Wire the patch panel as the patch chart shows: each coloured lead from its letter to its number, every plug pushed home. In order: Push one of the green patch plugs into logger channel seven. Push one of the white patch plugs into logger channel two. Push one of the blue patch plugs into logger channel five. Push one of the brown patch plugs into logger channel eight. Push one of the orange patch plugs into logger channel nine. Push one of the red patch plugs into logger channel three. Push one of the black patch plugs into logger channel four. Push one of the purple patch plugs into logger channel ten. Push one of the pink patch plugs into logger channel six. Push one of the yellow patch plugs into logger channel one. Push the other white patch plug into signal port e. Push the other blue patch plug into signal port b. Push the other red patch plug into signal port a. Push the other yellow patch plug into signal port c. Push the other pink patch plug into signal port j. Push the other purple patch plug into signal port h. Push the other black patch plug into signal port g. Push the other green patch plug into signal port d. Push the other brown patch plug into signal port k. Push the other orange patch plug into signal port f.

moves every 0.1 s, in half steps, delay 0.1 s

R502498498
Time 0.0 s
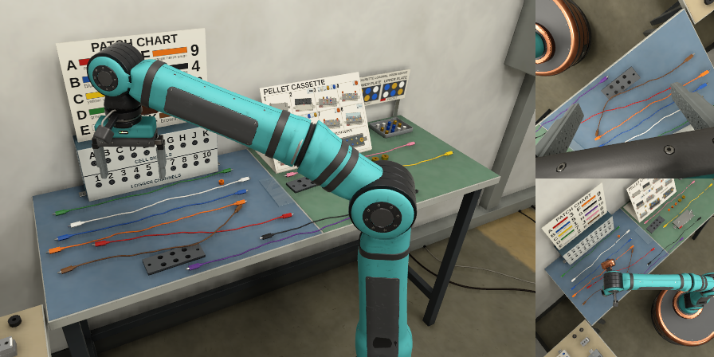C534 R434642453500600500400500496110

E501509
E505532
E511566
E517600
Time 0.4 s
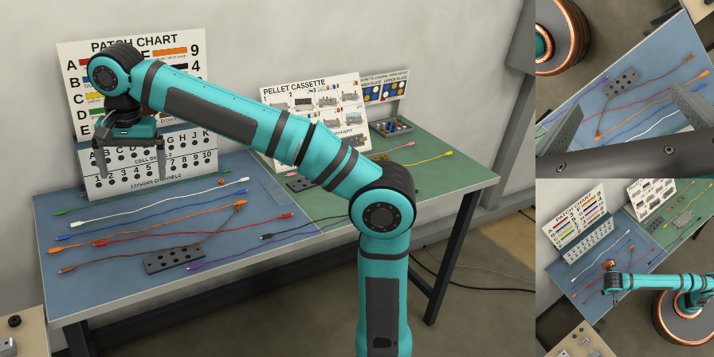C534 R434642453500600500400500496110

E521626
E522638
E522635
E519617
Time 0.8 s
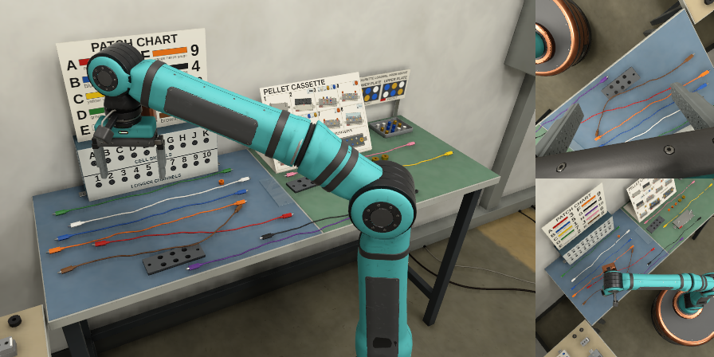C534 R434642453500600500400500496110

E514585
hold
hold
hold
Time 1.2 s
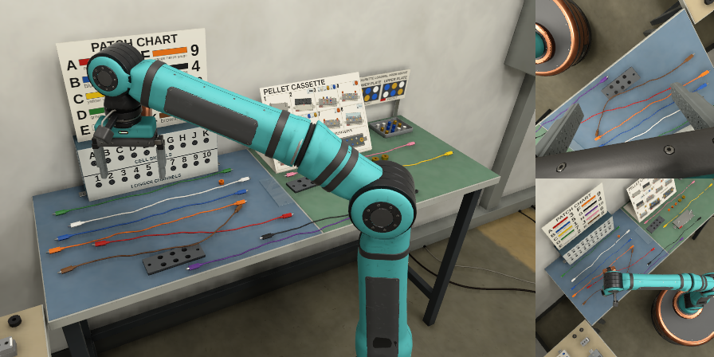C534 R434642453500600500400500496110

hold
hold
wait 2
R508486500506496500500
R514474503512490500500
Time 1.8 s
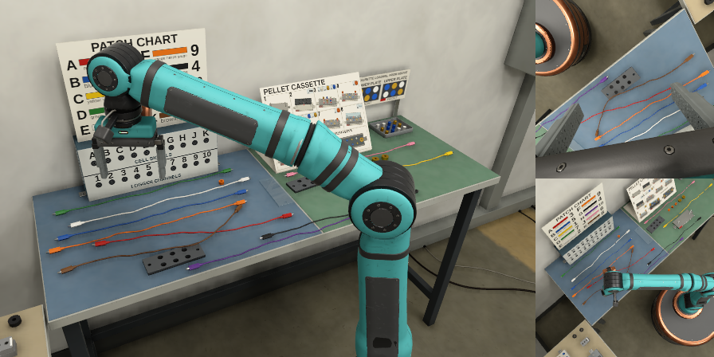C534 R434642453500600500400500496110

R530460511520482503500
R545452521526476503500
R565448534532472505500
R579446542533470506500
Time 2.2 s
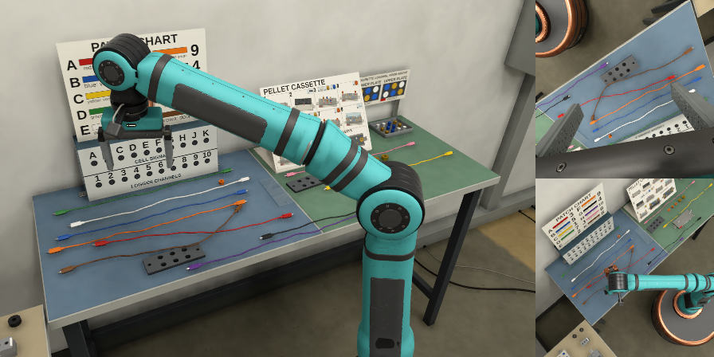C534 R440635457498599514401500483110

R589448548535470508500
R593448551534468512500
R598450553536468512500
R600450555536468513500
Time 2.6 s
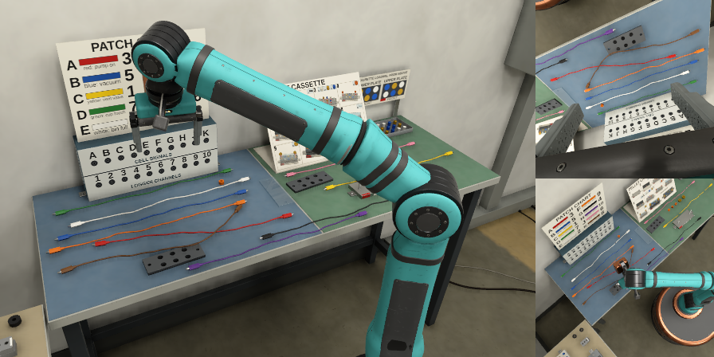C534 R456627466488594532406500465110

R601452555535468515500
R603452555532468516500
R604450555531468518500
R606450556532470520500
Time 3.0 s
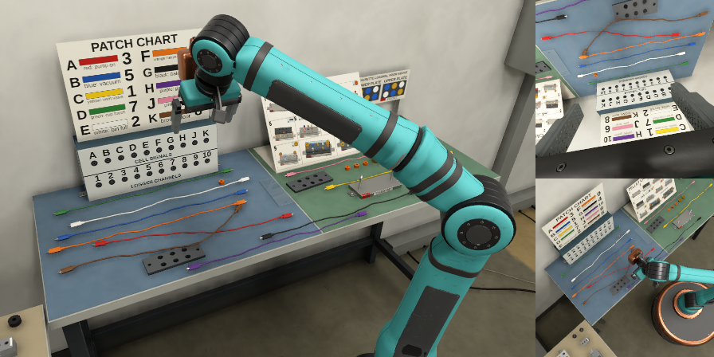C534 R473619476472585545415500448110

R600452555530472521500
R593454549525474520500
R571462538520478517500
R553470527516484513500
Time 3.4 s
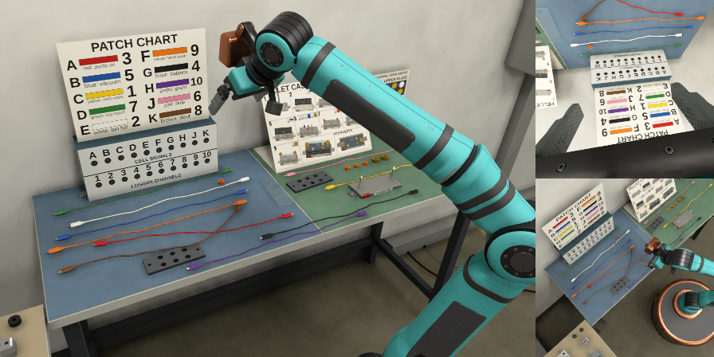C534 R489611485455573551425500434110

R529482515
hold
R503496500501500501500
hold
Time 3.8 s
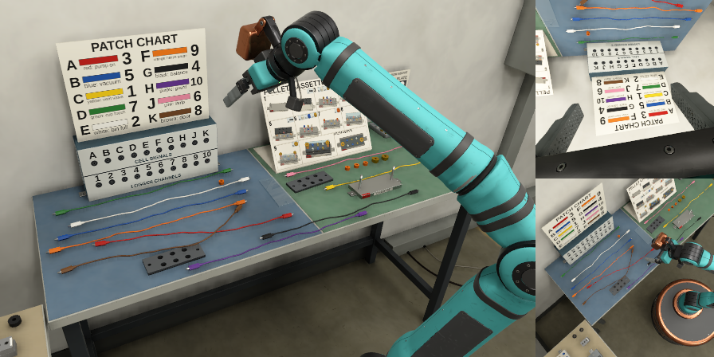C534 R493609487451570553427500432110

hold
hold
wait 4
R482510502500498500460
R465526508500494500460
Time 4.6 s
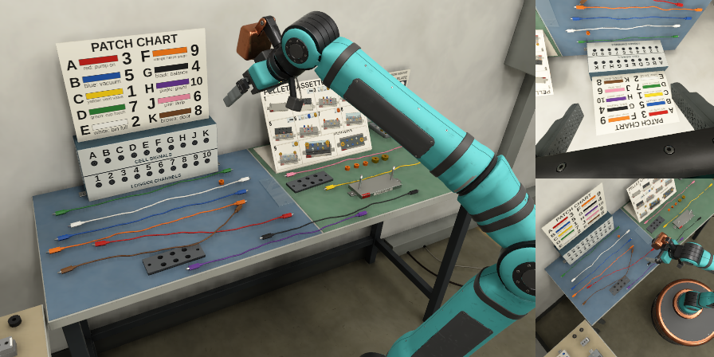C534 R492609487451569553427500432107

R438546516500492500460
R421560522500490500460
R407570523500488500469
R398576528501484501500
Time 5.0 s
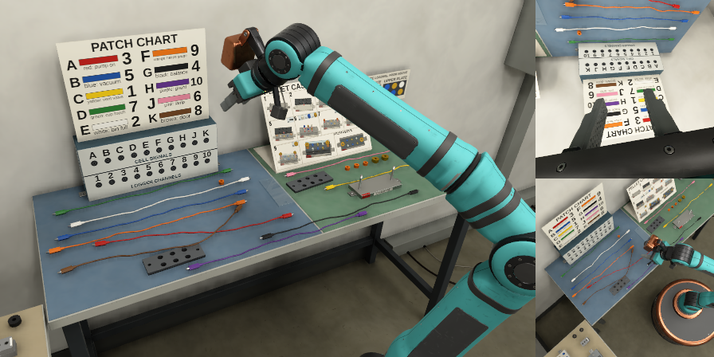C534 R480618491448569550431500428036

R395580529501484501500
R394578529501484501500
R393580529500484500500
R392578530501482502500
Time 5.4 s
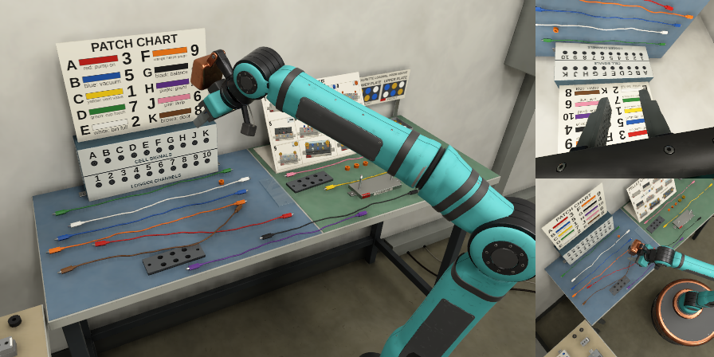C534 R462632496444569545438501422036

R394578530500482503500
R393578530500482503500
R394576530500484503500
R393578531501484502500
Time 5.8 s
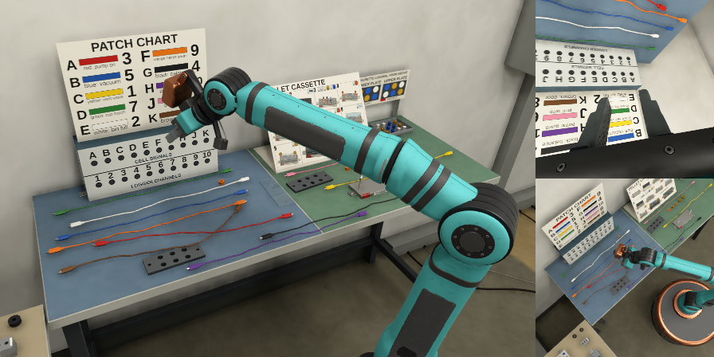C534 R443646502439569539447500415036

R396578530501484502500
R396578530501482502500
R395576530501482502500
R396576531501482502500
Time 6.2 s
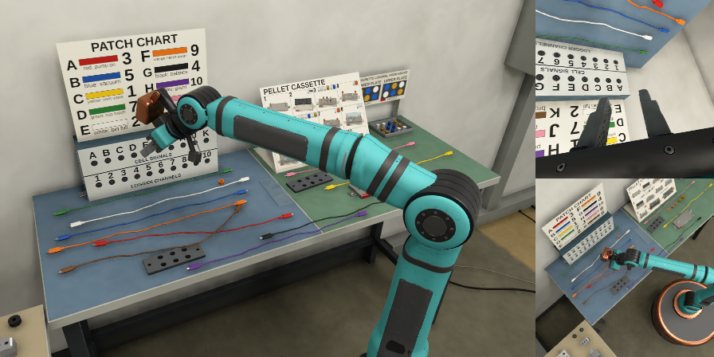C534 R424660507435568533455500411036

R394576530501482502500
R397578530501482502500
R395578530501484502500
R397578528501484502500
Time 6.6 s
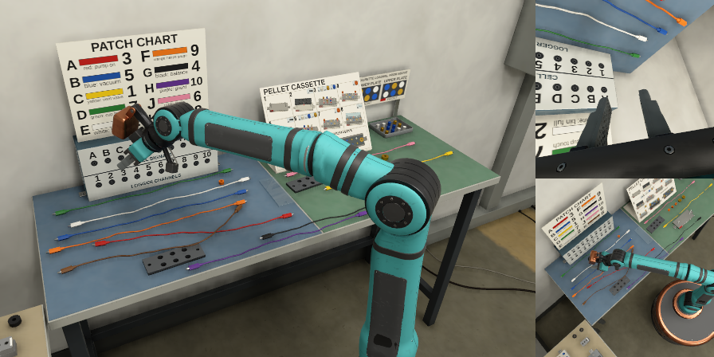C534 R406674513432568526465501406036

R397578528499482503500
R398580529499482503500
R398580530501482502500
R399584527501482502500
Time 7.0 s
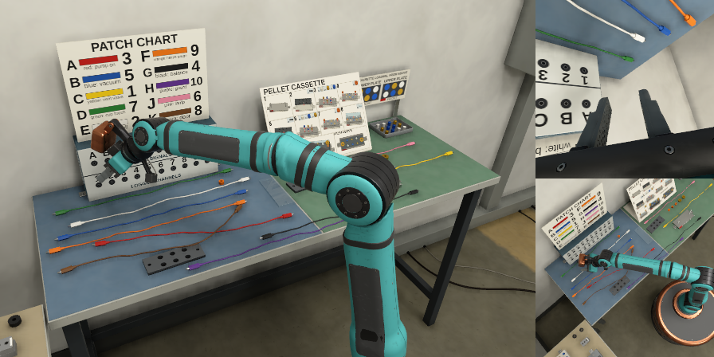C534 R388689518429568518475500403036

R401584526501482502500
R405584524500482502500
R413582522500482502500
R424578517500482502500
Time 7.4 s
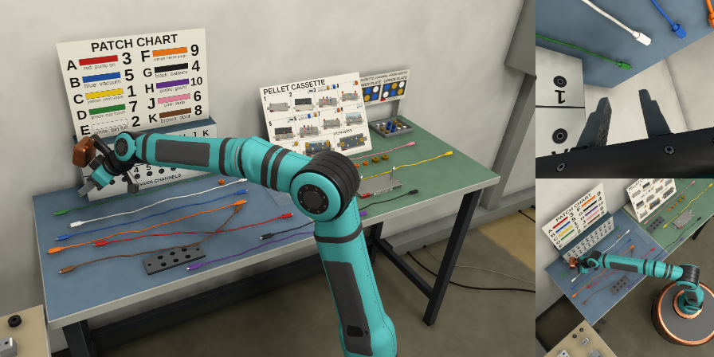C534 R370704523427568511485500401036

R443566512500486502500
R463550506500490502500
R482528502500494502500
R494512499
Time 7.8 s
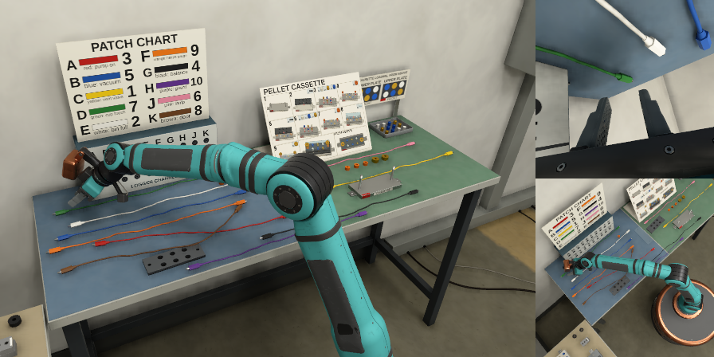C534 R362714525426567506492500400036

hold
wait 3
R502494498
R504494498
hold
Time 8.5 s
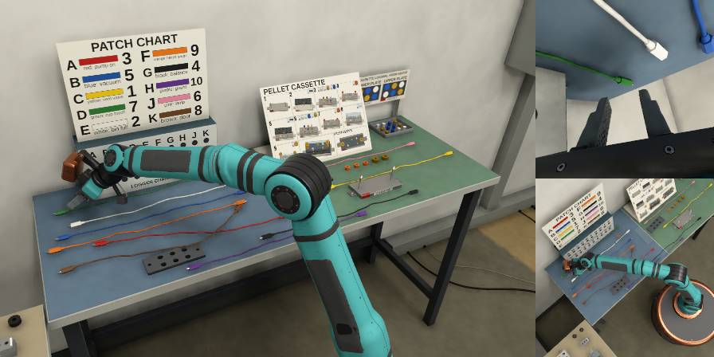C534 R362715525426567505493500400036

hold
hold
R482500501
R462506503
R442518504
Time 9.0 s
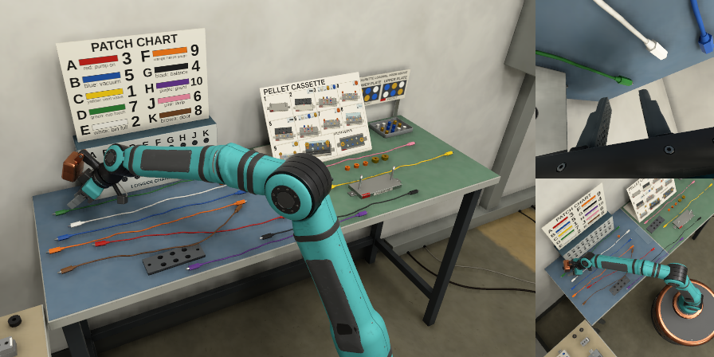C534 R361715525426567505493500400036

R438526504
R450532504
R468536502
R484532501
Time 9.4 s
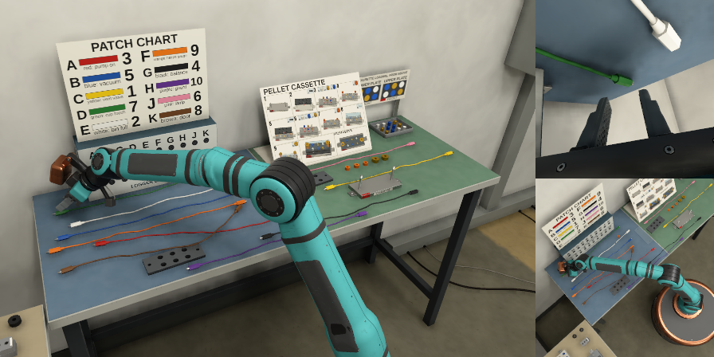C534 R351720526426567505493500400036

R494524498
R500512498
hold
hold
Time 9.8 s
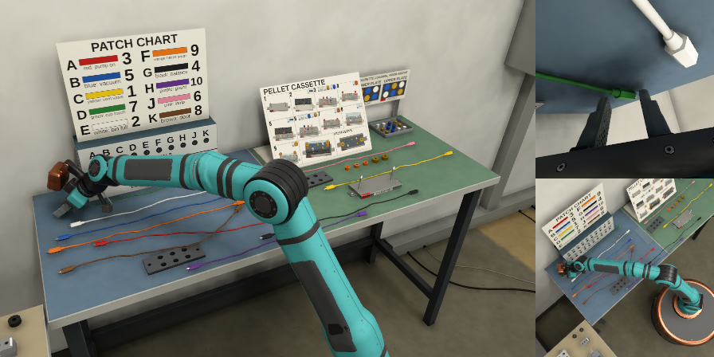C534 R349724526426567505493500400036

R502498498500500500464
hold
hold
R502500498
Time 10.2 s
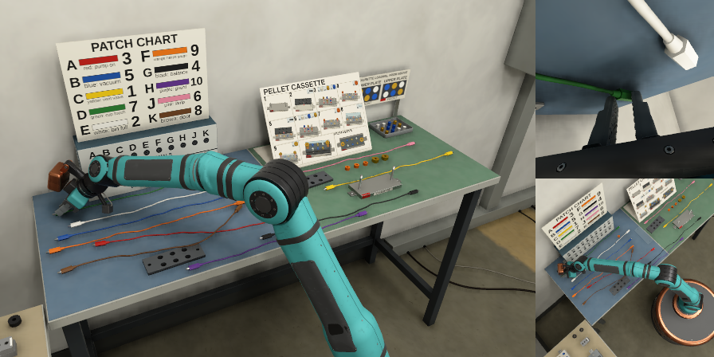C534 R349724526426567505493500400012

hold
hold
R502490498
R502474498
R502442496
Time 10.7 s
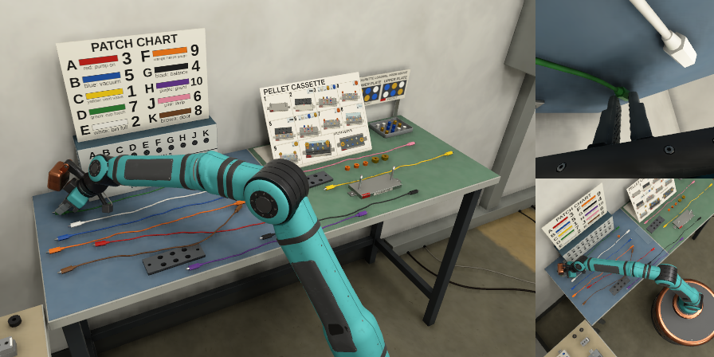C534 R349724526426567505493500400011

R505412492500504500500
R509386481500508500500
R514376469500514502500
R518372456500518502500
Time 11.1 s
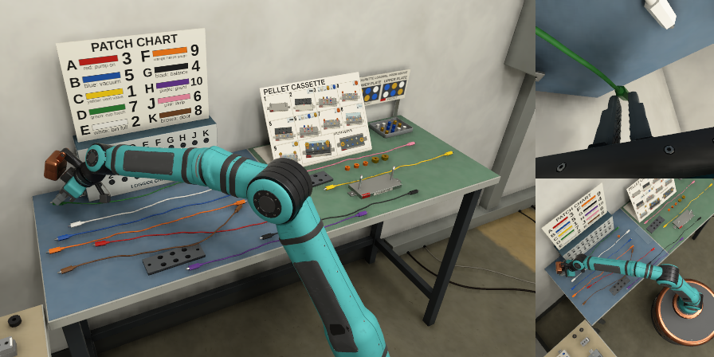C534 R350709525426567507490500400011

R524374445500522502500
R529380435502526502500
R532384427503528504500
R534390421503530503500
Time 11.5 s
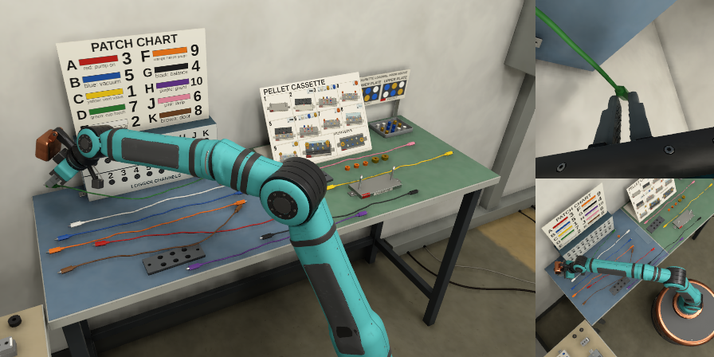C534 R354689515427566517477500403011

R537394418501530504500
R538400413501530502500
R542402411501530504500
R545404408502530504500
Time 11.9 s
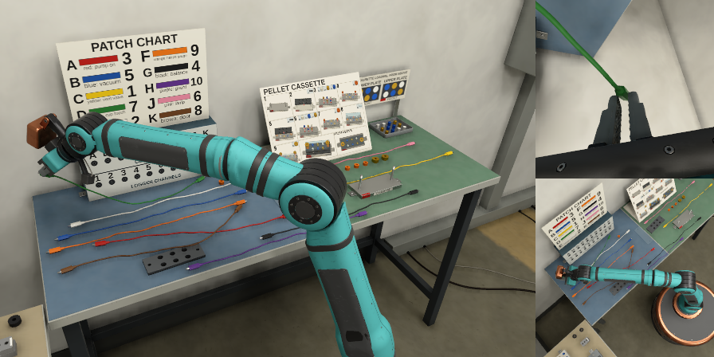C534 R360671501430565530460500408011

R545406407502530504500
R544406407501530502500
R546408407501528502500
R548406408501524502500
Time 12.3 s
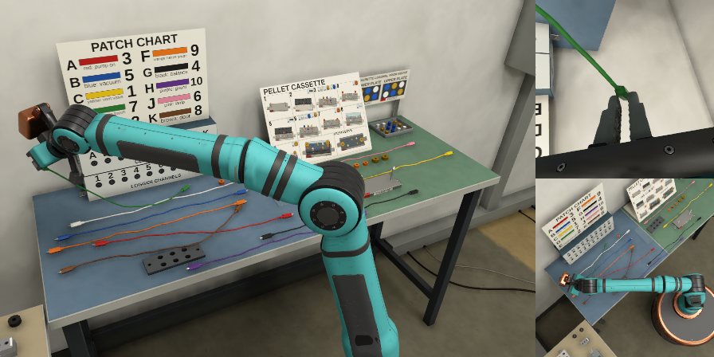C534 R367655485435563543445500417011

R548404408501522502500
R548402411501518502500
R546400414500514500500
R548396420
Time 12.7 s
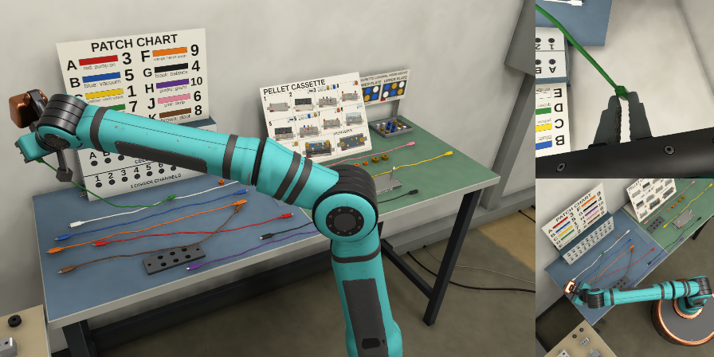C534 R375639470441562551434500425011

R548390425499500499500
R547386430499492499500
R546382434497484497500
R545382436496478496500
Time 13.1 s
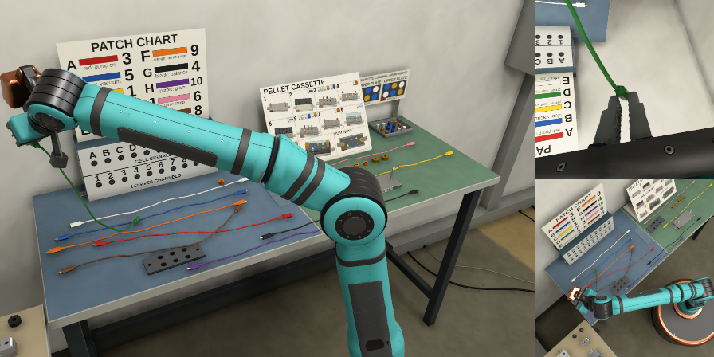C534 R383620458441563551435500424011

R548386439496476495500
R561402445496484495500
R572426460496494495500
R574482502498506497500
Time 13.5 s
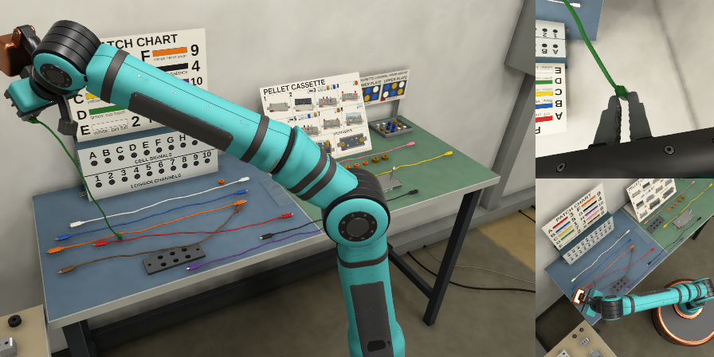C534 R392602448438566542444500417011

R569534548499512498500
R560574580500514500500
R556586591500514500500
R550590593502514499500
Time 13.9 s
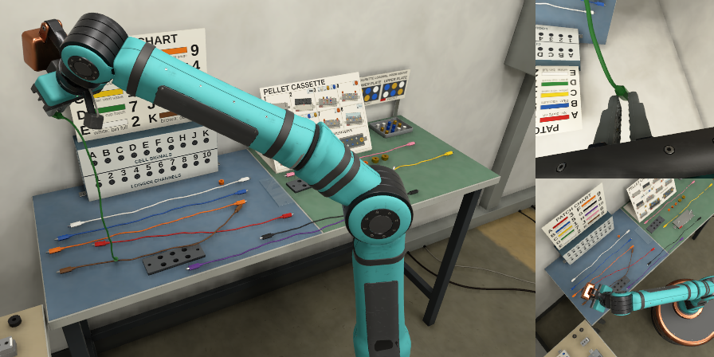C534 R403608456441567545439500421011

R546590591500514497500
R545590593502512499500
R545590593500512500500
R545590593500512500500
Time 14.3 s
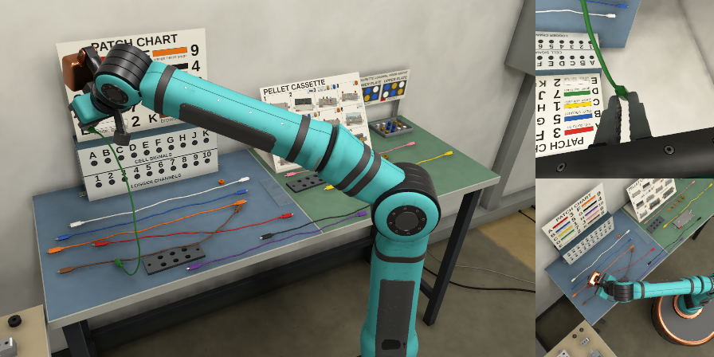C534 R410624472445567550433500426011

R542590594500512500500
R539590593500512500500
R539590594500512500500
R540588593500512500500
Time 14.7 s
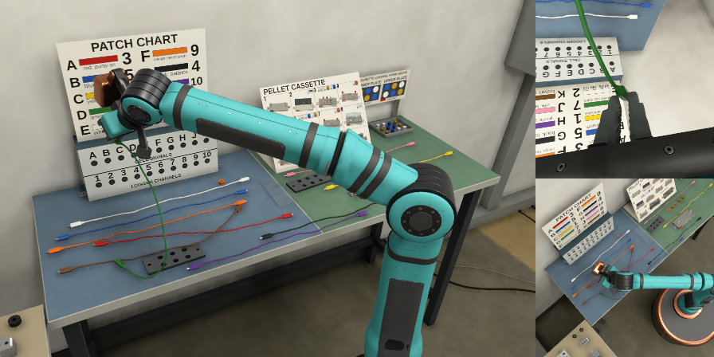C534 R417640489448567553428500430011

R541588594501512499500
R538590595501512499500
R537590594501512499500
R536590594500512500500
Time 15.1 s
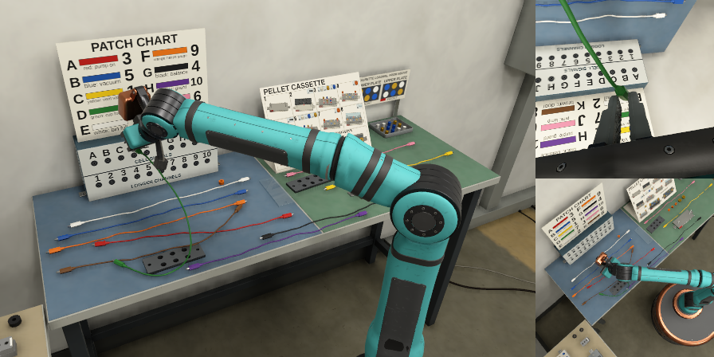C534 R424656506452567557424500436011

R536590595500512500500
R533590596500512500500
R532590596502512501500
R530590597502512501500
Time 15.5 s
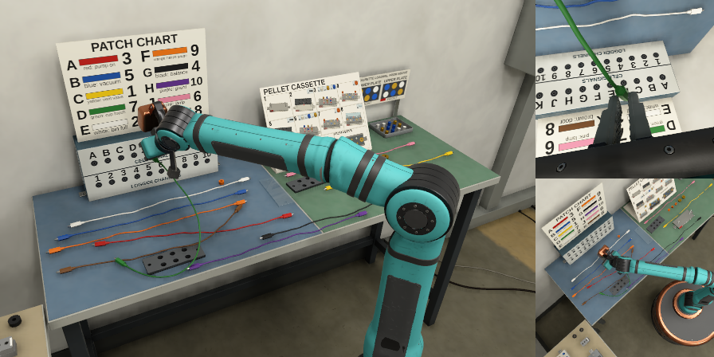C534 R429672523456567559419500441011

R527590596503512500500
R525592598501512498500
R522592597501512498500
R517590599500512500500
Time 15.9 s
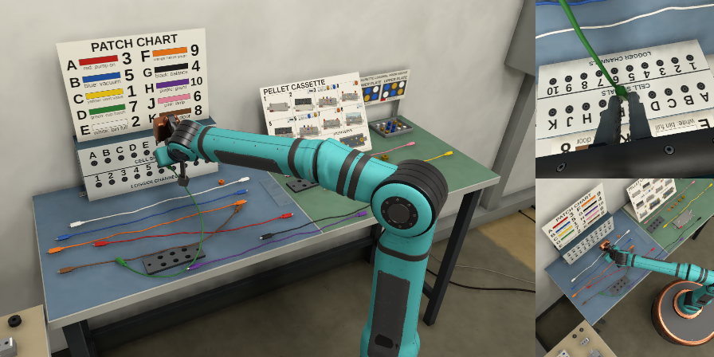C534 R433689540460567563415500447011

R510588598500510500500
R502582594500510500500
R495572585502510501500
R491556566502508501500
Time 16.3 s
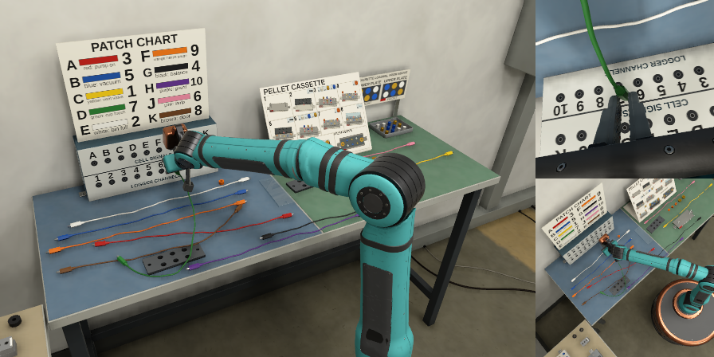C534 R435704557465567565412500452011

R490540549502506501500
R493522526
hold
hold
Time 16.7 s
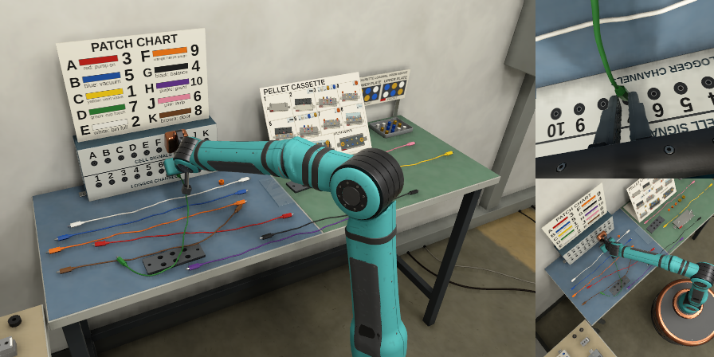C534 R433712565466567566411500455011

R503496499
hold
R500496500498502499500
R496496507496512498500
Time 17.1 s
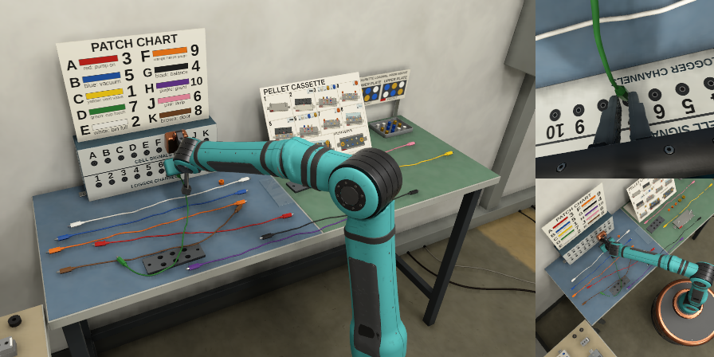C534 R433712565466567566411500455011

R490496515496522498500
R488498521496520498500
R489498519
R493494517
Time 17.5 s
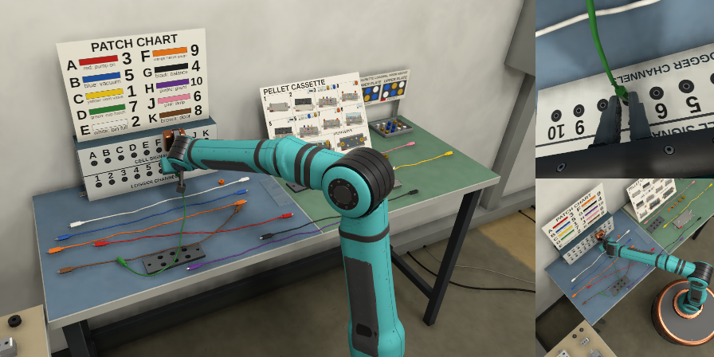C534 R431712568474569568407500464011

R494496515
R494496517
R493496519
hold
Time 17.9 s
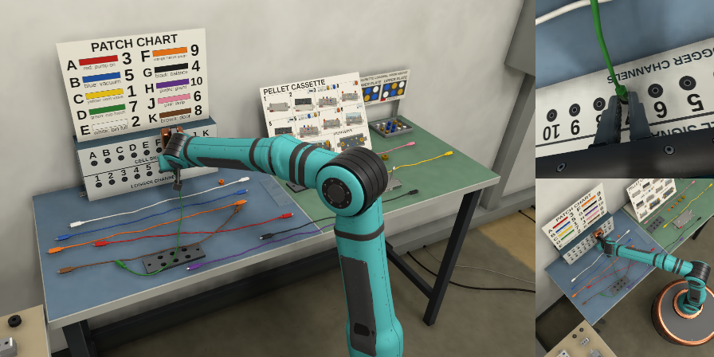C534 R430711570474570567407500464011

hold
hold
hold
hold
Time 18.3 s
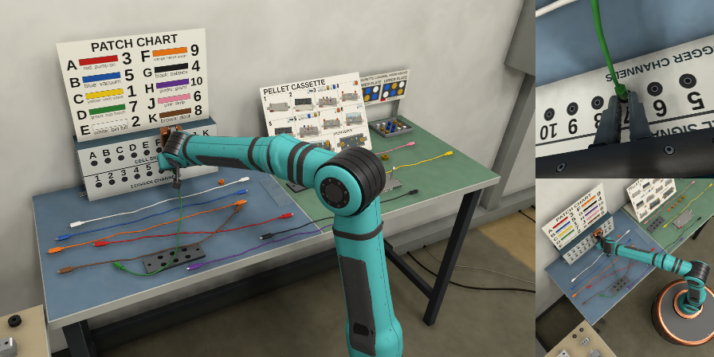C534 R429711570475570567406500465011

hold
hold
hold
R504500501
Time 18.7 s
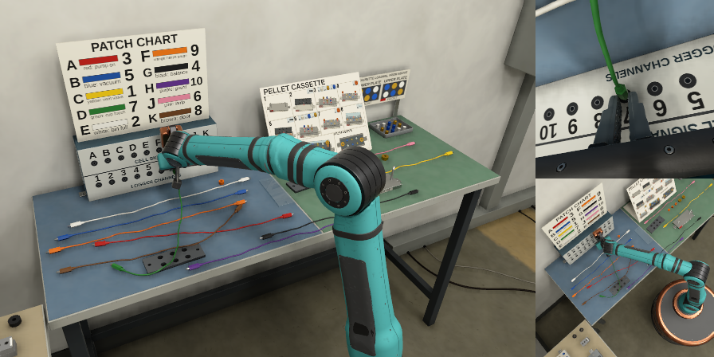C534 R429711570475570567407500465010

R509500493
R513500483
R517498477
R520494471
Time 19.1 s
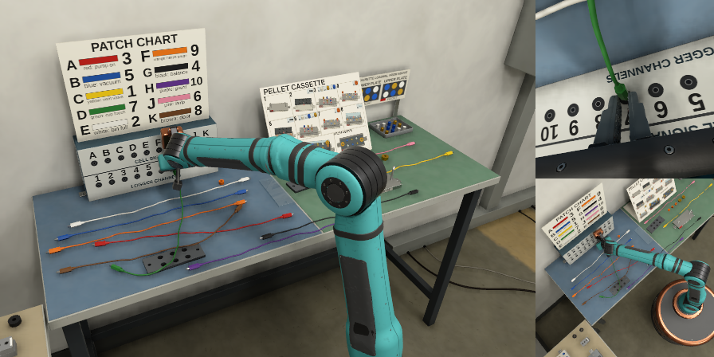C534 R430712569474569568407500464011

R516494474
R509496482
hold
hold
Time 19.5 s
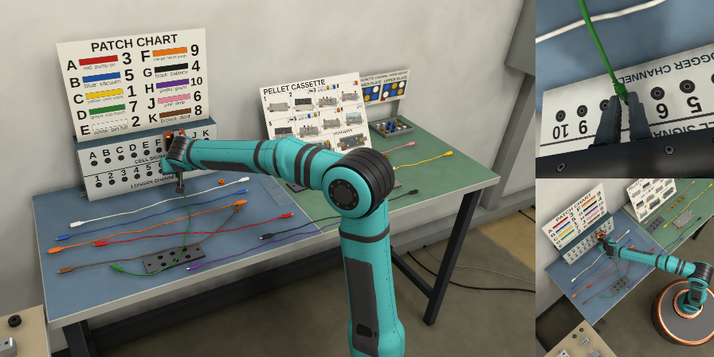C534 R432712566474569568406500465010

R503496497
hold
hold
hold
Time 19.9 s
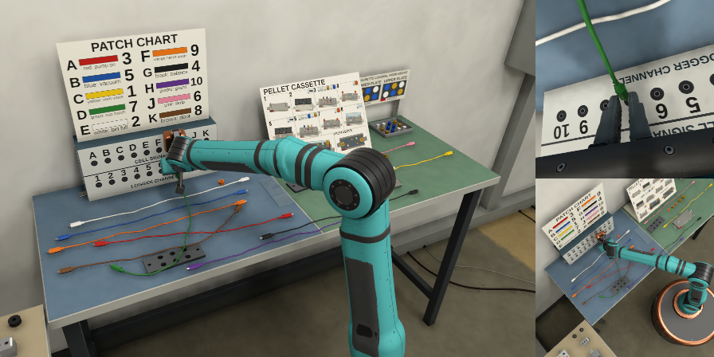C534 R432711565474569568406500465010

R496498511498494499500
R490498522494490498500
R488498525494490498500
R490498520
R493498510
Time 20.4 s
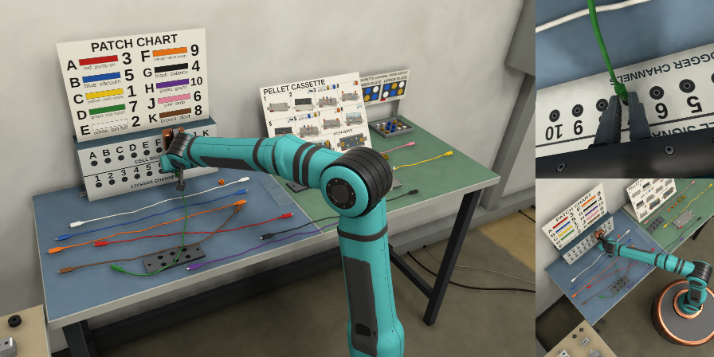C534 R431712569472571565408500460010

R496496509
R496496509
R496496509
hold
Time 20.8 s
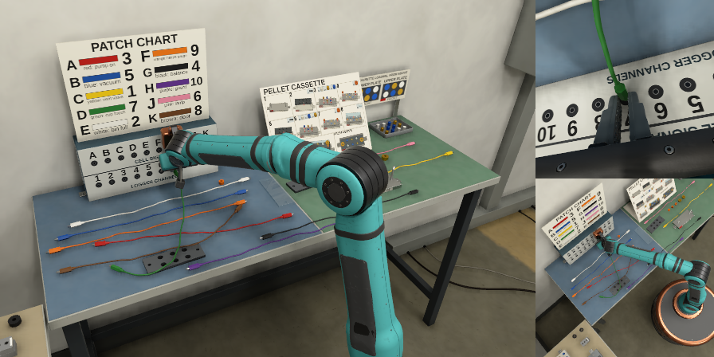C534 R430712570472572564408500460010

hold
hold
R501498503
R503498499502500501512
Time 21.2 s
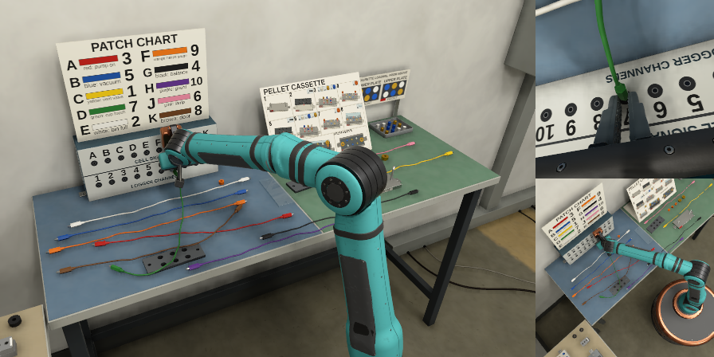C534 R429712570472572564408500460010

hold
hold
hold
R504496495
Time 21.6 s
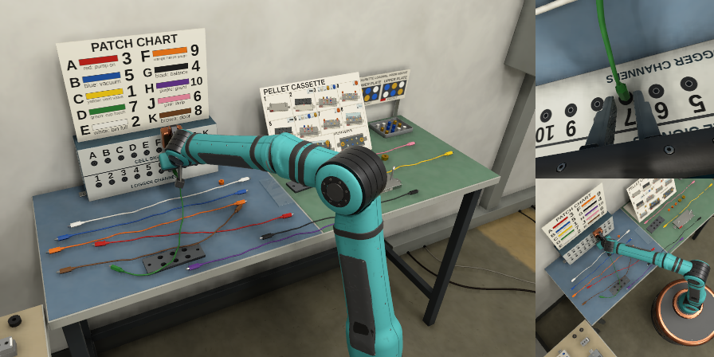C534 R430712571472571564408500460022

R505500493
R507504490
hold
R503500493
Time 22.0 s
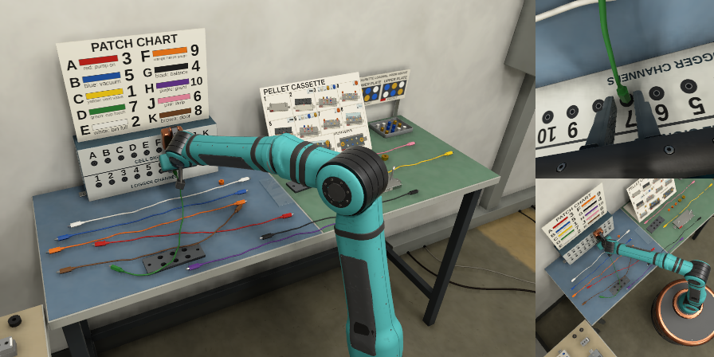C534 R430713570472571564408500460022

hold
R502496496500500500478
hold
R503496499
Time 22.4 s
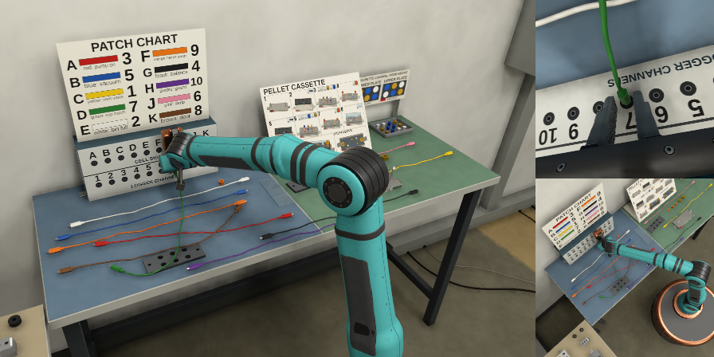C534 R430713569472571564408500460011

hold
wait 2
R500496504
R498496510
R494496513502500501500
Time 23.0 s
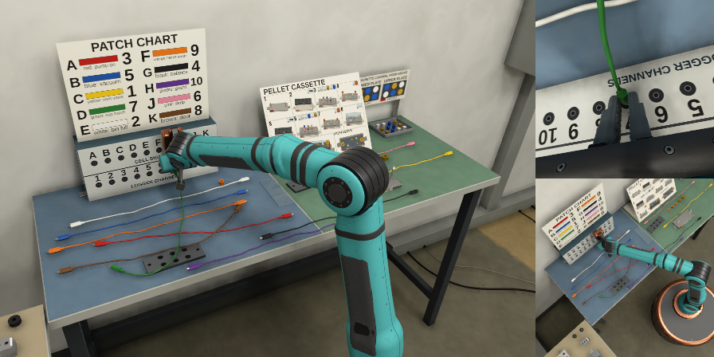C534 R430713569472572564408500460011

R493498516
hold
hold
R499498508
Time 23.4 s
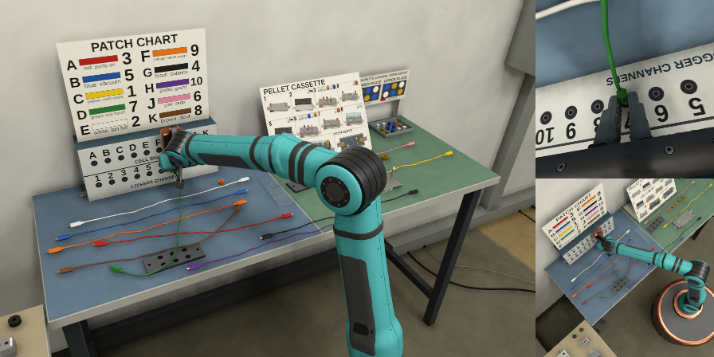C534 R429713570472572564409500460011

hold
hold
R500498504
R502498501504500502517
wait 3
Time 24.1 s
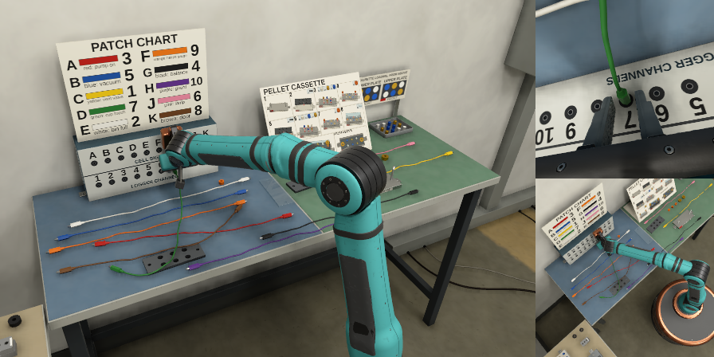C534 R429713571472571564409500460028

R504492495500502500500
R508480486500508500500
R518466475502514501500
R529452467502524501500
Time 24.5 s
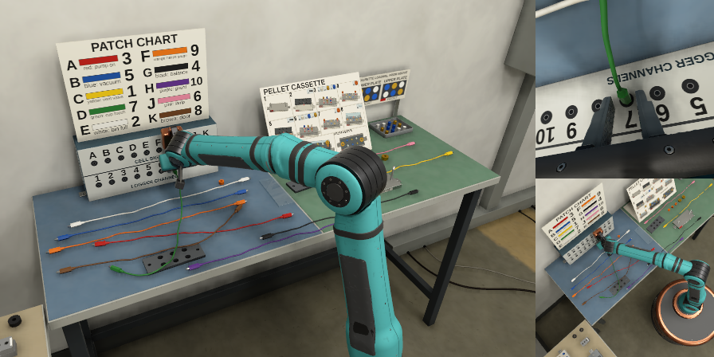C534 R430712570473571565408500462028

R540448464502532501500
R548452473502542501500
R553460478502546501500
R557470487502548500500
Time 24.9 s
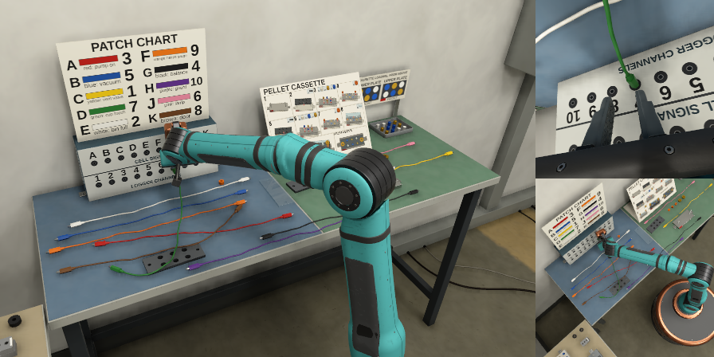C534 R437704565486570570402500481028

R556478493502548498500
R558486499502548498500
R556492503502548498500
R558494505502548500500
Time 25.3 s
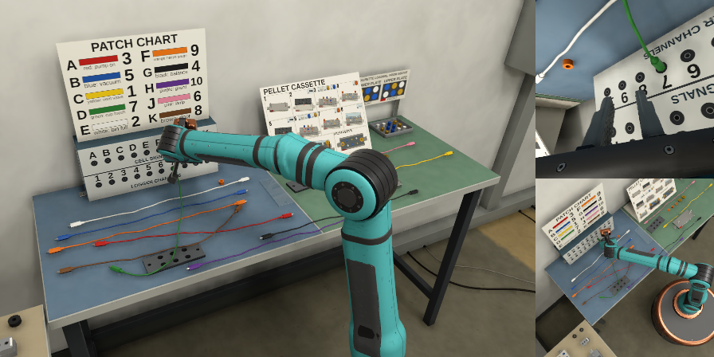C534 R446700564506569572400500509028

R557498507502548498500
R558500507502550498500
R558504509501550498500
R559506511501550497500
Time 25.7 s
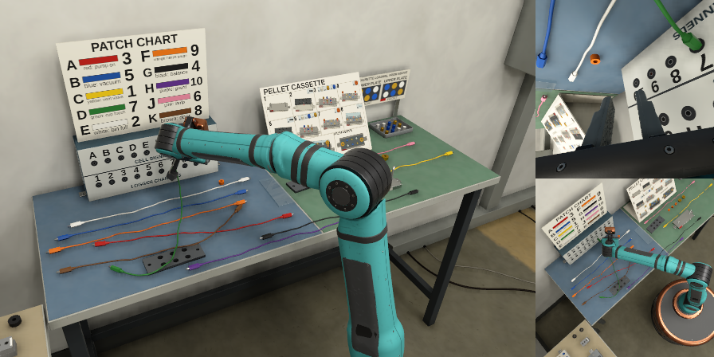C534 R456700565526569568407500536028

R558510512502548499500
R557514513501548497500
R557518512501548497500
R558524515500548497500
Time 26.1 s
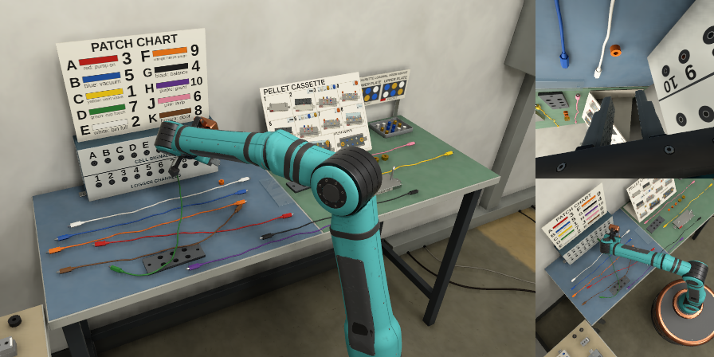C534 R465702567545568558421500561028

R557530515502548499500
R553538515501546499500
R546542515500542497500
R539542512498534499500
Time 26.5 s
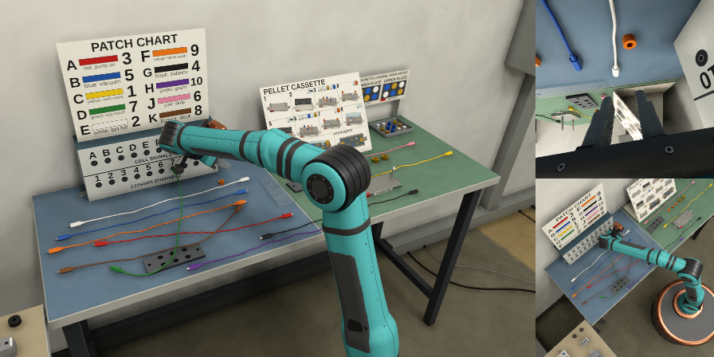C534 R474708570560567544441500581028

R528538509500524500500
R518524504500514500500
hold
hold
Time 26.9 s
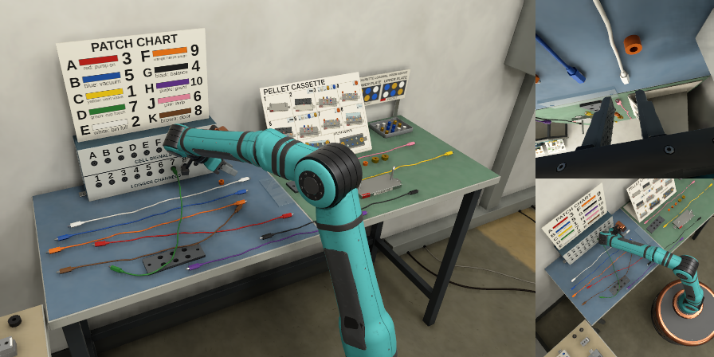C534 R479715572565567535452500588028

hold
R516500508
R532506517
R547518527
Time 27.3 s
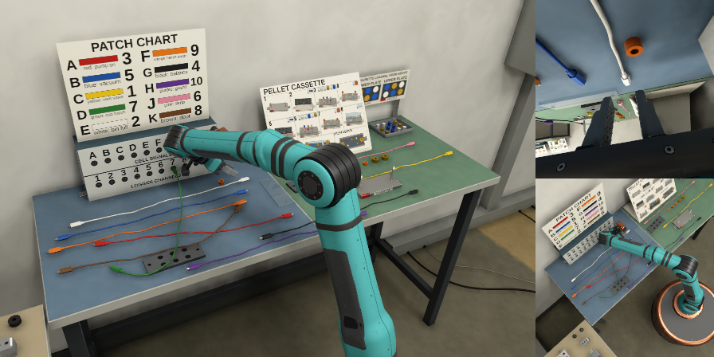C534 R480715573566567535453500588028

R548528528
R538536523
R525536513
R513530505
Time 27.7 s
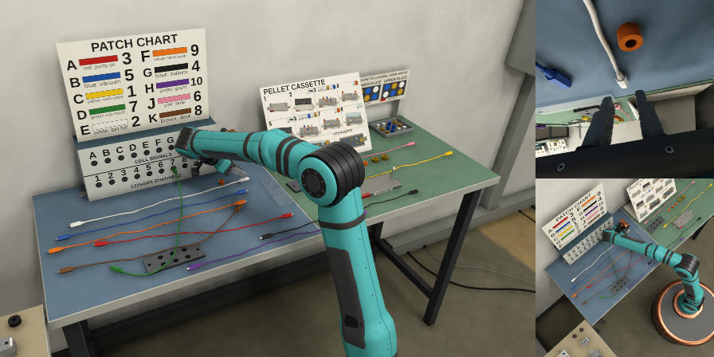C534 R487720577566567535453501588028

R506524501
hold
hold
hold
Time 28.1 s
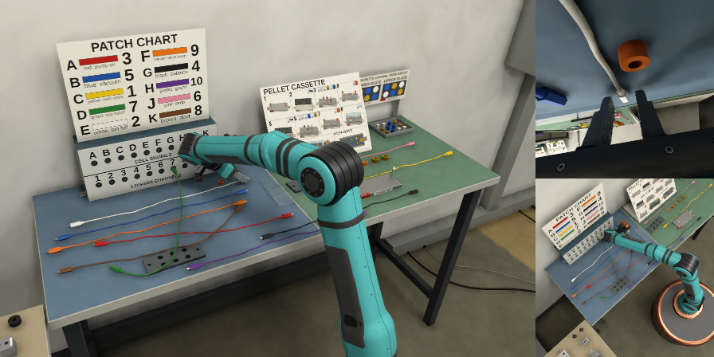C534 R488725578566567535453501588028

R501496498502500501472
hold
hold
R503498499500500500500
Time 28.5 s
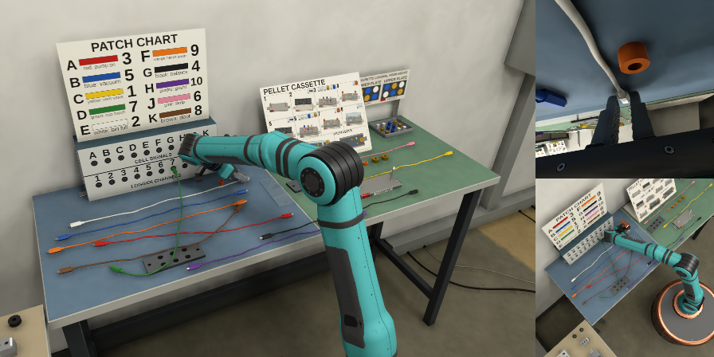C534 R488725578565567535453500588012

hold
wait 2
R502484496
R500466496500498500500
R493438492500490500500
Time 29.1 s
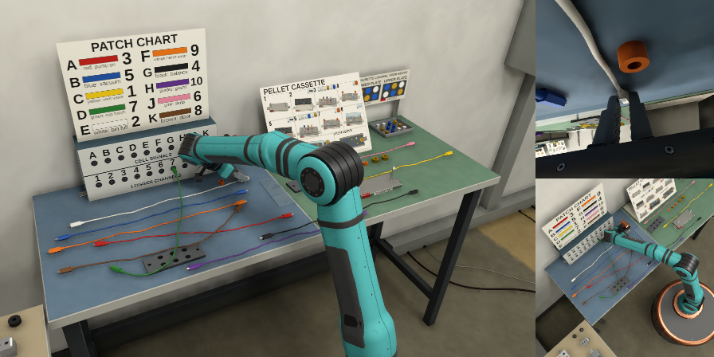C534 R488723578565567535452500588012

R483420486500478500500
R461414476500466500500
R440418464500458500500
R419432452502454501500
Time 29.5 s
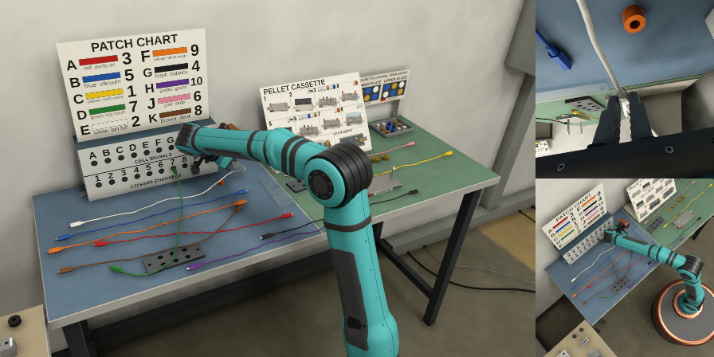C534 R482710574559567545438501579012

R405446443502452501500
R396460439501452501500
R389470437500452500500
R385478434500452500500
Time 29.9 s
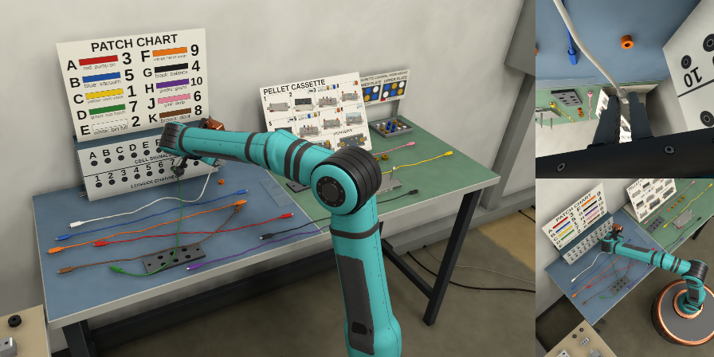C534 R465702565544566561419500558012

R382486432498452501500
R381490433499452503500
R380492434499452503500
R378496435501450502500
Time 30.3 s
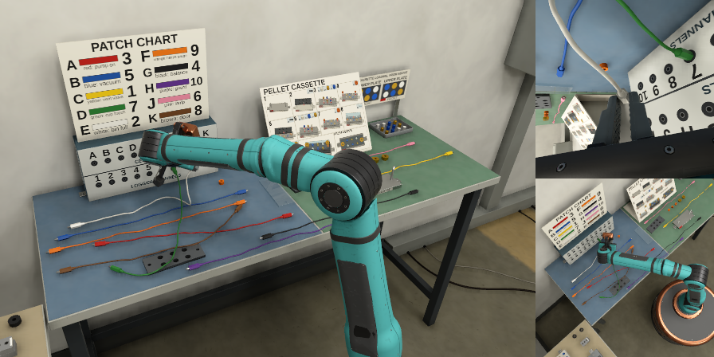C534 R444700554525567570406501533012

R377500435500450500500
R377504438498450501500
R377506443498452502500
R377510450498452502500
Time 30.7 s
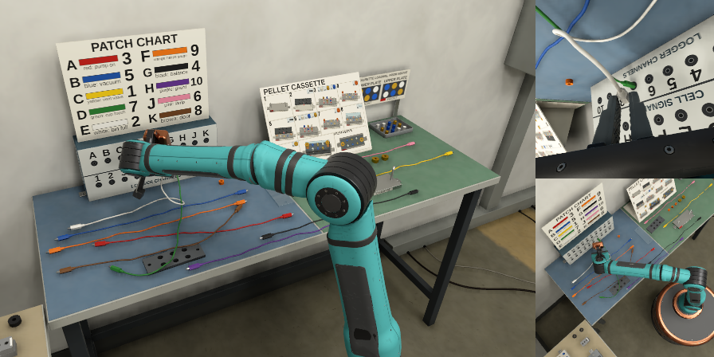C534 R422700543504567574400501505012

R378514456500452502500
R383522470500452502500
R387528482500452502500
R398536502500454502500
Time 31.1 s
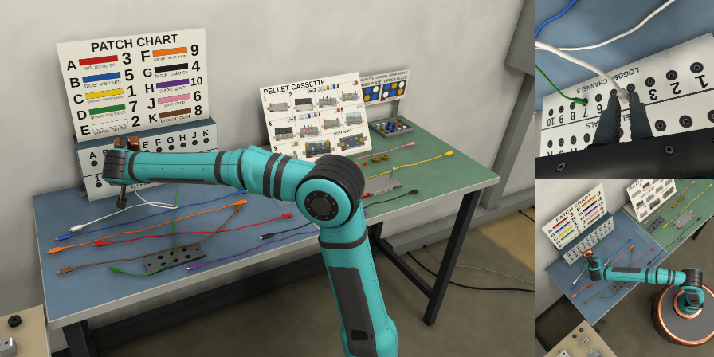C534 R402704537484567572403501477012

R411542518500458502500
R436540530499468502500
R459536534499478502500
R481522524499488502500
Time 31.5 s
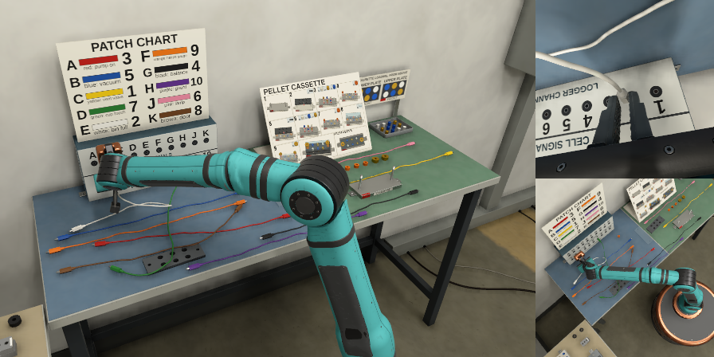C534 R389711541469567567410501457012

hold
hold
hold
hold
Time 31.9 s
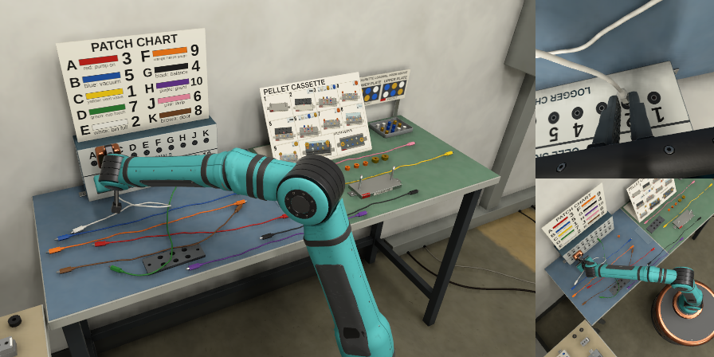C534 R388712543467567566411500455012

hold
R498496508502498501500
R494496517504498502500
R492496521
R493496519
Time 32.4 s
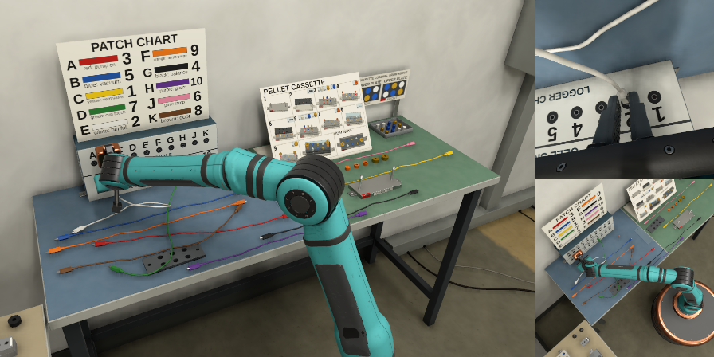C534 R387713544466566567411500454012

R494494515502500501500
R494496515
R492496516
R491496518
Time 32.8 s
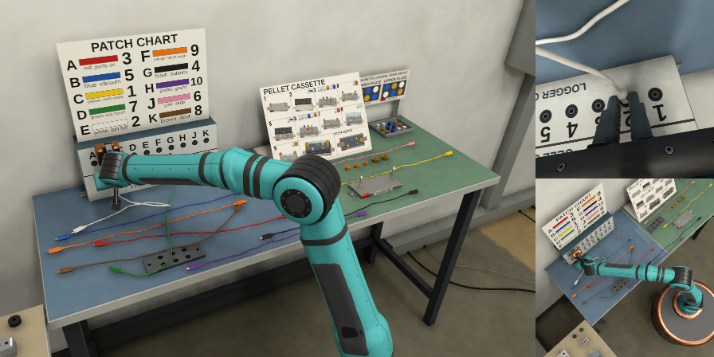C534 R386712547466566567411500454012

hold
R495498511
hold
hold
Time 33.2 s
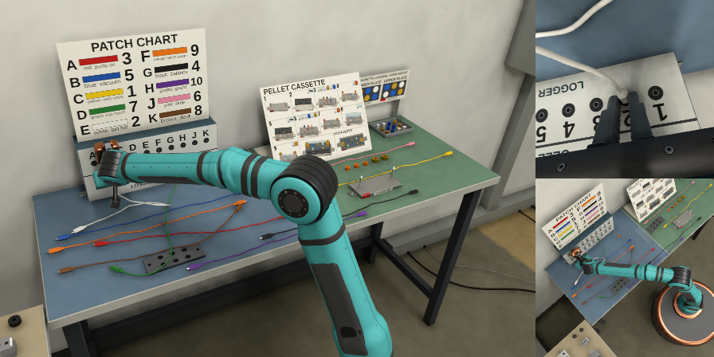C534 R385712548466567566411500454012

R499498502
R502498501503500504516
R503498499
hold
hold
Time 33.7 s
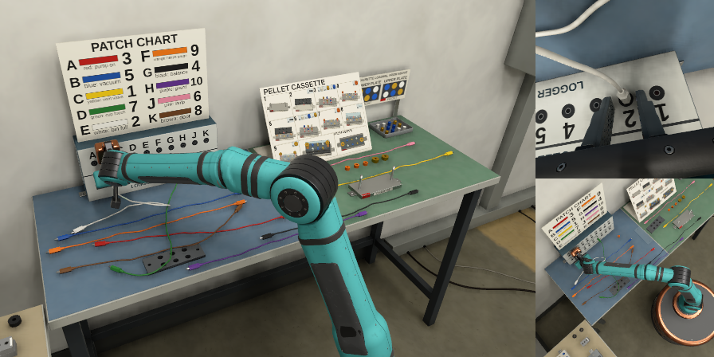C534 R385713549466566567411500455028

R503492495
R509482487500506500500
R521468477500514500500
R538454470500524500500
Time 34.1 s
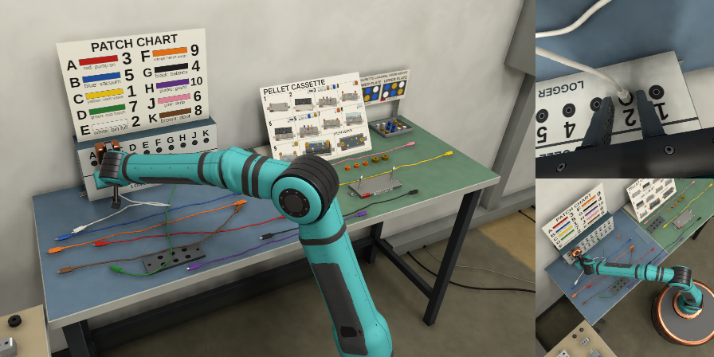C534 R386711548467566568410500456028

R555448468500532500500
R572452474500540500500
R584460480500544500500
R593472489501546498500
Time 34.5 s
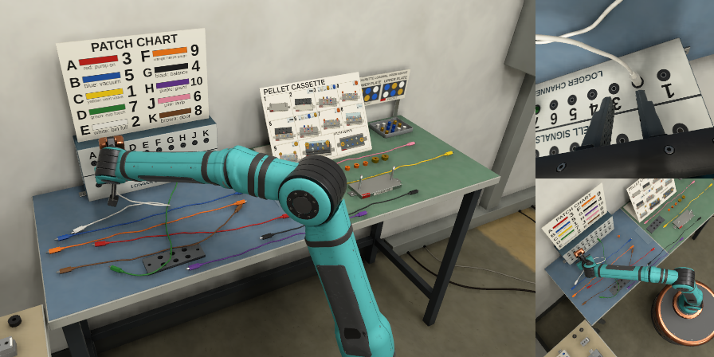C534 R395704543480566573403499474028

R597478496500548498500
R601484501500548498500
R604490504498548498500
R606492508498548500500
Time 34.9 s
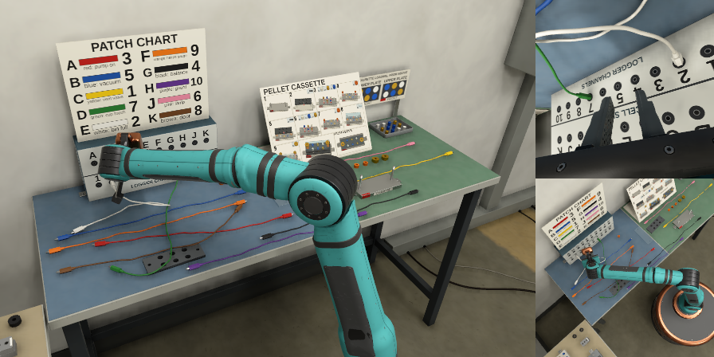C534 R411700542501566575400499501028

R607494509498548500500
R606498512500548498500
R606502511500548498500
R605504514499548498500
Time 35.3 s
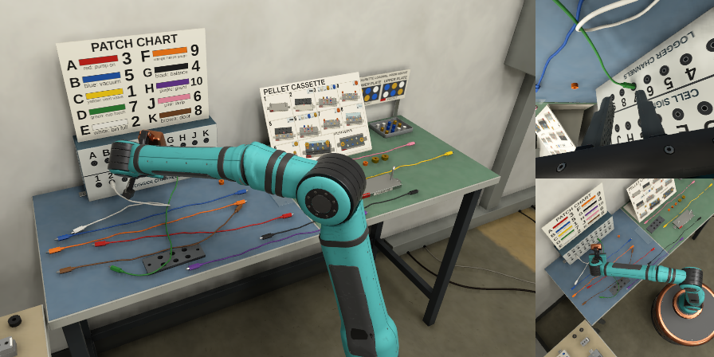C534 R429700544521566572404499529028

R606506513499548498500
R606508514499546498500
R605512517500546500500
R602514516500548500500
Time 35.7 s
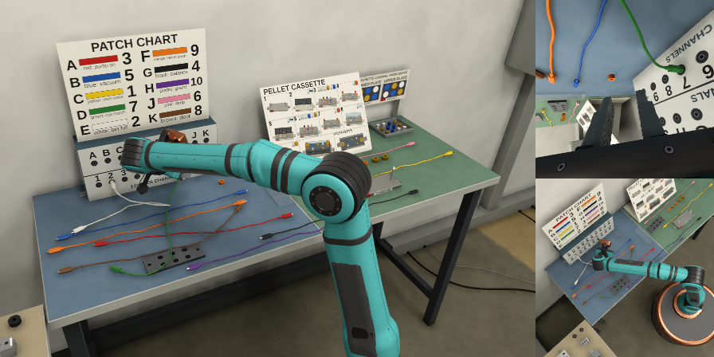C534 R447702547540566563416500553028

R602518518500548500500
R599524516499548498500
R595530518499546499500
R584536516499544499500
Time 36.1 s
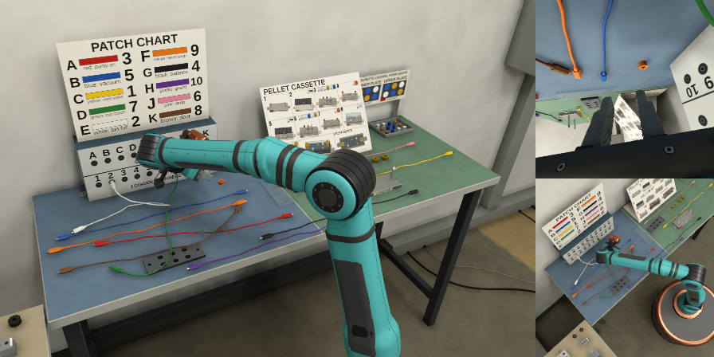C534 R464705550555567550433499575028

R571542515498540499500
R553542512500534500500
R537538509500526500500
R520524505
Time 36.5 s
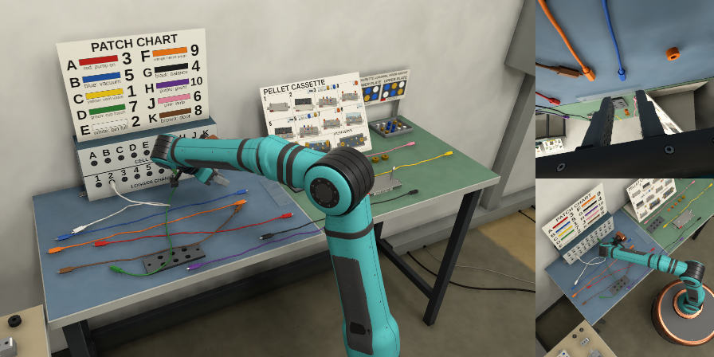C534 R475712553565567536452500588028

R511510501
hold
hold
hold
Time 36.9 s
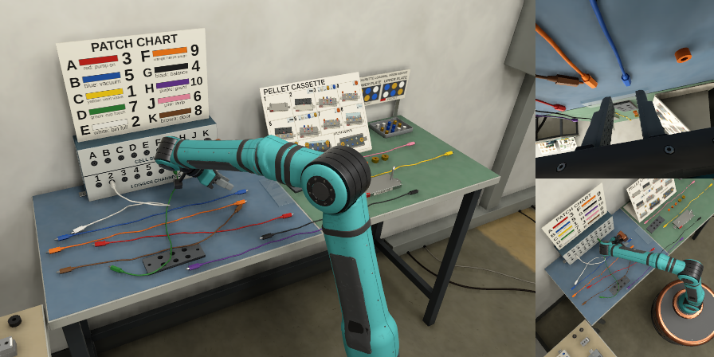C534 R477715553567567533456500590028

R516502508
R531506518
R548516526
R551526527
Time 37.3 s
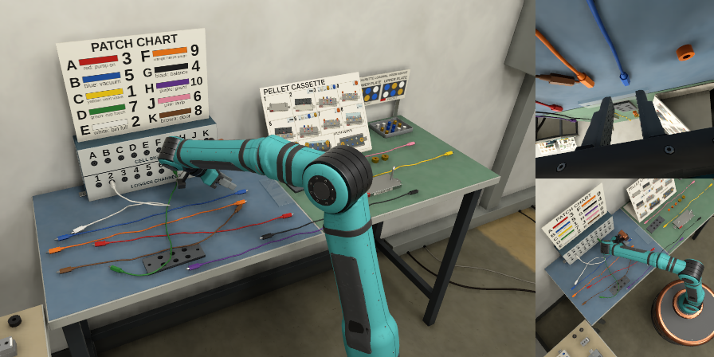C534 R481716556567567533456500590028

R540534522
R527538513
R513532506
R506524501
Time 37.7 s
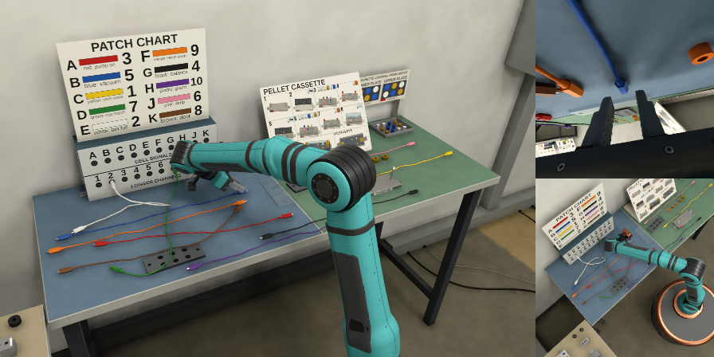C534 R486723559567567533456500590028

R504512500
hold
hold
R501498498500500500472
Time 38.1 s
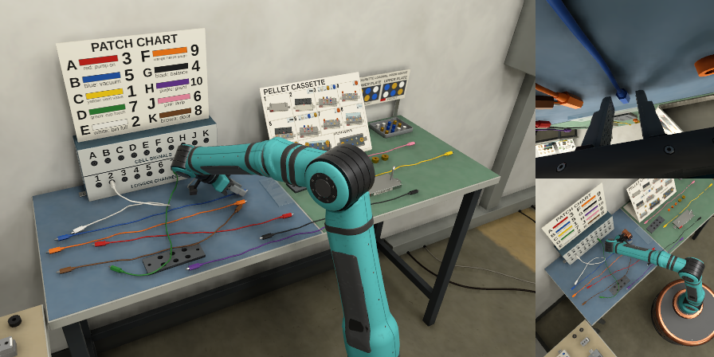C534 R486725559567567533456500590028

hold
hold
hold
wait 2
R501484498
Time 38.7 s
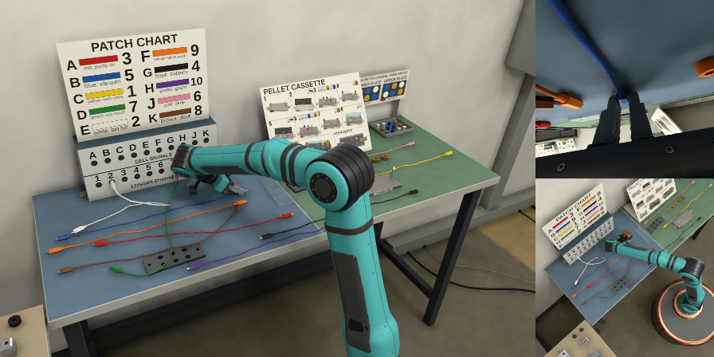C534 R486725559567567533456500590012

R501468498499498502500
R497440496499490502500
R492422494500480500500
R479416489500468500500
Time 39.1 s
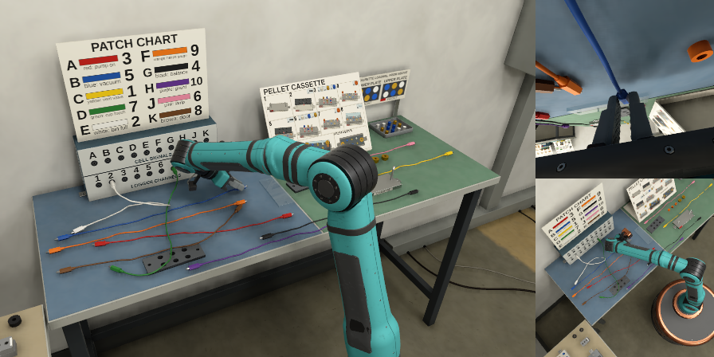C534 R486717559565567536452500587012

R464420487502460501500
R449434483502456501500
R442446481502456501500
R438460478500456500500
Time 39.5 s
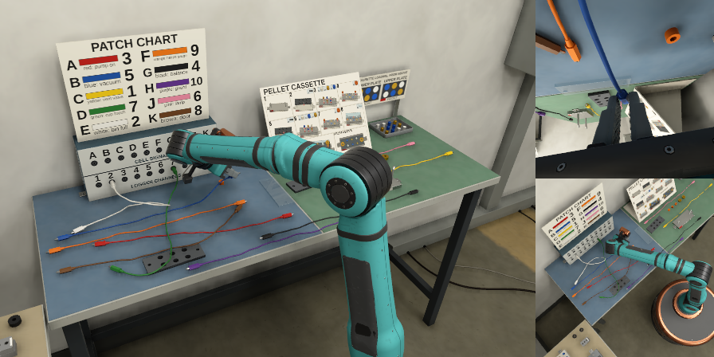C534 R478705557554567551432500573012

R434468477500456500500
R430476475501454501500
R427482477501454502500
R425486478501454502500
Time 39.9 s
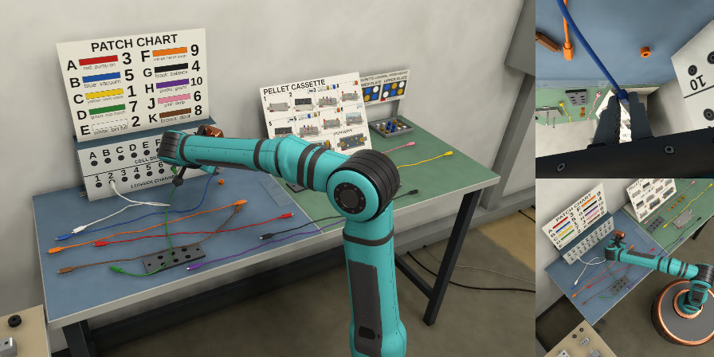C534 R466701553539567563415500552012

R425488478501456502500
R424492477499456503500
R425496479499454503500
R422500480500454500500
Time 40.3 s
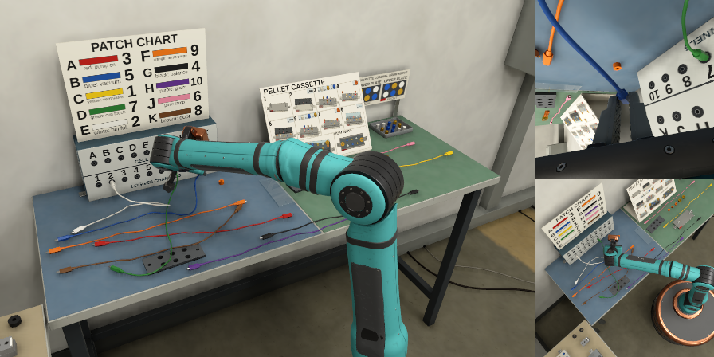C534 R452700549521567571404500528012

R422502482500454500500
R421504485500454502500
R422508490500454502500
R421512493500454502500
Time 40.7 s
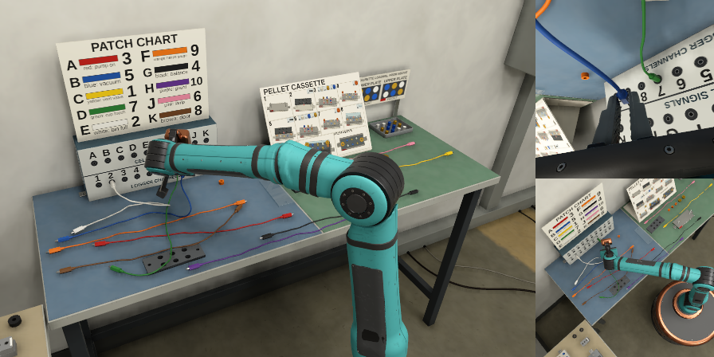C534 R438701547501567574400500501012

R422516499500456502500
R423522508500456502500
R425528517500456502500
R429536530500458502500
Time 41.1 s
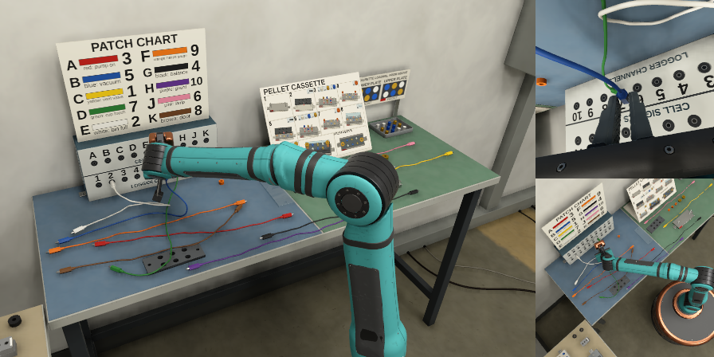C534 R425704548482567572403500475012

R438542540500462502500
R455540542499470502500
R470532538499478502500
R485518524
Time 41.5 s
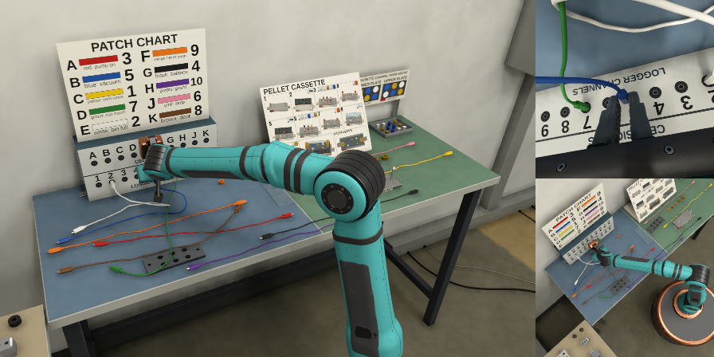C534 R415711555468567567410500457012

hold
hold
hold
hold
R496498507502500501500
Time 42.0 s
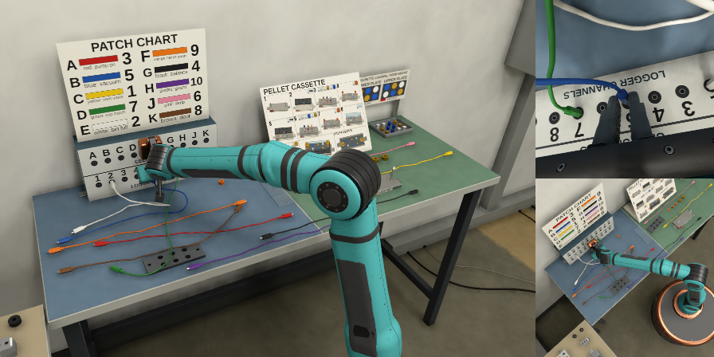C534 R415713556467567566411500455012

R492498516504498502500
R490498520
R493496519
R495496515502500501500
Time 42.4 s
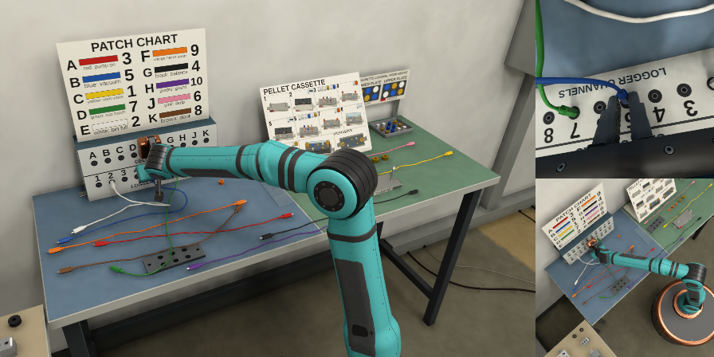C534 R413713559466566567411500454012

R494496515
R492496516
R491496518
hold
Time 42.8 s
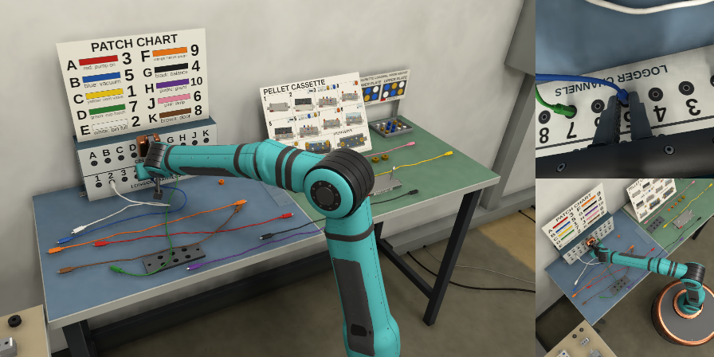C534 R412713561466566567411500455012

hold
hold
R499496502504500502500
R500496500504500502516
hold
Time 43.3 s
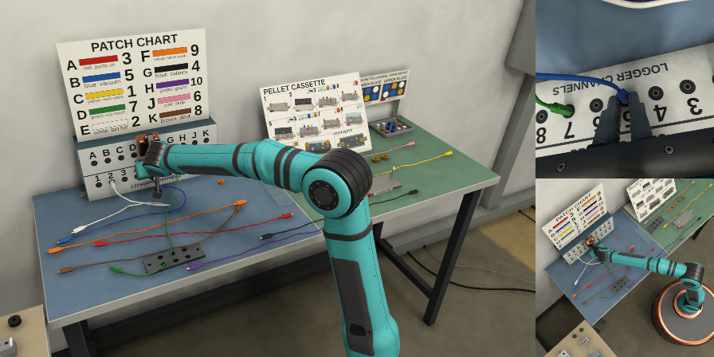C534 R412712562466566567411500455024

R503498499
R504496496
R505492494
R510482485500504500500
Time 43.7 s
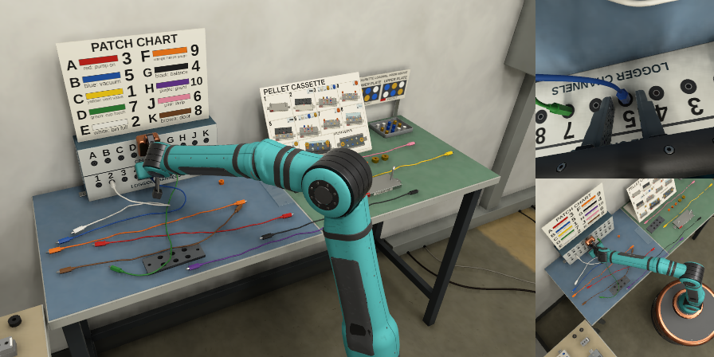C534 R412713562466565567411500455028

R520466474500508500500
R539452454500516500500
R558442439500524500500
R581448429500532500500
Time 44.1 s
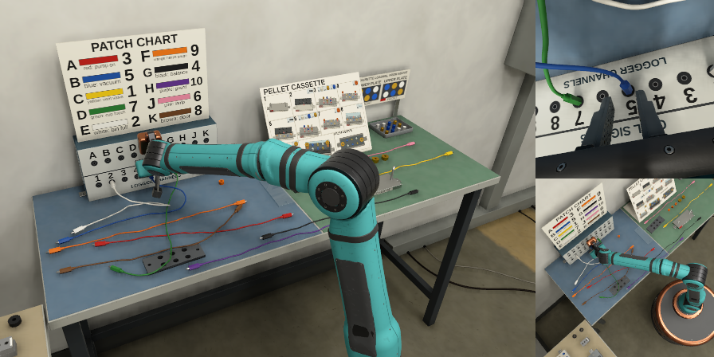C534 R417706556471565570408500462028

R598456426498536499500
R612470425498540499500
R620480427498542499500
R624490428498544500500
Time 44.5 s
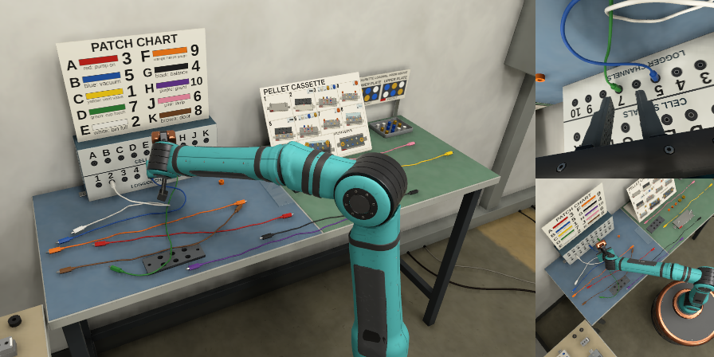C534 R435700543487566574401499483028

R627498432498544498500
R630506435498546498500
R631512437498546498500
R629522443498546498500
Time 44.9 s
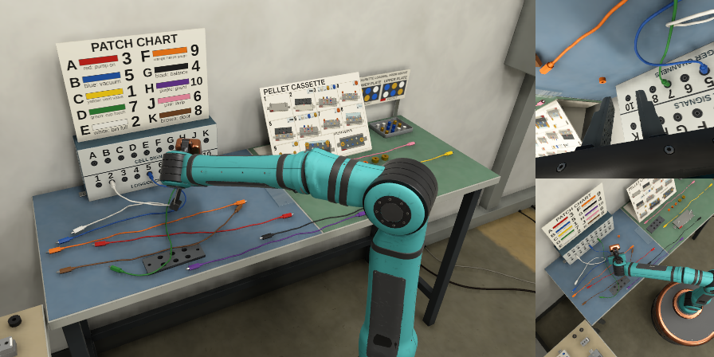C534 R456701532506566575400499509028

R626530448498546498500
R612544464500544498500
R594554479500542498500
R567556495499532498500
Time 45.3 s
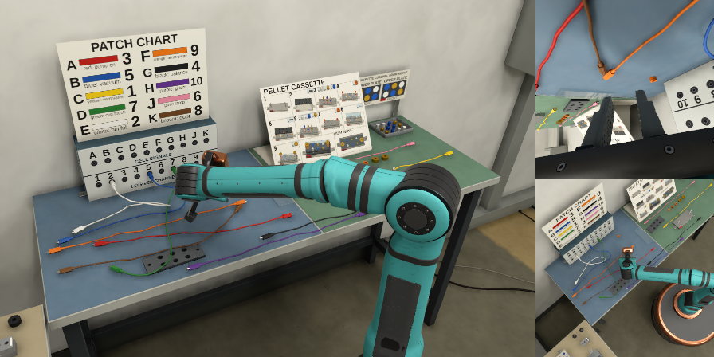C534 R475708525525566570406499534028

R542550504497522499500
R521532504498512501500
hold
R504502500500502500500
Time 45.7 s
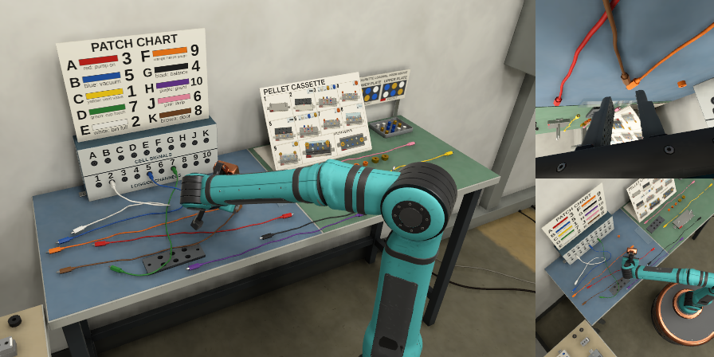C534 R480715526532567567410500543028

hold
R502498499
R503498501
R507502514
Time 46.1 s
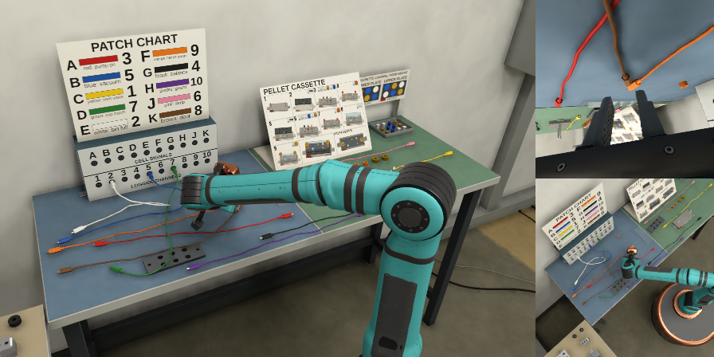C534 R481715526532567567410500543028

R514508533
R522518550
R523526553
R520534541
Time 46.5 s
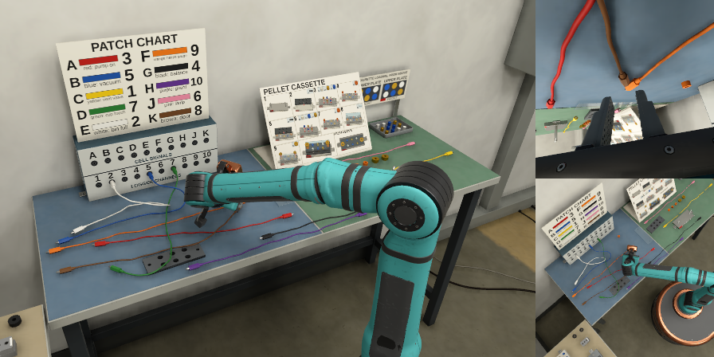C534 R483718533532567567410500544028

R513536527
R508532512
R504524505
R502514499
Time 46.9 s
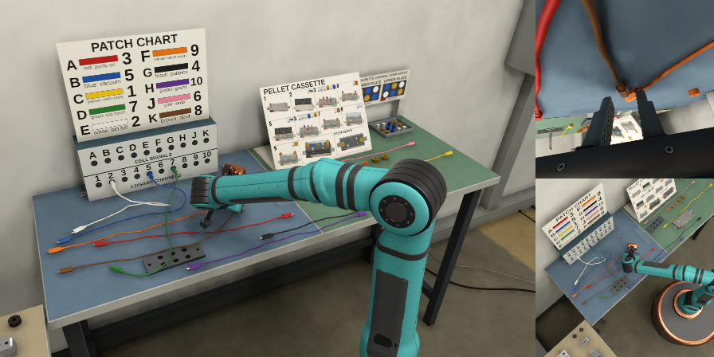C534 R485724537532567567410500543028

hold
hold
R502498499500502500472
hold
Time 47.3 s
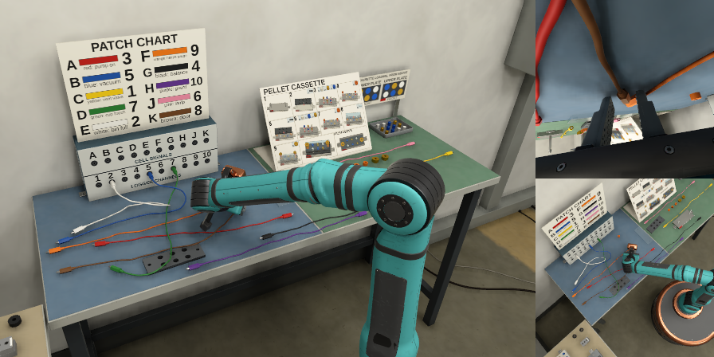C534 R485725537532567567410500544019

hold
hold
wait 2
R501484497
R501468497500498500500
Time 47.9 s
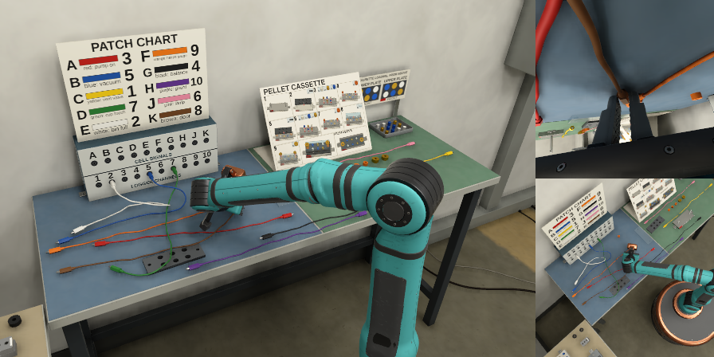C534 R485725537533567567410500544012

R499442498500492500500
R494422501500486500500
R480408509501476502500
R465404516503466501500
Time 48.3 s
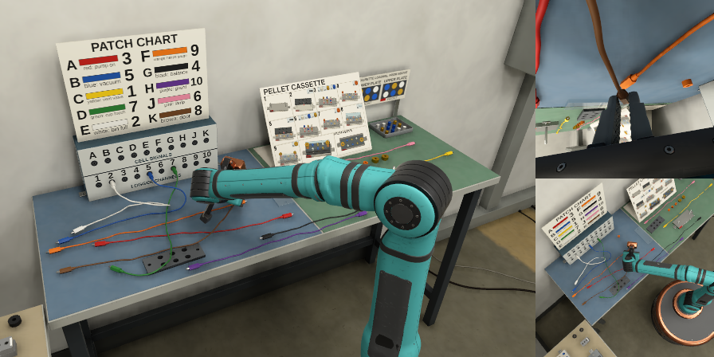C534 R483713538528567569407500538012

R451420522503460501500
R442440527502456499500
R436460530500456500500
R431474533500456502500
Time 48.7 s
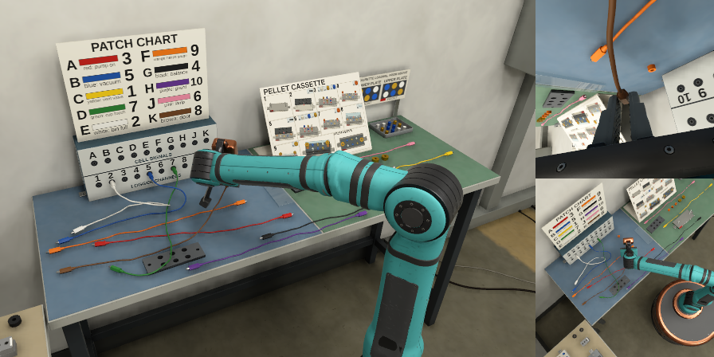C534 R474702542511567573401501514012

R428484536500456502500
R427492540500456502500
R425502545502454502500
R423512552502454502500
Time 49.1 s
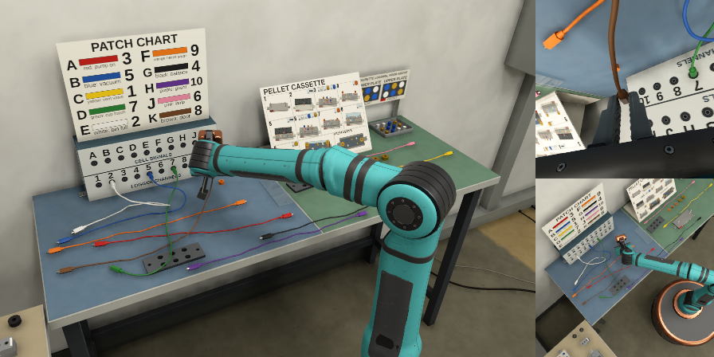C534 R461701549492567574401501488012

R420522561502456502500
R421534571500458502500
R429544575499464502500
R443546572500472500500
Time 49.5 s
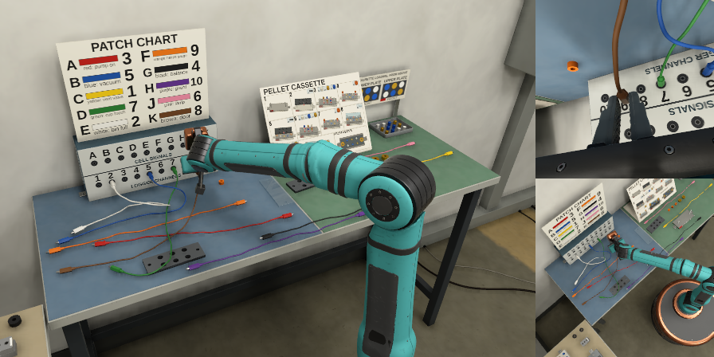C534 R447706561473567569407500464012

R461540558502480501500
R475532544502488501500
R488518525
R497508512
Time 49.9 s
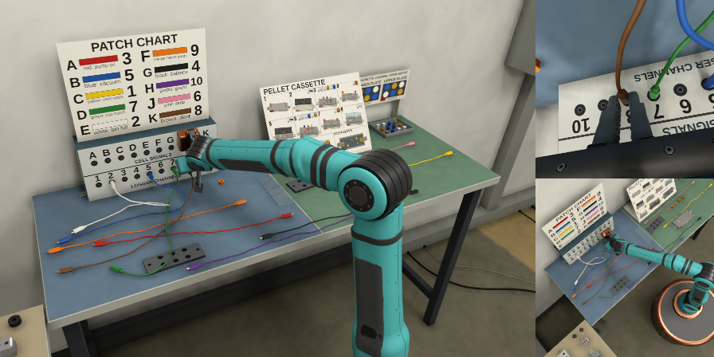C534 R441712569467567567410501456012

R499500502499498502500
hold
hold
hold
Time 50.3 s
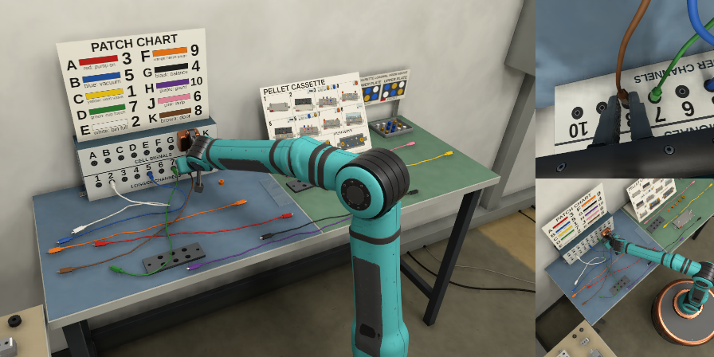C534 R441713570466567566411500455012

R497498505
R493498514503498499500
R490498520
R493496519
R494494515
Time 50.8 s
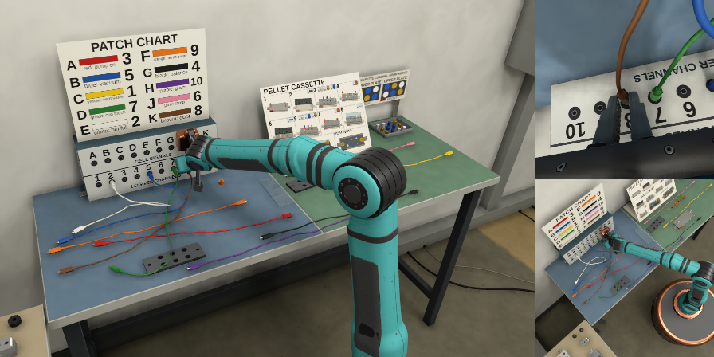C534 R440713572466567567411501454012

R494496515
R494496517
R493496519
hold
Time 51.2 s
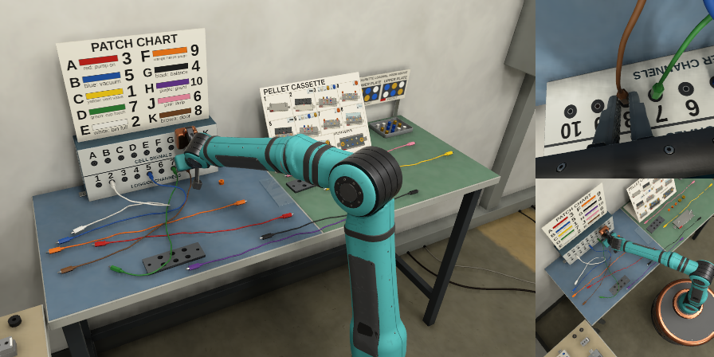C534 R439713574466567566411501454012

hold
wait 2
R499496502
R500496500503500504516
R501496498
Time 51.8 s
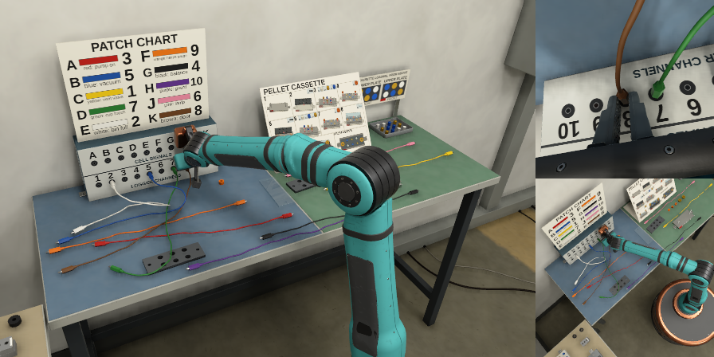C534 R438713575466567566411501454012

hold
hold
R505492496
R509482487500506500500
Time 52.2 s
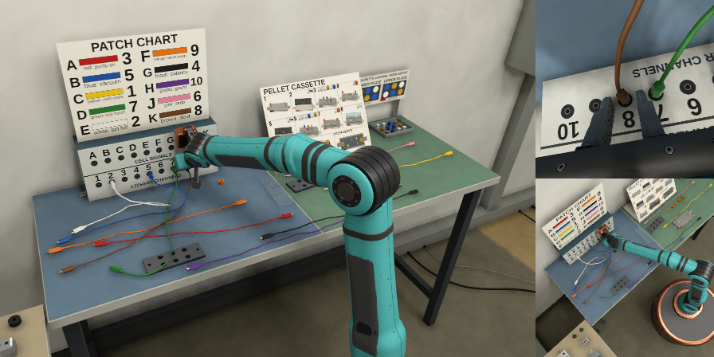C534 R438713575466566567411500454028

R516468474500514500500
R524454458500524500500
R530450450500532500500
R537454446500540500500
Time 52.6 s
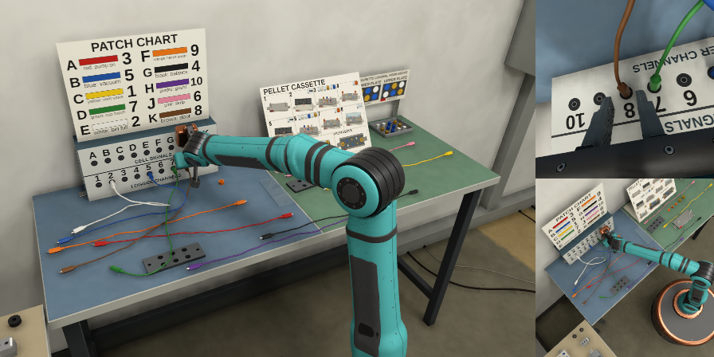C534 R441708571472566569407500462028

R539462446500544500500
R539472447501546498500
R539476450500548498500
R538482454500548498500
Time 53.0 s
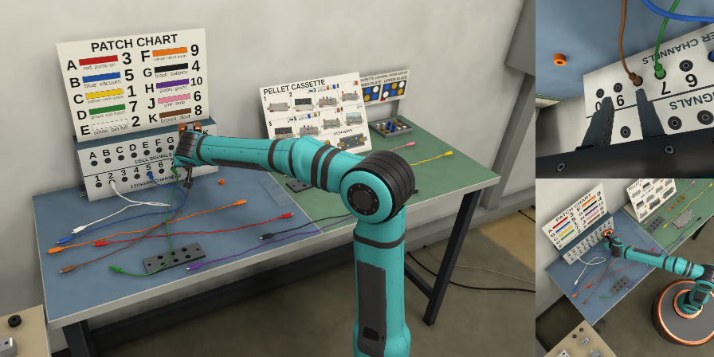C534 R447702562490566574401500487028

R536488455500548500500
R537494457500548500500
R538496456500548500500
R538500459500548498500
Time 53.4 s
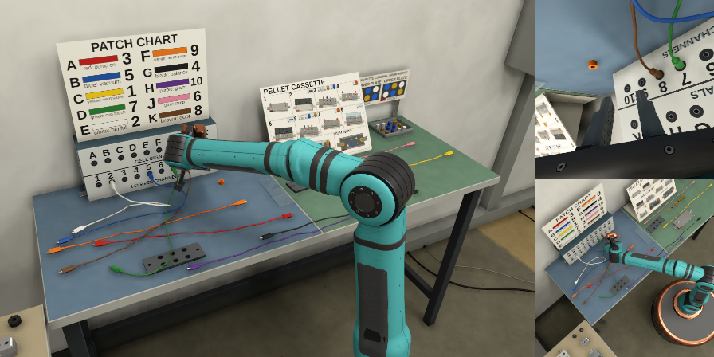C534 R453700554511566574401499515028

R537502460500546498500
R537504461498546499500
R538506462498548501500
R537508463498548501500
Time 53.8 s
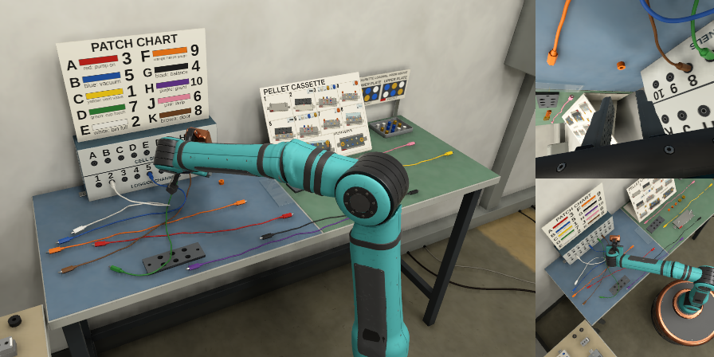C534 R460700548531566568409500541028

R537512466499548498500
R539516468499548498500
R539520468499548498500
R540526470497548500500
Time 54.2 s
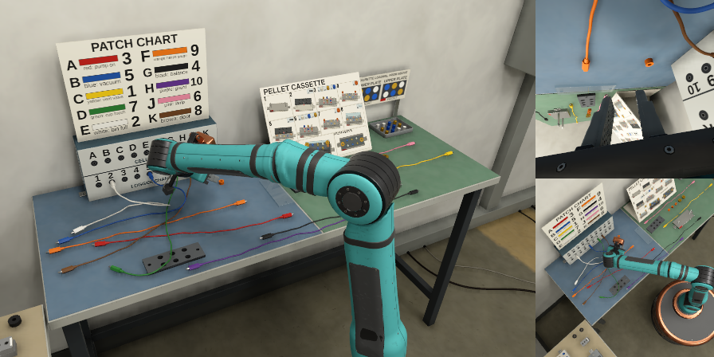C534 R466703542548566557424499565028

R539530475499546499500
R539538482499544499500
R536542488498540499500
R531544495497532500500
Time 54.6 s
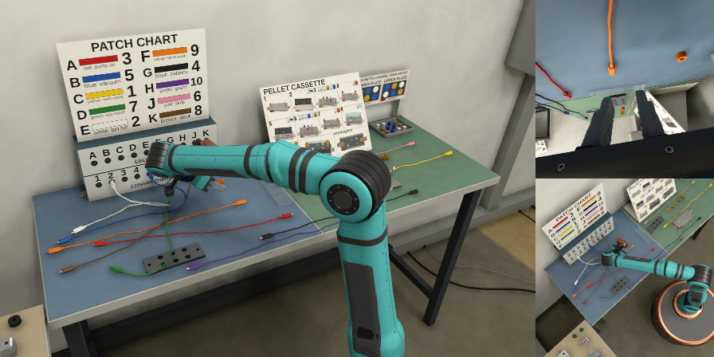C534 R472708538562566542444499583028

R523538501499524502500
R515524502500514500500
hold
hold
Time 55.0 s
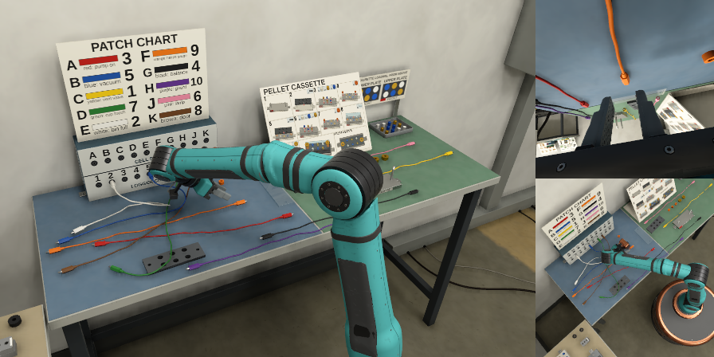C534 R476715539567567533456500590028

hold
R517502506
R534508517
R549518526500502500500
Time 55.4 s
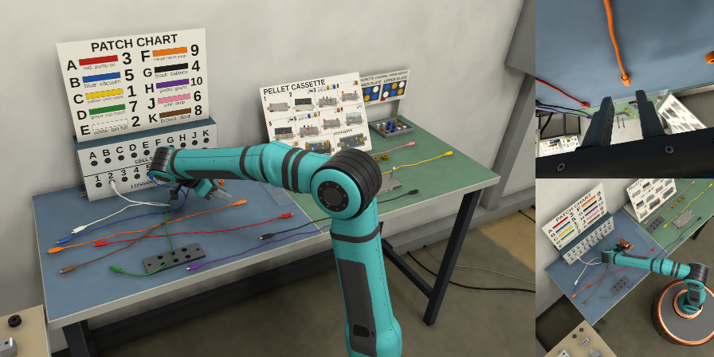C534 R477715539567567533456500590028

R555524529
R542534523
R529536514
R513532504
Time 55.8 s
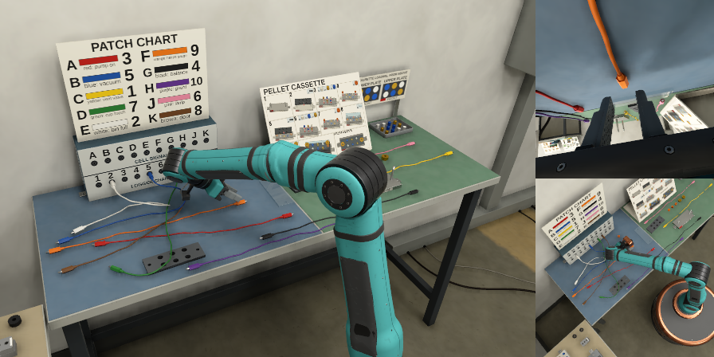C534 R485720544567567532457500590028

R506526501
hold
hold
hold
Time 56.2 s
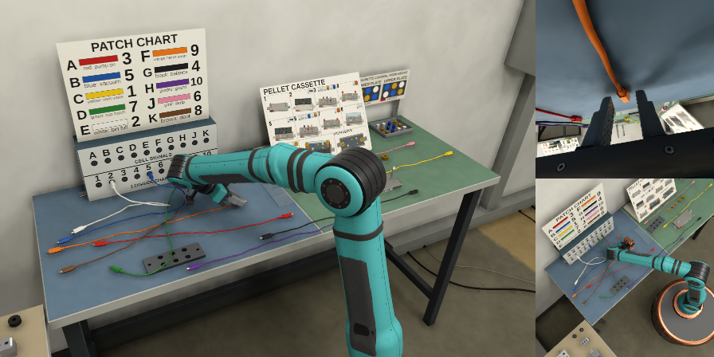C534 R486725544567567532457500590028

R503498499499500502472
hold
hold
hold
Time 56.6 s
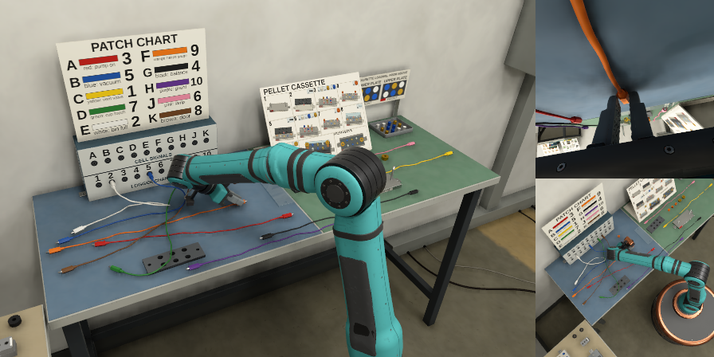C534 R486725545567567532457500590012

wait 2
R504484497
R501468498500498500500
R501444498502490501500
R496430500502478501500
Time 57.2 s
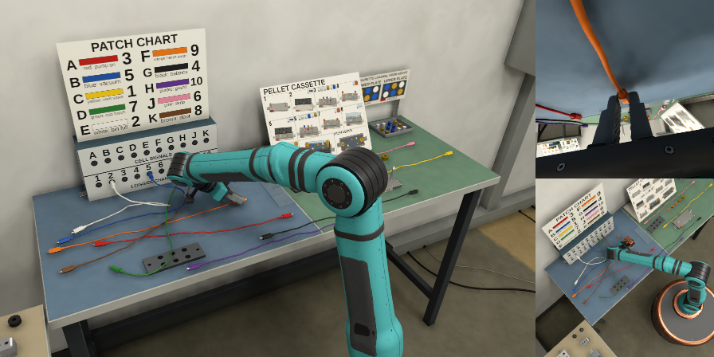C534 R486721545566567533455500589012

R492424503503466499500
R485428506501460498500
R479440508501456498500
R475452512500456500500
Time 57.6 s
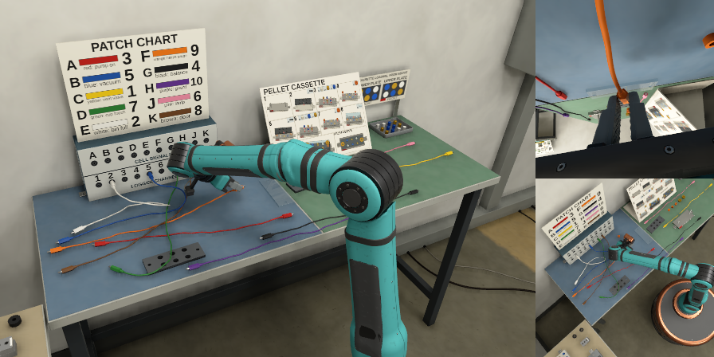C534 R484709546558567547437500578012

R474464513502454501500
R472472512501454501500
R471476513501454501500
R467480514500456500500
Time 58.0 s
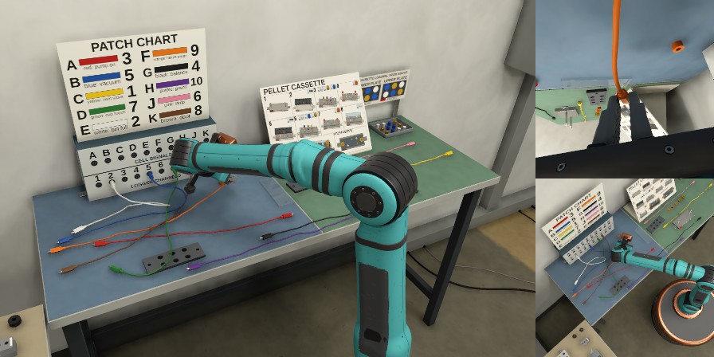C534 R479704548544566561419500558012

R467484516500456500500
R467486516501454502500
R468490517501454502500
R466492518501454502500
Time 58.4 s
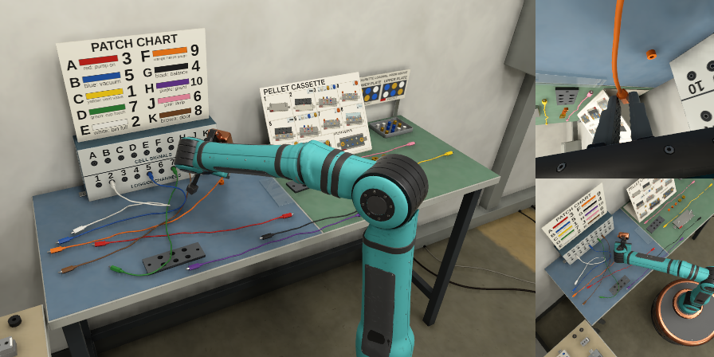C534 R473702551526567570406501535012

R465494520501454502500
R464496521501454502500
R466498524500454502500
R465502526500454500500
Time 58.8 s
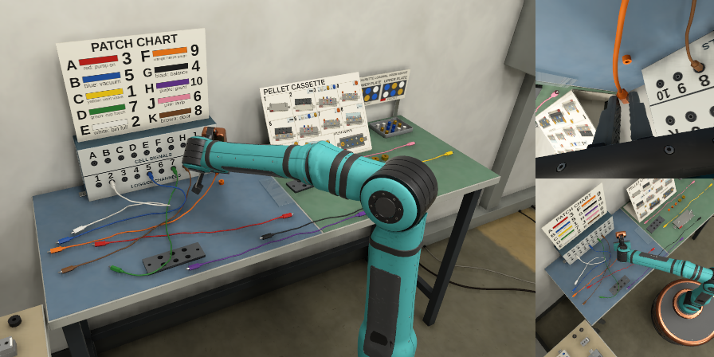C534 R466701555506567574400500508012

R462506529500456500500
R463512535500456502500
R460518542500456502500
R458524548500454502500
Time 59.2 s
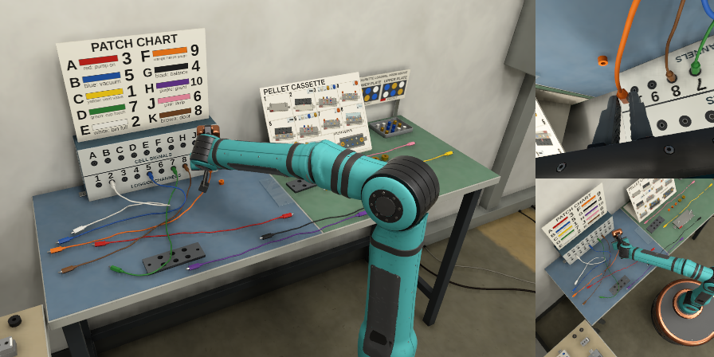C534 R459703561487567573402501482012

R457532555500458502500
R460538558500462502500
R468538555499470502500
R477532543502480501500
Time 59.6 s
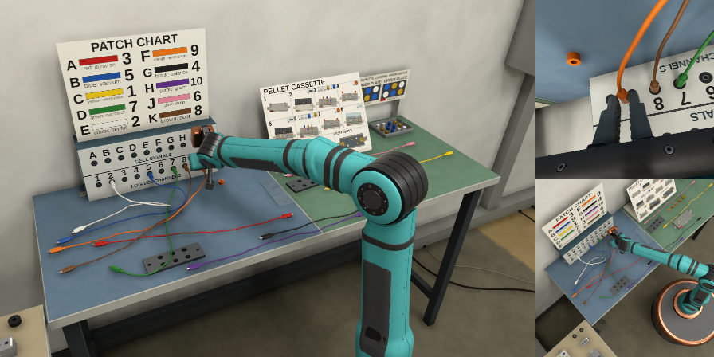C534 R452710571470567568408500460012

R489518526502488501500
hold
hold
hold
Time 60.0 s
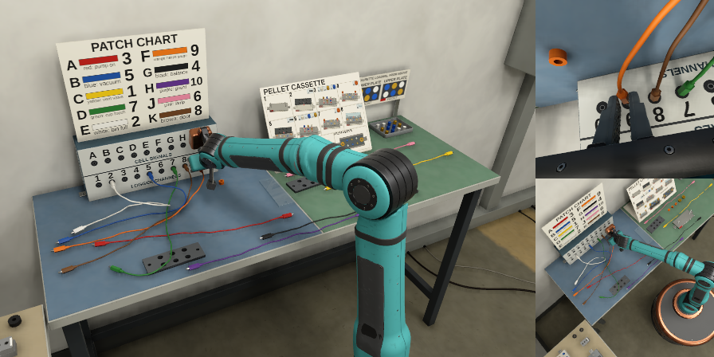C534 R450712574467567567411500455012

hold
R496498507
R492496516502500501500
R490498520
R491496518
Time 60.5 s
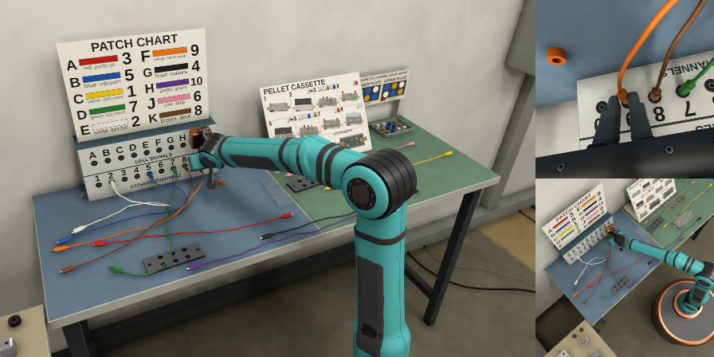C534 R449712576467566567411500455012

R493496514
R493496514
R494496517
R491496518
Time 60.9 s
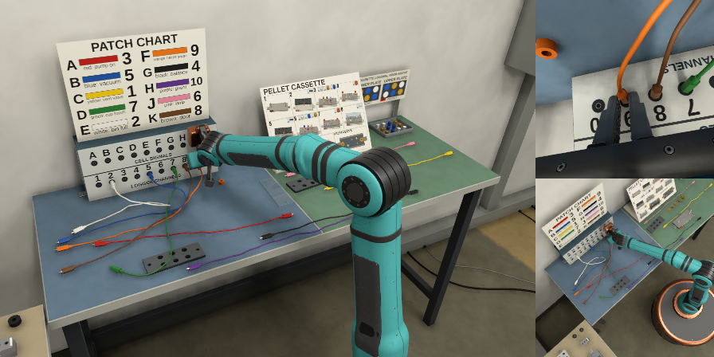C534 R448712578467567567411501455012

hold
hold
hold
R499496502
R500496500503498504516
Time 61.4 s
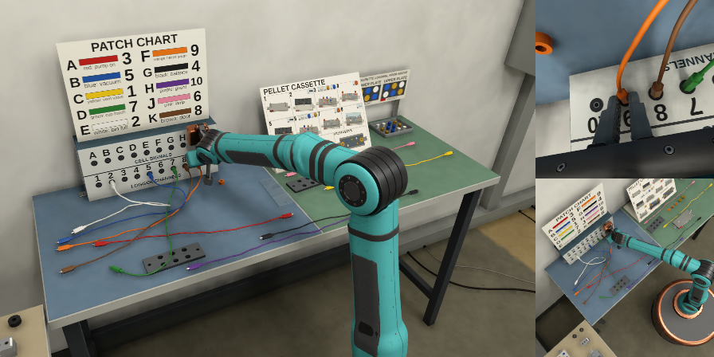C534 R447712579467567566411500455012

R503496499
hold
R504496497502500501500
R503492495502502501500
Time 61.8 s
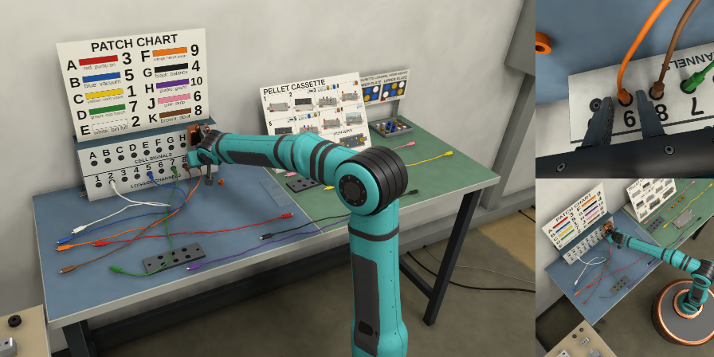C534 R447713580466566567411500454028

R508482484502508501500
R517468471500514500500
R532454453500524500500
R544448443500534500500
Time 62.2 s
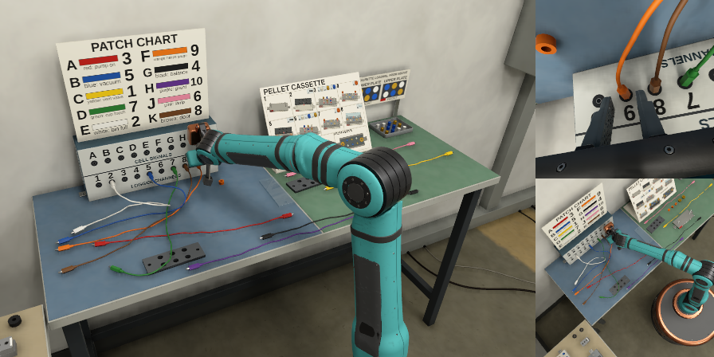C534 R450709576470566569408500461028

R554454434500542500500
R561462431500546500500
R566472430500548500500
R568478431500550498500
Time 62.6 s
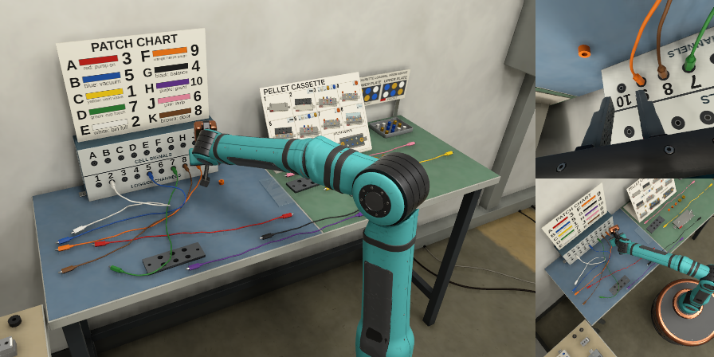C534 R459702564489566574401499485028

R571484432498550498500
R571490431498550498500
R572494434498550500500
R571496435500550500500
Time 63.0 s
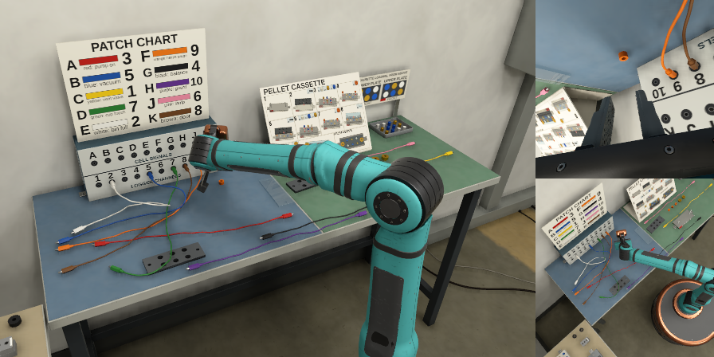C534 R471700553511566574401499515028

R571500435498548498500
R571502435498548498500
R573504436498550499500
R573506438499550498500
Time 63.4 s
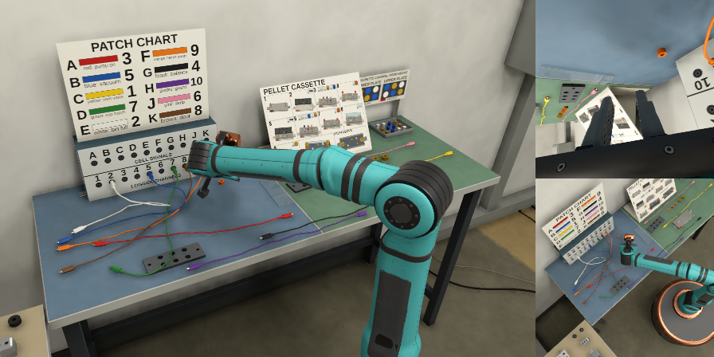C534 R483700542531566568409499542028

R572510441499550498500
R571512442497550499500
R571516444497550499500
R570518447497550500500
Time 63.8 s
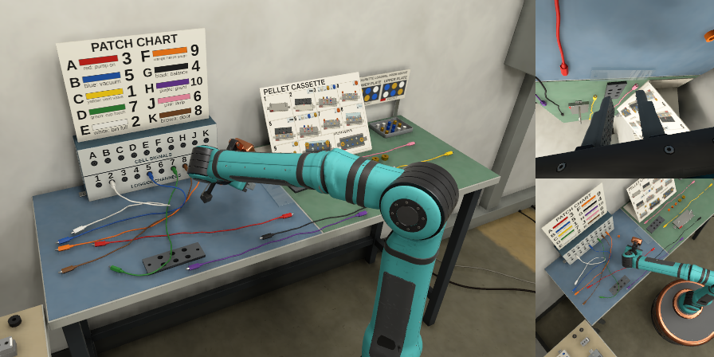C534 R495702533549567556425499566028

R571526451499550499500
R569530455499550499500
R562538464498546499500
R553542474497542500500
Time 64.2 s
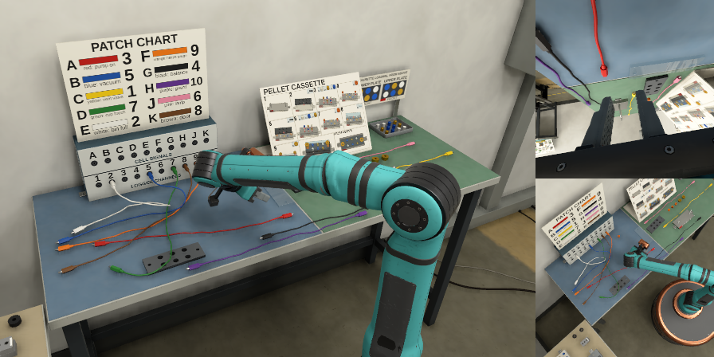C534 R507707525563567540447499585028

R543544484497534501500
R531540494498526499500
R517524497
R507510499500506500500
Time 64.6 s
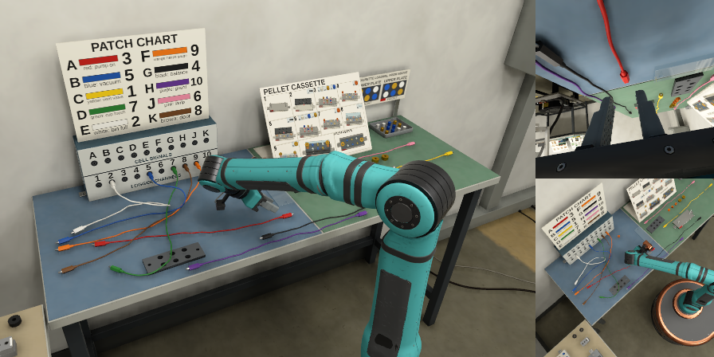C534 R512714524569567529462500592028

R503500497
hold
hold
R519502508
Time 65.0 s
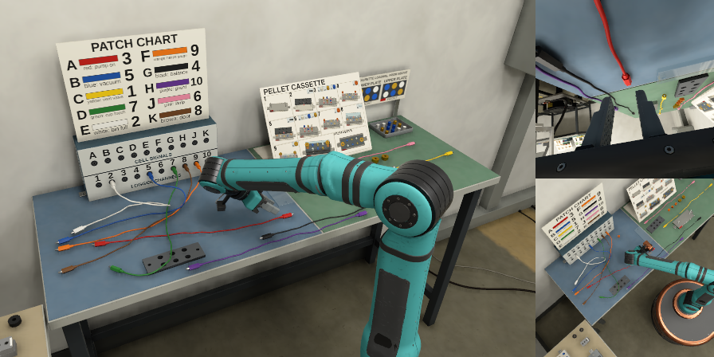C534 R512715523569567528462500593028

R534508516
R551518523500498500500
R553528524
R542536519
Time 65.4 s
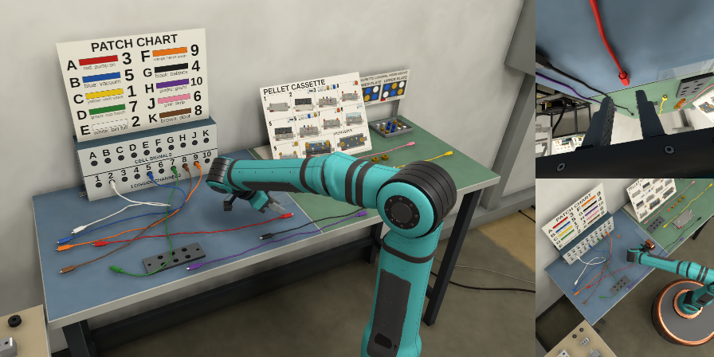C534 R519718527569567528462500592028

R528538511500498500500
R513532505
R506524500
R503514499
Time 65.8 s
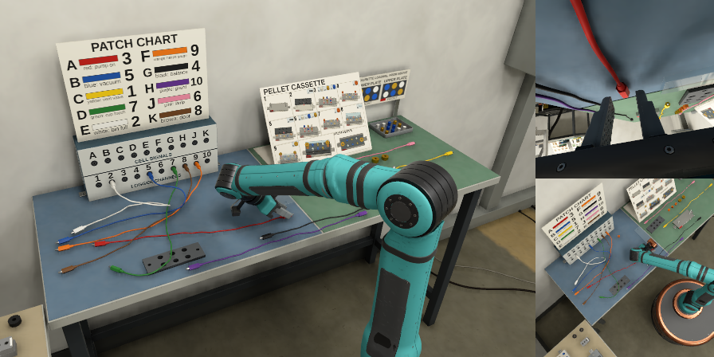C534 R523724529568567529461500592028

hold
hold
R503498499500500500472
hold
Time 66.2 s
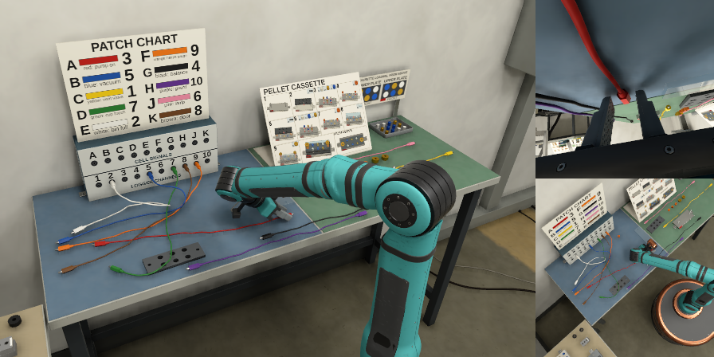C534 R523725529568567529461500592028

hold
hold
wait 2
R502484496
R499466497502498501500
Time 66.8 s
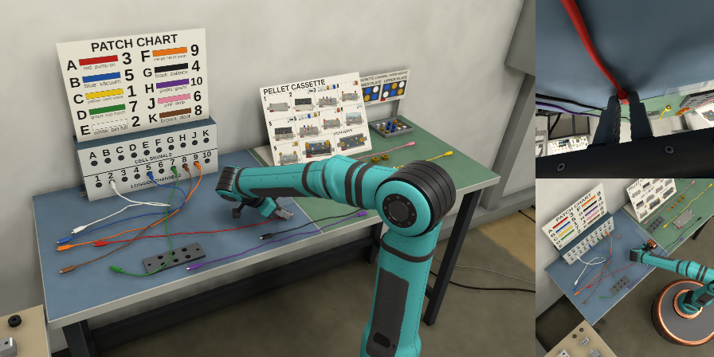C534 R523725529569567529461500592012

R493440497502488501500
R481422498500478500500
R455416497500466500500
R429420499500460500500
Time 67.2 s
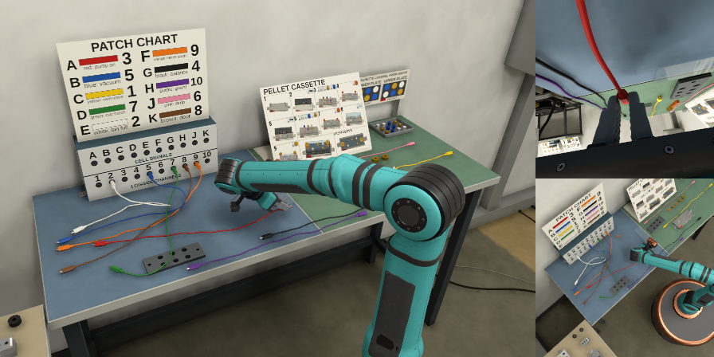C534 R519713529565567536451500587012

R406436500500454500500
R390448501500454500500
R379462502502452501500
R371470503502454501500
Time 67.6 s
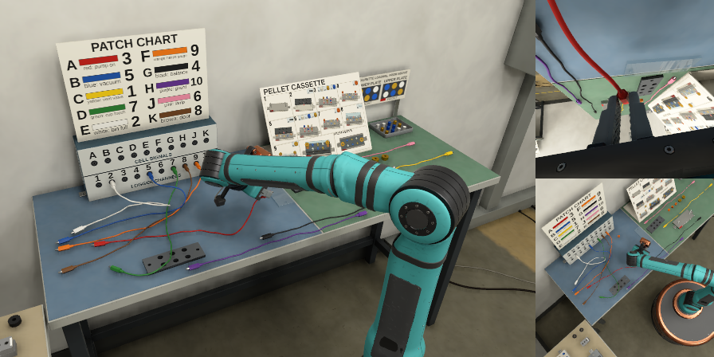C534 R501703529553567552430501571012

R366478502501452501500
R362482501500452503500
R360486501500452503500
R361490503501454502500
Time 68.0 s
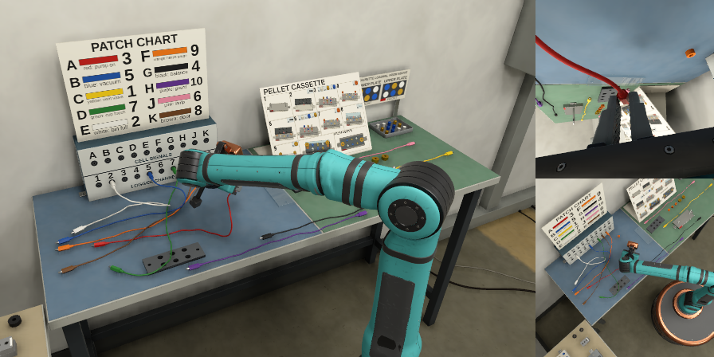C534 R478700530537567565413500549012

R359494506501454502500
R359498505501454502500
R358500507501452502500
R358502508501452502500
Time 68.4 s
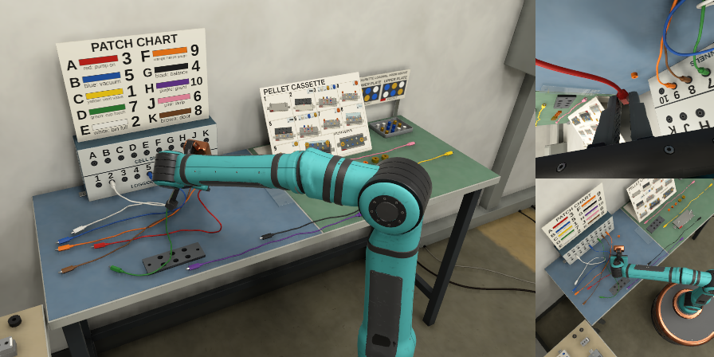C534 R453700531518567572403501524012

R358504510500452502500
R358506514500454502500
R359510518500454502500
R361516523500452502500
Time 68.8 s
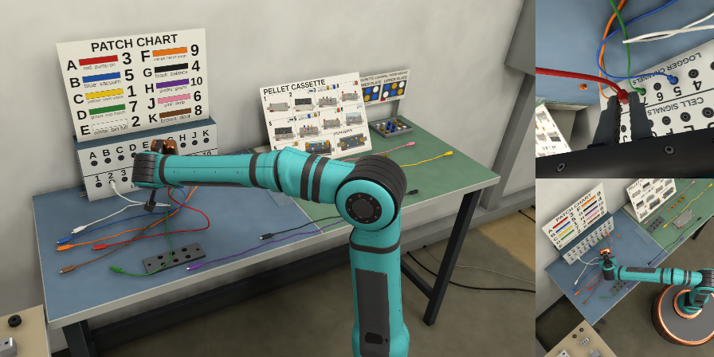C534 R429701533498567574400501497012

R365522532500452502500
R373528539500452502500
R390536548500456502500
R409542552500460502500
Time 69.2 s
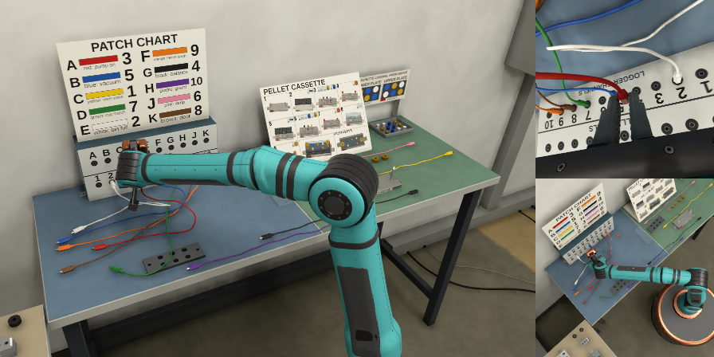C534 R406706539478567571405501470012

R436538551501470503500
R460532543501478503500
R480518526
hold
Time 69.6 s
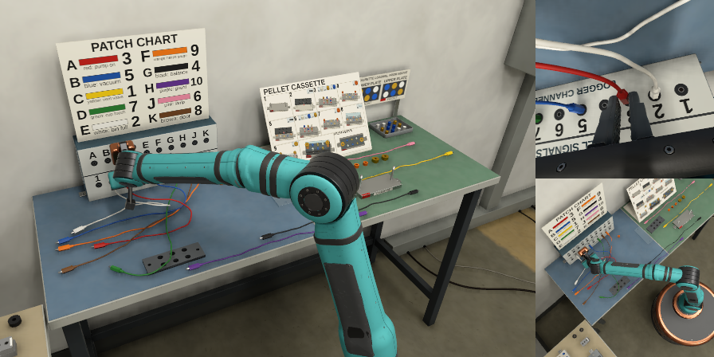C534 R397712547467567567410500456012

R501500503
hold
hold
hold
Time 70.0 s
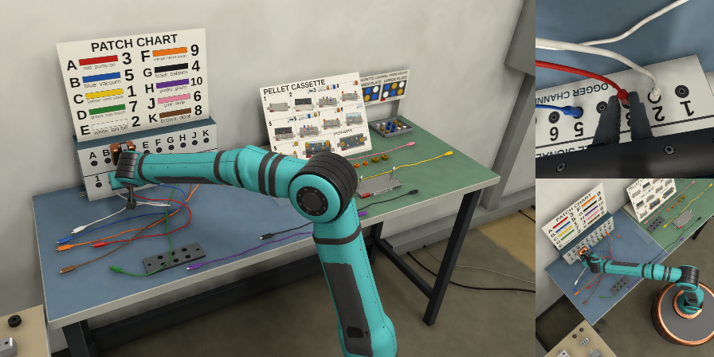C534 R397712547467567567411500455012

hold
hold
hold
hold
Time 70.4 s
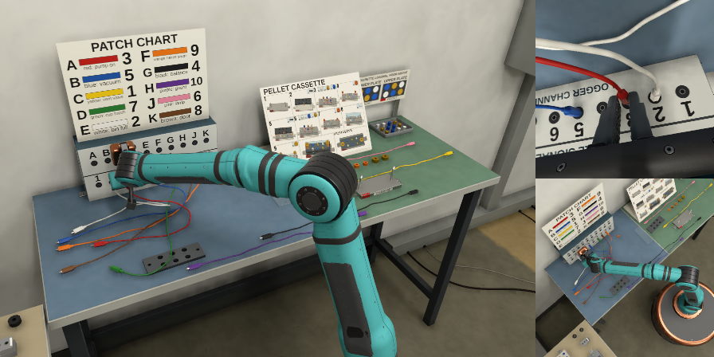C534 R397713547467567567411500455012

hold
R496496507502498501500
R493496514502496501500
R490496520
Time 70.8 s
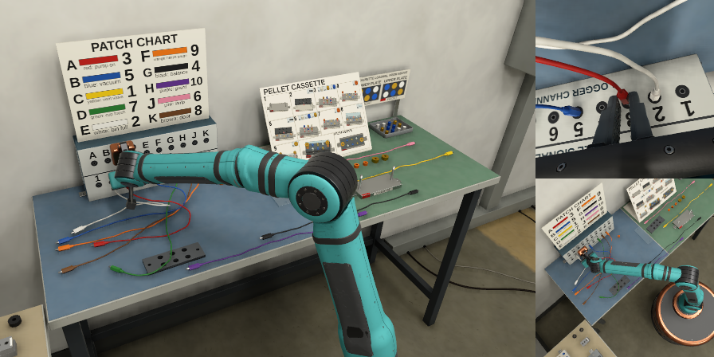C534 R396712548466566567411500454012

R493496519
R494496515
R495496513
R493496517
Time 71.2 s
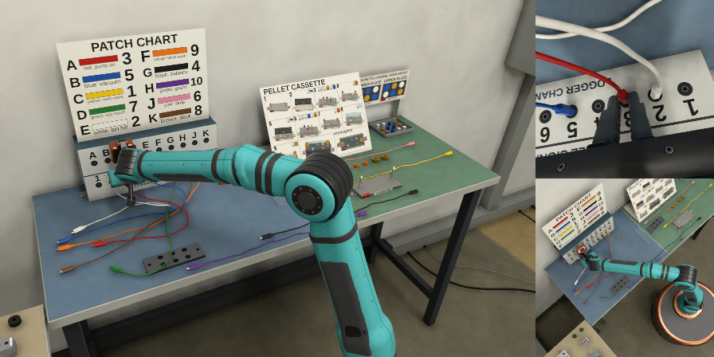C534 R395713551466567566411500454012

R491496518
hold
hold
hold
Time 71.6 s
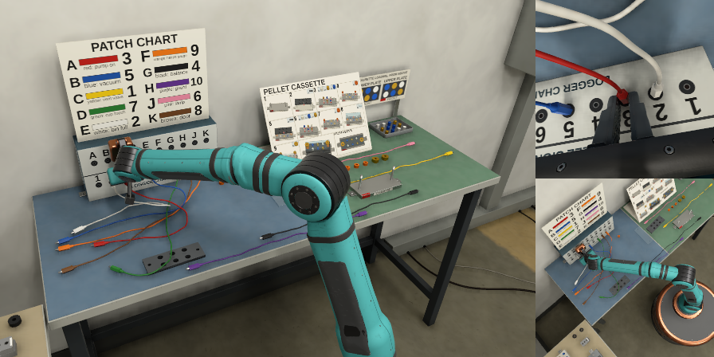C534 R394712553466567566411500454012

R500496504
R502496501504500502516
hold
R502498496
hold
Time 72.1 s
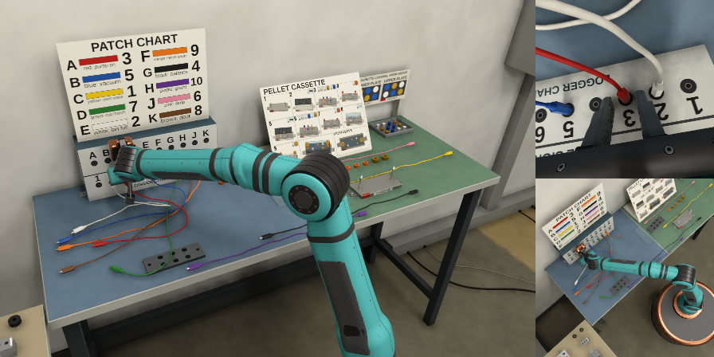C534 R394713553466566567411500454028

R504494493499498502500
R512482486499494502500
R525468474500488500500
R547454462500478500500
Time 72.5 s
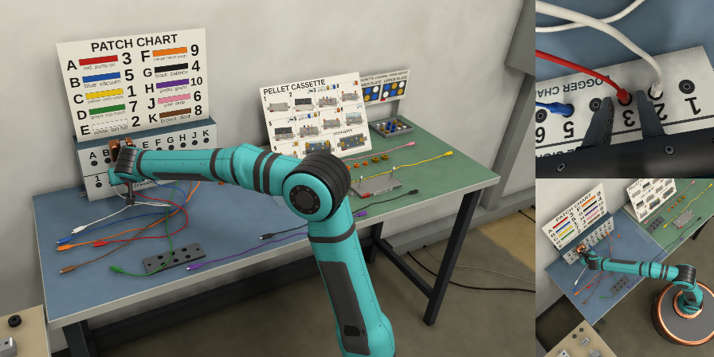C534 R394712552464566566412500452028

R570450452500470500500
R594454449500464500500
R610462446500460500500
R620470450500460500500
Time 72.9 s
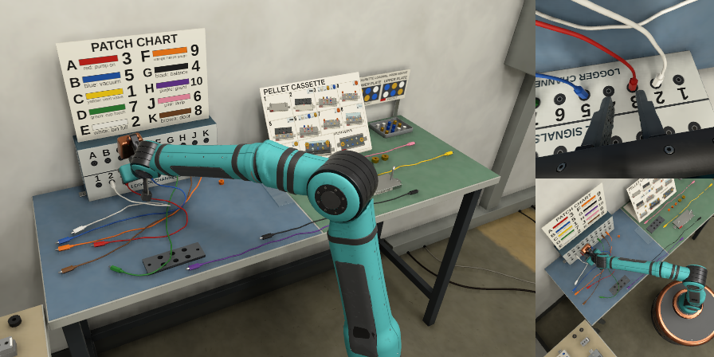C534 R407704544453566559422500438028

R624478453499460502500
R626484455500462500500
R629488457500462500500
R629490458500462500500
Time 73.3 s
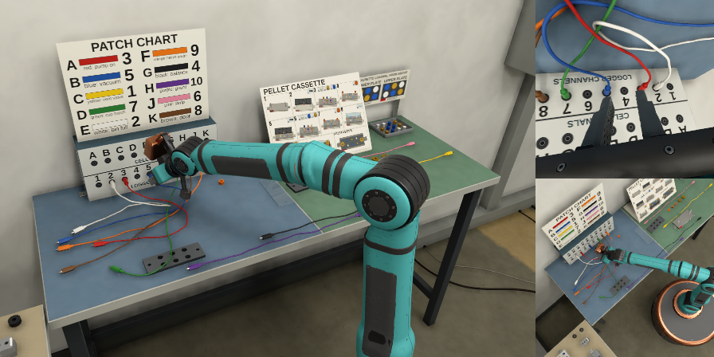C534 R428701536441566546439500421028

R630492461499460498500
R630496461499460498500
R630498462499460498500
R631500462500462500500
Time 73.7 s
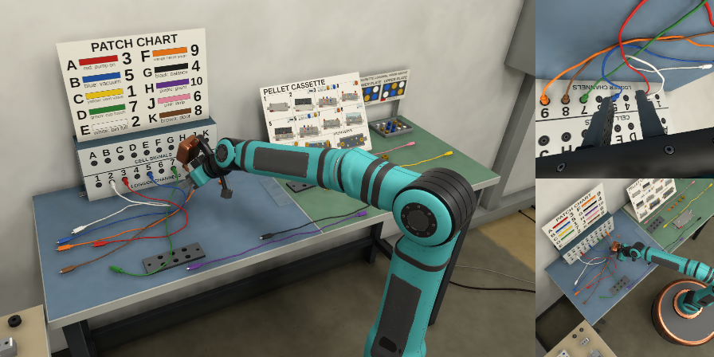C534 R450700530432566531458500409028

R632500463500462500500
R631502463499462498500
R633504462499460498500
R633508462500458498500
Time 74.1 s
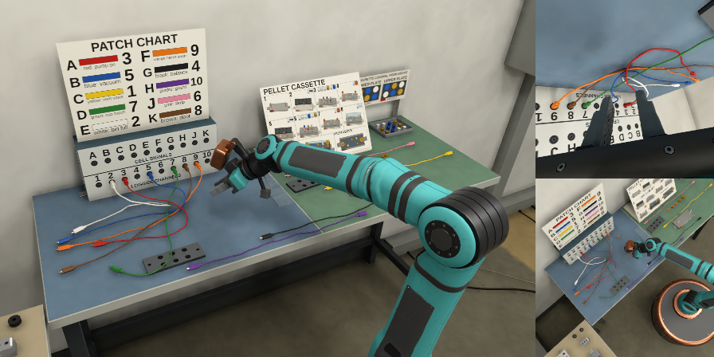C534 R473701524427566516479500402028

R633510462498458498500
R633514462498456498500
R632518461498456498500
R628526461498454496500
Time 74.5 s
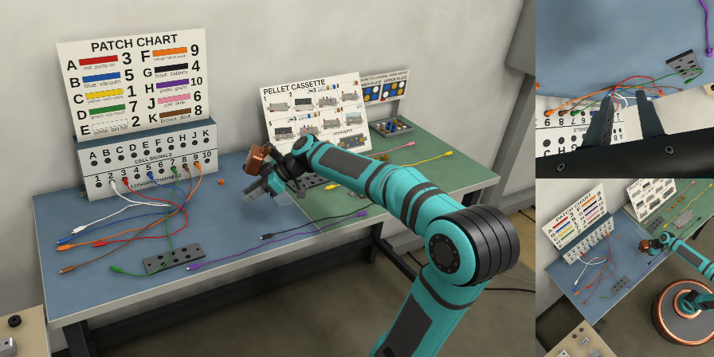C534 R496702517425566497504501400028

R619532461498454496500
R596538465499454496500
R570544468498458498500
R540546476499466498500
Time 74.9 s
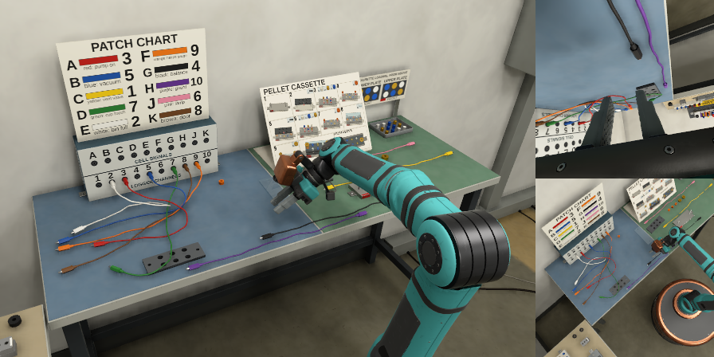C534 R515708511428566478530501405028

R519542483499474497500
R504526491
R501514494499492497500
hold
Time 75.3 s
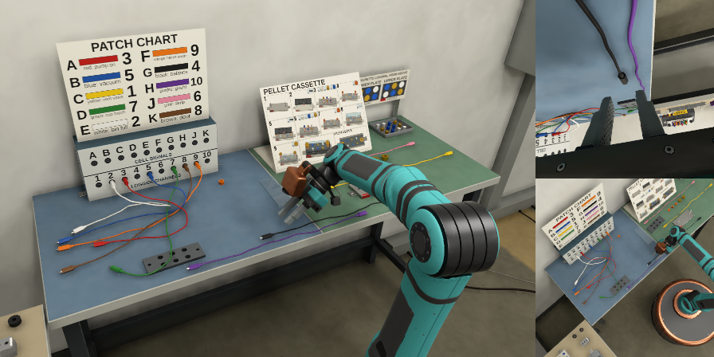C534 R518714509432566468543501410028

hold
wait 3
R500498500
hold
R498500499
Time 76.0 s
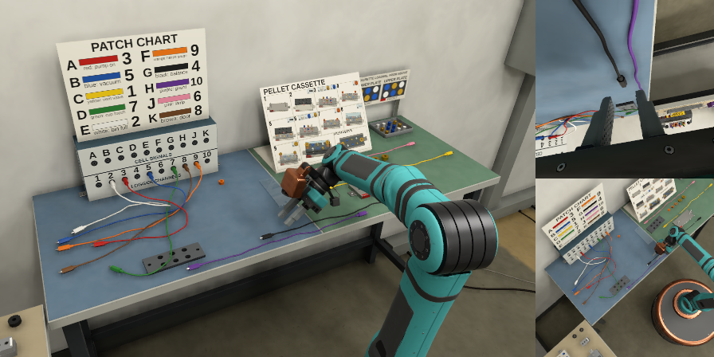C534 R518715509433567468544500410028

hold
hold
hold
R484500492
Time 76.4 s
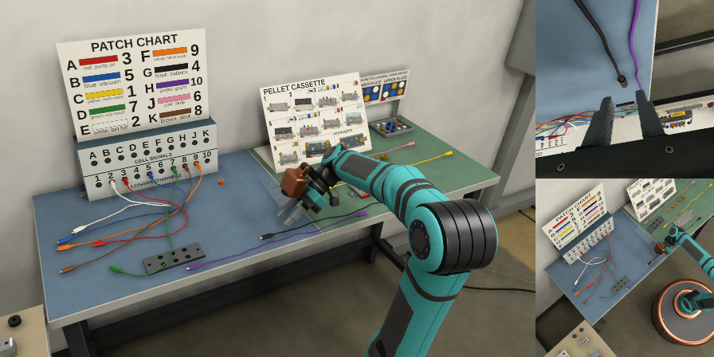C534 R518715509433567468544500410028

R465506485
R447516481
R442526478500498500500
R452536484
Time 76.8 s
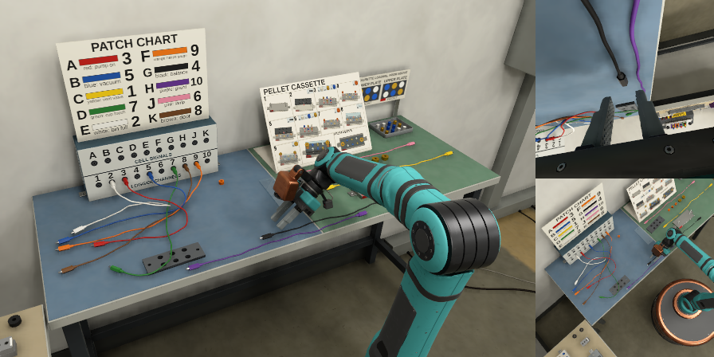C534 R510718506433567467544500410028

R470538488
R486534493
R496526496
R499516497
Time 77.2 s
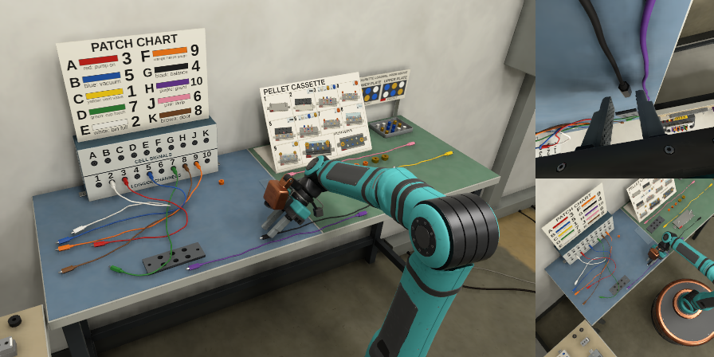C534 R506724505433567467545500410028

hold
hold
R501498498500500500472
hold
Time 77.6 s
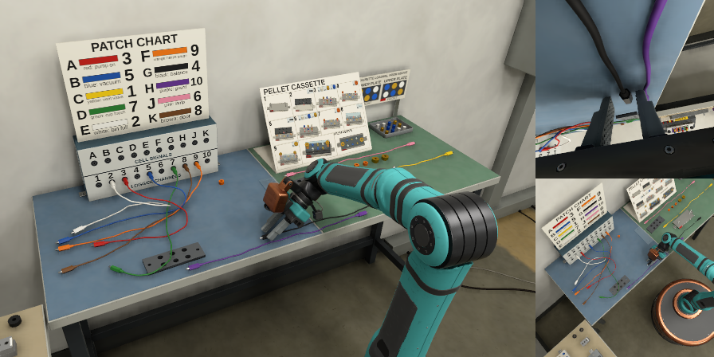C534 R506725505433567467544500410019

hold
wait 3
R501484498
R500466496500502500500
R503442486500510500500
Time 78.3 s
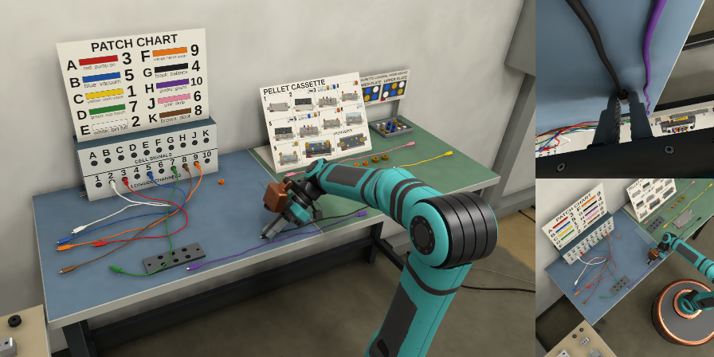C534 R506724505433567467544500410012

R499424475500520500500
R479414479501532503500
R449414491501540503500
R418428514499546502500
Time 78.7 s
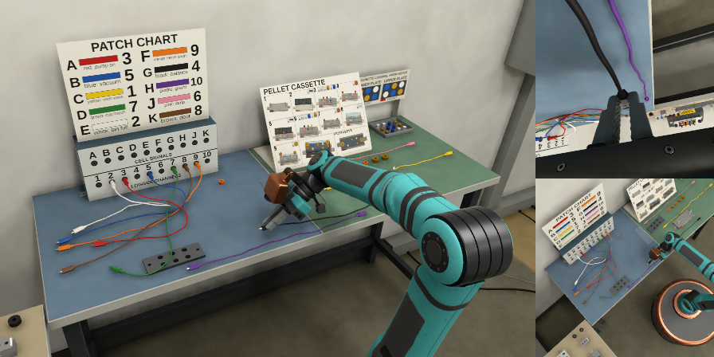C534 R504712502430567476533500405012

R396440526499548502500
R381452535502548500500
R374458538502548500500
R372464539502548500500
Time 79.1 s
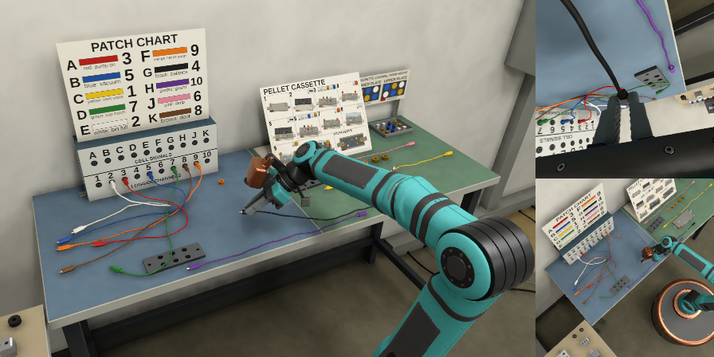C534 R487702506426567495506499400012

R371468539502548500500
R370474537502548500500
R370476538502550500500
R371482538500550500500
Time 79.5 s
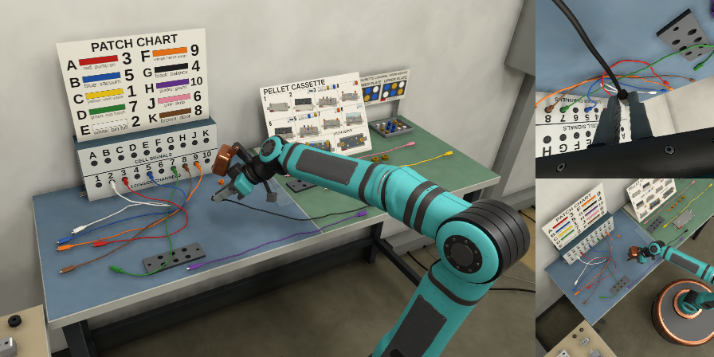C534 R465697513429568516477500403012

R371484537501548502500
R375490536503546501500
R380494535503546501500
R384502538503546501500
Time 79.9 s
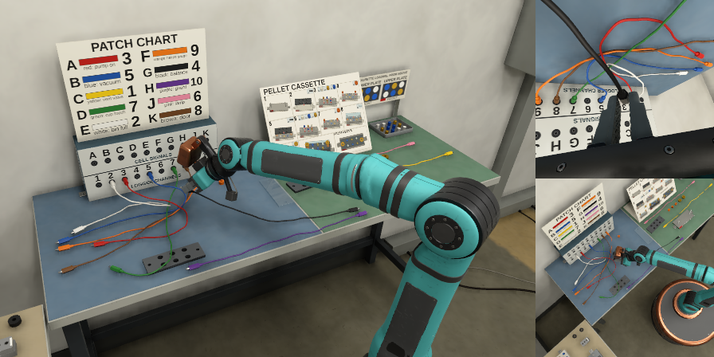C534 R443695520437569536451500413012

R388510543501548502500
R394522551501548502500
R399532560501548502500
R411546572503544503500
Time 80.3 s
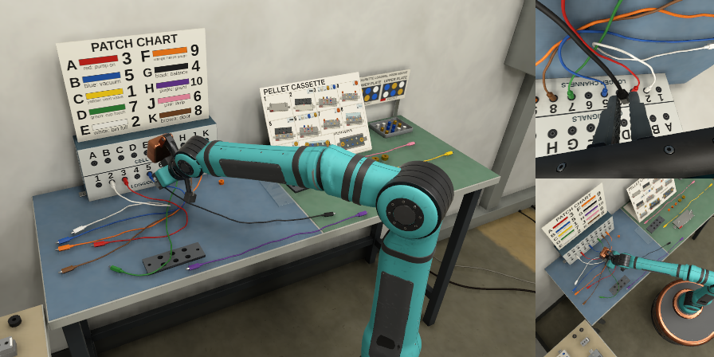C534 R424697528449569552428500430012

R422556583503540503500
R439560587503534502500
R450554585503526502500
R464542572503520502500
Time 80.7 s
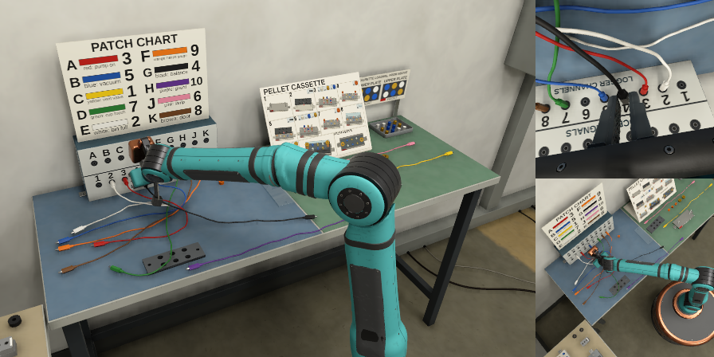C534 R410707542462568563414500449012

R474528557502512501500
R485514533502508501500
hold
hold
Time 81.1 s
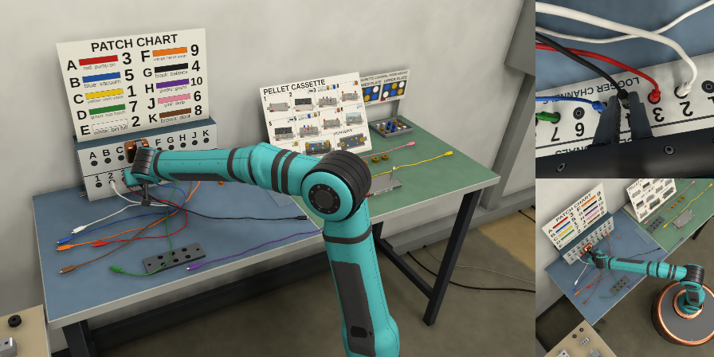C534 R405713552467567566411500455012

hold
hold
R498498508502498501500
R495496515504496502500
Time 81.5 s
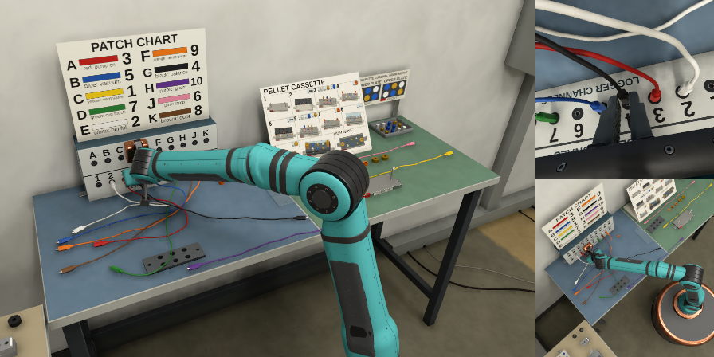C534 R405713552467567567411500455012

R492496521
R491496518
R494496517
R494496515
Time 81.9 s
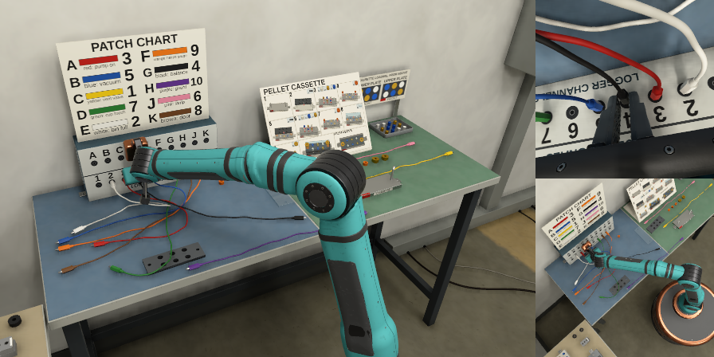C534 R404713555465566567411500454012

R493496517
R493496519
hold
hold
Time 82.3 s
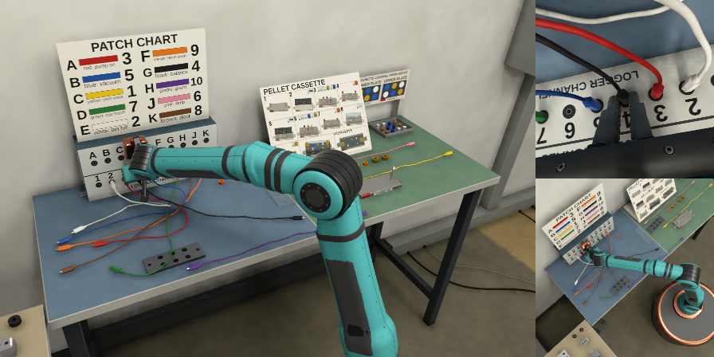C534 R403713557466567566411500454012

hold
R498498504
R500498500504500502516
hold
hold
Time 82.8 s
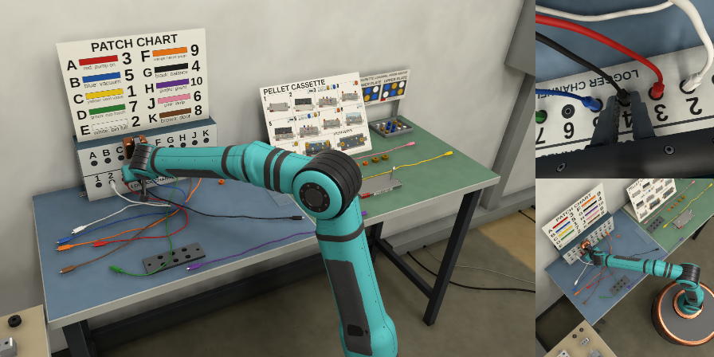C534 R403713558465566567411500454028

hold
R505492494
R514482487500506500500
R527468474500512500500
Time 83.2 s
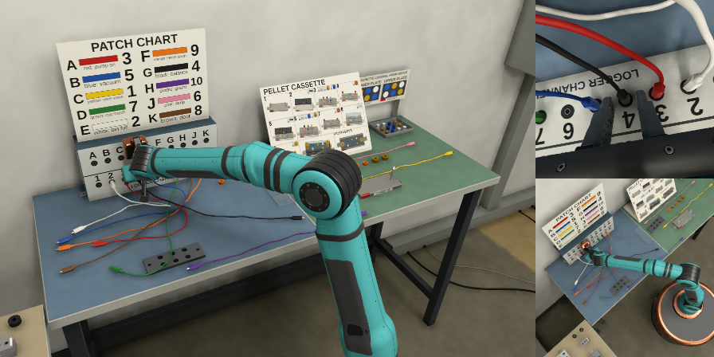C534 R403713557465565567411500454028

R553454462500522500500
R582450455500530500500
R607454456500536500500
R626462457501538498500
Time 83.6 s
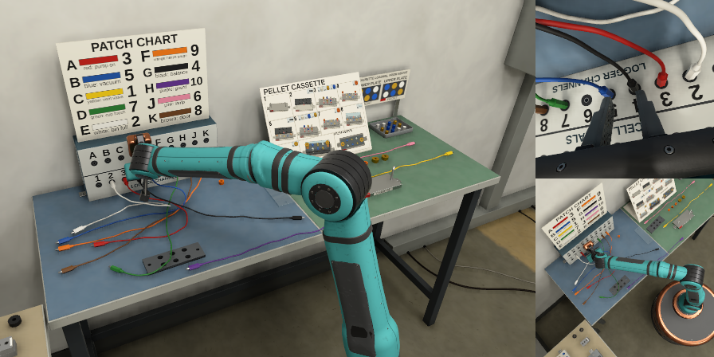C534 R412706551474565571406500466028

R637472461501538498500
R642478463499538498500
R643484469498538500500
R644488471498538500500
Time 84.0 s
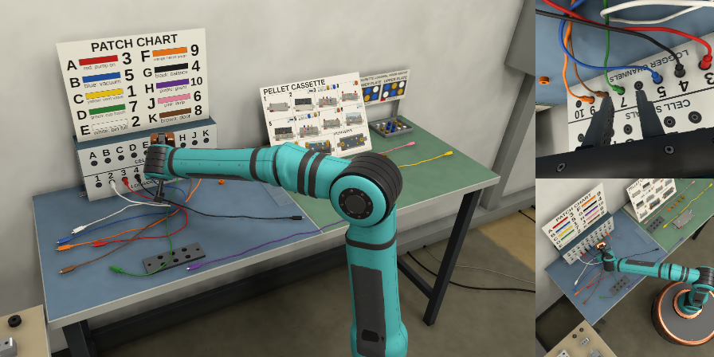C534 R435701545491566575401500488028

R645490472500536500500
R647492472500536498500
R648494474500534498500
R647496475498536498500
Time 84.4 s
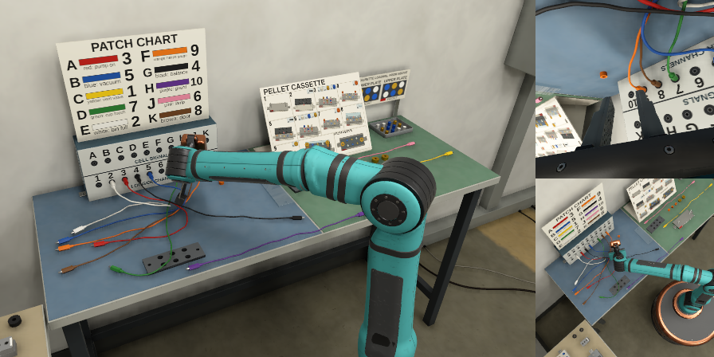C534 R460700540506566575400499509028

R646498478498534498500
R646498476498534498500
R646500477500534498500
R647500478500536500500
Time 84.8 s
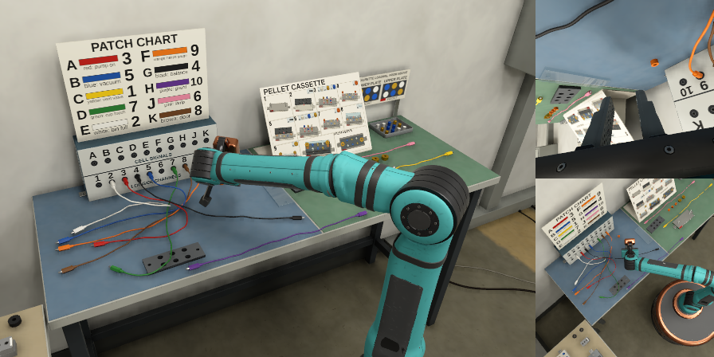C534 R484700537521566572404500528028

R646502479500536500500
R648504479500536500500
R646504480499534498500
R646506478499534498500
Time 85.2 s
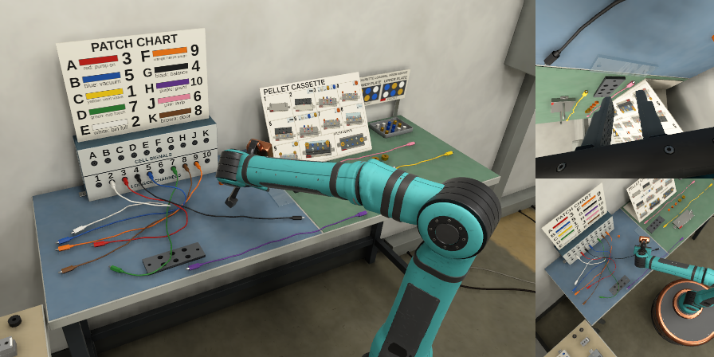C534 R509701533535566566412499547028

R645508480499536498500
R645510479499536498500
R644514482499536498500
R644516483500538500500
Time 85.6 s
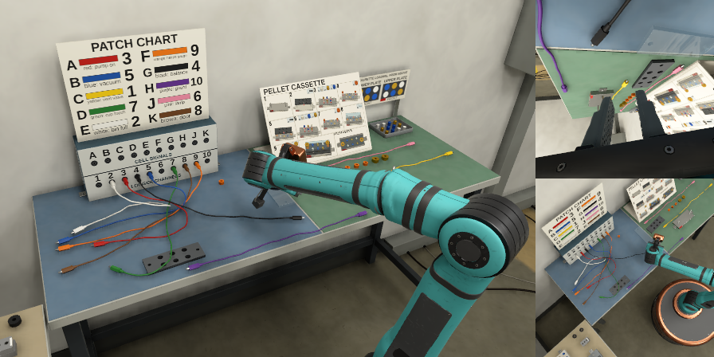C534 R534703530548566558423500564028

R643520484500538500500
R640526486500540500500
R630534488499540499500
R612540493498538499500
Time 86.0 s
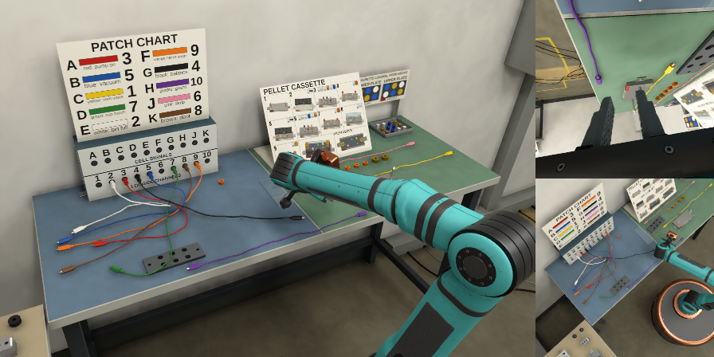C534 R558707528559567546439499579028

R583542498498532499500
R554538501500524500500
R528524500500514500500
R512510499
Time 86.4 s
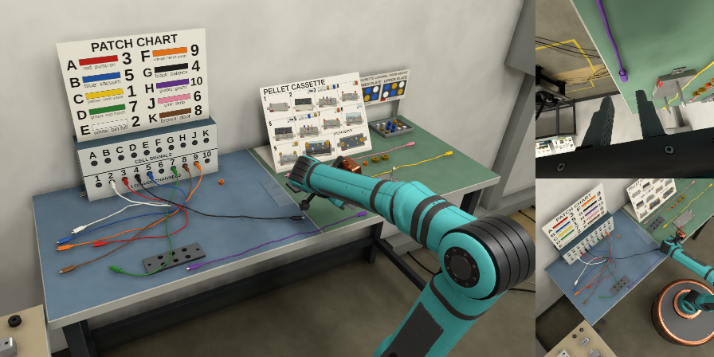C534 R572714528566567534454500589028

hold
hold
hold
R513504509500500500496
R528510520
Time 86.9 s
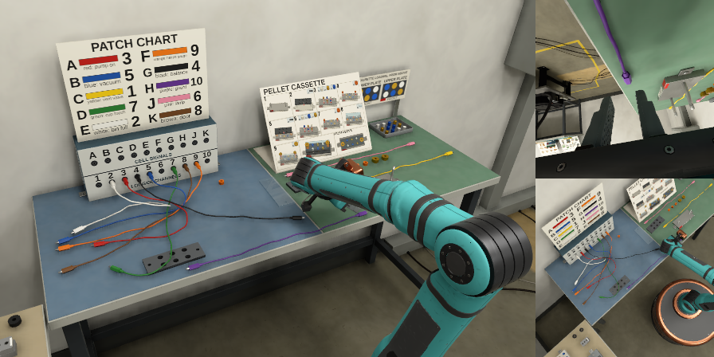C534 R573714528567567533456500590028

R542520532
R546528534
R537534525
R523538516501498498500
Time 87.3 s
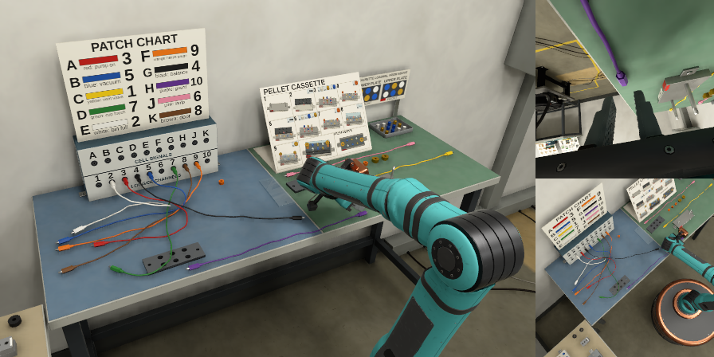C534 R580718533566567533456500590024

R511534505
R504526502
R501514498
R501504498
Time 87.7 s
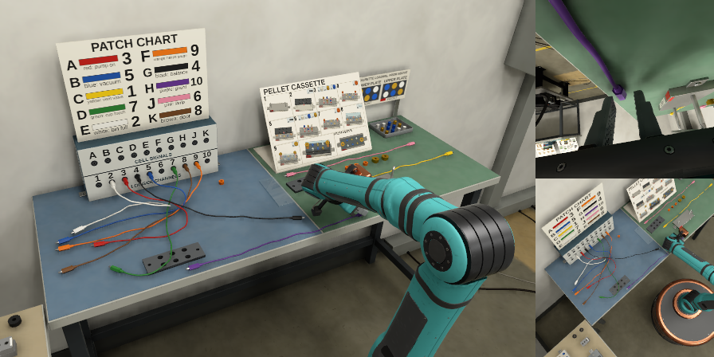C534 R582724535567567533455501589024

hold
R501498498500500500476
hold
hold
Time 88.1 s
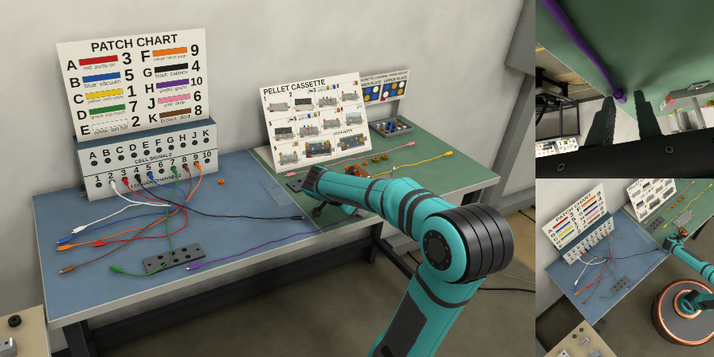C534 R582725535567567533455500589014

hold
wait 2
R501484498
R498468499502498501500
R491442500502490501500
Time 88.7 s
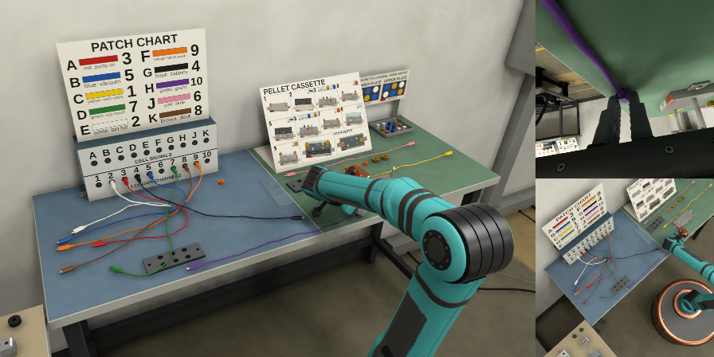C534 R582724535567567533455501589012

R479422503502480501500
R452414509500468500500
R427420516500460500500
R401434523500454500500
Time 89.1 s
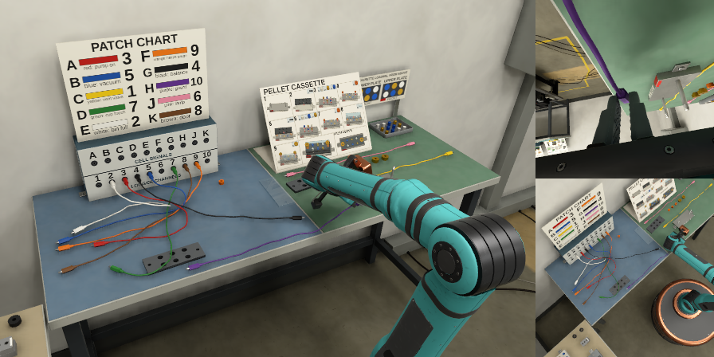C534 R577711536562567542444500583012

R387448527500452500500
R375460529502452501500
R368470531501452501500
R362478533501452501500
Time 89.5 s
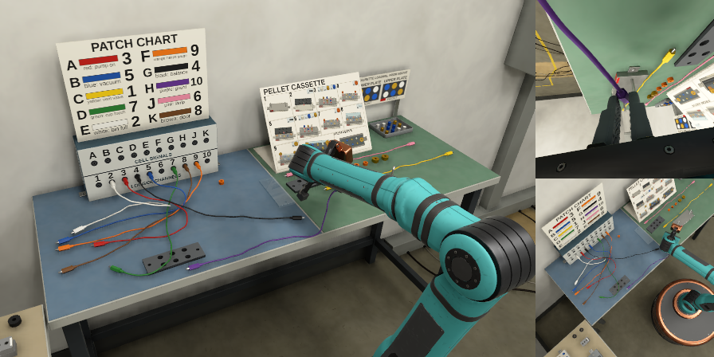C534 R557703541548567557424501565012

R361484533501454502500
R361490534499454503500
R361494535499454503500
R361494536501454502500
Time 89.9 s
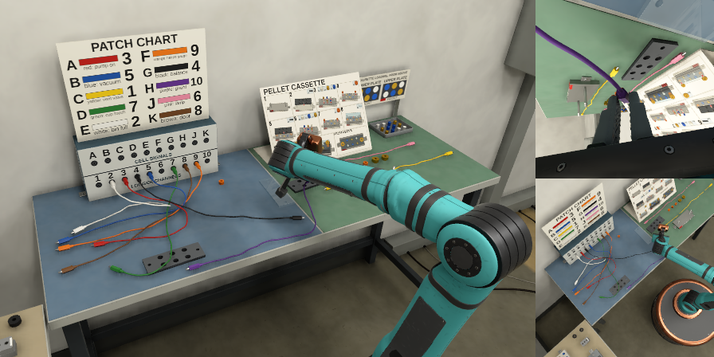C534 R534700547531567568409500542012

R361498536500454500500
R360500537500456500500
R361504539501456502500
R362506542500456502500
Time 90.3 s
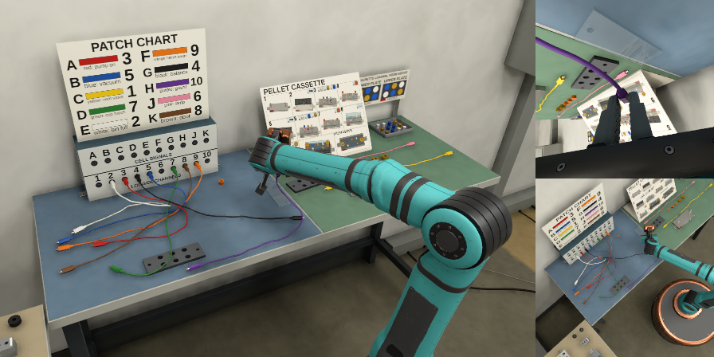C534 R510700553513567573401501516012

R365508543500454502500
R365512548500454502500
R368518550500454502500
R374524558500456502500
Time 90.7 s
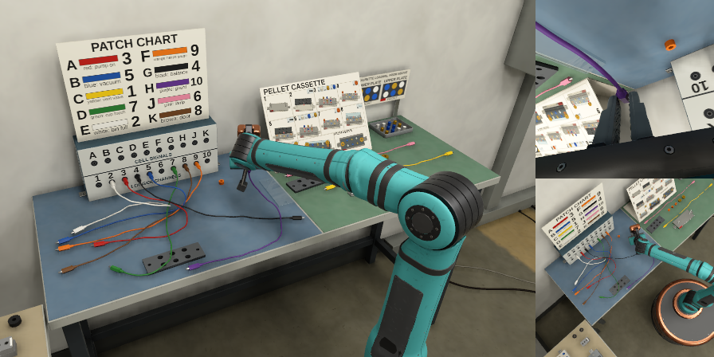C534 R486701561493567574400501490012

R381528561502456502500
R397536565502460502500
R415540564501464502500
R441538556499472502500
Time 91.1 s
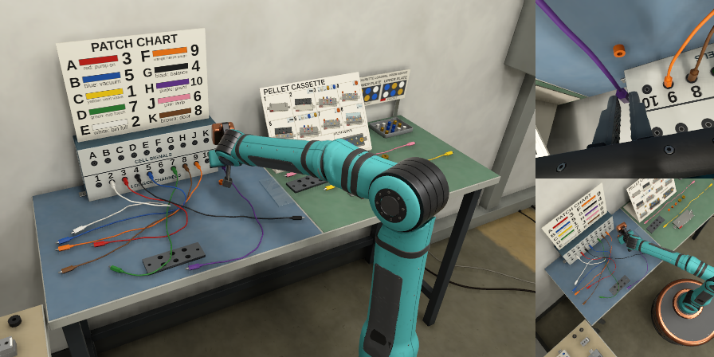C534 R466707571475567570406501466012

R463532546499480502500
R482518527
hold
R499500502502498501500
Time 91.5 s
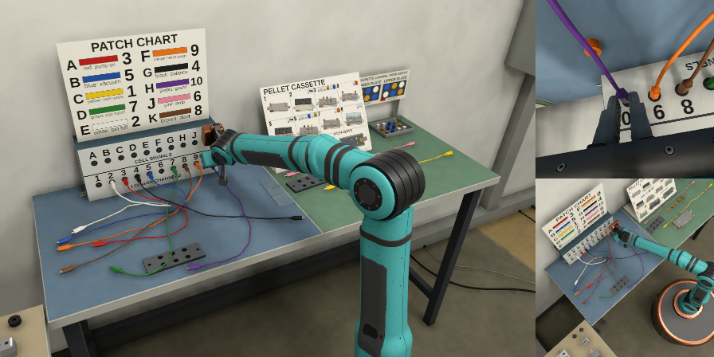C534 R459712579467567566410500456012

hold
hold
R498498508500502500500
R495498515502504501500
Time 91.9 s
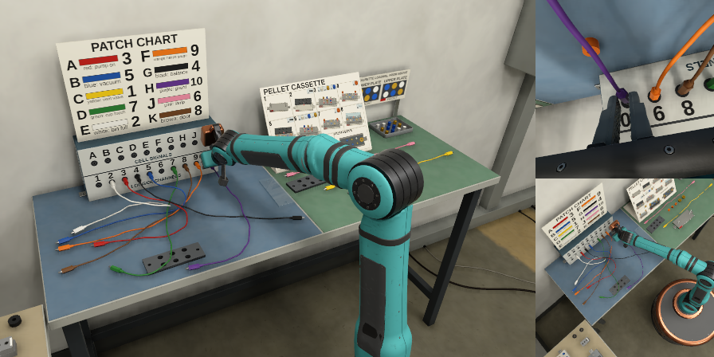C534 R459712579467567567411500455012

R492498521
R493498519
R495496515
R493496514
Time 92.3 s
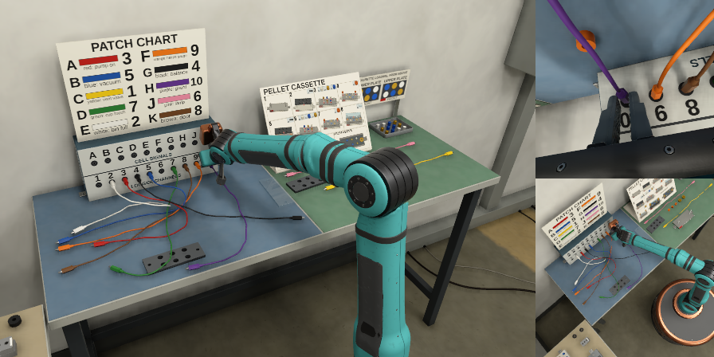C534 R457713582468566568410500457012

R492496516
R491496518
hold
hold
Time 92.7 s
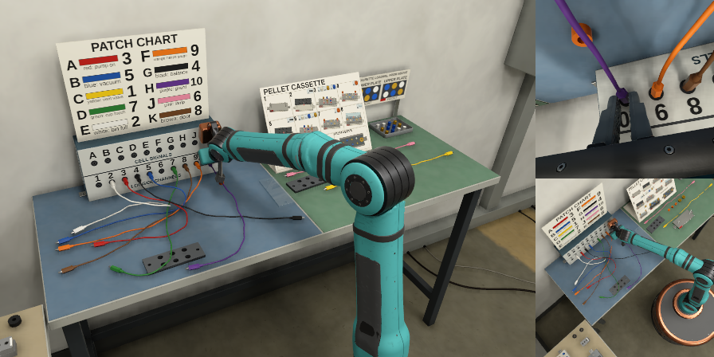C534 R456712584468567567410500457013

R498498508
hold
hold
R500498504
R502498501504500502516
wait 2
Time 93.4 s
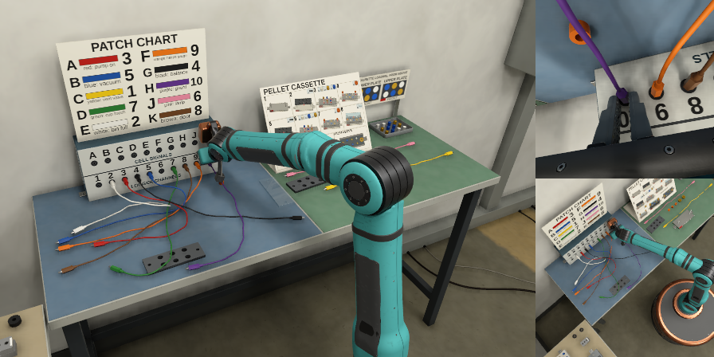C534 R456713585468567567410500456024

hold
R503490493
R511480486500494500500
R520468476500488500500
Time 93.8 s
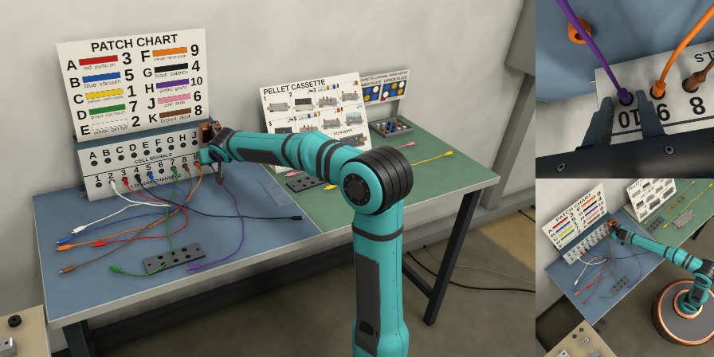C534 R456712585467566568410500456028

R540456473500478500500
R556452470500470500500
R569454479500466500500
R575462485500466500500
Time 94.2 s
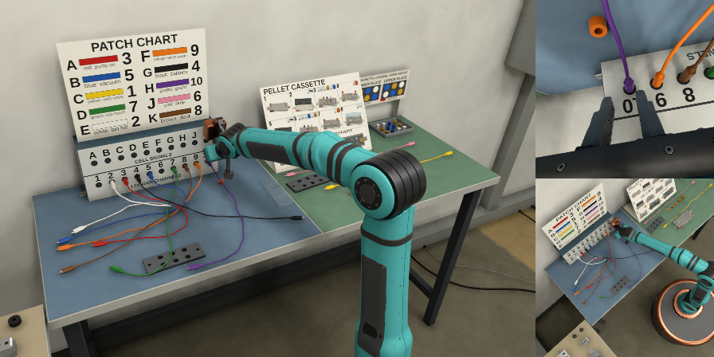C534 R463706580459566563417500445028

R579472494500466500500
R587478499500462500500
R594482504500460500500
R603484508500456500500
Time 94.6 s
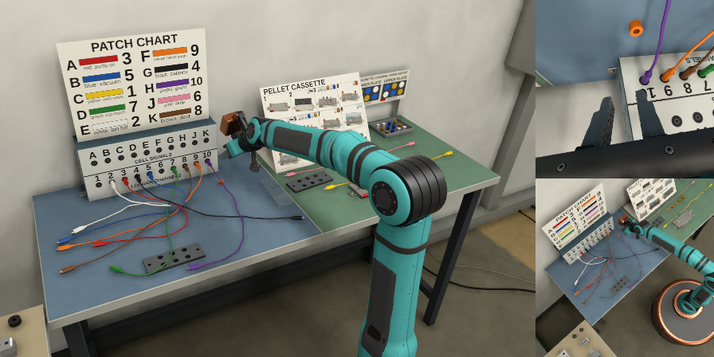C534 R477702579447566553430500429028

R610488513500454500500
R614492516500454500500
R616498519500454500500
R615500520500454500500
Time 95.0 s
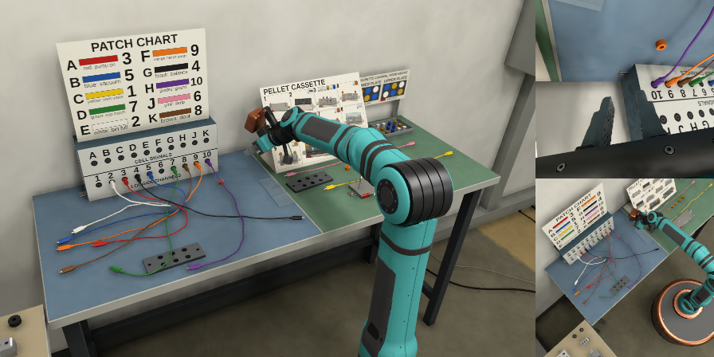C534 R496700582435566537451500413028

R616504519499454498500
R614508521499454498500
R611512520497454499500
R605516521498452499500
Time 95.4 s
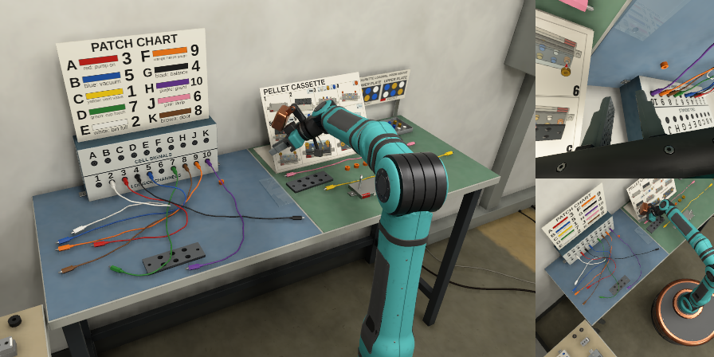C534 R515701585427566518476501403028

R602520520498452498500
R593526520500452498500
R583532517500454498500
R564540510498456498500
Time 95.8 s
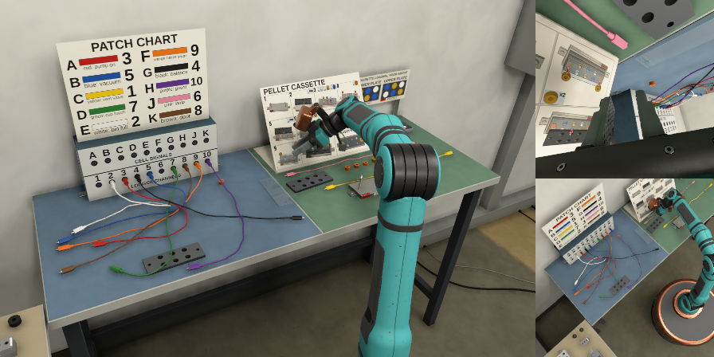C534 R533704589425566497504501400028

R546546506498460498500
R522546501498468498500
R507544497498476498500
R497528495499484498500
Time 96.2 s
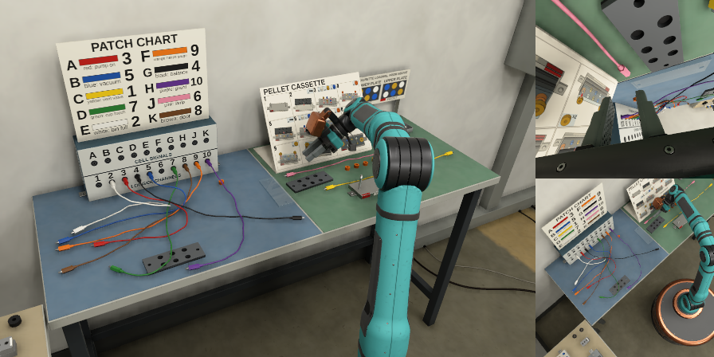C534 R540712590428566481526501403028

R497514497
R499502497
hold
hold
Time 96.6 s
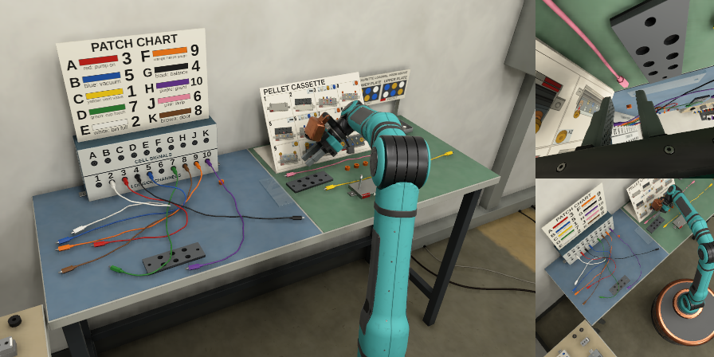C534 R540715590429567477531500405028

R481502494
R461508489
R440518485
R436526483500498500500
R448534485
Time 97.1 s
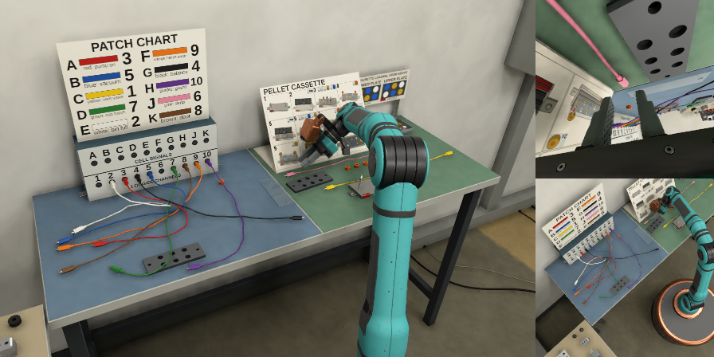C534 R533717589430567477531500405028

R466538489
R483534494
R493526496
R499514497
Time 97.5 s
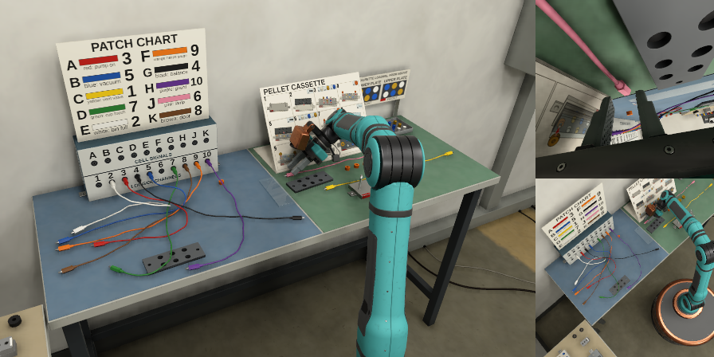C534 R527723587430567476532499405028

R501506498
hold
R501498498500500500472
hold
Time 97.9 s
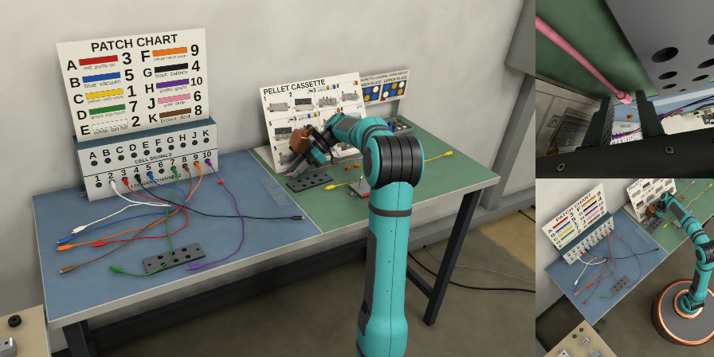C534 R527725587430567476532500405027

hold
hold
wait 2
R501484498502500501500
R497468497
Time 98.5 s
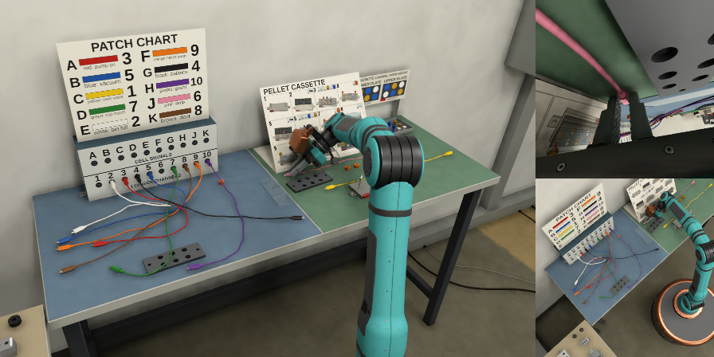C534 R527725587430567476532500405012

R486442491502504501500
R472424484500510500500
R448412472500514500500
R428408461500514500500
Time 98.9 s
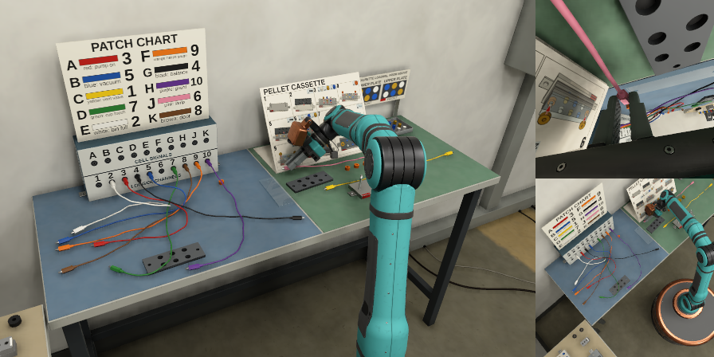C534 R523713585429567479528500404012

R411412454502514501500
R404418448501514502500
R402424447501516502500
R400428445500514502500
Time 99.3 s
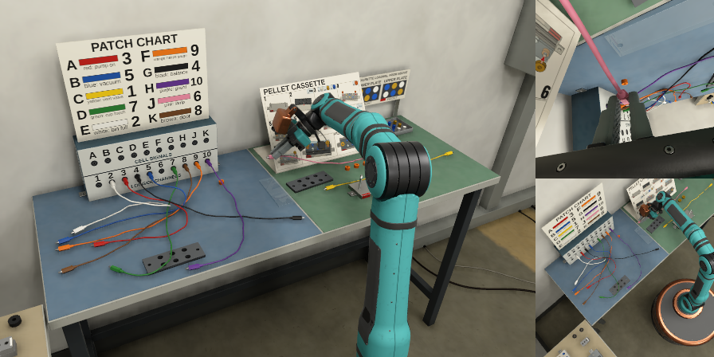C534 R507699577427567486519500402012

R397430445500514502500
R396432443500514500500
R395434445500514500500
R397434444500514502500
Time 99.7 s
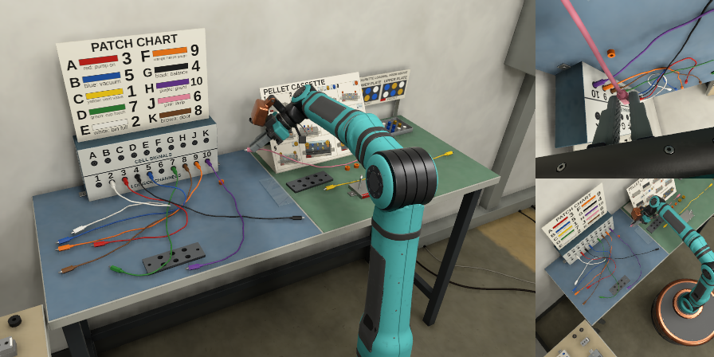C534 R489688568427568492511500401012

R396436444500512502500
R395434444500512502500
R394436444502512502500
R393438444502514502500
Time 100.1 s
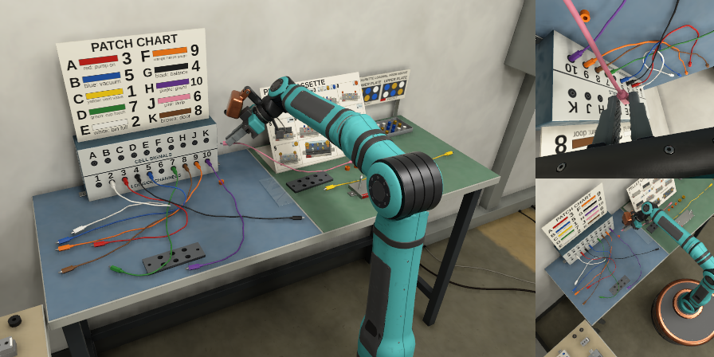C534 R470677558426567497504500400012

R394438442502514502500
R395436442500512502500
R394438445500512502500
R393440447500512502500
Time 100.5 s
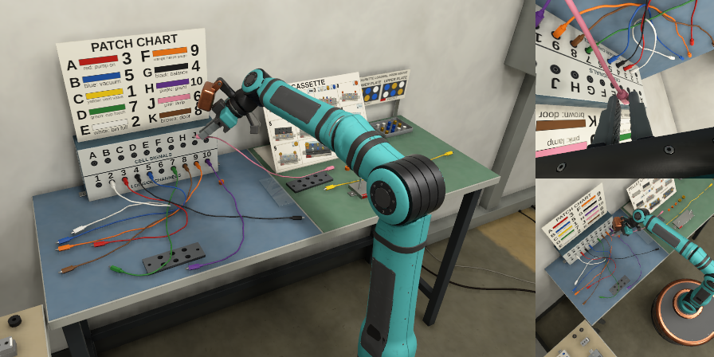C534 R451667549426567503496500400012

R394440444500514502500
R392438444500514500500
R393440445500514500500
R392440447500514502500
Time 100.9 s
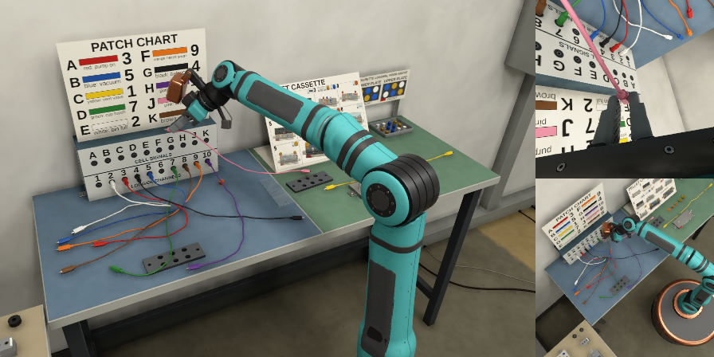C534 R432657540427568509487500401012

R393440447500514502500
R391438449500514502500
R391444454500518502500
R395456463500522502500
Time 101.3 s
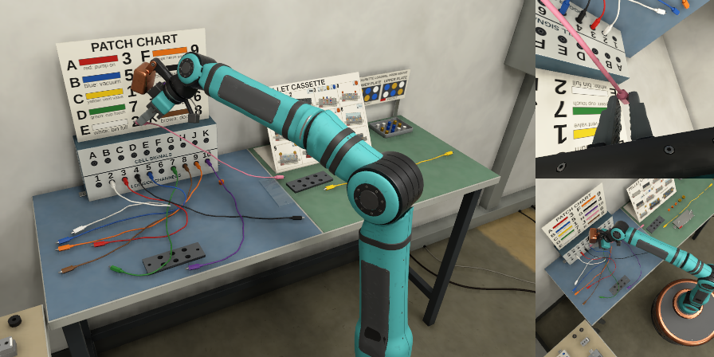C534 R413648531428568516479500402012

R429498483500530502500
R468544504500538502500
R513584521502544501500
R543604529503546501500
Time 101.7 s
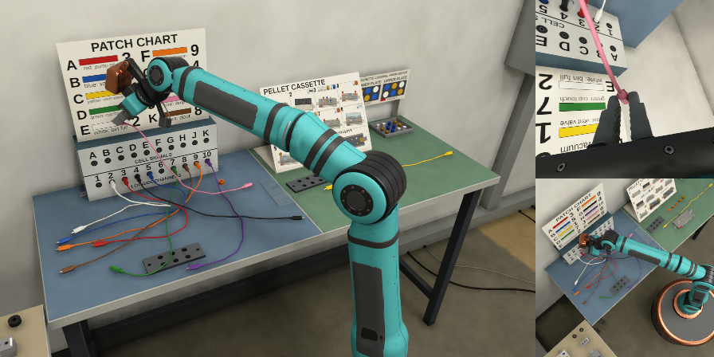C534 R404653531432567530459500409012

R559612533502544499500
R565616533500542500500
R567618536500542500500
R567618538500542500500
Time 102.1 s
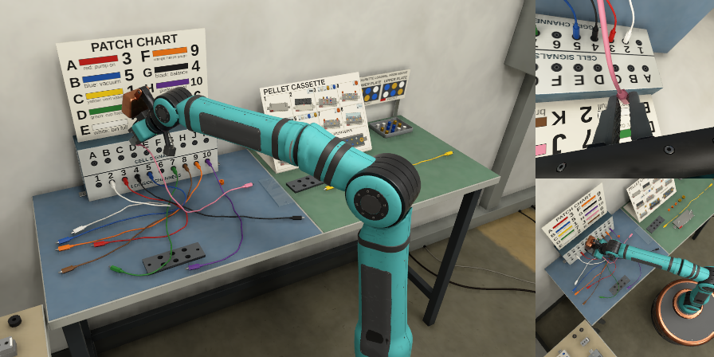C534 R414673537442567547437499422012

R564616544502540499500
R556616549500540497500
R545618557500538497500
R533614566501536498500
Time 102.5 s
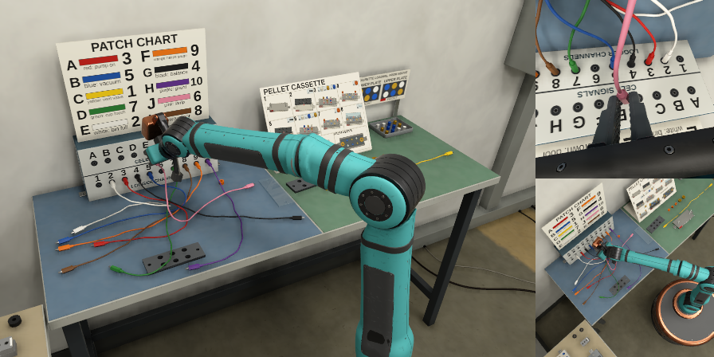C534 R423693545454567559421500439012

R518604569501530498500
R504588568500526500500
R492564559500518500500
R487544546500512500500
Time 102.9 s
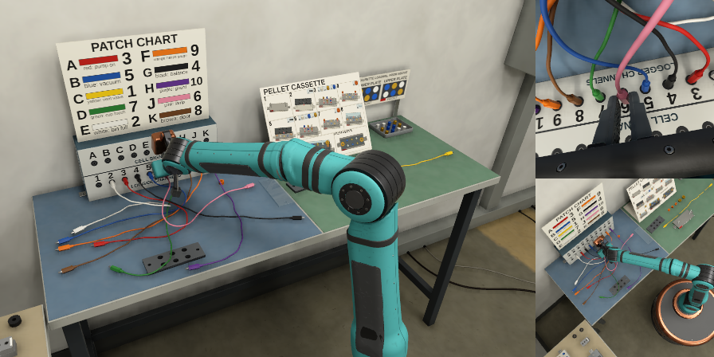C534 R425710557465567565412500453012

R491522525
R497508510
R502498501
hold
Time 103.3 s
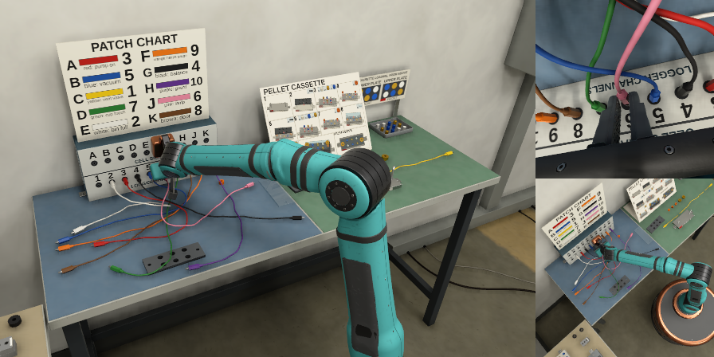C534 R423713560466567566411500455012

hold
hold
hold
hold
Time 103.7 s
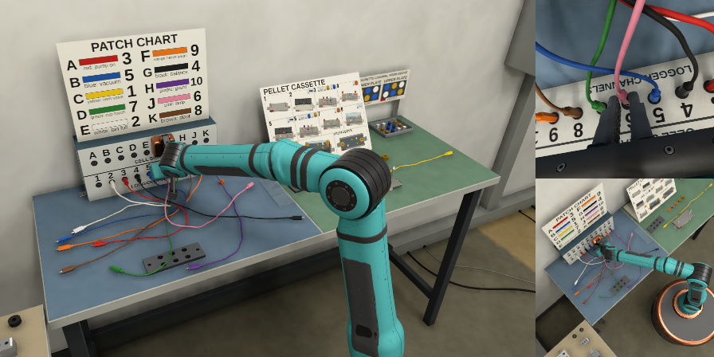C534 R423713561466567566411500455012

hold
hold
hold
hold
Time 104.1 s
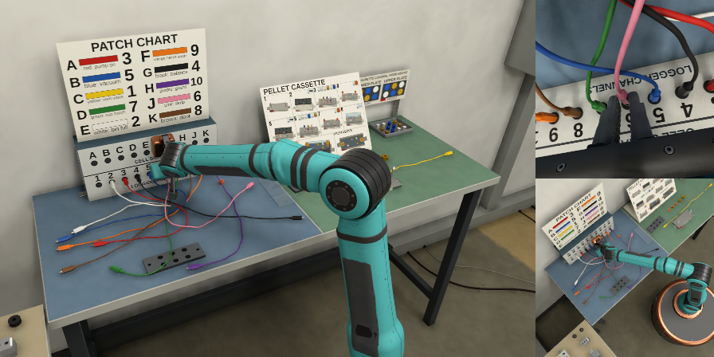C534 R423713561466567566411500455012

hold
hold
hold
R499496506502502501500
R495496515504504502500
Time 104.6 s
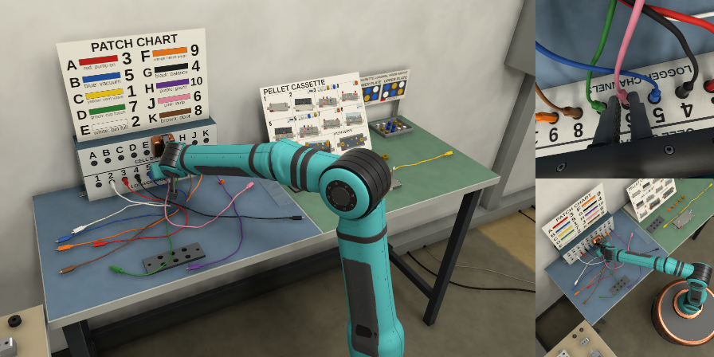C534 R423713561466567566411500455012

R492498521504504502500
R491498518
R492496516
R493494514
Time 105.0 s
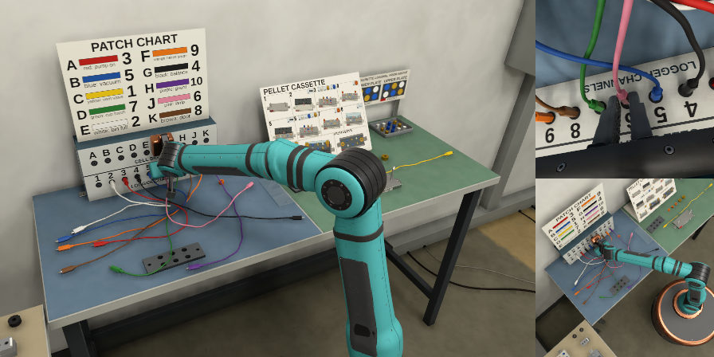C534 R422713564467566568410500456012

R492494516
R492496516
R495496515
hold
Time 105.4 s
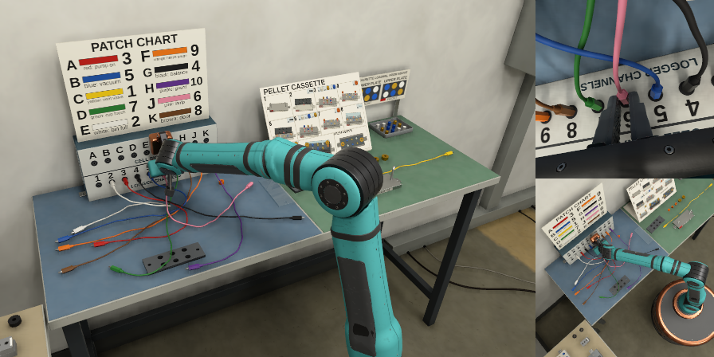C534 R421713566468566567410500457012

hold
hold
hold
hold
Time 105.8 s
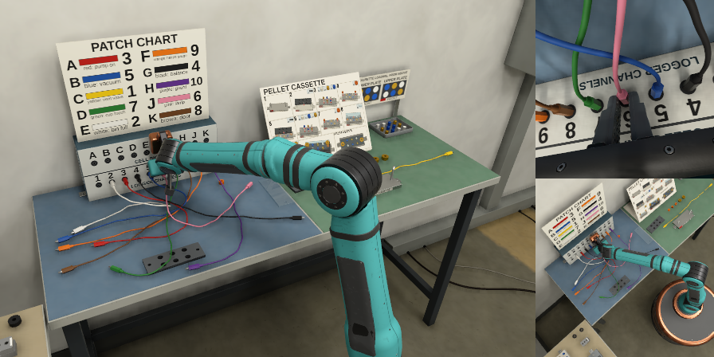C534 R421713566467567567410500456012

hold
hold
hold
hold
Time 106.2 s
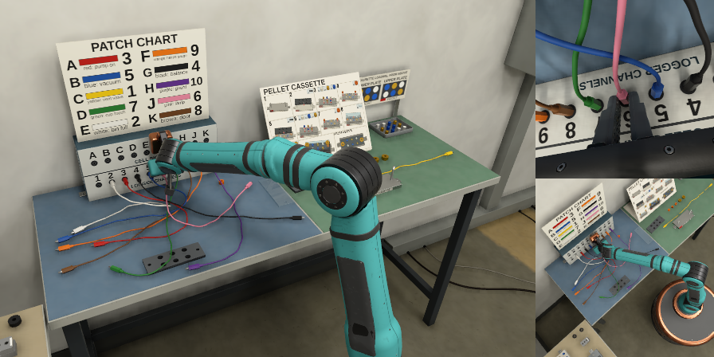C534 R421713566467567567410500456012

R498496504
R500496500504500502516
hold
hold
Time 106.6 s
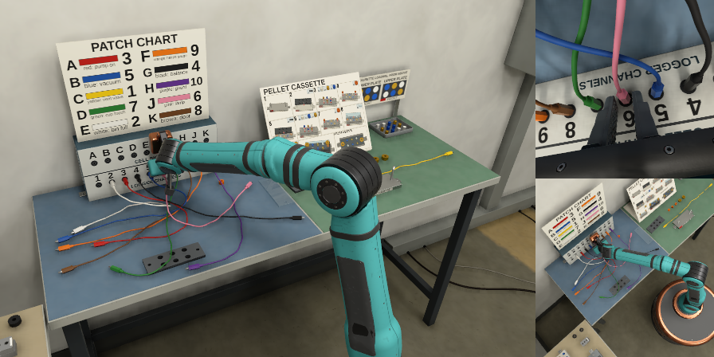C534 R421713566467566568410500456028

R504496497
R504494495
R512482488500494500500
R524468478500486500500
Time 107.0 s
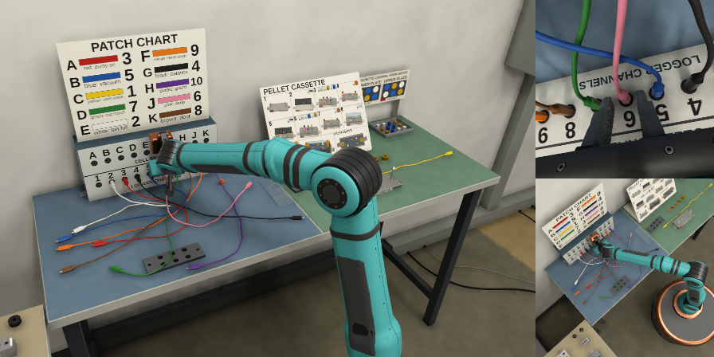C534 R421712566467566568410500456028

R549456473500474500500
R573452473500466500500
R589458482500464500500
R595466490500464500500
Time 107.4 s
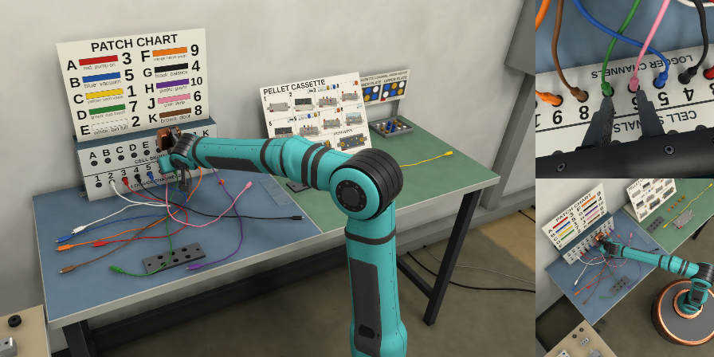C534 R431705562456566561419500441028

R595474495500466500500
R598480500500466500500
R601482502500468500500
R607484505500466500500
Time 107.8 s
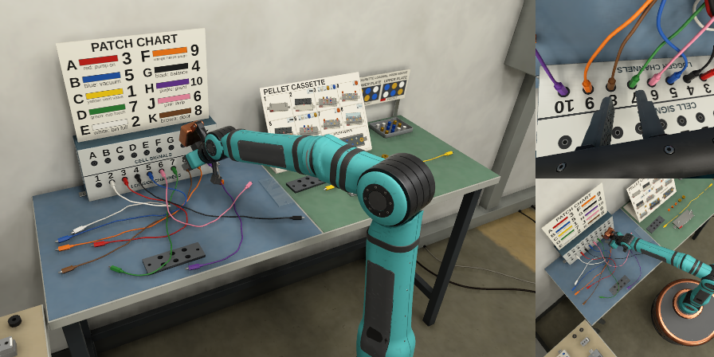C534 R448702562444566551433500426028

R614486507499464499500
R623488510500462500500
R627490510500462500500
R629492514500462500500
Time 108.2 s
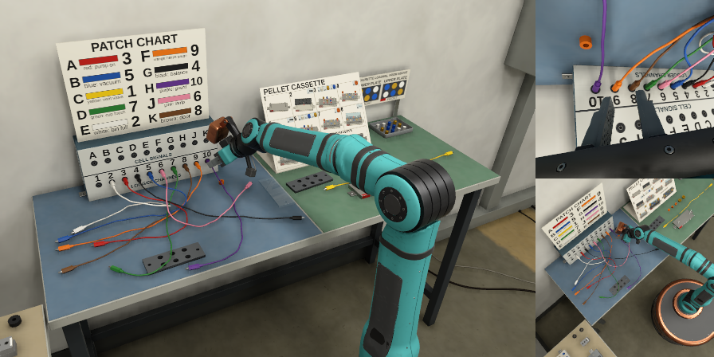C534 R468700564435566538450500413028

R631492515500460500500
R632496517499460498500
R634498518499460498500
R635500519499462498500
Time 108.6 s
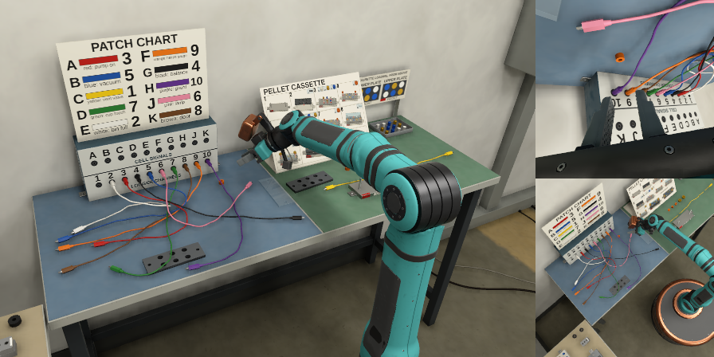C534 R491700566428566522472500404028

R635500518499462498500
R634502520500460498500
R635504518500460498500
R635506520500460498500
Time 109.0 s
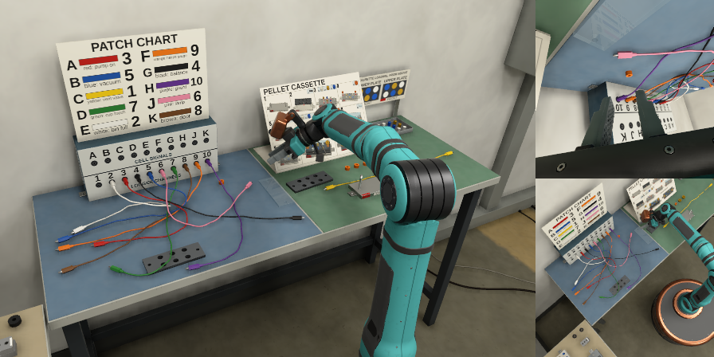C534 R514700570425566505494501400028

R635508518498460498500
R636510520498458498500
R635512520498456498500
R637516518498454496500
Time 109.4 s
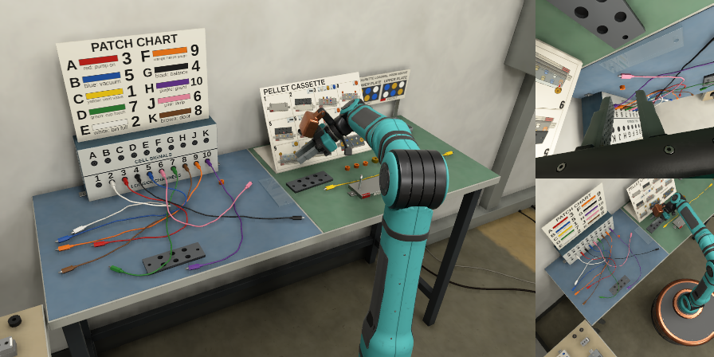C534 R537701574426566487518501402028

R635518517499454496500
R628524514499452496500
R620528512499452497500
R598536508499452497500
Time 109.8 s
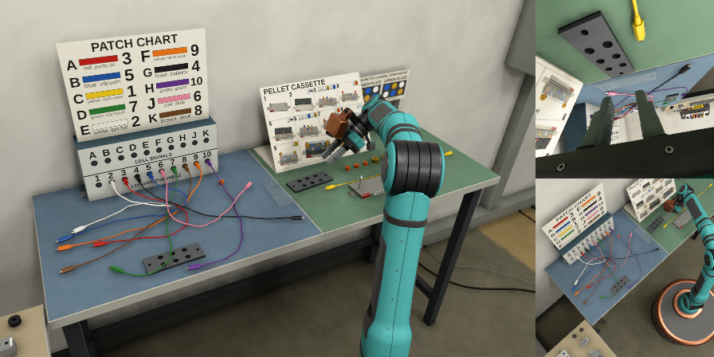C534 R559705577432566468544502410028

R577540502497456496500
R548542498498462496500
R523538494498472496500
R508528493500482497500
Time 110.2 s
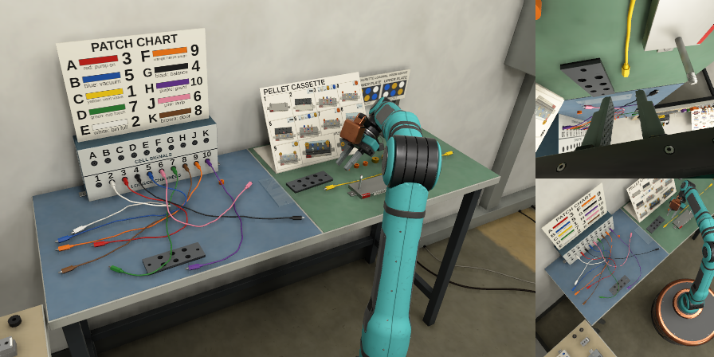C534 R570712577442566453563501423028

R499516494500490497500
hold
hold
hold
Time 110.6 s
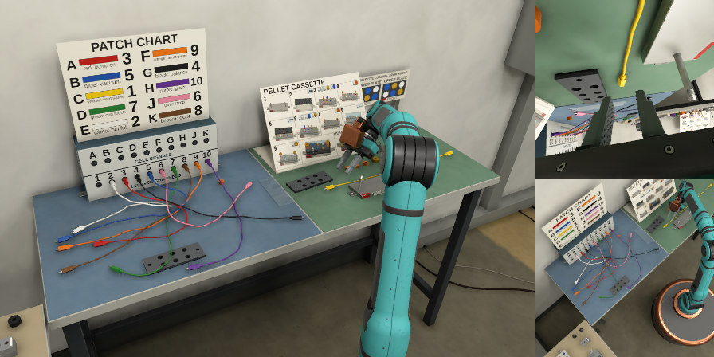C534 R570714576445567450567500426028

hold
hold
hold
R497498497
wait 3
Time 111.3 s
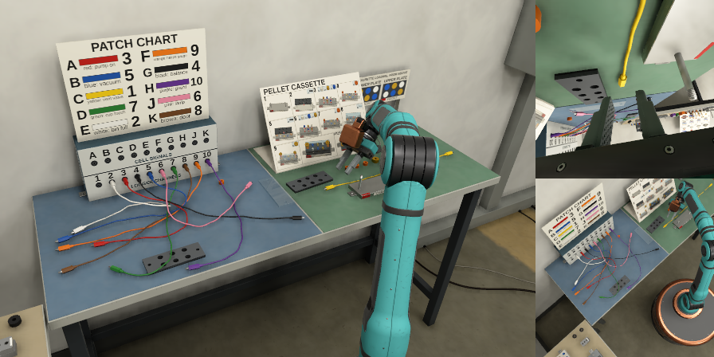C534 R570714576445567450567500426028

R497498497
R484502485
R467508473500498500500
R454518461
R450530457500496500500
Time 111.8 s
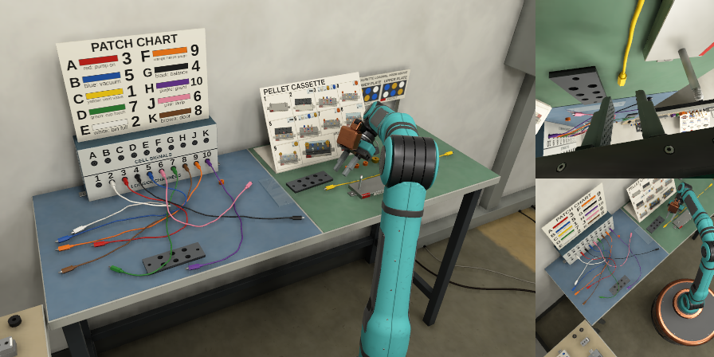C534 R565716573445567450567500426028

R459538465
R472540474
R485536486
R494528495
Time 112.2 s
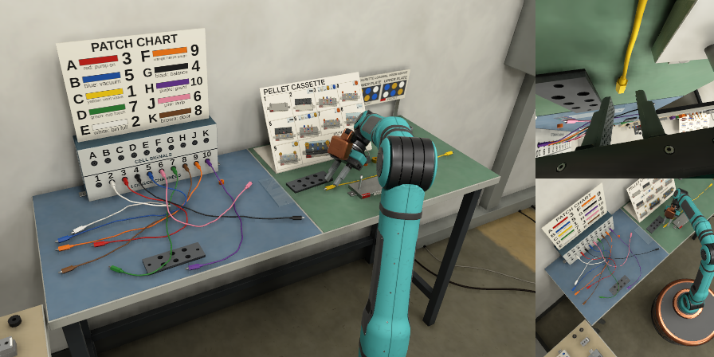C534 R560722568446567449568500427028

R497516497
hold
R500500497
R501498499500500500472
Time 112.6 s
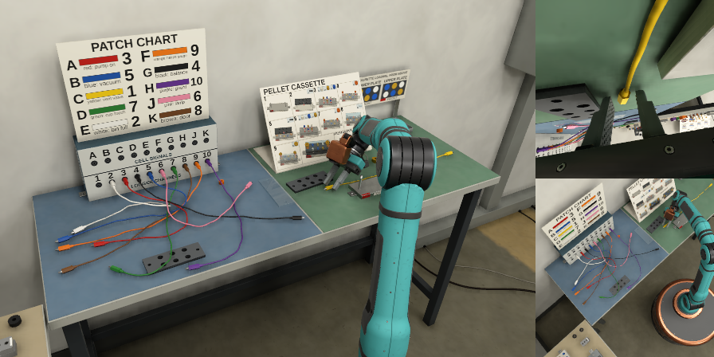C534 R559725568446567449568500427028

hold
hold
hold
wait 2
R499484499
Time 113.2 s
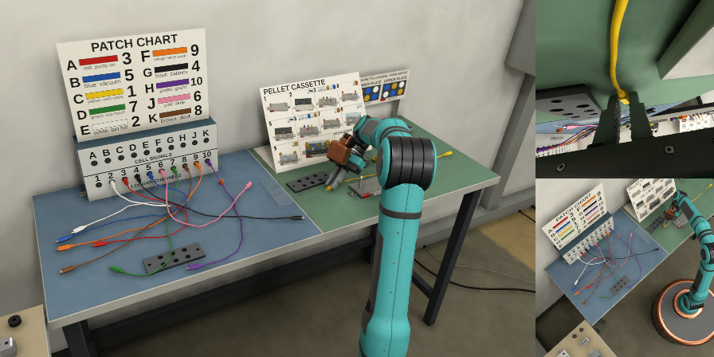C534 R560725568446567449568500427012

R497468497
R488442492501506499500
R473424485501512499500
R449410475500518500500
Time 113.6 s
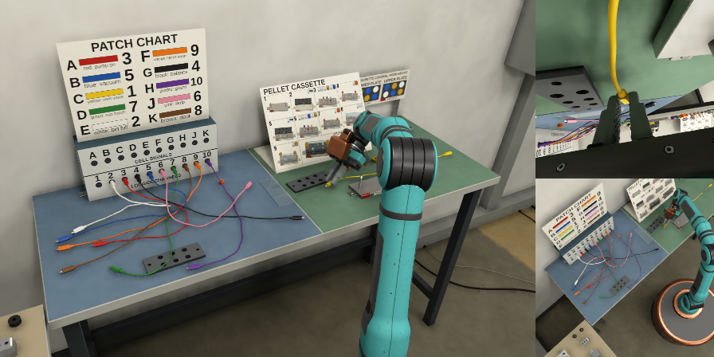C534 R558717567445567451566500425012

R430404468502520501500
R416404461502520501500
R409408457502520501500
R402412455499518502500
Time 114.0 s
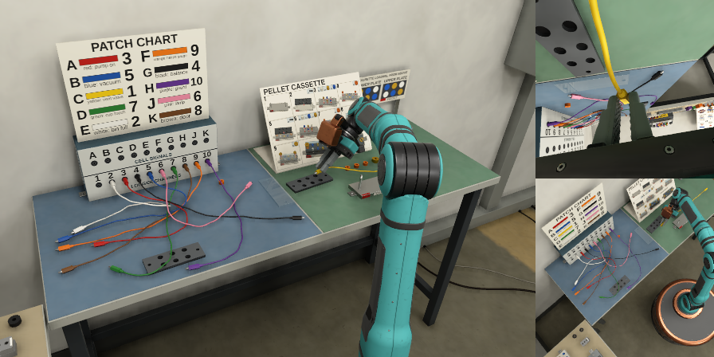C534 R545701561440568458557500418012

R400418455499518502500
R399420453499518502500
R399422454501518503500
R398422452501518503500
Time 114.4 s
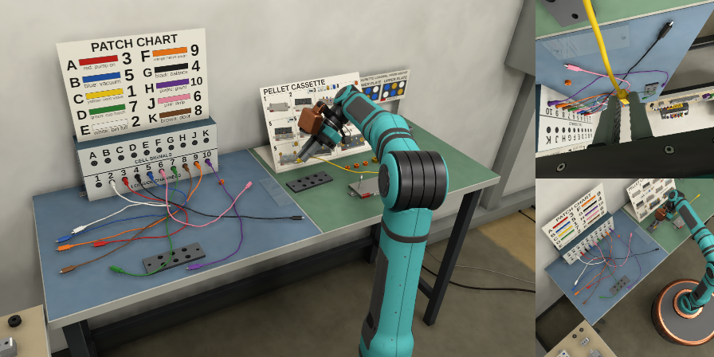C534 R528688554435567464548500412012

R396424452501518503500
R396424453502518501500
R396426452501518503500
R396426453501518503500
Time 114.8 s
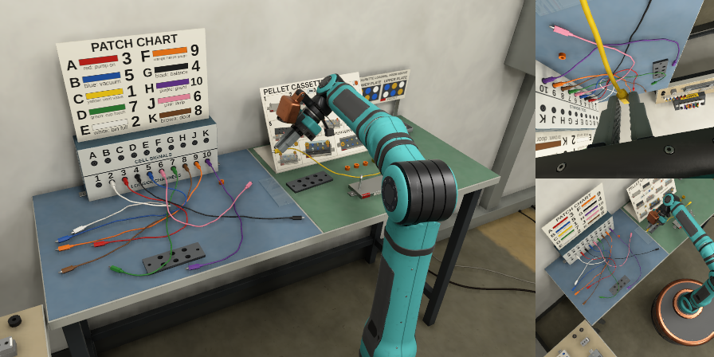C534 R510675546432568472539500408012

R394428453499518502500
R394428452499516502500
R394430453500516500500
R396428453501516503500
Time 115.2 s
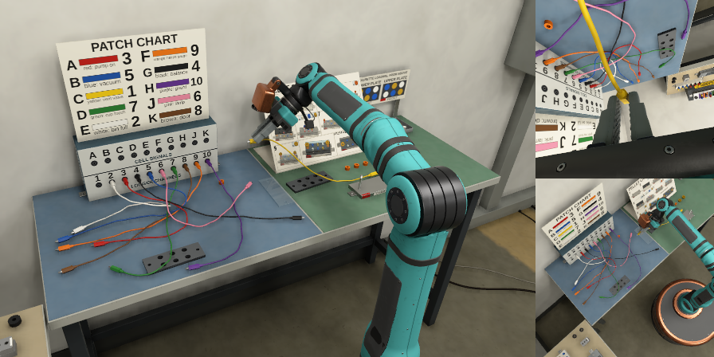C534 R491663538429567478529500404012

R395430453501518503500
R395430454501518502500
R392430454500518502500
R391430455500518502500
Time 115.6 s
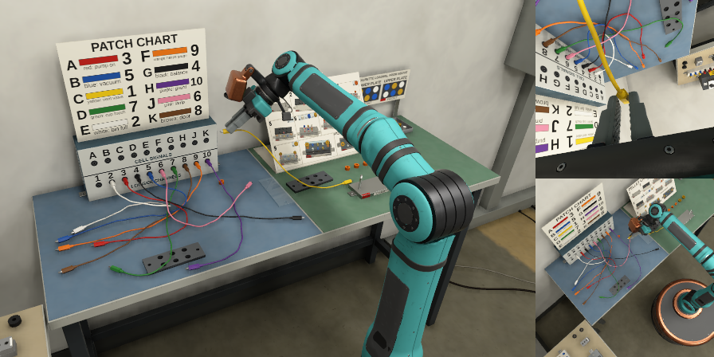C534 R473651530428567486519500402012

R392432456500518502500
R392434455502518502500
R389434456502518502500
R388436457502518502500
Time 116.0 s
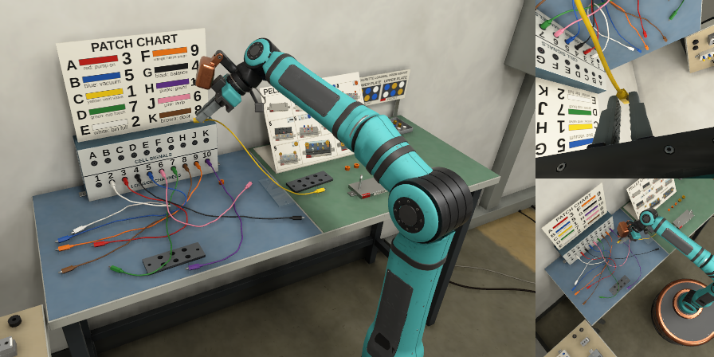C534 R454640523426567494509500400012

R385438460500518502500
R384444465500518502500
R381454470500520502500
R380484479502526502500
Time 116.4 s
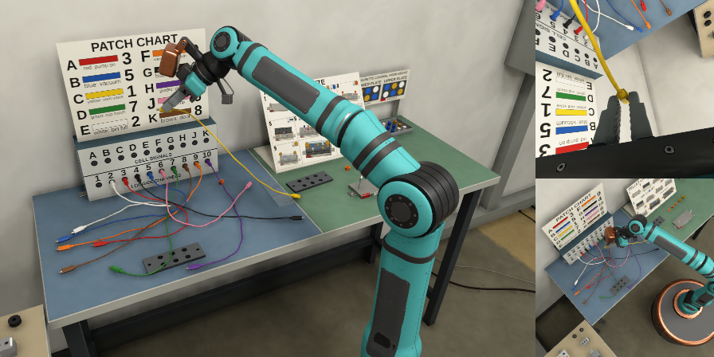C534 R434631517426567502498500400012

R382518487502530502500
R391554495500536502500
R405582500500540502500
R420600507500544502500
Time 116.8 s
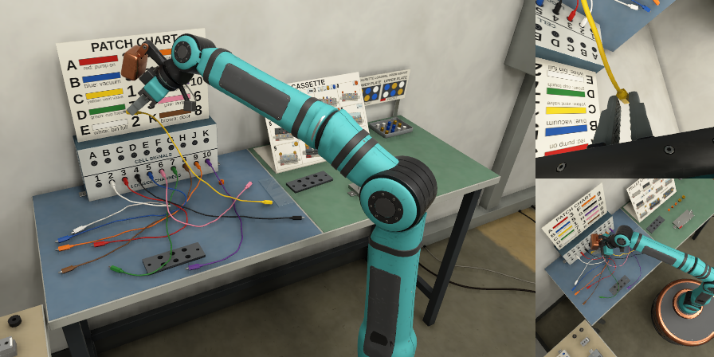C534 R414637515428567516478500402012

R432610509502544500500
R441616511502544499500
R445620512502542499500
R447622513501542502500
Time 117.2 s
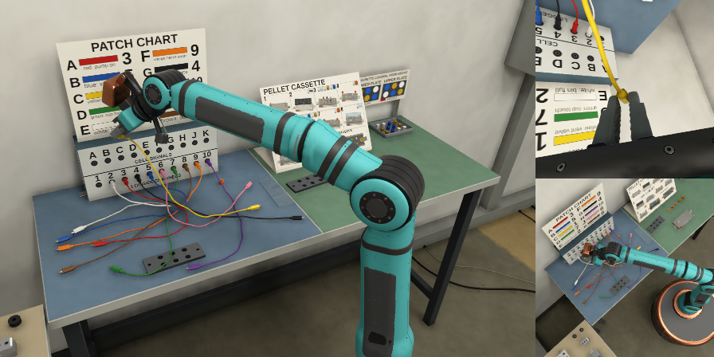C534 R403657518434567535453500412012

R449620515501542502500
R452618517500542500500
R452618522502540499500
R453618527502540499500
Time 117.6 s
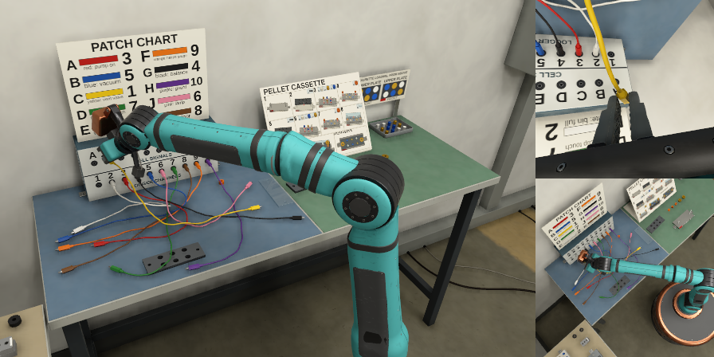C534 R394678521445567550433500426012

R453616532501538501500
R455612540501538501500
R453608547500536500500
R455598554500532500500
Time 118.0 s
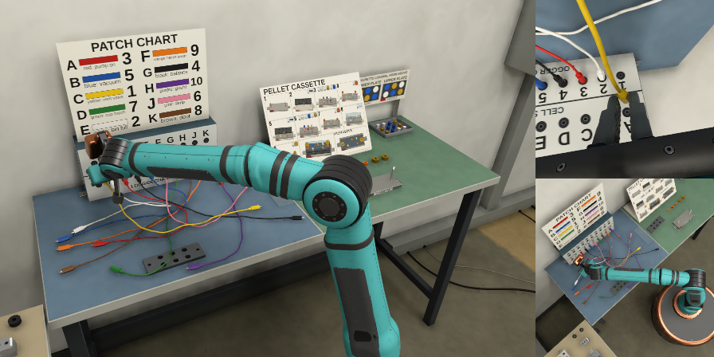C534 R386699528457567561418500442012

R460584557500526500500
R470560552502520501500
R479540541502514501500
R488520523
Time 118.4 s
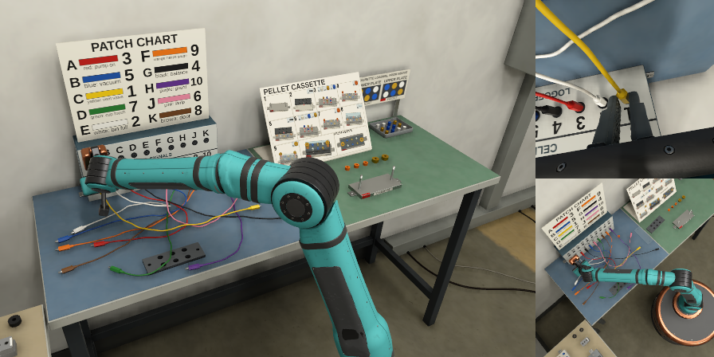C534 R379711537466567566411500454012

hold
hold
hold
hold
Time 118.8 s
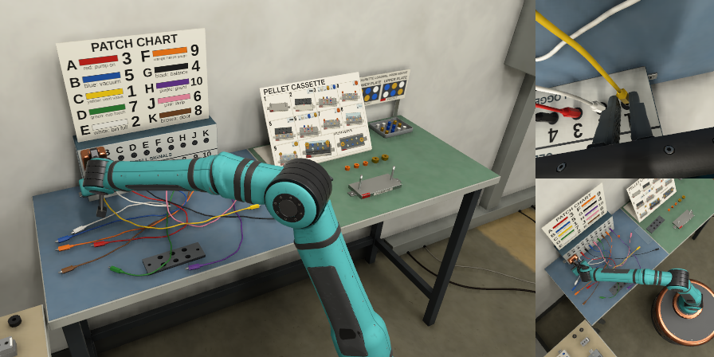C534 R378713538467566567411500455012

hold
hold
R504496497
R505494498
hold
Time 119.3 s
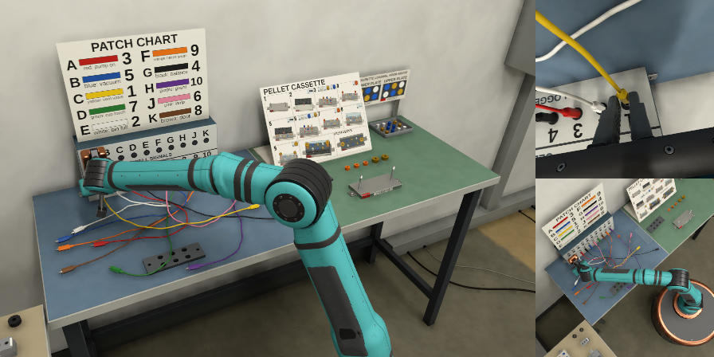C534 R378713538467567567411500455012

hold
hold
R497496505500502500500
R493496514502504501500
R492496521
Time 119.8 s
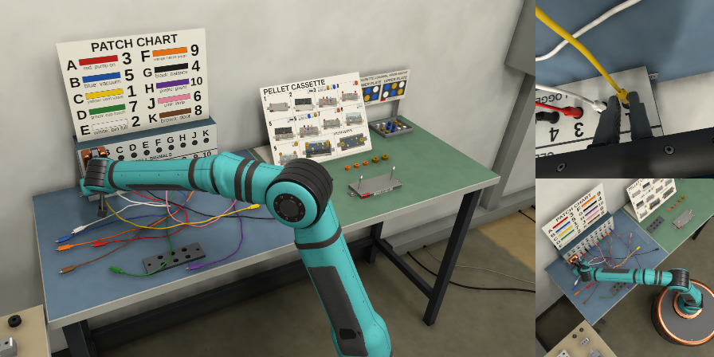C534 R378712539467567567410500456012

R493498519
R494496517
R493496514
R492496516
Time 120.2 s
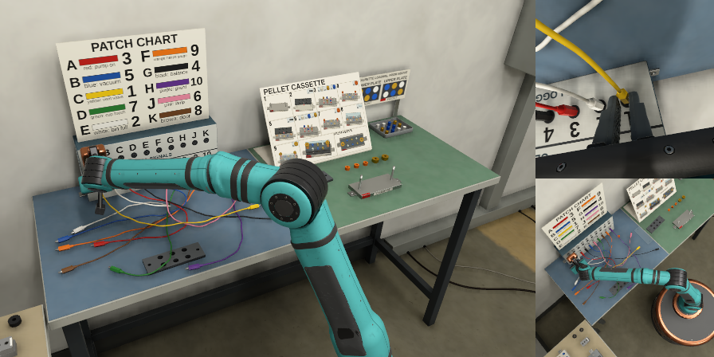C534 R377713542468566568410500457012

R491496518
hold
hold
hold
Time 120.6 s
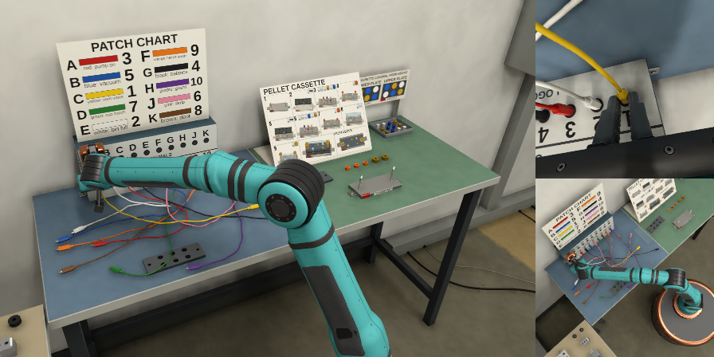C534 R376712543468567567410500457012

hold
R500496504
R502496501504500502516
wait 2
R504496497
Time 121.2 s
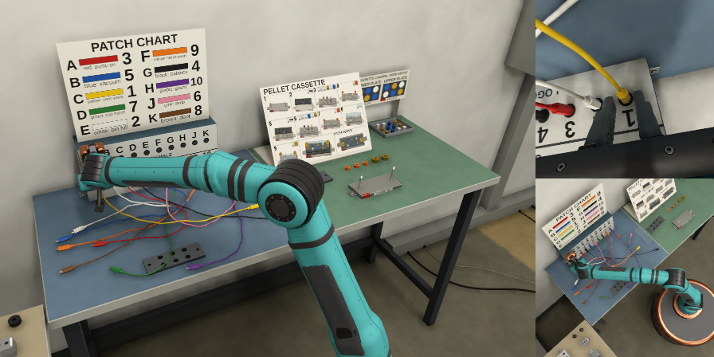C534 R376713544468566568410500457028

R505492494500498500500
R510480485500492500500
R512466475498486499500
R517450461496476498500
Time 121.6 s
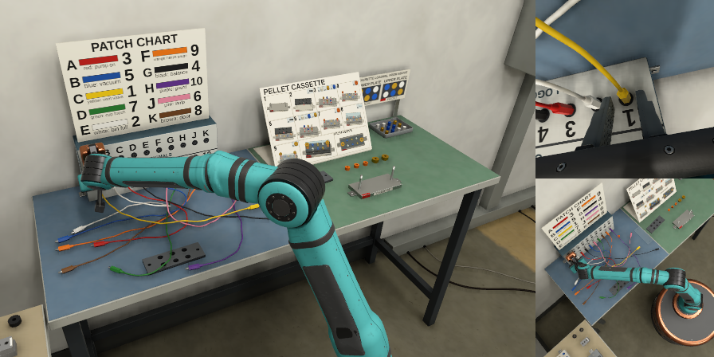C534 R376711543466566567411501455028

R515444454495466497500
R514446451493460496500
R510450452493456496500
R506458455494454495500
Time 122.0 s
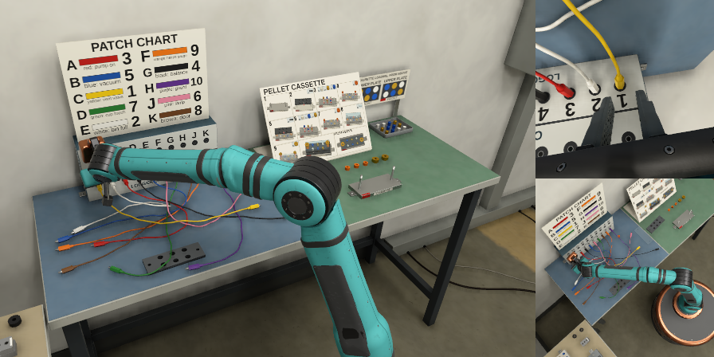C534 R379703535456569557421501438028

R501464459494452495500
R498470462494452494500
R498472464495452494500
R496478465495452494500
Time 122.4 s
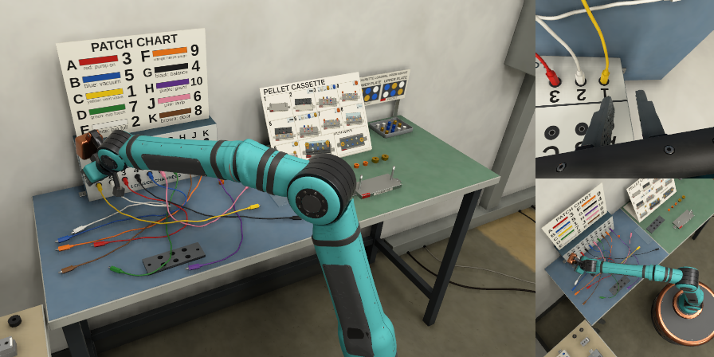C534 R379697529444572541442501419028

R494478466496452493500
R493482467495452491500
R494484469496452491500
R493486471497452493500
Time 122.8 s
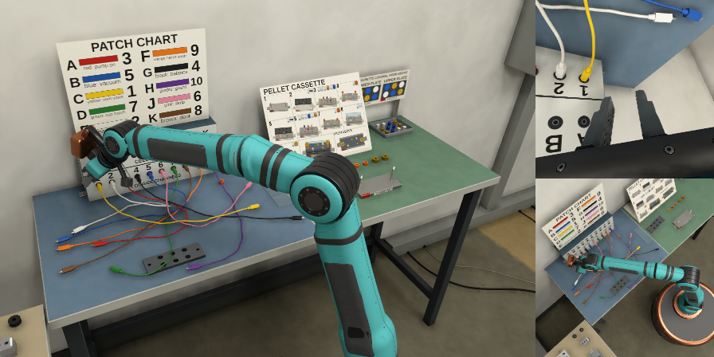C534 R378694523439576522467501406028

R492488469498452492500
R491490469498452492500
R491492471499452492500
R490496473499452492500
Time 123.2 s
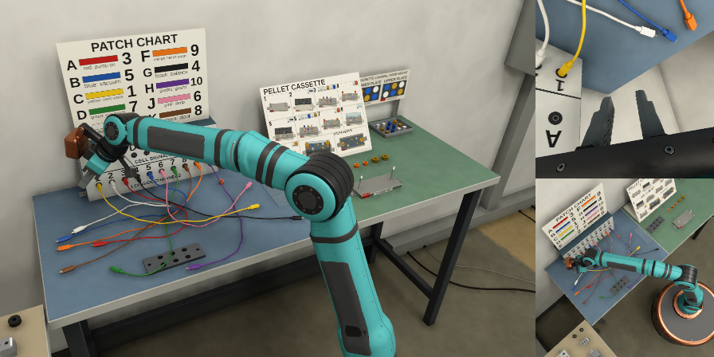C534 R376693518439579504495501400028

R490500472500454492500
R488504471500454492500
R487508472501454492500
R485518475500456492500
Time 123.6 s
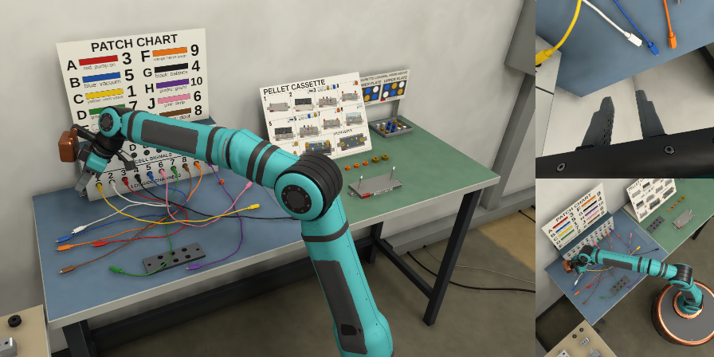C534 R374693513444582488523501403028

R485522479500460492500
R486526485502468494500
R490522487502476496500
R495514491501486498500
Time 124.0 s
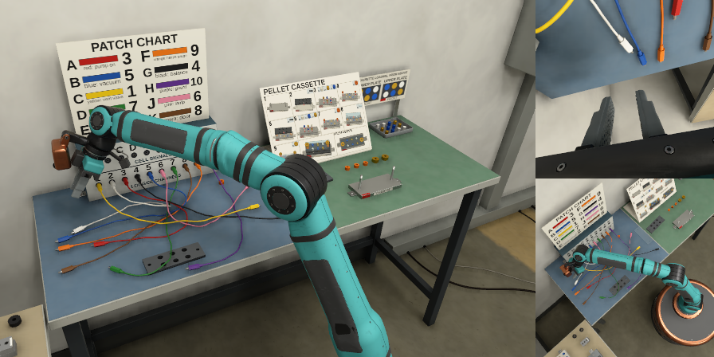C534 R371698510452585477544500410028

R498504495
hold
hold
R502512496500492500500
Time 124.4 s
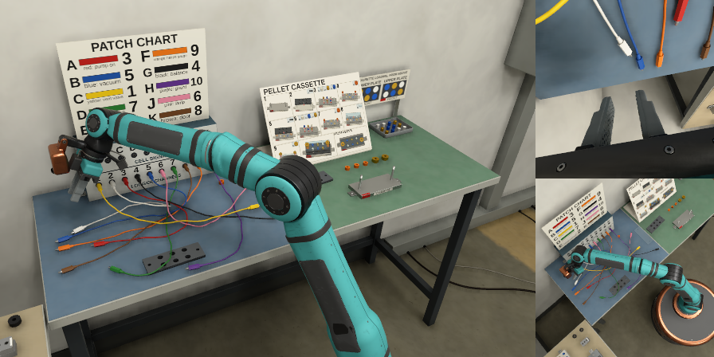C534 R370699510454585475548500412028

R501526494500484500500
R501544489500476500500
R501554487500470500500
R503572485500464500500
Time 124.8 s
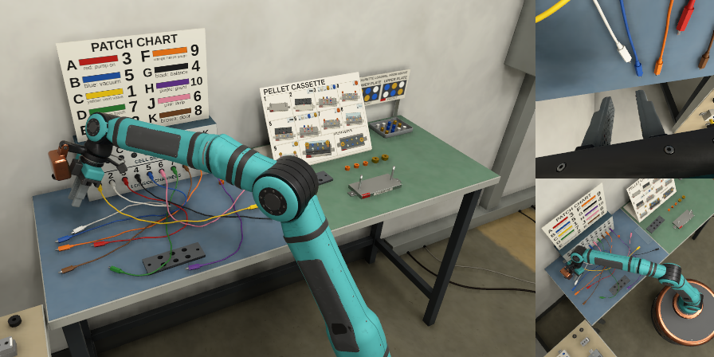C534 R370706508457585469558500419028

R502586484500460500500
R501584486500468500500
R501570490500478500500
R503546494
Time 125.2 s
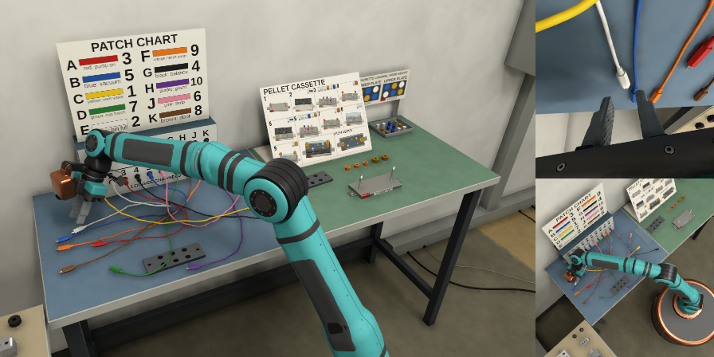C534 R370720506464585462573500432028

R503530497
R501518499
hold
hold
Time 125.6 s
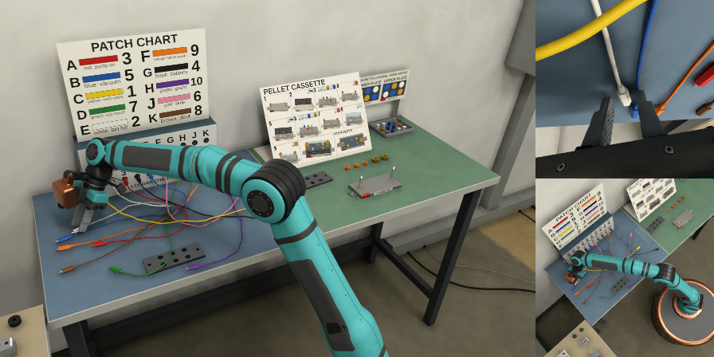C534 R370725506464585461574500433028

R503496497500500500472
hold
hold
hold
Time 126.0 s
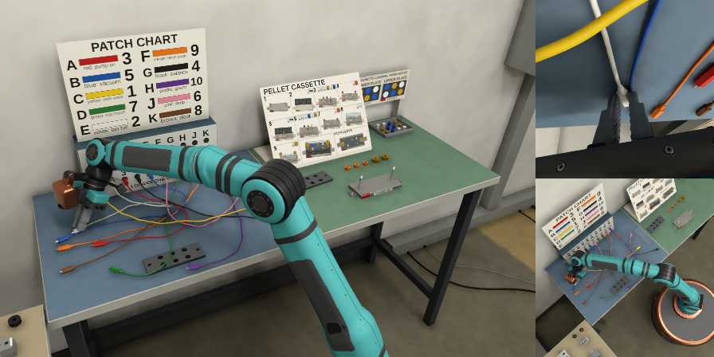C534 R370725506465585461574500433012

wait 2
R501484499
R501466499500502500500
R504442502500512500500
R510424502500522500500
R521414508500534500500
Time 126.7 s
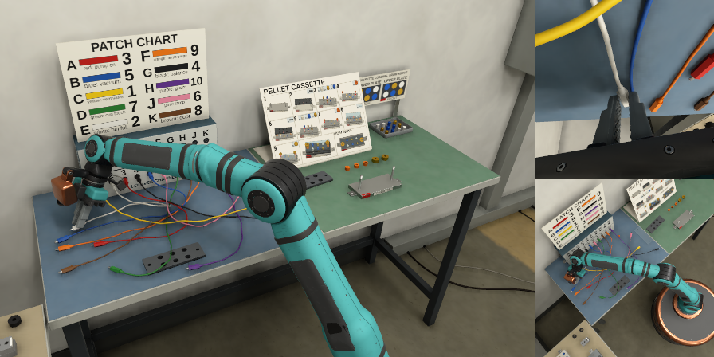C534 R370719506463585462572500430012

R530412512501542501500
R538422518501546501500
R542434520502546501500
R548444522500546500500
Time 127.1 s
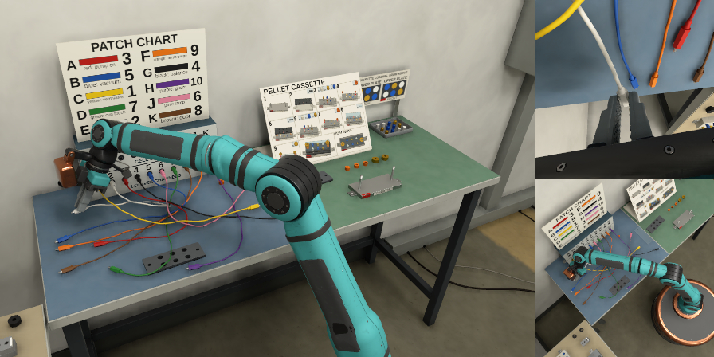C534 R375705509455585472553500415012

R551450524500546500500
R552454525500546500500
R553458528502546501500
R554464528502546501500
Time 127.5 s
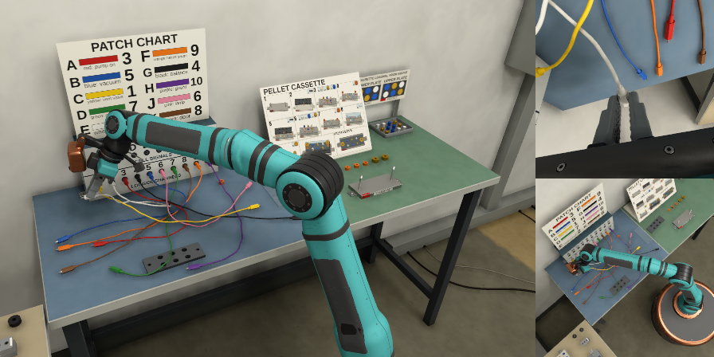C534 R383697513449585485528499404012

R557466529502546500500
R558468530502546500500
R557470530500548500500
R557472532500548500500
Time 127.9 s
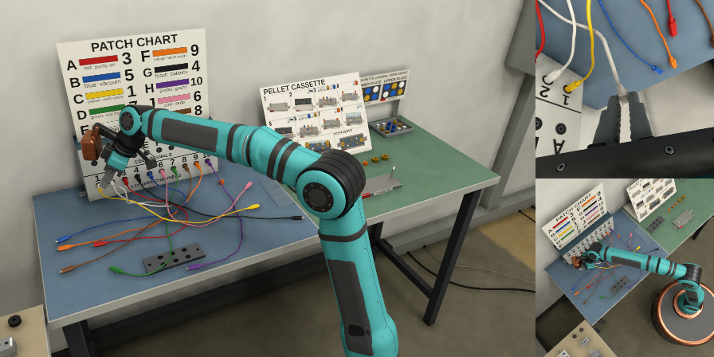C534 R393692519447585500500500400012

R555476532500546500500
R556476532502546500500
R555478533502546500500
R554480536502546500500
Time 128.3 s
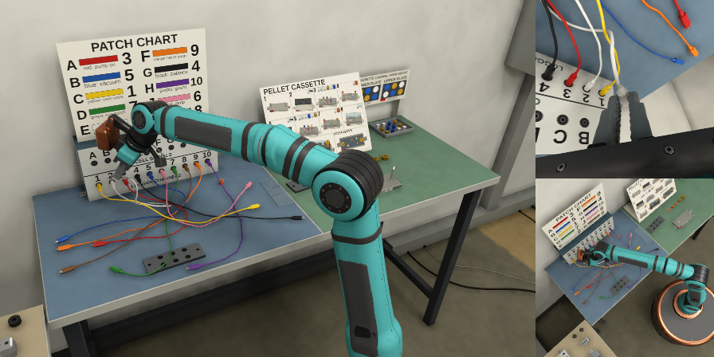C534 R402688525448584514472499404012

R552482538502546499500
R551486540502546499500
R548488539500548500500
R543492542499548498500
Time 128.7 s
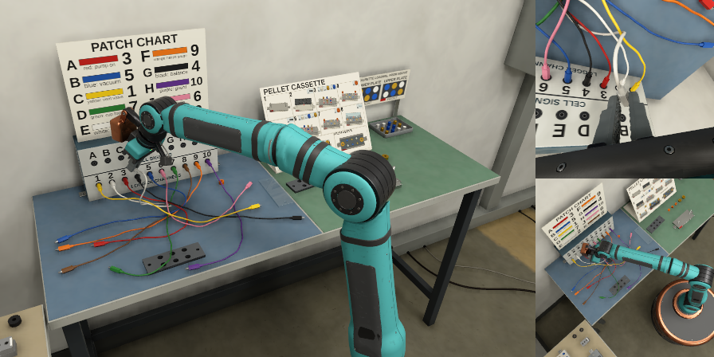C534 R411686532454584528447500415012

R539496546499546498500
R532502551502546499500
R526510555501546499500
R514520558501544499500
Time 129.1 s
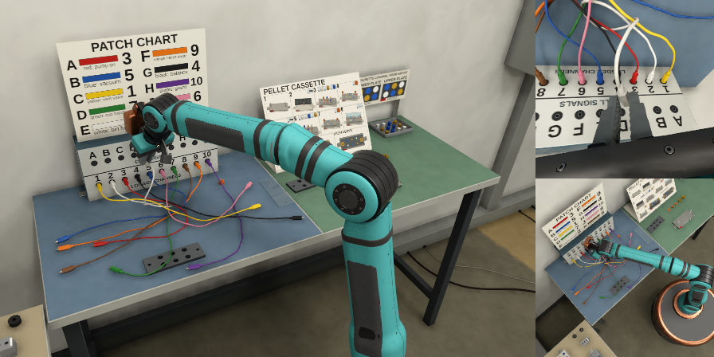C534 R417686540464585539426499433012

R504528561501540498500
R496528554503532500500
R492526542502522501500
R493516524500512500500
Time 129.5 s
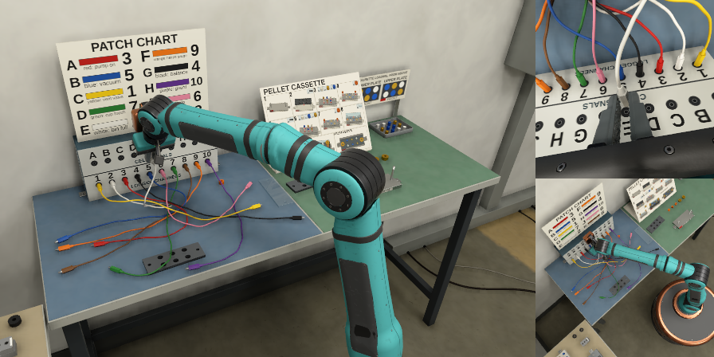C534 R417691550474585546412500452012

R499506511500506500500
R501498503
hold
hold
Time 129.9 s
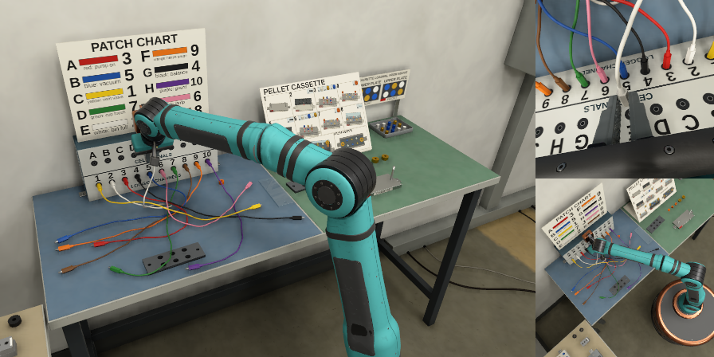C534 R416693553476585547411500455012

R494496513502500501500
R487496525504500502500
R487496531
R489498526
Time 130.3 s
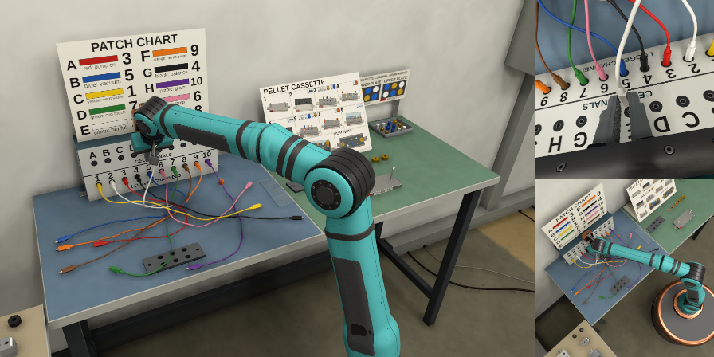C534 R415692555476584548411500455012

R492498521502500501500
R492496516
R493496514
R493496514
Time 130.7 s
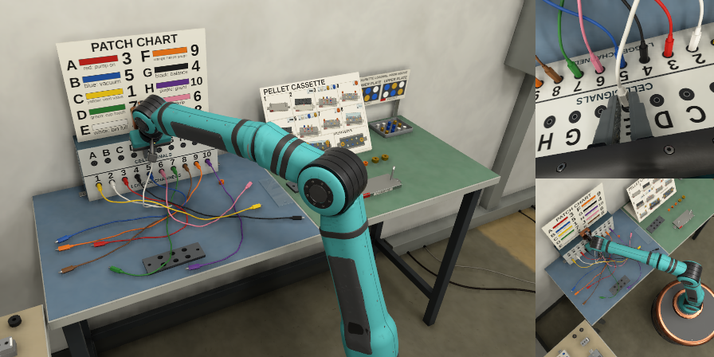C534 R413693559476584549411500455012

R492496516
R491498518
hold
hold
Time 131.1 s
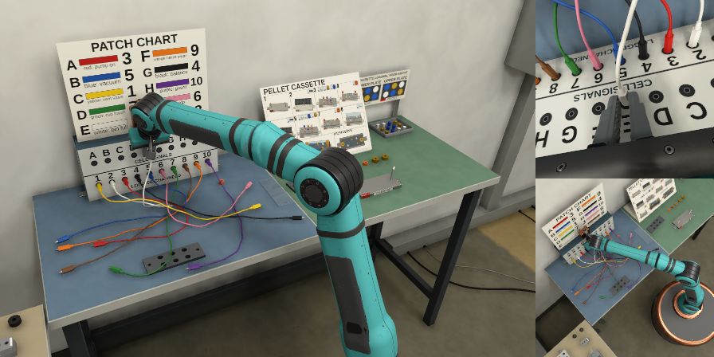C534 R412692561476585548410500456012

hold
R500498504
R502498501504500502516
hold
R503496499504500502500
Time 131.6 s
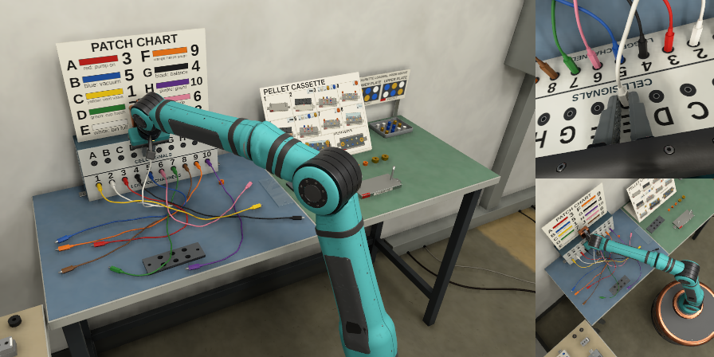C534 R412692561476584548410500455022

hold
R504490493
R505482485502494501500
R506470470502486501500
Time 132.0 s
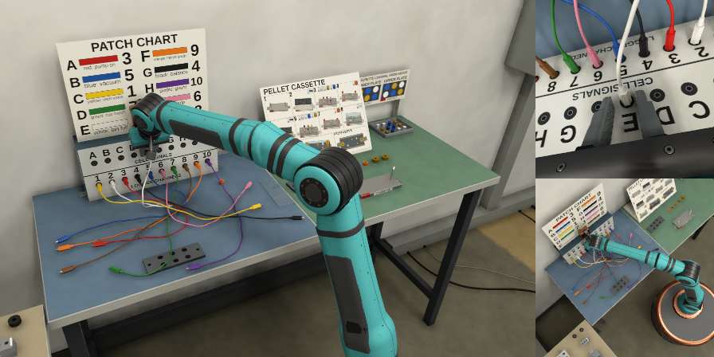C534 R412692561476584549411500455028

R504458448502474501500
R496456435502466501500
R485464424501460503500
R475476421501458503500
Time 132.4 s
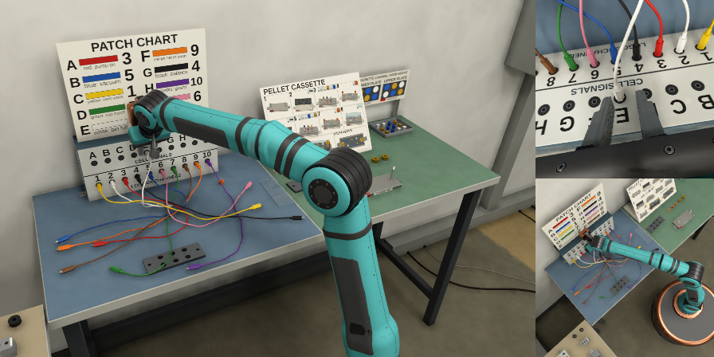C534 R412686553468583546418501442028

R469484422500456503500
R463490423502454501500
R461498425501452501500
R460502428501452501500
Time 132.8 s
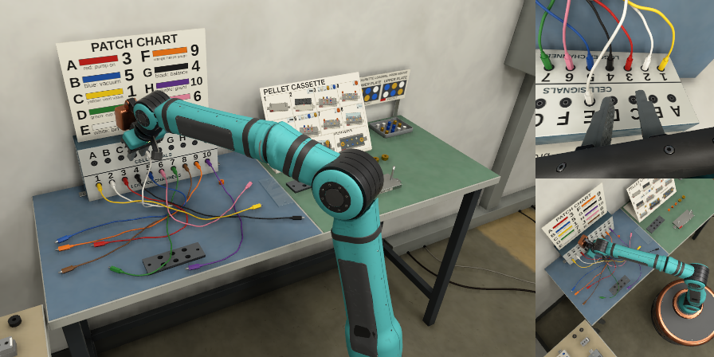C534 R406684540457583536436501423028

R462506434500454503500
R461508437499454503500
R458512439499454503500
R460514439499454503500
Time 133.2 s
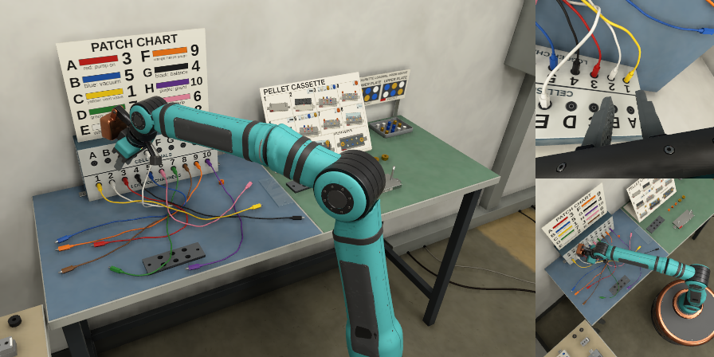C534 R399685529448582524460501408028

R460518443499454503500
R461518445499454503500
R460522448499454502500
R459524450499452504500
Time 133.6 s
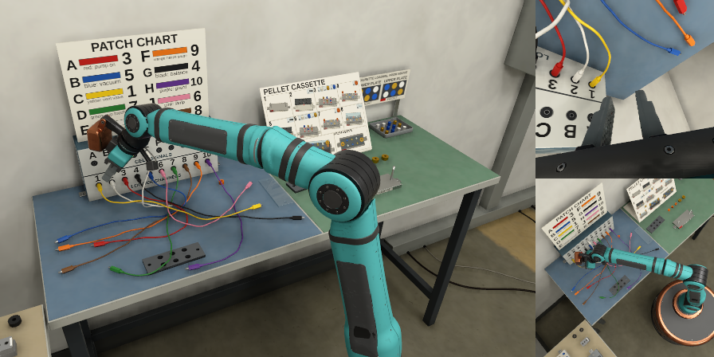C534 R392689519442581508486500401028

R459528454498452504500
R461530457500454504500
R460534458500454504500
R458540459497454506500
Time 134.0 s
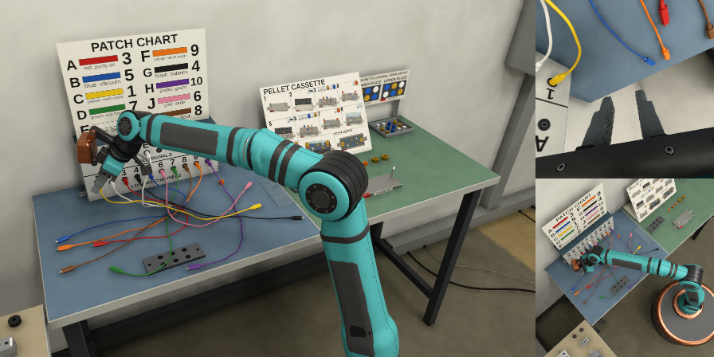C534 R384694511441580492514500401028

R458546462497454506500
R459552467497454505500
R459556470496458505500
R463558474496462505500
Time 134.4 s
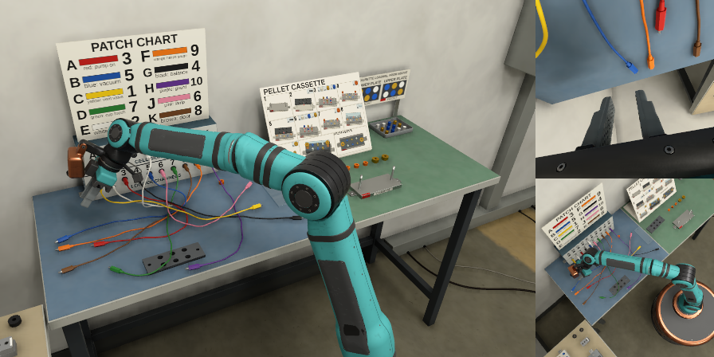C534 R377703505443578475541500409028

R472552480497468505500
R481542485498476504500
R490524489499486502500
hold
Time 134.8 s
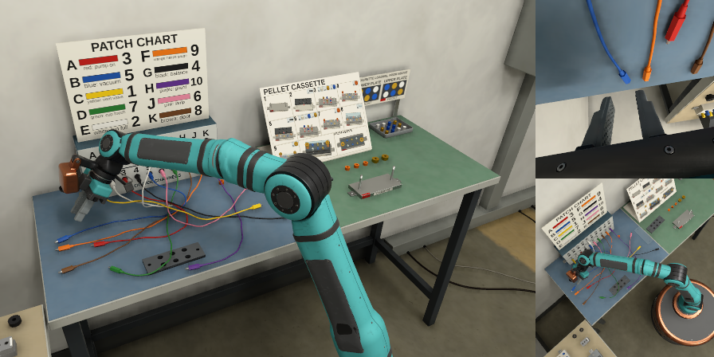C534 R372712502447577464556500417028

hold
hold
R488506489500494500500
R474514482500488500500
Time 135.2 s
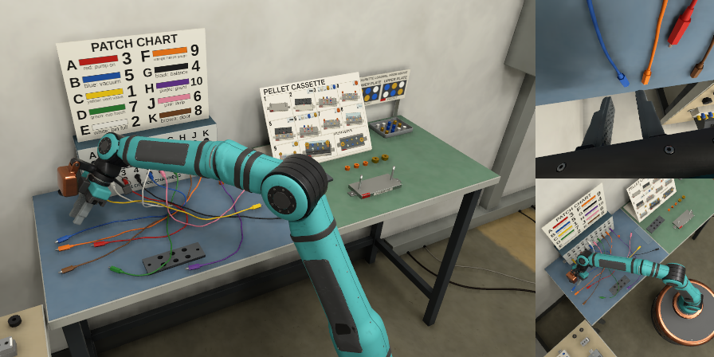C534 R371713501448577463558500419028

R459530471500484500500
R458538469500484500500
R467542474500488500500
R478540482500492500500
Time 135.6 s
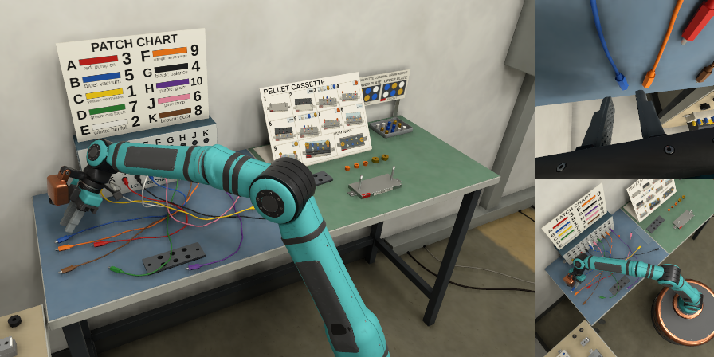C534 R364719497452577458565500424028

R492534491
R498526496
R501514499
hold
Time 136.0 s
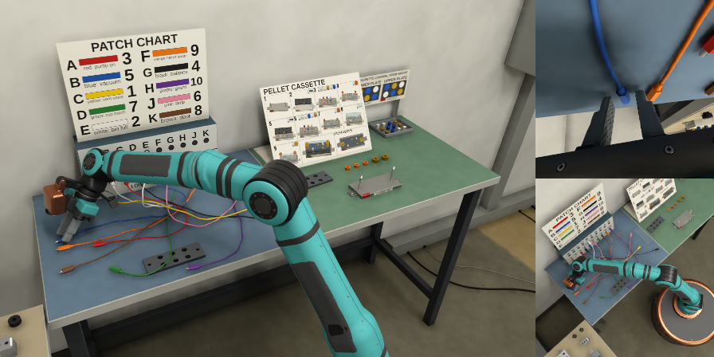C534 R363725496452577457566500425028

hold
R501496499500500500472
hold
hold
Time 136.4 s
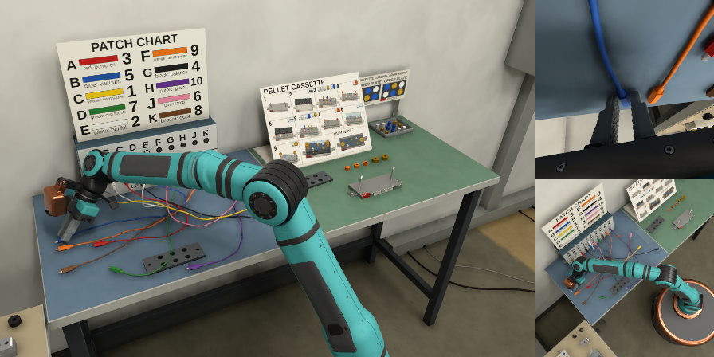C534 R363725496452577457566500425012

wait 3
R503482497
R503466497501502501500
R506438500501510501500
R509420502501522501500
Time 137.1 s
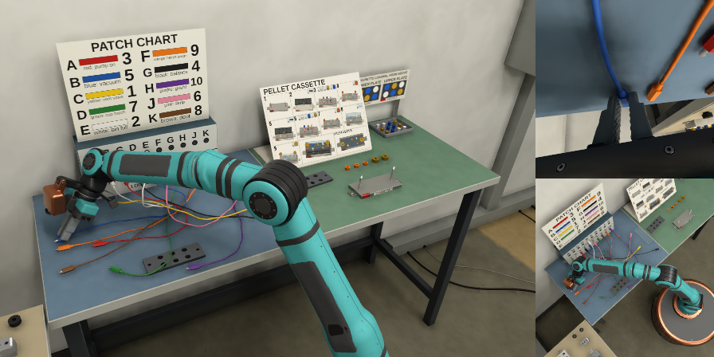C534 R363722496452577458566500425012

R513410509500534500500
R520412513500542500500
R526422519502546501500
R531432522502548501500
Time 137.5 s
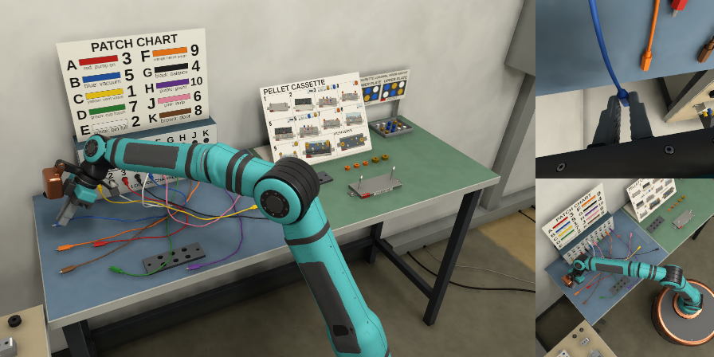C534 R365708498445577468550500413012

R534442525502548501500
R536448527500548500500
R537454528500548500500
R538458529502548501500
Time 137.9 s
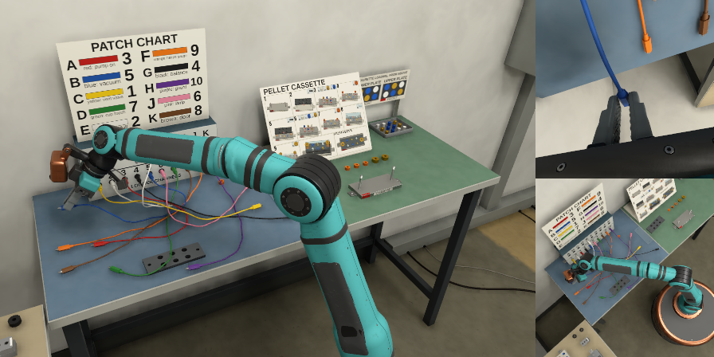C534 R370698502438577485523500403012

R539462530502548500500
R538464531502548502500
R538468532502548500500
R537470533502548500500
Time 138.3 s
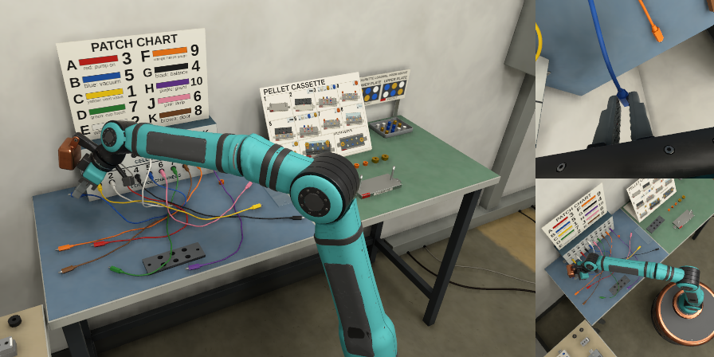C534 R377693508436576503495500400012

R537472533502548500500
R538476534500546500500
R537476534500546500500
R535480537500548500500
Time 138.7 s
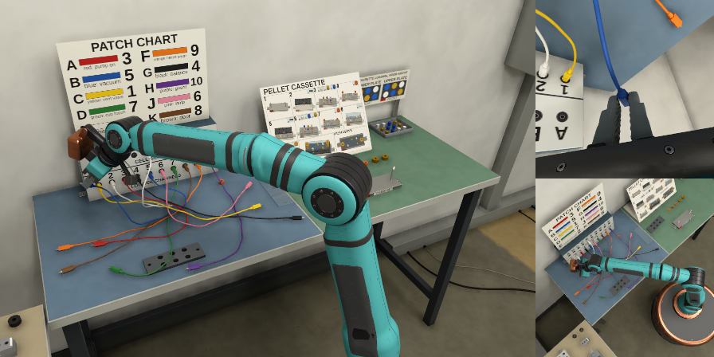C534 R383688514439576521467500406012

R532484539502548499500
R530486541502548499500
R529488543502548499500
R525494548502548499500
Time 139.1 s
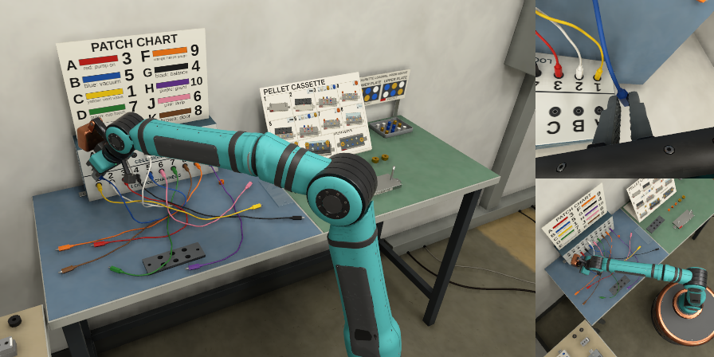C534 R388686521447577537442500419012

R519502554500548500500
R512510559500548500500
R504520562500546500500
R497526563503540500500
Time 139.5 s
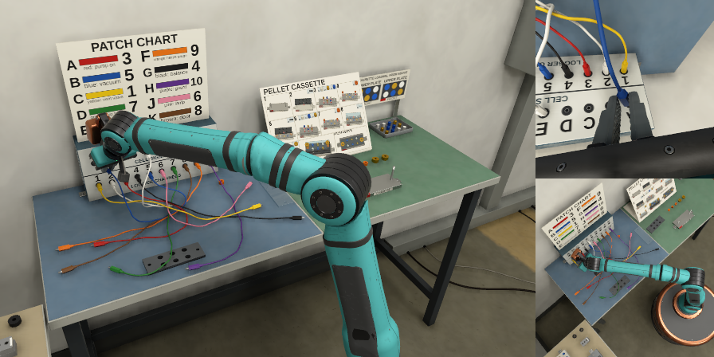C534 R391687531460577550421499438012

R490530557503532500500
R488526545503524499500
R491518527
R496506512500506500500
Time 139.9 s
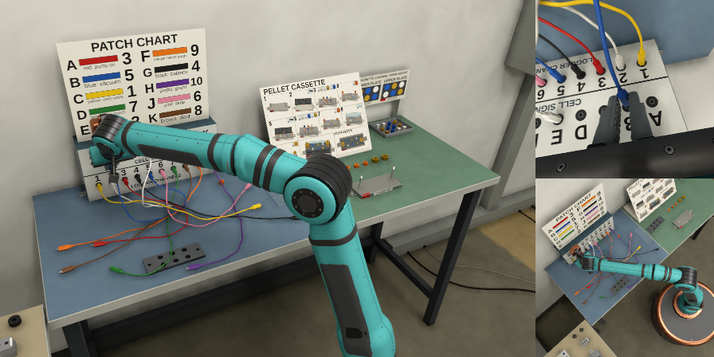C534 R389692540470576557411500454012

hold
hold
hold
R495496511
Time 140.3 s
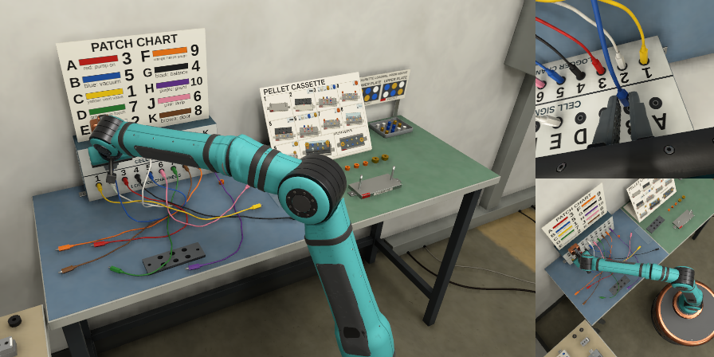C534 R388693541471576558411500455012

R488496523502500501500
R487498530
R488496523
R494496517
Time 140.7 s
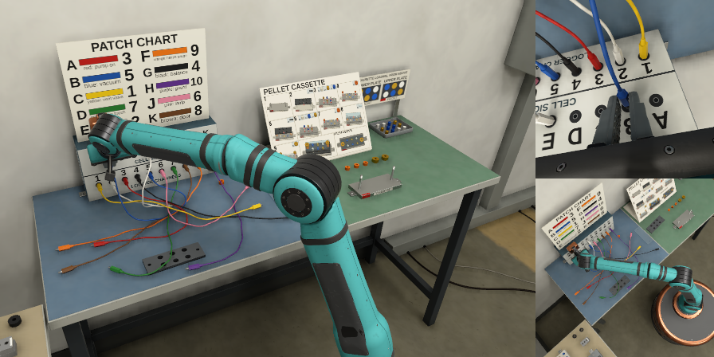C534 R386693546471576558411500455012

R493496514
R492496516
R492496516
R493496514
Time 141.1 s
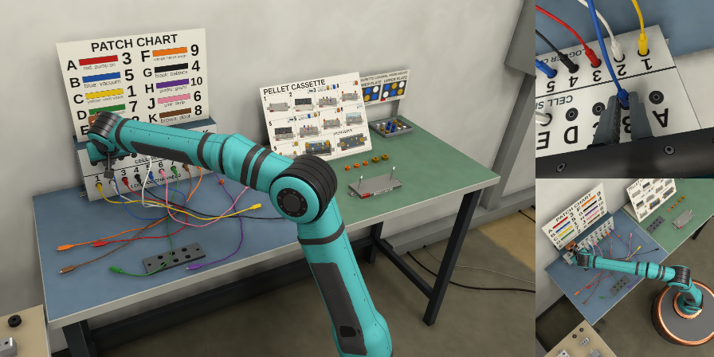C534 R385693547472577557410500456012

hold
hold
R501496503
R503496499504500502516
hold
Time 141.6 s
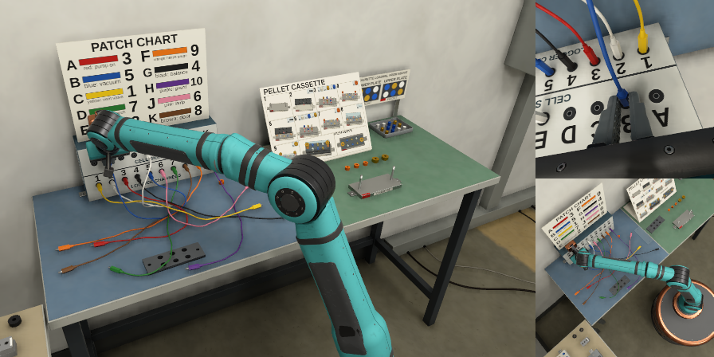C534 R385693548471577557411500455013

hold
hold
R504494493
R508482484500494500500
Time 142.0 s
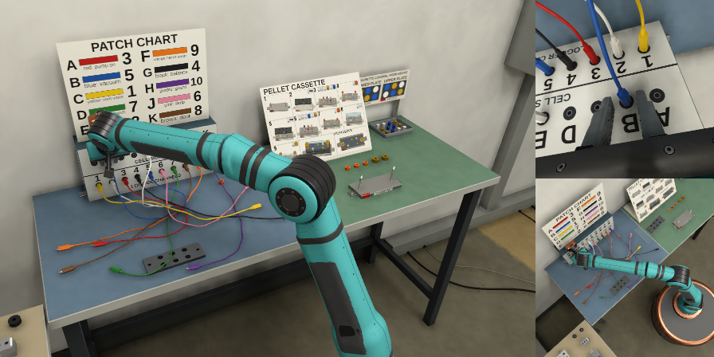C534 R385693548471576558410500455028

R515468470498486499500
R522452453498476499500
R525448441498466499500
R524454431497460498500
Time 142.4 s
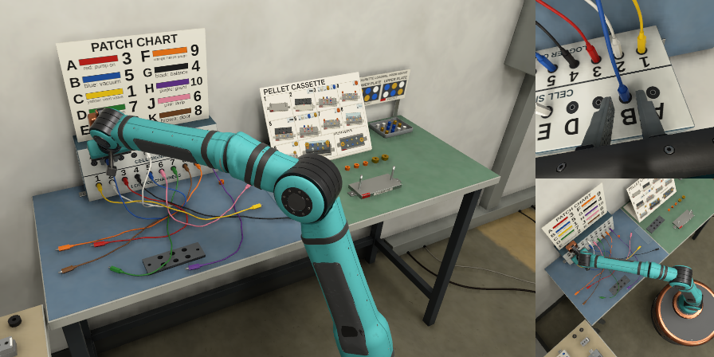C534 R387688543466577555415500447028

R521464428497456498500
R517474428495454496500
R516484429495452496500
R515490431494452497500
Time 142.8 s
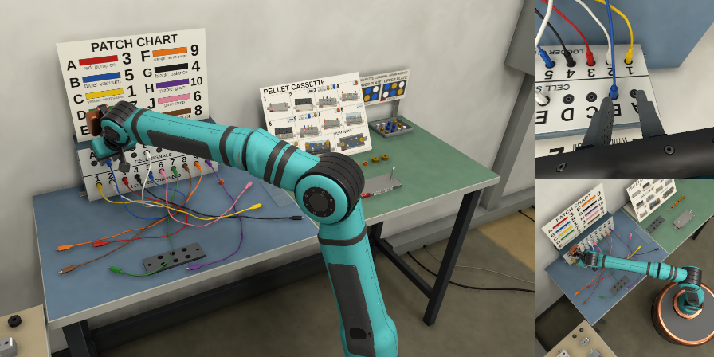C534 R391682531455578543431501427028

R514496431496452498500
R513500435498454497500
R511502436498454497500
R510504435497452495500
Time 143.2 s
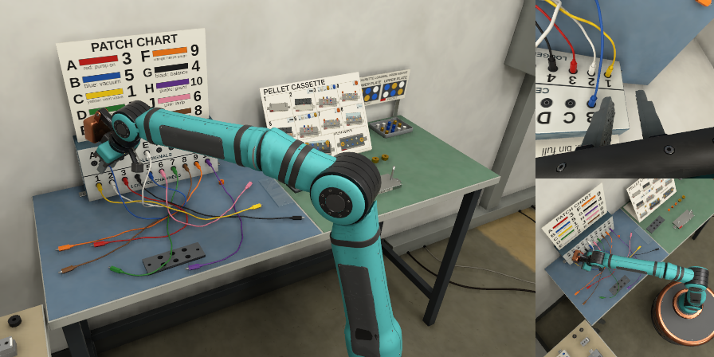C534 R393682519447580528454501411028

R508508437496452495500
R508512437496452495500
R507514439499452496500
R505518439499452496500
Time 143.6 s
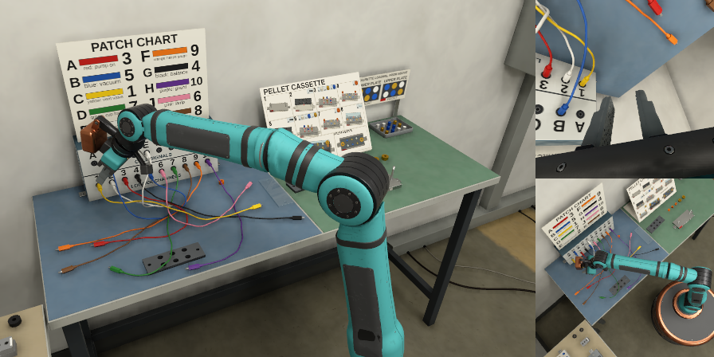C534 R394684509443582511481500402028

R503522441499454494500
R499528442498454494500
R497534446498454494500
R493540452500456496500
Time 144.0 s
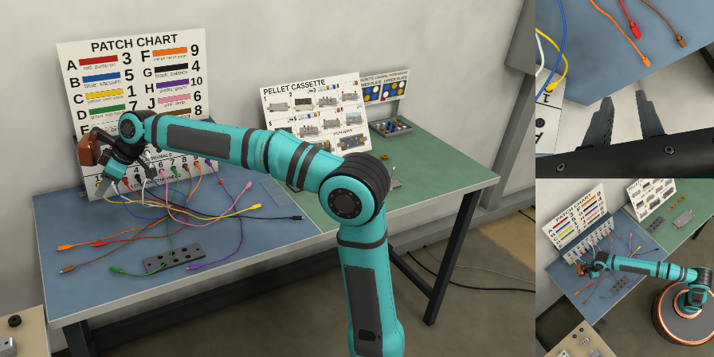C534 R394688499445583495509500400028

R489546460500460496500
R485546471500468498500
R486540482499476498500
R491524489499486497500
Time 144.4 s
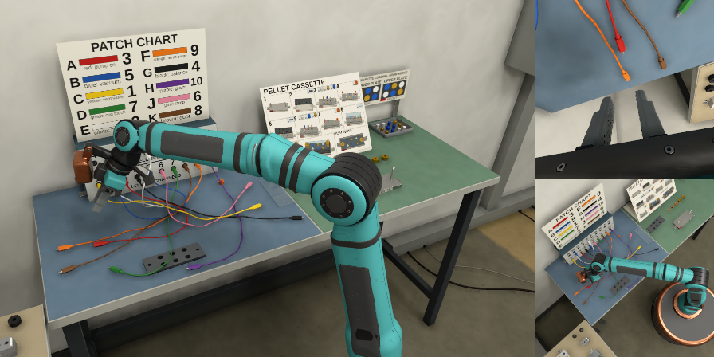C534 R391697493449585484531501405028

hold
R500500496500498500500
hold
hold
R501514498500502500490
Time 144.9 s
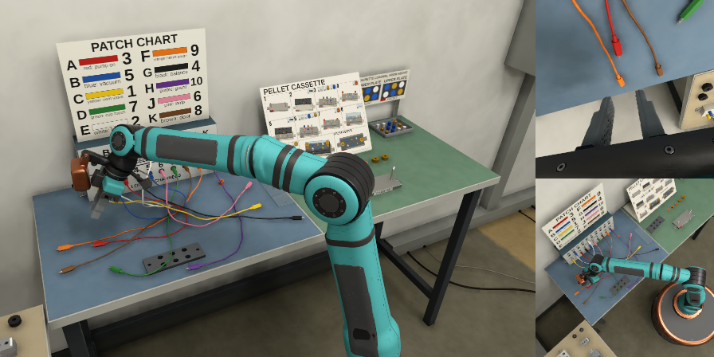C534 R390699492451585481535500406028

R499534497500504500500
R497554497
R500568496500504500500
R501580496
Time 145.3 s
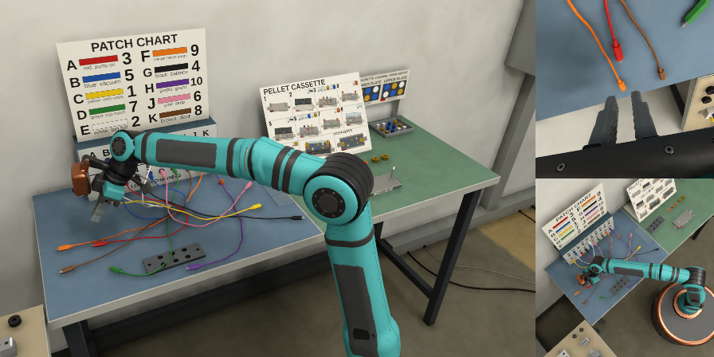C534 R390706492450585482534500406018

R503590497
R501580498
R501562498
R503540499
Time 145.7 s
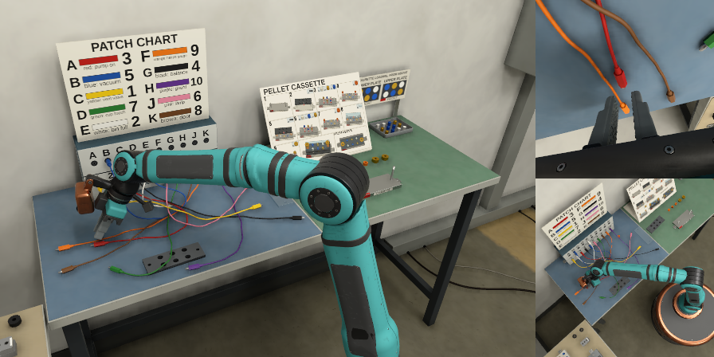C534 R390720491450585482533500406018

R503526499
R503514499
hold
hold
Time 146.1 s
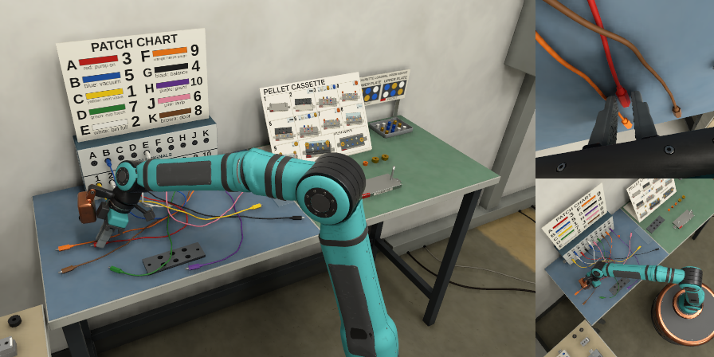C534 R390725491450585482533500406018

R503496499502500501482
hold
hold
hold
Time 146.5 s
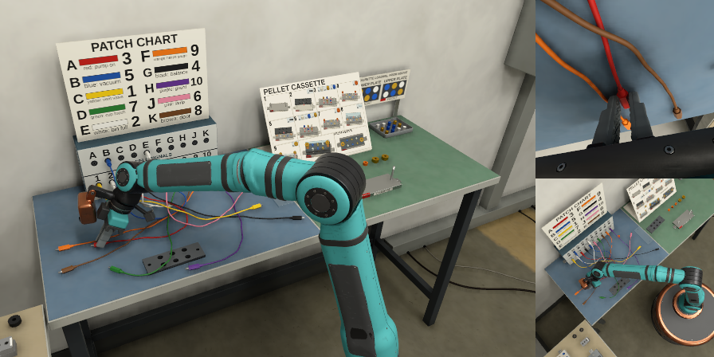C534 R390725491450585483533500406012

R501498498
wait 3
R501484498
R501466498
R503438499
R503412499
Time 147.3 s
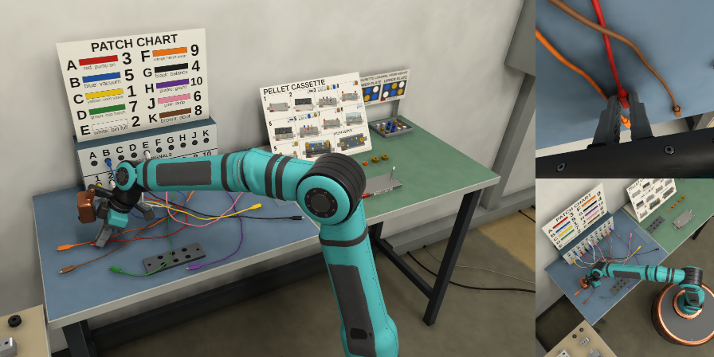C534 R390723491450585483533500406012

R503388499497504501500
R503374499499508502500
R502378505500522500500
R501392511500534500500
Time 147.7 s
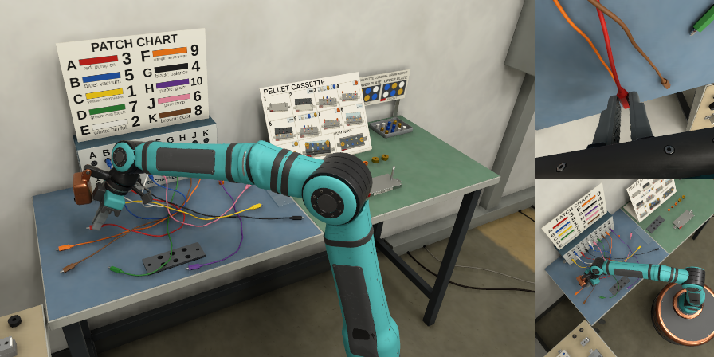C534 R390704492449585484530500405012

R501414519500542500500
R500432525500546500500
R501448529500546500500
R501460530502548500500
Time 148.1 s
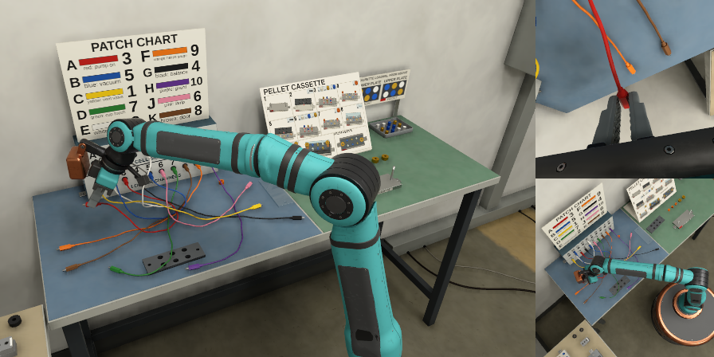C534 R390690495447585496506499400012

R501468534502548500500
R502474534502548502500
R500478536500546500500
R499482537500546500500
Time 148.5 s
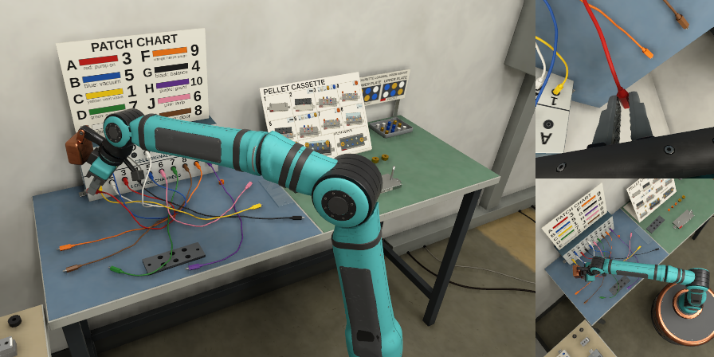C534 R390685501448585511477499403012

R498486540502546499500
R497490541503546501500
R496492543503546501500
R496494545500548500500
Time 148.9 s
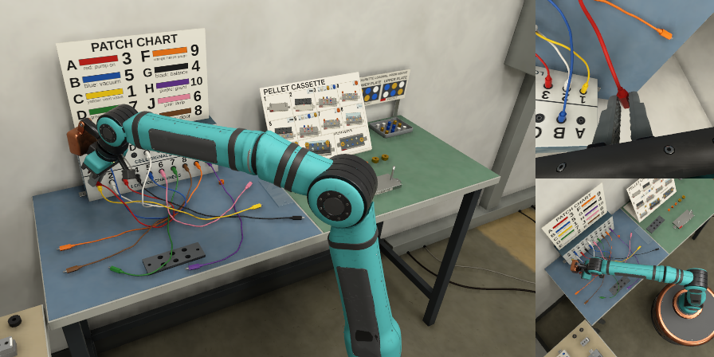C534 R389683508453585525452500412012

R494500548500548500500
R491506553502548499500
R487512560503546500500
R482520566501546499500
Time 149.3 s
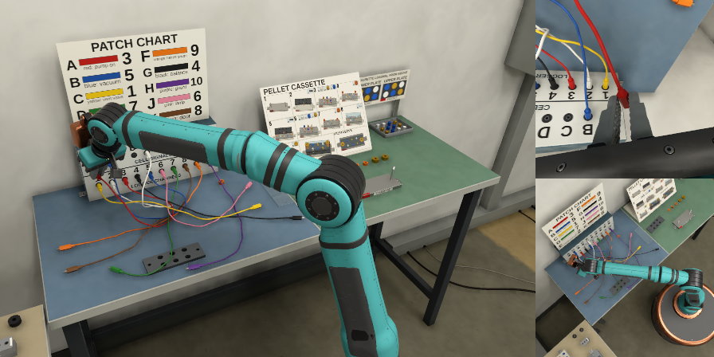C534 R387684517462585537429499430012

R477530572500542500500
R473538571500538500500
R476538562502530501500
R480532547503520499500
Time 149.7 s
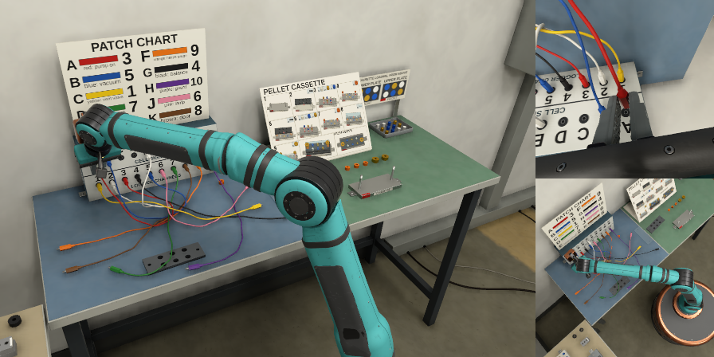C534 R383690530473585545414499449012

R490518526
R496506512500504500500
R501498503500502500500
hold
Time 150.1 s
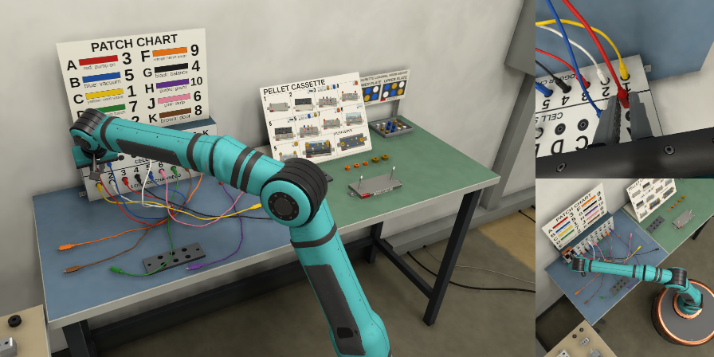C534 R381693535476585547411500455012

R502496496
hold
R501496498
R495496511502500501500
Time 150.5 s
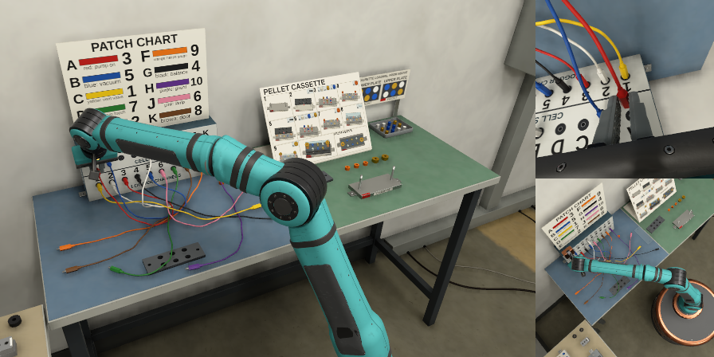C534 R381693535476585547411500455012

R488496523504500502500
R486496529
R487496525
R490496520
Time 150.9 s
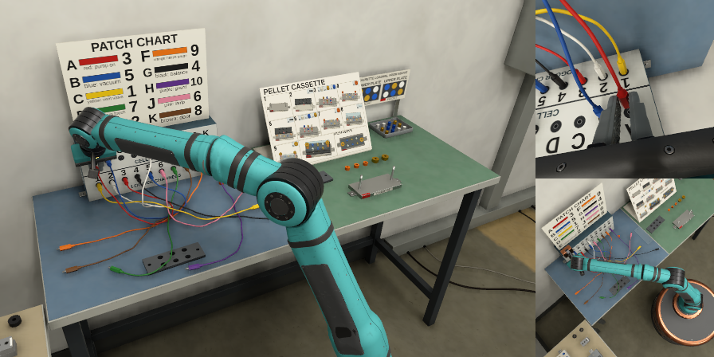C534 R379693538476584548411500455012

R494496517
R495494515
R495496515
R492496516
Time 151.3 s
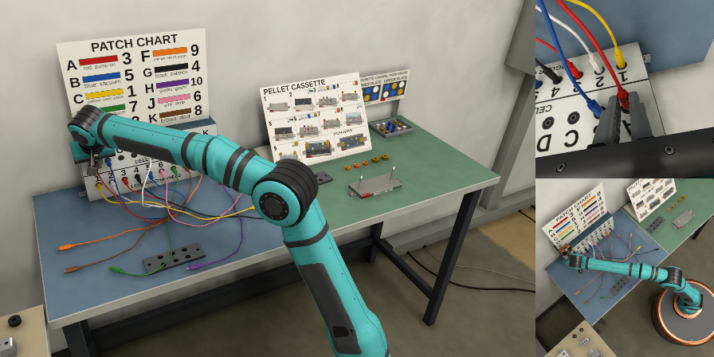C534 R377693541476584548411500455012

R492496516
R493496514
hold
hold
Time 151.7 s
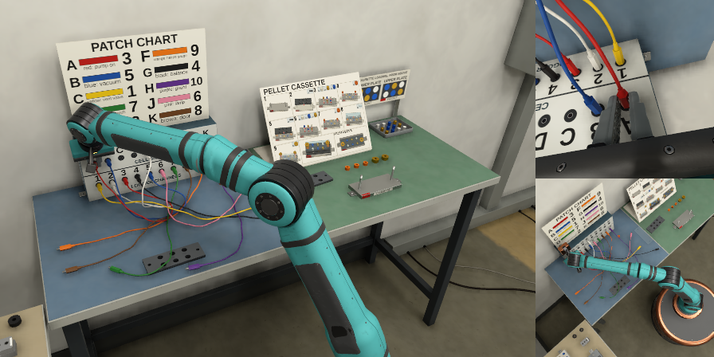C534 R376693543477585548410500455012

R499496502
R501498498503500504516
hold
hold
R504496497502500501500
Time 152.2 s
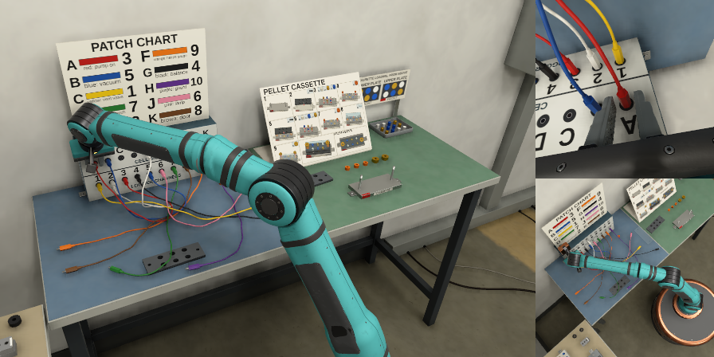C534 R376693544476584548410500456028

R505492494
R512482486502506501500
R521470477502514501500
R540460468504524502500
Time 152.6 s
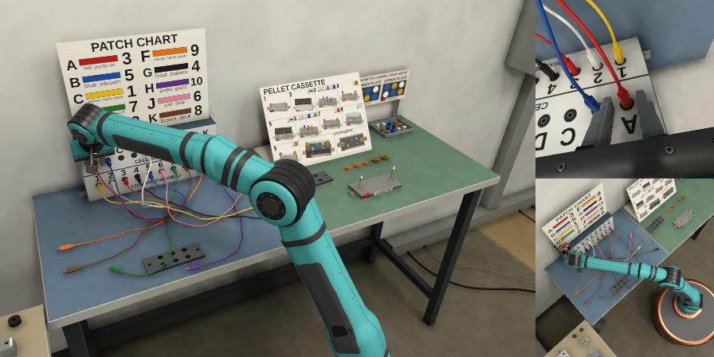C534 R377692542476584549410500457028

R558458465505532503500
R577464467506540500500
R590474468506542500500
R598486477506544500500
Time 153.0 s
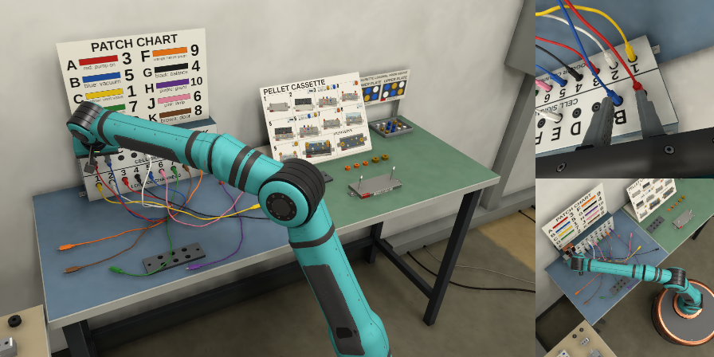C534 R387686537486582555403500475028

R606496483508546500500
R609502487508546499500
R611508488508546499500
R614512490506546498500
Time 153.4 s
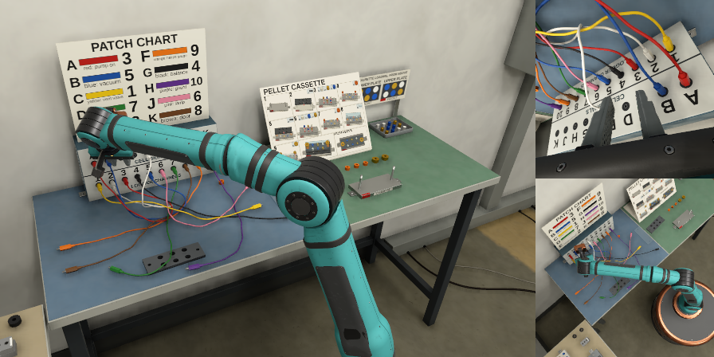C534 R404686534501579561400500502028

R618514492506546498500
R618518496506546497500
R617520496507546497500
R617522497505546497500
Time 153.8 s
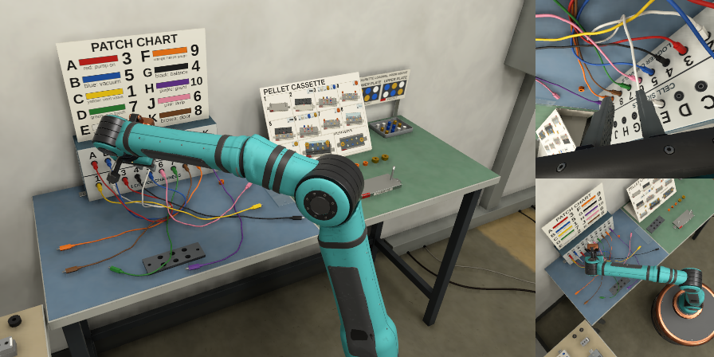C534 R424689533517577561404499528028

R617524497505546496500
R618526497505546496500
R617528499506546495500
R616528501506546494500
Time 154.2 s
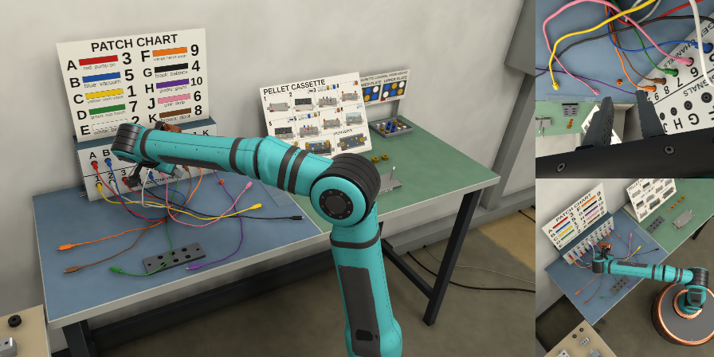C534 R444693533535575557415499553028

R614532501506546494500
R612534502505546494500
R610538501505546493500
R606542501503546494500
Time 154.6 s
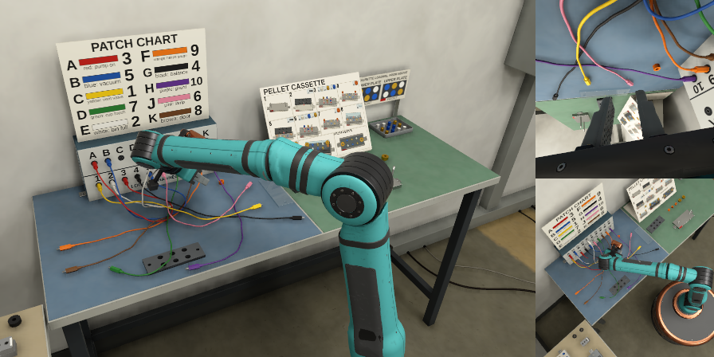C534 R463699533551571548432499573028

R601546503502546494500
R589550505502544494500
R575550506502540494500
R554546505501532494500
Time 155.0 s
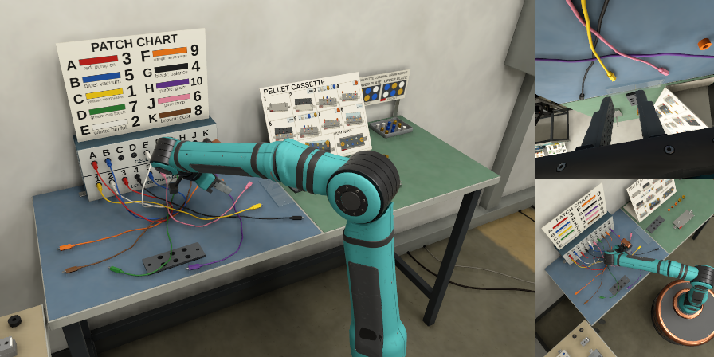C534 R479707534564569534454499589028

R538538505500524496500
R521524502
hold
R503500497500502500500
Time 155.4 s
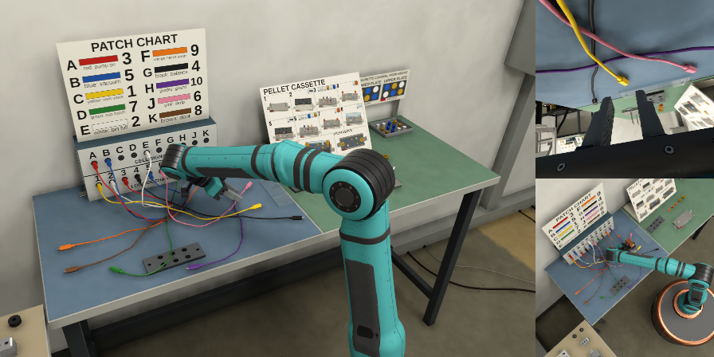C534 R485714535570567525466500594028

hold
hold
R512500502500494500500
R523502506499488502500
R537504509499482504500
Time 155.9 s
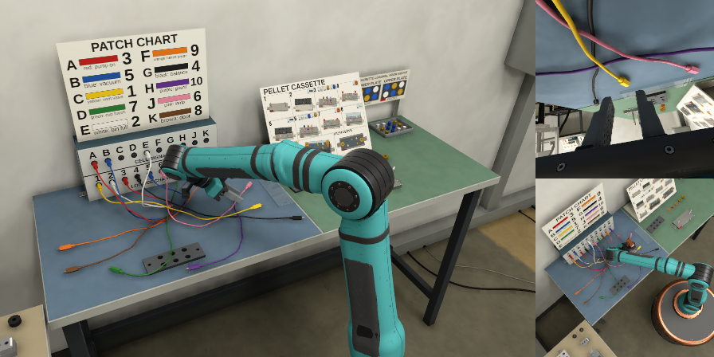C534 R486714535569567526465500594028

R543508510498478506500
R552518515497472507500
R559530516497470507500
R549536514497476505500
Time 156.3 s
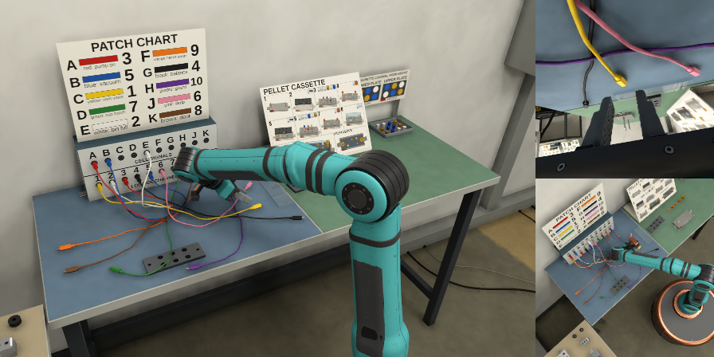C534 R494717538563570534452500588028

R533538507498484503500
R514532504
R506524499
R504514498
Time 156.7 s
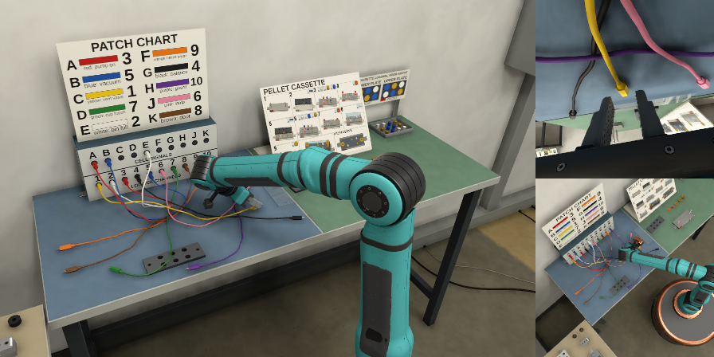C534 R499723540558571539444501583028

hold
hold
R501496498502500501472
hold
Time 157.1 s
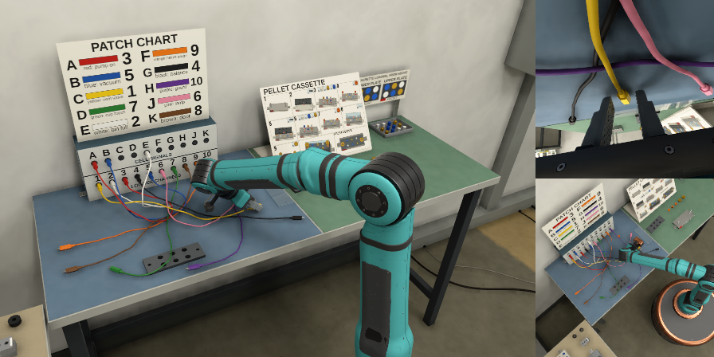C534 R499725539558571539444500583028

hold
hold
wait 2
R501484498
R501468498
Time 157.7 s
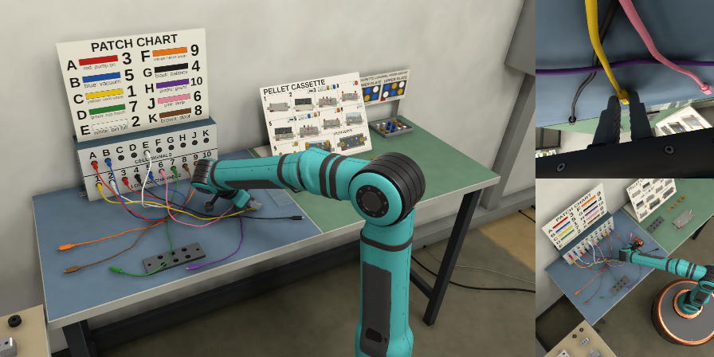C534 R499725539558571539444500583012

R494442498500492500500
R485422497500482500500
R463406494500470500500
R440402491501460498500
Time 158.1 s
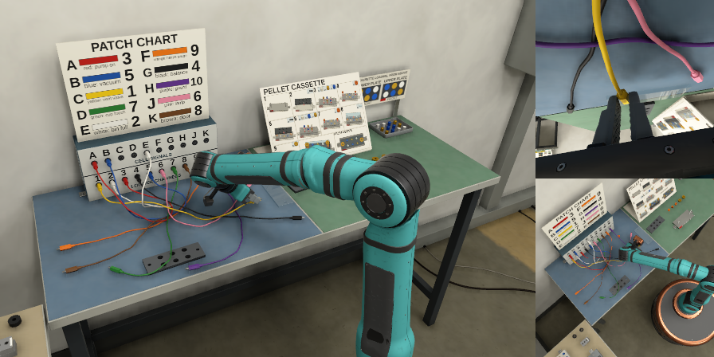C534 R497715539556571543439500579012

R418412490501456498500
R403424490501454499500
R394438490503454500500
R386446488503454500500
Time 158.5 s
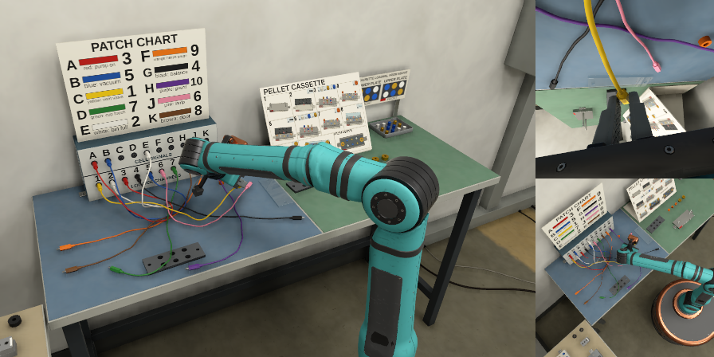C534 R483700538544571555421501561012

R381452490503454500500
R378456489503454501500
R376462489503454501500
R374464489503454501500
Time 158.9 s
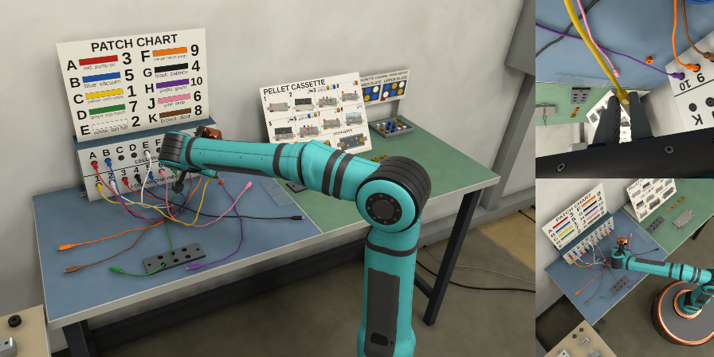C534 R462692536528570566407501538012

R373468492503454501500
R371472494502454501500
R372476498502454502500
R372480499502454502500
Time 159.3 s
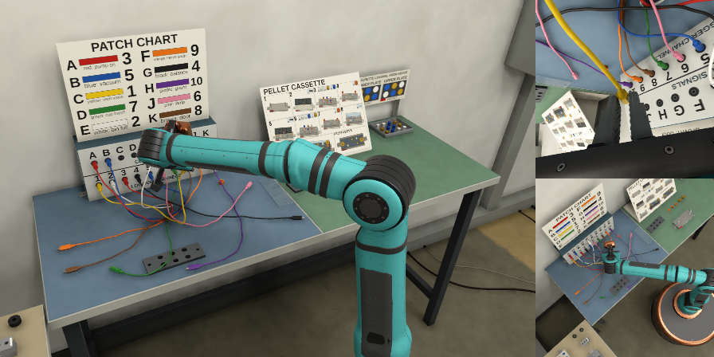C534 R440687535509569572401501512012

R374486505502454502500
R376490510502454502500
R379498518502454502500
R384506527502454502500
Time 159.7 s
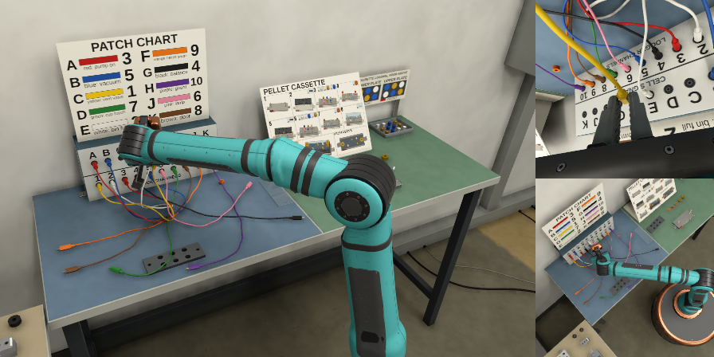C534 R418685536490568572401501485012

R397520540501456504500
R413530548501462504500
R440532550503470503500
R462530541501480503500
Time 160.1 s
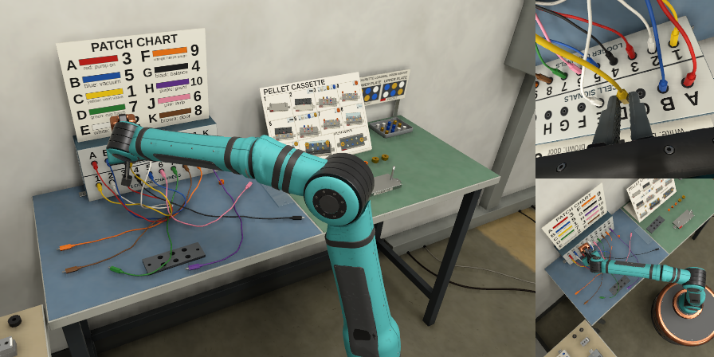C534 R400689543472568568408500461012

R482518525
hold
hold
hold
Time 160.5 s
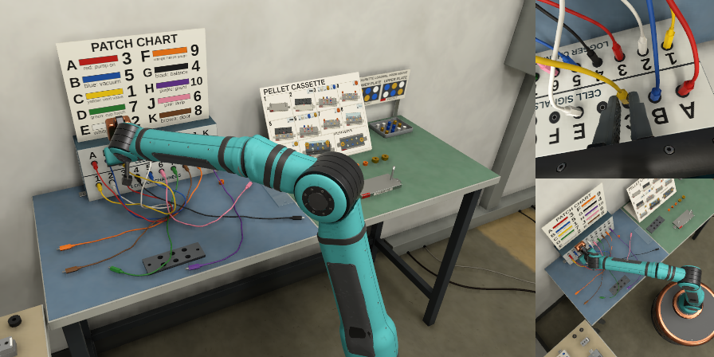C534 R397692547467567566411500455012

R497498505502500501500
R493498514504500502500
R490498520
R493496519
R494496517
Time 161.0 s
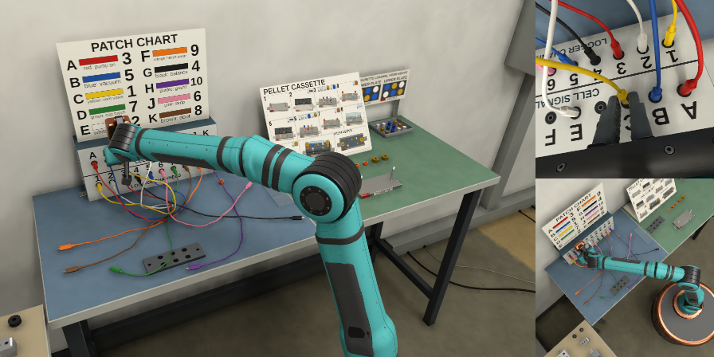C534 R395693550466566567411500455012

R495496515
R494496517
R492496516
R493498514
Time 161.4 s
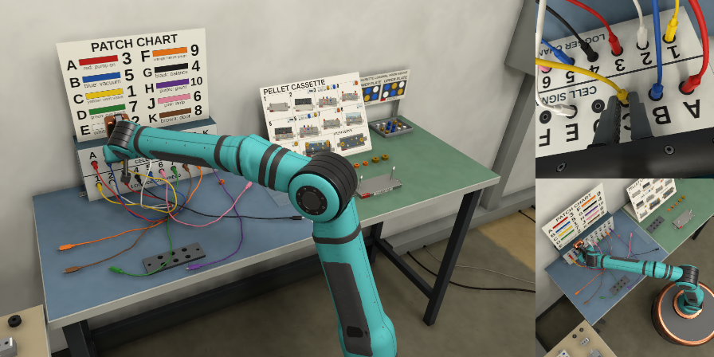C534 R394692552467567566411500455012

R495498511
hold
hold
hold
R500496504
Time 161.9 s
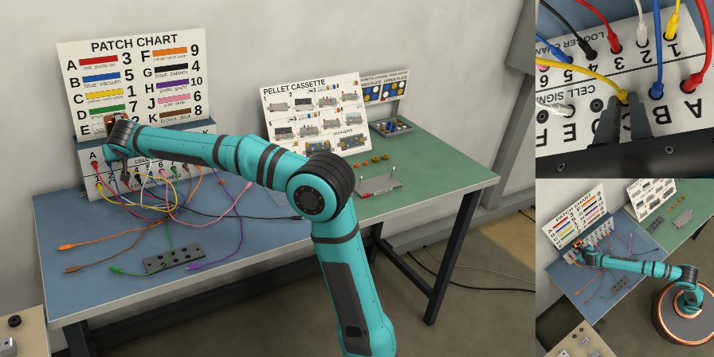C534 R394693553467567566410500455012

R502496501504500502516
R503496499
hold
hold
R504492496
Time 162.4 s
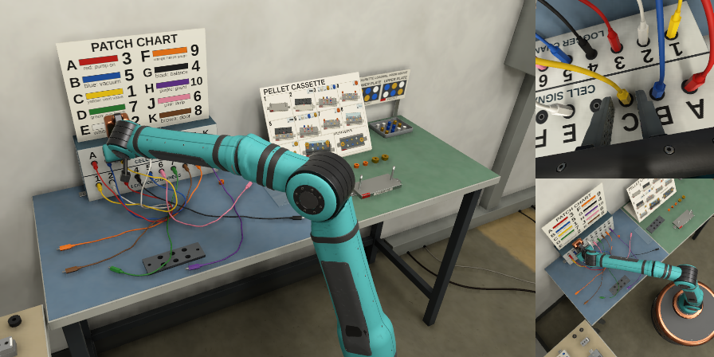C534 R394693553467566567410500456028

R511482487500502500500
R522470478500508500500
R547458468500516500500
R573456464500522500500
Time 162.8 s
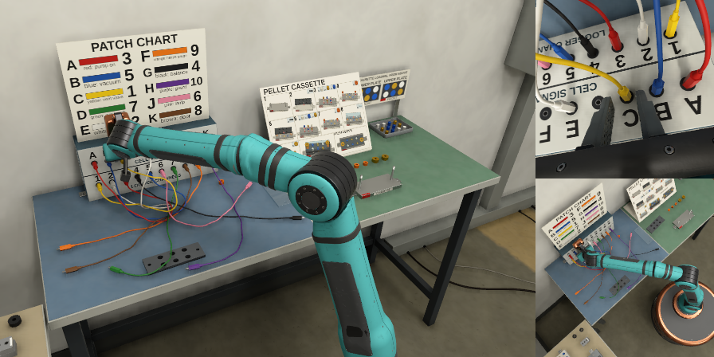C534 R396690551468566568409500458028

R599466470500528500500
R619480479500532500500
R629496489500534500500
R632508499500534500500
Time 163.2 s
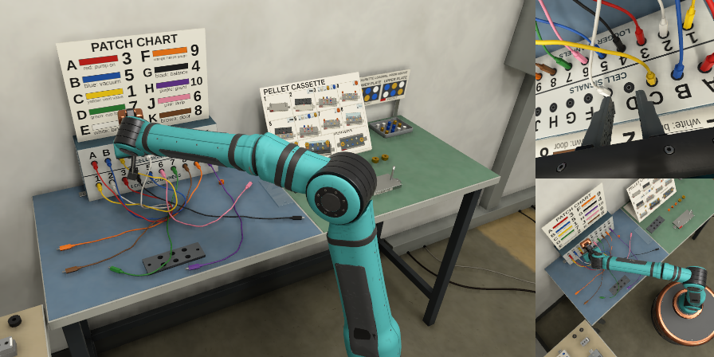C534 R412685546479566572404500473028

R633518505499532498500
R631524508498532498500
R632528510498532498500
R631530512500532500500
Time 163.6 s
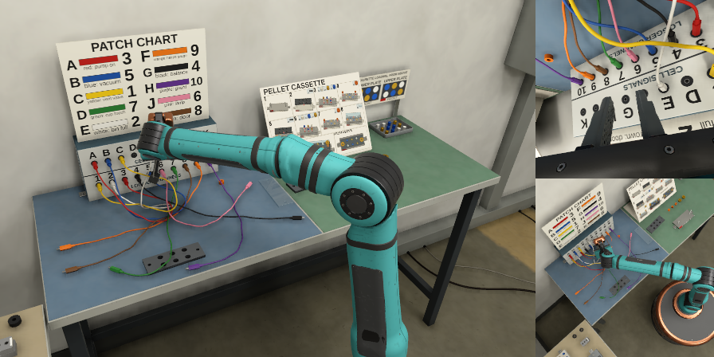C534 R435688547493566575400500492028

R629532514500532500500
R628536516500532500500
R625540518498532498500
R624544520498532498500
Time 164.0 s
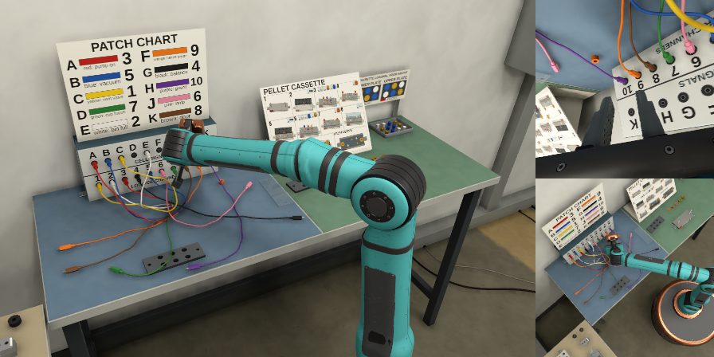C534 R457694550507566575401499510028

R622550523498532498500
R616556525500532500500
R602562527500530498500
R584564527499528498500
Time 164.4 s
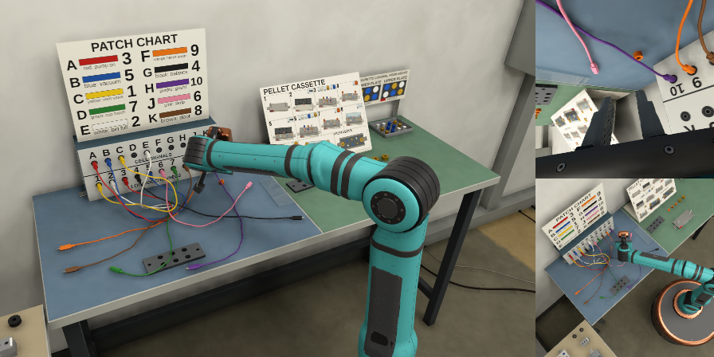C534 R477703554521567571404499528028

R558558525499522498500
R537548521500516500500
R518528512500510500500
R508512503
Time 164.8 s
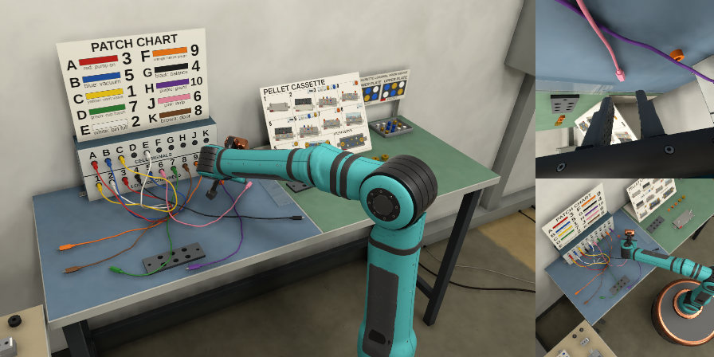C534 R486713558530567568408500540028

hold
hold
hold
R509502516
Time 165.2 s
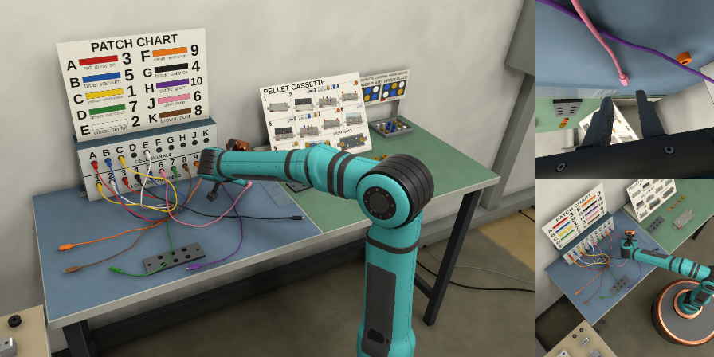C534 R487714559531567568409500541028

R518508534500498500500
R525518550
R528528553
R522536540
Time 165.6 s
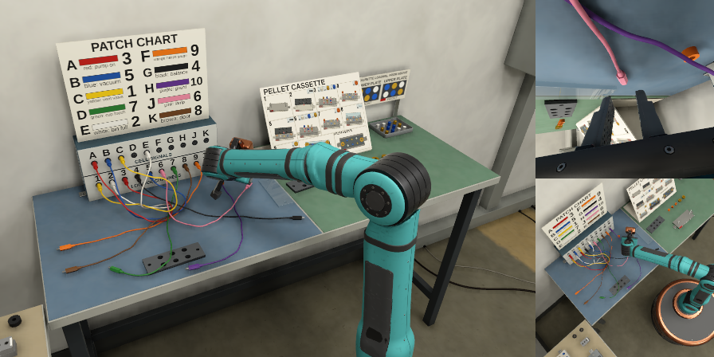C534 R490717566530567568409500540028

R516540526
R507534510
R503526503
R502514499
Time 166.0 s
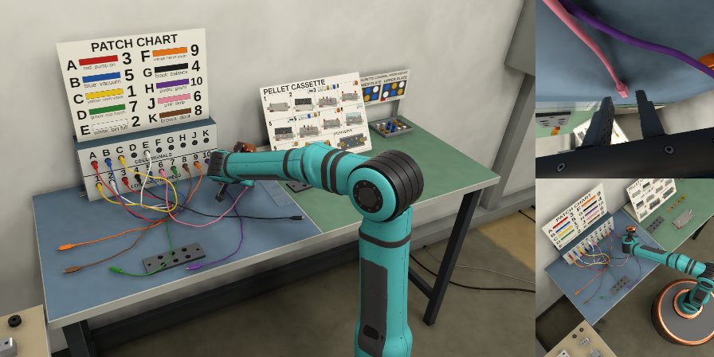C534 R492724569530567568409500540028

hold
hold
R502498499500500500472
hold
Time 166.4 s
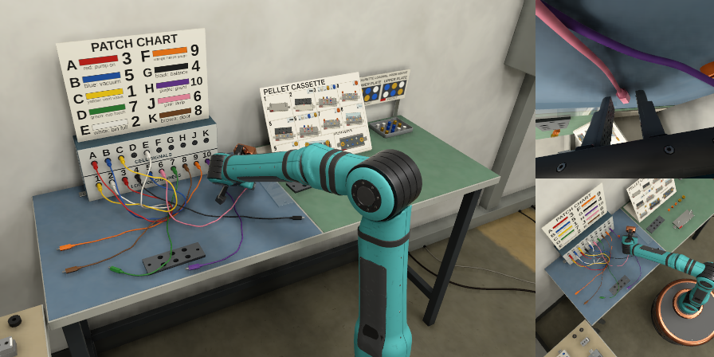C534 R492725569530567568409500540026

hold
hold
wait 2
R503484497
R501466497500498500500
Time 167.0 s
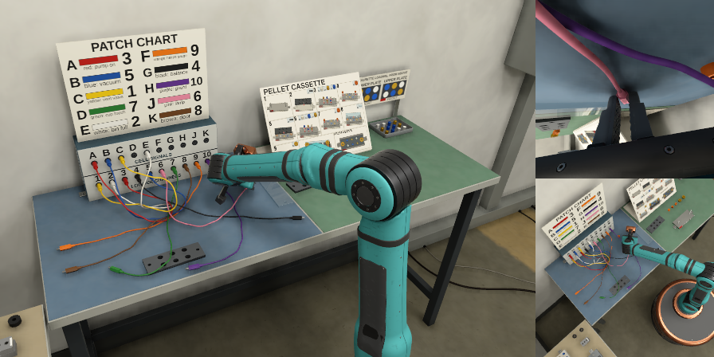C534 R492725570530567568409500540012

R498436496500492500500
R493414494500486500500
R478392490500474500500
R463384482501464502500
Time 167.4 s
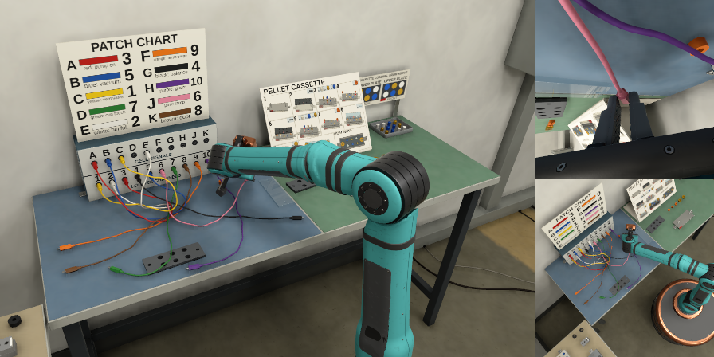C534 R490712569525567570406501534012

R446390479501456502500
R437402477502454501500
R427420477502452502500
R422432477500452500500
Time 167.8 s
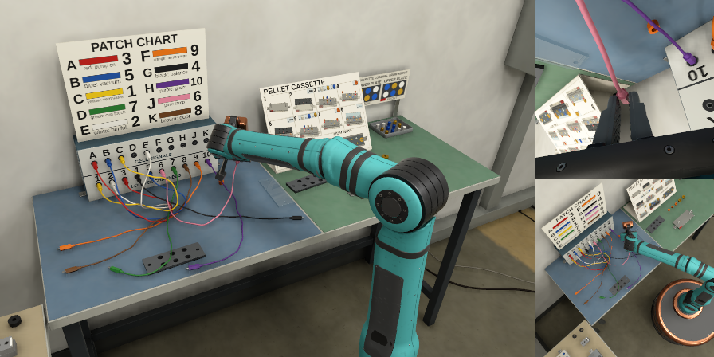C534 R480695565506567574400500508012

R420444482500452500500
R418452489500452502500
R416466501500452502500
R413482515500452502500
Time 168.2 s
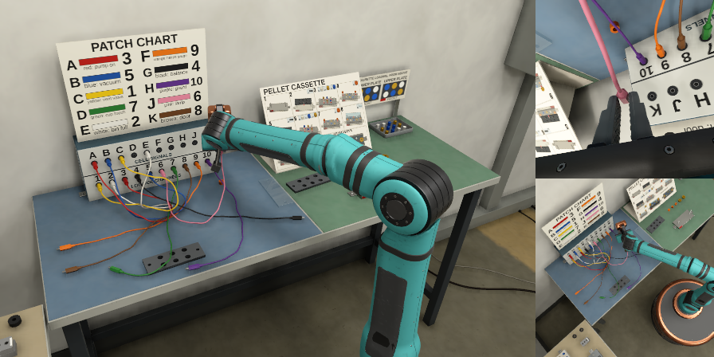C534 R465687563485567573402501480012

R419508536500456502500
R427528552501464502500
R447536553501474503500
R465532544501484503500
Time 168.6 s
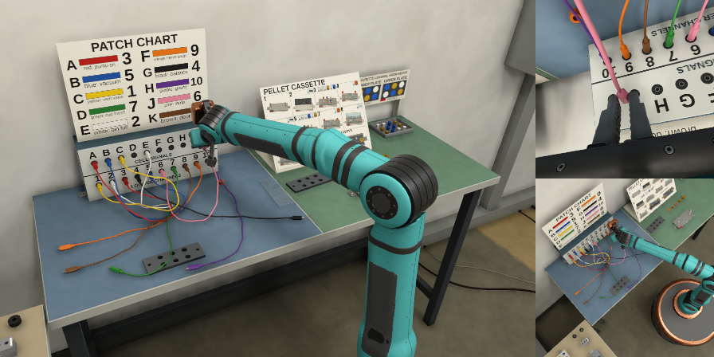C534 R452690571469567567409500458012

R484518526
hold
hold
hold
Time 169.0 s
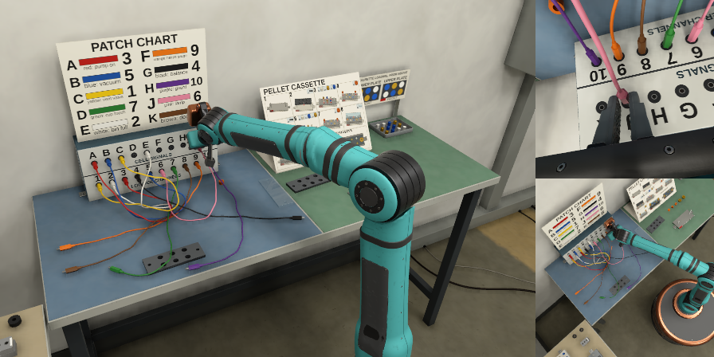C534 R450692574466567567411500455012

hold
R498498508501498498500
R495498515503498499500
R492498521502498501500
R491498518
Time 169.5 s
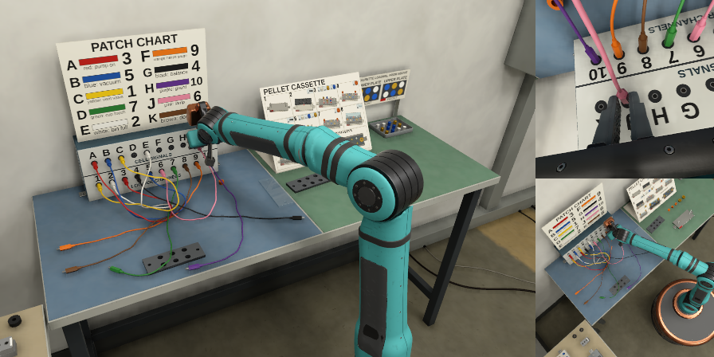C534 R449693577466566567411500454012

R492496516
R493496514
R492496516
R492496516
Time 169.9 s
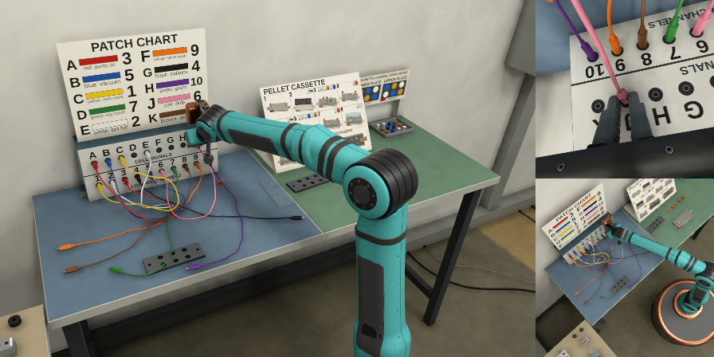C534 R448693579466567566411500454012

R493496514
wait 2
R500498504
R502498501504500502516
R503498499
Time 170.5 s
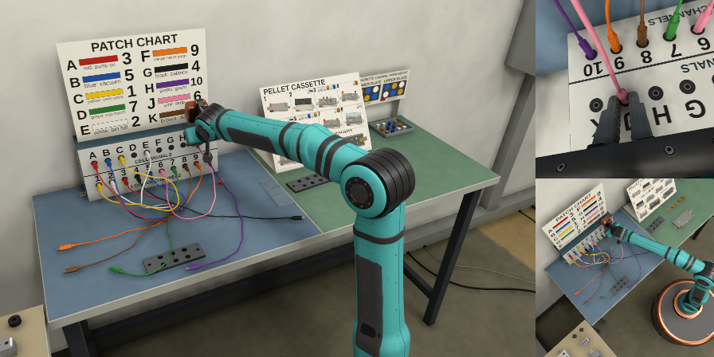C534 R447693580466567566411500454012

hold
hold
R504492493
R506482483500494500500
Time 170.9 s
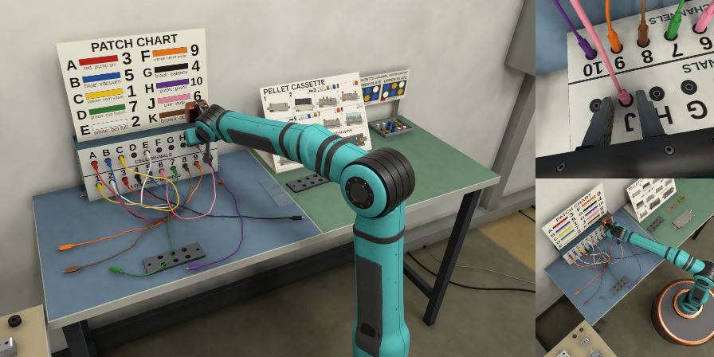C534 R447693580466566567411500454028

R514470469500486500500
R524458445500476500500
R531456423500468500500
R533466406500462500500
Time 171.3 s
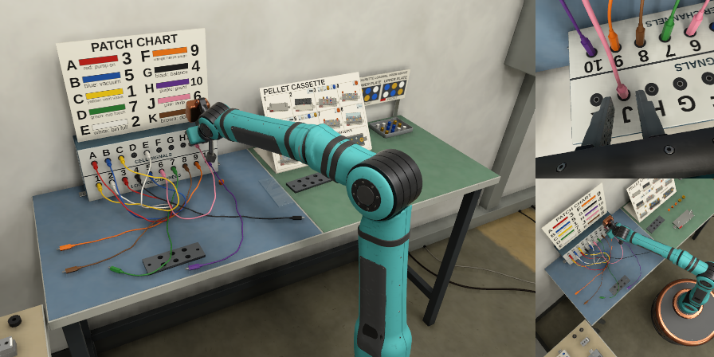C534 R450688574460566563415500447028

R535478394500458500500
R534490388499454502500
R534498384499454502500
R532506382497454500500
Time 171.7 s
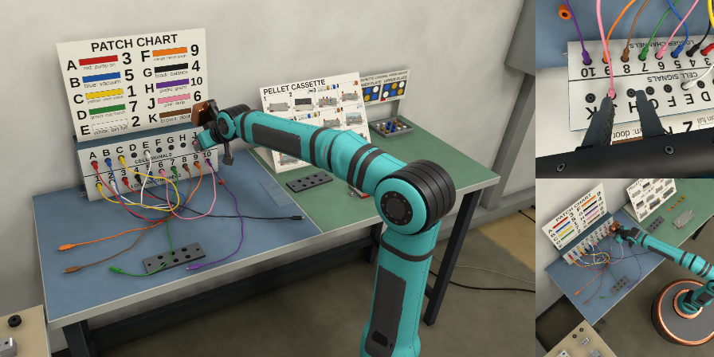C534 R455685556446566552431500427028

R531512382499454499500
R531518380499454498500
R531520381498454501500
R531524381498454501500
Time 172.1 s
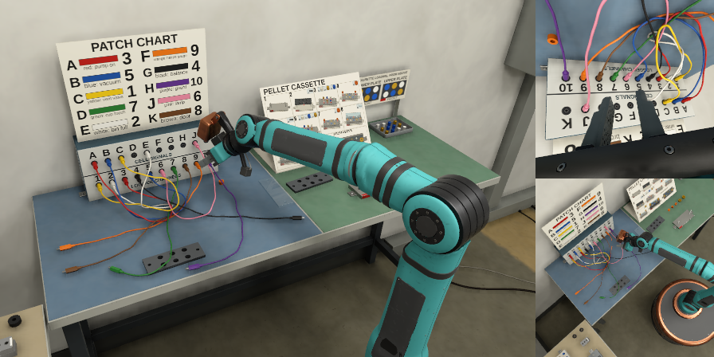C534 R461687536434566536453501412028

R529526381497454499500
R527528381497452499500
R526530382497452499500
R526534384498452501500
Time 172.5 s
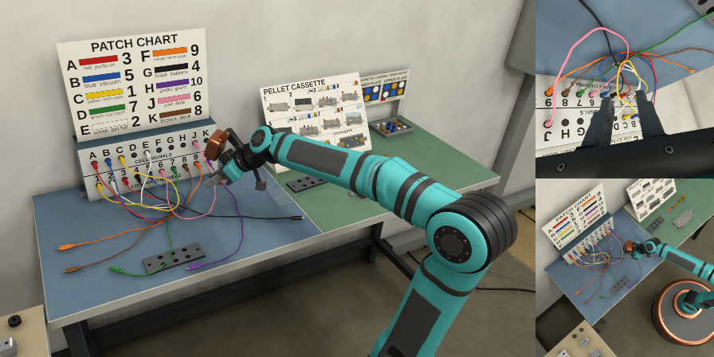C534 R465692516427566516478501402028

R526536385498454498500
R524540389498454498500
R519542391498454498500
R516548396498454500500
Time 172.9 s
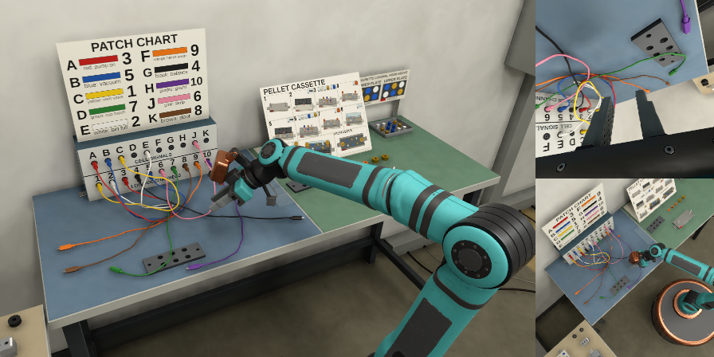C534 R469698497426567496505500400028

R510552403498454500500
R505554416498456498500
R499556430498460498500
R494552450499468498500
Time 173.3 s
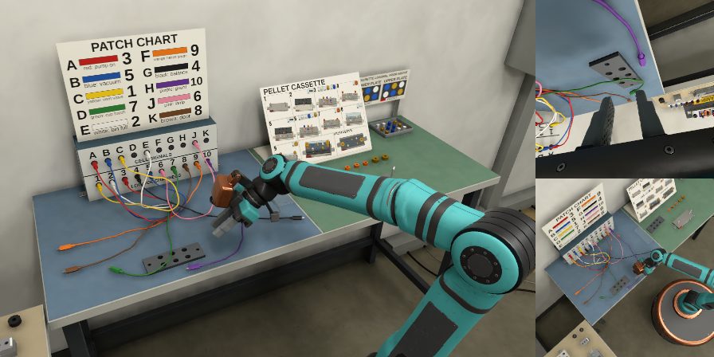C534 R471707481429567477531500405028

R490544469498476499500
R492526484500484500500
R497512492500492500500
hold
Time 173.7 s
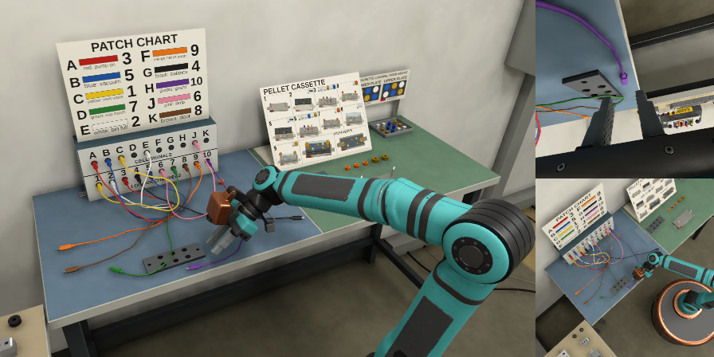C534 R469714476433567468544500410028

hold
R501498498
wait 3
R501500498
hold
hold
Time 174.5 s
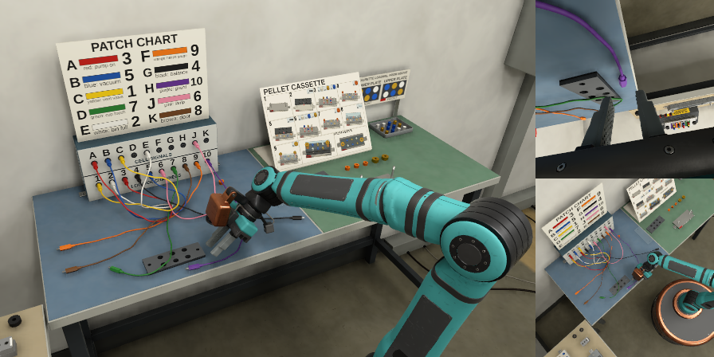C534 R469715476433567467544500410028

hold
R482502491500506500490
R463508484500512500500
R447518477500516500500
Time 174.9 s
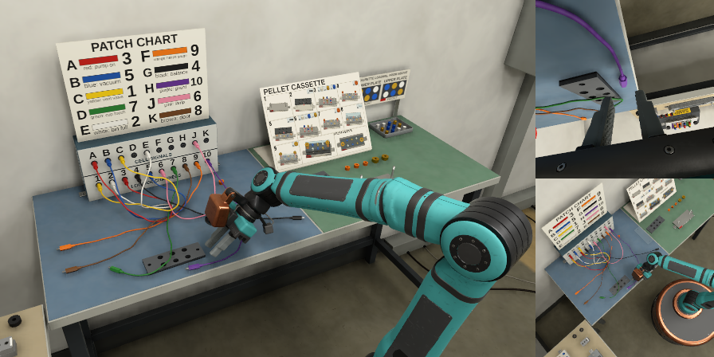C534 R467715475433567469542500409018

R445528475500516500500
R456534481500512500500
R471538486500508500500
R488532493
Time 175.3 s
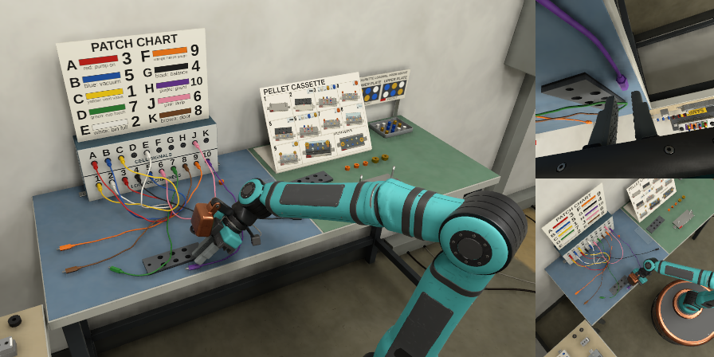C534 R459721472431567474535499406018

R498526495
R501514498
hold
hold
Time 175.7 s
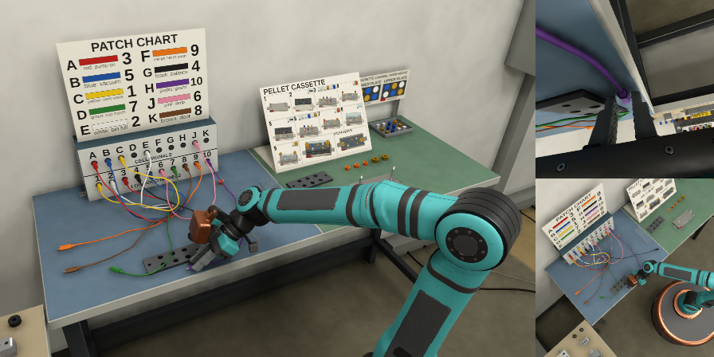C534 R458725472431567475534500406018

R501498498500500500482
hold
hold
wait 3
R501484498501502503500
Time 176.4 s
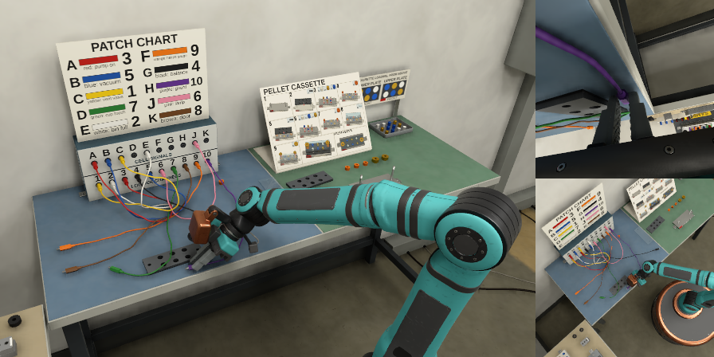C534 R458725472431567475534499406012

R501468498
R501440504501510503500
R500420513500520500500
R499406534500532500500
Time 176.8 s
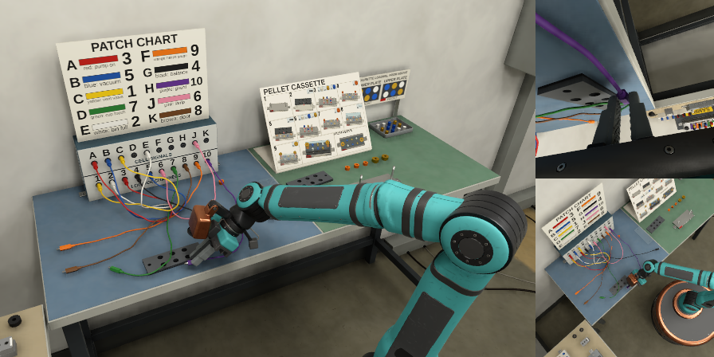C534 R458717472429567478529500404012

R496402553500540500500
R494412575502544500500
R492424586502546500500
R491436594502546500500
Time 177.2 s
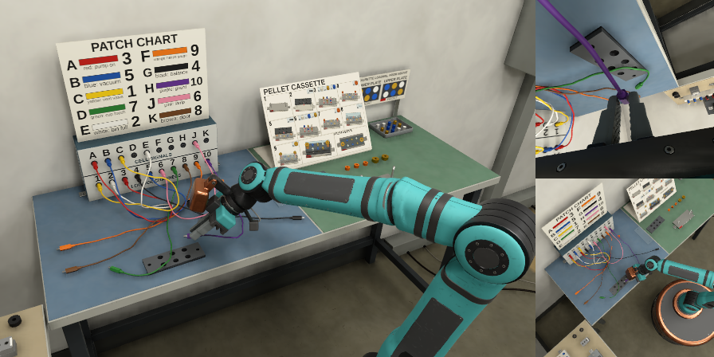C534 R457702484426567496505500400012

R489444600500546500500
R490452604500546500500
R489458609502548502500
R488462611502548502500
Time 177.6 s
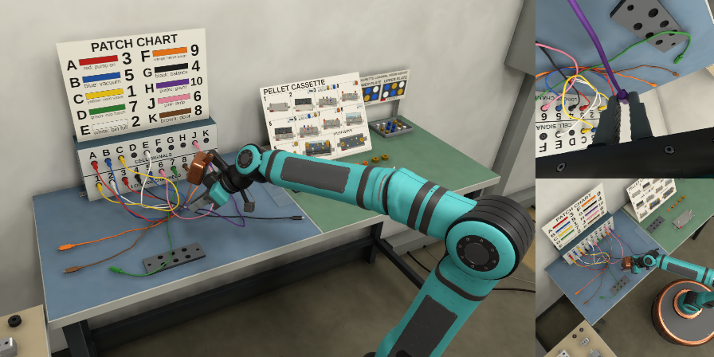C534 R455693501428567516478499402012

R488466611502548502500
R486470615502546499500
R486472616502546499500
R486476619502546499500
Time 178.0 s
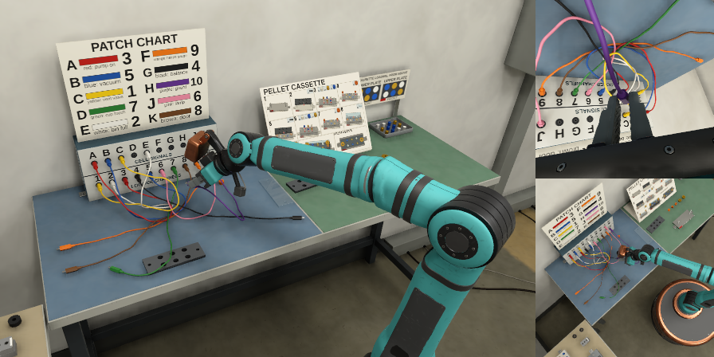C534 R453688521435567535453499412012

R485480619502548499500
R483486619503548501500
R480492621503546500500
R476502623503546500500
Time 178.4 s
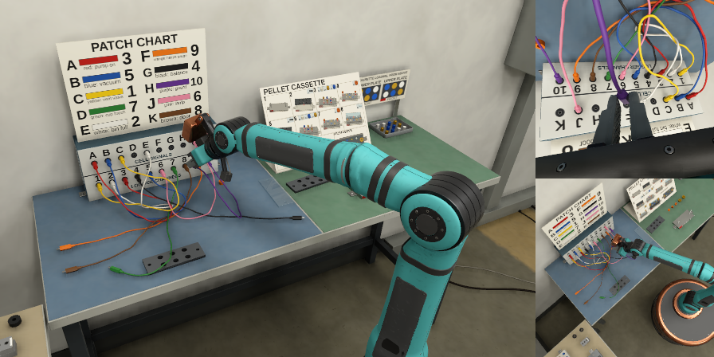C534 R449685542447567551430499428012

R473510624501546499500
R471522616501542499500
R470530603503536500500
R473532578502526501500
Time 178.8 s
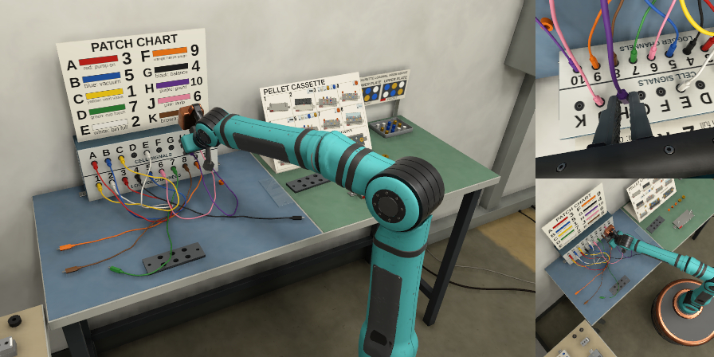C534 R444688562461567563415500448012

R479528553502518501500
R489518528
hold
R501500503500502500500
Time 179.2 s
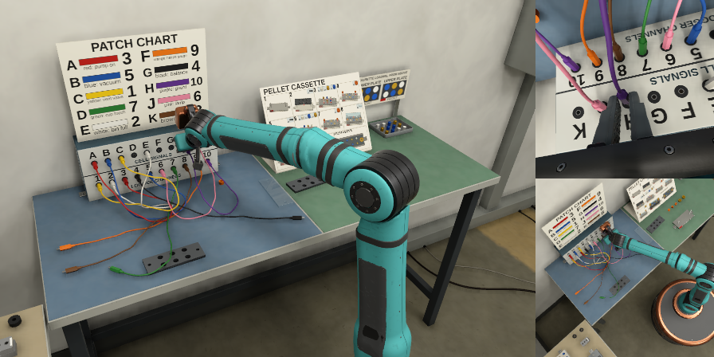C534 R441692570466567566411500455012

hold
hold
R497498505503502499500
R493498514
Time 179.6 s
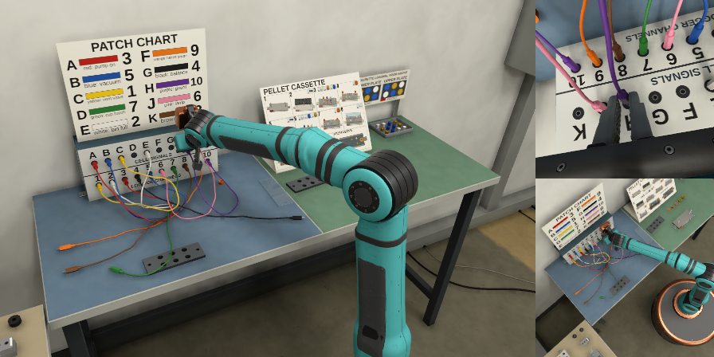C534 R441693570467567567410500456012

R490498520
R493498519500502500500
R495496515
R493496514
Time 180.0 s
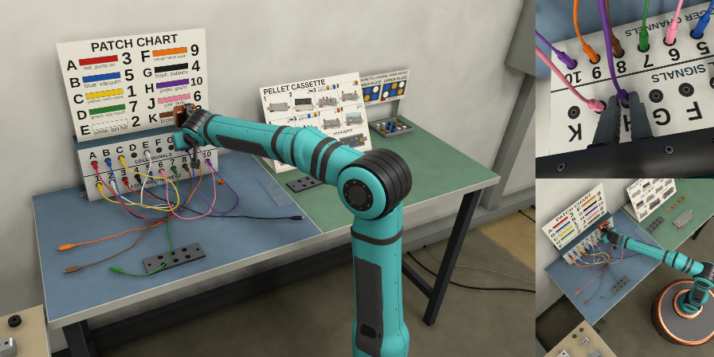C534 R440693573468567567410500456012

R492496516
R491496518
hold
R497498512
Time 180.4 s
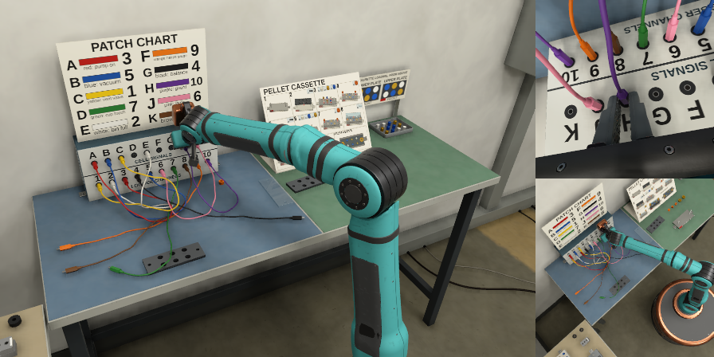C534 R439693575468568567410500457012

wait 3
R501498503
R502498501504500502516
R503498499
hold
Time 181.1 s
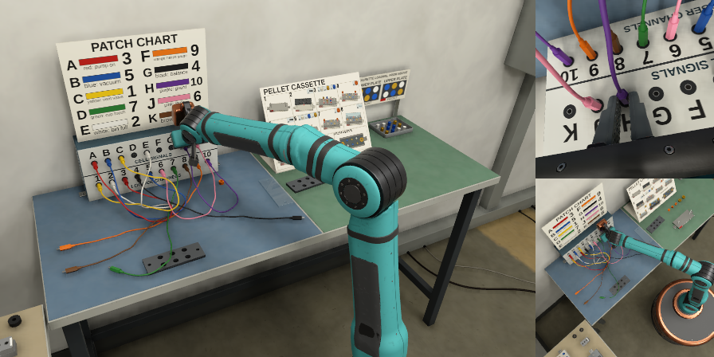C534 R439693575468567567410500456022

hold
R503492495
R509482486500506500500
R516472477500514500500
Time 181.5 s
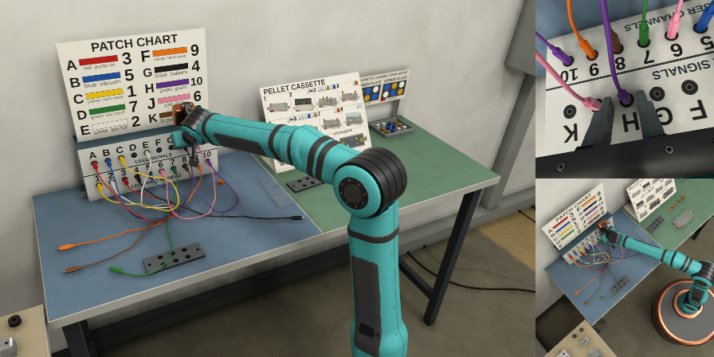C534 R439693575468566567410500457028

R529462463500526500500
R538462454500534500500
R550468451500540500500
R556474447500544500500
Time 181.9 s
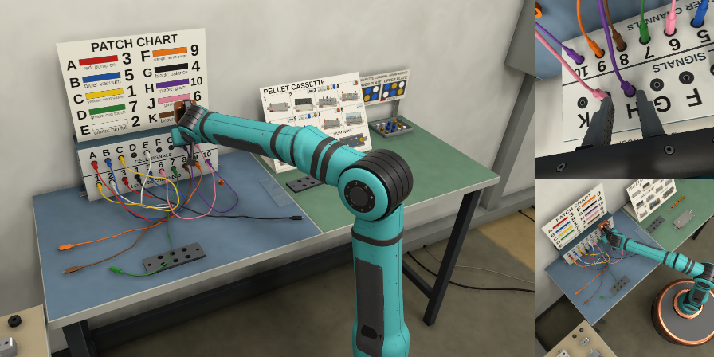C534 R443687569478567571404500471028

R564482449500546500500
R565492450500546500500
R567498452500546500500
R567502452500546500500
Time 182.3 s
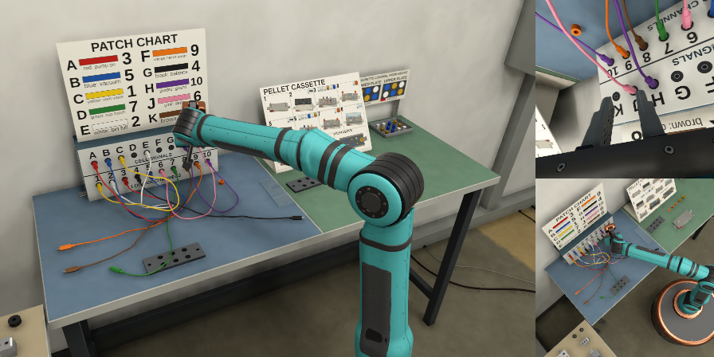C534 R454685561497566575400500497028

R568506454500548498500
R569510455500548498500
R571512456500548498500
R572516454500546500500
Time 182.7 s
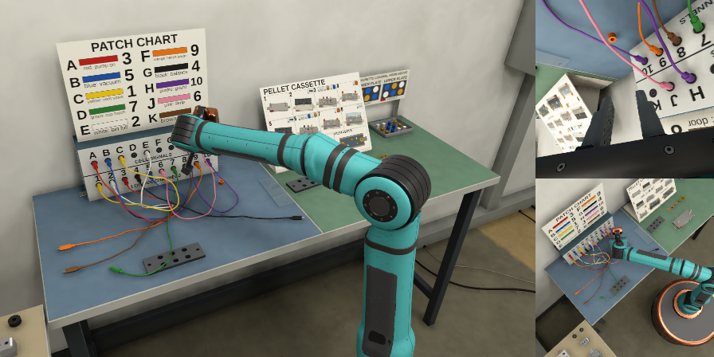C534 R465686553518566573403500524028

R573516456500546500500
R572518457497546499500
R571520458497548499500
R571524459497548499500
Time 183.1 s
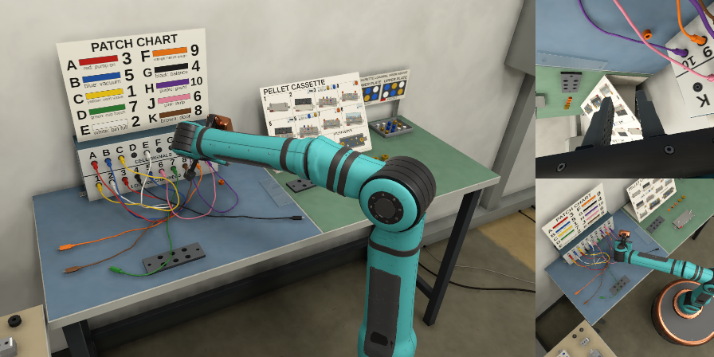C534 R477689546536566565413499549028

R571524459499548498500
R572524460499548498500
R572526461499546498500
R570528461499546499500
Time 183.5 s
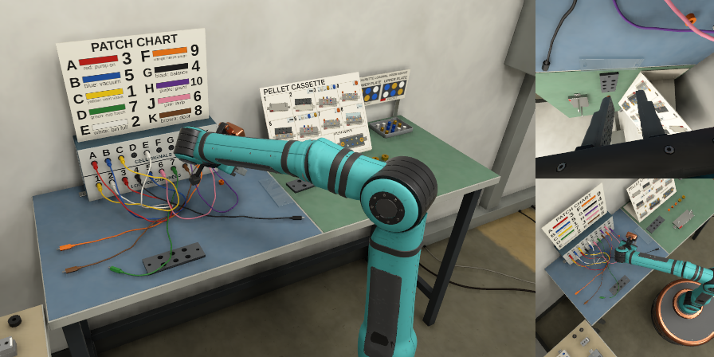C534 R489694539553566553430499571028

R570528461499546499500
R570530461497548500500
R568532465499548502500
R567536466499548502500
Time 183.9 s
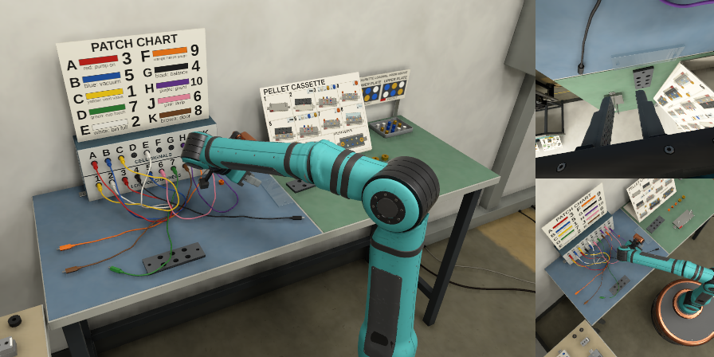C534 R501699533565567536452500588028

R565540468498546499500
R564544471498546499500
R557546475498544499500
R551548480500540500500
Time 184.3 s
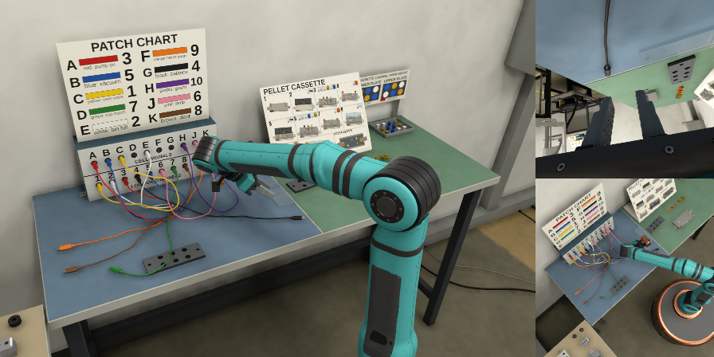C534 R512706528572567517477499597028

R537542487498532500500
R527534494500524500500
R514520497
R508508496500506500500
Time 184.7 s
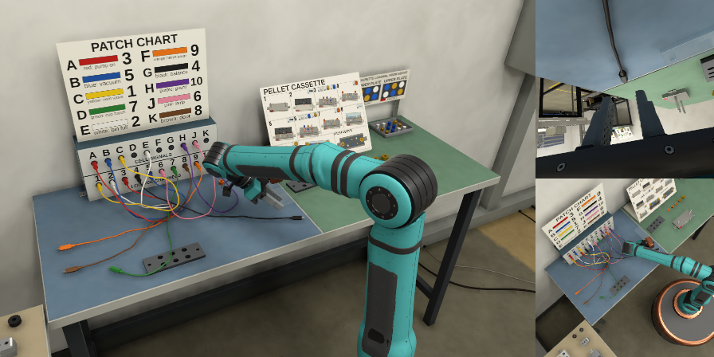C534 R518714526574567503496500600028

hold
hold
hold
R520502501
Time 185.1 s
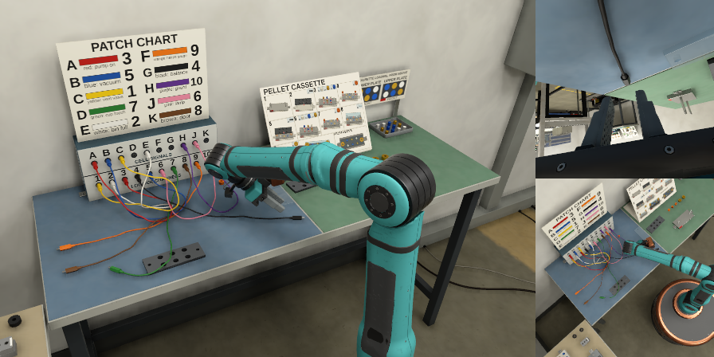C534 R518714526575567502497500600028

R540506503
R560518504500498502500
R564528502
R552536502
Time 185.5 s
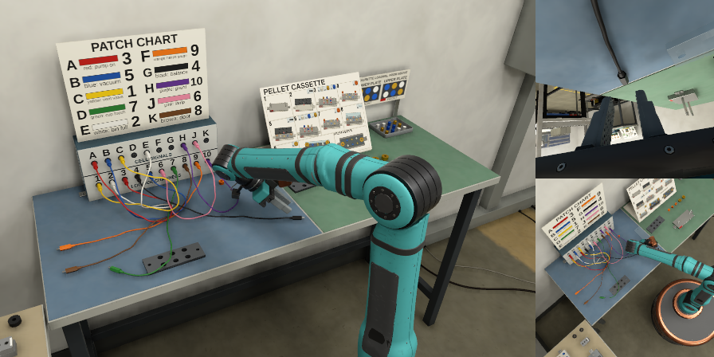C534 R526717526574567502497500600028

R534540499
R516534499
R508528498
R504514498
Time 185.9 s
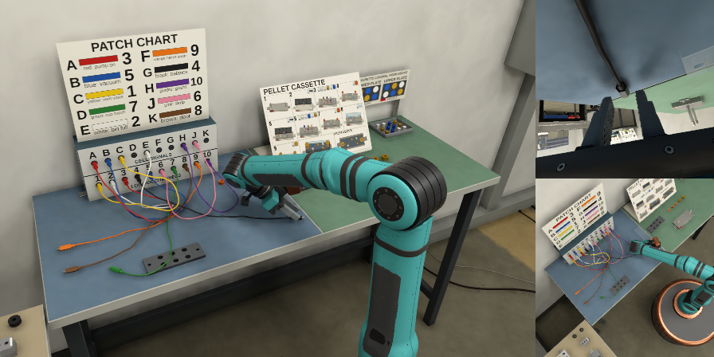C534 R530724526574567503496500600028

R502506498
hold
R500498498500500500472
hold
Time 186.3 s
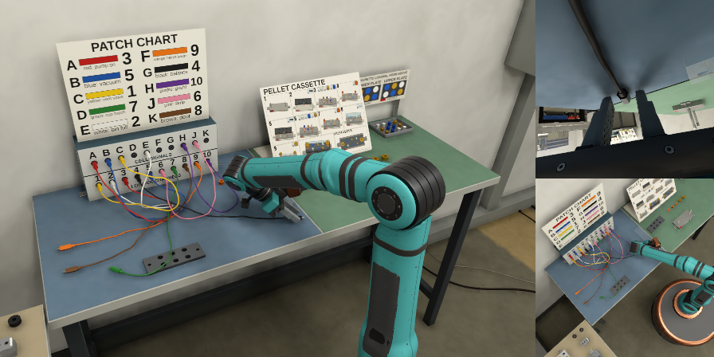C534 R530725526574567503496500600014

hold
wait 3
R502484500
R502466500500496500500
R496442500500486500500
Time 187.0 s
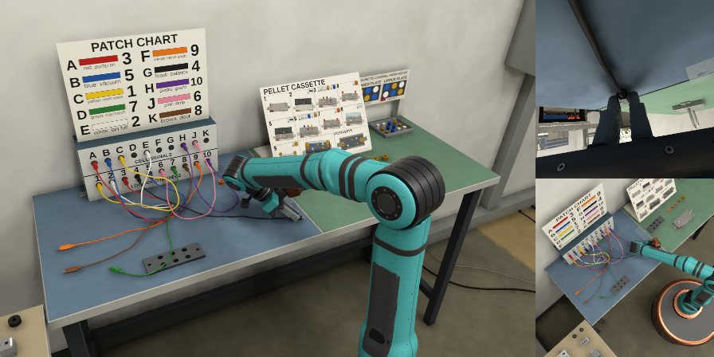C534 R530724527574567503496500600012

R488424502500476500500
R474416504500464500500
R459416510502458500500
R444426511502454500500
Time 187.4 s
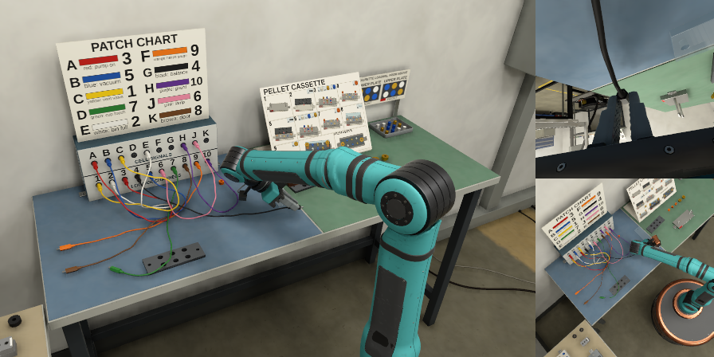C534 R527712527573567514481501598012

R433434515502452500500
R428446518500452500500
R423450518500452500500
R421458518500452500500
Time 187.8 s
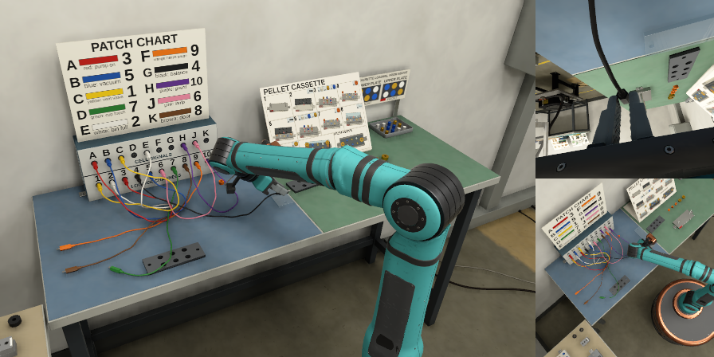C534 R516701530566567534455500589012

R416460520502452501500
R415464521502452501500
R413466522502452501500
R409470522502452501500
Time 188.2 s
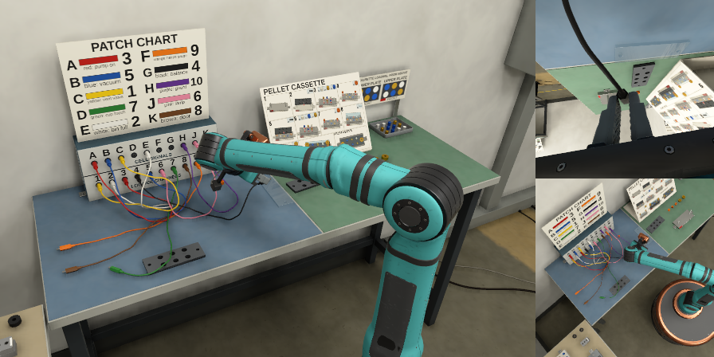C534 R501694534554567551431501573012

R409472522501452501500
R407474524501452502500
R409476525500450500500
R408478527501450502500
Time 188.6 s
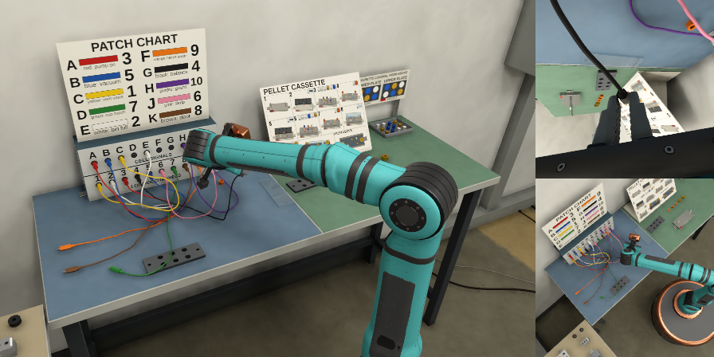C534 R485690538538567564414501551012

R408480527501450502500
R407482528501452502500
R408484529501452502500
R409486532501452502500
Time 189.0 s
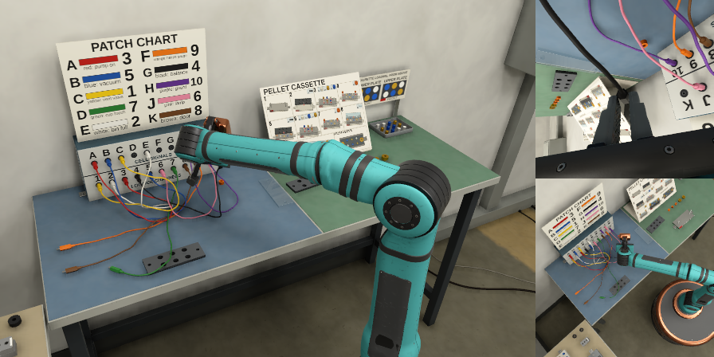C534 R468687543518567572403501524012

R409490533500452502500
R410494536500452502500
R412498540500450502500
R414504545500450502500
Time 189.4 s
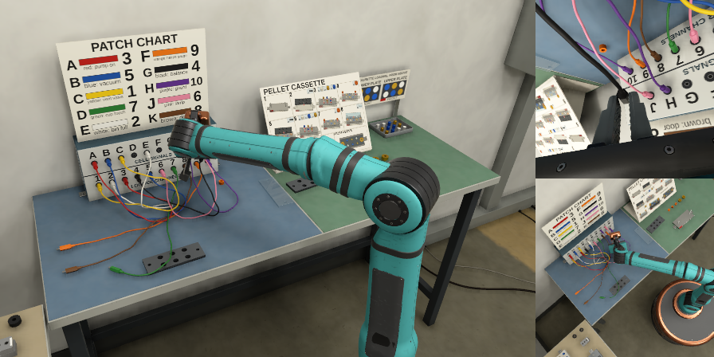C534 R452685549497567574400501496012

R418510552500452502500
R426520557500456502500
R437526559500460502500
R453530553501466502500
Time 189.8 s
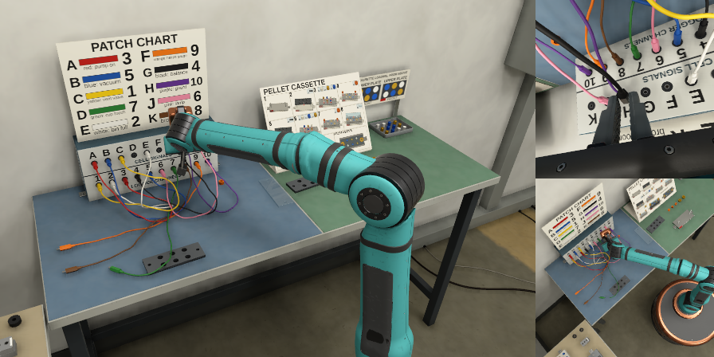C534 R438688558477567570405501468012

R469528544501476503500
R485518526501486503500
hold
hold
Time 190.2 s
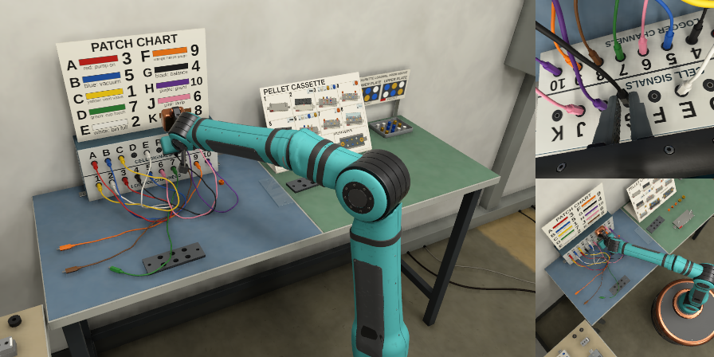C534 R432692565467567567410500455012

hold
hold
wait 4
R498496508500498500500
R494496517
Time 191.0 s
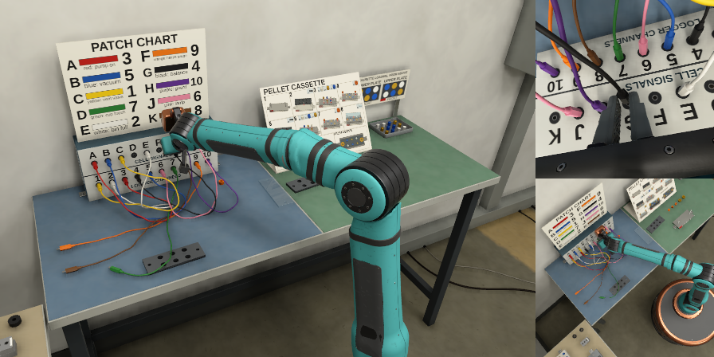C534 R432693565467567567411500455012

R492496521
R491498518
R493496514502500501500
R494496515
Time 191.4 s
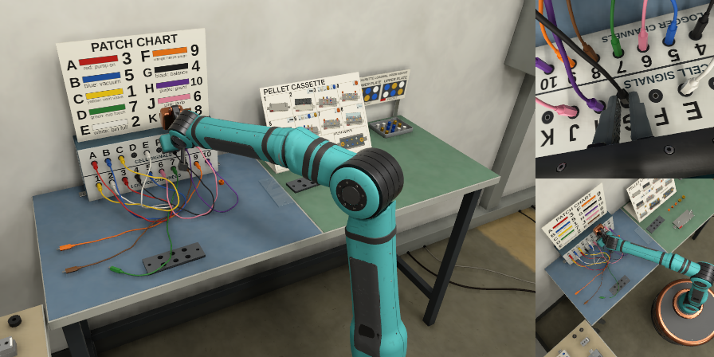C534 R431693569466567566411500454012

R494496517
R493496519
hold
hold
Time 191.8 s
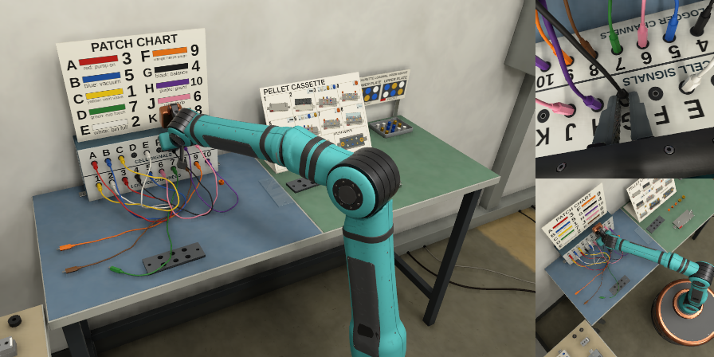C534 R430693571466567566411500454012

hold
R501498503
R503498499504500502516
hold
R503498499502500501500
hold
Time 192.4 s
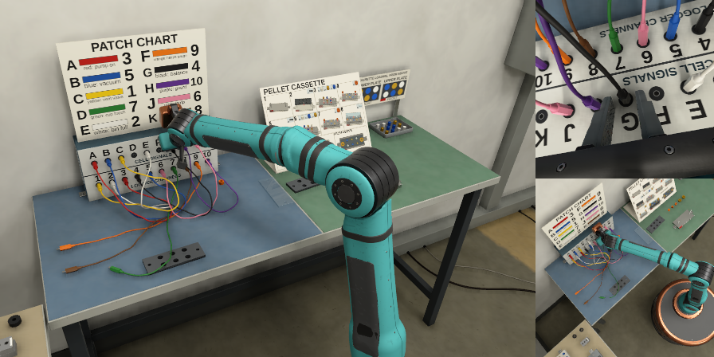C534 R430693571466567567411500454028

R504492493
R506482483500498500500
R512470468500494500500
R515460440500488500500
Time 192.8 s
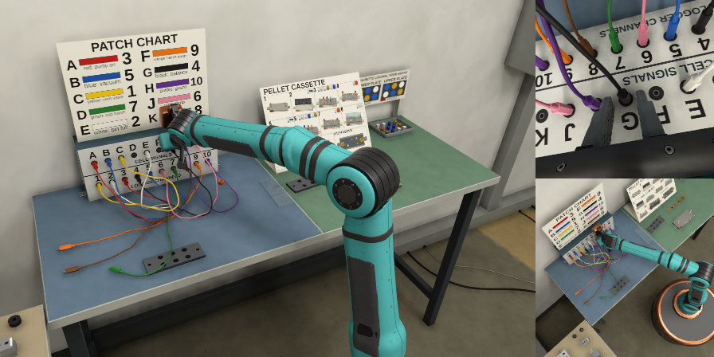C534 R430692570466567566411500454028

R515458415499484502500
R512464390499482502500
R506476376500480500500
R500492368500478500500
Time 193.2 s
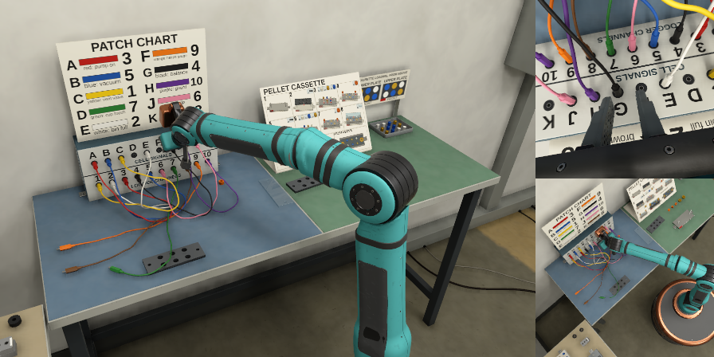C534 R432685555460566563416500446028

R497502366500478500500
R495508366500478500500
R492514366497478500500
R490518366497478500500
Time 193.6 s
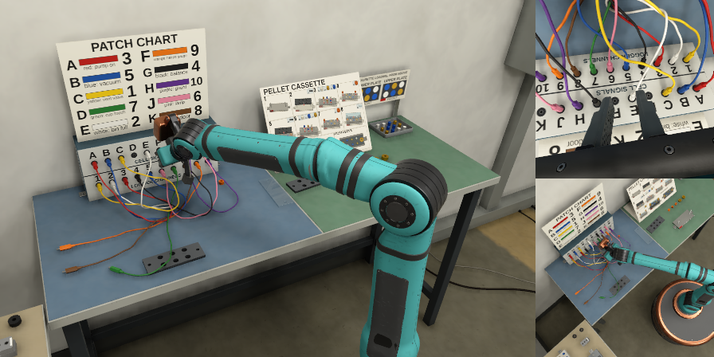C534 R431686532452566558423501436028

R488522368497478500500
R486524367500478500500
R486528369500478500500
R485530368500478500500
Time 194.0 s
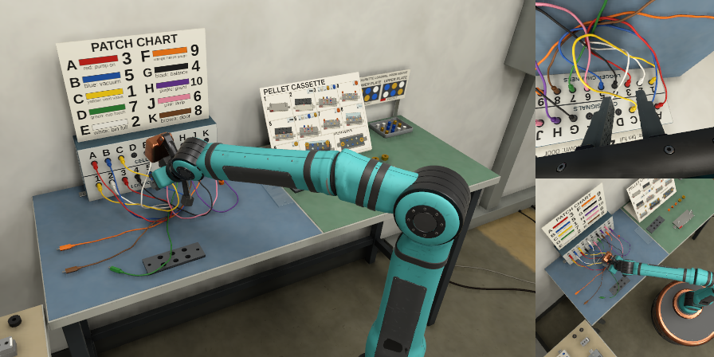C534 R429690510445566551432501427028

R485532369497478500500
R482536369497478500500
R483540371497476500500
R479546374500476500500
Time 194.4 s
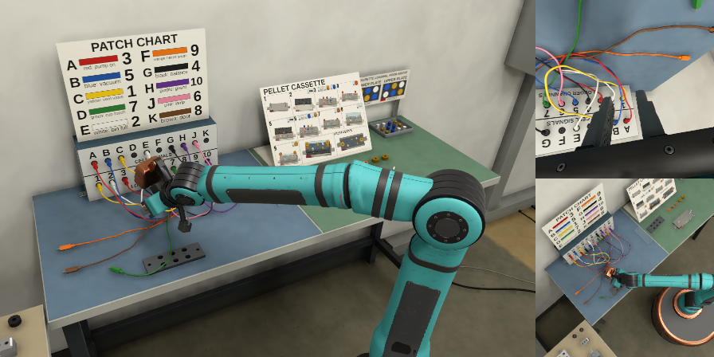C534 R426696488439567543442500419028

R475552379500476500500
R473562394498476501500
R471566415498476501500
R473562446497480499500
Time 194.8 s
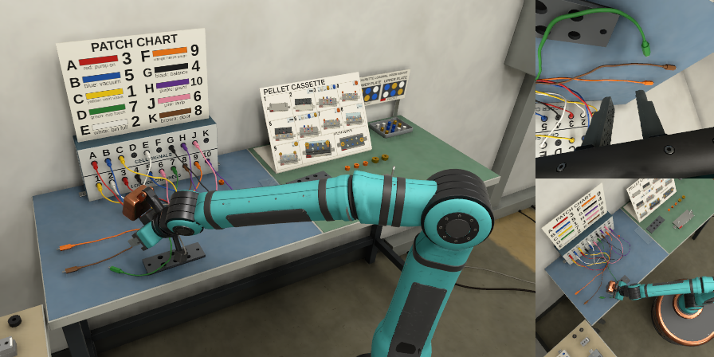C534 R422706468434567535454501411028

R479550470497486499500
R486532489
R494514496500496500500
hold
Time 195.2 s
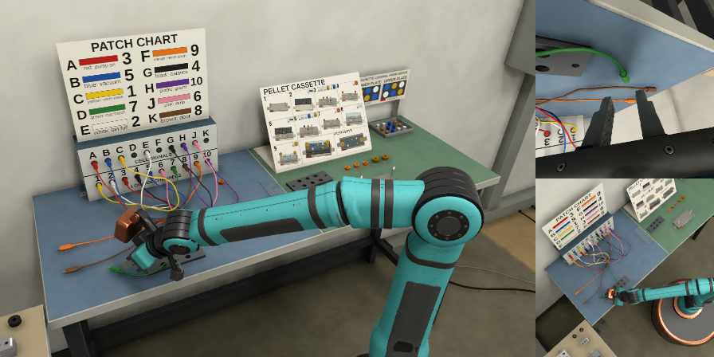C534 R418714463432567529461500408028

hold
R484502504
R468508511501498502500
R451520518
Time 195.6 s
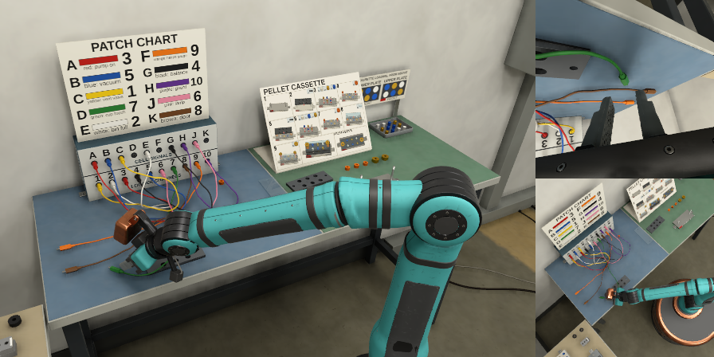C534 R417715463432567529461500408028

R448530522
R459536517
R476540510
R491532504
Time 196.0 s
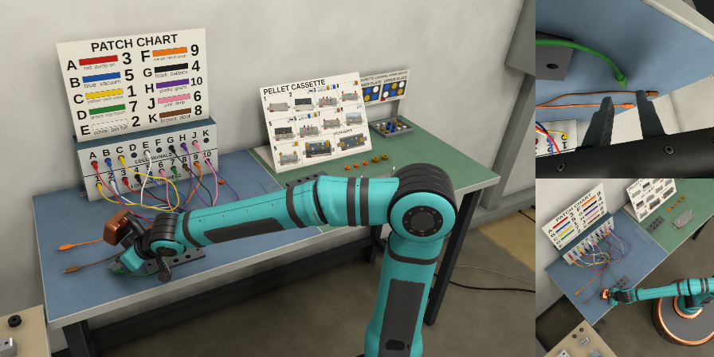C534 R408720467431567528462500407028

R498526501
hold
hold
hold
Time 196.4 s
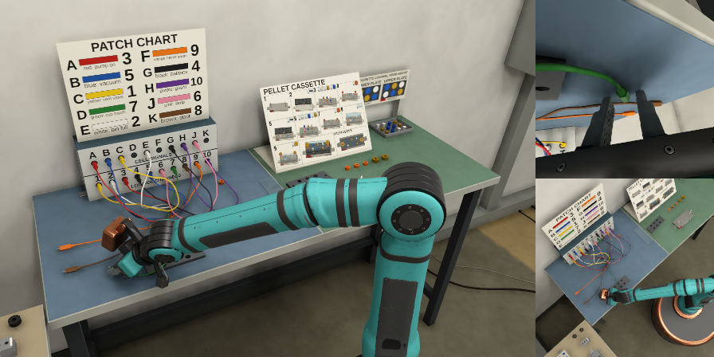C534 R407725467431567528462500407028

R501498497500500500472
hold
hold
hold
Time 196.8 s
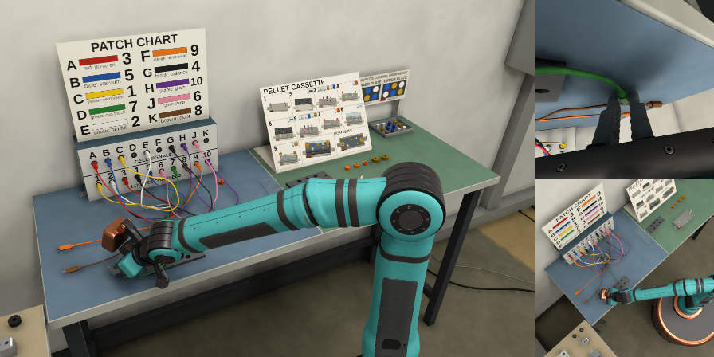C534 R407725467431567528462500407012

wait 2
R502484499
R502468499
R503440503500504500500
R505420511500508500500
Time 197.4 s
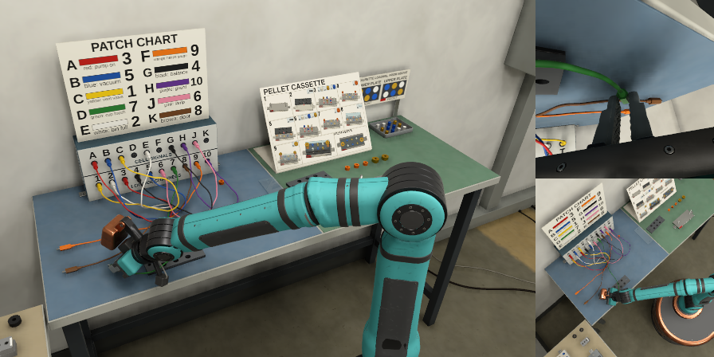C534 R407721468431567528462500408012

R505400533500516500500
R506394554500522500500
R510398579500528500500
R512410595500530500500
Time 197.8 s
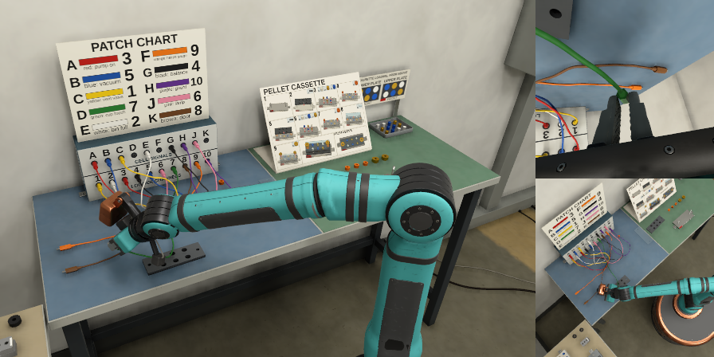C534 R408704476435567535452500412012

R513424610500532500500
R511434618503532501500
R511444623503532501500
R512452626503532500500
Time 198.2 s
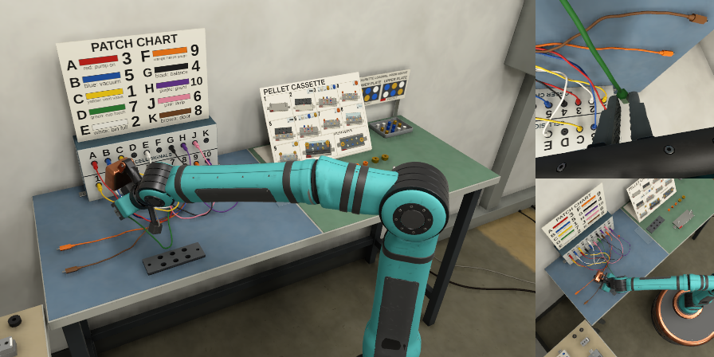C534 R410692495443567547437499423012

R510460629501532502500
R507466631503530500500
R504474632501530499500
R501482632501530499500
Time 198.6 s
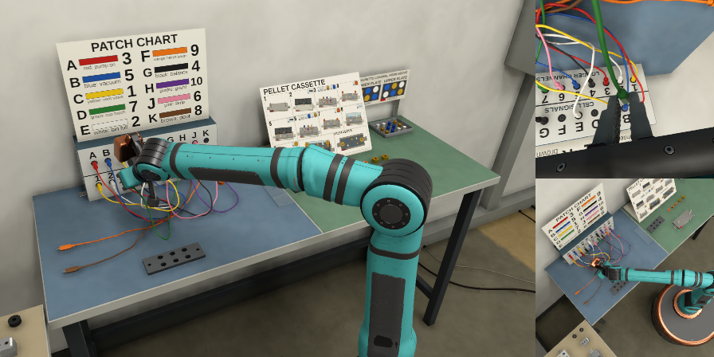C534 R411686518452567556424499435012

R495494632501530498500
R489506628502528501500
R483520618502524501500
R480530601502520501500
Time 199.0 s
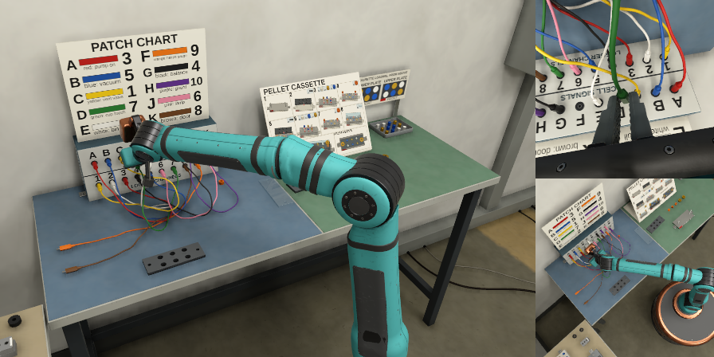C534 R409687540462568563414499449012

R480532577503514499500
R481528554503510499500
R489516528
hold
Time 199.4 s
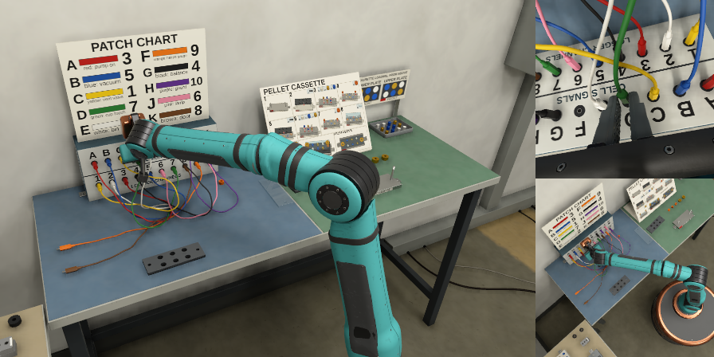C534 R406692551467567566411500455012

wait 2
R501498498
hold
R500498500
R498496508
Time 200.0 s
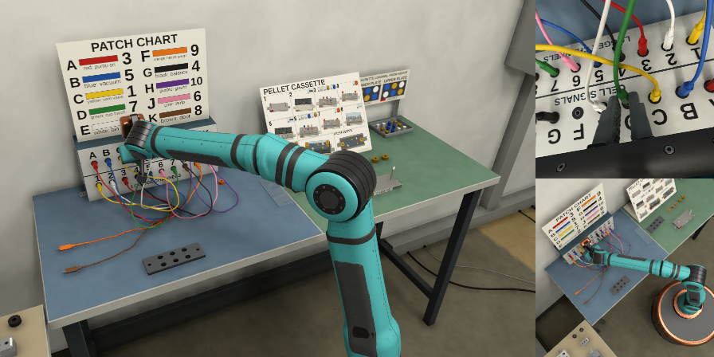C534 R405693552467567566411500455012

R495498515502500501500
R493498519
R491498518
R495496515
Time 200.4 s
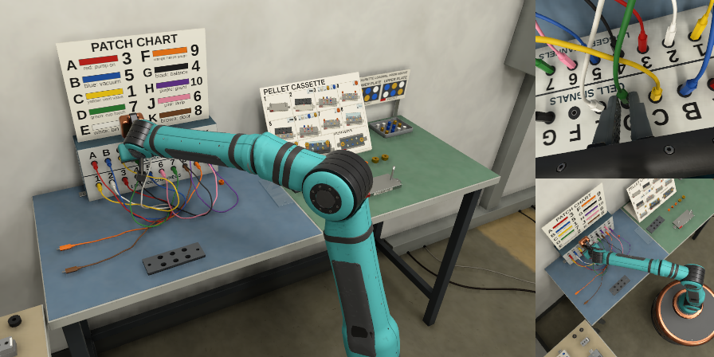C534 R404693555467567567411500455012

R495496515
R494496517
R491496518
R492496516
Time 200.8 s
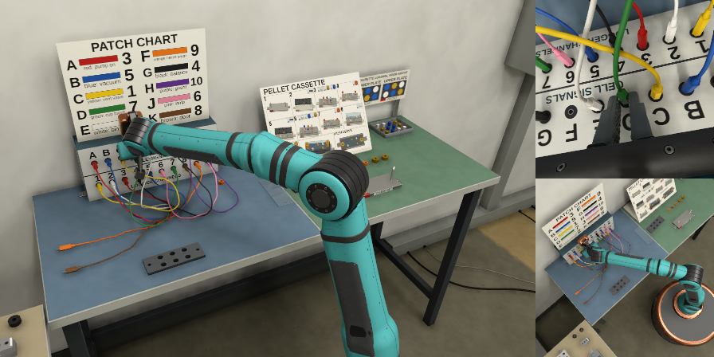C534 R403692556467567566411500455012

hold
R497498505503500504500
hold
hold
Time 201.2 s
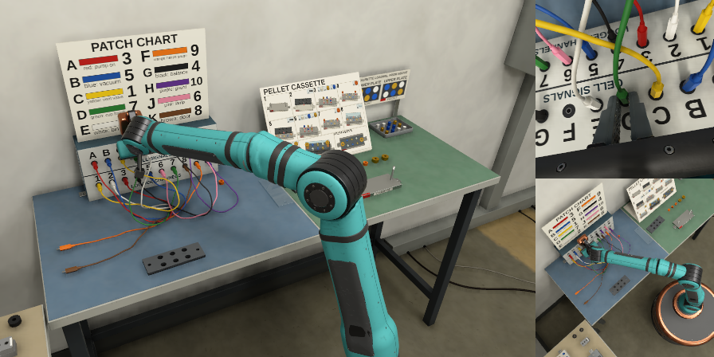C534 R403693557467567566411500455012

R500498504
R502498501502500501516
hold
hold
hold
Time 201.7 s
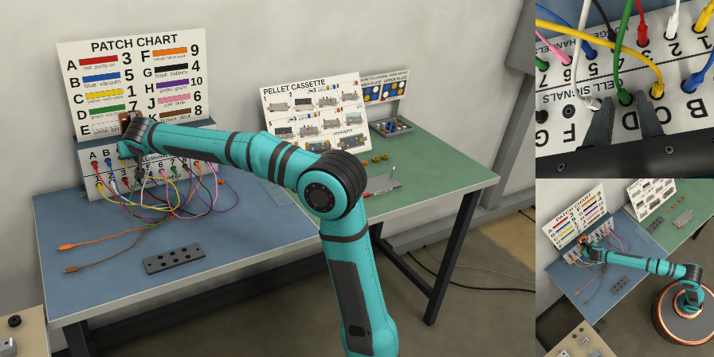C534 R403693558467567566411500455028

R504492493
R506482483502494501500
R512470468502486501500
R516458447502476501500
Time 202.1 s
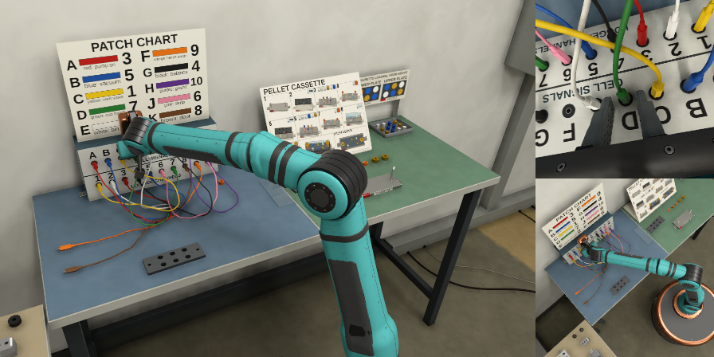C534 R403692556465566566411500454028

R516456432500468500500
R511466418500462500500
R504478410500458500500
R499490404499456502500
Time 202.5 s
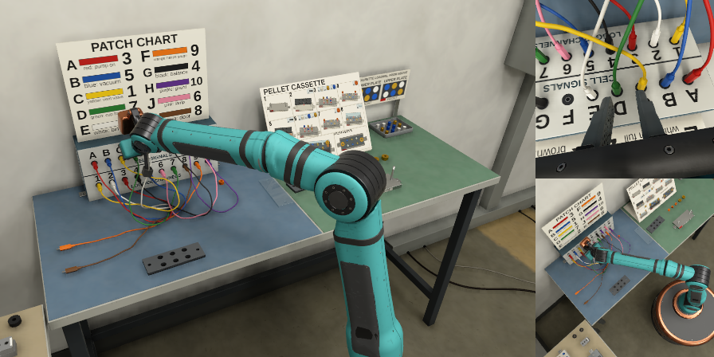C534 R405686545454566559422500438028

R496496402499454502500
R494506403497454500500
R492512402499454499500
R489516402500454500500
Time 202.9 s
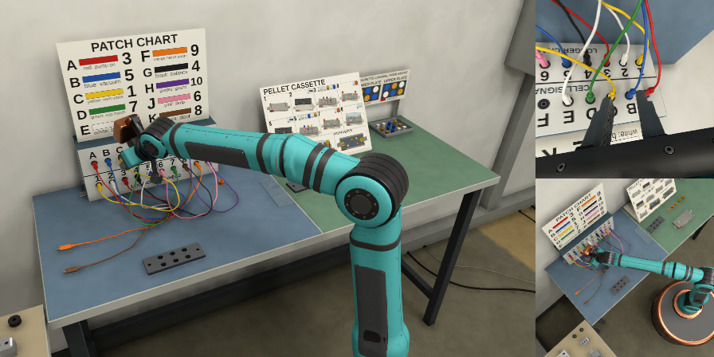C534 R404686528440566544441500419028

R486520403500454500500
R485522404498454501500
R484524403498454501500
R483526403498454501500
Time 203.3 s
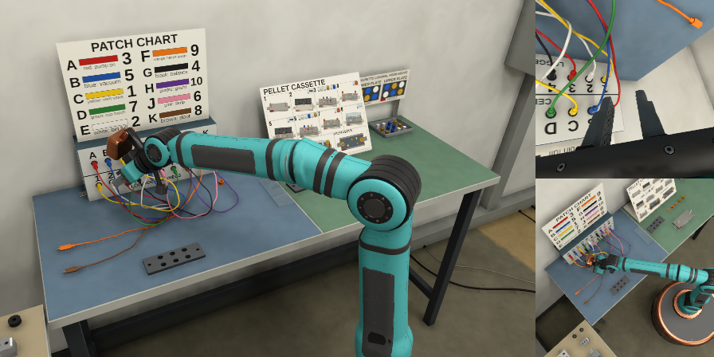C534 R402690512430566527464501407028

R484530404498454501500
R482532405498454501500
R481534408498454500500
R480536410500454500500
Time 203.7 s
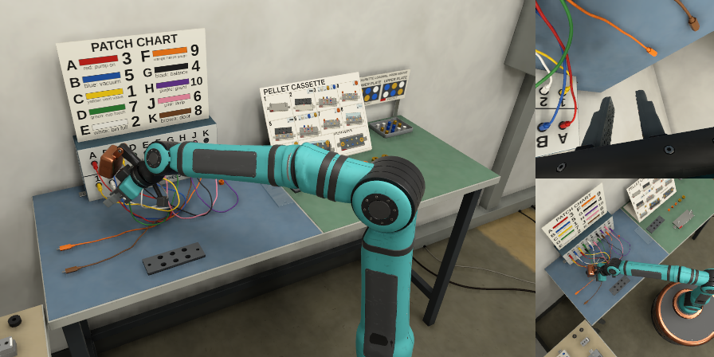C534 R399695496426566508490500400028

R478540411500454498500
R478546414498454498500
R477550420498454500500
R475552430498456500500
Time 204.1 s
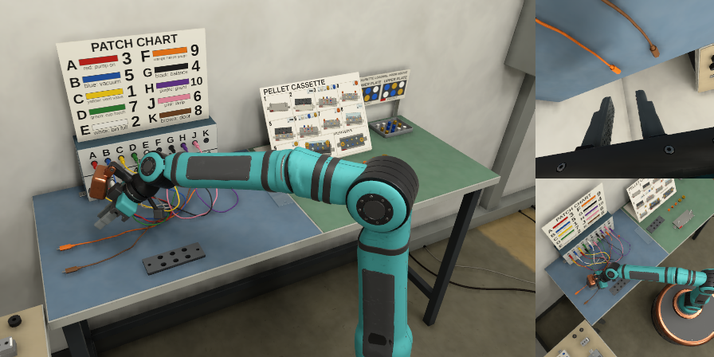C534 R395702481427567488517501401028

R475554442498460500500
R478550459498468499500
R484542473500476500500
R491526486500486500500
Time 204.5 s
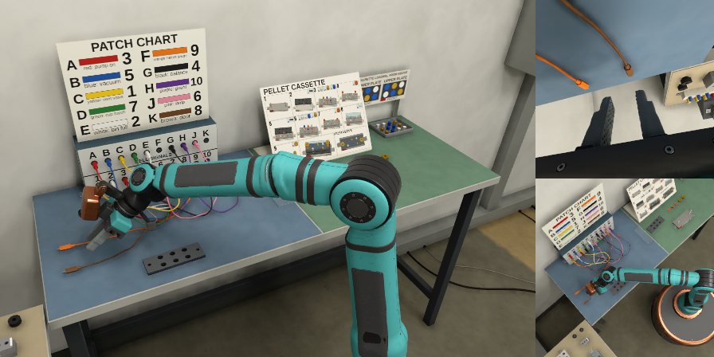C534 R390712472431567472538500407028

hold
hold
hold
R485502491
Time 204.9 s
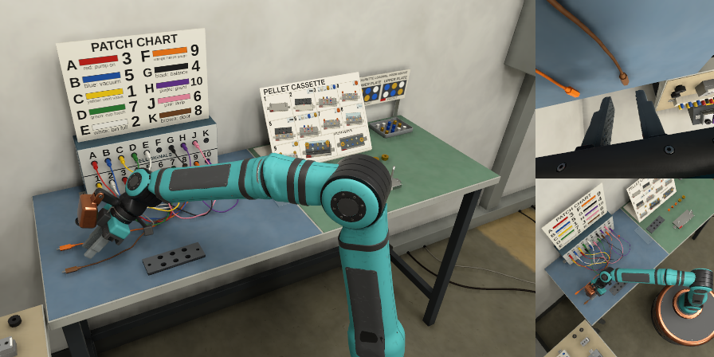C534 R389714471433567469542500409028

R468508483
R450520475
R448530474500502500500
R460536477
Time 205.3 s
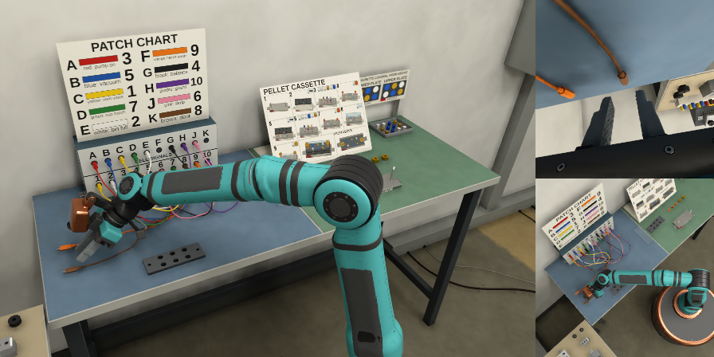C534 R382717468433567469542500409028

R474538484
R491532491
R497526497
R501514498
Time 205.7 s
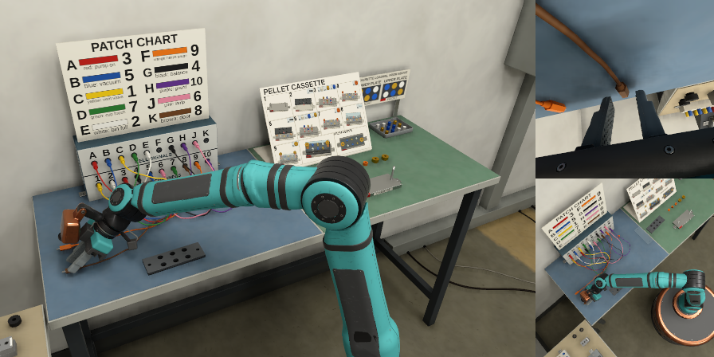C534 R379724466432567469541500409028

hold
hold
R501498498500500500472
R501498498
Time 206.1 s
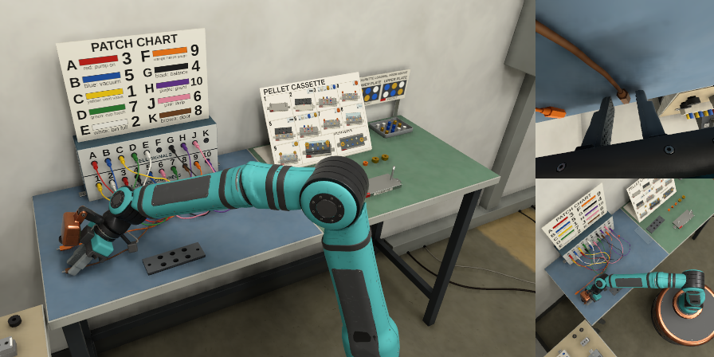C534 R379725466432567469541500409019

hold
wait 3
R503484497
R504468495
R512442488502506501500
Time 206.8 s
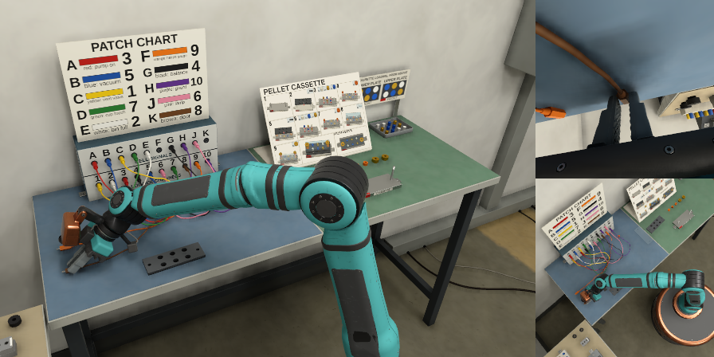C534 R379724466432567469541500409012

R522422479502512501500
R540404478499520502500
R556392484499526502500
R571394506500532500500
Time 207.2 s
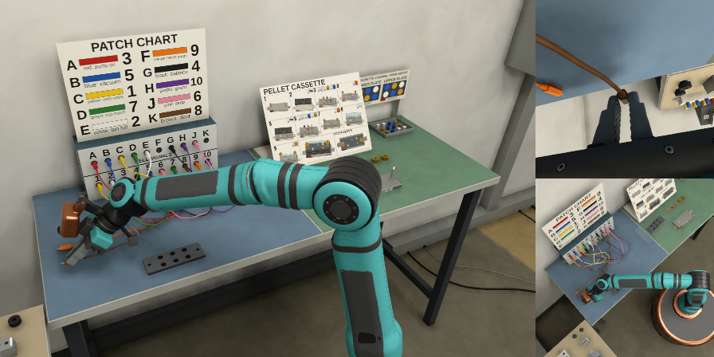C534 R383711463430567475534500406012

R582400526500536500500
R591414547500538500500
R595424560502540500500
R596434571502540500500
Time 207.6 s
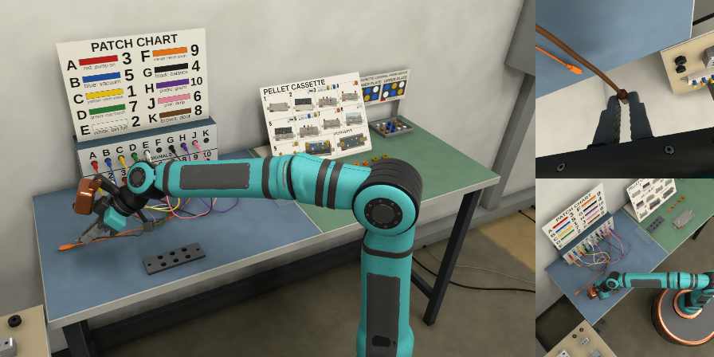C534 R397695468426566489514499401012

R596444579502540498500
R598452585500540498500
R597456591500538498500
R597462593502538500500
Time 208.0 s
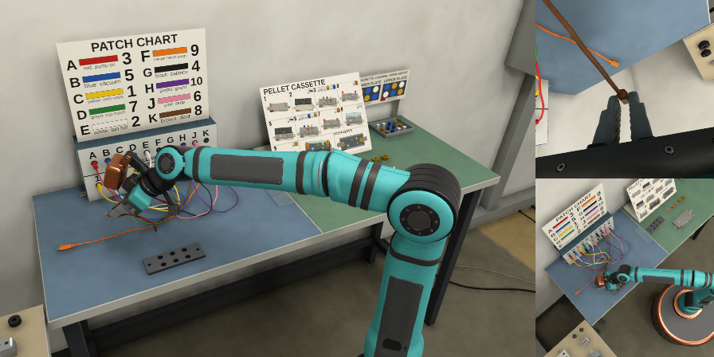C534 R413685482426567507490499400012

R595466597502538500500
R593470599502538500500
R593472603502538500500
R592476606502538499500
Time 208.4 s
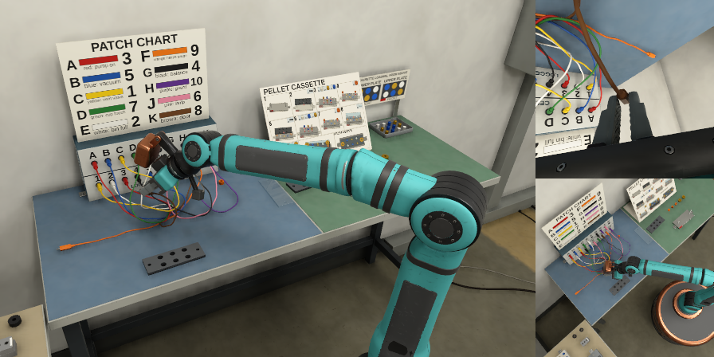C534 R429680499429566523469499405012

R590478608502538499500
R588482610501540497500
R584486612501540497500
R579492616502540499500
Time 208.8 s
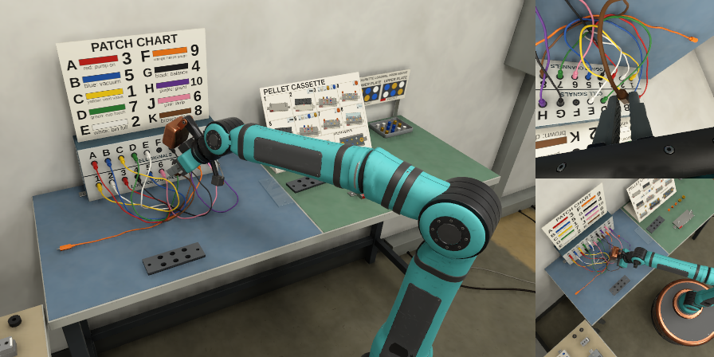C534 R444676517436567538448499414012

R576496618502538499500
R570504622502538499500
R561510625502538499500
R549520628501536499500
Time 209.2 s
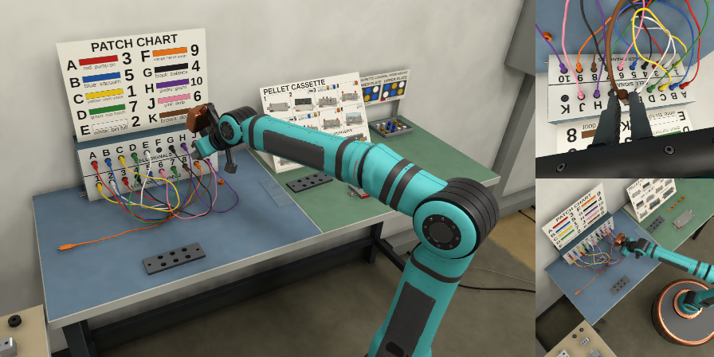C534 R457676538446567551431499428012

R538528630501534499500
R522540629501532498500
R508550624500530500500
R494554611500526500500
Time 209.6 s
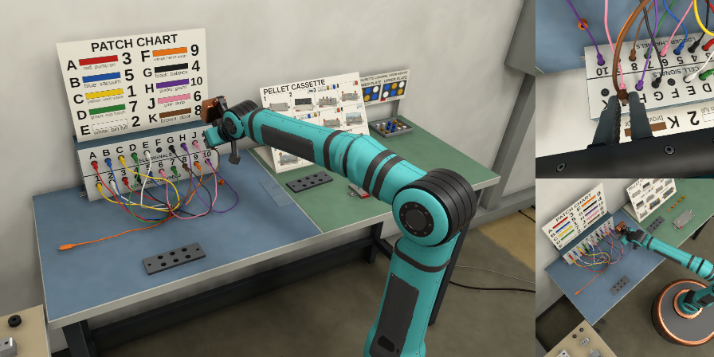C534 R463682560458567561418499443012

R484554597501520498500
R482548573501514498500
R482536552503510499500
R489520528502506501500
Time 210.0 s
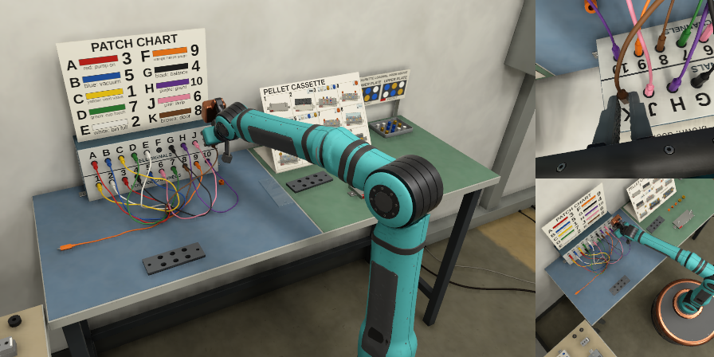C534 R460691576465567565412500453012

hold
hold
hold
R496498507
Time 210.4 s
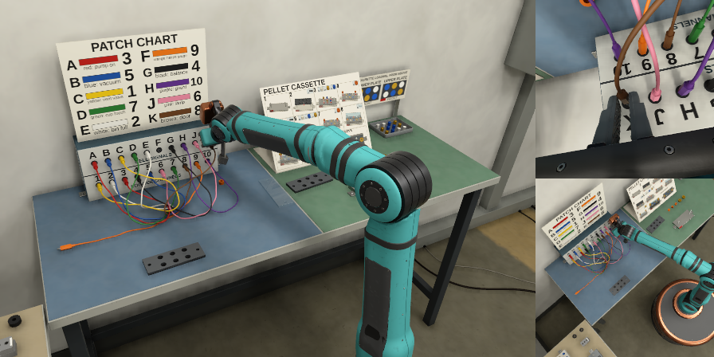C534 R459693579466567566411500455012

R493498514502502501500
R490498520
R491498518
R495496515
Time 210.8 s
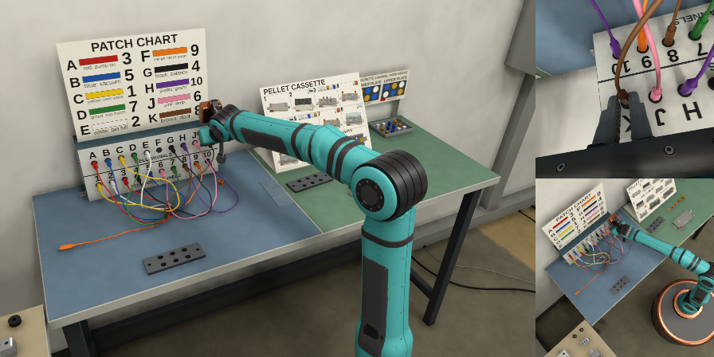C534 R457693582467566567410500456012

R495498515
R492498516
R491498518
R492498516
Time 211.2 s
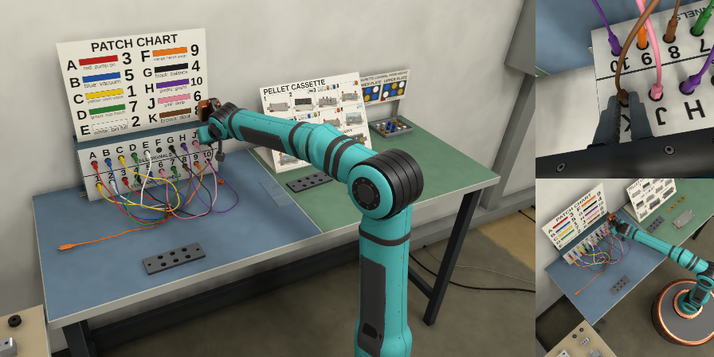C534 R457693584467567567410500456012

hold
R496498507504500502500
hold
hold
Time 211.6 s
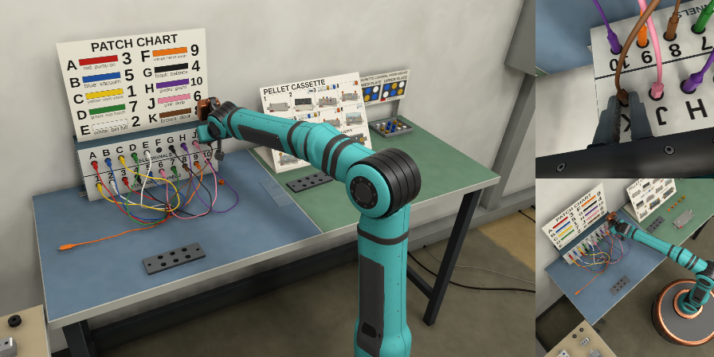C534 R456693584467567567410500456012

R498498504
R500498500504500502516
hold
hold
hold
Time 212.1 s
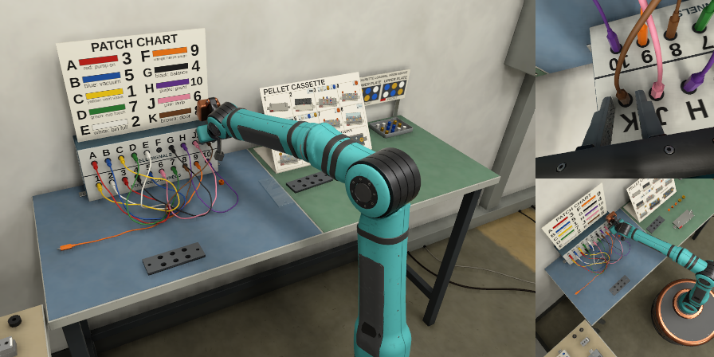C534 R456693585467566567410500456028

R505492494
R506482483500494500500
R507468468498486499500
R498458445498476499500
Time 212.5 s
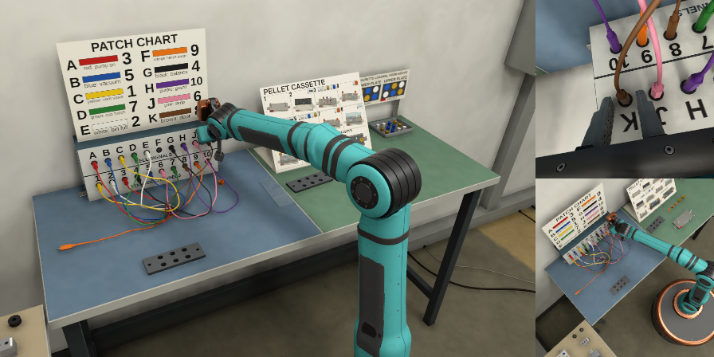C534 R456692583466566567411500454028

R485456426498468499500
R464466410497460498500
R447476402497456498500
R432490396496454499500
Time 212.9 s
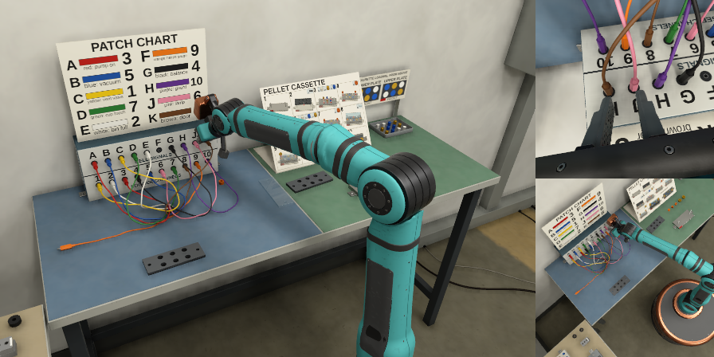C534 R453686571455567558421501438028

R423498393496454499500
R414506393494452497500
R410510392496452496500
R407516392496454495500
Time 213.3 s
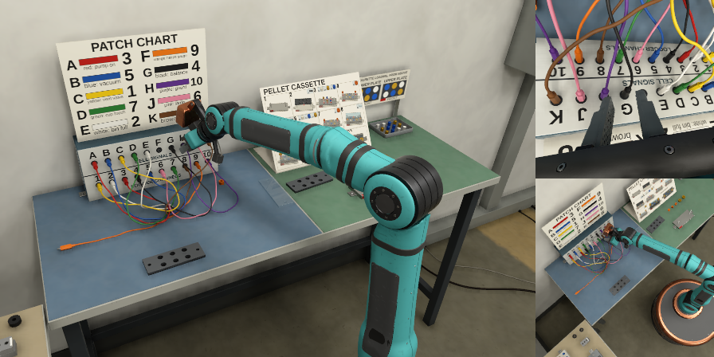C534 R439685553442569543441500419028

R406518394498454497500
R404522396496454498500
R404524398496454497500
R405526399497456497500
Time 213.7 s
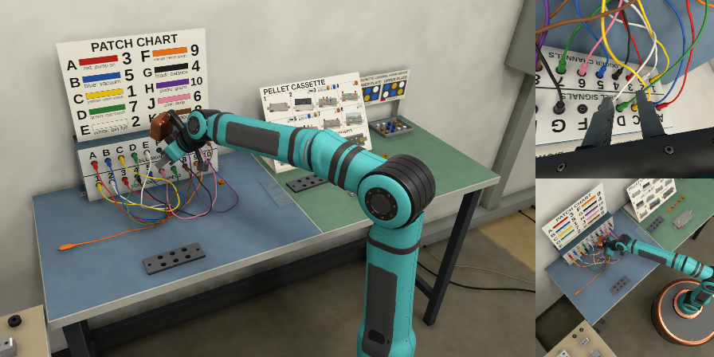C534 R423689535435572525464501407028

R404526400497456497500
R405528402497456497500
R404530403499454496500
R406534404499454496500
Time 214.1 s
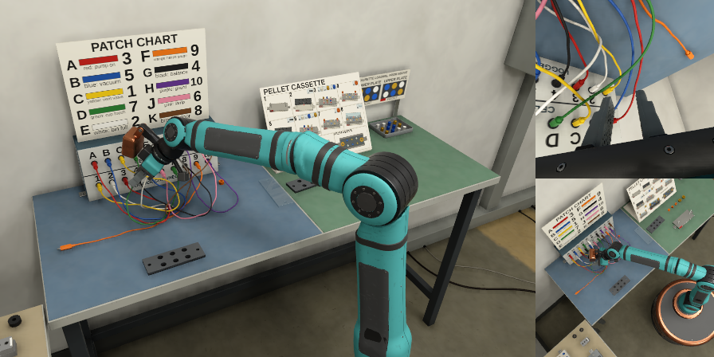C534 R406694519433573507489500401028

R407538406500454496500
R408544408498454496500
R409548414498454498500
R417552425498456498500
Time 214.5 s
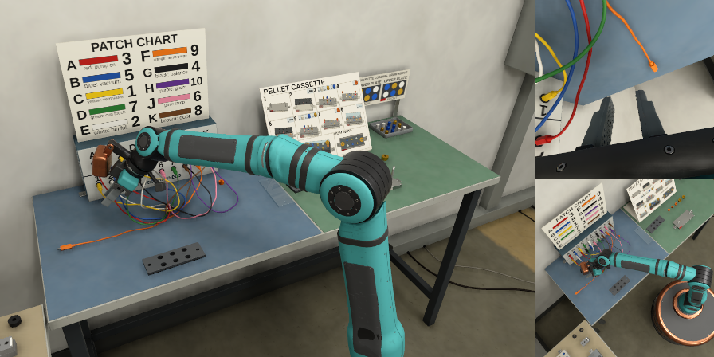C534 R390701503435575490516501401028

R429554437500460498500
R450550455501468498500
R468542470501476498500
R484526485
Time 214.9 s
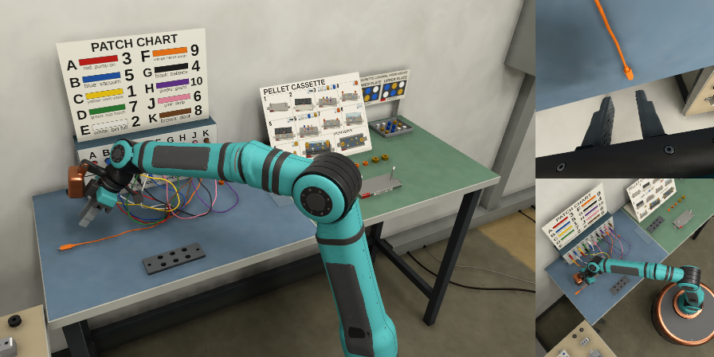C534 R378710493440576476538500408028

hold
hold
hold
R486504492
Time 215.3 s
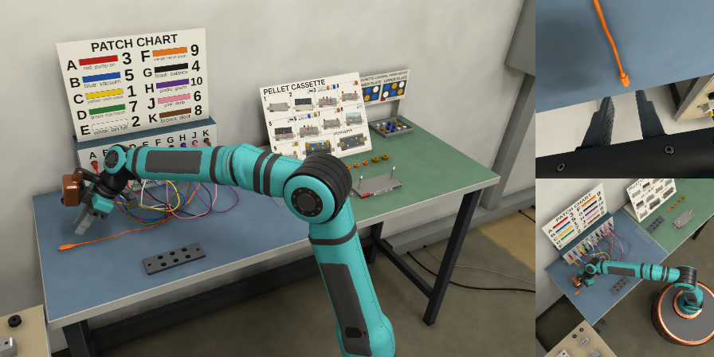C534 R377713492441577473542500409028

R472514485
R458530476
R456540476
R464544482500502500500
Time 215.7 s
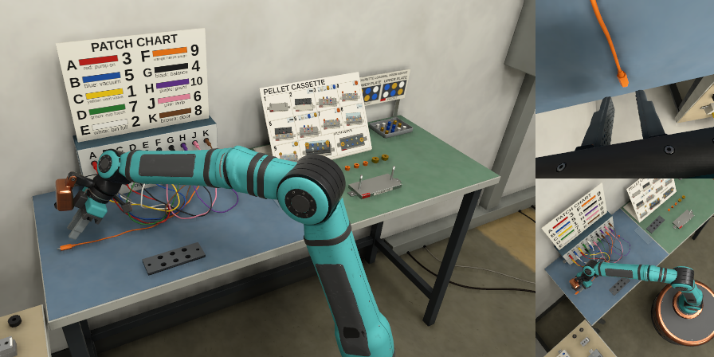C534 R371717489442577473542500409028

R479542488
R492534494
R498524495
R502512496
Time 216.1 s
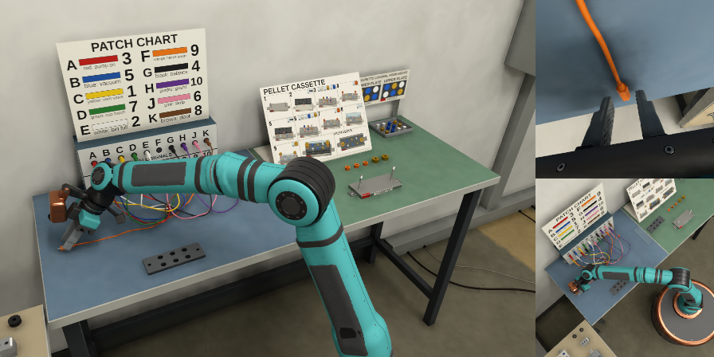C534 R368724488441577474541500409028

hold
hold
R503496499500500500472
hold
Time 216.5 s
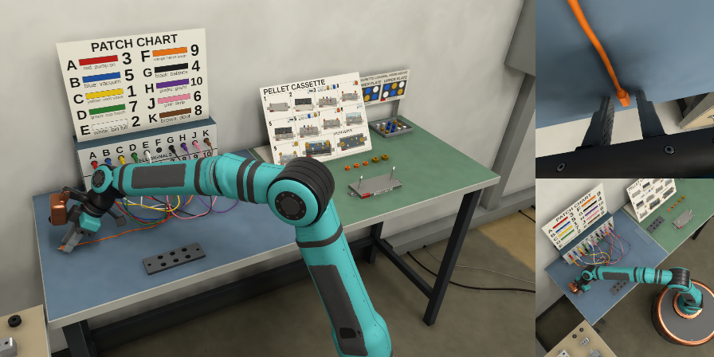C534 R368725487441577474541500409023

hold
hold
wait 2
R501484498
R500466500500502500500
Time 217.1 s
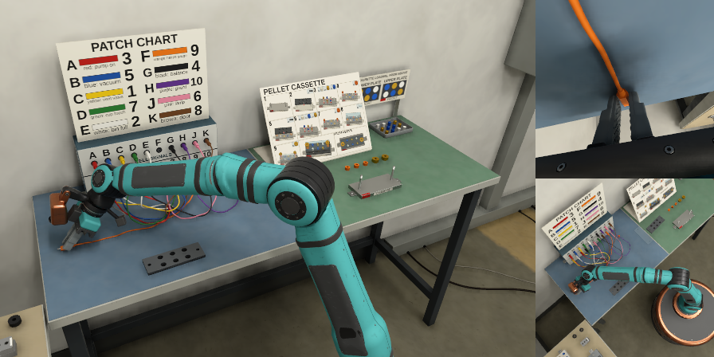C534 R368725488442577474541500409012

R505440502500510500500
R512420508499522502500
R524414519501534503500
R533416530501542503500
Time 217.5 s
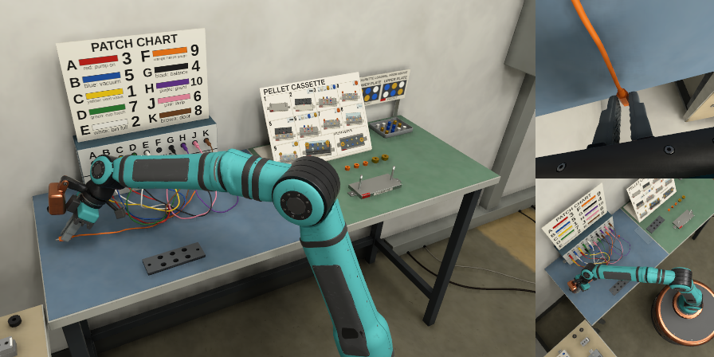C534 R369714489439576480531499405012

R545426542502546501500
R551436550500548500500
R559444558500548502500
R564448561502548502500
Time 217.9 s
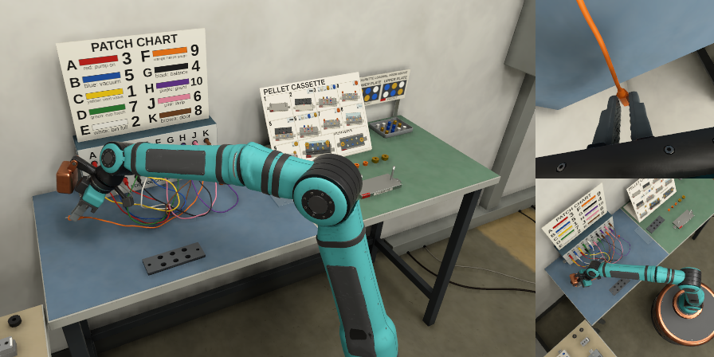C534 R377702497435576497504499400012

R570452567502548502500
R574454572502548500500
R579456578500548500500
R583458581502546500500
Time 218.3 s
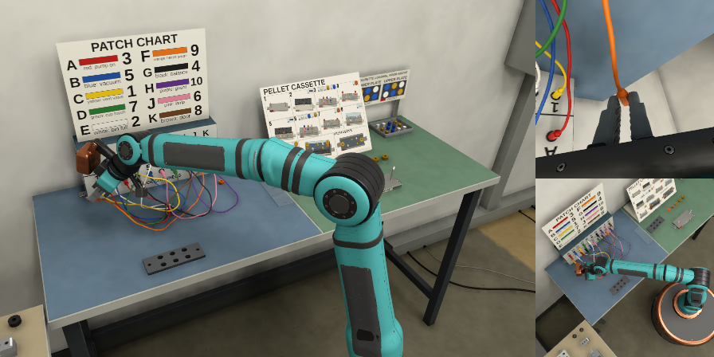C534 R389695510436575515476499403012

R587460583502548500500
R589462587502548499500
R589466587501548497500
R591470591501548497500
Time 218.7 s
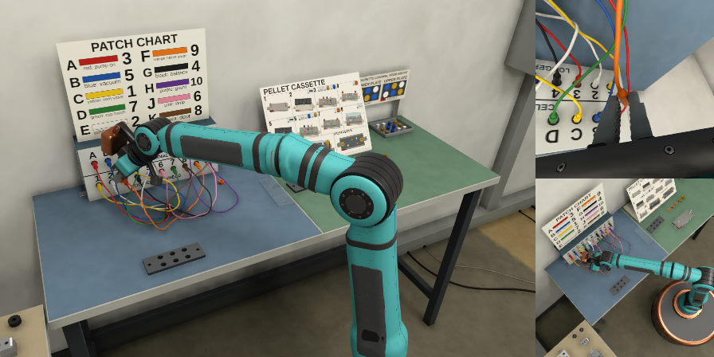C534 R404688524443575532450499414012

R591476588501548497500
R589480592502548499500
R582490591500548497500
R571504593500548497500
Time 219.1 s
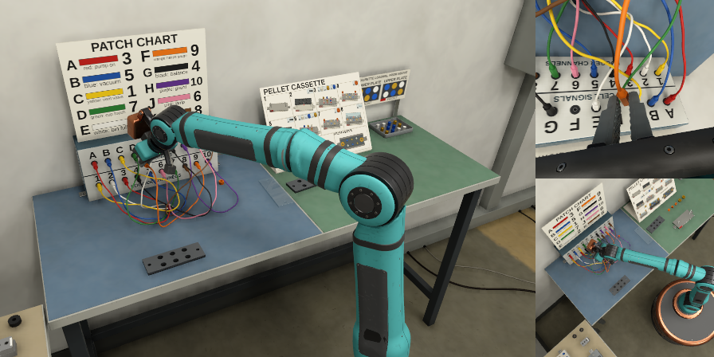C534 R419685540454576547428499431012

R549522591500544497500
R529534587500540497500
R510536571501532498500
R498534551501522498500
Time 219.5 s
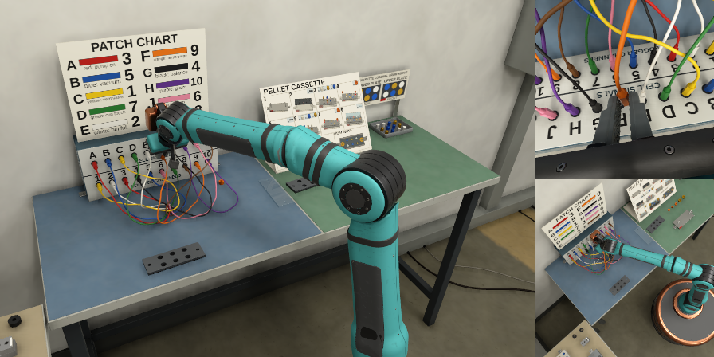C534 R425690555468577555413500450012

R495518529500512500500
R498508512
hold
hold
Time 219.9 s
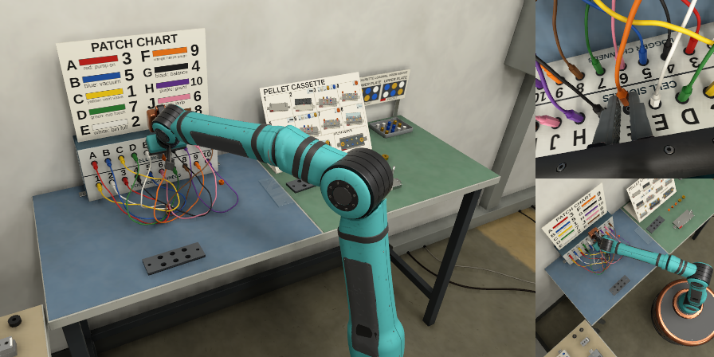C534 R424693559471577557411500455012

hold
R495496511502502501500
R487496525504502502500
R486496529
R488498523
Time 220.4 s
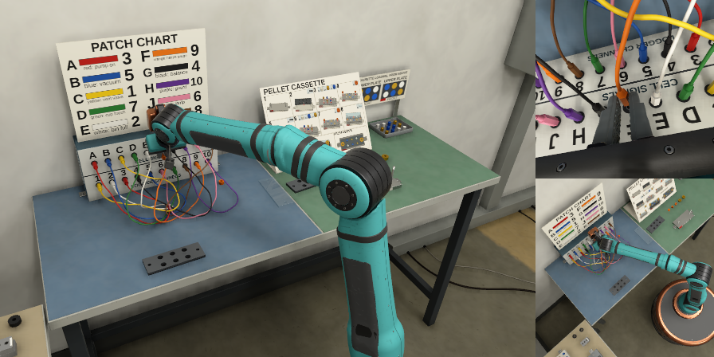C534 R423693562471576558410500456012

R494496517
R495496515
R492496516
R492496516
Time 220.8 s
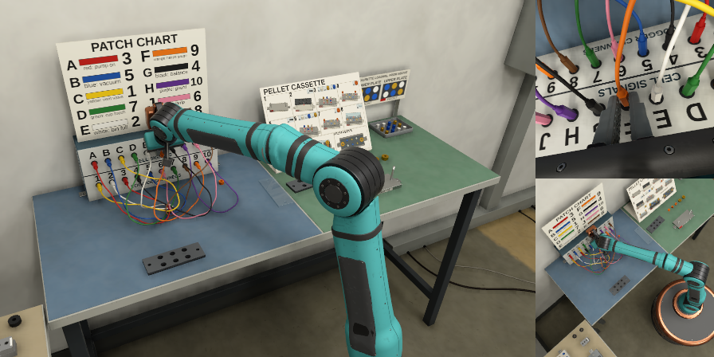C534 R421693565471576558410500456012

R493496514
hold
R496496507504500502500
hold
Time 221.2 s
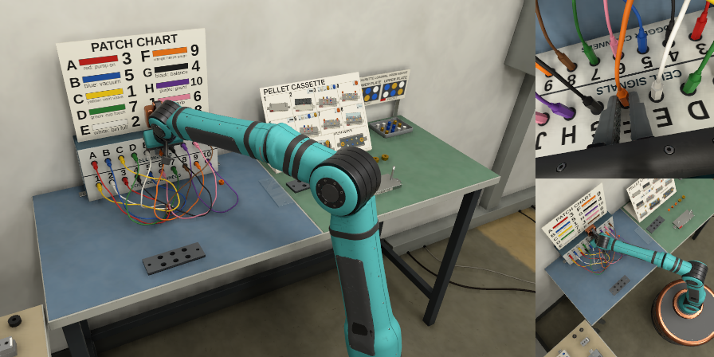C534 R421693566472577557410500456012

hold
R498498504
R502498501504500502516
R503498499
hold
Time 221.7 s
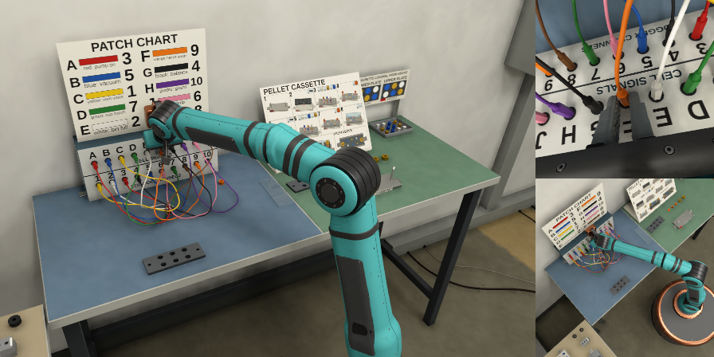C534 R420693566472577558410500456028

hold
R503490495
R506478487
R512462475
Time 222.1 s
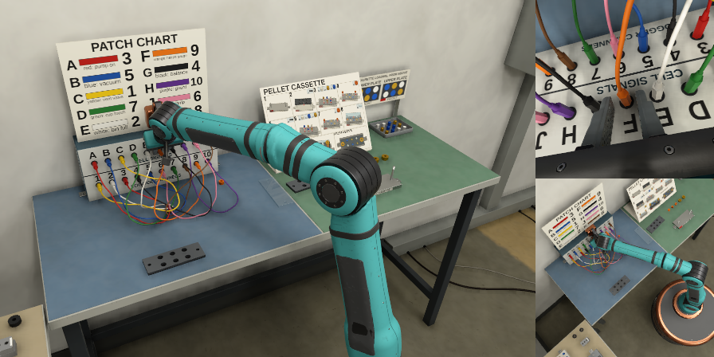C534 R421693566472576558410500456028

R522438455
R530422439498500499500
R535412424
R541412411496498498500
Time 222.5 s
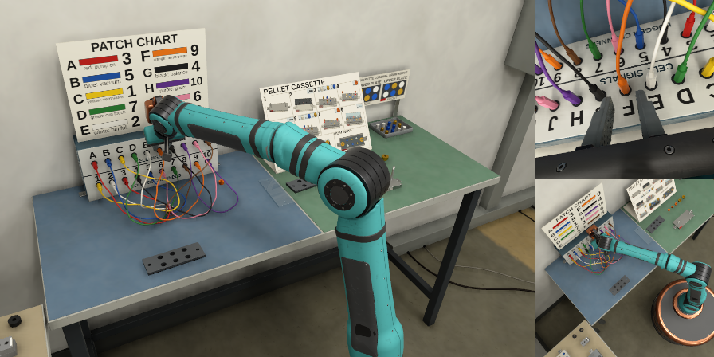C534 R424683558472576558410500456028

R544416401496498498500
R544420397496498498540
R543428401496500498540
R538436410496500498534
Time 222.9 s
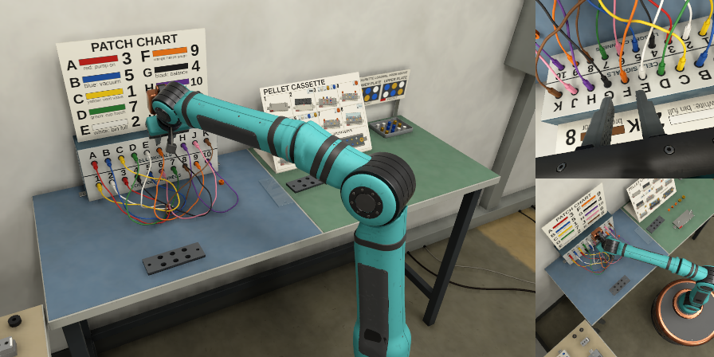C534 R431669542472577557411500455047

R531446428496500498500
R522458446
R513474469
hold
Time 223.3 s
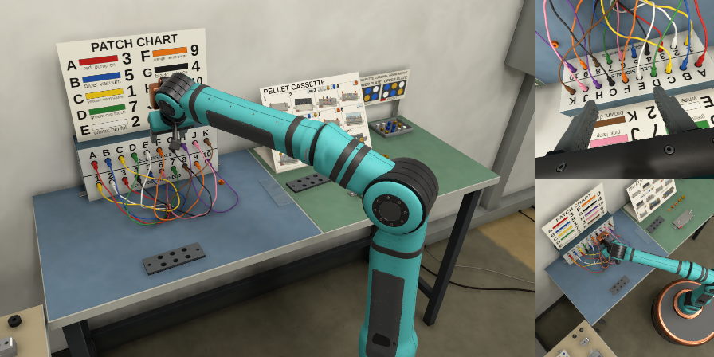C534 R436660530472578555411500455070

hold
hold
hold
hold
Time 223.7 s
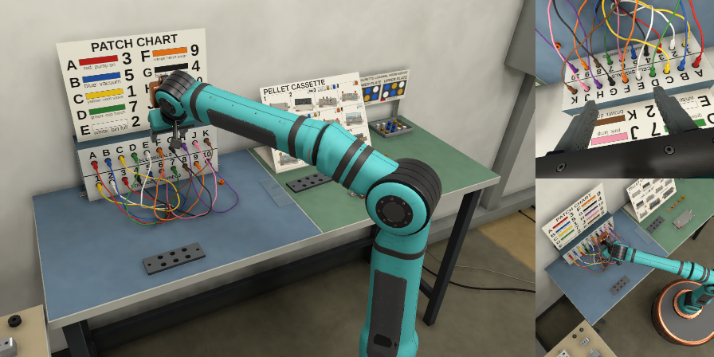C534 R436660529472579555411500455070

hold
hold
hold
hold
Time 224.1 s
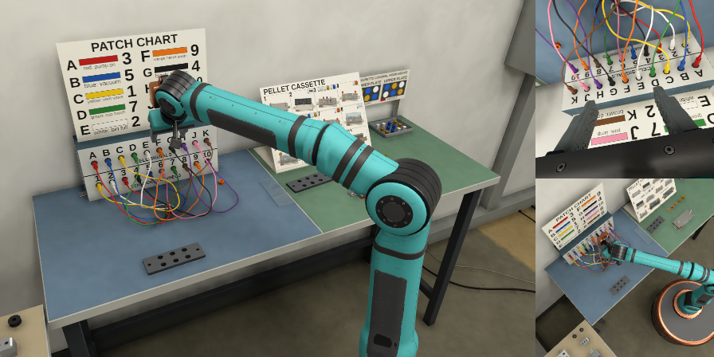C534 R436660529472579555411500455070

hold
hold
hold
hold
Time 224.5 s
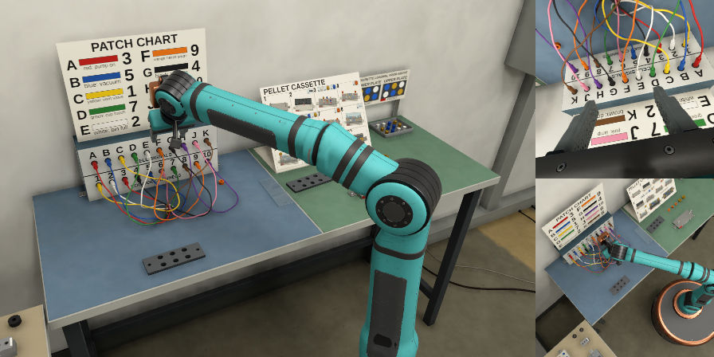C534 R436660529472579555411500455070

done
